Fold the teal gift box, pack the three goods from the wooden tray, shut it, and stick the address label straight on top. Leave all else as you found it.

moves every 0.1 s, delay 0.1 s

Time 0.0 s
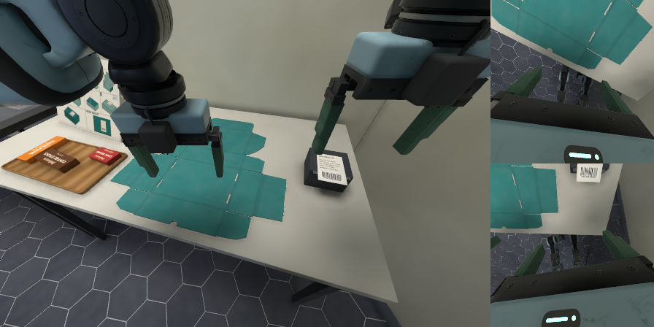C545 R541536297499600500600501500110e612501273 L474553301501600500600499500110e399511285 E500546

hold
B500501500
B499504498
B499508496
B498512494
B497516493
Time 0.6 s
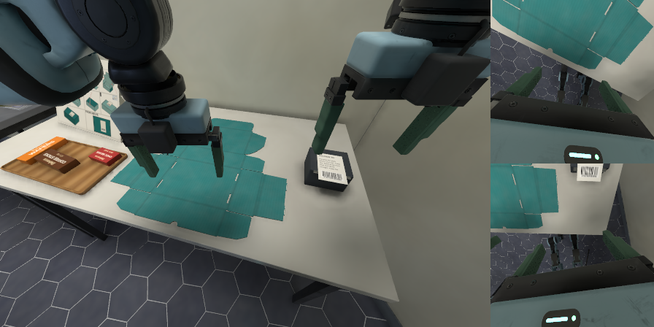C545 R541536297499600500600501500110e611501273 L474552301501600500600499500110e399511285 E500546

B497520491
B496523490
B496526488
B495529487
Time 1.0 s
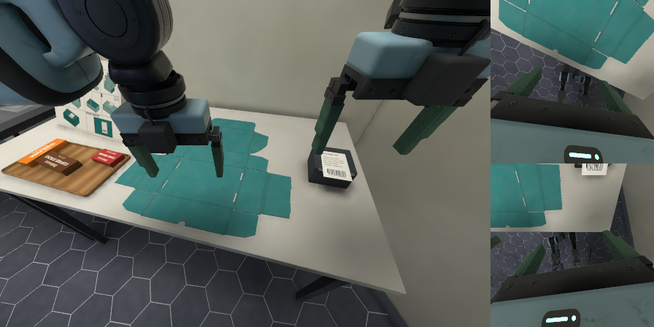C545 R541536297499600500600501500110e611501272 L474553301501600500600499500110e398511285 E500546

B495531485
B495533484
B495535484
B494537483
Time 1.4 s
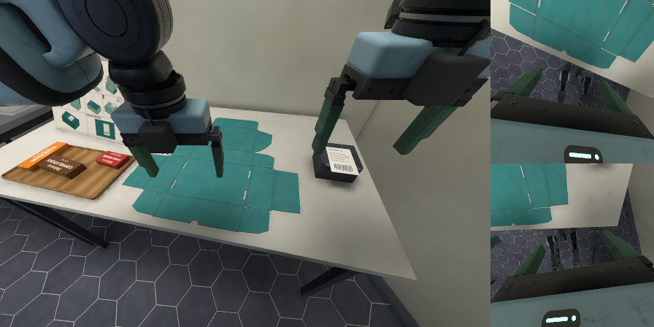C545 R541536297499600500600501500110e610501272 L474552301501600500600499500110e398511285 E500546

B494538482
B494539482
B494539482
B494538482
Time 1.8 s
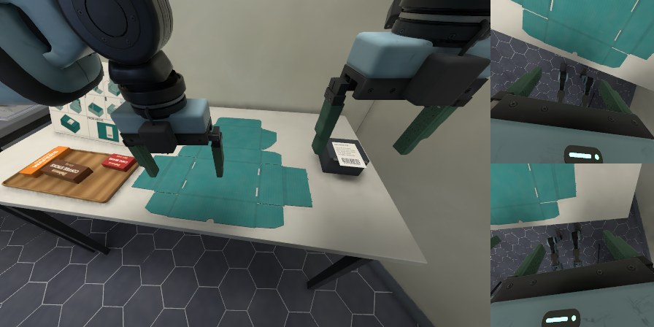C545 R541536297499600500600501500110e610501272 L474552301501600500600499500110e398511285 E500546

B494538482
B494537483
B494536484
B494534485
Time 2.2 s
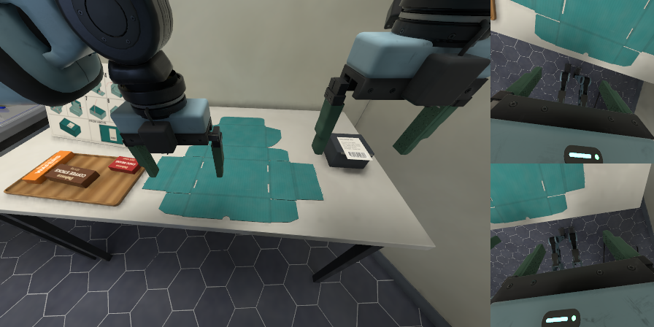C545 R541536297499600500600501500110e611501272 L474553301501600500600499500110e398511285 E500546

B495531486
B496528487
B496526488
B496523489
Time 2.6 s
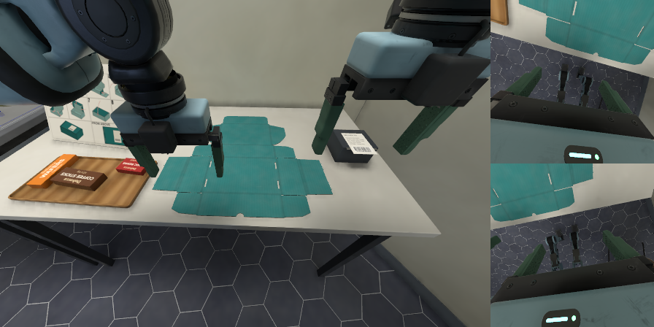C545 R541536297499600500600501500110e611501273 L474553301501600500600499500110e399511285 E500546

B497520491
B497516493
B498512494
B499508496
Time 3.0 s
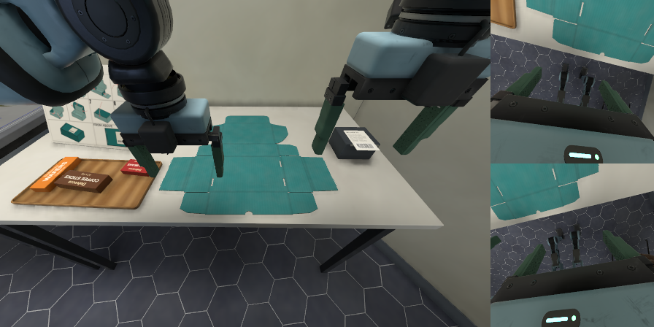C545 R541536297500600500600500500110e612501273 L474553301501600500600499500110e399511285 E500546

hold
hold
hold
hold
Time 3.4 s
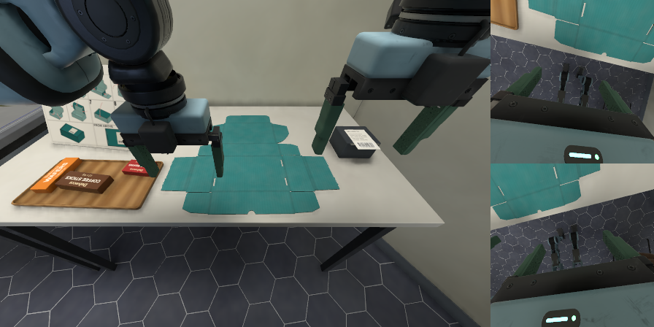C545 R541536297499600500600501500110e612501273 L474553301501600500600499500110e399511285 E500546

hold
hold
hold
R498501499499501501500
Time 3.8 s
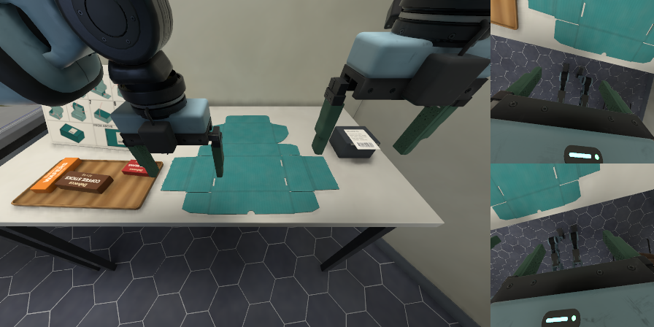C545 R541536297499600500600501500110e612501273 L474553301501600500600499500110e399511285 E500546

R495502498498502503500
R492502497497504504500
R490503495496505506500
R486503493495507508500
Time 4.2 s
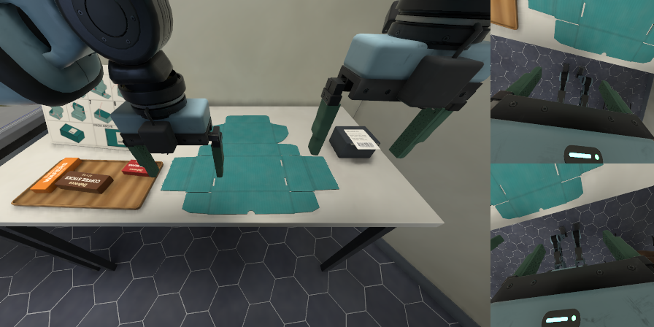C545 R539537296495600497600505496110e612503274 L474553301501600500600499500110e399511285 E500546

R484503492493508509500e502503500
R481502491491510511500e502503500
R478501490489512512500e503505501
R475500488487514513500e503507502
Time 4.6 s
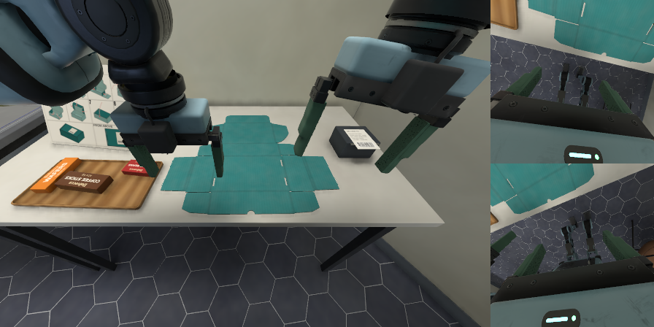C545 R531538292479597487597518481110e613504274 L474552301501600500600499500110e399511285 E500546

R473497488485516514500e503508502
R471494488482518515500e503509502
R470491489480520515500e502510503
R470487490477521515500e505510501
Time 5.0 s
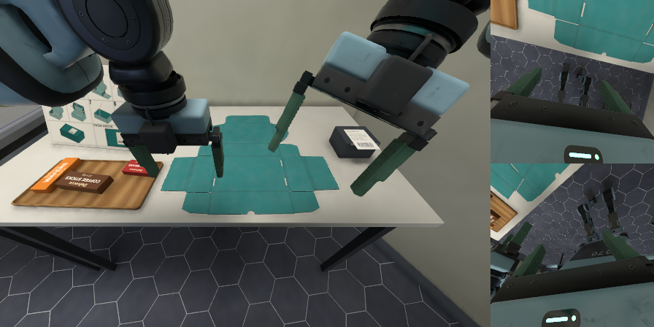C545 R519536287455585473583528453110e614508275 L474553301501600500600499500110e399511285 E500546

R470482492473523515500
R470478496470524514500
R471475501467525514500
R474472507463525513500
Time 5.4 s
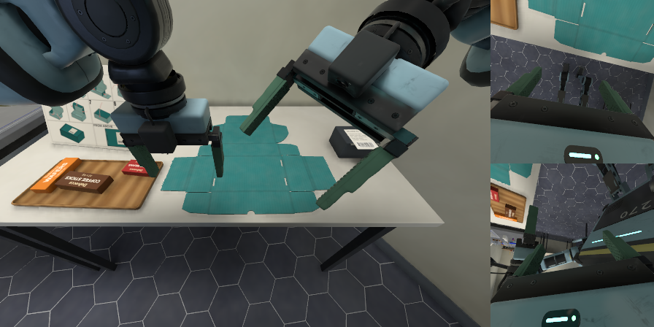C545 R506528284429560463555516418110e615513276 L474552301501600500600499500110e399511285 E500546

R477471513460526513500
R480470521457526513500e505511500
R485472529454526512500
R490475537451525512500
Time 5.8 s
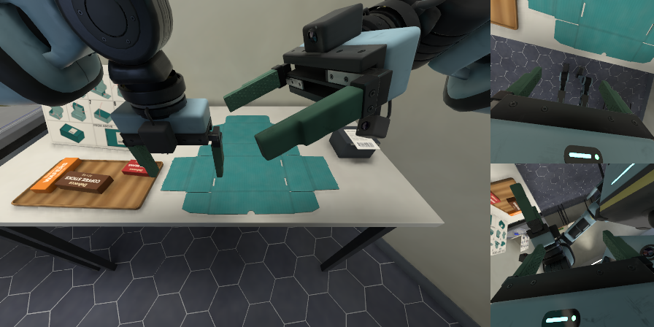C545 R497516291407523470522466408110e617518277 L474553301501600500600499500110e399511285 E500546

R495480543449525512500
R501487549447524512500
R506496554445524513500
R512506558445523513500
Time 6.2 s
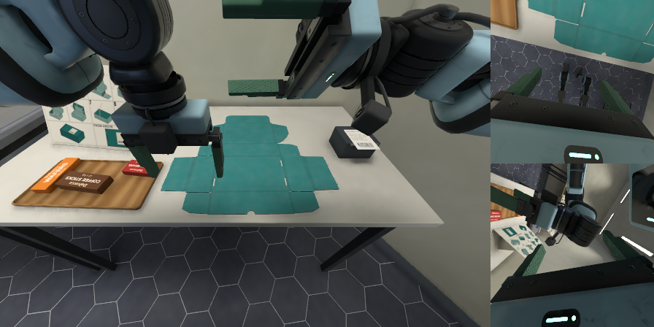C545 R496509310400493501505411454110e619524277 L474553301501600500600499500110e399511285 E500546

R517516558445523513500
R521526557445524514500
R525536553446524514500
R528545547448524513500e503512499
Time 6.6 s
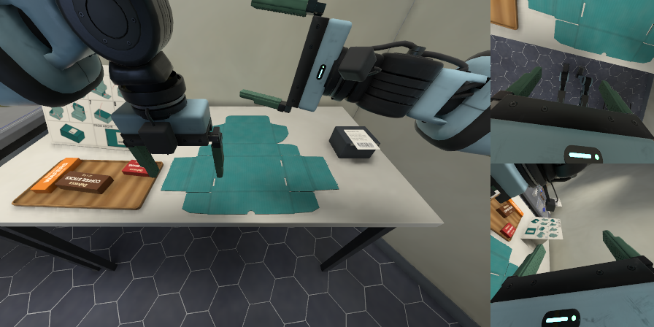C545 R503517335410493542522407530110e621530276 L474553301501600500600499500110e399511285 E500546

R531550541450525512500e502508499
R532554532453526511500e502507499
R533556524457526509500e502506499
R533556515460526506500
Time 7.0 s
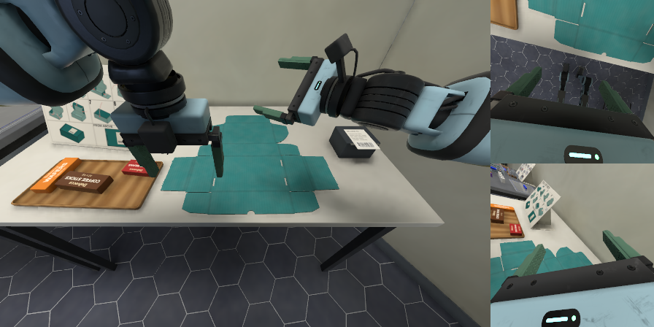C545 R517539351431521569555453569110e622533276 L474553301501600500600499500110e399511285 E500546

R533554507463525503500
R532549499466524501500
R530545493468522499500
R529539488471520496500
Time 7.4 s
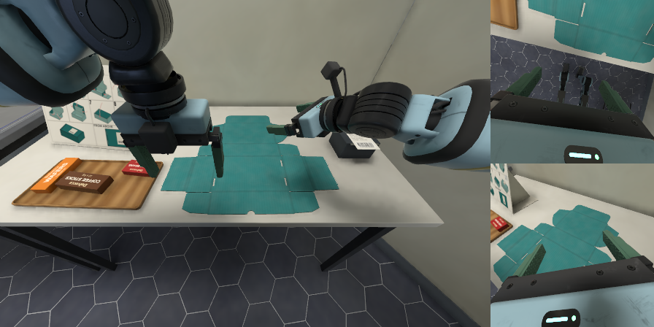C545 R531562353455557569581492559110e622534276 L474553301501600500600499500110e399511285 E500546

R527534483473518494500
R525528479475517494500
R523523477477515493500
R521518475478512492500
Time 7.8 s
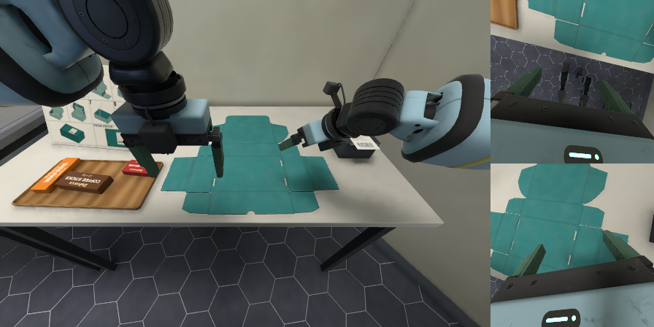C545 R542576345477583551593504536110e620532277 L474553301501600500600499500110e399511285 E500546

R519514474479511492500
R518510474481510493500
R516506475483508493500
R514503477485507493500
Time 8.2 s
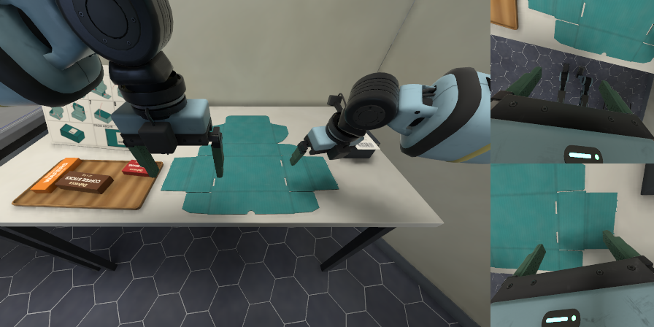C545 R551581334494596526598501520110e619531278 L474553301501600500600499500110e399511285 E500546

R513502478486506493500
R511501480487505494500
R510499483489504495500
R508498486491503495500
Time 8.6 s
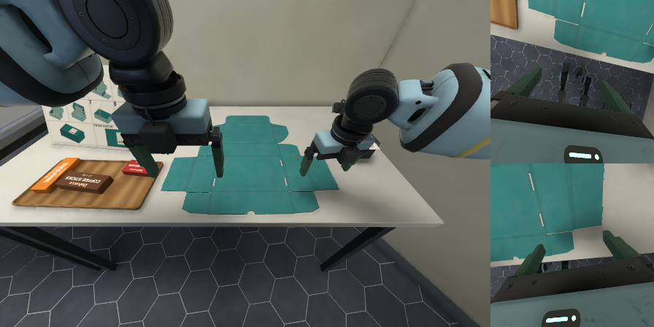C545 R556581324505600507599494512110e618529279 L474553301501600500600499500110e399511285 E500546

R506498488493502496500
R504498490495502497500
R504499494496502498500
R502499497
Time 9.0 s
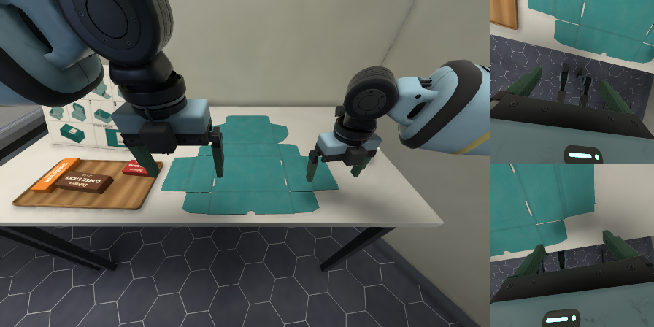C545 R558580320510599497599490509110e617529279 L474553301501600500600499500110e399511285 E500546

R500500499
hold
hold
hold
R501506500500500500495 L490516506499501501495
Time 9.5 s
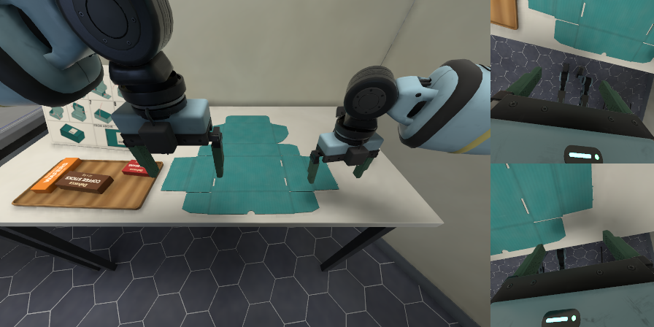C545 R559580319511599496599490509110e617529280 L474553301501600500600499500110e399511285 E500546

R502511500500500500473 L480532512499501503473
R501513501 L476540515499501503500
R501512501500500500469 L476539515499501503466
R502513500 L476539514498502503500
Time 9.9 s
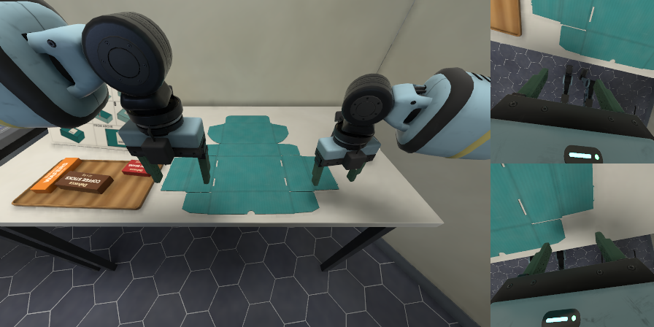C545 R559585319511599496599490509077e618531279 L466566306498600499600502499076e394520284 E500546

R502513500500499500469 L476538514498502503469e490517497
R501513500 L476538514499501503500
R501513500500500500460 L476537515500501503460
R502512500500500500462 L478537514499502503462
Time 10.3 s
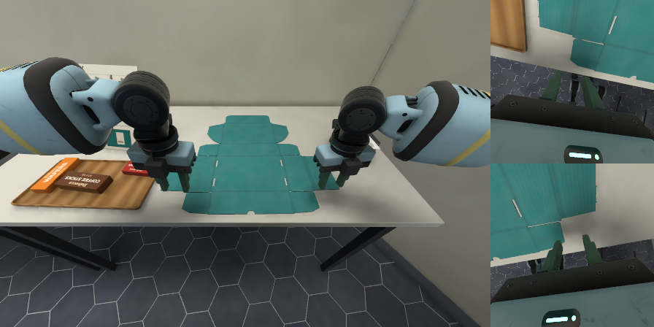C545 R560590319511599496599490510032e618534279 L456582312493600496600507497032e389528283 E500546

R502511500 L480534512499501503500
R501507500 L487521508
R500503500 L494509504500501501500
hold
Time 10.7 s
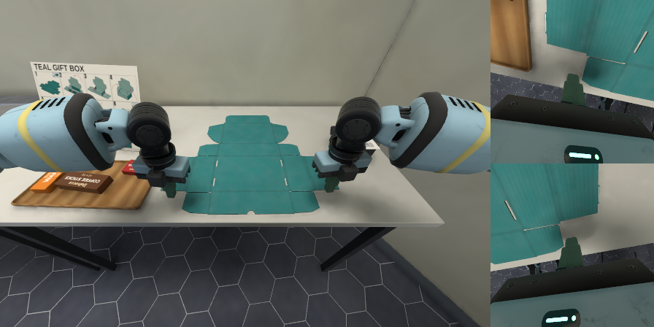C545 R560594319511599496599490510000e619535279 L449594317490599495599510495000e387533282 E500546

hold
hold
L500500500
R500503500 L500502500
R501516498 L502513502
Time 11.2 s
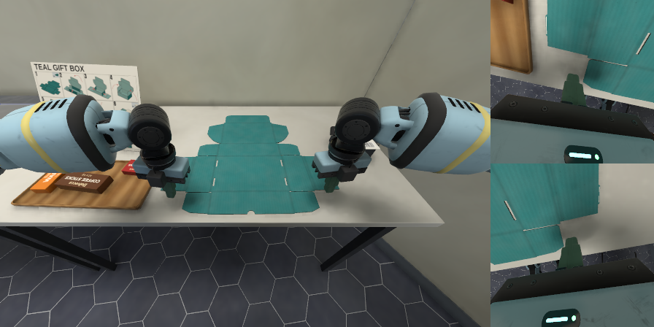C545 R560594319511599496599490510000e619536279 L449594317489599495599510495000e387533282 E500546

R502529496 L503524504
R501527497 L502524503e505508504
R500518499 L501516501
R500508500 L500507500
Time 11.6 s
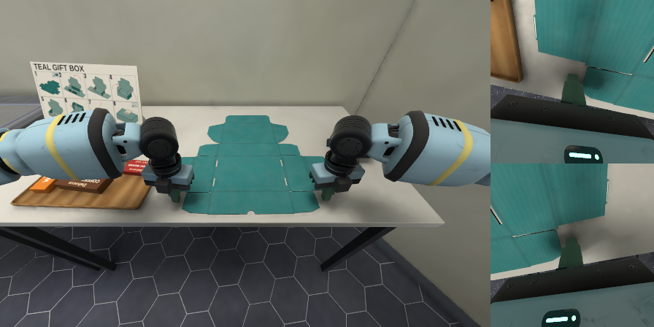C545 R561604318511599496599490510000e619540279 L450602318489599495599510495000e389536283 E500546

R500503500
L500505499
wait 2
R498501501 L502502499
R496499501 L503500499
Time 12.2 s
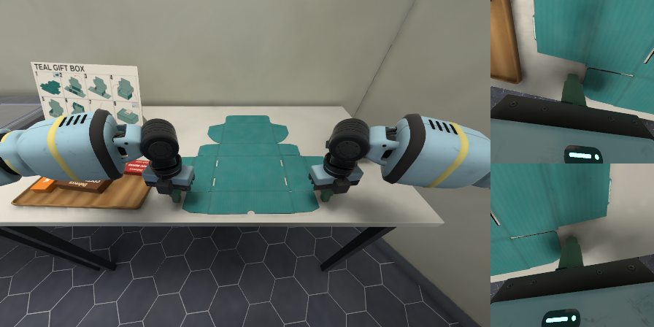C544 R561604318511599496599490509000e619540279 L450602318489599496599511495000e389537284 E500546

R495500501 L505500499
R495501500 L506501500
R494501500 L508501500
R492501500 L508501500
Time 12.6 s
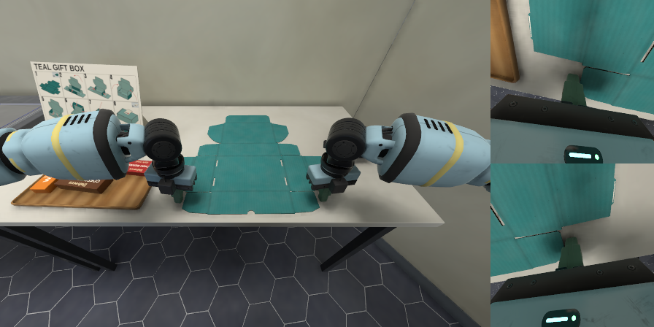C544 R558604318511599496599490509000e617541280 L452602318489599495599511495000e391537285 E500546

R494499500e495496504 L506499500
R497496500501500500500 L503496500501500500500
R498493500507499502500 L502493501507501498500
R498493499513499504500 L502492500514501496500
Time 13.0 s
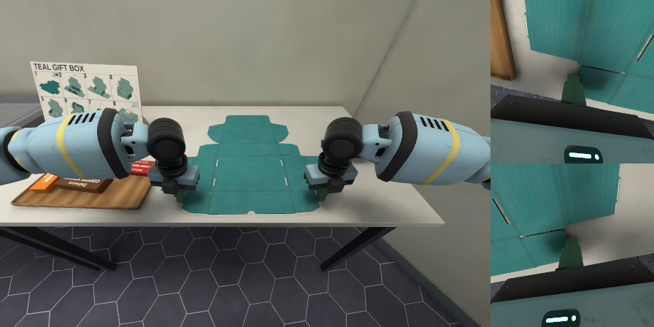C545 R557603318511599500599489509000e618539280 L453601318489599499599511495000e391536284 E500546

R497493499517499506500 L503493499517501494500
R496493500518498509500 L504494500517502492500
R496494501517498510500 L505495500517502490500
R496495500516499511500 L505495500517501489500
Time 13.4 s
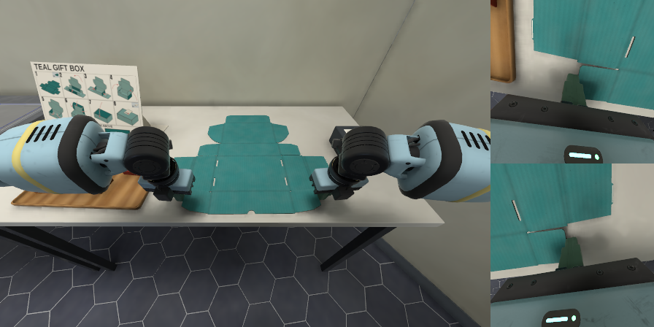C545 R557601318500597524600498509000e626540272 L453599318499597524600503496000e382537278 E500546

R496496500516501512500 L505495500516499488500e480504481
R496496500515503512500 L505495500515497488500
R496495500511508511500 L505495499512492490500
R496495499507512511500 L505495499508488490500
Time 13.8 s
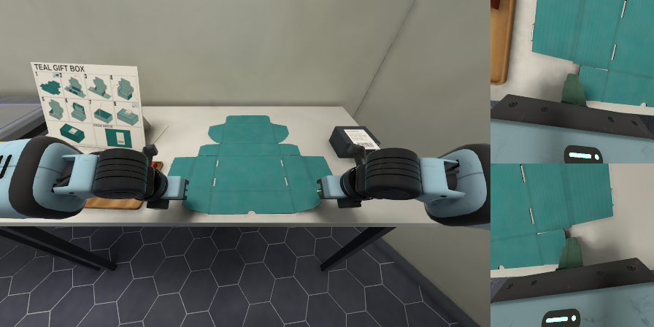C544 R556599318488589544599512503000e633543263 L454597318510589544599488501000e376539272 E500546

R495494499504512513500 L505494499504488487500
R494493499502510516500 L506494499502490484500
R492491499501506518500e509499484 L508491499501494482500
R489490499500501519500 L511490499500498481500
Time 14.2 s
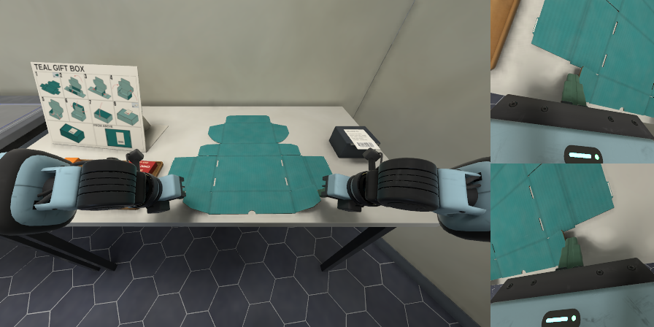C545 R554596318477584549594533489000e636544258 L456594318521584550594468515000e371542266 E500546

R486488500498497517500 L514489500498503483500
R486488501496494513500 L515489501497506486500
R485489502495492508500 L515489502496507491500e501493501
R484492502494492503500 L516492502494508497500
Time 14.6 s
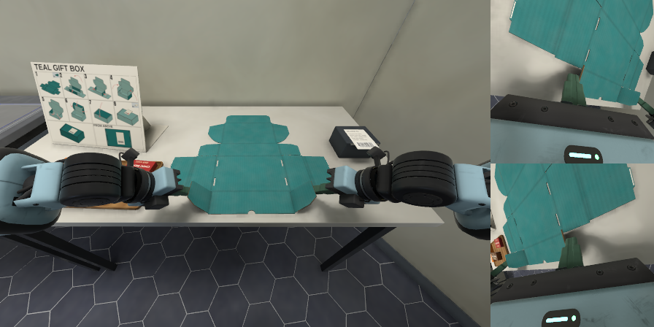C545 R548591318457580542587549494000e638543255 L462589318541580545586450510000e369541263 E500546

R480495503494491498500 L519496504494510502500
R477499505495490495500 L522500506494510505500
R475503505494491493500 L524502506494508507500
R474505504493494491500e472493536 L525504505493506509500
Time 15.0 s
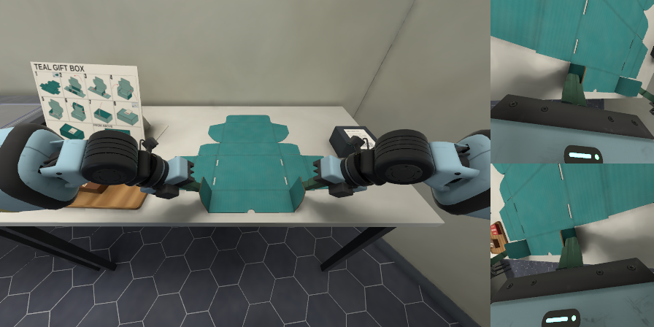C545 R539590320457586529590544501000e630542267 L471588320541586531590456503000e378539274 E500546

R475508501493496490500e471492534 L525508503493504510500
R476511500494498491500 L523512501494503509500
R479516499495498492500 L520515500495502507500
R482517500496498494500 L517516500496501506500
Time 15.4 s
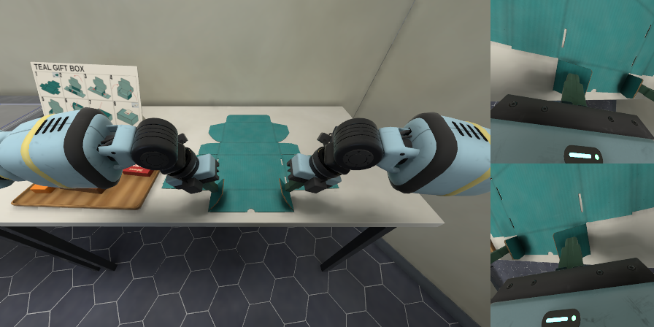C545 R529595320468593519595532502000e617540280 L481593321531593521595468502000e391538285 E500546

R490512500497499497500 L510511500497500503500
L504505500499500501500
hold
L500500500
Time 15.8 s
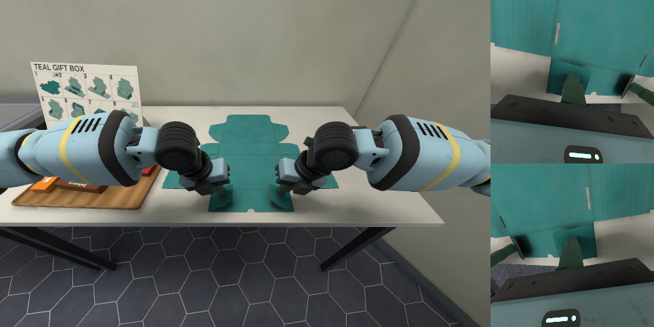C545 R526598320471594516596529502000e614541283 L484596321528594518596471502000e395538288 E500546

hold
R496503500 L503503500499500500500
R484511499498500498500 L515510500498501502500
R477515499496499496500 L522515500497501503500e528502514
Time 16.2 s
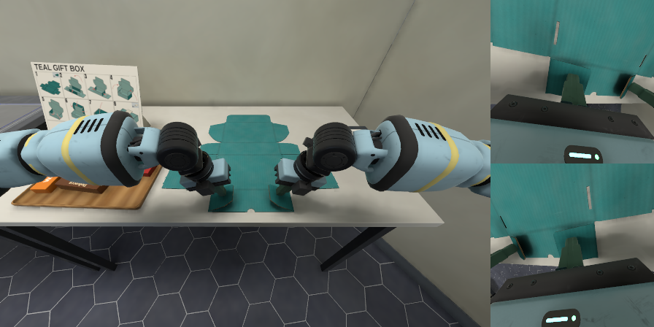C544 R523600320472595515596528502000e611542285 L487598321527595517596472502000e398539290 E500546

R484511500 L516511500
R496505497 L508505498
R505505490 L510506491500500500500
R511505483 L515505484
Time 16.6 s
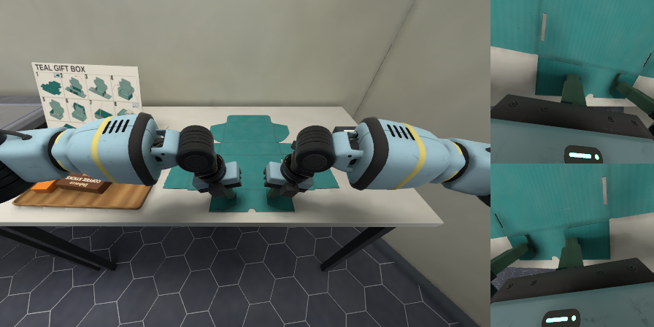C544 R521602318475596514597525502000e608543287 L491600320525596515597475502000e404539292 E500546

R514505481 L518505480
R514505480 L519505480
R514505480e516499488 L518505480
R514505480 L518505480
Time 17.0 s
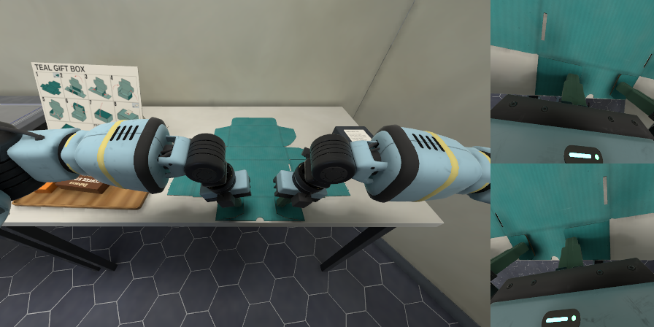C544 R527602311474596514597525502000e615542282 L497600312524596515597475502000e408539294 E500546

R514505480 L518505480
R515500482 L515500482499501499500
R515484487498499500500 L503484487498502499500e499489500
R516466494498498499500 L490467494498502500500e487478495
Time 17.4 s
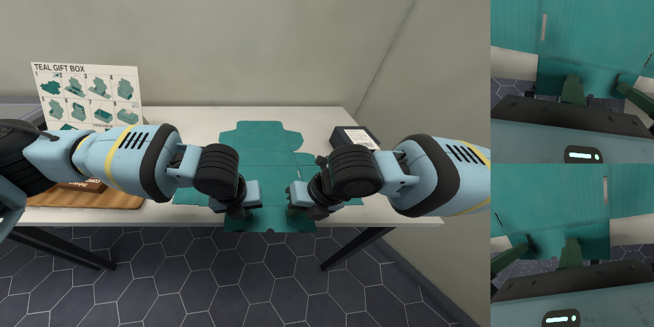C545 R533599304474596513597526503000e621541276 L502597305525596514597475501000e411537295 E500546

R517457497498498499500 L483457498498502500500
R518460504498499499500 L482461503498501501500
R522476519497499497500 L478477518497501503500
R525489535497499495500 L475488535497500504500
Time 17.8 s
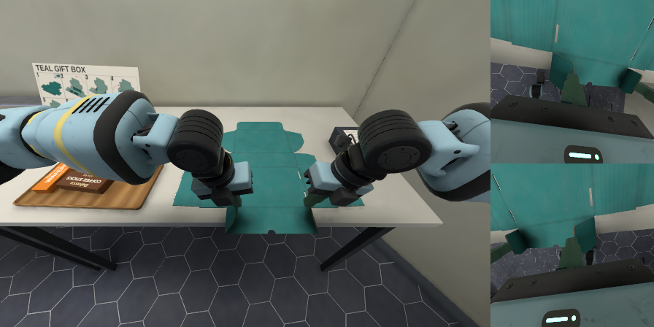C544 R542585307477597509597523504000e625534273 L494583308523597511597477500000e405530292 E500546

R526499545497500495500 L472499545496500505500
R525504548498500494500e491498510 L472504547497500506500
R526508548498500494500e486498514 L473508547497500507500e504501502
R526510548497500493500e483500516 L473510546497500507500e509500504
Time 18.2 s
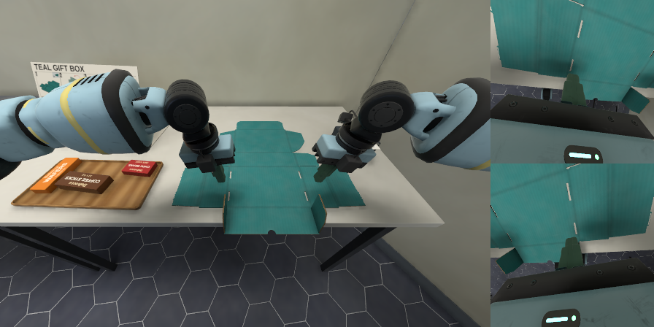C545 R553584326484599504599515504000e622533276 L482583327515599505599485501000e404530291 E500546

R526513547497500492500e479501518 L473512546497501508500e513503506
R526520544497499490500 L472519543497502509500e518507508
R527524543498497489500 L472523541497502510500e521508508
R526526541498497488500 L472525540497503511500e527508509
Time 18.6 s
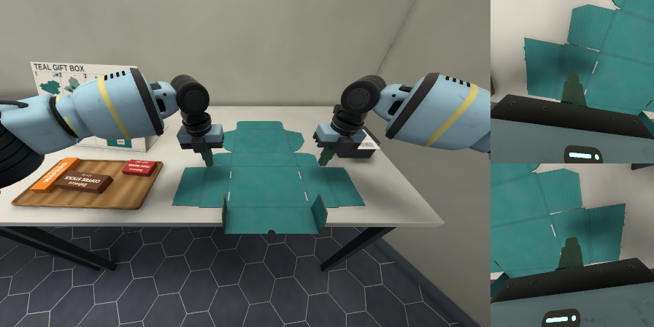C545 R564592345497600499600503506000e612534284 L470590345503600499600497499000e411533295 E500546

R525528539497497488500 L473527538497503512500e533512510
R522527533497497490500 L478527533498503510500
R513523520499498494500 L487524519499502506500
R504518507 L496518506
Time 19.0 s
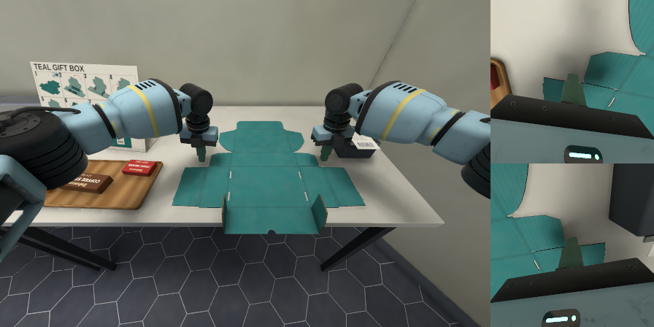C545 R572603358510599494599491510000e599539292 L461601358490599495599509495000e423538298 E500546

R500510501 L500509500
R500505500 L501504500
hold
hold
R500501502500501500500 L505501505
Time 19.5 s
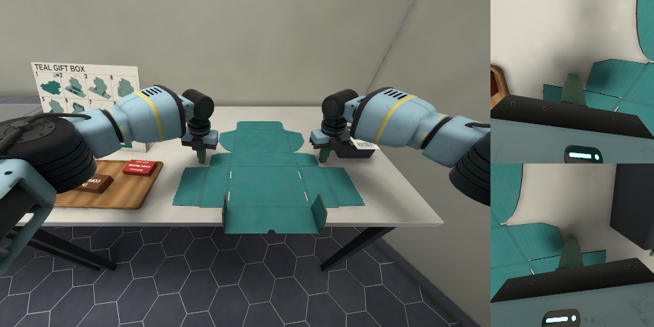C544 R572605359510599496599490510000e598540292 L461603359490599496599510495000e423539298 E500546

R500500504 L510499509500501501500
R498500504500501500500 L511500507
R496501502 L508501503
R493501500 L506501500
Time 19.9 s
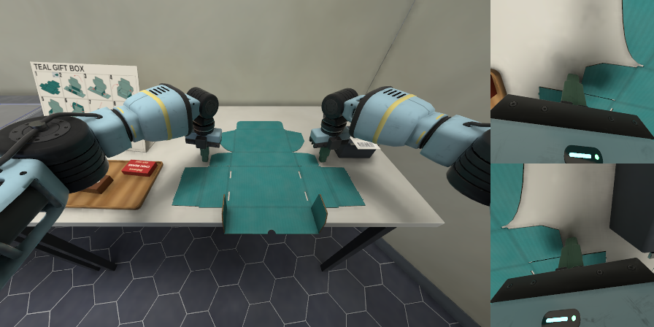C545 R572605360510599495599490508000e597540293 L464603361489599495599511494000e429540299 E500546

R491501500 L508500500
R494499500 L506498500
R497496500501500500500 L502496501501500499500
R497494500507499502500 L502494500507501498500
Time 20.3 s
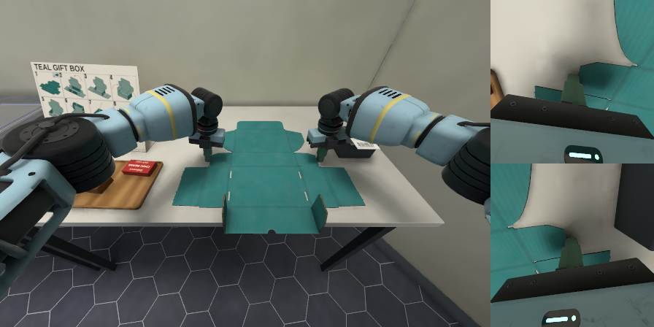C545 R570605360511599496599489508000e596540293 L466603361488599496599511494000e430540299 E500546

R497492500514498504500 L502493499514502496500
R497493500517498506500 L504494499517502494500e460489492
R496493500517499508500 L504494499517502491500
R496495500517499510500e531499480 L505495500516501490500
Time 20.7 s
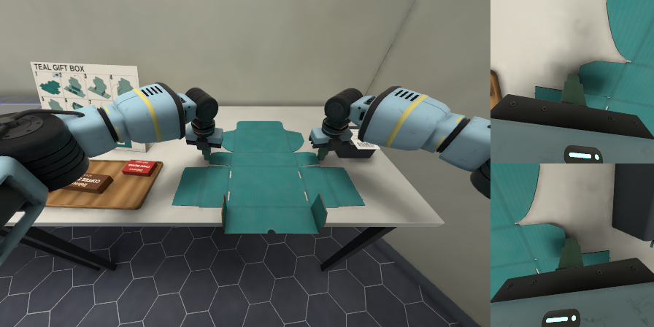C544 R570602360506599515599493508000e609539286 L466600361494599515600507495000e416536296 E500546

R496495500516499511500 L505496499516501489500
R496495500516501512500 L505496499516500488500
R495495500516503512500 L506496499516497488500
R495496499512508511500 L506496499512492489500
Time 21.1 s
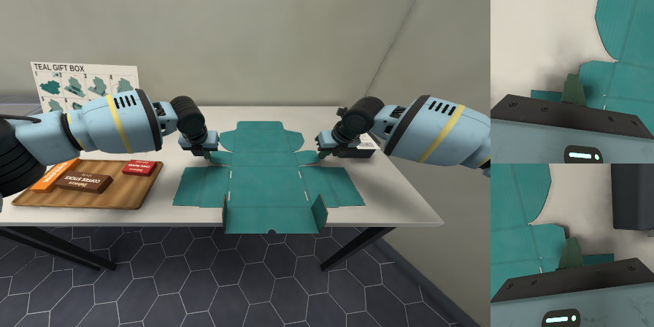C545 R569600360491592538600507506000e621540277 L467598361508592538600493496000e402537291 E500546

R495496499507512511500 L506495498507488489500
R495495499503512513500 L506494498504488487500e490502495
R494493499502510516500 L507494498502490484500
R492491499501506518500 L509492499501494482500
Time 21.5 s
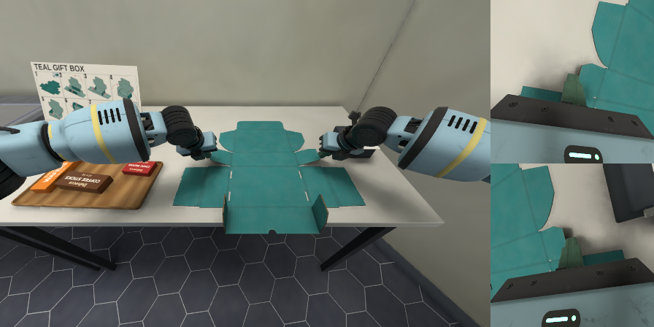C545 R568598360484586548597523492000e625542273 L468595361515586549597477511000e397539289 E500546

R489490500500501519500 L512490499500499481500
R486489500498497517500 L515489499498503483500
R485489501496494513500 L516489501496506486500
R484489502495492508500e493496508 L516490502495508491500
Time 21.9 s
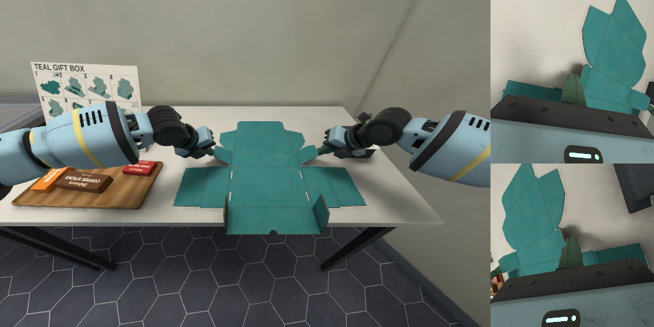C545 R563593360463580547588546490000e626544271 L473591361535580548588454512000e393542286 E500546

R483492502495491503500e489495512 L517492502494508497500
R480496503495491499500 L519496504494509502500
R478500504494490495500 L522500505494510505500
R476503504493492492500 L524503505494508507500
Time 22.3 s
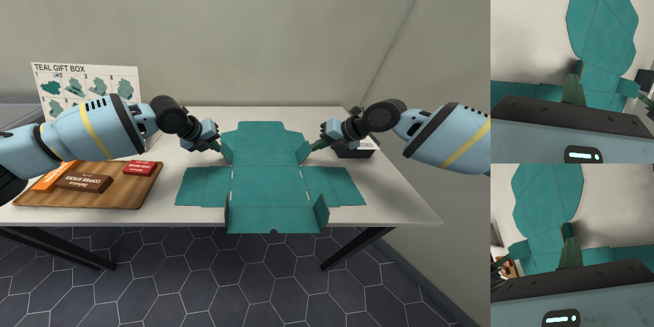C544 R555591361455583535588548498000e619543278 L480589362543583536588452504000e402542291 E500546

R474504504493495491500 L525504505494506509500
R474508502493497490500 L525507503494504510500e543492515
R476511501494497491500 L523511501494502509500
R479515500495498493500 L520515500494501508500
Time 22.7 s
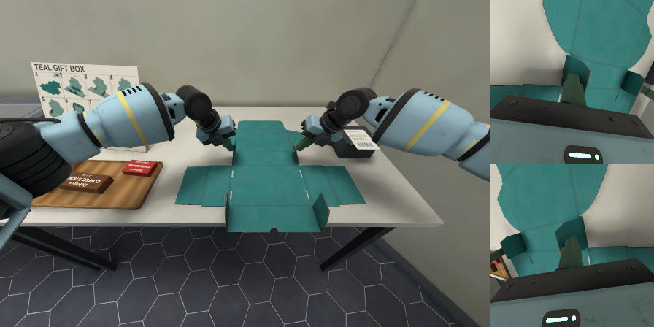C545 R545593362465591522593535501000e607541288 L491591364535591524593464501000e419539297 E500546

R480518500495499494500 L519518500495501506500
R477521499495499495500 L523520500496502505500
R474520499496498496500e473503512 L526519500496501504500
R482513500498499497500 L518513500498501503500
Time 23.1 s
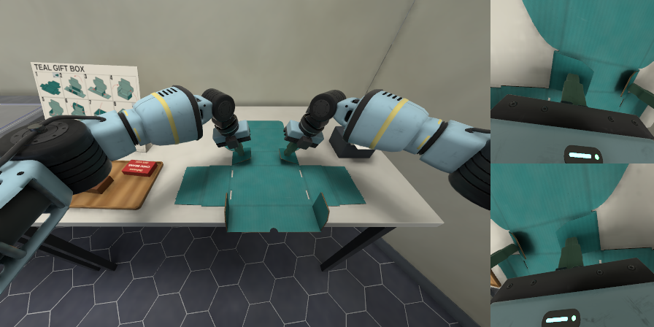C545 R535601362473595515596527501000e595543293 L501599364527595515596472501000e435543299 E500546

R493505500 L507505500
hold
hold
hold
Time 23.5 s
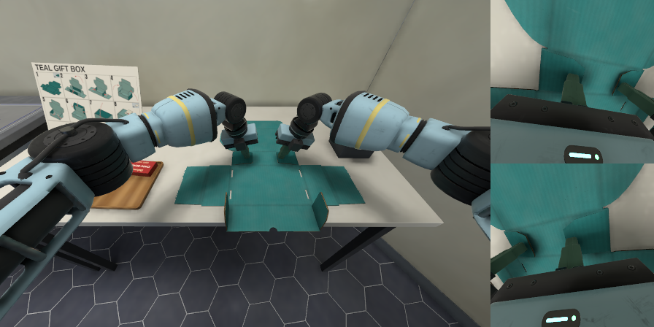C544 R533602362476596514597524501000e594542294 L503600364524596515597475501000e437542300 E500546

R501492498501492500500 L500492498495496495500
R507479496502485497500 L496479496490492492500
R512470493503482496500 L491470497488489490500
R509471486503482496500 L491470496488489490510
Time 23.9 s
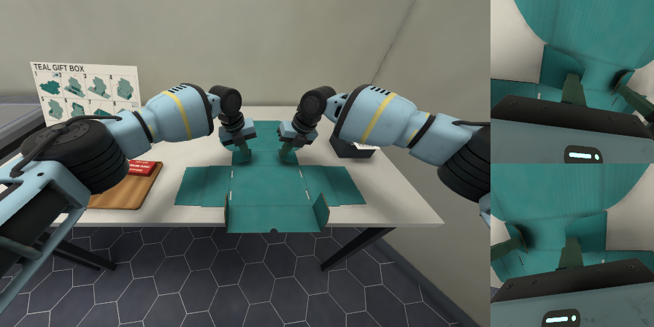C545 R535595360477597512596521519000e596539293 L501593362532594506594467513000e435541299 E500546

R502479473503483495500 L492478498488488491507
R494487460503484495510e519487489 L495486500488488492508e496496499
R490492451502484495507e520489489 L496490500488488492500
R488493448502484495507e515490491 L497490500488488491510
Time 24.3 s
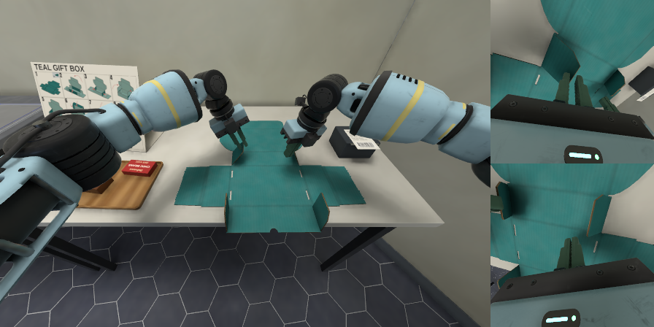C545 R534587345481597511589513543005e604533289 L499585362544590496584460536012e433539299 E500546

R487494447502485495500e512490492 L497490500488488491500
R487493448502485495503 L497491500488488492510
R488495447502485495500 L497493499488488492500
R488494449502485495503 L497492500488488491509
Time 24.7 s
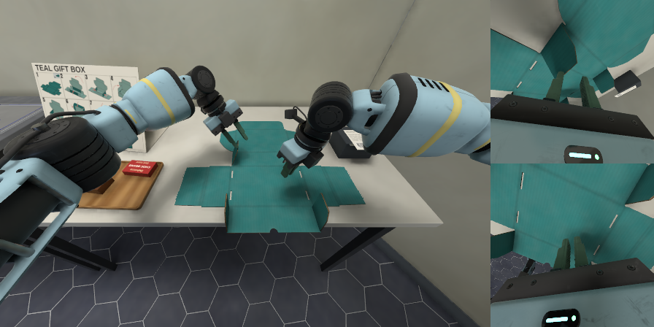C545 R529586322486598512578504563010e608530286 L497582362556582489571459557032e431541299 E500546

R486495451502485495500 L497492500488488491500
R483497455502484495503 L498494500488488492510
R480501463502484495500 L498496500489488492500
R477504471502485495500e477490511 L499498501488488491509e491506499
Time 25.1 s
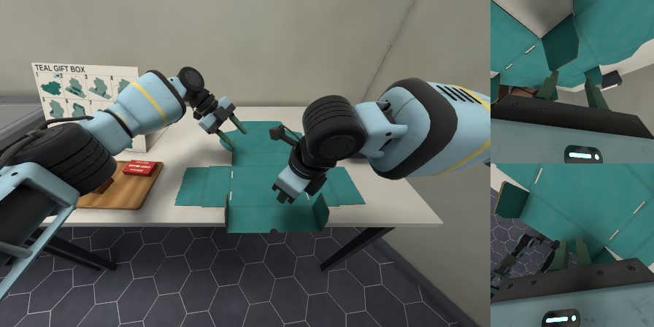C545 R522584303490599513561496579016e604528288 L496579362568572487554462575051e427544299 E500546

R475506478502485495500 L499501501488488491500
R473508482502485495505 L500502501488487492509
R472510485502485496500 L500504500488488492500
R472509486503485496500 L500503501489488491509
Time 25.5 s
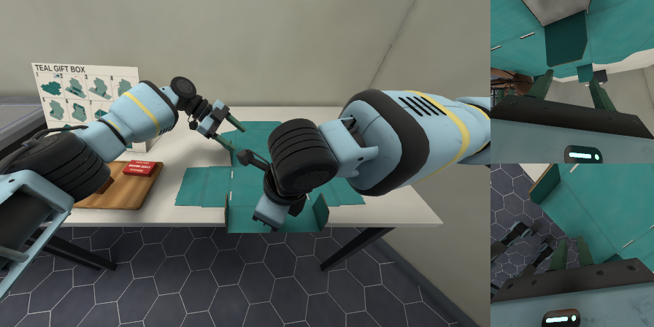C545 R511587295494599515542489590021e591526294 L496579362579560488534472590069e423548297 E500546

R472509486503484495500 L500503501489488491500
R472510486503484495505 L499503501488488491510
R472510486502485495500 L499504501488488492500
R472510486502485495505 L500503501488488492516
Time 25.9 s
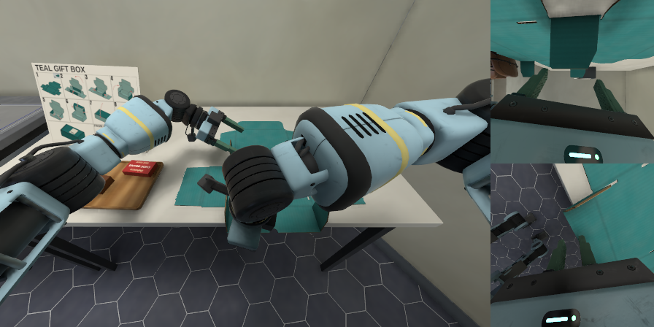C545 R499591289498598518519483597026e574527298 L495581363588548494515485598088e417555295 E500546

R473509486503485496500e462498503 L500503500488488492500
R476508487503487496500e466497501 L500503500490489492500
R484505492502491497500e478499501 L500501500494493495500
R493502497e491501501 L500500500497497498500
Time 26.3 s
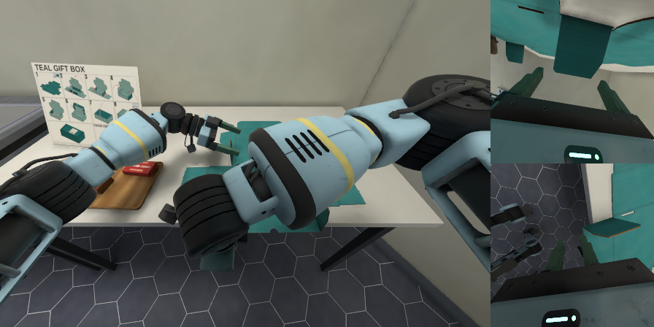C544 R490594284500598521499479598031e561526299 L495581363593538501499499600104e412559293 E500546

Re500499500
R500500500
hold
hold
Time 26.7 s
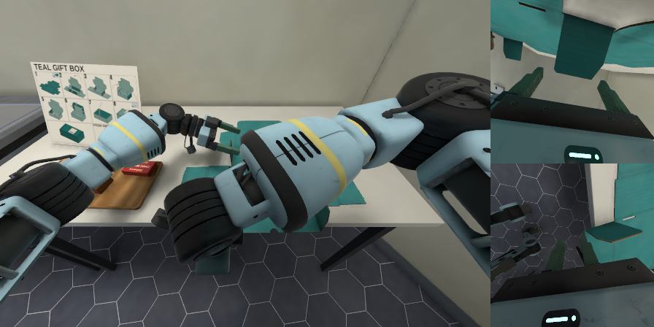C545 R489594284500598521499479598031e560525298 L495581363593538502498500600104e412559292 E500546

R501507502 L500513499
R502514505 L499526498
R502518506 L498532497
R502517506 L498528497
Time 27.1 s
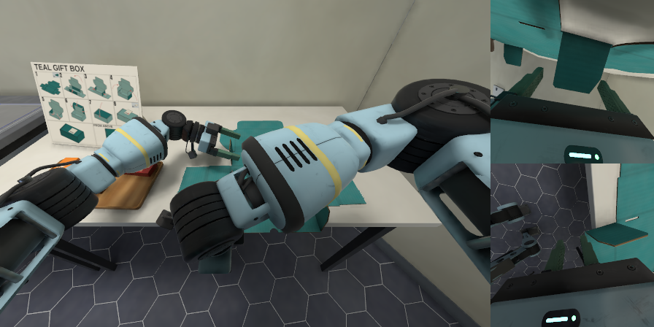C545 R490599285500598521499479598031e560528299 L495589362593538502498500600104e412564291 E500546

R501510507 L499518494
R501502509 L500505491500500499496
R500491509499499500500 L500493491500500497500
R500483509498500500500 L500487491500500494500
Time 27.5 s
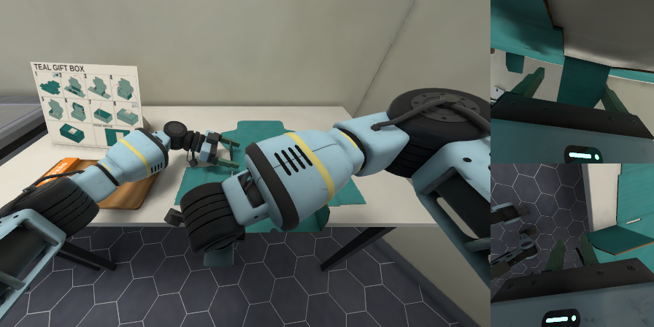C545 R490600288500598520498480598030e562530299 L494593360593536502498500600101e410567289 E500546

R500479514497500500500 L501484488500501493497
R501478518497500500500 L501485485499501493500
R501481521498500500500e508490499 L501486482499501492500
R501484524498501500500e506492499 L501489481499501492500
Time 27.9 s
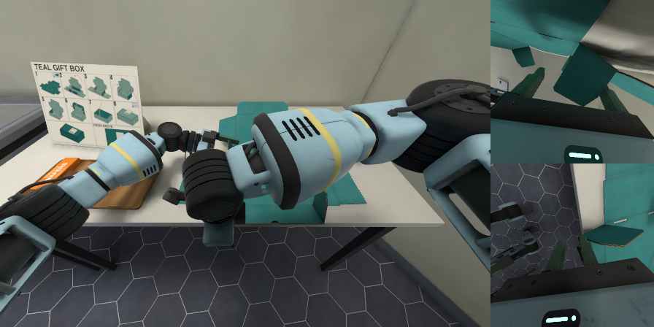C545 R490592294500599514498486599029e565526299 L494586355597526503498499600100e404570286 E500546

R500488526498501500500e506496500 L501491480499501493500
R501492527498500500500e504499500 L502494481499501494495
R501497527498500500500 L501497481498501496500
R501501526498501500500 L501499481498501498495
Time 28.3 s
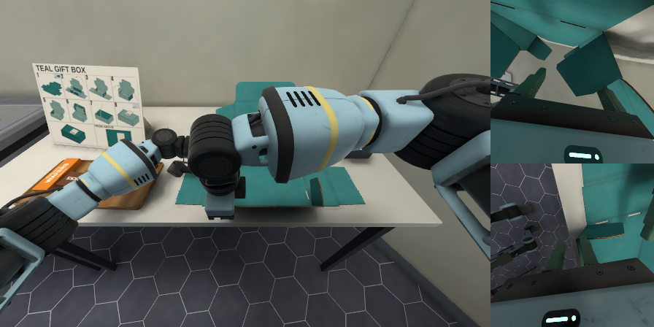C544 R490588304500599511498489599030e567526299 L494583348598517503498498600096e399573282 E500546

R501505524497501500500 L501502482
R501508522 L501504482498501500496
R501509514498500499500 L501506483e488500495
L501507483498501501496e489501495
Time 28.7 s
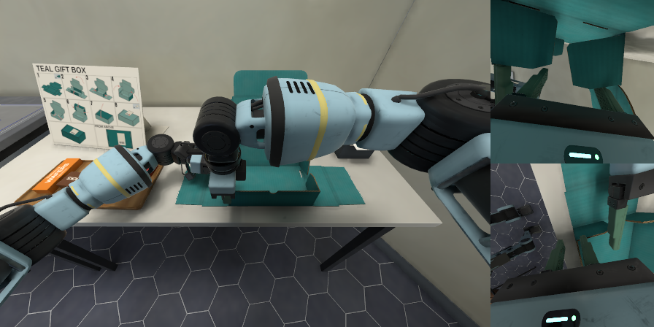C544 R490587312499600508499492600030e566527299 L494582341599517502498498600088e394573278 E500546

L500508486e492503494
L500508489498500500497e495503494
L500510492
R502505501499501500500 L501511494498501500495
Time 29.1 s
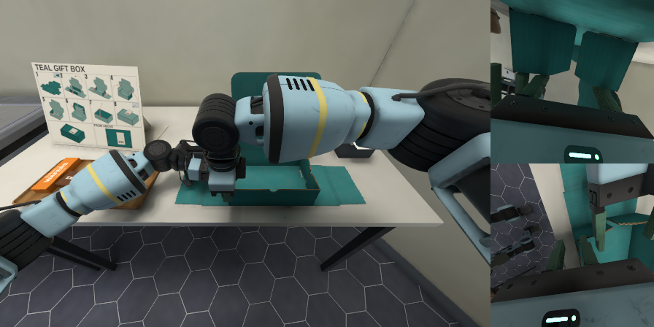C544 R490587312500600508498492600030e566527299 L494583337599517503498499600081e391574276 E500546

R507489495499507499500e506489498 L501511495e500503499
R516472489499513499493e512478495 L501512496499501501490e499503498
R530472491500517499500 Le499503498
R544485499499519499489 L500512497
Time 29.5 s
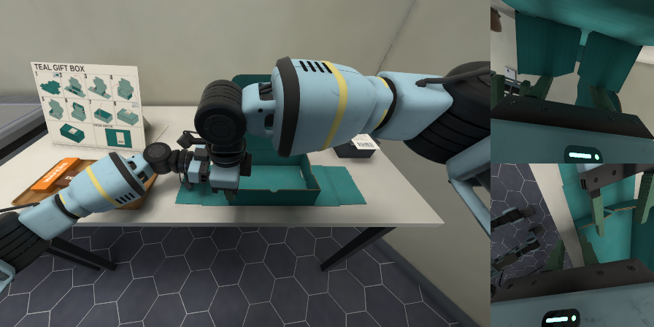C544 R497578309502600508515491599024e573520297 L495583335599516502498499600067e391574275 E500546

R551496505499519499500
R553499507499518499496
R554500507499518499500e547499485
R554500507499519499496e546498482
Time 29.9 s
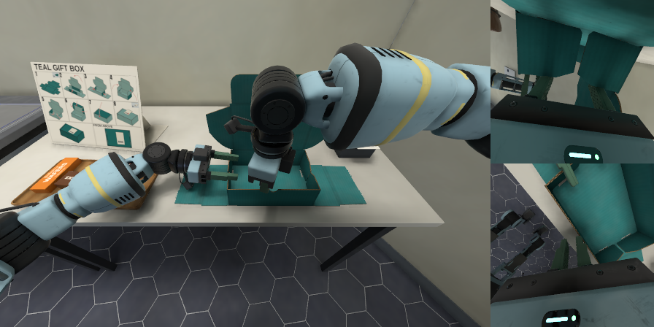C544 R519577311505600506541492591016e592520293 L494583335599516502498500600067e391574275 E500546

R554500507500519499500e544501480
R554501507499518499500e540503479
R555501507499518499500e539502476
R554501507500519499496
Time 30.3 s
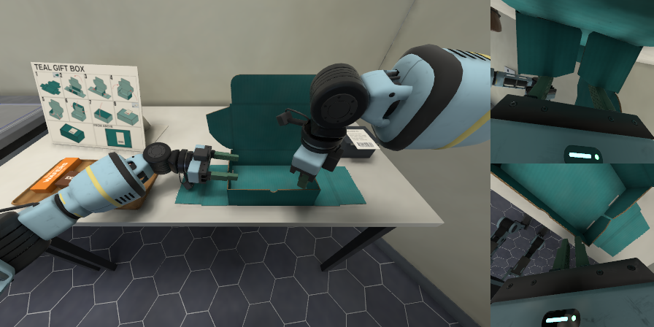C544 R543577314507600504565492576012e610521283 L494583335599516502498500600067e391574275 E500546

R553503508500519499500
R552506510499519499495
R550512514499519499500
R548516516500519499500e518509483
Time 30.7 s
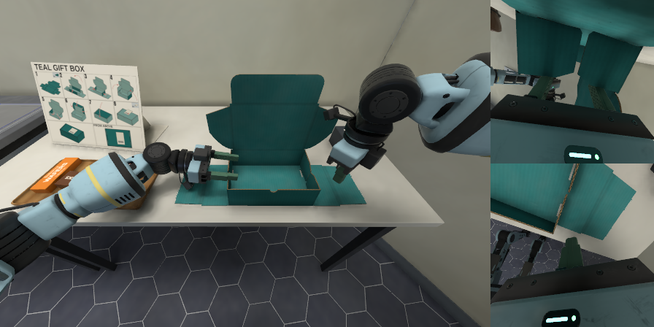C544 R565580318509600501583492554000e623525273 L494583335599516502498500600067e391574275 E500546

R545521519500518498500e514510487
R542525521500518499500e509512492
R540529523500518499500e505512497
R539531524500518499500e503512498
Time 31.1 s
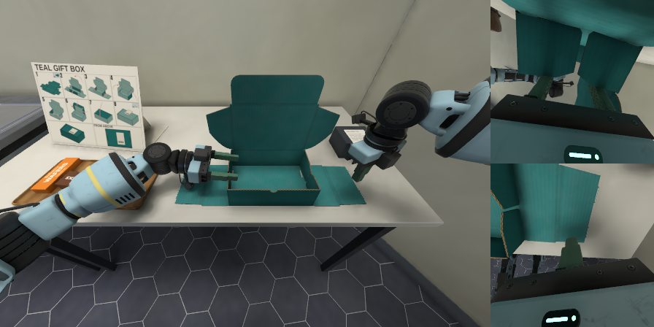C544 R583591326510599498595491530000e628530269 L494583335599516502498500600067e391574275 E500546

R537531524500517499500e499512503
R533531521500515499500e497512505
R521526513500510499500
R507519505
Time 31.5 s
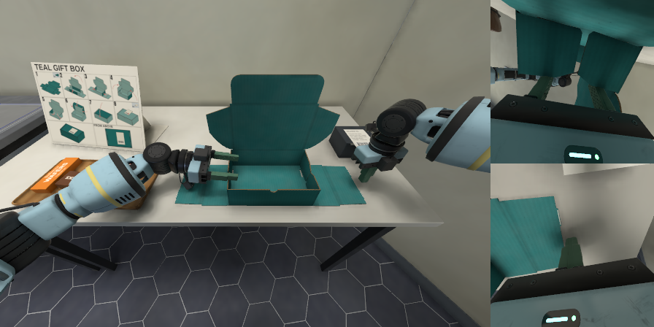C544 R597603334511599495599490509000e627535271 L494584335599516502498500600067e391574275 E500546

R500512501
R499505501
hold
hold
R496502498
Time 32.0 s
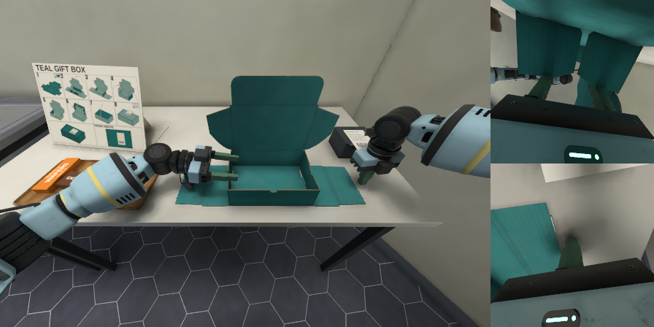C544 R597605335511599496599490508000e627536271 L495584336599516502498500600066e391575276 E500546

R493500495500500500500
R491500495
R492501497
R492501500
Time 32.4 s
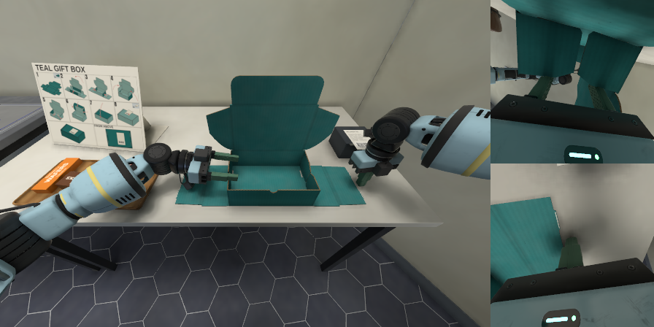C544 R594605333511599496599489508000e627536271 L495584335599516502498500600066e391574275 E500546

R492501500
R493498501
R496495501501500501500
R498493501506499504500
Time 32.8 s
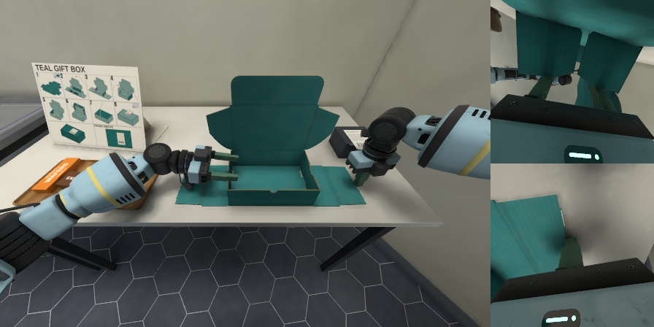C544 R593604333511599496599489508000e627536271 L494584335599516502498500600066e391574275 E500546

R498493501512498507500
R497493501515499511500
R497493501515499513500
R497493500514500514500
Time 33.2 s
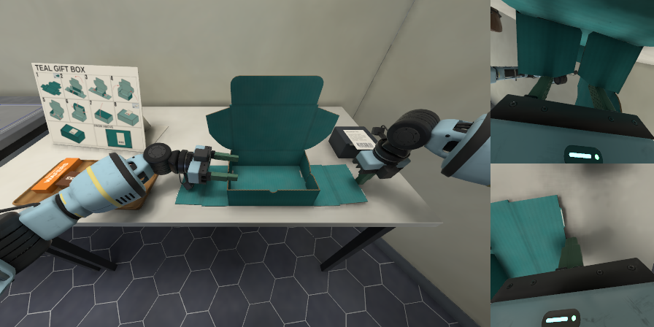C544 R592602333497599516600502508000e635537260 L494584335599516501499500600066e391574275 E500546

R497494500513501514500
R497494501512502514500
R497494501511504515500
R497493500508508514500
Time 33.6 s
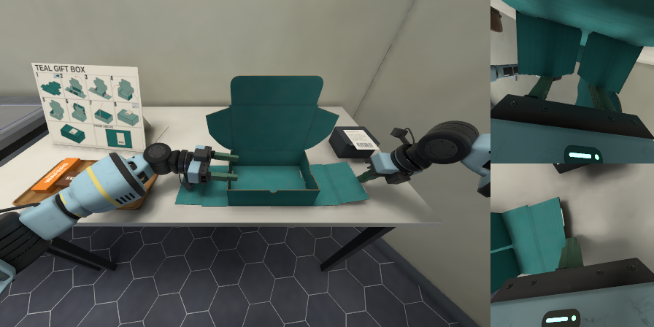C544 R591599333478592534598521506000e641539248 L494584335599516501499500600066e391574275 E500546

R497492500505511514500
R496491501503511515500
R494490502502508515500
R490489503501502512500
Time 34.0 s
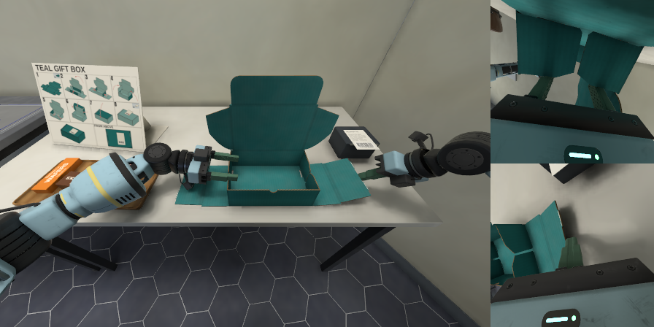C544 R590595333465583543591541494000e643540242 L494584335599516501499500600066e391574275 E500546

R487488504500495508500
R484486503500489503500
R483485500501485498500
R483484499501484495500e496492513
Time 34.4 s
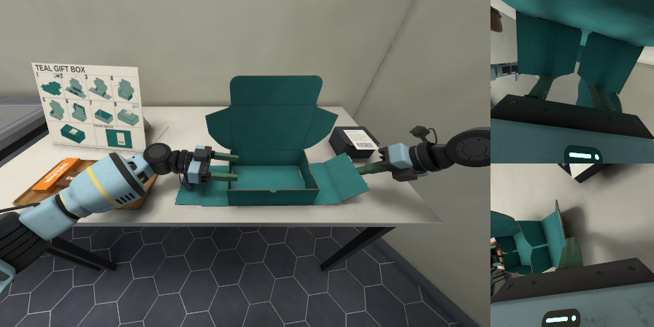C544 R584589334455581538588547505000e643540244 L494584335599516501499500600066e391574275 E500546

R483484498501486493510
R481480499500493490507
R480477500499501486515
R480477500500506484500
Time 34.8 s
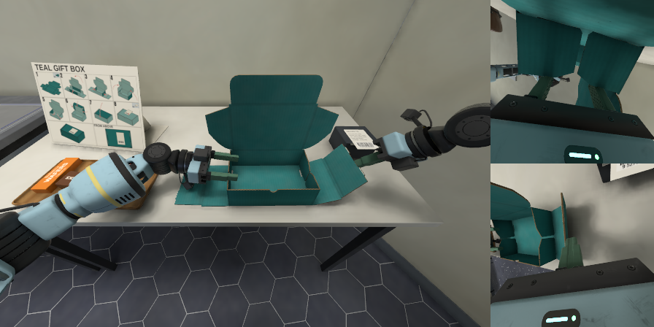C544 R577580333463586534593534515000e640535250 L494583335599516501499500600066e391574275 E500546

R480481500500507483525
R478484500500506483500
R475485500500506484527
R470489499499505486500e473478534
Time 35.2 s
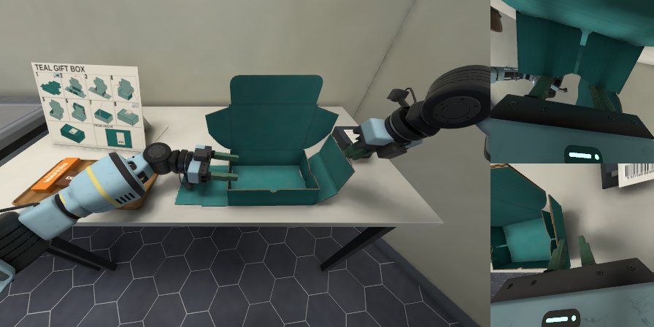C544 R568572333488592537599510505037e633528262 L494583335599516501499500600066e391574275 E500546

R466493499499504489515e470478533
R464499500500502494500
R466504500500501498500
R479505501
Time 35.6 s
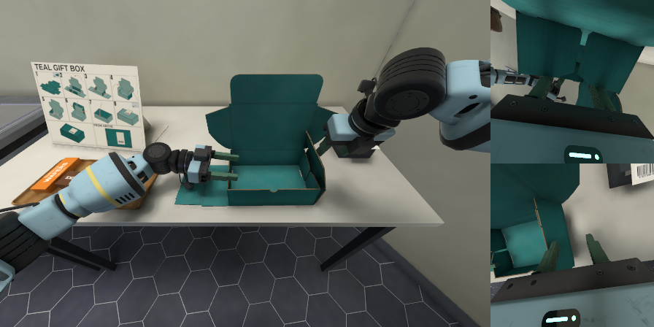C544 R554571332500593538600500501052e621521274 L495583335599516502499499600067e391574275 E500546

R492503501
hold
hold
R495507501500500500519
R491514501500500500532
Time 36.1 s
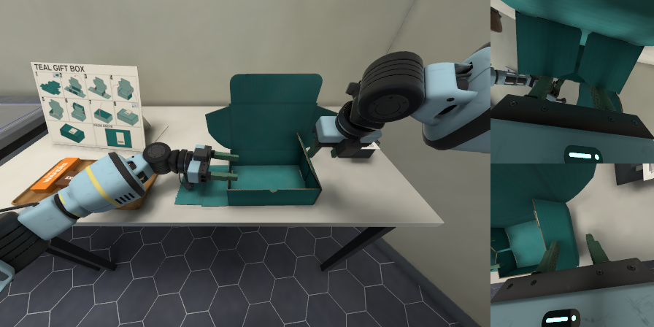C544 R551571332500593537600500501052e619522276 L494583335599516502499499600067e391574275 E500546

R490519501
R490520501500499501520
R490521501
R490522500499500500500
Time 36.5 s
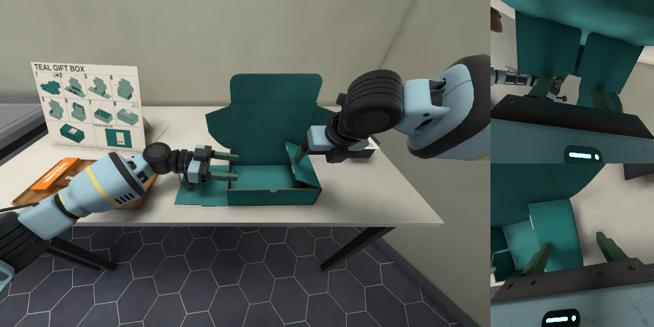C544 R548579332499593538600500502088e617525279 L494583335599516502499499600067e391574275 E500546

R493522500e495507506
R496523501500500500495e496505504
R499523501e499507503
R501522501500500500484
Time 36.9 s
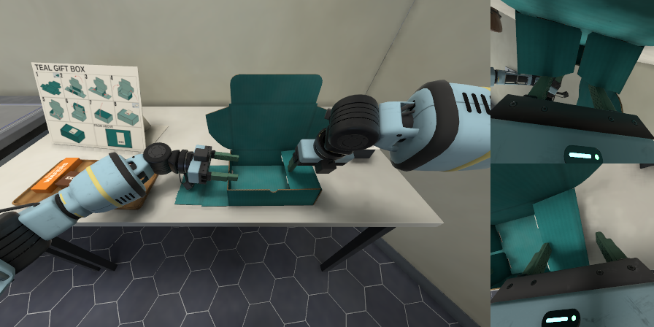C544 R545588332499593538600500501082e616528281 L495583335599516502499500600068e391574275 E500546

R502518501
R504515501499500499480
R504513501
R505511501500500498486
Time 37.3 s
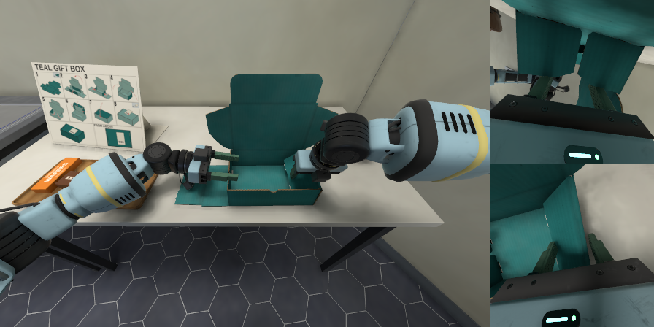C544 R545595332499593537600501502049e616532281 L495583335599516502499500600068e391574275 E500546

R506511501500503494500
R506512501500505489497
R508511502500506486500
R510511503500505486494
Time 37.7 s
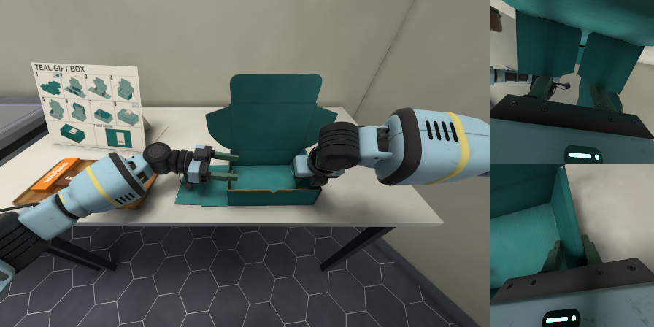C544 R548598332511592538599490497038e611532285 L495583335599516502498500600068e391574275 E500546

R509507504
R505504505500500500485
R502500505500498507500
R497498504500496511490
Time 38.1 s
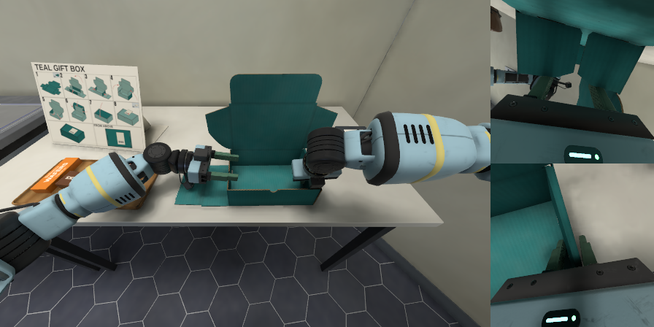C544 R551600333517591537599484495020e612533284 L494583335599516502498500600067e391574275 E500546

R497496504500496511491e516500488
R498496504502496510500
R500496504508498505497
R501497503514500501500
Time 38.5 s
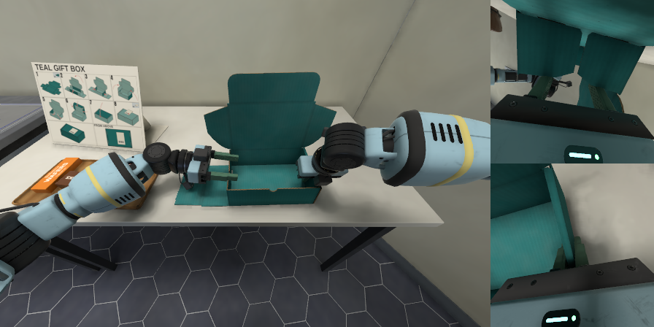C544 R550599334500592539600500502010e618534280 L495583335599516502498500600067e391574275 E500546

R502495503511500501500
R503496502
R504500502502500501500
R505505502502500501504
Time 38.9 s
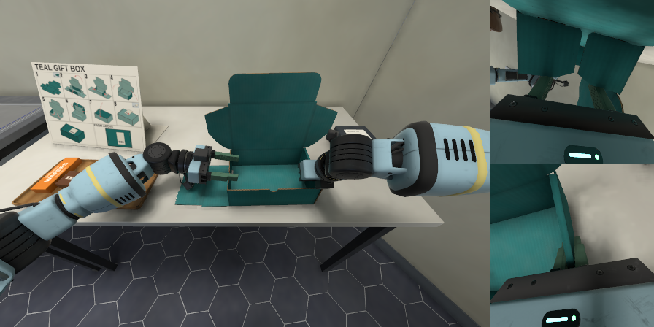C544 R550598334500587548600499502010e620535278 L495583335599516501499500600067e391574275 E500546

R504510502
R504513502
R502515501
R503518501
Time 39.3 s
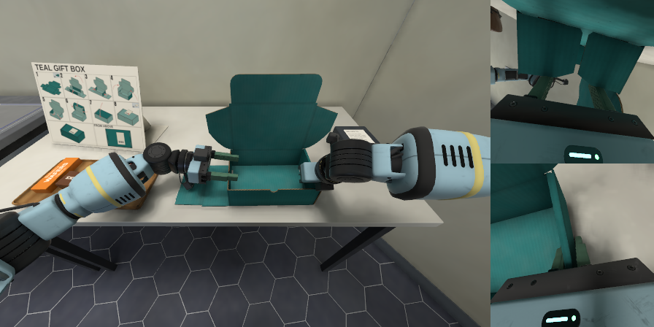C544 R550601335499587550600500502014e620536278 L495583335599516502498500600067e391574276 E500546

R503518501
hold
R503517502
hold
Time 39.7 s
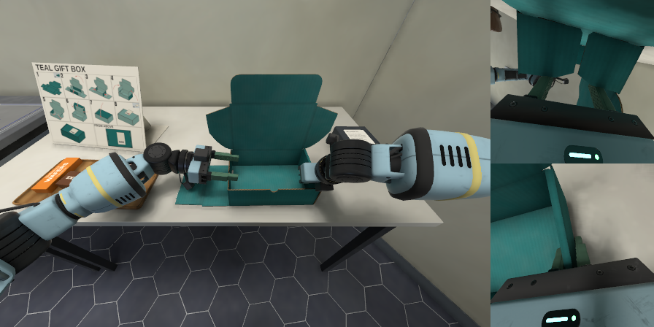C544 R550601334498588548600501502014e621537278 L495583335599516502498500600067e391574276 E500546

hold
R504520502e499506501
R505523502
hold
R505523503
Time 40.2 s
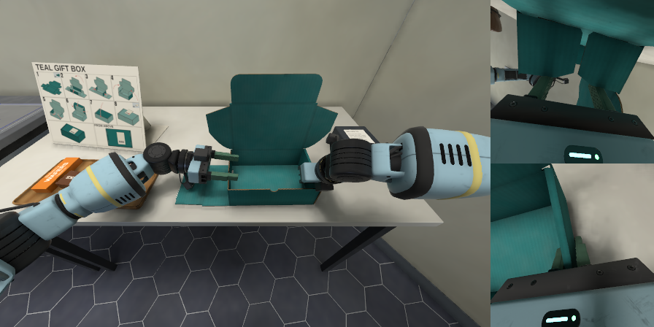C544 R551601334498588547600501502014e621536279 L495583336599516502498500600067e391574276 E500546

hold
hold
R504517503
R503511503
R501506503
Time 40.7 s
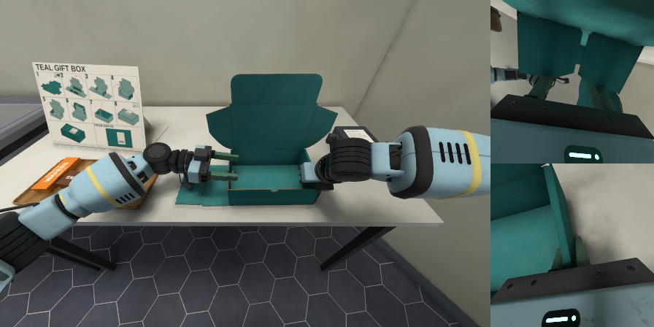C544 R551601334498589546600501502014e620536278 L495583335599516502498500600067e391574276 E500546

R500501503 L501512499
R499500503
R499499503504501499495
R499498503
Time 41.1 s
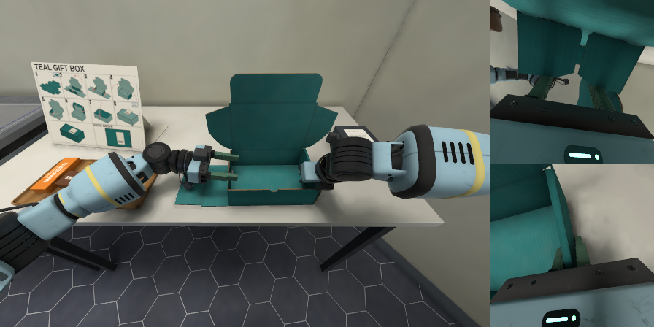C544 R550600334498588548600501502013e620535278 L494583335599516501499500600067e391574275 E500546

R500498502
R499495502 L500512499500500502500
R499494502
R500495502
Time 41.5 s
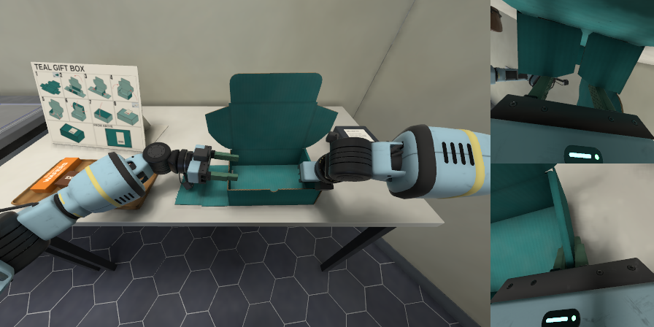C544 R550599334500587549600500501010e620535278 L494583335599516502498500600067e391574275 E500546

R500498502
hold
hold
R503503502501499501505
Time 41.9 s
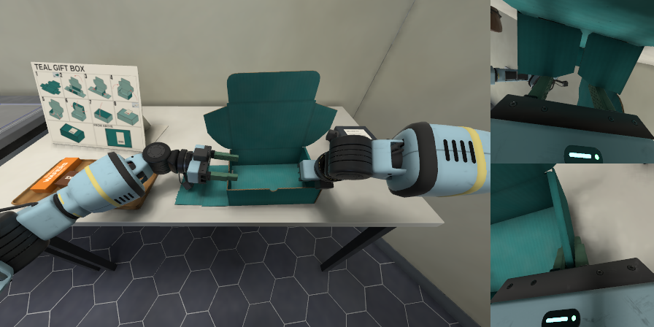C544 R550598334500587549600499501010e619535279 L494583335599516502498500600067e391574275 E500546

R506505502
R506505501501500501500
hold
hold
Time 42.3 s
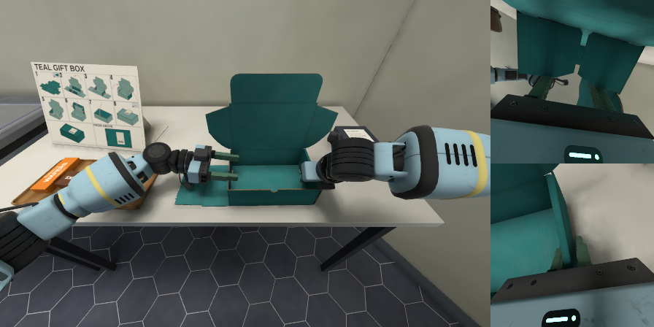C544 R551600334499587550600500502016e621536278 L495583335599516502498500600067e391574275 E500546

hold
L500512499
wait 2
R503505501
R503510501
R504514500e500502500
R504517500
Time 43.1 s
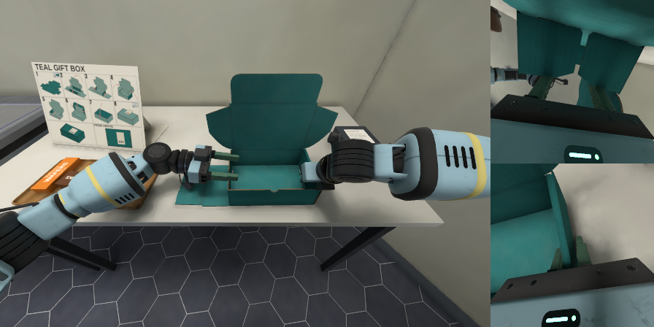C544 R551600335499586550600501502016e621536278 L495583335599516502498500600067e391574276 E500546

R504517500
hold
hold
hold
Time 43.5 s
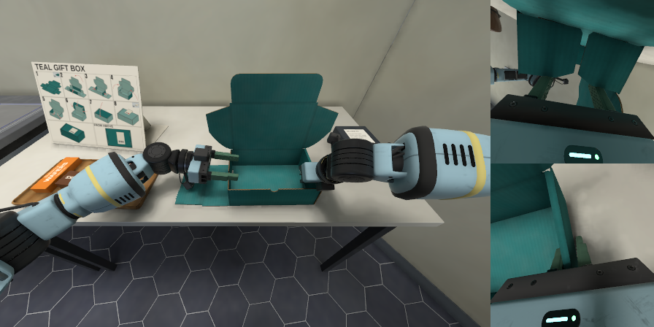C544 R551601334498587549600501502016e621535278 L495583335599516502498500600067e391574276 E500546

R505518501
R506521501
R507524501
R508527501
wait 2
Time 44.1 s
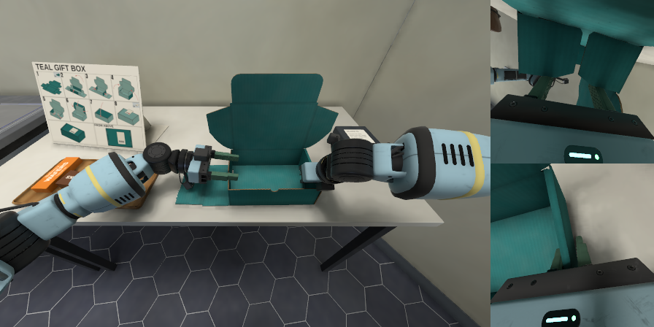C544 R551601334498588548600501502016e621536278 L495583336599516502498500600067e391574276 E500546

hold
R505511503
R503499503504501498500
R501494503505503494500
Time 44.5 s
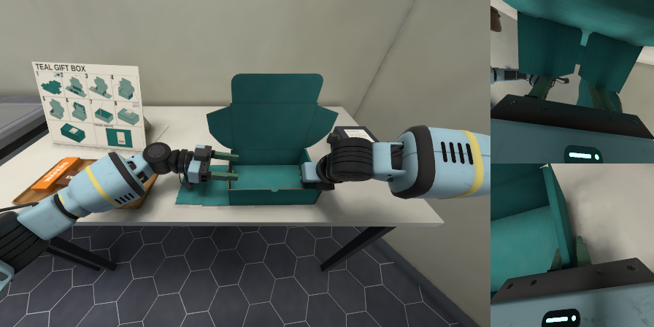C544 R551601334498589546600501502017e621535278 L495583335599516502498500600067e391574275 E500546

R500494503505506490500
R500496502503506490500
R502498502502504494497
R502503501501501497500
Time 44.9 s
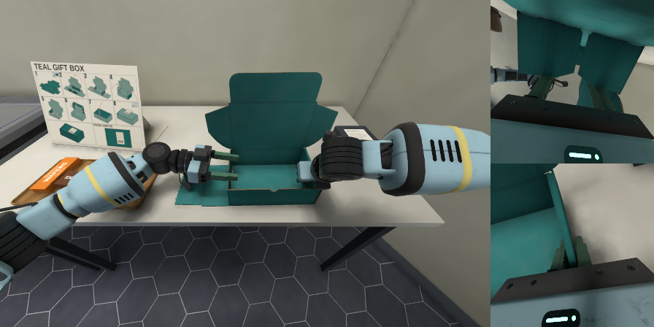C544 R551598334511586549599490495017e616534282 L495583335599516502498500600067e391574275 E500546

R502508501e497500502
R503511501e495502503
R503512501e497503503
R504516501
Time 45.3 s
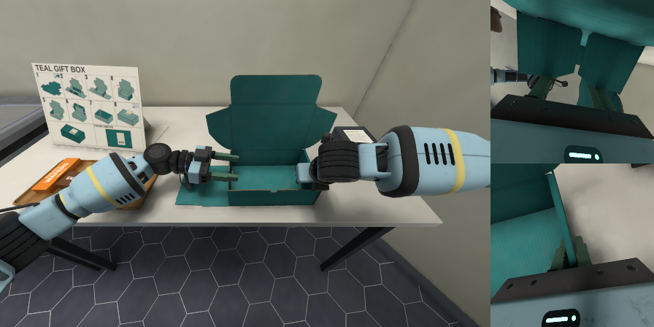C544 R551600335510586550599490497016e616535282 L495584335599516502498500600067e391575276 E500546

R504519501
R504519501
hold
hold
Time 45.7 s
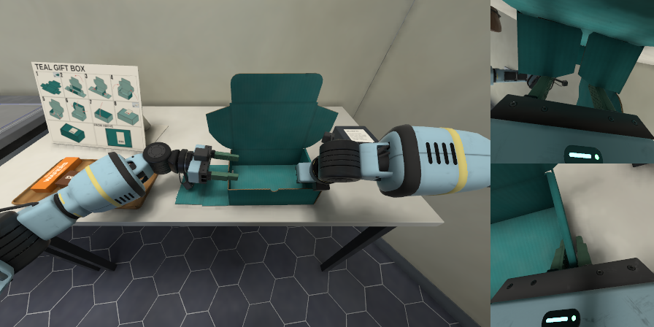C544 R551600335510586550599490497016e616534282 L495583335599516502498500600067e391574276 E500546

R505519501
R505519501500502497509
R505520501
R505521501
R505521502
R506522502
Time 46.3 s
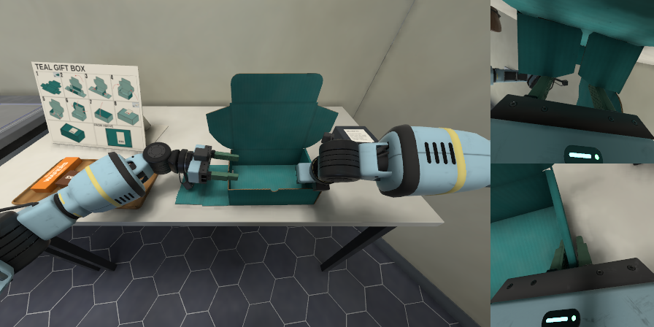C544 R551601334510587549599490497017e616534282 L495583335599516502498500600067e391574276 E500546

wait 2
R506522502501502498509
R507523502501502498510
R507524502502502497500
R507524503
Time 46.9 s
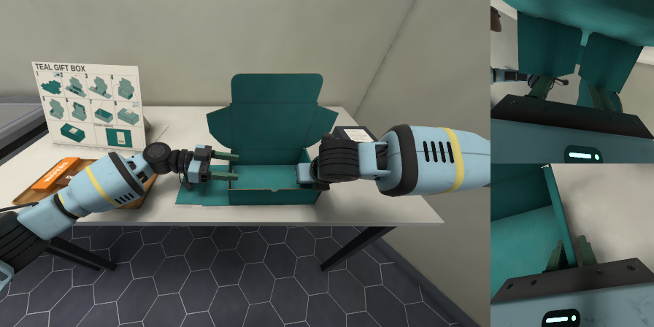C544 R552601334511587548599489496028e616535282 L495583335599516502498500600067e391574276 E500546

R507526503
R507527503
R507527503503502498491
hold
R508526503503502497500
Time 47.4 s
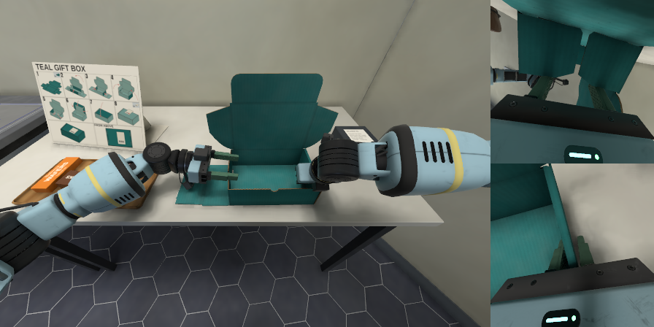C544 R552601334510587547599490496020e616535282 L495583336599516502498500600067e391574276 E500546

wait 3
L502507499
L503501500
L503496500
L503491502
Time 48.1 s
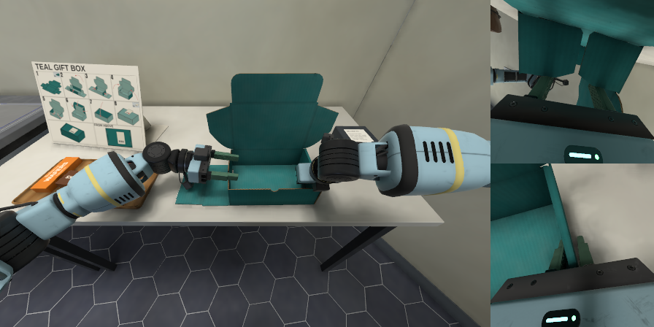C544 R552601334510587547599490496020e616535282 L495582335599517501499500600067e391573276 E500546

L502493504
hold
hold
hold
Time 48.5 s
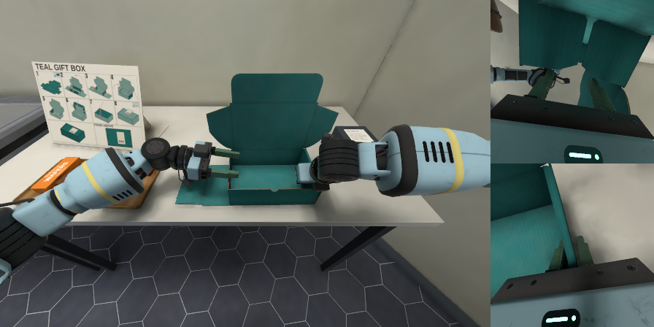C544 R552601334510587547599490496020e616535282 L495580335598517501499499600067e391572277 E500546

hold
hold
L502503504
L503504505
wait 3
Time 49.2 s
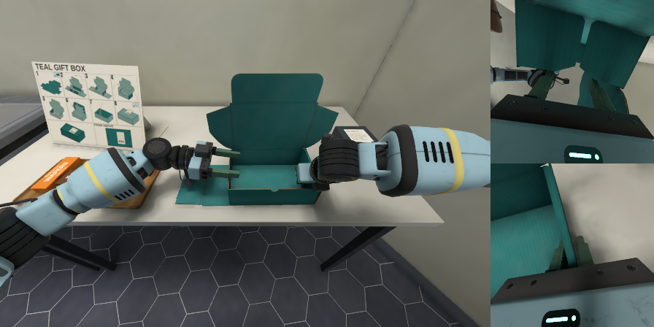C544 R552601334510587547599490496020e616535282 L496580336599517501499499600067e392572277 E500546

R506520504503501498500
R504514504503500499500
R502507506504499499500
R500502506504498501500
R498499506504496505500e507499494
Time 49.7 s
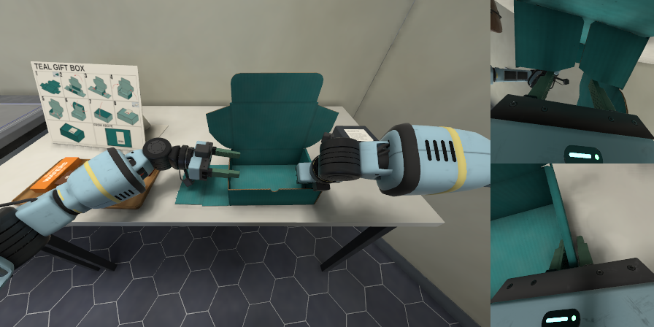C544 R551600334509588547600491498019e617534281 L496580335598517501499500600067e391572277 E500546

R497497503503495508500
R498497501502496506500
hold
hold
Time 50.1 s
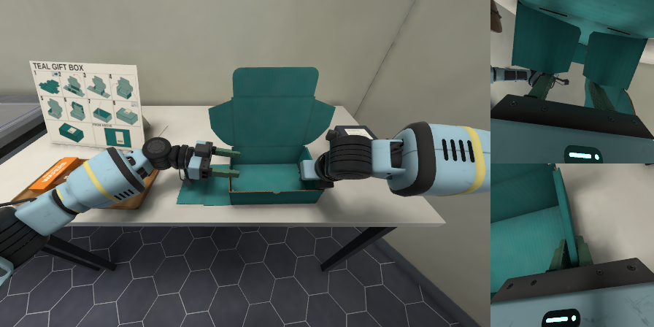C545 R550599335499587549600500503020e620534278 L496580335598517501499500600067e391572276 E500546

hold
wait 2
R500501500
R500502500
hold
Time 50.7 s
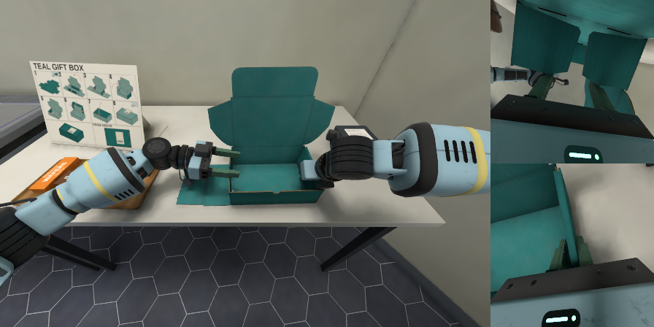C545 R550599335499587550600500503019e620534278 L496580335598517501499500600067e391572276 E500546

hold
hold
R503500502500501498497
R504499503500502497490
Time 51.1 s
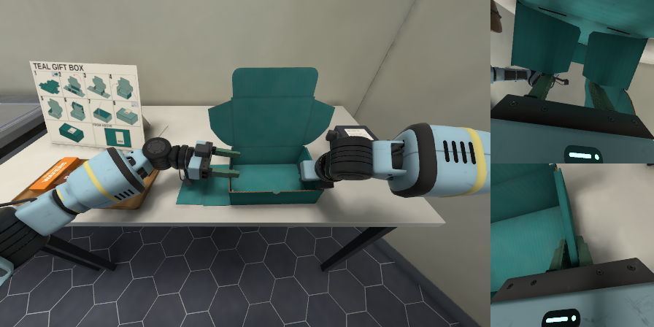C545 R550599335500587550600499503018e620534278 L496580335598517501499500600067e391572276 E500546

R503499503501501497500
R501500501501500498497
R500504500
R501508500
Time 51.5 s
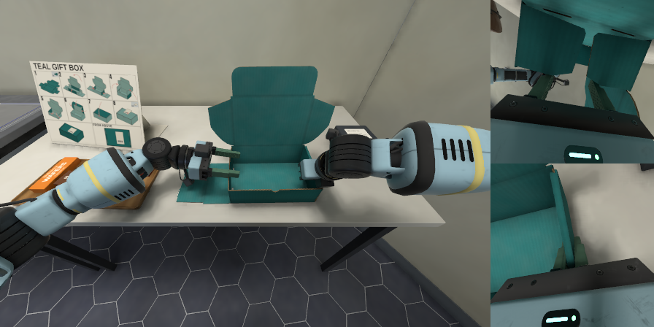C545 R551599336501587550600497502009e619534278 L496580335598517501499500600067e391572276 E500546

R501510501
R502514501
R502518501
R502521500 L500501502
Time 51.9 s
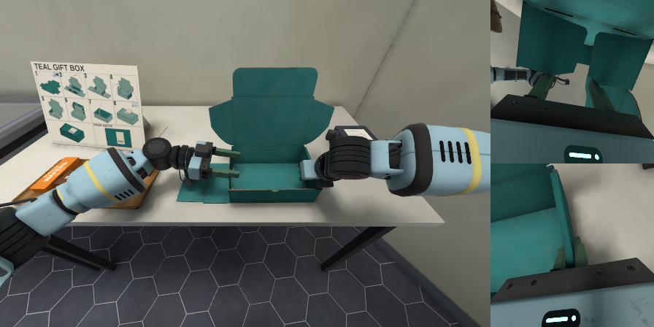C544 R551599336501586551600498502010e620535279 L496580335598517501499500600067e391572277 E500546

R502521500
hold
hold
R503520500499500498495
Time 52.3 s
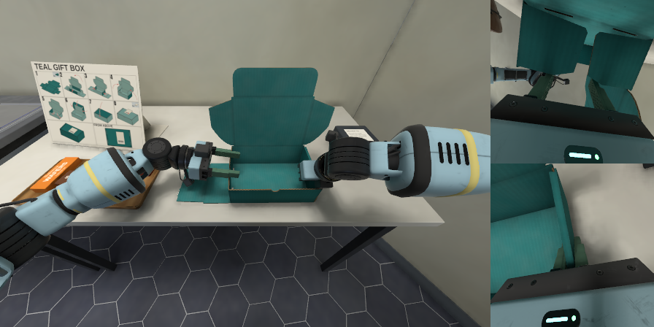C544 R551600336501586551600498502009e619535279 L496580335598517501499500600067e391572277 E500546

R504521500499500498510
R505522501499500498505
R505523501
hold
hold
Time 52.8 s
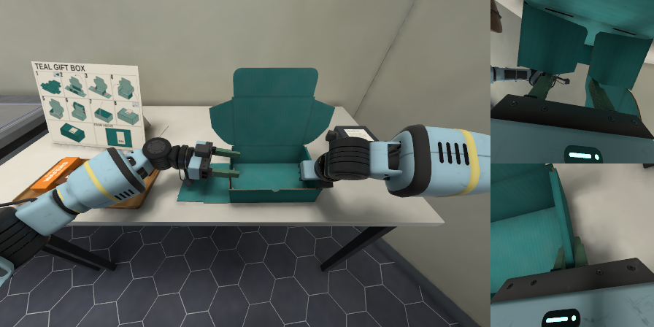C544 R551600336501586550600498502011e620536279 L496580336598517501499499600067e391572277 E500546

hold
hold
hold
hold
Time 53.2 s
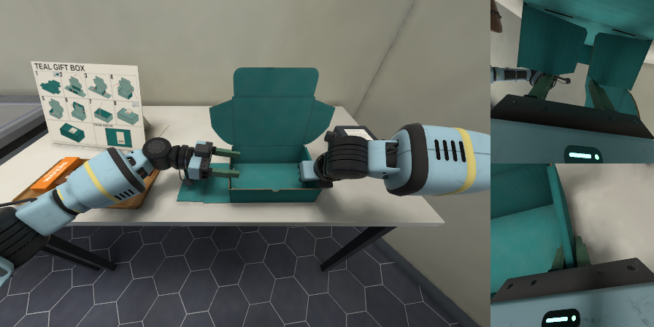C544 R551601336502588547600497502014e619535280 L496580335598517501499500600067e391572277 E500546

hold
hold
L502503502
L502505503
L502505503499499500500
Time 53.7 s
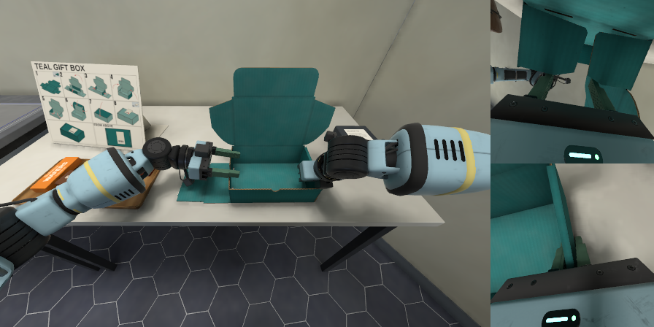C544 R551601336502588547600497502014e619535280 L496580336598517501499499600067e392573277 E500546

L502505502
R504519503 L502506502500499500500
L502505502500499500500
L502505503
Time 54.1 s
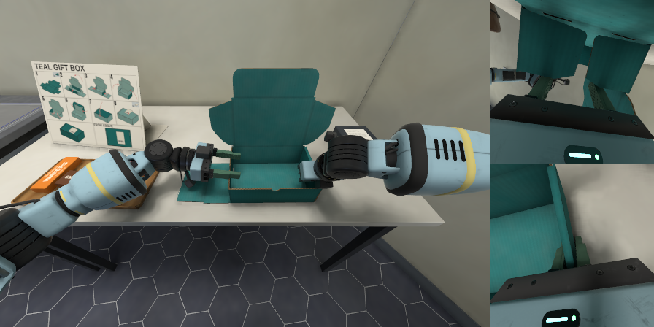C544 R551601336502588547600497502014e619535280 L496581336599517503497499600067e392573277 E500546

hold
hold
hold
L501506503
L501508504
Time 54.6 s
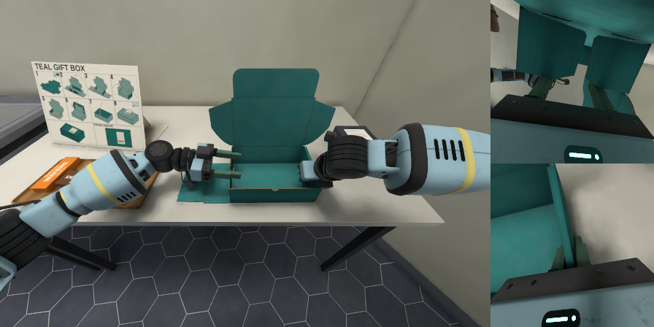C544 R551601336502588547600497502014e619535280 L497582336599517503497499600067e392573277 E500546

L500509505
L500511506499500501500
L500512506
L500513506
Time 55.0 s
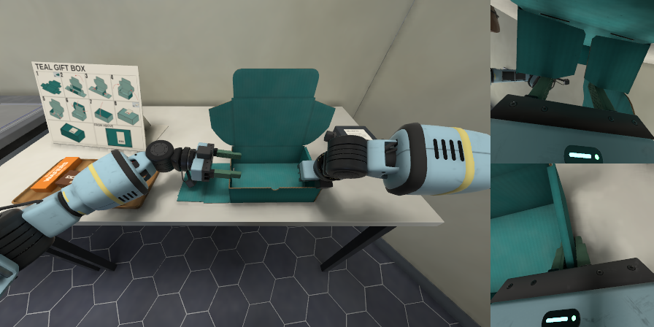C544 R551601336502588547600497502014e619535280 L497582337599516503498499600066e393574277 E500546

L499513506
L499513506498500501500
hold
hold
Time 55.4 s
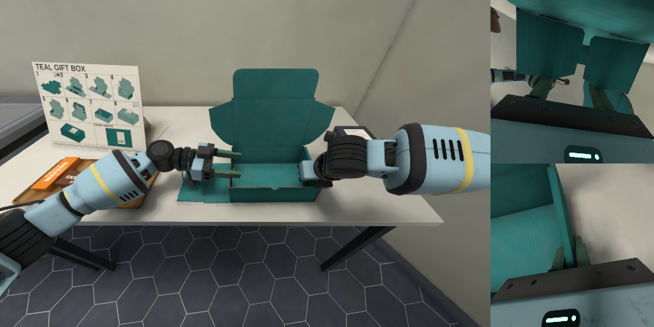C544 R551601336502588547600497502014e619535280 L497582337599516502498498600065e393574278 E500546

L499512504
L499511503498499501492
L500511502
L500509501
hold
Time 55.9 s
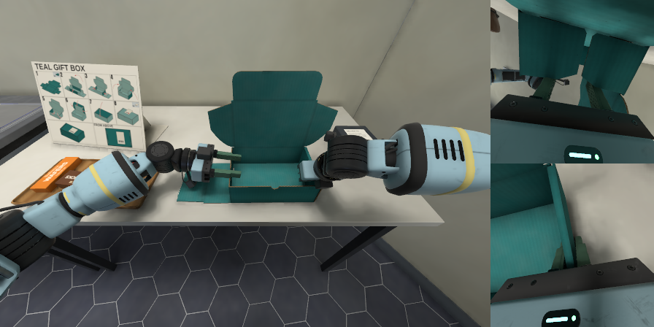C544 R551601336502588547600497502014e619535280 L497582336599516503497499600057e393574277 E500546

hold
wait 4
R504518503504500499495
hold
hold
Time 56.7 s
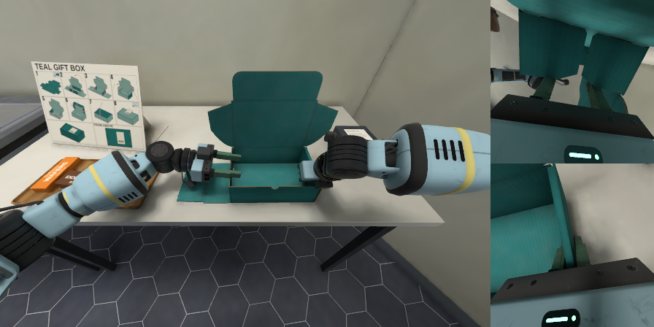C544 R551601336502588547600497502010e619535280 L497582336599516503497500600057e393574277 E500546

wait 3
R503511503
R502505502503500499503
R501499502e499497500
R500496502
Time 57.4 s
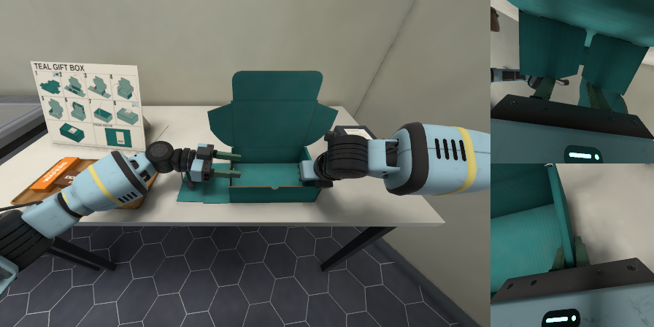C544 R551601335502588547600497502013e619535279 L496583336599516503497500600057e392574276 E500546

R500496502 L500508502500500501500
hold
hold
hold
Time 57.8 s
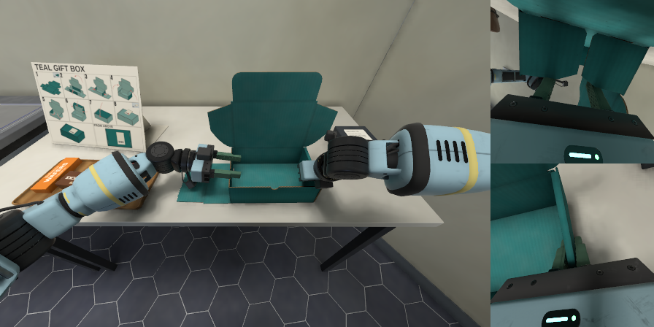C544 R551600336502587550600496502013e619535279 L496583336599517503497500600057e392574276 E500546

hold
hold
R500501502
R500501503
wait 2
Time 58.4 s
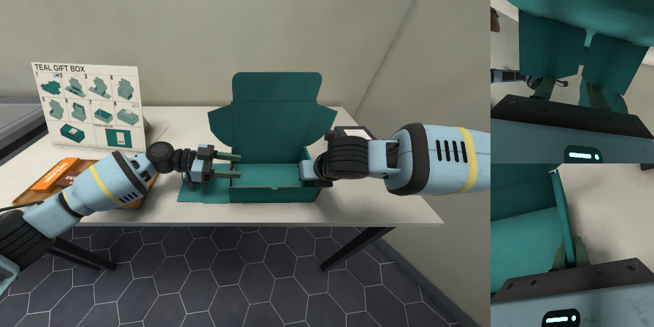C544 R551600336502587550600496502013e619535279 L496583336599517503497500600057e392574276 E500546

hold
L500499502
L500490502
L500489502
hold
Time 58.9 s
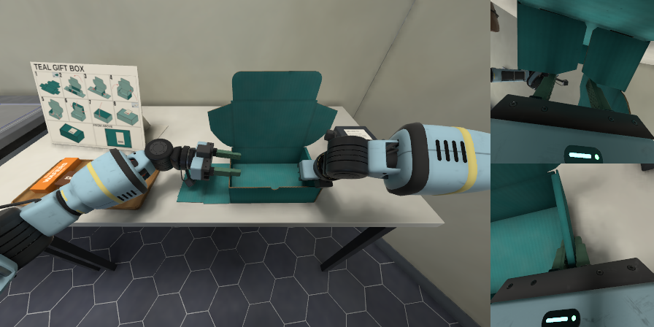C545 R551600336502587550600496502013e619534279 L496580336598517503497500600057e392572277 E500546

hold
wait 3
L500500499
L499499498
L499499498
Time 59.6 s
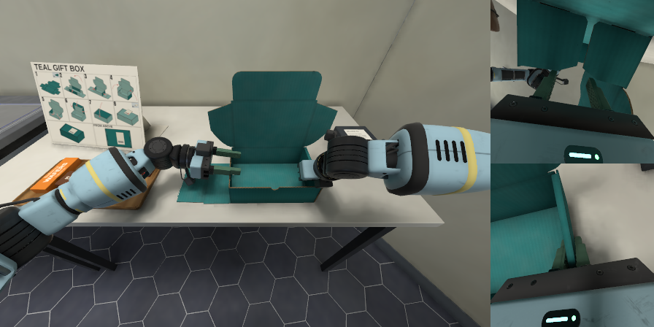C545 R551600336502587550600496502013e619534279 L496580336598517503497500600057e391572277 E500546

hold
hold
R499506502500500502500 L495499502502503503500
R498512504500499504496 L490498504505507506503
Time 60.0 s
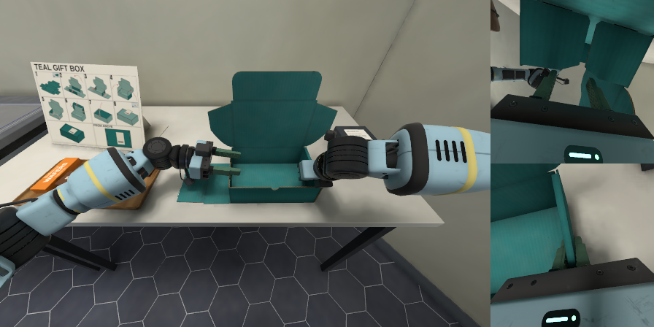C545 R551600336502587550600496502013e619535279 L496580336598518502498500600057e391572277 E500546

R499510503 L485497504508510508500
R500511502 L483498502509512509494
L482498502509512510500
L482498501509513510493
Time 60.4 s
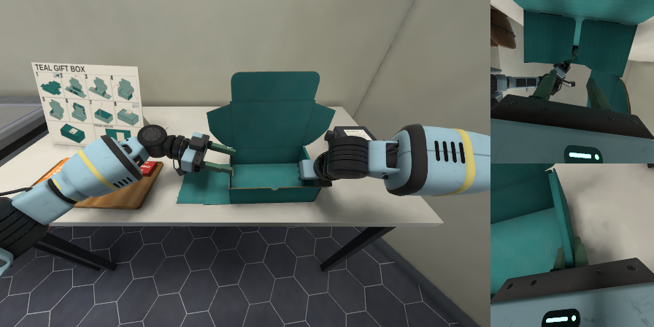C544 R550601337499587549600500503010e619536279 L489578337595530490514488598055e392566281 E500546

L481500501510513511500
L481502502510513511494e503482508
L481504502509512510500e503482508
L481504501509513510493
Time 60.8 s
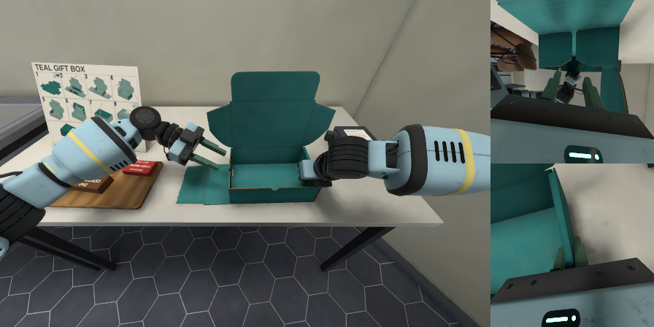C544 R550601337499587549600500503010e619536279 L481578337586547479534478591041e393558284 E500546

L481504501509513510500
L481504501510513511494
L481505501510513511500
L481505502509512510493
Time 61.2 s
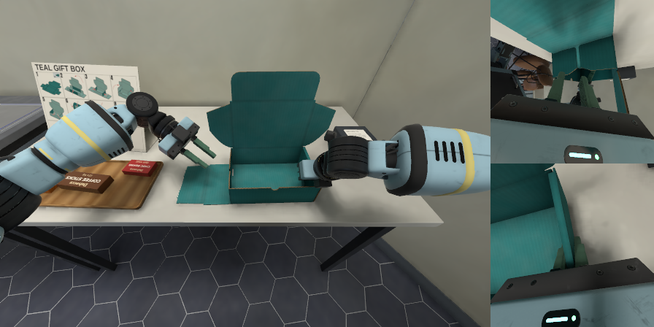C544 R550601337499587549600500503010e619536279 L473580336573563472555472579029e395553286 E500546

L481505501509512510500
L481505501509513511494
L482506501509513511500
L483508501509513510496
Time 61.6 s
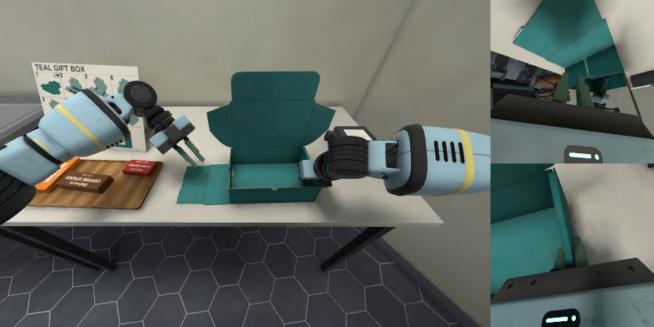C544 R550601337499587549600500503010e619536279 L465582336556577469572472563016e396548288 E500546

L483509501509513510500
L483510501509513511500
L485511502509513511500
L485512502508513511497
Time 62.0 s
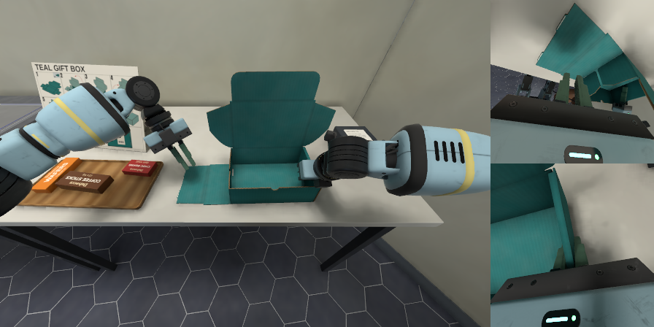C544 R550601337499587549600500503010e619536279 L458585336538588472587477544012e395546288 E500546

L486513501508513511500e500493501
L486514501508513511500e498494499
L486514501508513511500e498495499
L486514501508513511500
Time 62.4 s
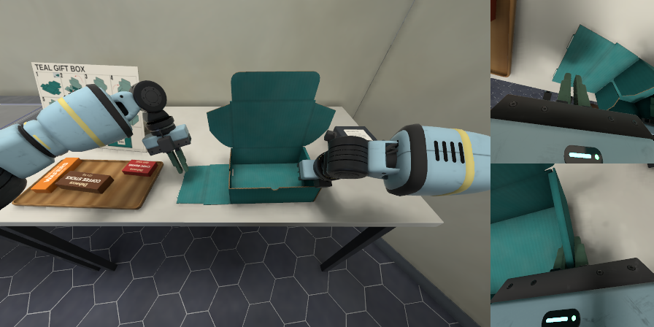C544 R550601337499587549600500503010e619536279 L452591336518596478596488525007e395544288 E500546

L486514501508513511500
L486514501508513511493
L486515501508513511500
L487516501507512510500
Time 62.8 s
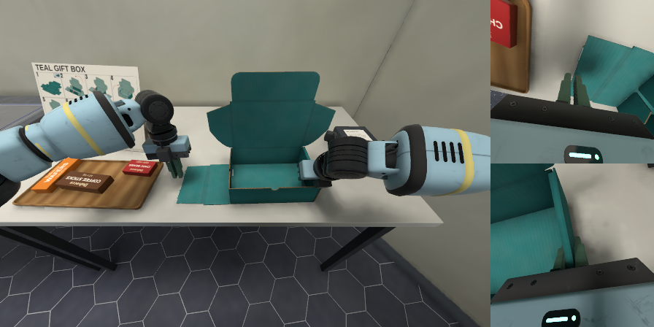C544 R550601337499587549600500503010e619536279 L446597336498599489600502505000e393543287 E500546

L492517501505508506500
L497517501
L500512501
L501506501
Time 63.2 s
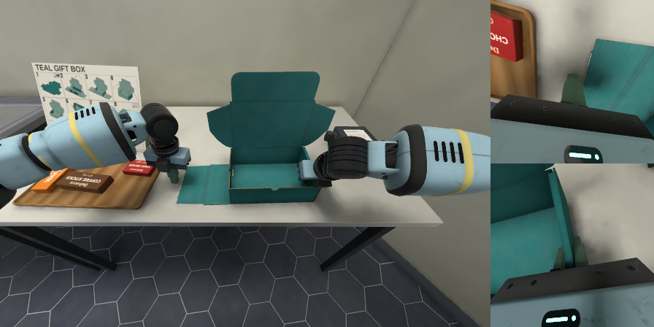C544 R550601337499587549600500503010e619536279 L443603336490599496599510496000e392545286 E500546

hold
hold
L503503497499499500500
L506500493499498500500
L507500493
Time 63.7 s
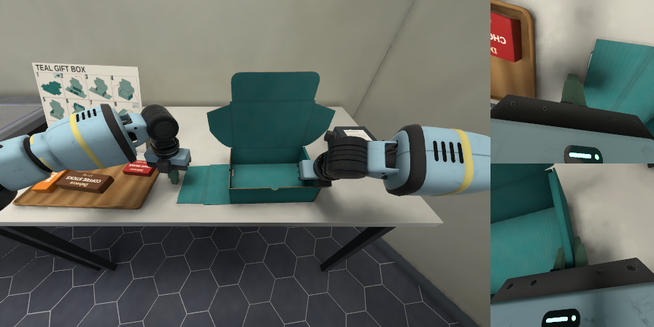C544 R550601337499587549600500503010e619536279 L443603335490599496599510497000e392545286 E500546

L506501498
L507502501
L508501502
L506498502
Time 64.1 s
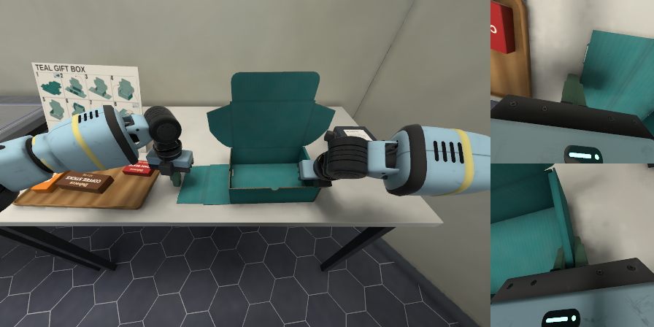C544 R551601337499587549600500503010e619536279 L446603334490599495599510497000e394546287 E500546

L503496502501500500500
L502494502507500497500
L503494501513501493500
L503494500515501490500e474498482
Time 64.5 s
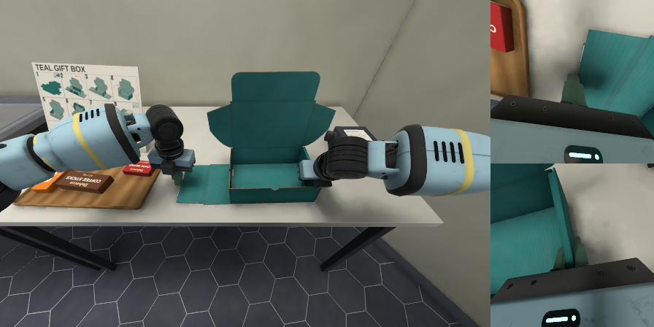C544 R551601337499587549600499503010e619536279 L447601334492600502600508498000e390545284 E500546

L504494500515501488500
L505494501514500486500
L505495501513500485500
L505495501513498485500
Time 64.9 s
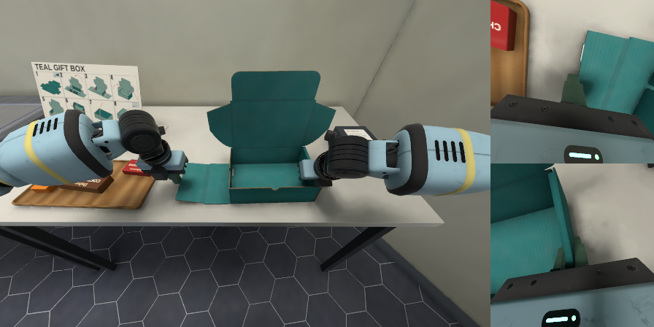C544 R551601337499587549600499503010e619536279 L447598334508597523600492499000e379546275 E500546

L505495501512496485500
L506493501509492486500
L506492500506489486500
L507491501504489485500
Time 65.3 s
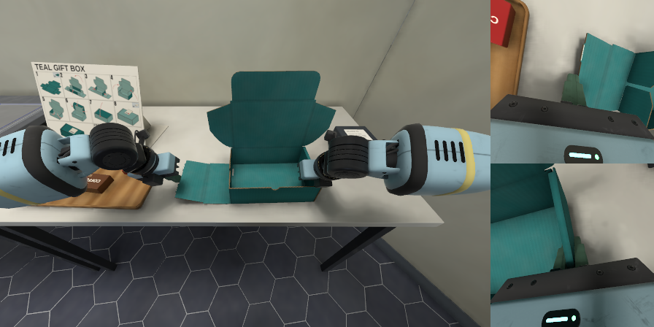C544 R551601337499587549600499503010e619536279 L448595334523589540596472505000e372548267 E500546

L509491502503493484500
L512489504501499486500
L515488505499504491500
L517487504500511497500e505494508
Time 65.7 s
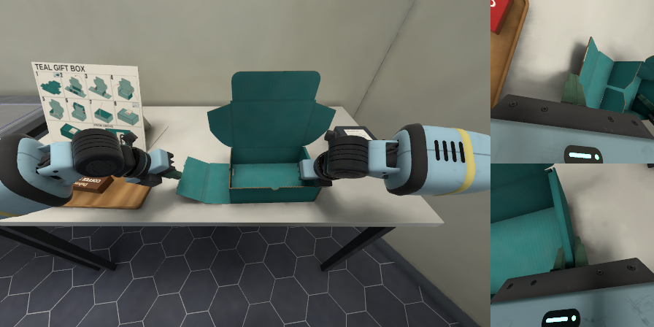C544 R551601337499587549600499503010e619536279 L451591334537581545588454510000e370549264 E500546

L518485502501515501500e506491510
L517484500501516503500
L517482500501513506510
L518479501500506510507
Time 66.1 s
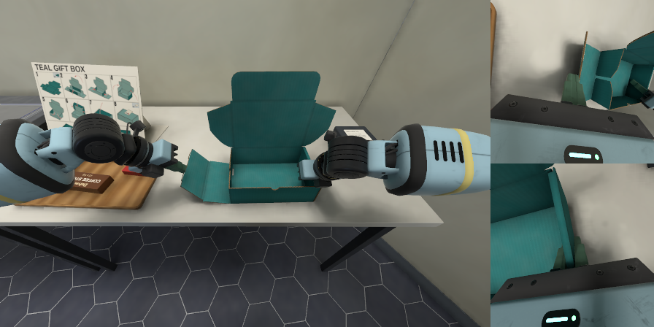C544 R551601337499587549600499503010e619536279 L457584335543582537590456492000e373546269 E500546

L519476503500498514515
L519477503499494516500
L519480503499493517520
L522483502500493517500
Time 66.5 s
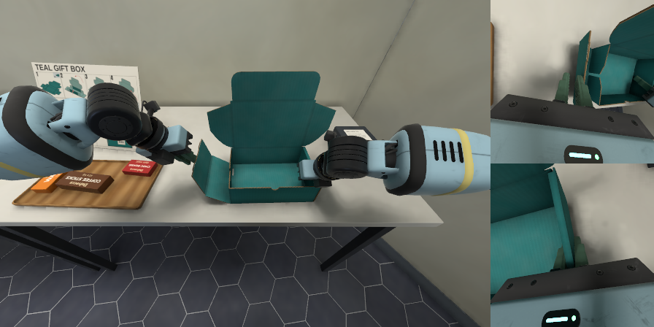C544 R551601337499587549600499503010e619536279 L465575335525589537597475495021e386537282 E500546

L525485502500494517511e544474528
L529488503500495514500e548475525
L533492503500495511515
L535498503
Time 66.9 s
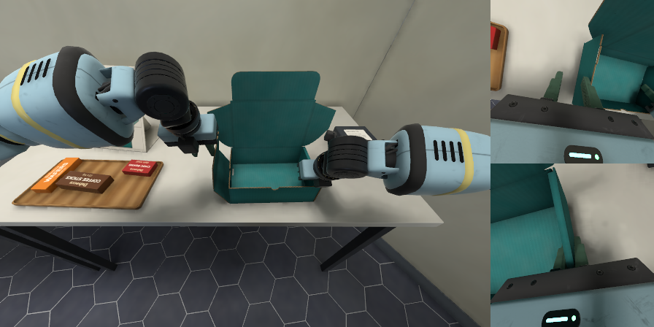C544 R551601337499587549600499503010e619536279 L476569335502593538600497503043e405528292 E500546

L534504503
L521505503
hold
L501501502500500500500
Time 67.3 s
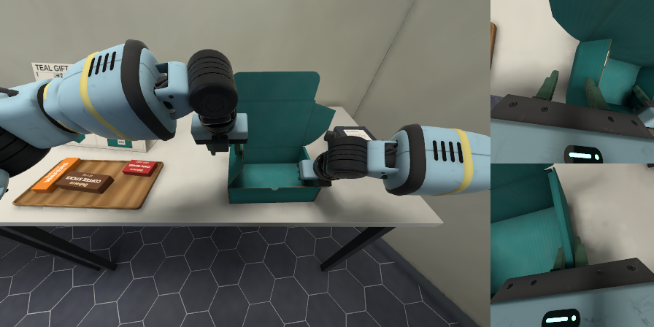C544 R550601337499587549600500503010e619536279 L488569335498593538600500505051e414528296 E500546

L500501501
L501502501500500500519
L504508502
L508515502500500500529
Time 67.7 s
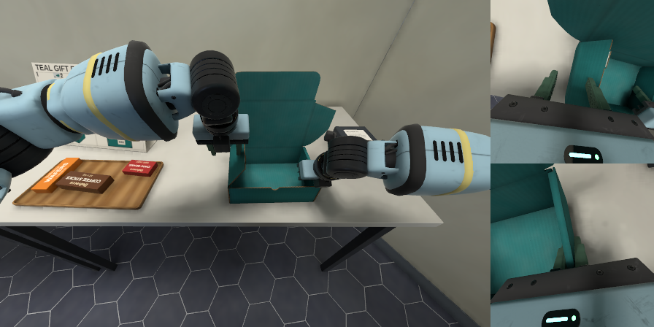C544 R551601337499587549600499503010e619536279 L488571335498593538600500505069e415529296 E500546

L511518502
L511520501500500500504e509506503
L511521501
L509521501
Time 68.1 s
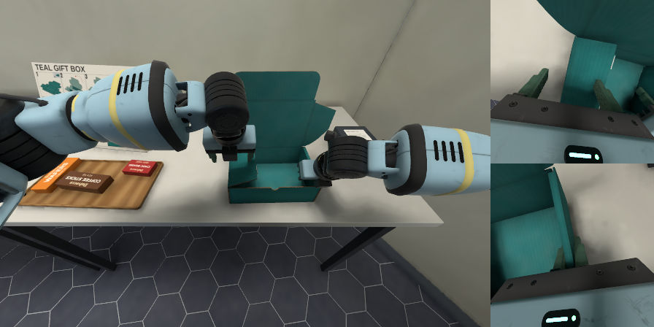C544 R551601337499587549600499503010e619536279 L492578336498592538600500505087e419531297 E500546

L507522501
L505523501499501500496
L502523501
L499521501500500500481
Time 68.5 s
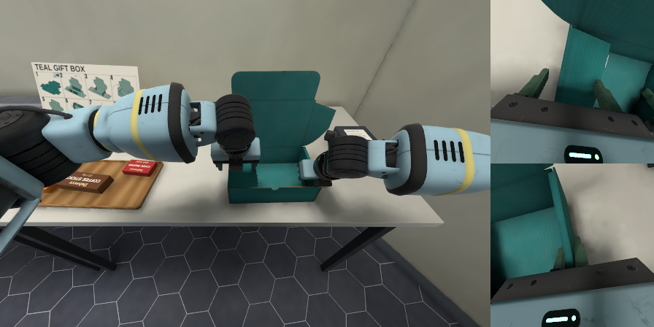C544 R551601337499587549600500503010e619536279 L494587336498593537600500505083e420537298 E500546

L498518501
L497515501500500500479
L497513501
L495511501499499501486
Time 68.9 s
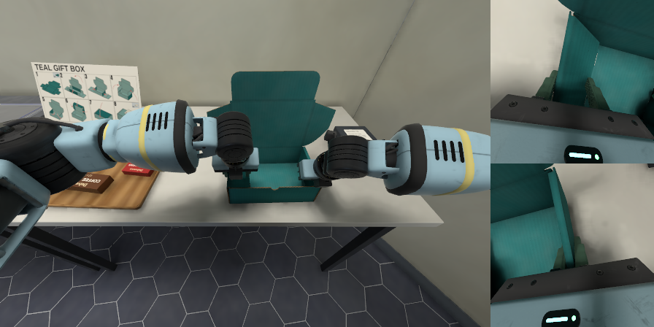C544 R550601337499587549600500503010e619536279 L494593336499592538600499504049e419540298 E500546

L494511501499497506500e509498502
L494513502499496512500
L491511503500495515500
L490509503500495513492
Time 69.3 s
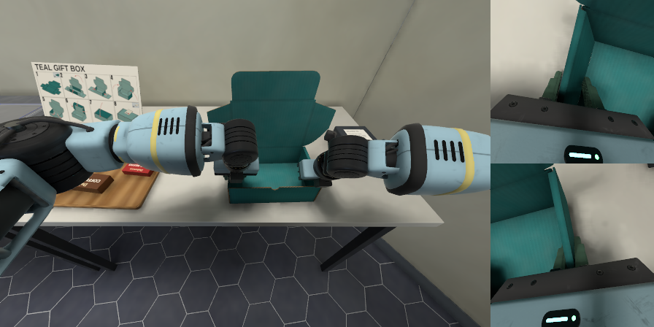C544 R550601337499587549600500503010e619536279 L491597336484592537599513510039e425539299 E500546

L491506504
L490504505499498503490
L492503506499500498490
L496502506500503493490
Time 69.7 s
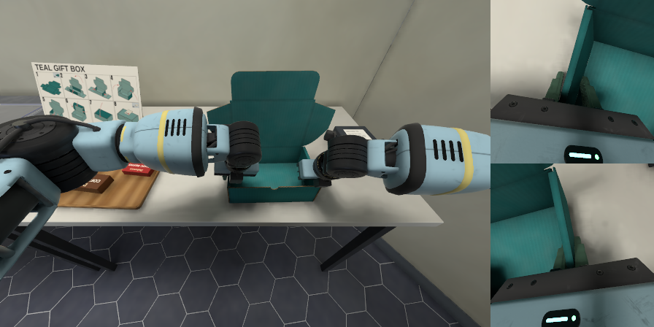C544 R550601337499587549600500502010e619536279 L489597336485592537599512510029e423540298 E500546

L499501505500504491490
L500499504501503492490
L500498504508502496490
L499497504514501499500e493496498
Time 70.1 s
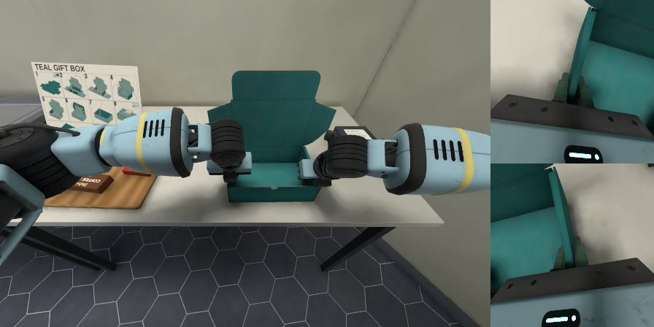C544 R550601337499587549600500502010e619536279 L489596337499591541600500504012e416542297 E500546

L498498502511500501497
L497499502
L497504502
L496507502500499501503
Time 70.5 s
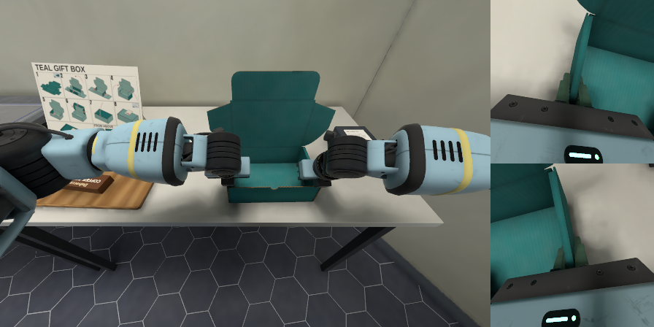C544 R550601337499587549600500503010e619536279 L489596337499587550600499504011e414541296 E500546

L496511502
L498515502
L498517501
L498519501
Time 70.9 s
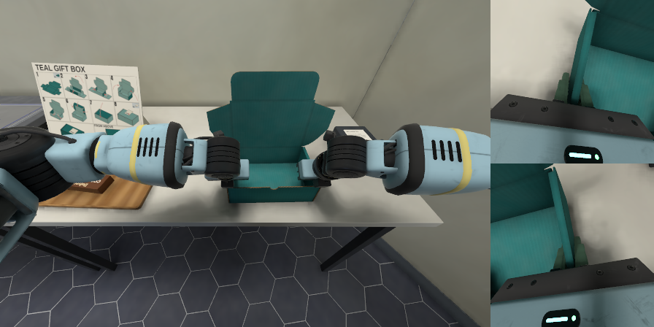C544 R550601338499587549600500503010e619536280 L489599338499586550600499504014e414543296 E500546

hold
L497517501
hold
hold
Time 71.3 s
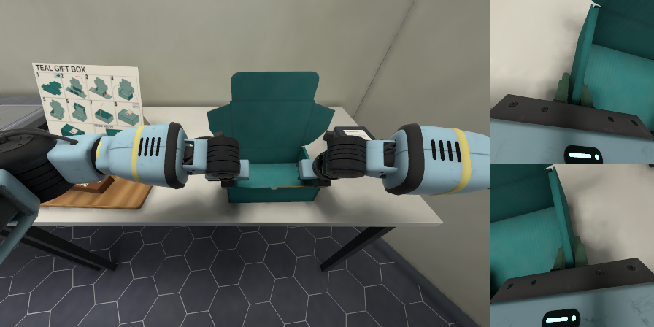C544 R550601338499587549600500503010e619536280 L489599338499588548600499504014e414544296 E500546

L498508502502499503500
L498500503503498504497
L500497503503498504500
L500497503503497505495
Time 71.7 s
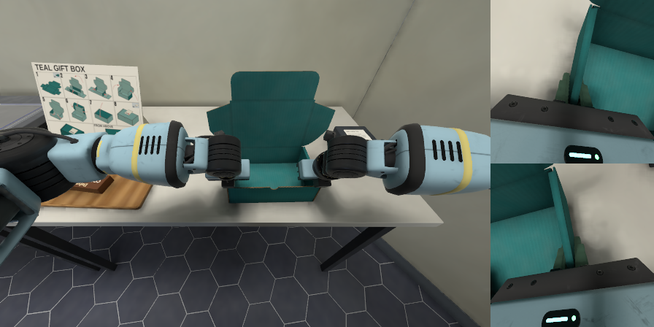C544 R550601337499587549600500503010e619536279 L489598337497588548600501505012e415543296 E500546

L500497503
hold
L500503503502498502500
L500509503e504501501
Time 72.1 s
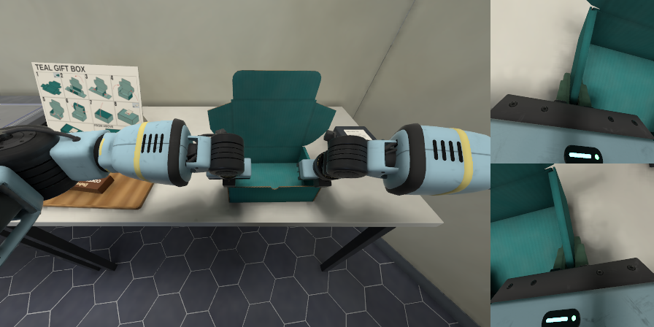C544 R550601337499587549600500503010e619536279 L489598337496587548600502505010e416543297 E500546

L500513503e507501502
L500516502e508504502
L499518502e506508501
L499518502501498503507
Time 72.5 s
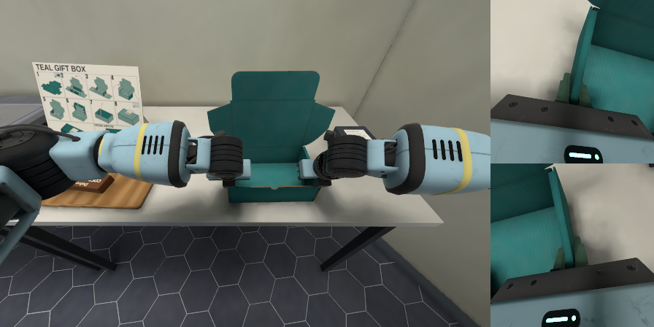C544 R550601338499587549600500503010e619536280 L489599338497587549600501505010e416543297 E500546

L498519502
L498520502
hold
hold
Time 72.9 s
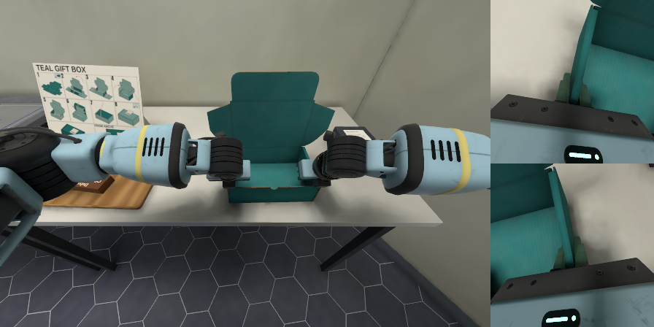C544 R550601338499587549600500503010e619536280 L489600338497587549600501505011e416543297 E500546

hold
hold
R501506501502499500500 L498510502501500501509
R501503501502498500509 L498502502501501500510
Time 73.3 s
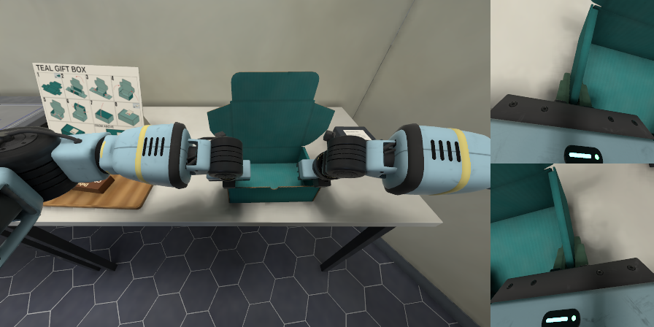C544 R550601338499587549600500503010e619536280 L489600337497588548600500505011e415543297 E500546

R501498501 L498497503502501500508
R501491501502498501513 L499490503503500500505
R500474501 L500474502
R499458500e503480494 L500457500e499476500
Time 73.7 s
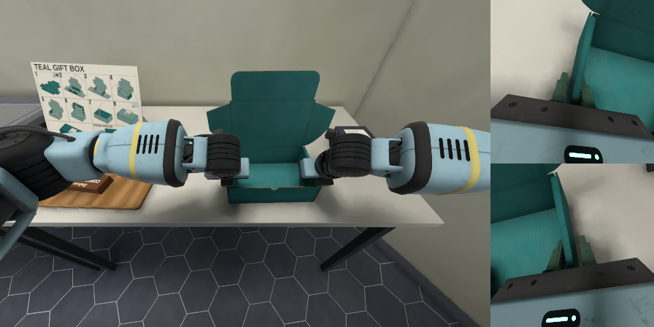C545 R550596337497587550600500505026e620534277 L488594338498587550600500505026e414540296 E500546

R500452499500500500500e502475494 L497452499500499500500e496470498
R500455497499500500500e501478495 L492456499499498500500
R501467493497500500500e500484496 L476470498499495499500
R501480488495500500500e501489496 L460485496498492498504
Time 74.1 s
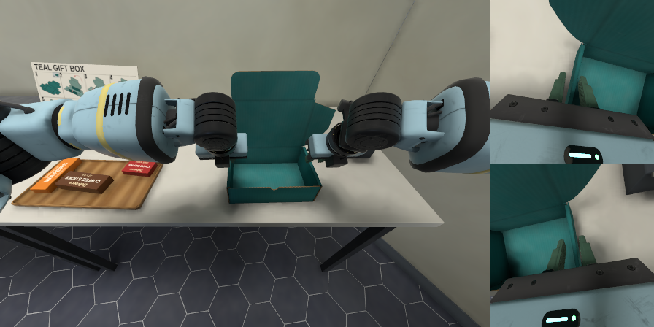C545 R551578336497588548600500505026e621524275 L483576337496587549600499508026e410530294 E500546

R500484486494501500500 L452490496498490498500
R501484485494501499500 L451490495498489498503
R502484484494501499500 L451492495497488498500
R502482483494501500500 L451494496497488498503e467498479
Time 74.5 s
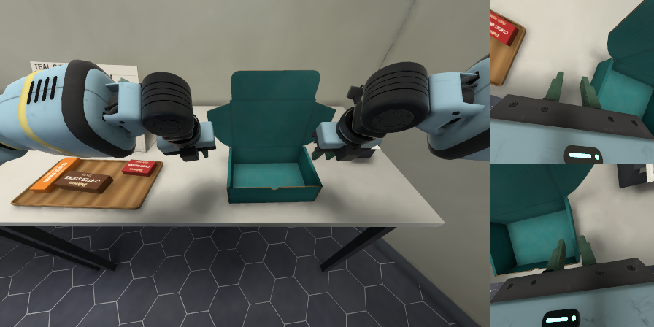C545 R551570329499591541600500504026e622520274 L463571335492589546597496524033e394529286 E500546

R501481482493500500500 L450495496497488498500e467497477
R501481482493500500500 L450495496498488498504
R502481481492501500500 L451498496497487498500
R502478480492501500500 L451498497497485498504
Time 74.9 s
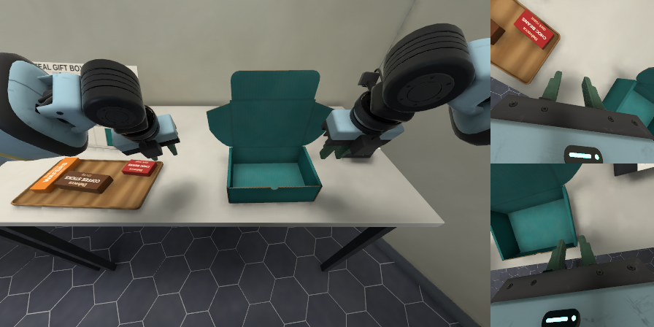C545 R552562321499595531600500503026e622516272 L441569333487591540591494541040e380530276 E500546

R502477478491501500500 L451501498497485498500
R502476477491501500500e500486494 L450502498497485498507e478502476
R502475477491501499500 L450504498497484497500e480501476
R502477478491501499500 L454504498497484497500
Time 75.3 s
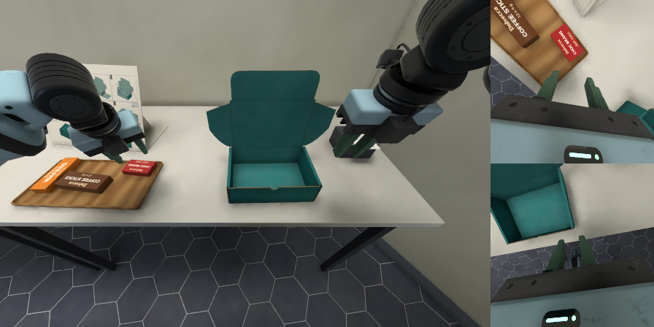C545 R553552312500598519600500501026e622511269 L420570332482593533579493561051e371531265 E500546

R501486486 L471504498498490498500
R501495496498500500500
R501500500
hold
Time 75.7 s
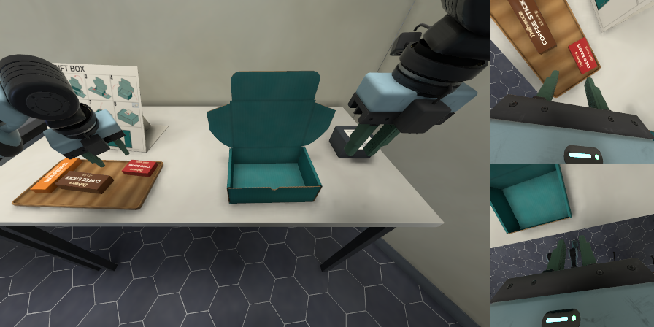C545 R553548308500599514600500501026e622509269 L412571331482594529573493568051e368532262 E500546

hold
hold
hold
R500500499
hold
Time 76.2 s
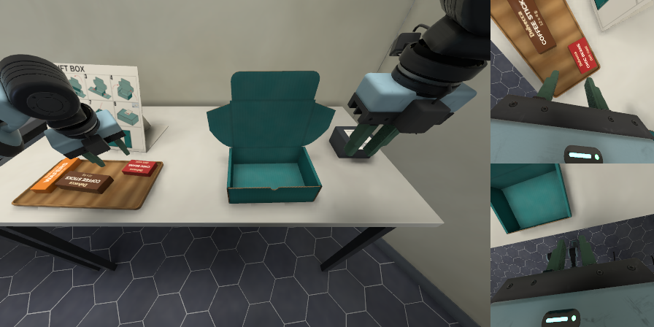C545 R553548308500599514600500501026e622509269 L412571331481594530573493568051e368532262 E500546

hold
hold
B501498500
B502491500
B504483499
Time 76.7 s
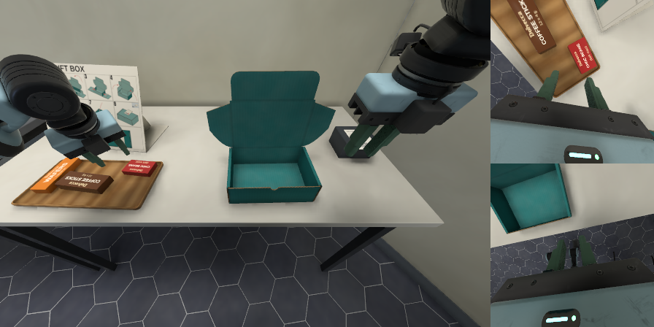C544 R553548308500599514600500501026e623509269 L412571331482594530573493568051e370532262 E500546

R502501501 B505476499
B506472498
B506472499
B506476499
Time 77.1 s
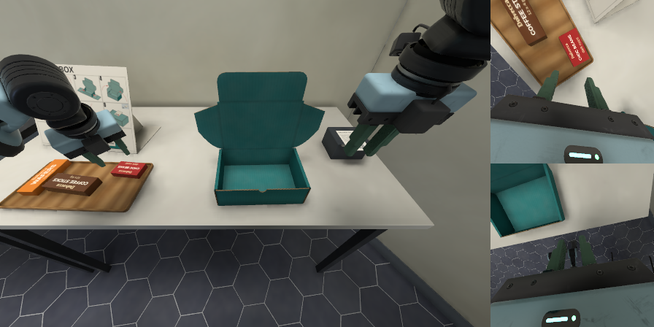C545 R553548308500599514600500501026e623509269 L412571331481594530573493568051e370532262 E500546

L499500500 B504483499
B502492499
hold
hold
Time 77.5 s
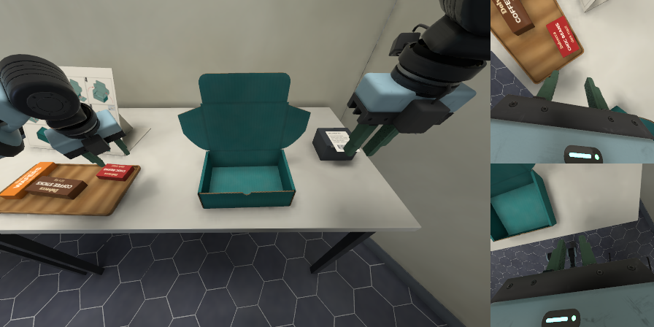C545 R553548308500599514600500501026e621509269 L412571331481594529573493568051e368532262 E500546

hold
hold
hold
hold
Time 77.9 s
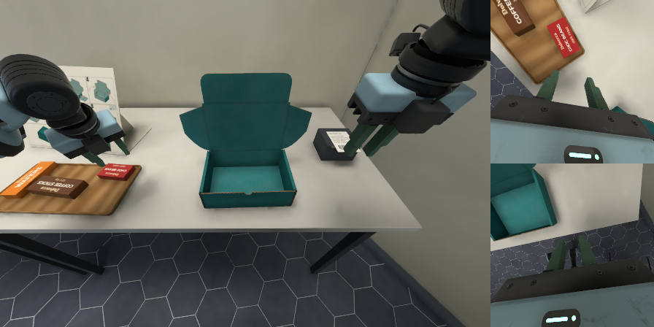C545 R553548308500599514600500501026e621509269 L412571331481594530573493568051e368532262 E500546

hold
L482503499499493499500
L465506498497487498506
L457508498496484497500
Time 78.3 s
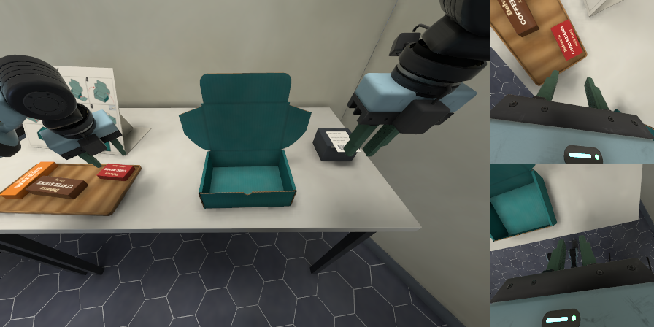C545 R553548308500599514600500501026e621509269 L405573331480595526566493575057e366533259 E500546

L458508498497484497504
L458508497497484498500
L458507497497485498504
L457507497497485497500e494500489
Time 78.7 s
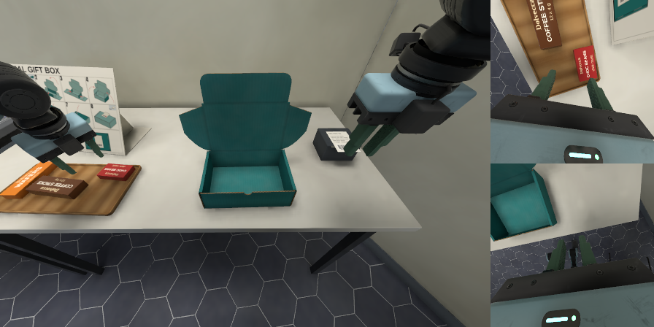C545 R553548308500599514600500501026e621509269 L387576330479596516547495588065e363535253 E500546

L457508496497484497504e495499490
L457507495497484498500
L456505494497485498507
L456504494497485498500
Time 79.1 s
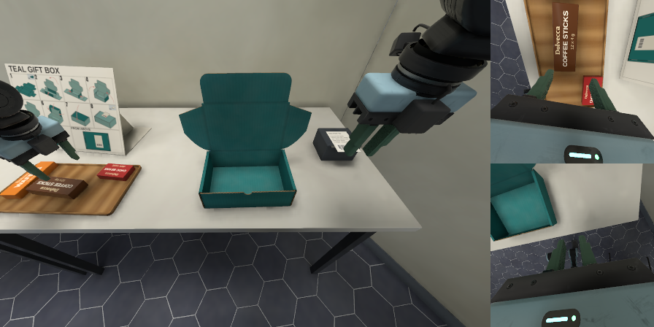C545 R553548308500599514600500501026e621509269 L368579328481598507525498597076e361536250 E500546

L460504495498486498500
L474503497499492499500
L489501498499497500500
hold
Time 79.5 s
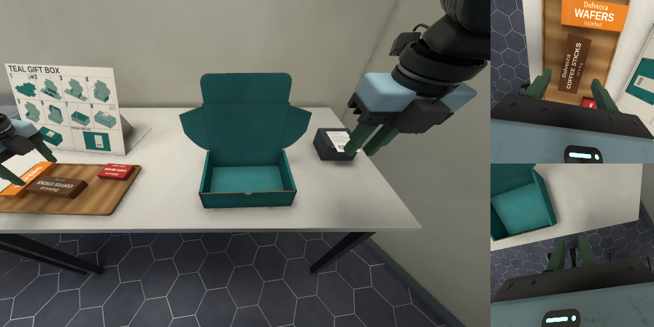C545 R553548308500599514600500501026e622509269 L357580326483599502512500599076e361536249 E500546

L500500500
hold
hold
E508500
E532501
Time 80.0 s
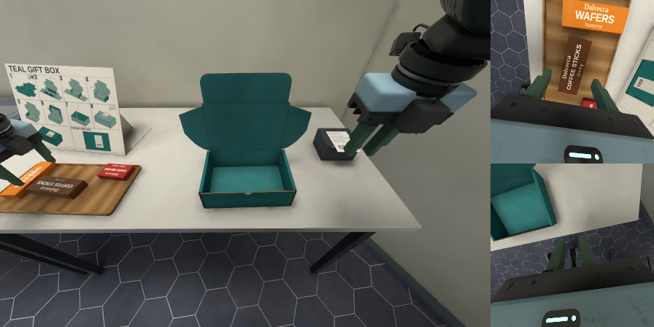C545 R554548308500599514600500500026e622509268 L357580327483598502512500599076e361536250 E500546

E566502
E596503
E612504
E609504
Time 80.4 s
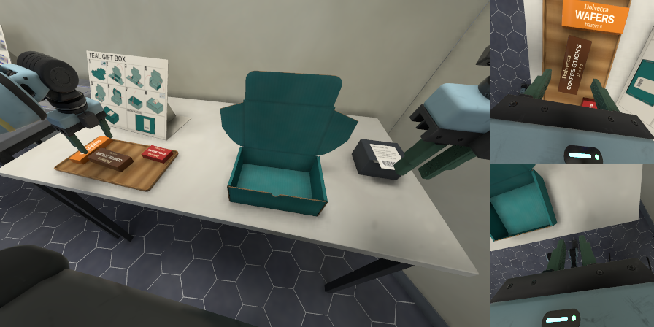C545 R576548286505599513594500467026e627509226 L397580369484598508544500590076e375536295 E520546

E586503
E552502
hold
hold
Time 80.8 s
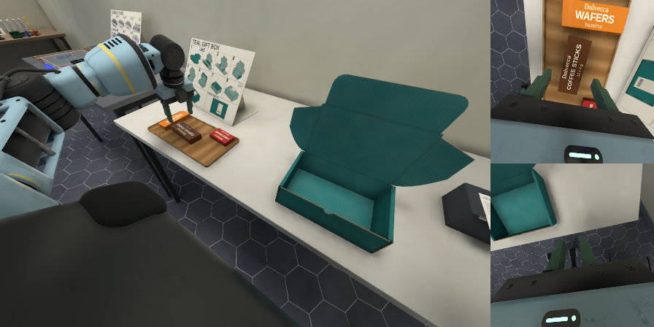C546 R589547262508599511581500441026e620509190 L441580394487598512569500573076e399536329 E537547

hold
hold
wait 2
L502516501
L504532501
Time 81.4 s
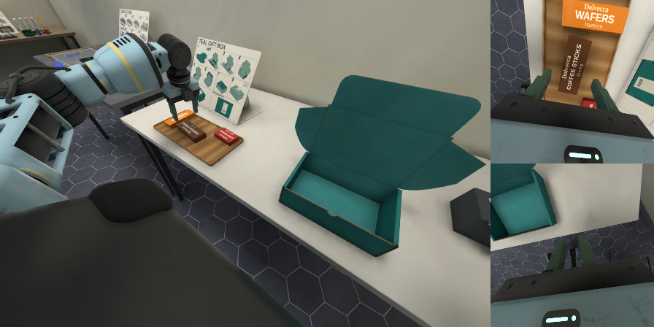C546 R589547261508599511580500441026e620509189 L443580394487598512569500572076e400536330 E537547

L502538502
L498534503e500505500
L496527503
L497519502
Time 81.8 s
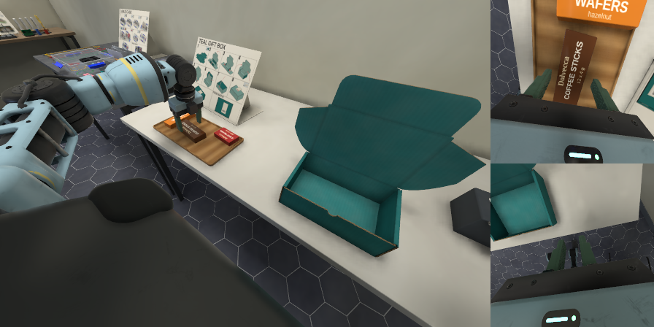C546 R589548261508599511580500441026e620509189 L443595396487598512569500572076e401540330 E537547

L499511501
hold
hold
L500500500500501500497
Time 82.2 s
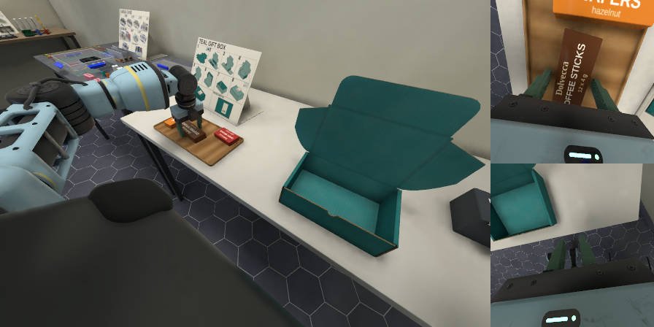C546 R589548261508599511580500440026e620509189 L443599396487598512569500572076e401540330 E537547

L500500500
L500500500500500500497
hold
L500500500500500500497
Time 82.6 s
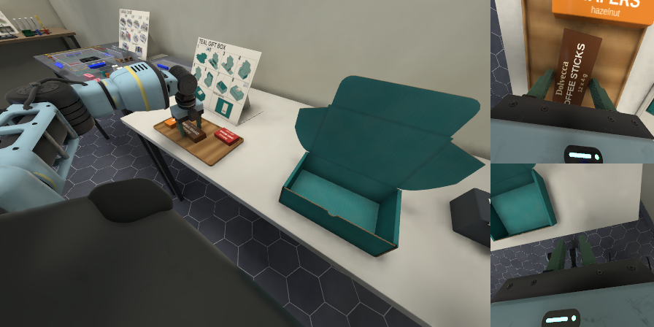C546 R589548261508599511580500440026e620509189 L443599396487598512570500572070e401540330 E537547

hold
L500500500500500500497
hold
L500500500500500500497
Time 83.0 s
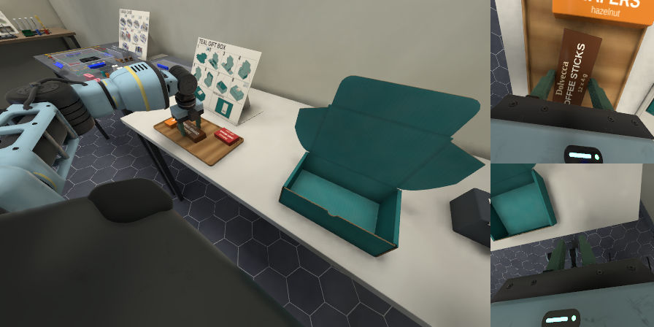C546 R589548261508599511580500440026e620509189 L443599396487598512570500572064e401540330 E537547

hold
L500500500500500500497
hold
L500500500500500500497
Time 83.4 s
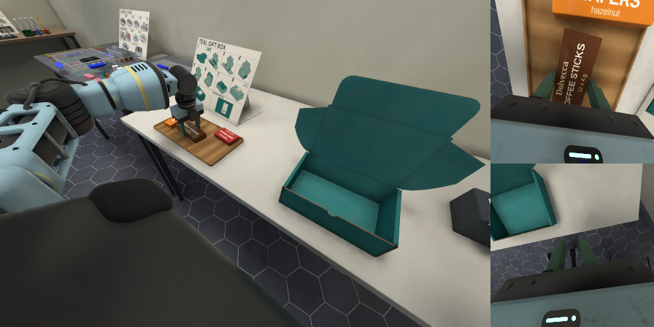C546 R589548261508599511580500440026e620509189 L443599396487598512570500572058e401540330 E537547

hold
L500500500500500500497
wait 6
L499499500
hold
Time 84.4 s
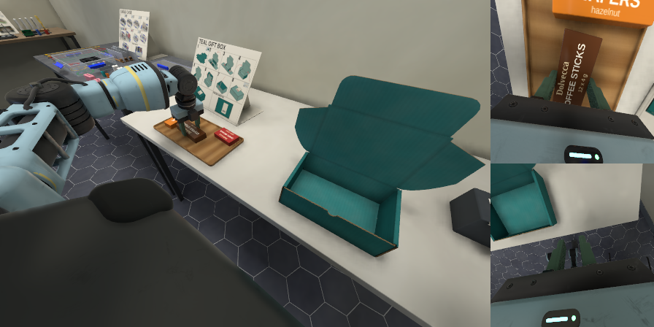C546 R589548261508599511580500441026e620509189 L443599396487598512570500572055e401540330 E537547

hold
hold
L500485500
R501501499 L502469499
R506506497 L511465490500505500500
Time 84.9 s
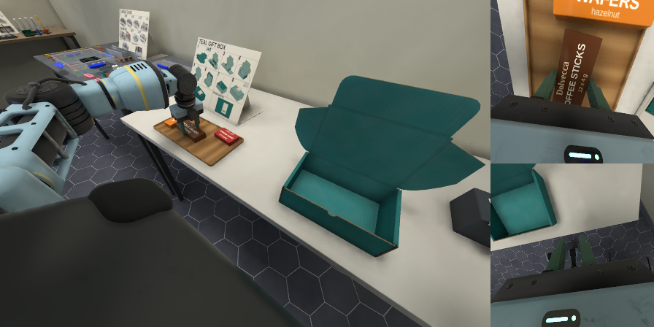C546 R589548261508599511580500441026e620509189 L443595396487598512570500572055e400539330 E537547

R513512494 L520469480500510500500
R518516492 L527473473500514500500
R519518491 L532476468499516500500
R520519490 L535480465499516500500e503493502
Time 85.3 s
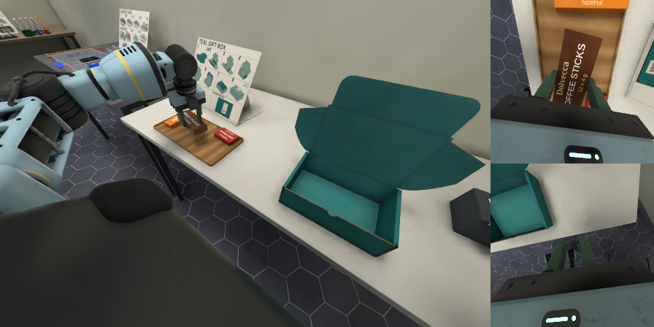C546 R595553259508599511580500441026e622514183 L452582387489598514580500560055e399537329 E537547

R520518490 L536483465500516500500e504492502
R520518491 L536485464500516500500
R519517491 L537487464499516499500
R519518491500501500500 L538490464499516499500
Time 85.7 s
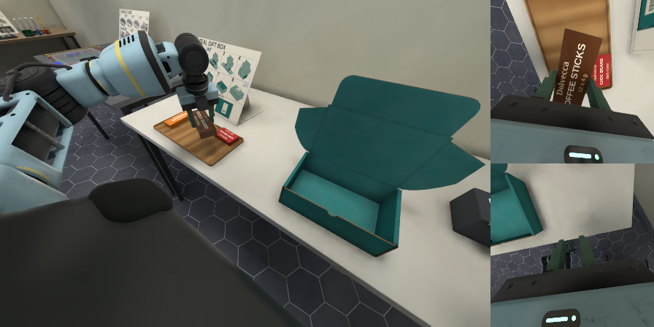C546 R603561255508599511580500441026e623520176 L467575372493598517592500539055e403534331 E537547

R519517491 L537492465499515500500
R518517491 L538493464499515500500e523493510
R517516492 L539494465500514500500e526492510
R512511495 L540495466500514500500e530493510
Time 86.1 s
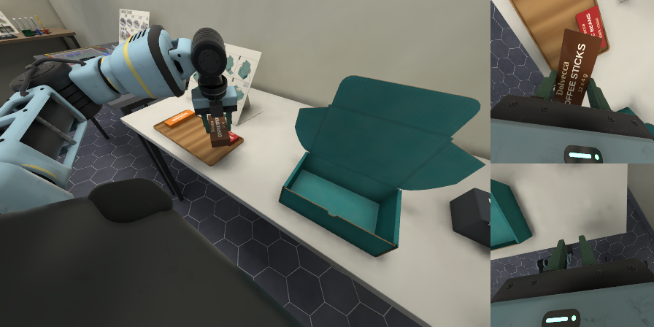C546 R611568251508599511580500440026e624525170 L483571356497598517599500517055e412532335 E537547

R506505498 L541497466499515500500e533495510
R502501500 L541497467499515500500e536495509
L541498468500514500500e538496508
L543500469500514499500e541496506
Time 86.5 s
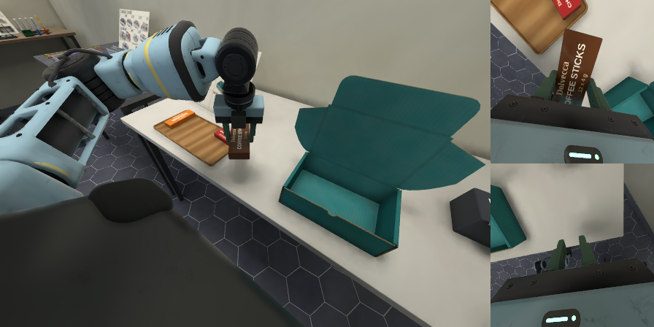C546 R613570250508599511580500440026e624526169 L501570342500598517600501495055e428529339 E537547

L544501470500514499500e543496504
L544501472500513500500e546496501
L544501473500513500500e546497499
L545502474500514500500e546500496
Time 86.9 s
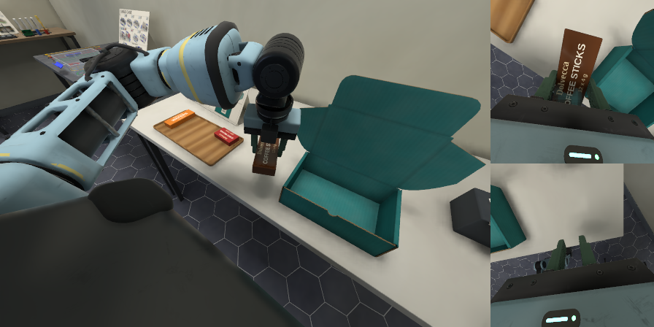C546 R613570250508599511580500440026e623526169 L520570329504598517597500475055e447528340 E537547

L546502475500514500500e547499493
L548503476500513499500e547500490
L548504478500513499500e544500488
L546503480500513500500e544501485
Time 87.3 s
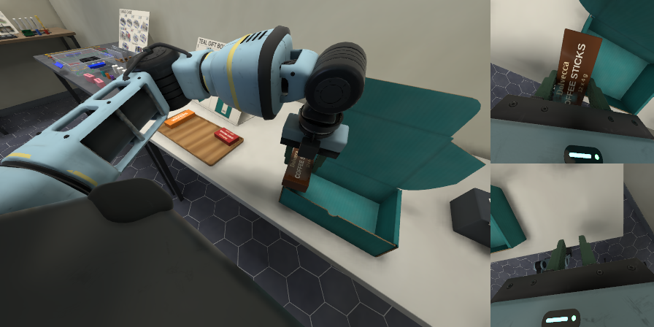C546 R613570250508599511580500440026e623526169 L540571318507598516590500456055e467528336 E537547

L542502483500511500500e537500485
L528501488500507499500
L512500495500503499500
hold
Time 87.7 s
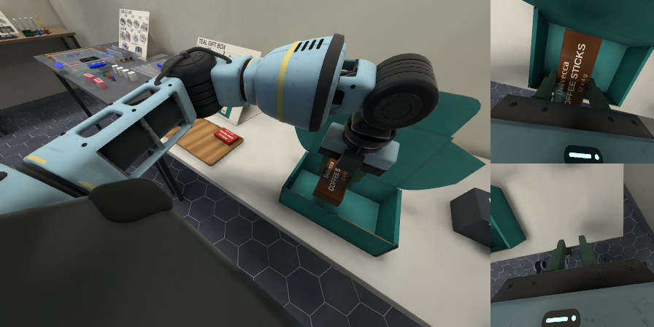C546 R613570250508599511580500440026e623525169 L555572312509599514583500444055e478528331 E537547

L500500501
hold
hold
L491507515500501500500
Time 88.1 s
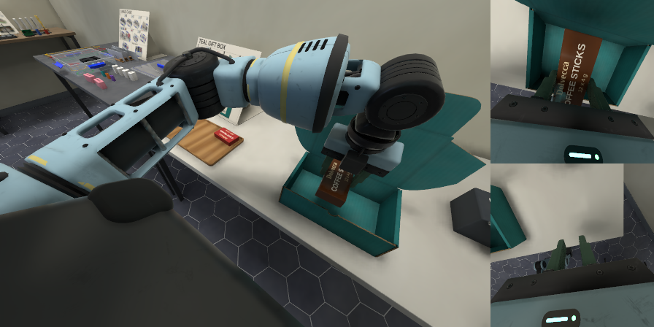C546 R613570250508599511580500440026e623525169 L555572312510599514583500444055e478528331 E537547

L484515528500502500500
R499500500 L486529524
L494540510
L499544501e497520502
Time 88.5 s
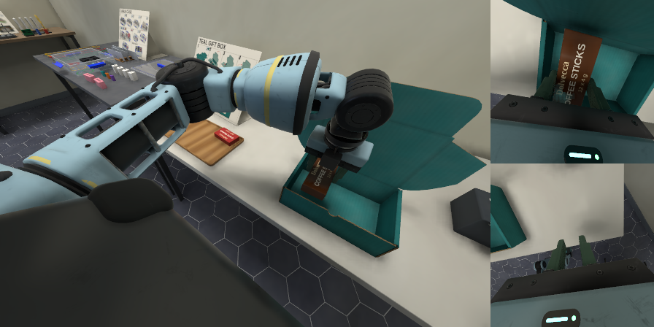C546 R613570250508599511580500440026e624526169 L551584321510599514582500443055e472535335 E537547

L500542499e498518501
L499534500
L499525500500500500509
L500512500
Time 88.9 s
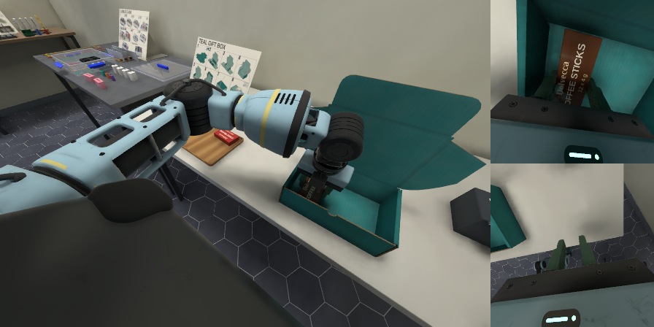C546 R613570250508599511580500440026e623526169 L551598321510598514582500443063e471542335 E537547

hold
L500500500
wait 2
L501478500
L502455499
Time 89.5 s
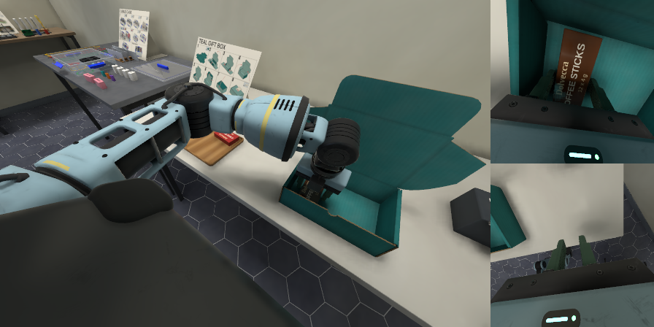C546 R613570250508599511580500440026e623526169 L550599321510599514582500443064e471541335 E537547

L502444499e501469499
L498447501
L484458510
L468472520500501500500
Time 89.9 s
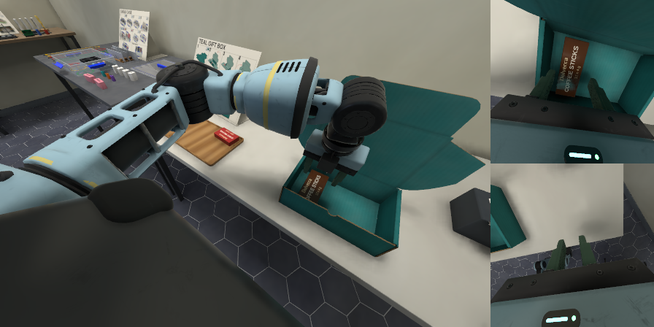C546 R613570250508599511580500440026e623526169 L550576321510598514582500443064e469530336 E537547

L459479526
L457482527501501500500e453492510
L457486529
L458490530501501500500
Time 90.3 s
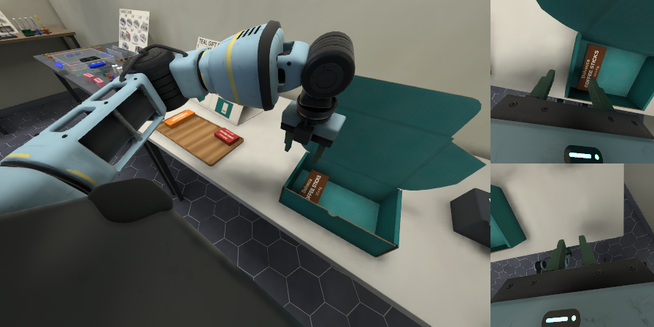C546 R613570250508599511580500440026e623526169 L532567332511598516581500441064e450527340 E537547

L457493532
L457495533500501499500
L458498533e455504498
L458500534501501500500e458503494
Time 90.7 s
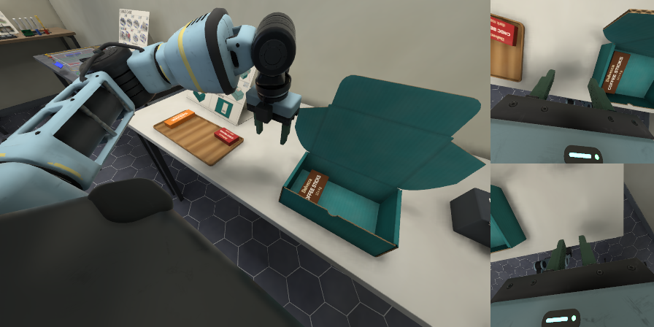C546 R613570250508599511580500440026e623525169 L514565346513598516580499440064e430529339 E537547

L458502535e460504493
L458503535501501500500e463506491
L459504534e466506490
L459506534e469505490
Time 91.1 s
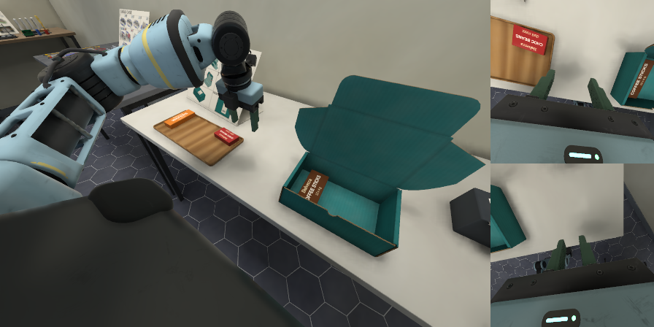C546 R613570250508599511580500440026e623526169 L496565360513598517579500439064e414531336 E537547

L460507535501501499500
L460507535501501499503
L459508535
L459509535501501500500
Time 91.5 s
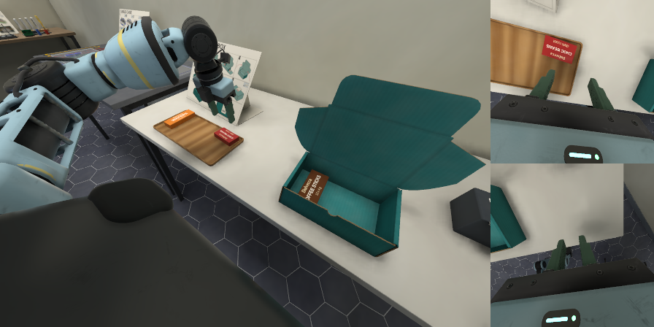C546 R613570250508599511580500440026e623526169 L478568375515597518578499438067e403534331 E537547

L460509534
L460509534
L459510534501501499500
L459511534e492500496
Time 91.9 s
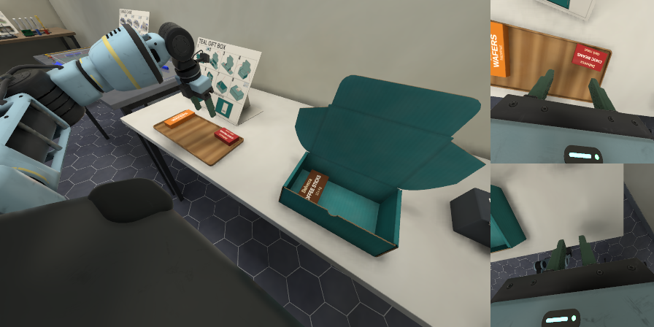C546 R613570250508599511580500440026e623526169 L461572390515597518578500437067e397536328 E537547

L458510534
L459509533502501500500
L458510532
L457509532501501500500
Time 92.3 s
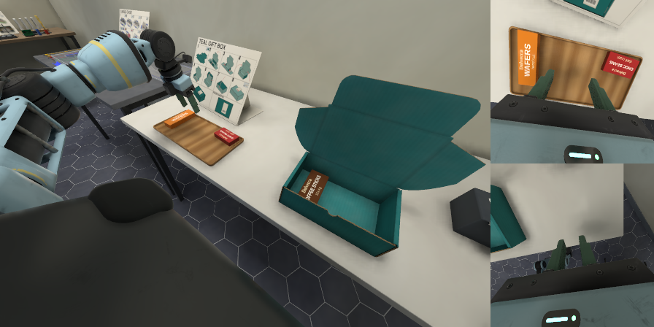C546 R613570250508599511580500440026e623526169 L442577405517597519577500436067e396537328 E537547

L458506530502501499500
L462505525502501499500
L474502516501501500500
L490500507
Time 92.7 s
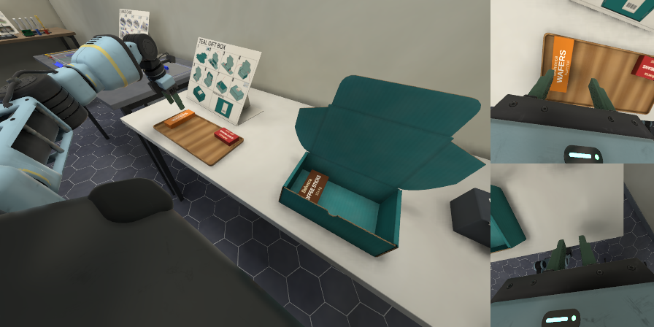C546 R613570250508599511580500440026e624526169 L425580416519596520576499435067e400537330 E537547

L499500502
L500500501
hold
hold
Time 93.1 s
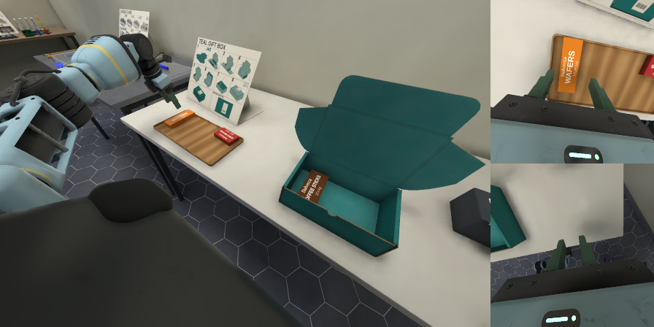C546 R613570250508599511580500440026e623526169 L424580417518596521575500434067e401537331 E537547

L498516500500496500500
L496531501500493500500
L498537504500494500500e500509499
L503533506e507506504
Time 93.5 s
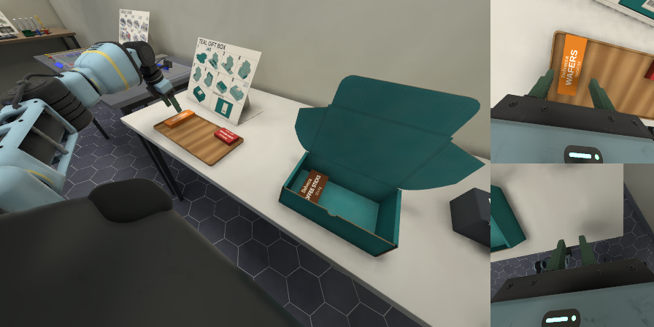C546 R613570250508599511580500440026e623526169 L423588418517596522579500439067e401540330 E537547

L504525506
L503519504
L502510502
hold
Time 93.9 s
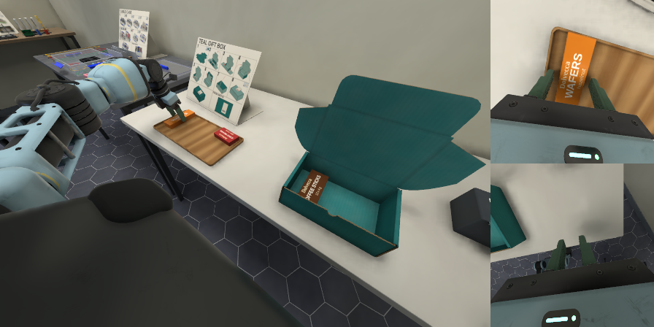C546 R613570250508599511580500440026e623526169 L424598420517596522580500440067e404542332 E537547

L500500500
L500500500500500500497
hold
L500500500500500500497
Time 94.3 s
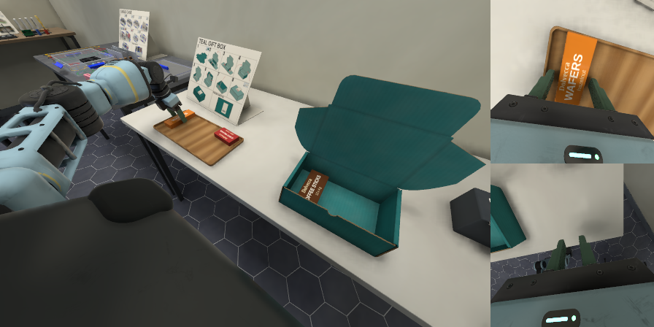C546 R613570250508599511580500440026e623526169 L424599420517596522580500440064e404543332 E537547

hold
L500500500500500500497
hold
L500500500500500500497
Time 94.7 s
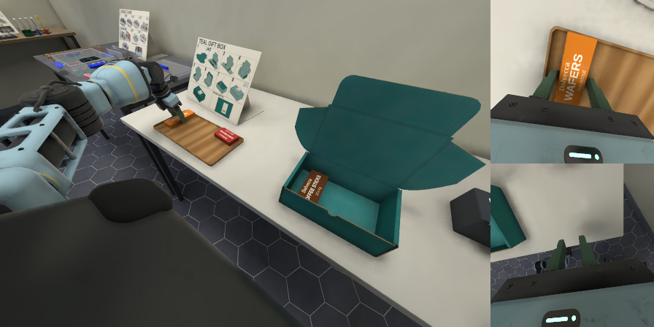C546 R613570250508599511580500440026e623526169 L424599420517596522580500440058e404543332 E537547

hold
L500500500500500500497
hold
L500500500500500500497
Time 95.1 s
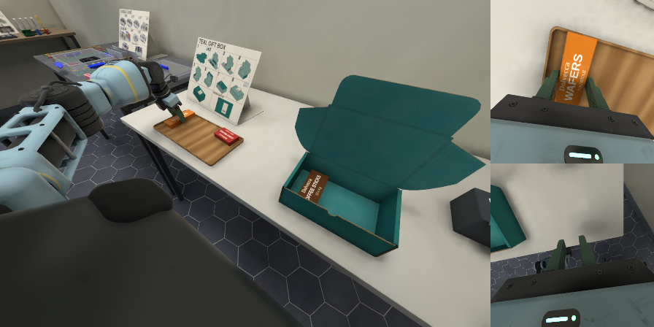C546 R613570250508599511580500440026e623526169 L424599420517596522580500440052e404543332 E537547

hold
L500500500500500500497
hold
L500500500500500500497
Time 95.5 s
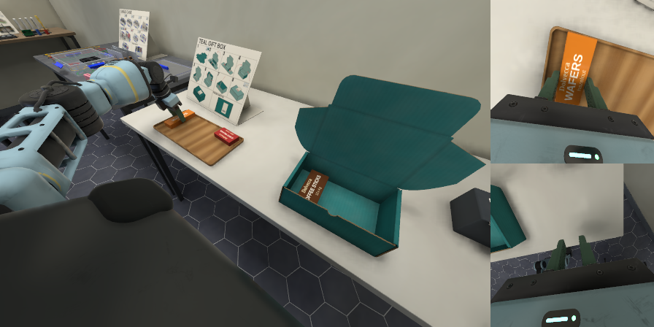C546 R613570250508599511580500440026e623526169 L425599420517596522580500440047e404542332 E537547

hold
hold
L500484501
L502468499
L513463491
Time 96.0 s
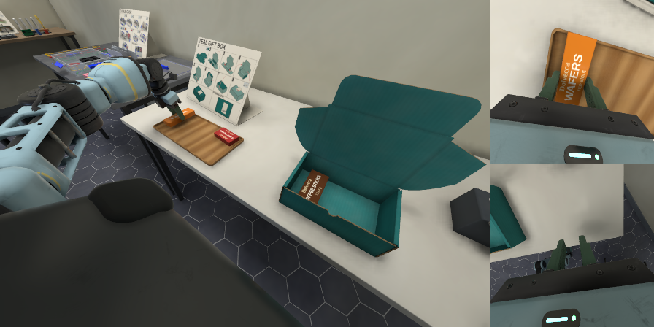C546 R613570250508599511580500440026e623526169 L425592420517596522580500440047e403540332 E537547

L524467482
L532471477
L536473474
L538475470
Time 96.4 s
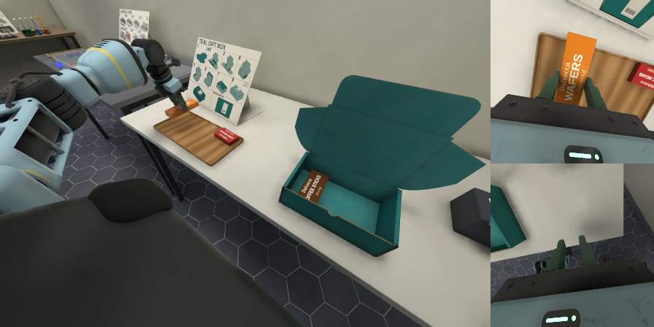C546 R613570250508599511580500440026e623526169 L437579411516596522580500440047e398537329 E537547

L537476468
L536478466e494493497
L536480465500499499500e497492498
L536483464
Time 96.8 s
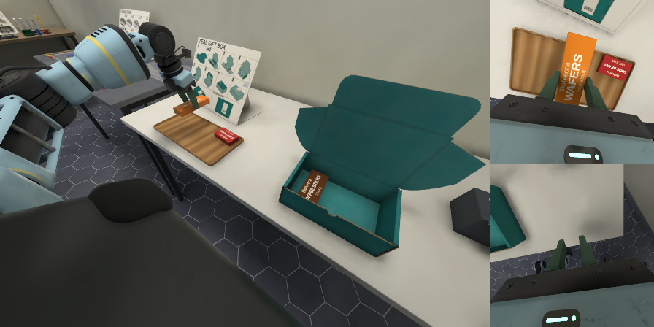C546 R613570250508599511580500440026e623526169 L453569396516596523581501441047e395535327 E537547

L536485463
L536486462
L536488461
L536490460
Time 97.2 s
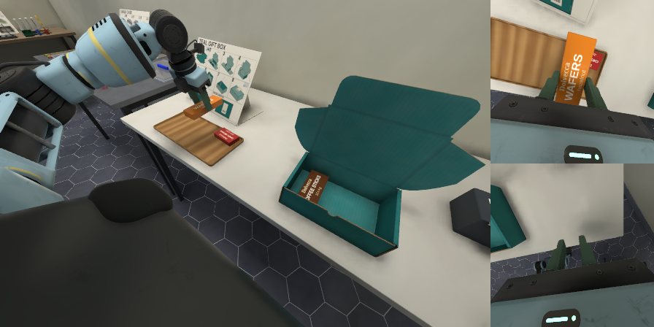C546 R613570250508599511580500440026e623526169 L468564380516596523581500441047e397534328 E537547

Re500501500 L536493460e513494507
L536494460e515493508
L536495459e519492509
L536497460
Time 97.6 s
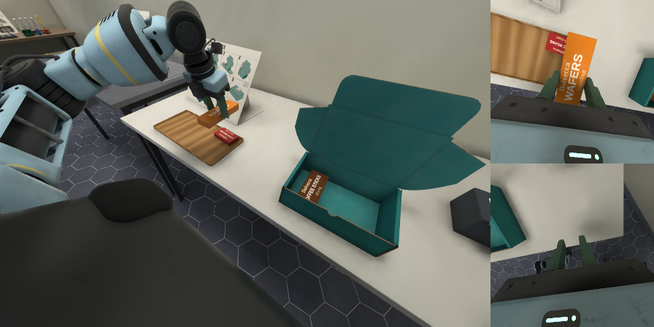C546 R613570250508599511580500440026e623526169 L484561363516596523581500441047e404531331 E537547

L537499461499499500500
L538501461
L538501461
L538503463e538493510
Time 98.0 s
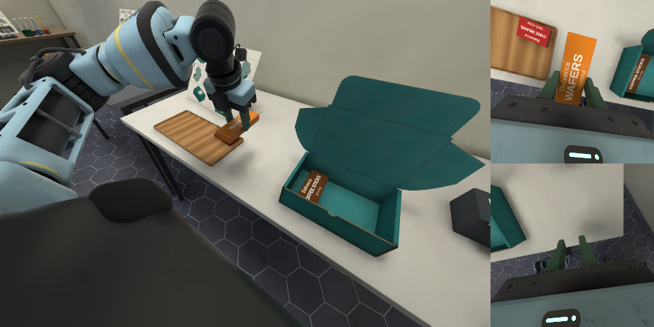C546 R613570250508599511580500440026e623526169 L500561346516596522581500442047e417529337 E537547

L539504465e542491508
L541505466e544494507
L541507466500500500500e547497505
L543507468e549496502
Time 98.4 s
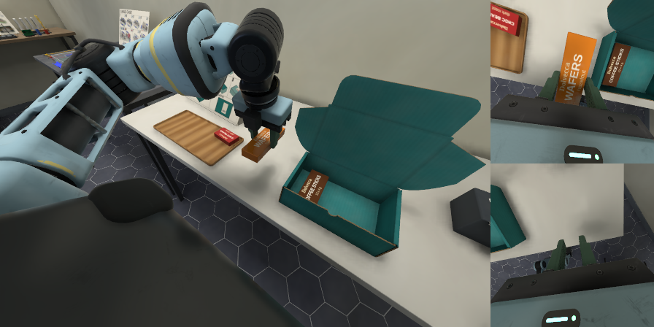C546 R613570250508599511580500440026e623526169 L517563331516596522581500442047e436526340 E537547

L544508470e552496498
L545509472e551497495
L545510473501500499500
L546510476
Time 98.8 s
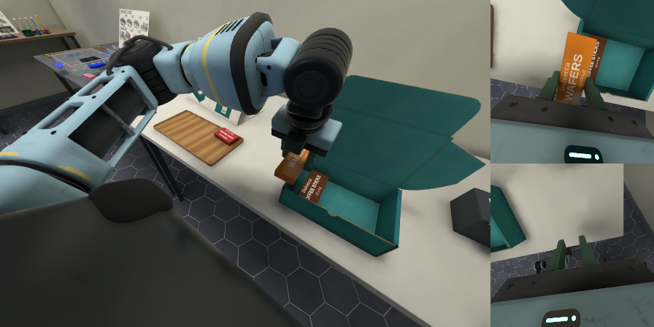C546 R613570250508599511580500440026e623526169 L537567319516596523582500442047e459525338 E537547

L547511479
L547511481
L543509483
L528506488e526499487
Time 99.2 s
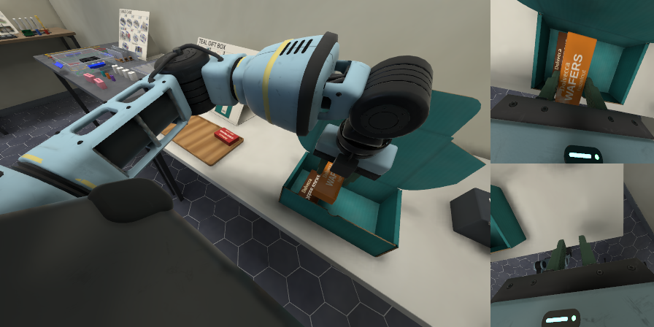C546 R613570250508599511580500440026e623526169 L556572310516596522582500442047e479527331 E537547

L512502495
L502499500500499499500
hold
L500500500500500500500
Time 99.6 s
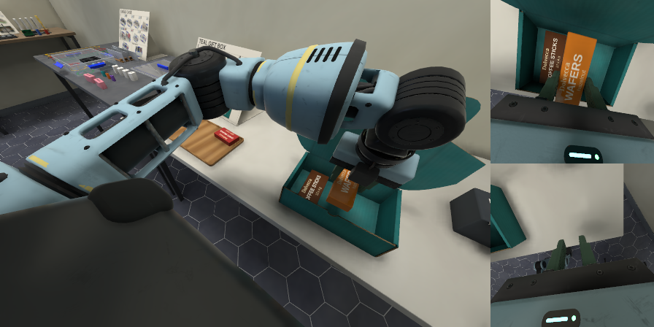C546 R613570250508599511580500440026e624526169 L559572309516596523582500443047e482527329 E537547

L500500500
L501502501
L511515503
L520530504
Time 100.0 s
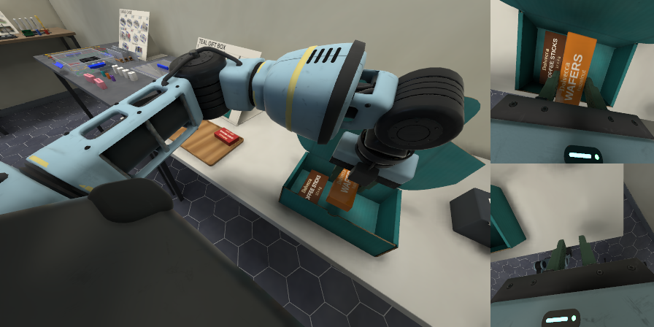C546 R613570250508599511580500440026e624526169 L561575309516596523582500443047e483528329 E537547

L516543503
L505548502
L497542502e498520502
L494533503
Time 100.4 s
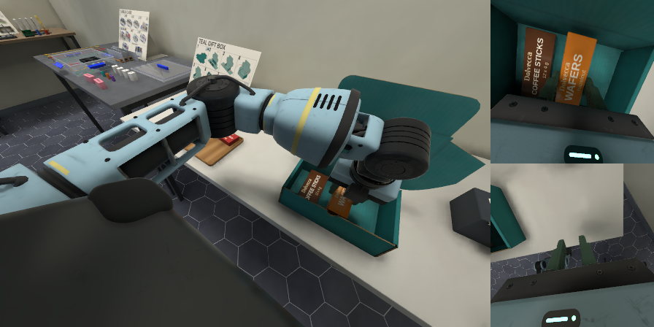C546 R613570250508599511580500440026e623526169 L565593310515596522582500443047e486538328 E537547

L490520506
L486511509500500500509
L490504507
hold
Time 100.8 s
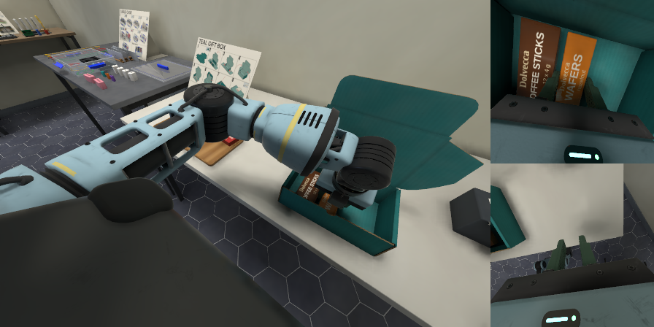C546 R613570250508599511580500440026e624526169 L561599313516596523582500443047e481541331 E537547

hold
hold
hold
hold
hold
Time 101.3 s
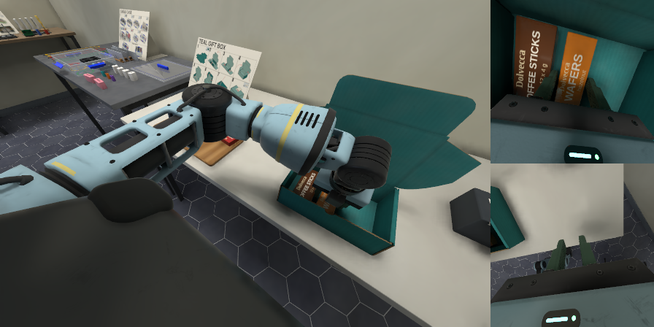C546 R613570250508599511580500440026e624526169 L561600314516596523582500443056e481541331 E537547

L501478499
L502456499e500476500
L501446499e500469499
R502500500 L498449501500499500500e498471499
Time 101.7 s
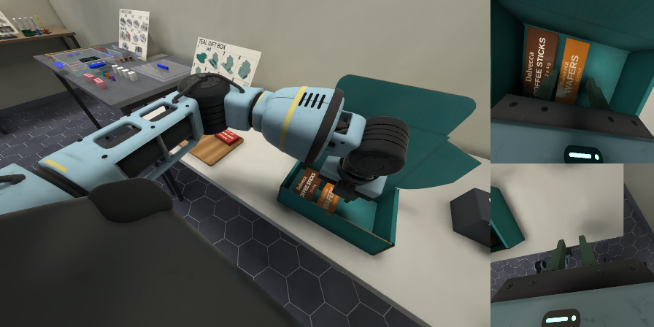C546 R613570250508599511580500440026e623526169 L561585313516596523582500443056e481533330 E537547

R510502498 L484459506499495500500
R519504496 L467470510498489500503
R524504495500500499500e499502491 L456478513498486500500
R526505495e499502493 L453482515498485500503
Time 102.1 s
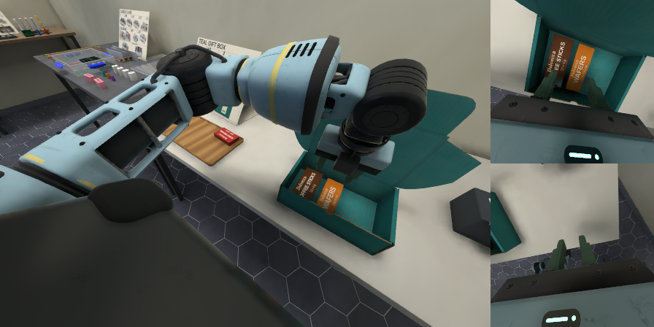C546 R620572249508599511580500440026e623527167 L549570317513596523589498454059e471526334 E537547

R528505495e499503494 L452487517498484500500
R530506494e499504494 L452492518498483501500
R530505494 L453495521498482501500
R531505494 L455500523497482500504
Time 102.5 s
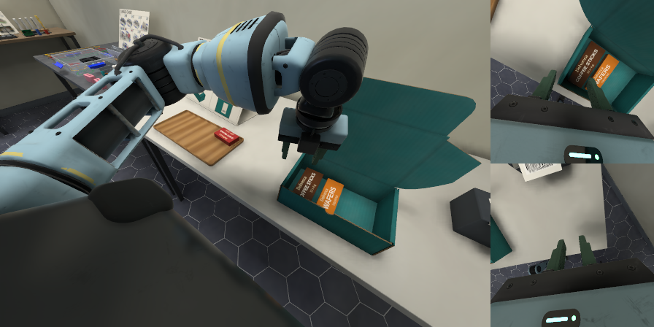C546 R632574246508599511580500440026e623528164 L529566325508597523597497477059e453525339 E537547

R532506494 L456505526497482500500
R531505494 L458508527497482500500e457507502
R528505494 L461510528498482500500e460507500
R523504495 L464512530498481500504e464507498
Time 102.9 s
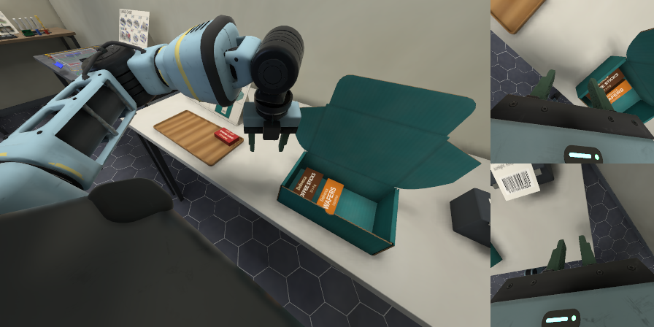C546 R645576244508599511580500440026e623530163 L510569336503598520600496504063e434528340 E537547

R513503497 L466514532498482501500
L469514533498482500500
R501500500 L472514535498482500500
L475514538498482500504
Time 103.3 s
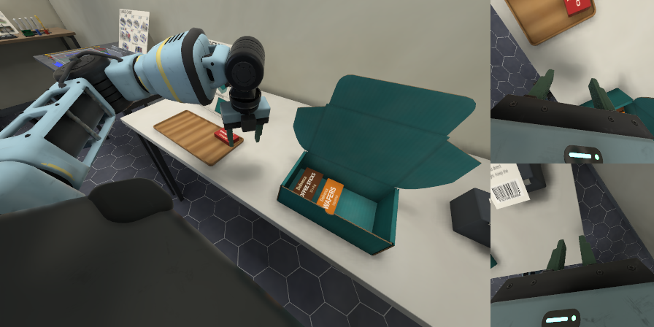C546 R649577243508599511580500440026e623530163 L497575350498599517595497532067e422532338 E537547

L479513540498482500500
L481510542498482500500e495503499
L484507545498482500500
L486505546498482500505
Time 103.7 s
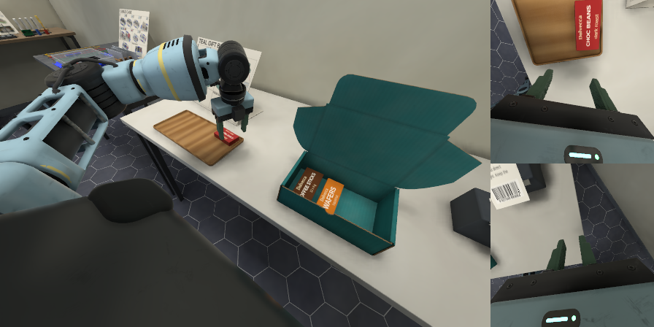C546 R649577243508599511580500440026e623530163 L488579368494599511583499556071e419534338 E537547

L490502546499483500500
L493500543499485500500
L497499528500490500500
L499499512500496500500
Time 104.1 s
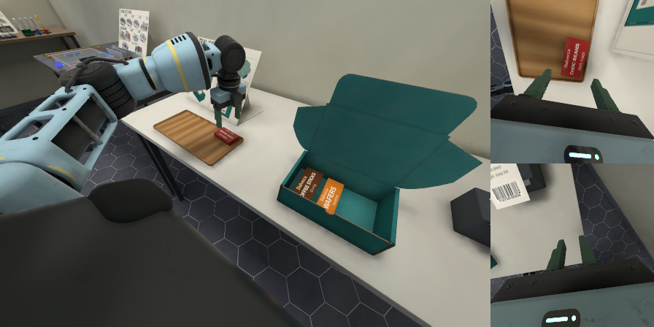C546 R649577243508599511580500440026e623530163 L485579385492599507569500572076e425534339 E537547

hold
hold
hold
hold
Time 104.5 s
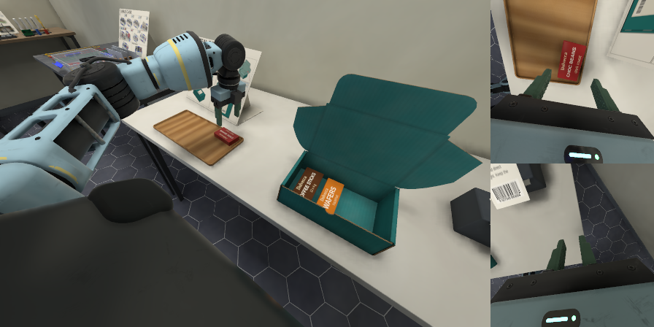C546 R649577243508599511580500440026e623530163 L485579386492599507569500573076e426534339 E537547

L496516501e495503499
L491531502e492508499
L491537503
L495533503
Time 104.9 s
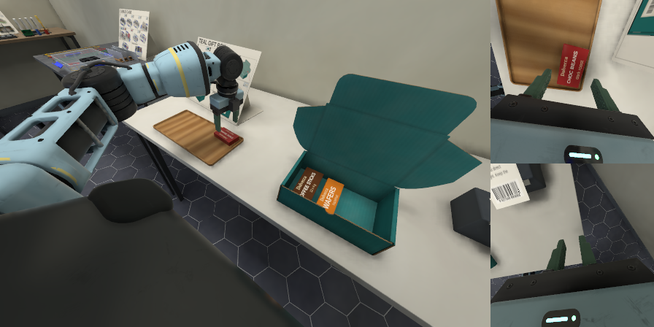C546 R649577243508599511580500440026e623530163 L482589387492599507568500573076e423537339 E537547

L498527502
R500500500 L498520501
L499511500
hold
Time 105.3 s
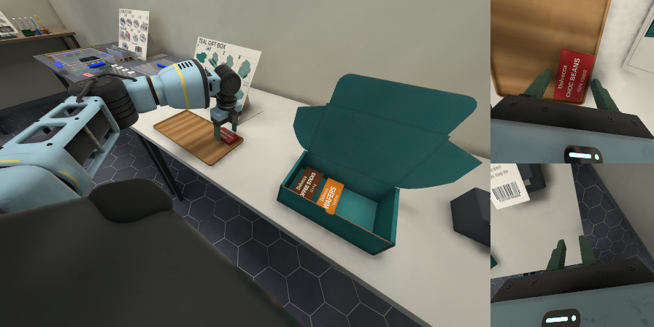C546 R649576243508599511580500440026e623530163 L481598387492599507568500573076e423541339 E537547

hold
L500500500500500500497
hold
L500500500500500500497
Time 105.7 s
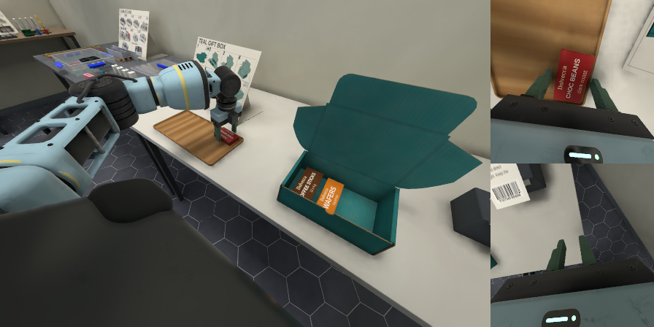C546 R649577243508599511580500440026e623530163 L481598387492599507568500573073e423541339 E537547

hold
L500500500500500500497
hold
L500500500500500500497
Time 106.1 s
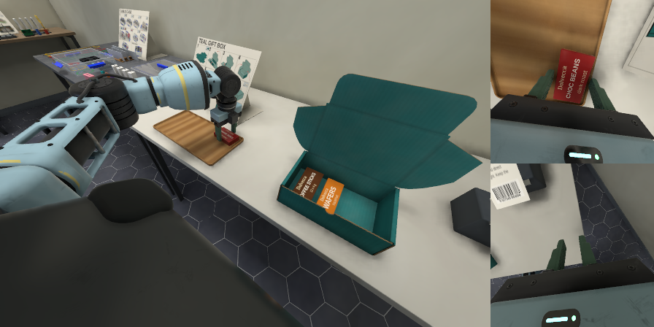C546 R649577243508599511580500440026e623530163 L481598387492599507568500573067e423541339 E537547

hold
L500500500500500500497
hold
L500500500500500500497
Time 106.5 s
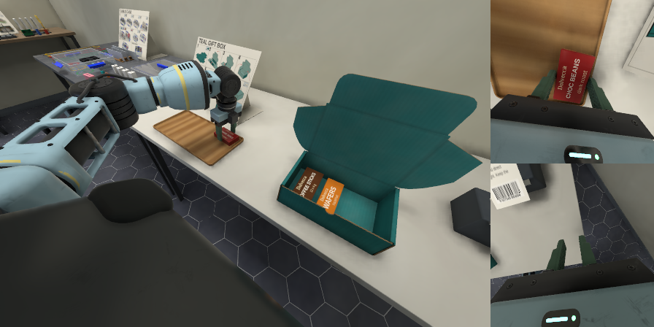C546 R649577243508599511580500440026e623530163 L481598387492599507568500573061e423541339 E537547

hold
L500500500500500500497
hold
L500500500500500500497
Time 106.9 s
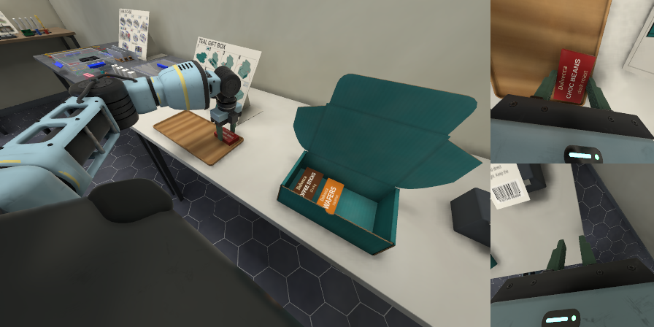C546 R649577243508599511580500440026e623530163 L481598387492599507568500573056e423541339 E537547

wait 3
L500484500
L501468498500501500500
L507462485500506500500
L512467470500511500500e493485498
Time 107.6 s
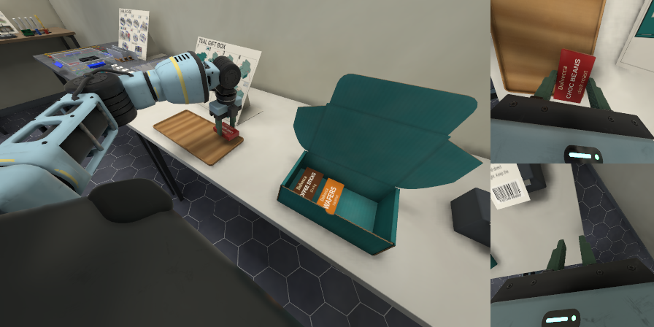C546 R649576243508599511580500440026e623530163 L482588385493599508571500570056e422538338 E537547

L516472461500515500500
L519474457500517500500
L521477454499518500500
L523478455499519500500
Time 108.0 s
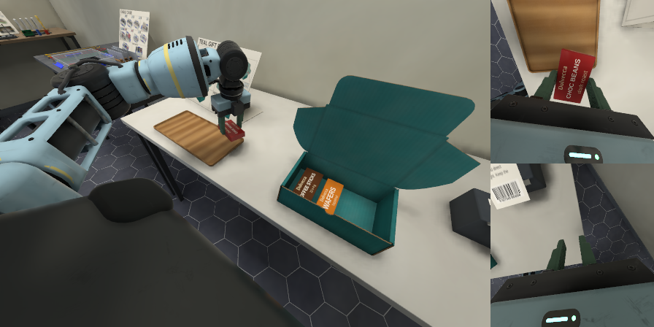C546 R649577243508599511580500440026e623530163 L490577367495599510586499551056e421534338 E537547

Re500500501 L526481454499519500500e513490502
L528483455499518500500e517489503
L530485456499519500500e523490504
L533488457500519500500e528491503
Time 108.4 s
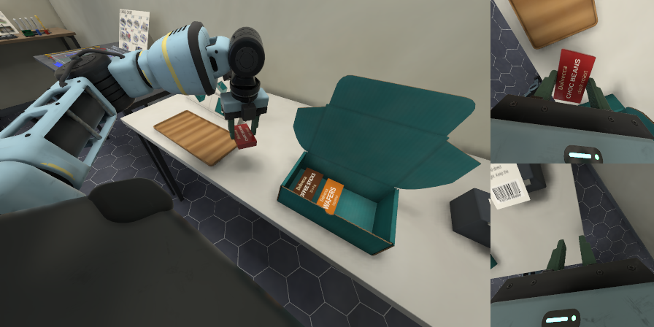C546 R649577243508599511580500440026e623530163 L502570348497599510597500525056e428530339 E537547

L535491458500519500500
L537494460499518500500
L539496461499518500500
L541497464500518500500
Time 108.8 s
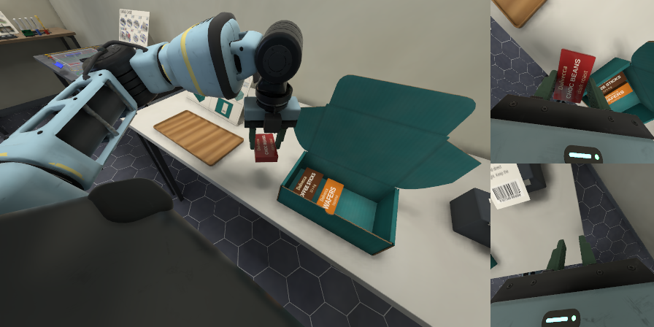C546 R649577243508599511580500440026e623530163 L518567330500599511600500497056e444527340 E537547

L543499466500518500500e546494494
L544502468500518500500e545496492
L546504471500517500500e547499489
L548506474500516499500e547501486
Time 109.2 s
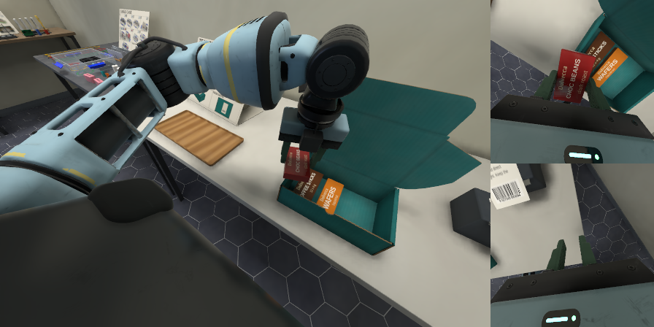C546 R649577243508599511580500440026e623530163 L537567316502599511596501471056e464526337 E537547

L549507477500516499500e546503483
L550509479500516500500e545503480
L549509481500515500500e542503478
L545508484500513499500e537505478
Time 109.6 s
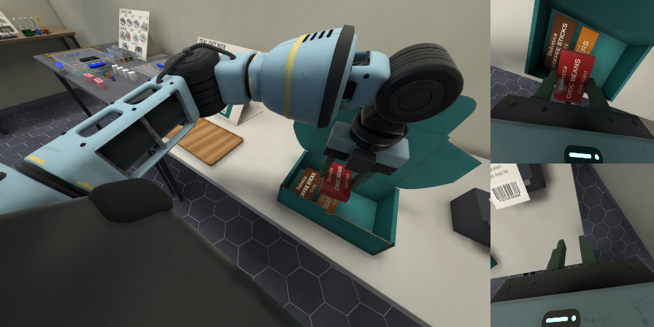C546 R649577243508599511580500440026e623530163 L558570307505599509586501450056e484526328 E537547

L529506490500509499500e523503485
L512502497
L503500501
hold
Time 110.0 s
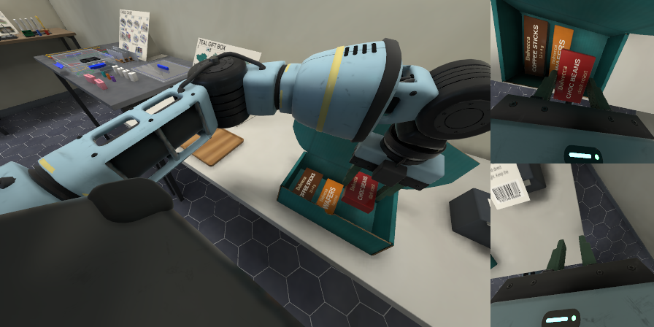C546 R649577243508599511580500440026e623530163 L566573304506599509582500443056e491528324 E537547

hold
hold
L517506504
L533515508
L528529506500501500500
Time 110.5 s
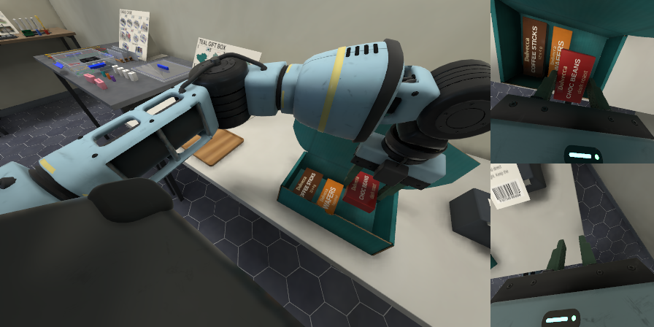C546 R649577243508599511580500440026e623530163 L571574305506599509582500443056e496530320 E537547

L513540503
L503545502
L500544501e500521501
L500536500
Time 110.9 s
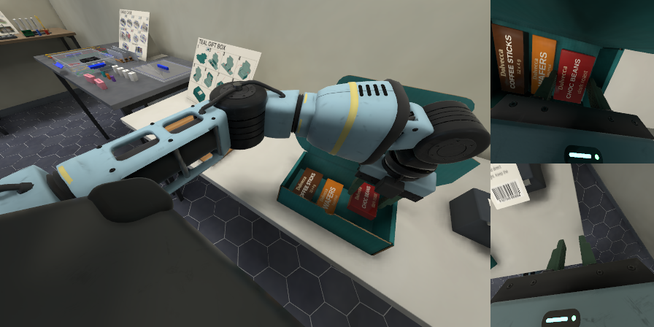C546 R649577243508599511580500440026e623530163 L577591307506599508582500442056e498539319 E537547

L500525499500500500508
L500513499
hold
hold
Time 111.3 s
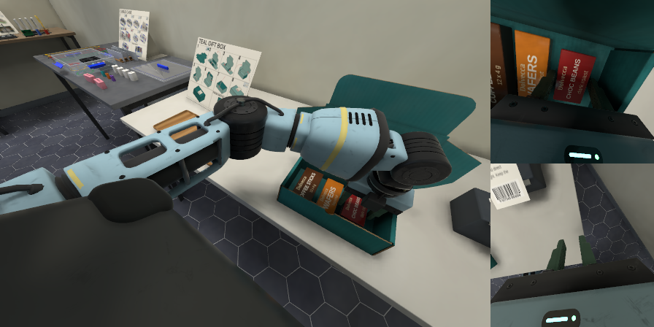C546 R649577243508599511580500440026e623530163 L577600306506599508582500443064e498542318 E537547

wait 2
L499477501
L499454502
L499444501e500469500
R499497502501499500500 L496448500500501500500e499470500
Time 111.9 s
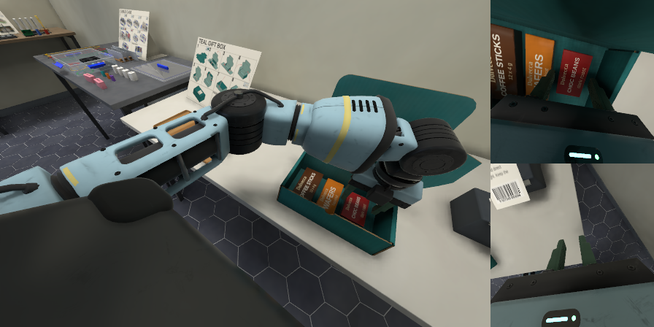C546 R649577243508599511580500440026e623530163 L576588307506599508582500442064e497534319 E537547

R492484514504494500500 L481458500501506499500e484477512
R485471527507488499503 L464471501501512498500e467487525
R481468533509484499500e501488512 L456478504500516497500e459491529
R482473533510484500505 L456480506500517497497e457492526
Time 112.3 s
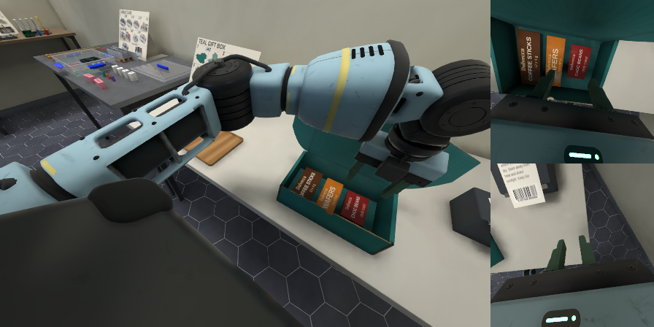C546 R644569250507598519587503450029e623527167 L566571307510599509574499433064e485527327 E537547

R484479531510484500500 L460481508501516497500
R485485529510484500500 L463484510501516498500
R486491528510484500500 L465485513500517498500
R487496527510484499506 L468487516500517498497
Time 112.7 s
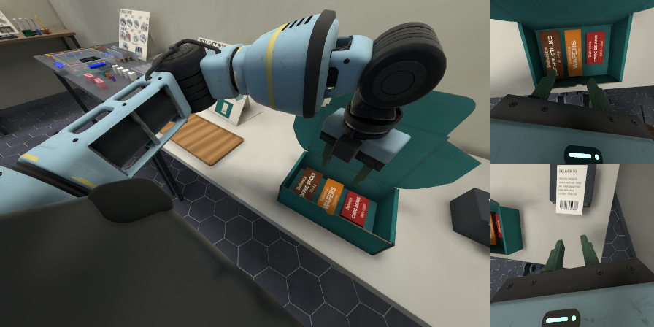C546 R638561264500594534596509473032e624526172 L549563311517598508555497417061e467526336 E537547

R487501525510484499500 L472490518501516498500
R489505522509485500500 L476492518501515497500
R493504514506491500500 L486495511500509498500
L495498504500503500500
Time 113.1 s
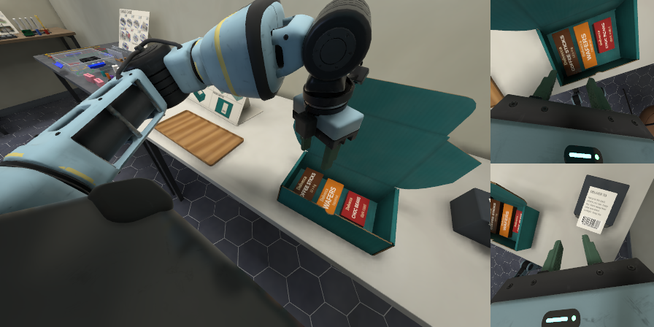C546 R632562274491589545599511497038e625528174 L537559318523597505535496406058e454527339 E537547

hold
R501500499500500500500
hold
hold
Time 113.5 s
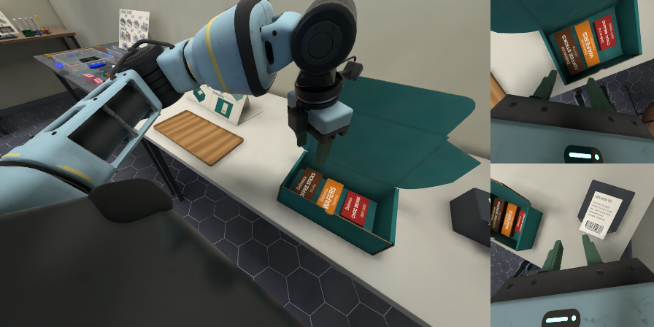C546 R632562274491588546599511498038e624528174 L537558319523597504534496406058e454527339 E537547

R500496500 L500496500
R500489499e501502502 L500489500e503502499
R499482500e501503504 L500482499e506500498
R500477500501500500500e500498505 L501477500e505494497
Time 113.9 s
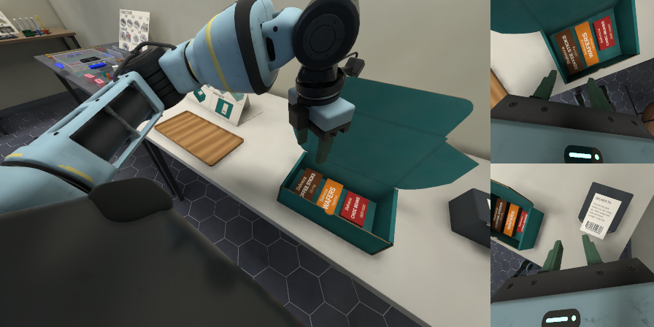C546 R632560275491588546599511498038e625532176 L537557319523597504534496406058e456530339 E537547

R500473500e499493505 L500473500501500499500e505489497
R500476500e499490505 L500476500e503488497
R499481500e499489504 L500481500e502487497
R500482500e498489502 L500483500e502487497
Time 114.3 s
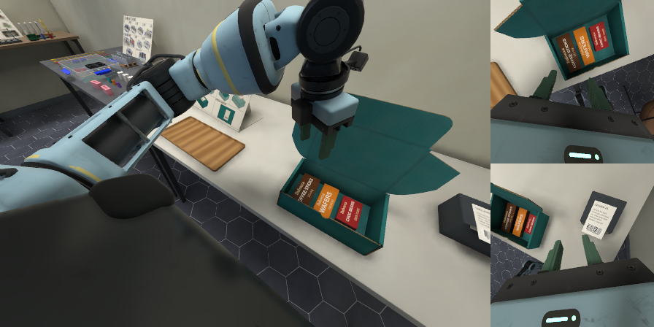C546 R634558277492588547599511498038e626537180 L539555321524597505534497406058e459534340 E537547

R500481500e498488503 L500481500e502486496
R500479500e497486503 L500479500e501483496
R500478500e497484502 L500478499e501482495
R500480499e497485502 L500480499e501483495
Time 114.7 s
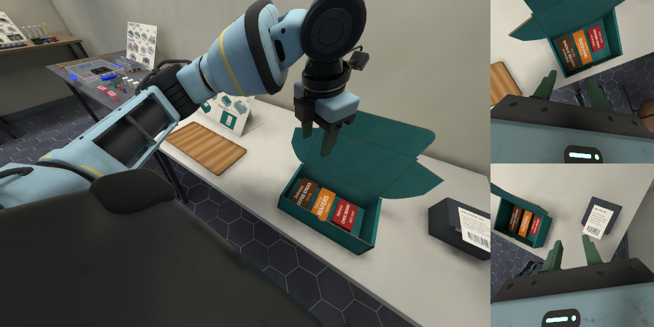C546 R636559279492588547599511498038e627541184 L541556324523597505534497406058e462537341 E537547

R500480500e496486502 L500480500e500483495
R500481500500500499500e496486503 L500481500e500484494
R500480500e495485503 L500480500e500484493
R500483500500500500500e494486503 L500482500e500485492
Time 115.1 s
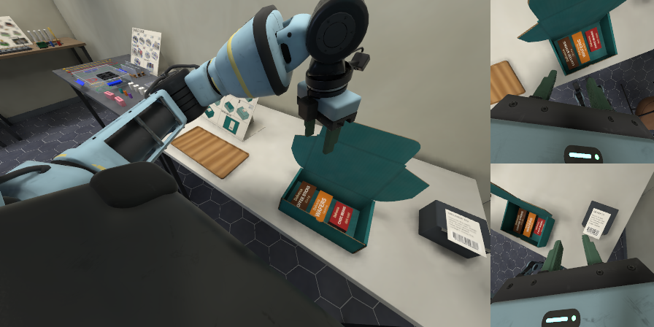C546 R639560283492588547600510498038e629544189 L544558328523597505534497406058e465540343 E537547

R500487500e493488504 L500486500e499487491
R500494501499500501500e492492504 L501493500e499492491
R500502501e495501505 L501501501499500501500e501501494
R500505501499500501500 Le502505498
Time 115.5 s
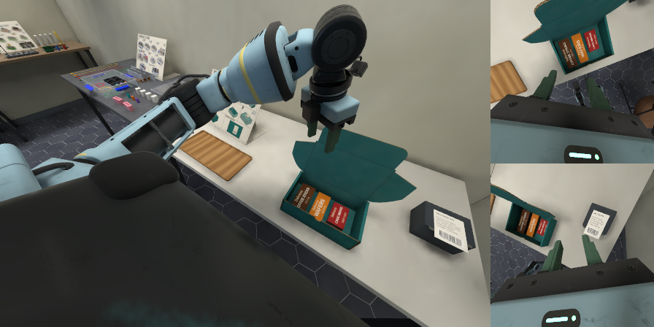C546 R643566289491588547599511498038e630551196 L548563333523597505534496406058e469546344 E537547

hold
R500495500
hold
R500499500500499499500 L499499501500501500500
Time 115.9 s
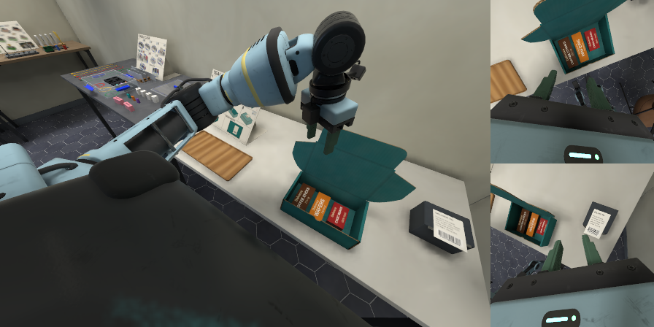C546 R643567288491588546599511498038e629551196 L548564333522597504534496406058e469546344 E537547

R496504507504494499500 L494498510501506499500e487493504
R490510515508488499503 L489498520501512497497e476491506
R485516520509485500500 L487500526501516497500e475497505
R484518520510484500500 L489503528501517497500
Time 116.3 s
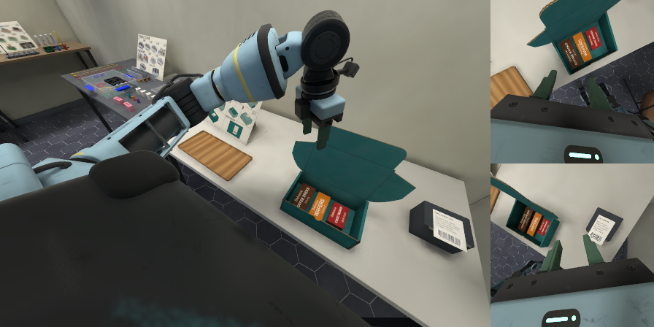C546 R639571294484584552599510514041e629555197 L544563340526597502519497402055e461544346 E537547

R483523519510484499500 L494509530501516497500
R483525518510484499505 L498512531501516496500
R480526518510484499500 L501517533501516497500
R478528518510484500504 L504521535501516497497
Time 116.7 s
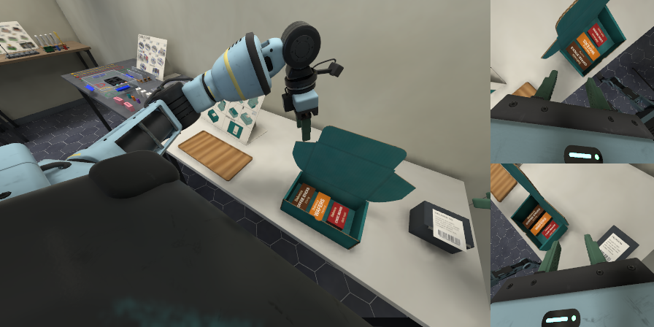C546 R631582302471576558592506539046e627563200 L543569354530595496495497400055e456548346 E537547

R477528517509484500500 L508526534502516497500
R477527515508486500500 L511527533502515497500
R484518509506491499500 L508519522501510498500
R493508504503496500500 L504508510501504499500
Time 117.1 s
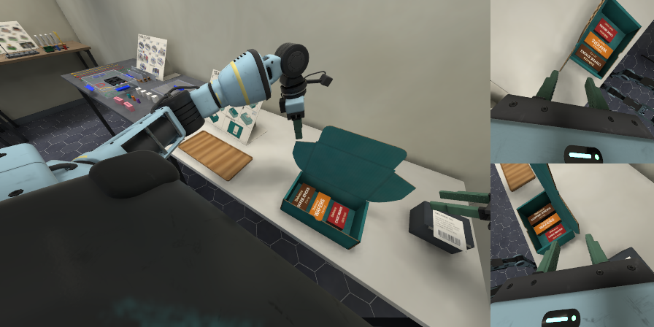C546 R622593308459569560583500556050e623571203 L546579366533594491475499403052e460552345 E537547

L501501502
L500500500
hold
R500500500
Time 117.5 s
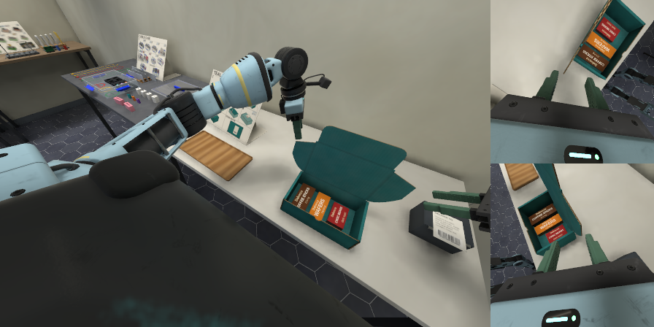C546 R622593308458568560582500557050e623572203 L547580367533594491474500403052e460552345 E537547

hold
hold
L500499500500501500500
R500499499 L500499500
hold
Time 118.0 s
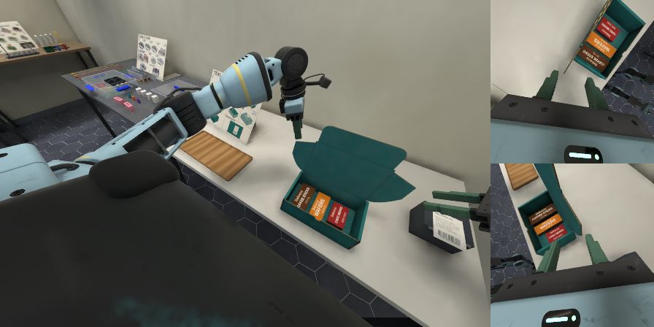C546 R622593308458568560582500557050e623572203 L546580367533594491474500404052e460552345 E537547

hold
hold
R498509509500493500500 L504511500500506500497
R497518518500486499492 L508523500500513500490
R495522523500483500500 L510530501500515500500
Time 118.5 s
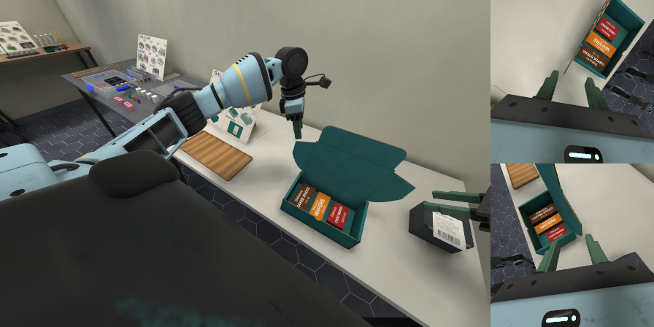C546 R621595310454568557578500563050e621572210 L548582367532594489468500405043e463554345 E537547

R495521521500483500483 L510528501500515500484
R491520517500483499500 L509526498500516500500
R488517513500485499500 L507523496500516500500
R491510507500491499500 L504514497500510500500
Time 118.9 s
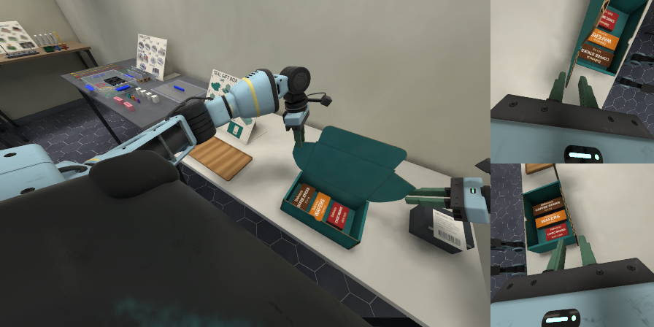C546 R618604318441568543559500580026e614570228 L552594367529594482446500416026e469557342 E537547

hold
R501500499500500500500
R501500500500500500474 L500499500500499500474
hold
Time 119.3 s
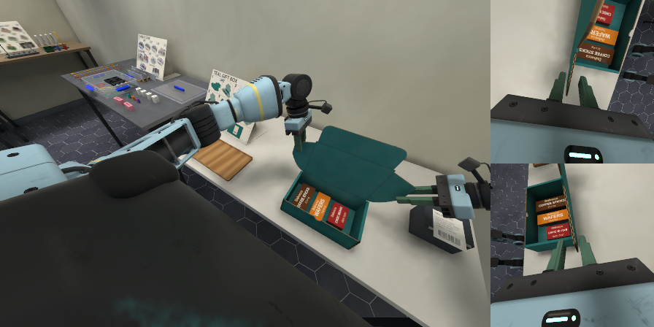C546 R617606319439568540555500583025e614569230 L552597366528594480442500419026e470558342 E537547

L500500501500500500500
L500500500
R499500499500501500500 L499500499500499500500
R498500497500508500500 L498500497500492500500
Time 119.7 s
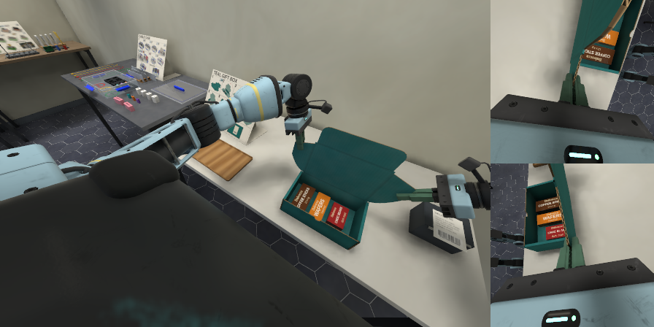C546 R617606319439568541555500583002e614570229 L552597366528594480442500419002e469558342 E537547

R496500495500515500500 L497500494500485500500e484502504
R495500493501518500500 L497500492500482500500
R494500493501519500500e510513462 L497500492500481500500
R494500494501519500500 L498501493500481500500
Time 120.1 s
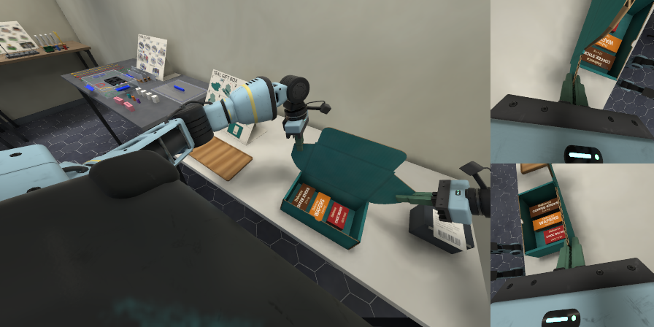C546 R615606317450569553572499569002e618576214 L551597364532594488461501408002e462560344 E537547

R494500495501519500500 L498501493500481499500
R493500495501519500500 L498501492500481499500
R492500495501519500500 L498501492500481499500
R492501496502519500500 L499501491500482499500
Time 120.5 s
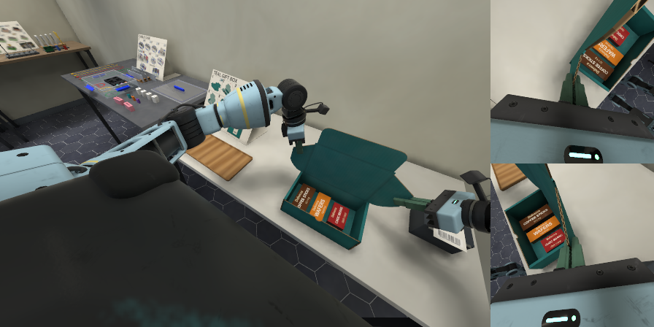C546 R612606315468568566589498546002e620579202 L550597361536593498488502401002e457562344 E537547

R492501497502518500500 L499501491501482499500
R491501497502518500500 L500501491501481499500
R490501497502518500500 L500501492501481498500
R490502498502518500500 L500501492501482498500
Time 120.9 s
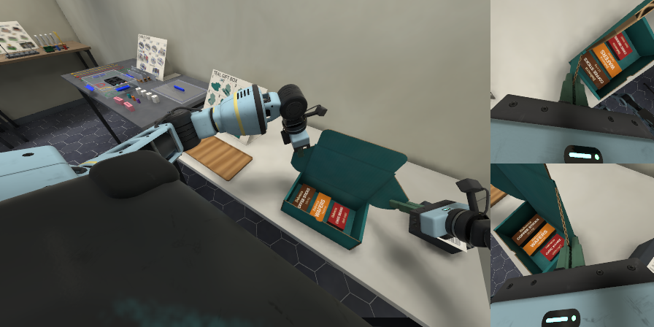C546 R609606313489566575598496519002e619582196 L550597357537593510516504401002e455564344 E537547

R490502499502518501500 L501501491501482498500
R490502500503518501500 L502501491501481497500e503502499
R490503500503518500500 L502501491501482497500e504502499
R490503500503518500500 L502501491501482497500e506504498
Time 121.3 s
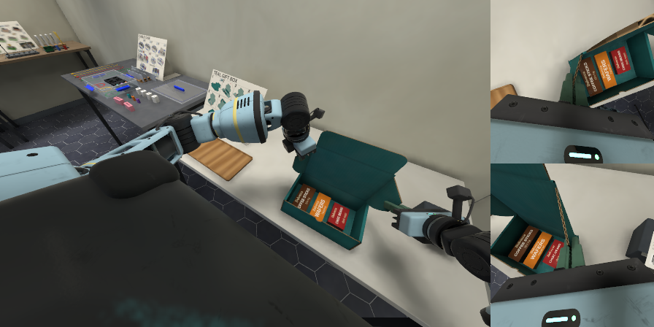C546 R605607312510562578599495491002e614590197 L550598354536591521543504410002e455565343 E537547

R490503500503517500500 L503502491502482497500e508505498
R490504501504517501500 L503502492502482496500
R490504502504518501500 L504502492502482496500
R490504503504518501500 L504502492501483496500
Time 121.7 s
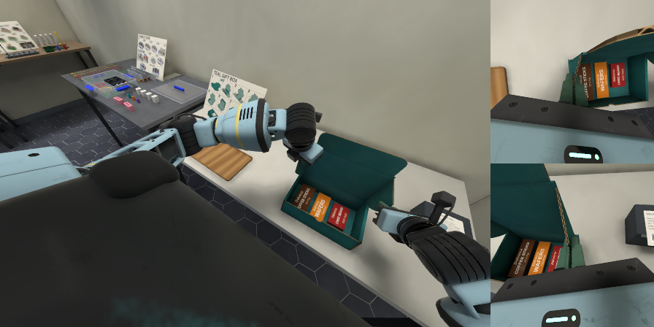C546 R601607312532557576593497464002e605599202 L551598351533588533566503425002e459567342 E537547

R490504503504517501500 L504502492501483495500
R491504503504517501500e477514517 L504502492502483495500
R491505502505516500500e478512515 L504502492503484495500
R492508498509510497500e483513500 L500506490507490492500
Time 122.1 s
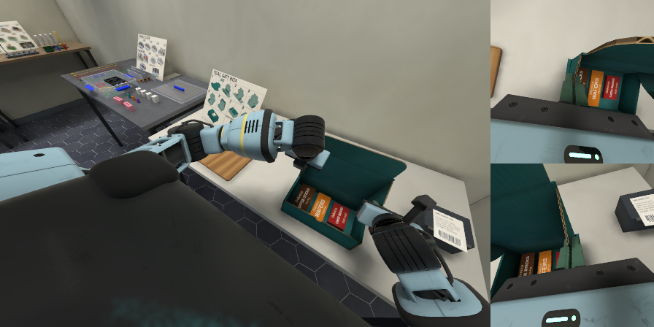C546 R598608313552552568579501439002e595606209 L552599348529586543584499446002e464571340 E537547

R492513495512503492500e488514483 L496510488512496490500
R492514492514500490500e491513476 L493512487515500489500
R493515492514500490500e491511476 L493513487515501489500
R494517494514499489500 L494515488515501489500
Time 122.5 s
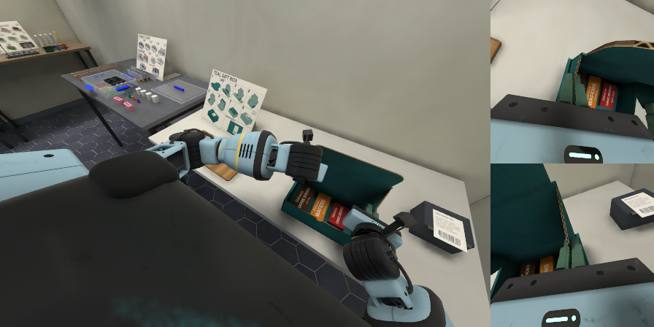C546 R595612311561531573576505435002e590611200 L550603343537572559587495451002e458578338 E537547

R494516495513499490500 L495514490515501490500
R496511497508499493500 L497509493509501494500
R497506499
hold
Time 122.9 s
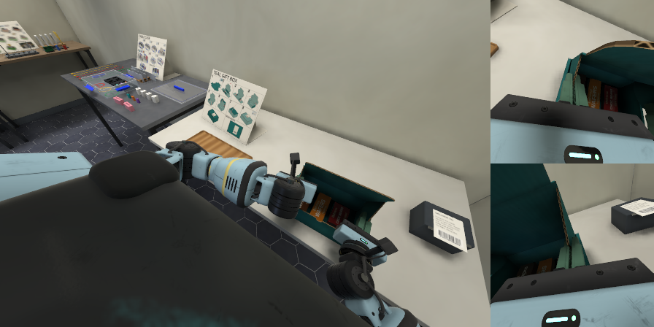C546 R594616309563511577576507436002e587614195 L547608340544556570587493451002e455583336 E537547

hold
L502500499501502500522
hold
hold
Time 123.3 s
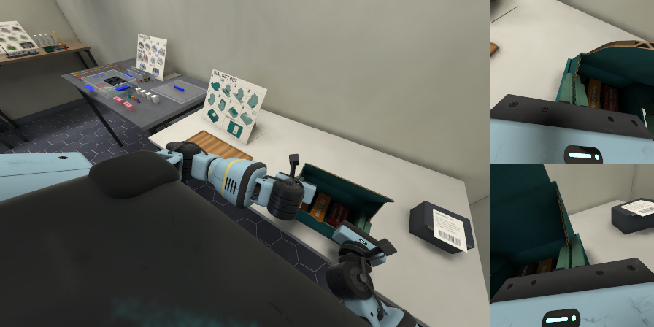C546 R593616309563511577577507436002e587614195 L548608339545555570586493450016e454583336 E537547

hold
L494493493
L484480479499501501500e499493504
R501502500498499499500 L480473478498505504500
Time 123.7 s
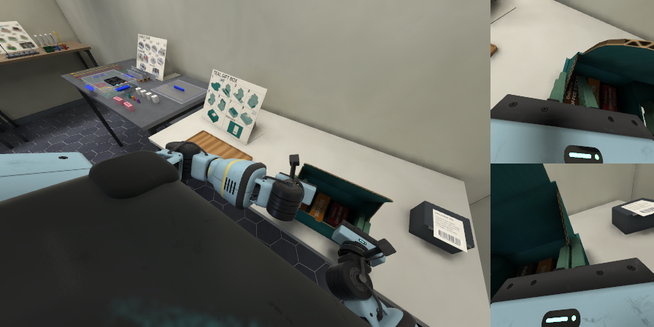C546 R593616309562511577577507437002e587614195 L546606337545556570586494449024e454582336 E537547

R502502499498498498500 L483475492498511507500
R503502499498498498500 L487481505497514510505
R502502499497498498500 L488483510497515511500
R503502499497498498500 L489484511497515510507
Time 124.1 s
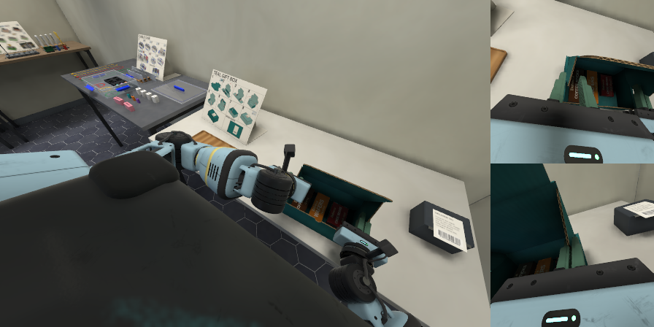C546 R593616308560511579580504440002e590613194 L539596334549563560577501436029e446572341 E537547

R503502499498497498500 L490483511497516510500
R503502499498498498500 L491484510496516511504
R502502499498499498500 L493485510496515511500
R502502499498499499500 L497486509497515510505
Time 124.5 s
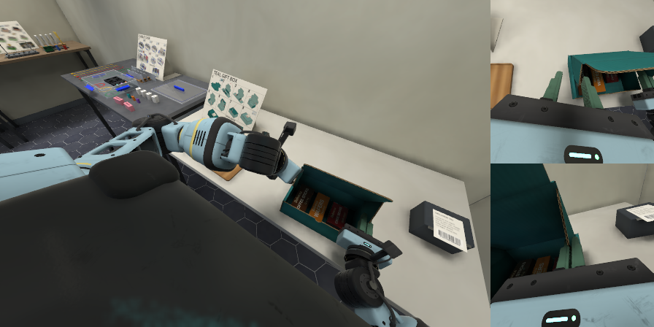C546 R594616308556511582582501443002e592611192 L535589338551574545559508420037e437562344 E537547

R502502499498499499500 L500487508497515510500
L504488506497515510505
L507489505497515510500
L508490505497516511506e513484504
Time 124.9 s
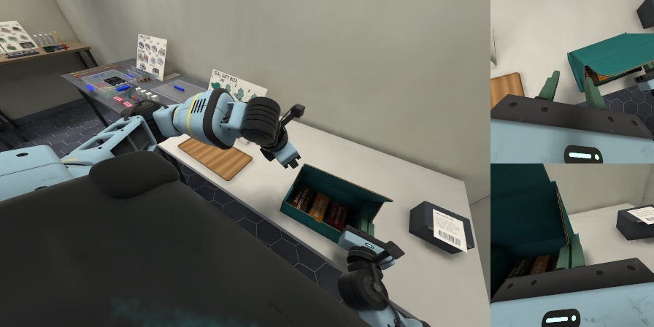C546 R594616308554511583584499445002e593611191 L535583341548583530538511408047e438555346 E537547

L508490505497516511500
L508490505497515510505
L509490504497515510500
L510490504497515510506
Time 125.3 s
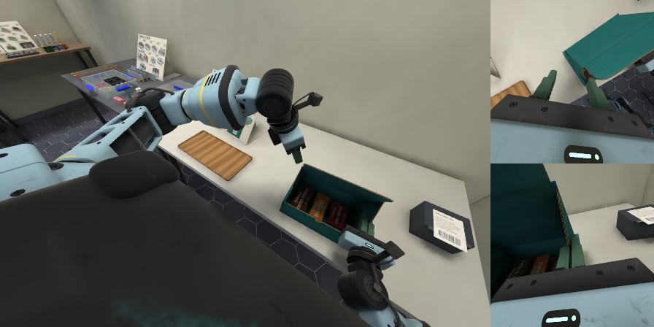C546 R594616308555511583584499445002e593611191 L539579343540591515514511401058e445550347 E537547

L512491503497515511500
L515493501497516511504
L519496499497516510500
L524499496497515510503
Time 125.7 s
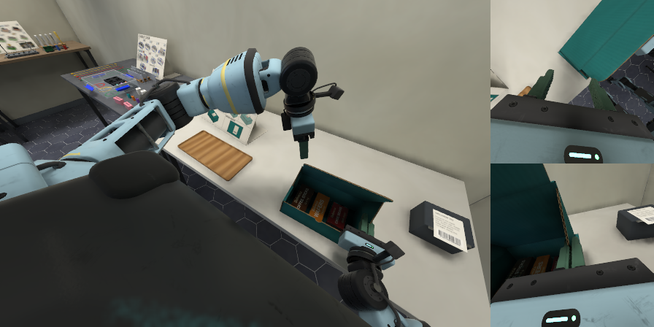C546 R594616308555511583584499445002e593611191 L545575344527596502488506401068e458545346 E537547

L529501493497515510500
L533503491498515510500
L534503492498515510500
L534504490498515510503
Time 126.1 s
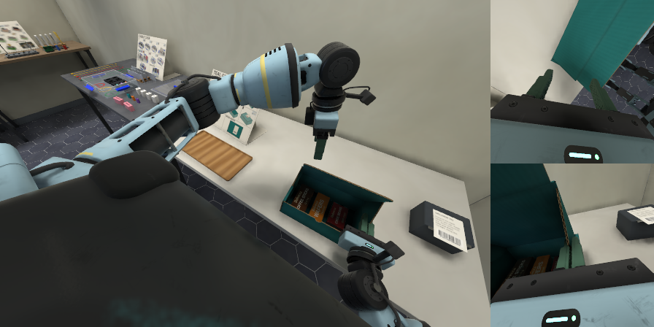C546 R594616308555511583584499445002e593611191 L557576341512599493466498406071e480542340 E537547

L534506486498515510500
L532510480498514509500
L525514475498512508500
L512519475499508506500e521503482
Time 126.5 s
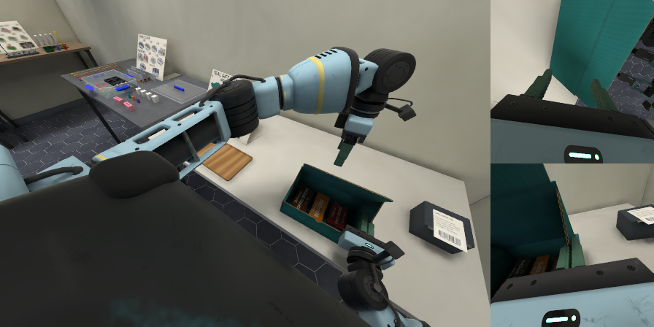C546 R594616308554511583584499445002e593611191 L571579333495599488447487416074e501540327 E537547

L497524477499504502500
L489529481
L488533486500500500500
L494535493503500498500
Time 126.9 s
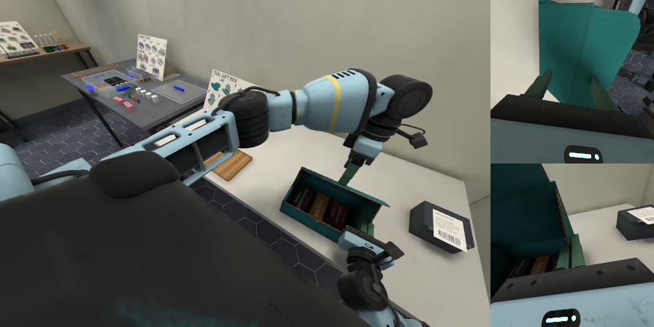C546 R594616308555510583584499445002e593611191 L571589324491599487443484420074e499546328 E537547

L500532503508500495500
L504524508512500492493
L504516508515500489500
L504511507516500488471
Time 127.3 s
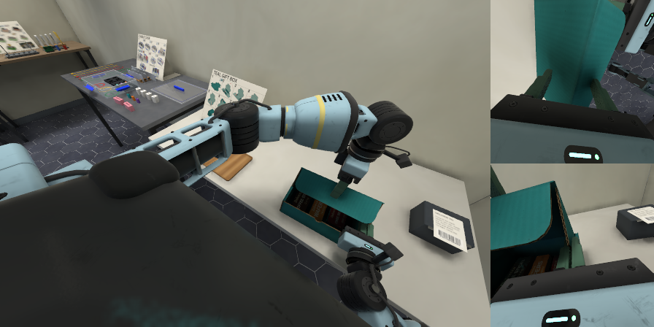C546 R594616308555511583584499445002e593611191 L571600324499600499442498419067e494551331 E537547

L504508508516500488500
L504506507513500490500
hold
hold
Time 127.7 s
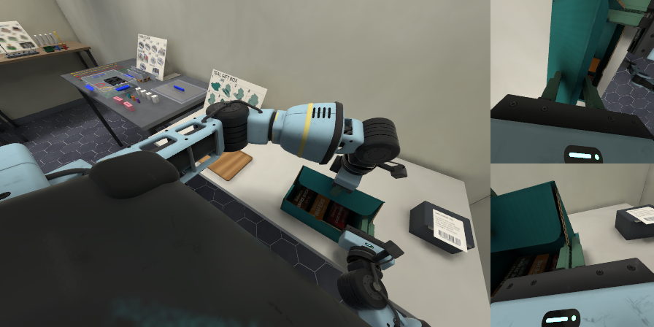C546 R595616308556512582583498444002e593611192 L572602326513597518443522421041e490552334 E537547

hold
R499501500500499500520
hold
hold
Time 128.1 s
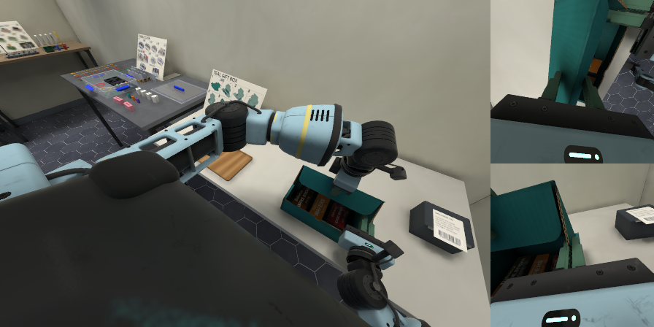C546 R594617308555512583583498445017e593611191 L572602326513597519443523421041e490552334 E537547

hold
R499500497
R487497482501501501500e497501488
R478495466500502502500e495503478
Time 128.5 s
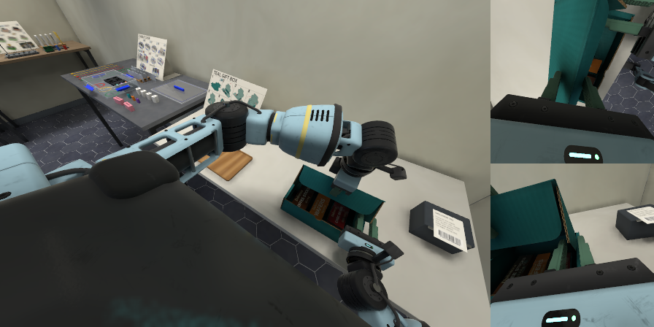C546 R594616306555512583583498445022e593611189 L572602326513597519443523421041e490552334 E537547

R487494462496502504500e502498474 L499502501502499499500e498498501
R504493466491502507500e512490476 L498504499503499498500e497499502
R521492473488501509500e523480481 L498506498505500496500
R530493478486500510500e530474484 L497509496507500494500
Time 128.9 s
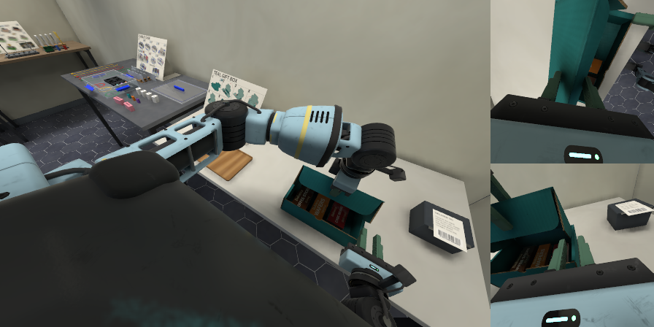C546 R591614291556523580582500443022e597607179 L572603326515596522444527421041e489552335 E537547

R535493481485500511500e532470487 L495513495510500493500
R535493482484500511500e531467489 L494515493513500491500
R536492483484500511500e530465490 L494518493515500490500
R536493483485500511500e527464491 L494519493515500489500
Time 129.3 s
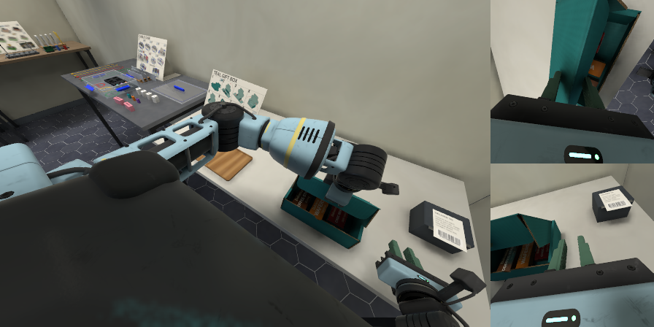C546 R605611283550549572582500443022e611593174 L570608323526589538449546427042e486555336 E537547

R535494484485501511500e523466492 L495520494515500489500
R534494486486501510500e518468495 L496519495514501490500
R529494489488500509500 L496517495510501492500
R522496492491500507500 L497514495505500496503
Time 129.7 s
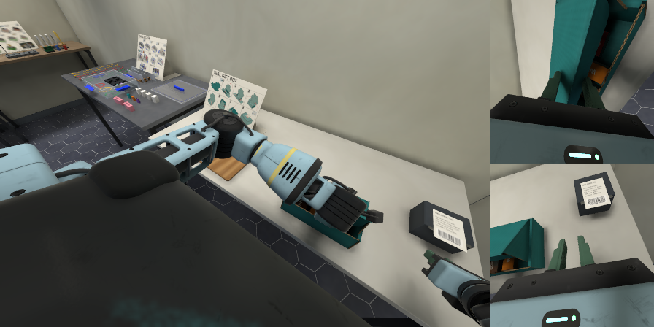C546 R620608276542569559582500443022e619580171 L568615321539574555457568440042e485561335 E537547

R512498496495500504500 L497508496496500503500
L497502497489500509503
L497500497485500511500
R500501500 L497500496484500511505
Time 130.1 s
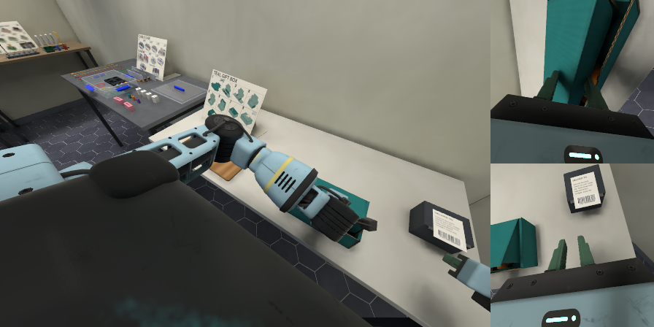C546 R624607275538575554582500443022e620578171 L567618319534580549454560435050e485561335 E537547

L497500496484499511500
L497500496485499511507
L496501495485500511500
L496500495484500511505
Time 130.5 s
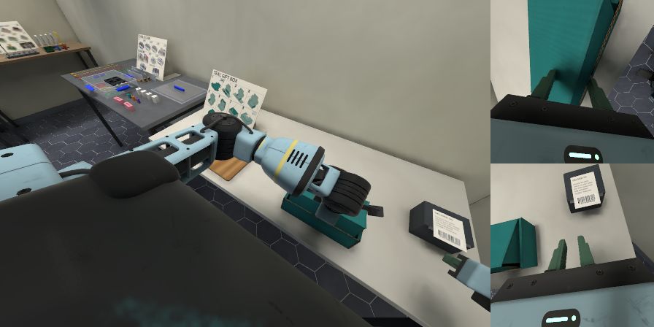C546 R624607275538575554582500443022e620578171 L565617317521593529446536423064e485560335 E537547

L496502495484500512500
L497503495485500511504
L497510495488500509500
L497515497491500507500e506506495
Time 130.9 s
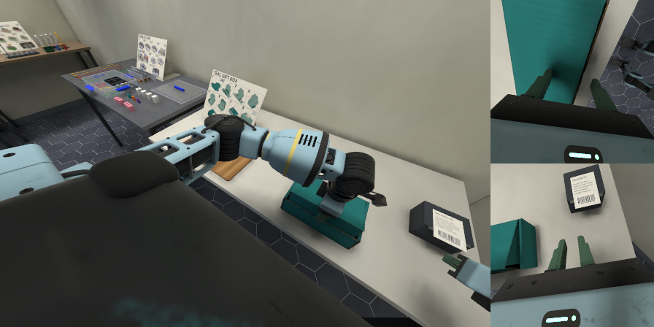C546 R624607275538575554582500443022e620578171 L564618315506600507443509419073e488561333 E537547

L498518498495500505500e504506496
L498516499
L499511499
hold
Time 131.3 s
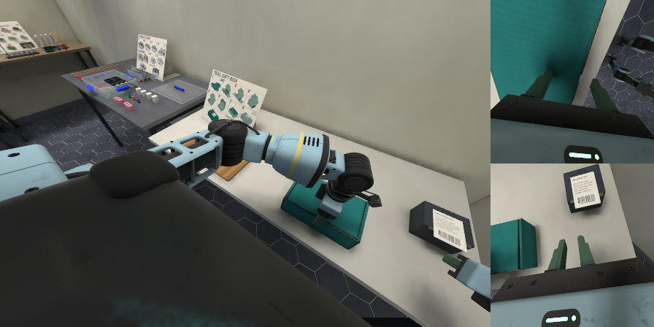C546 R624607275538575554582500443022e620578171 L563624314500600500442500419073e489563332 E537547

hold
hold
R501499503499499500500 L500481500
R503498509498498498500 L500465500
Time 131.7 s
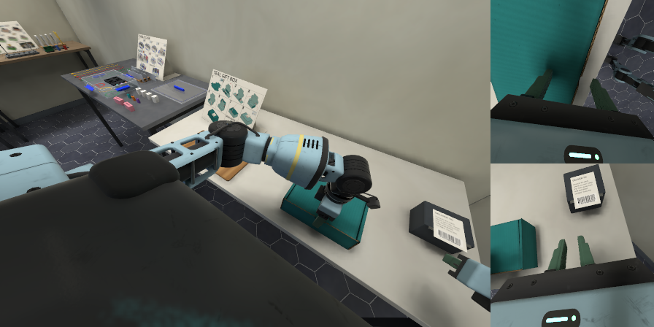C546 R624607275538575554582500443022e620578171 L563622313500600500442500418073e489562332 E537547

R509493525497495493500 L500471501
R515489540496491488500 L499491500
R518487545494489486500
R518488540494489485500
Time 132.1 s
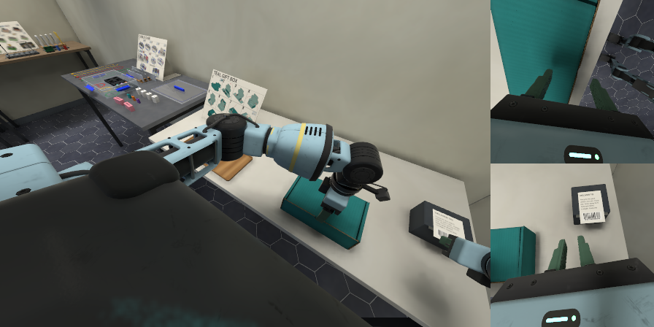C546 R630603289542573554587484453022e621580186 L563615314500600501442500419073e489559333 E537547

R517489533494489485500
R515490527495489486500 L500500500
R514490522495489486500
R514493517494489485503
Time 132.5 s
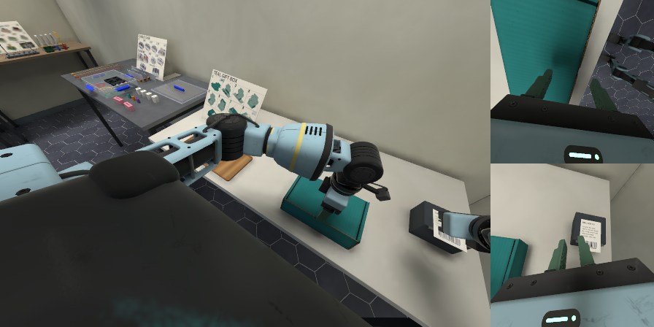C546 R637599302548568556588462470022e621578197 L563615314500600501442500418073e489559333 E537547

R513495511494489485500
R511497505495489486500
R510499500495489486500e505491493
R510501497494489485500
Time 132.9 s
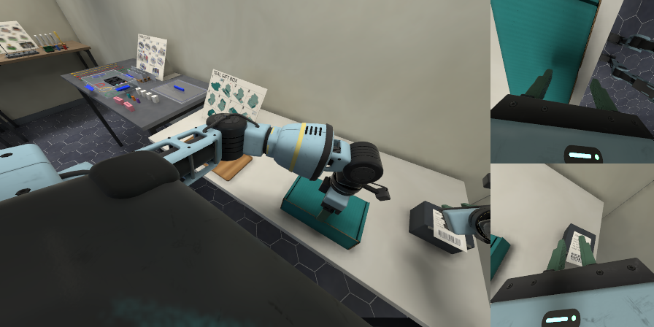C546 R642597305553561559581442489025e623574197 L563615314500600501442500418073e489559333 E537547

R509504494494489485500
R507506491494489486500
R507509487494489486500
R506512484495489486500
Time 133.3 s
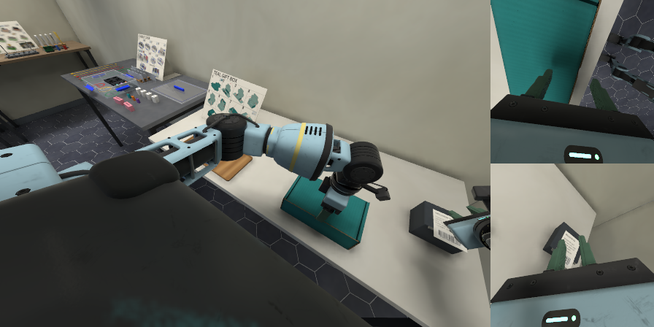C546 R645600301555555562566425507025e624572191 L563615314500600501442500418073e489559333 E537547

R505516481495489486500
R503519479494489485503
R503523478494489485500
R502526478494489486500
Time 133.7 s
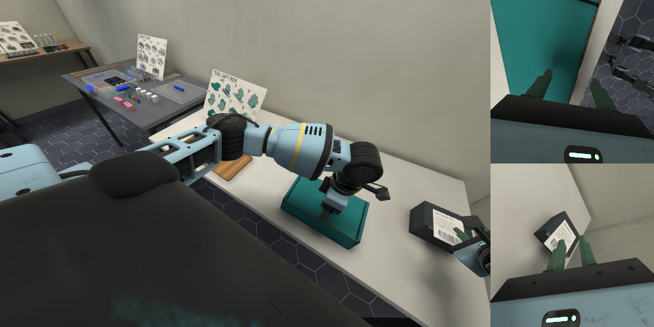C546 R647608293556548567546414523028e624572180 L563615314500600501442500418073e489559333 E537547

R502527477494490487500
R501527478495491488500
R500519485497494492500
R500509494499497496500
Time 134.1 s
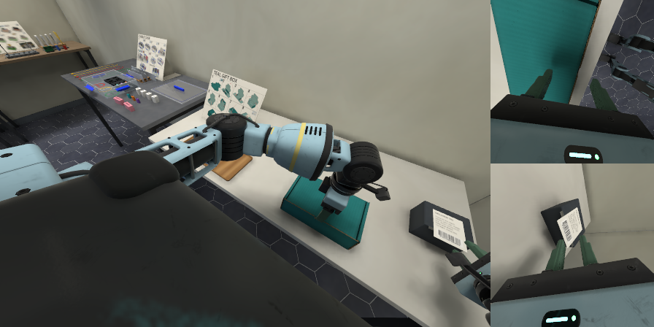C546 R647618284554544571527410534028e622572171 L563615314500600501442500418073e489559333 E537547

hold
hold
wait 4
L500501500
hold
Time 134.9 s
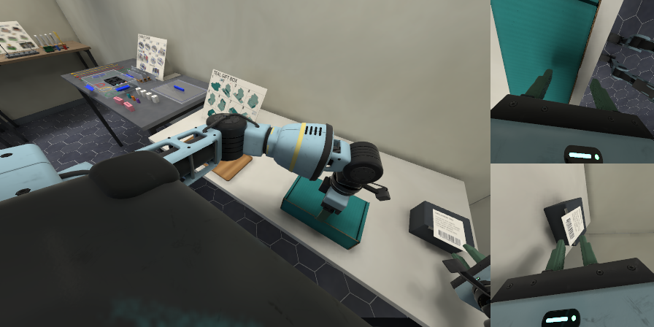C546 R647619284554543572526410535028e622573171 L563615314500600501442500418073e489559333 E537547

R500500499
hold
E498500
E484500
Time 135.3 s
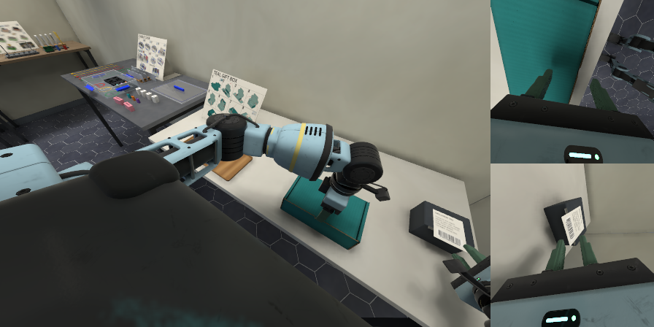C546 R647618284554543572526410534028e622573171 L563615314500600501442500418073e489559333 E537547

E457500
E422500
E390500
E368499
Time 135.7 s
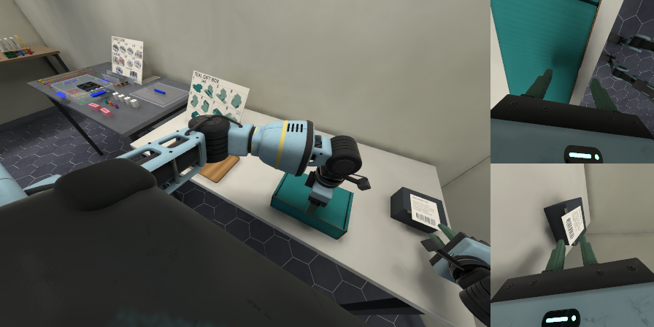C546 R634618312539543581519410539028e632573196 L545615325500600501460500408073e469559329 E526547

E358499
E361499
E377500
E405500
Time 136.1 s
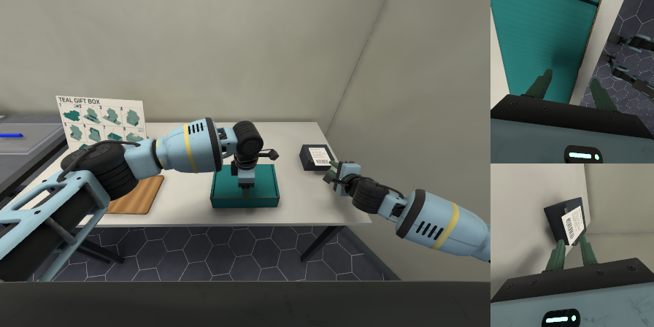C546 R566619373487543589494410543028e629573276 L486615334500600500518500402073e420559294 E492547

E441500
hold
hold
hold
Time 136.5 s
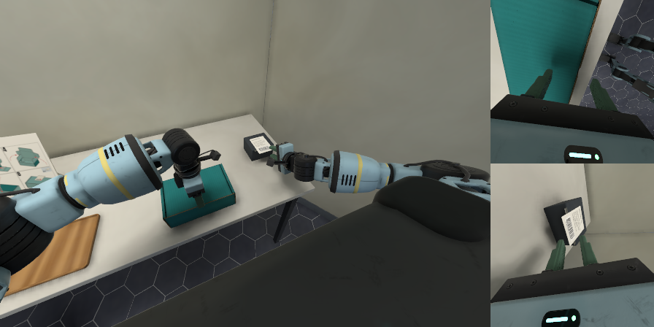C546 R527619385464543583483410540028e613573308 L459615326499600500543500410073e406559271 E476547

hold
hold
hold
R496513511
R493524521
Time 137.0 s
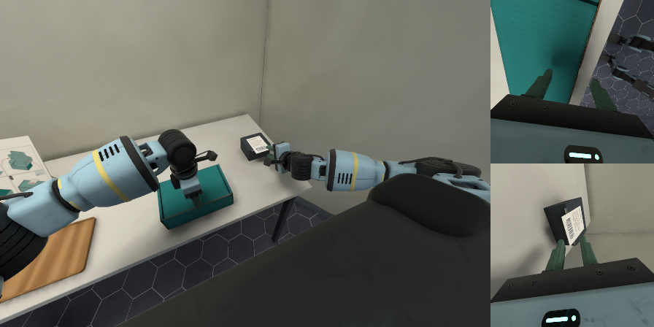C546 R525620387463543582482410539028e611574309 L459615326499600500543500410073e406559270 E476547

R491520524e480510510
R491507522500500500495
R494500513
R498500503500500500475
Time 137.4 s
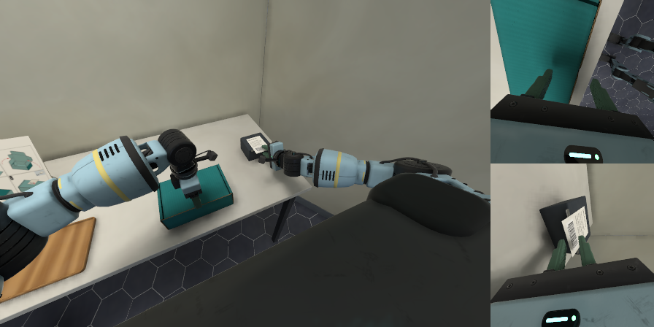C546 R522626396463543582482410540023e604577313 L459615326499600500543500410073e406559270 E476547

R500498500500500500500
hold
hold
R501504498
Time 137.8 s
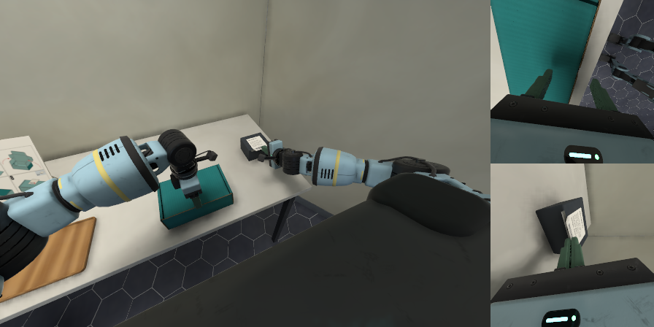C546 R522624396463542583483409538000e604577313 L459615326499600500543500410073e406559270 E476547

R501498499
R500490500
R500478500
R500469501
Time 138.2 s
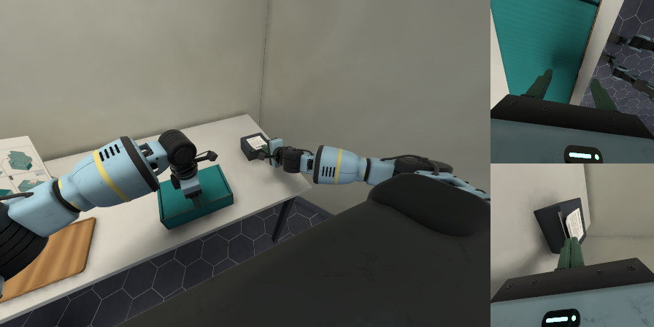C546 R521620396463543582482410539000e605574313 L459615326499600500543500410073e406559270 E476547

R500466501
R499467502
R499478502
R499491501
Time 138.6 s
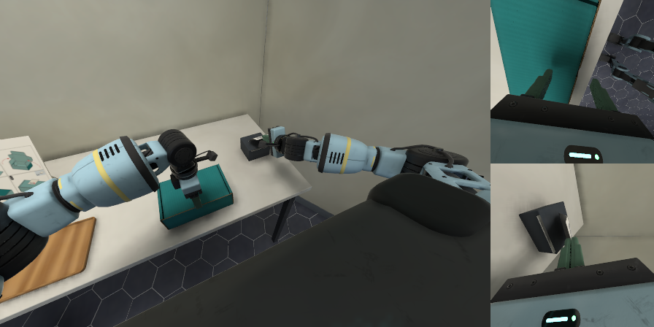C546 R521607397463543582482410540000e607568315 L459615326499600500543500410073e406559270 E476547

R500498500
hold
hold
hold
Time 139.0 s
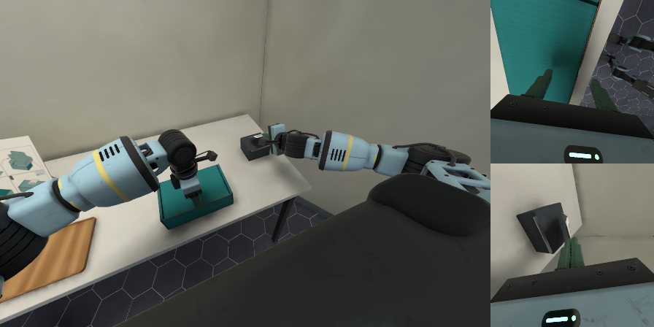C546 R521606397463543582482410540000e607568315 L459615326499600500543500410073e406559270 E476547

hold
R500501500
hold
R500501500
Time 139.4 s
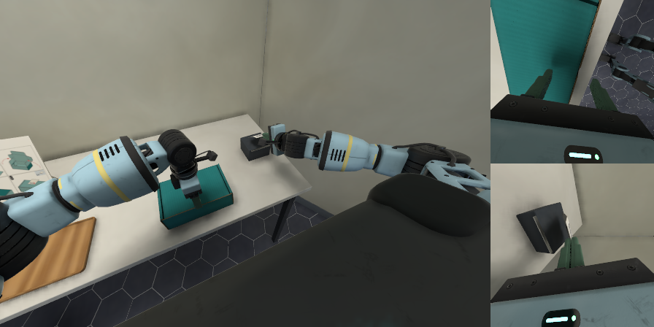C546 R521607397463543582482410540000e607568315 L459615326499600500543500410073e406559270 E476547

hold
hold
hold
R488482493 L505486507501498499500
R476464486501500500500 L509473513502495498494
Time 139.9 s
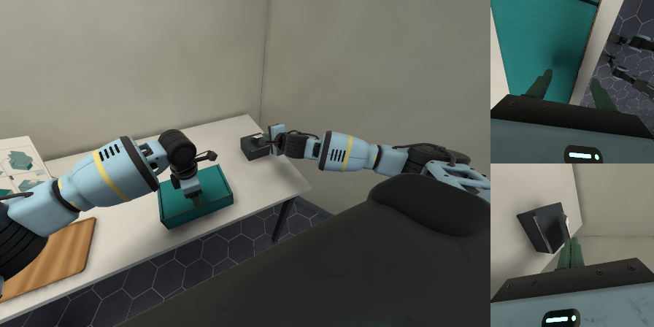C546 R520604396463544582482410540000e607568315 L460613327500600501544501410073e407558271 E476547

R470457482 L509467516502494497500
R469462480501500501500 L505470515502494497490
R467465478e482494513 L498472517502494497500e502483504
R464471475502499501500e477497514 L491476517503493497490
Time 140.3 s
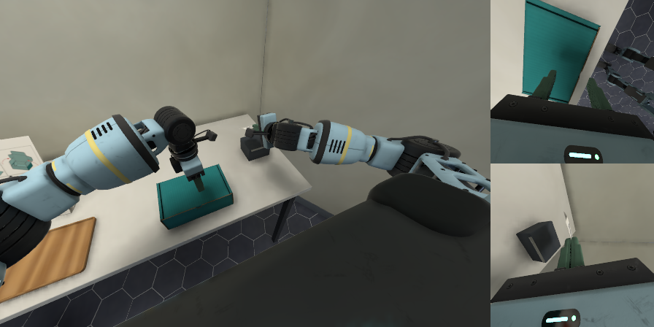C546 R506587387463542583483409538000e601565321 L461600334504600504552501415059e409552273 E476547

R461483471e472504513 L481482517503491496500
R460495467502499501500 L473489517503490496488
R461507466 L468498516504490496500
R464517465502500501500 L468504514504491496490
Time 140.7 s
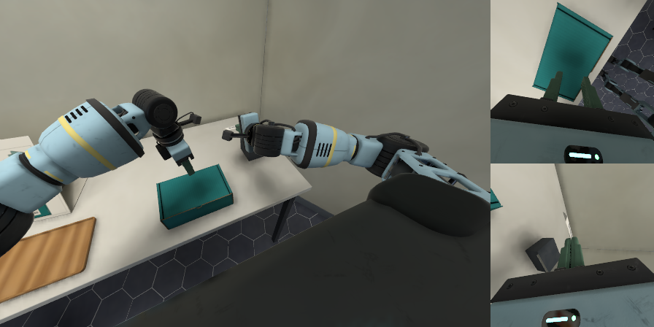C546 R490584374461539584484408535000e588569325 L451595341509599510564502423037e405550271 E476547

R468523464 L473508512503492496500
R470524462502500500500e469522498 L479509511503493497492
R471525461502499500500e468522496 L486511511503493497500
R472524461e468523494 L491510511503493497493
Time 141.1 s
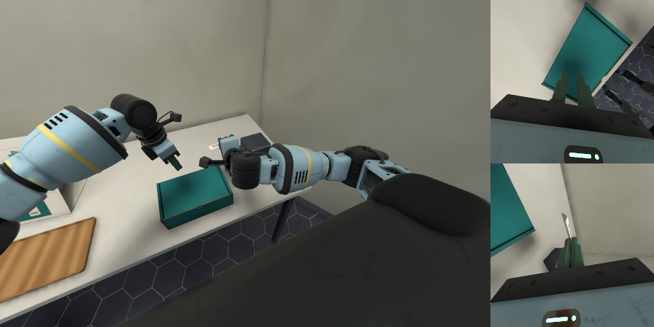C546 R477594357461536585484407533000e574579324 L442598346513598515572501431019e401553269 E476547

R473523460501500501500e467524491 L497509511502494498500
R473520459e466522489 L503507511502494498488
R474518458501500501500 L509506511502495498500
R476515461501499500500 L512505511502495498500
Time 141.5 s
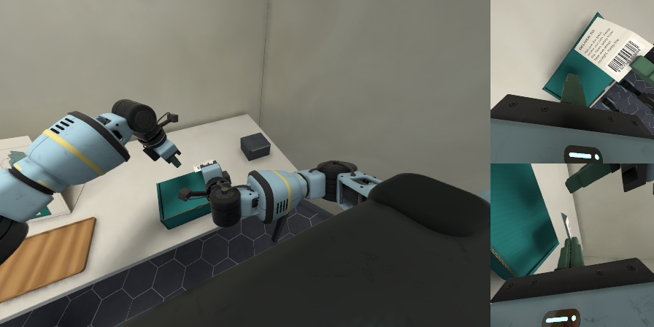C546 R465602340460534585486406531000e559589319 L442602351515597519578500438000e404555270 E476547

R485510475 L509502507
R494504489 L504501503501499499500
R499501498500500500500
hold
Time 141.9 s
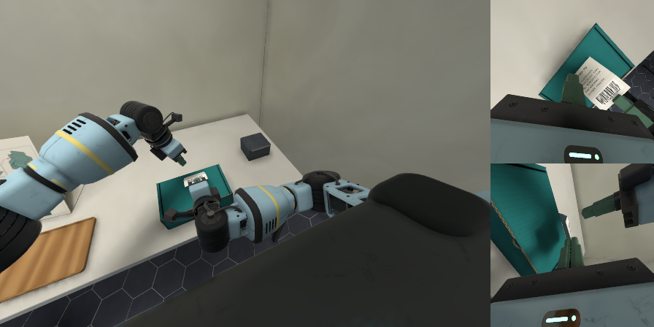C546 R461605333460534585485406531000e554592317 L445602353516597521580500440000e406555271 E476547

hold
hold
R501500503 L513504501
R502502504 L525509502
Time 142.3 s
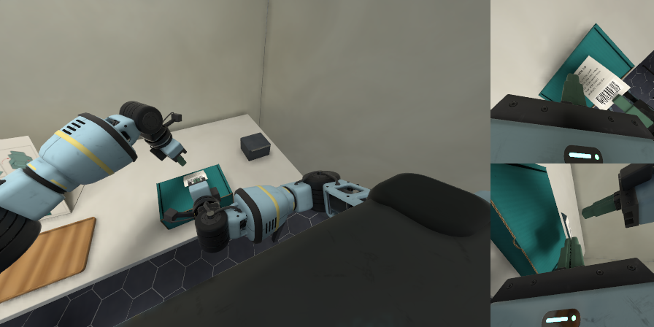C546 R462605333460534585485406531000e554592317 L446603353516596521580500440000e407556271 E476547

R503509504 L526514502
R502517503 L516517502
R501523501 L507520501
R500525499e502507495 L502521500
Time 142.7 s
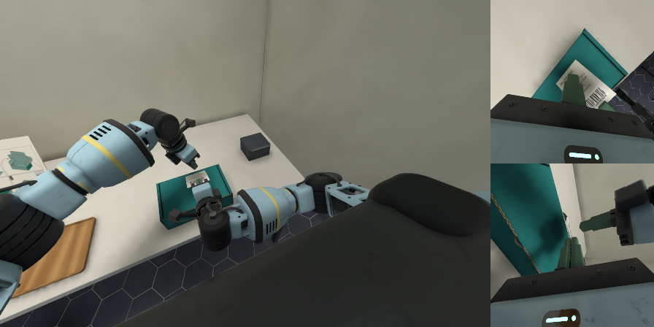C546 R462611334460534585485406531000e556594315 L454610354516597521580500440000e412559273 E476547

R501524497e502506495 L500522500
R502520496e502506495 L500520500
R502516496 L500517500
R501512497 L501517500
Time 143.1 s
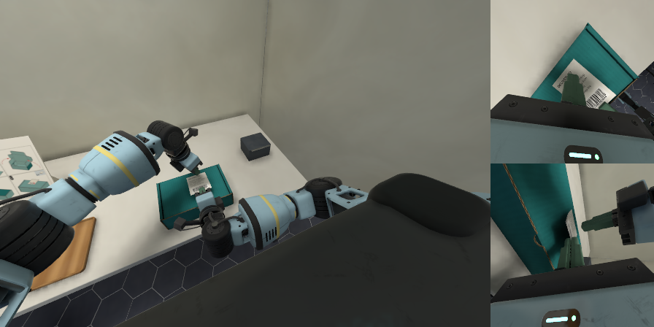C546 R463620333460534585485406531000e557597313 L454619354516597520580500440000e413564272 E476547

R500505499 L500514500
L500514500
L499509500
L500504500
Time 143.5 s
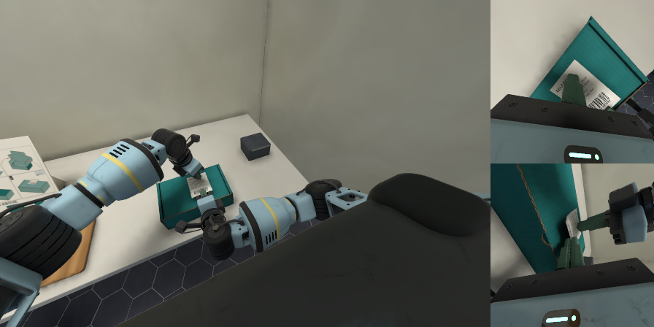C546 R463621333460534585485406531000e557597313 L454624354516597521580500440000e414566272 E476547

hold
hold
R500500500500500500512
hold
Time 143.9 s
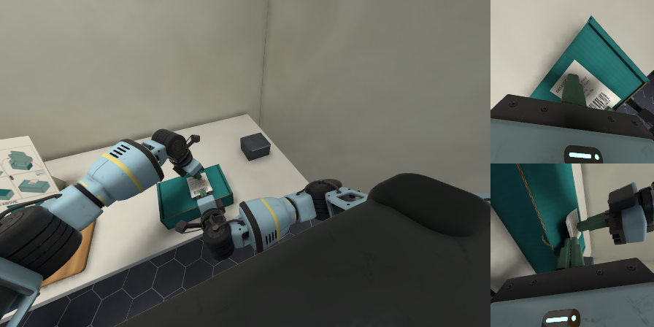C546 R463622333460534585486406531005e557597313 L454624354516597521580500440000e414566272 E476547

hold
hold
R501500499
R504499492
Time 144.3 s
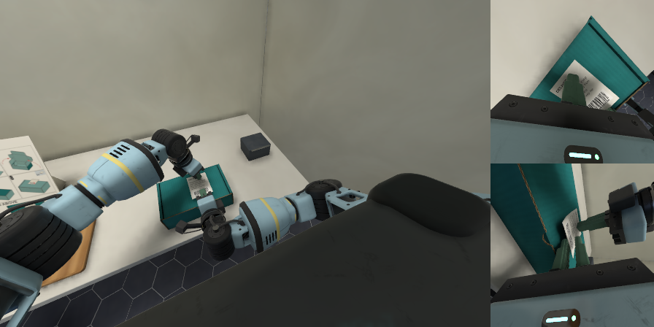C546 R463621333460534585486406531012e557597313 L454623354516597521580500440000e414566272 E476547

R508499483
R510499479
R510499480 L500502500
R506500488 L500495500e497494501
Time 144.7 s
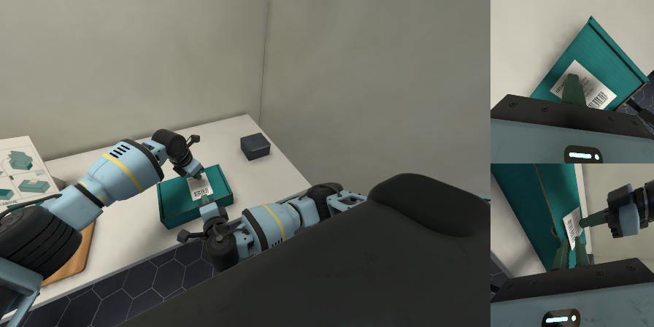C546 R467621324460534585486406531012e559600310 L454623354516597521580500440000e414566272 E476547

R504500497 L501488498
R510497505497499499500e510492507 L504490491
R519494511494499497504 L507499484
R523493514493498496500 L506509488
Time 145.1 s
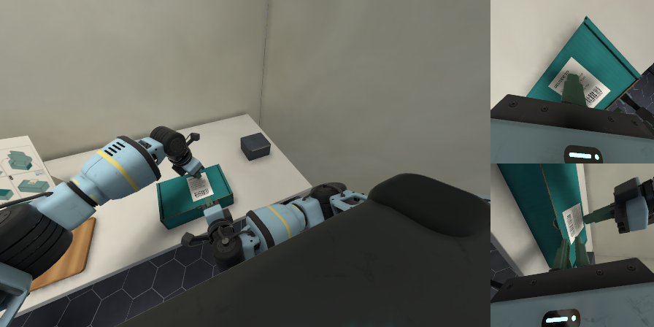C546 R472620326460539583483408535016e564598313 L456621350516597521580500440000e411564271 E476547

R522494513493498497500 L502514496
R514497509496499498500 L501511499
R507499504498500499503 L500503500
R510498507496499498500 L500495499
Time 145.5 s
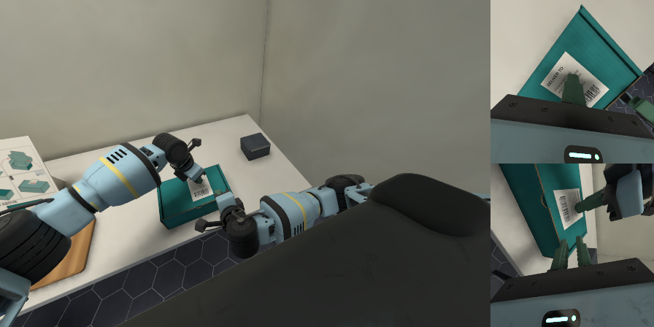C546 R478618329460545579479411540019e571594315 L456624349516596521580500440000e410566270 E476547

R518495514494498497503 L501489497
R522493518493498496500e527478509 L505490491
R522493518493498496503e527476509 L508499484
R521493519493498496500 L505509487
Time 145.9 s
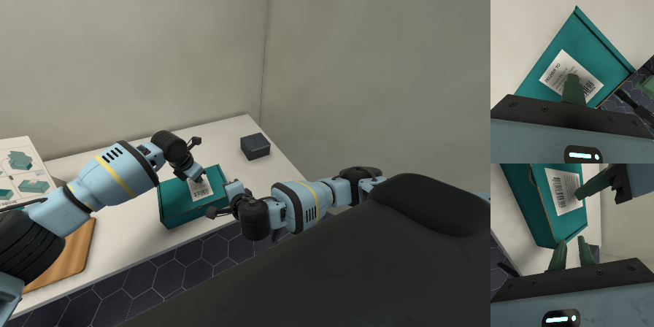C546 R486616336460555573473416548025e582586318 L458621345516597521580500440000e408566269 E476547

R520494519493499497500 L502514495
R513496513495499498500 L500510500
R506498506498499499503 L501503500
R508498510497499498500 L501496499
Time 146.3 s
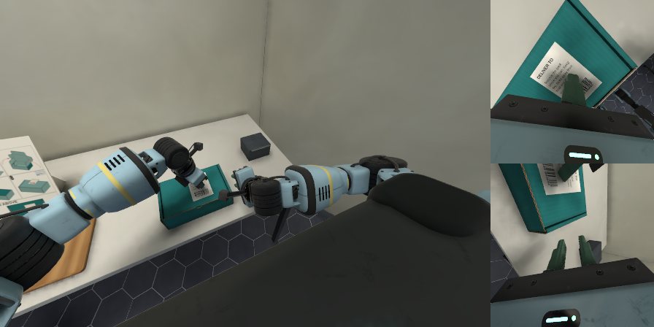C546 R492614342460561569470421553028e589580320 L458624344515597521580500440000e407568268 E476547

R515495518494499497503 L502489497
R520493523493498496500 L504490491
R520493524493498496503 L507499485
R519493526493498496500 L506510488
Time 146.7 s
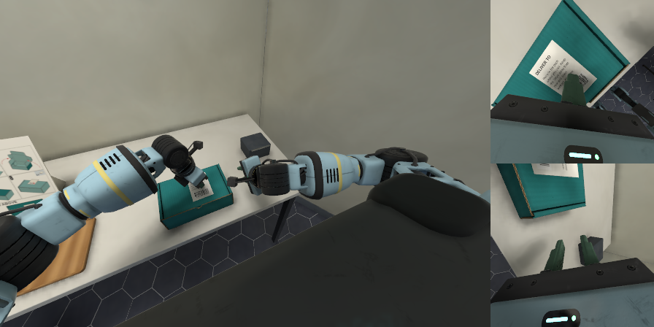C546 R500612350463569562464428559034e597572320 L460621340515597521580500440000e405567267 E476547

R517493525494498496503 L502514495e499504498
R511496516496499497500 L500511499
R505498507 L499503500
R508498512497499498500 L500496499
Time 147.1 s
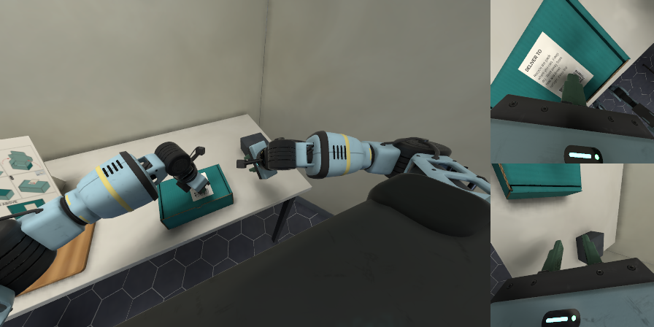C546 R504610357464575556460433563037e601567320 L461624339516596521580500440000e405568267 E476547

R512495521495499497503 L501489496
R509495517496499498500 L505490491
L507499485
L506509487
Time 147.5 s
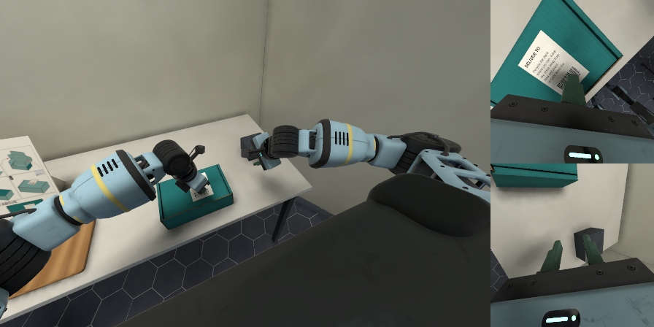C546 R508608363466579552457438566040e602563320 L463621335515597521580500440000e403567266 E476547

R500500499 L502513494
L500510499
L500501500
L498484499500501500500
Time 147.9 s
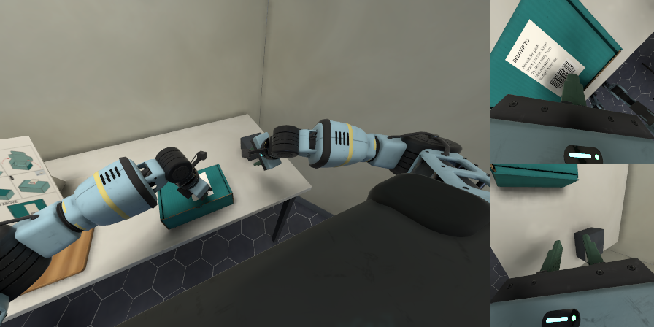C546 R508608363466578552457438566040e602563320 L463624334515597521580500440000e403569265 E476547

L493465497500503500510
L480462490500508500507
L468474480499513500509e468484481
L460482475499516500500e464487474
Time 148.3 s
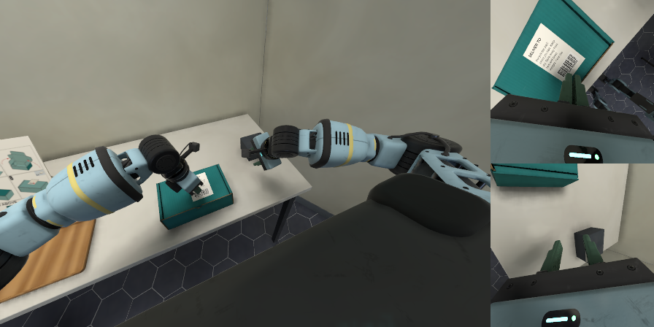C546 R508608363466578552457438566040e602563320 L455611329517597519573501431008e394563261 E476547

L458484474499517500515e466489471
L458485474499518499500e468490469
L459485475499517499517
L459485475499517500500
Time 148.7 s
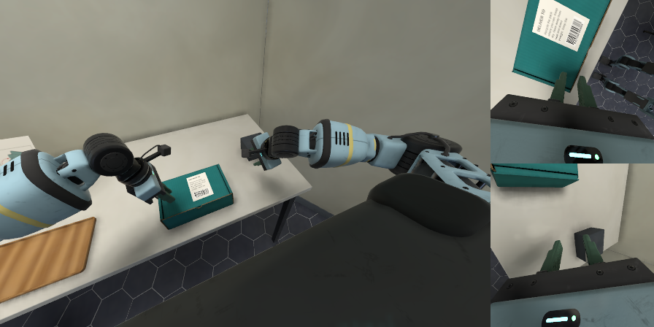C546 R508608363466578552457438566040e602563320 L438604318522597514553500415036e381558248 E476547

L462485477500516500500
L476491485500510500500
hold
L500500500
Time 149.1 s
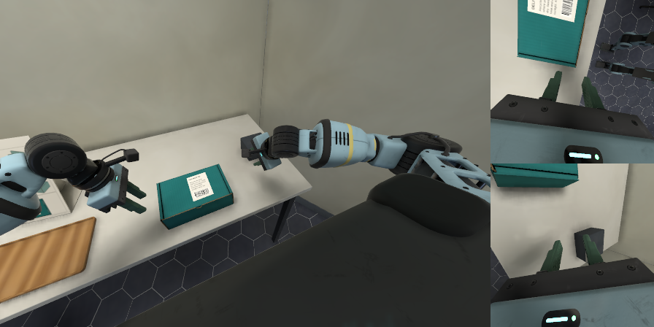C546 R508608363466578552457438566040e602563320 L427600311524596511539501408040e375556240 E476547

hold
hold
hold
hold
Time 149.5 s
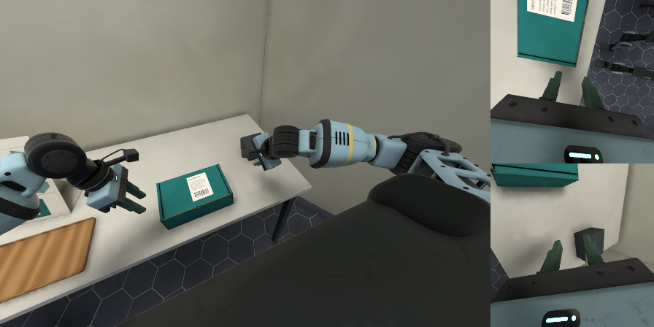C546 R508608363466578552457438566040e602563320 L427600311524597511539500408040e375556240 E476547

hold
hold
hold
hold
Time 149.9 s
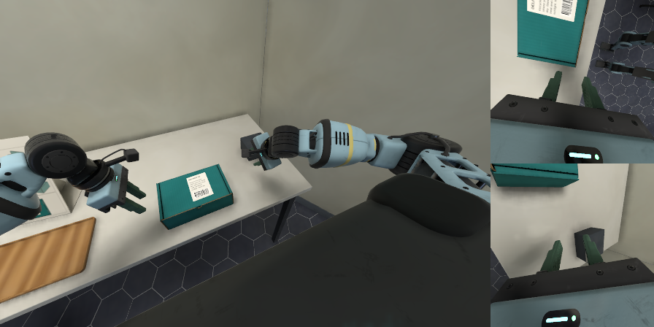C546 R508608363466578552457438566040e602563320 L427600311524597511539500408040e375556240 E476547

hold
hold
hold
hold
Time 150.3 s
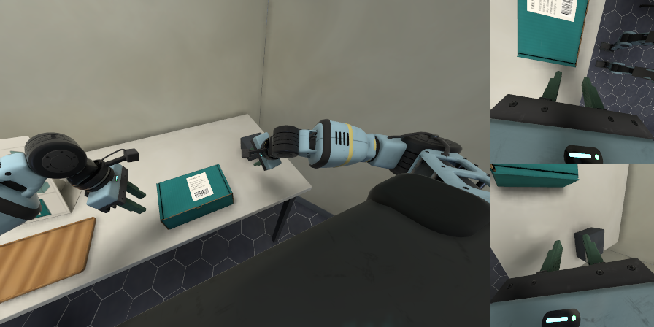C546 R508608363466578552457438566040e602563320 L427600311524597511539500408040e375556240 E476547

done
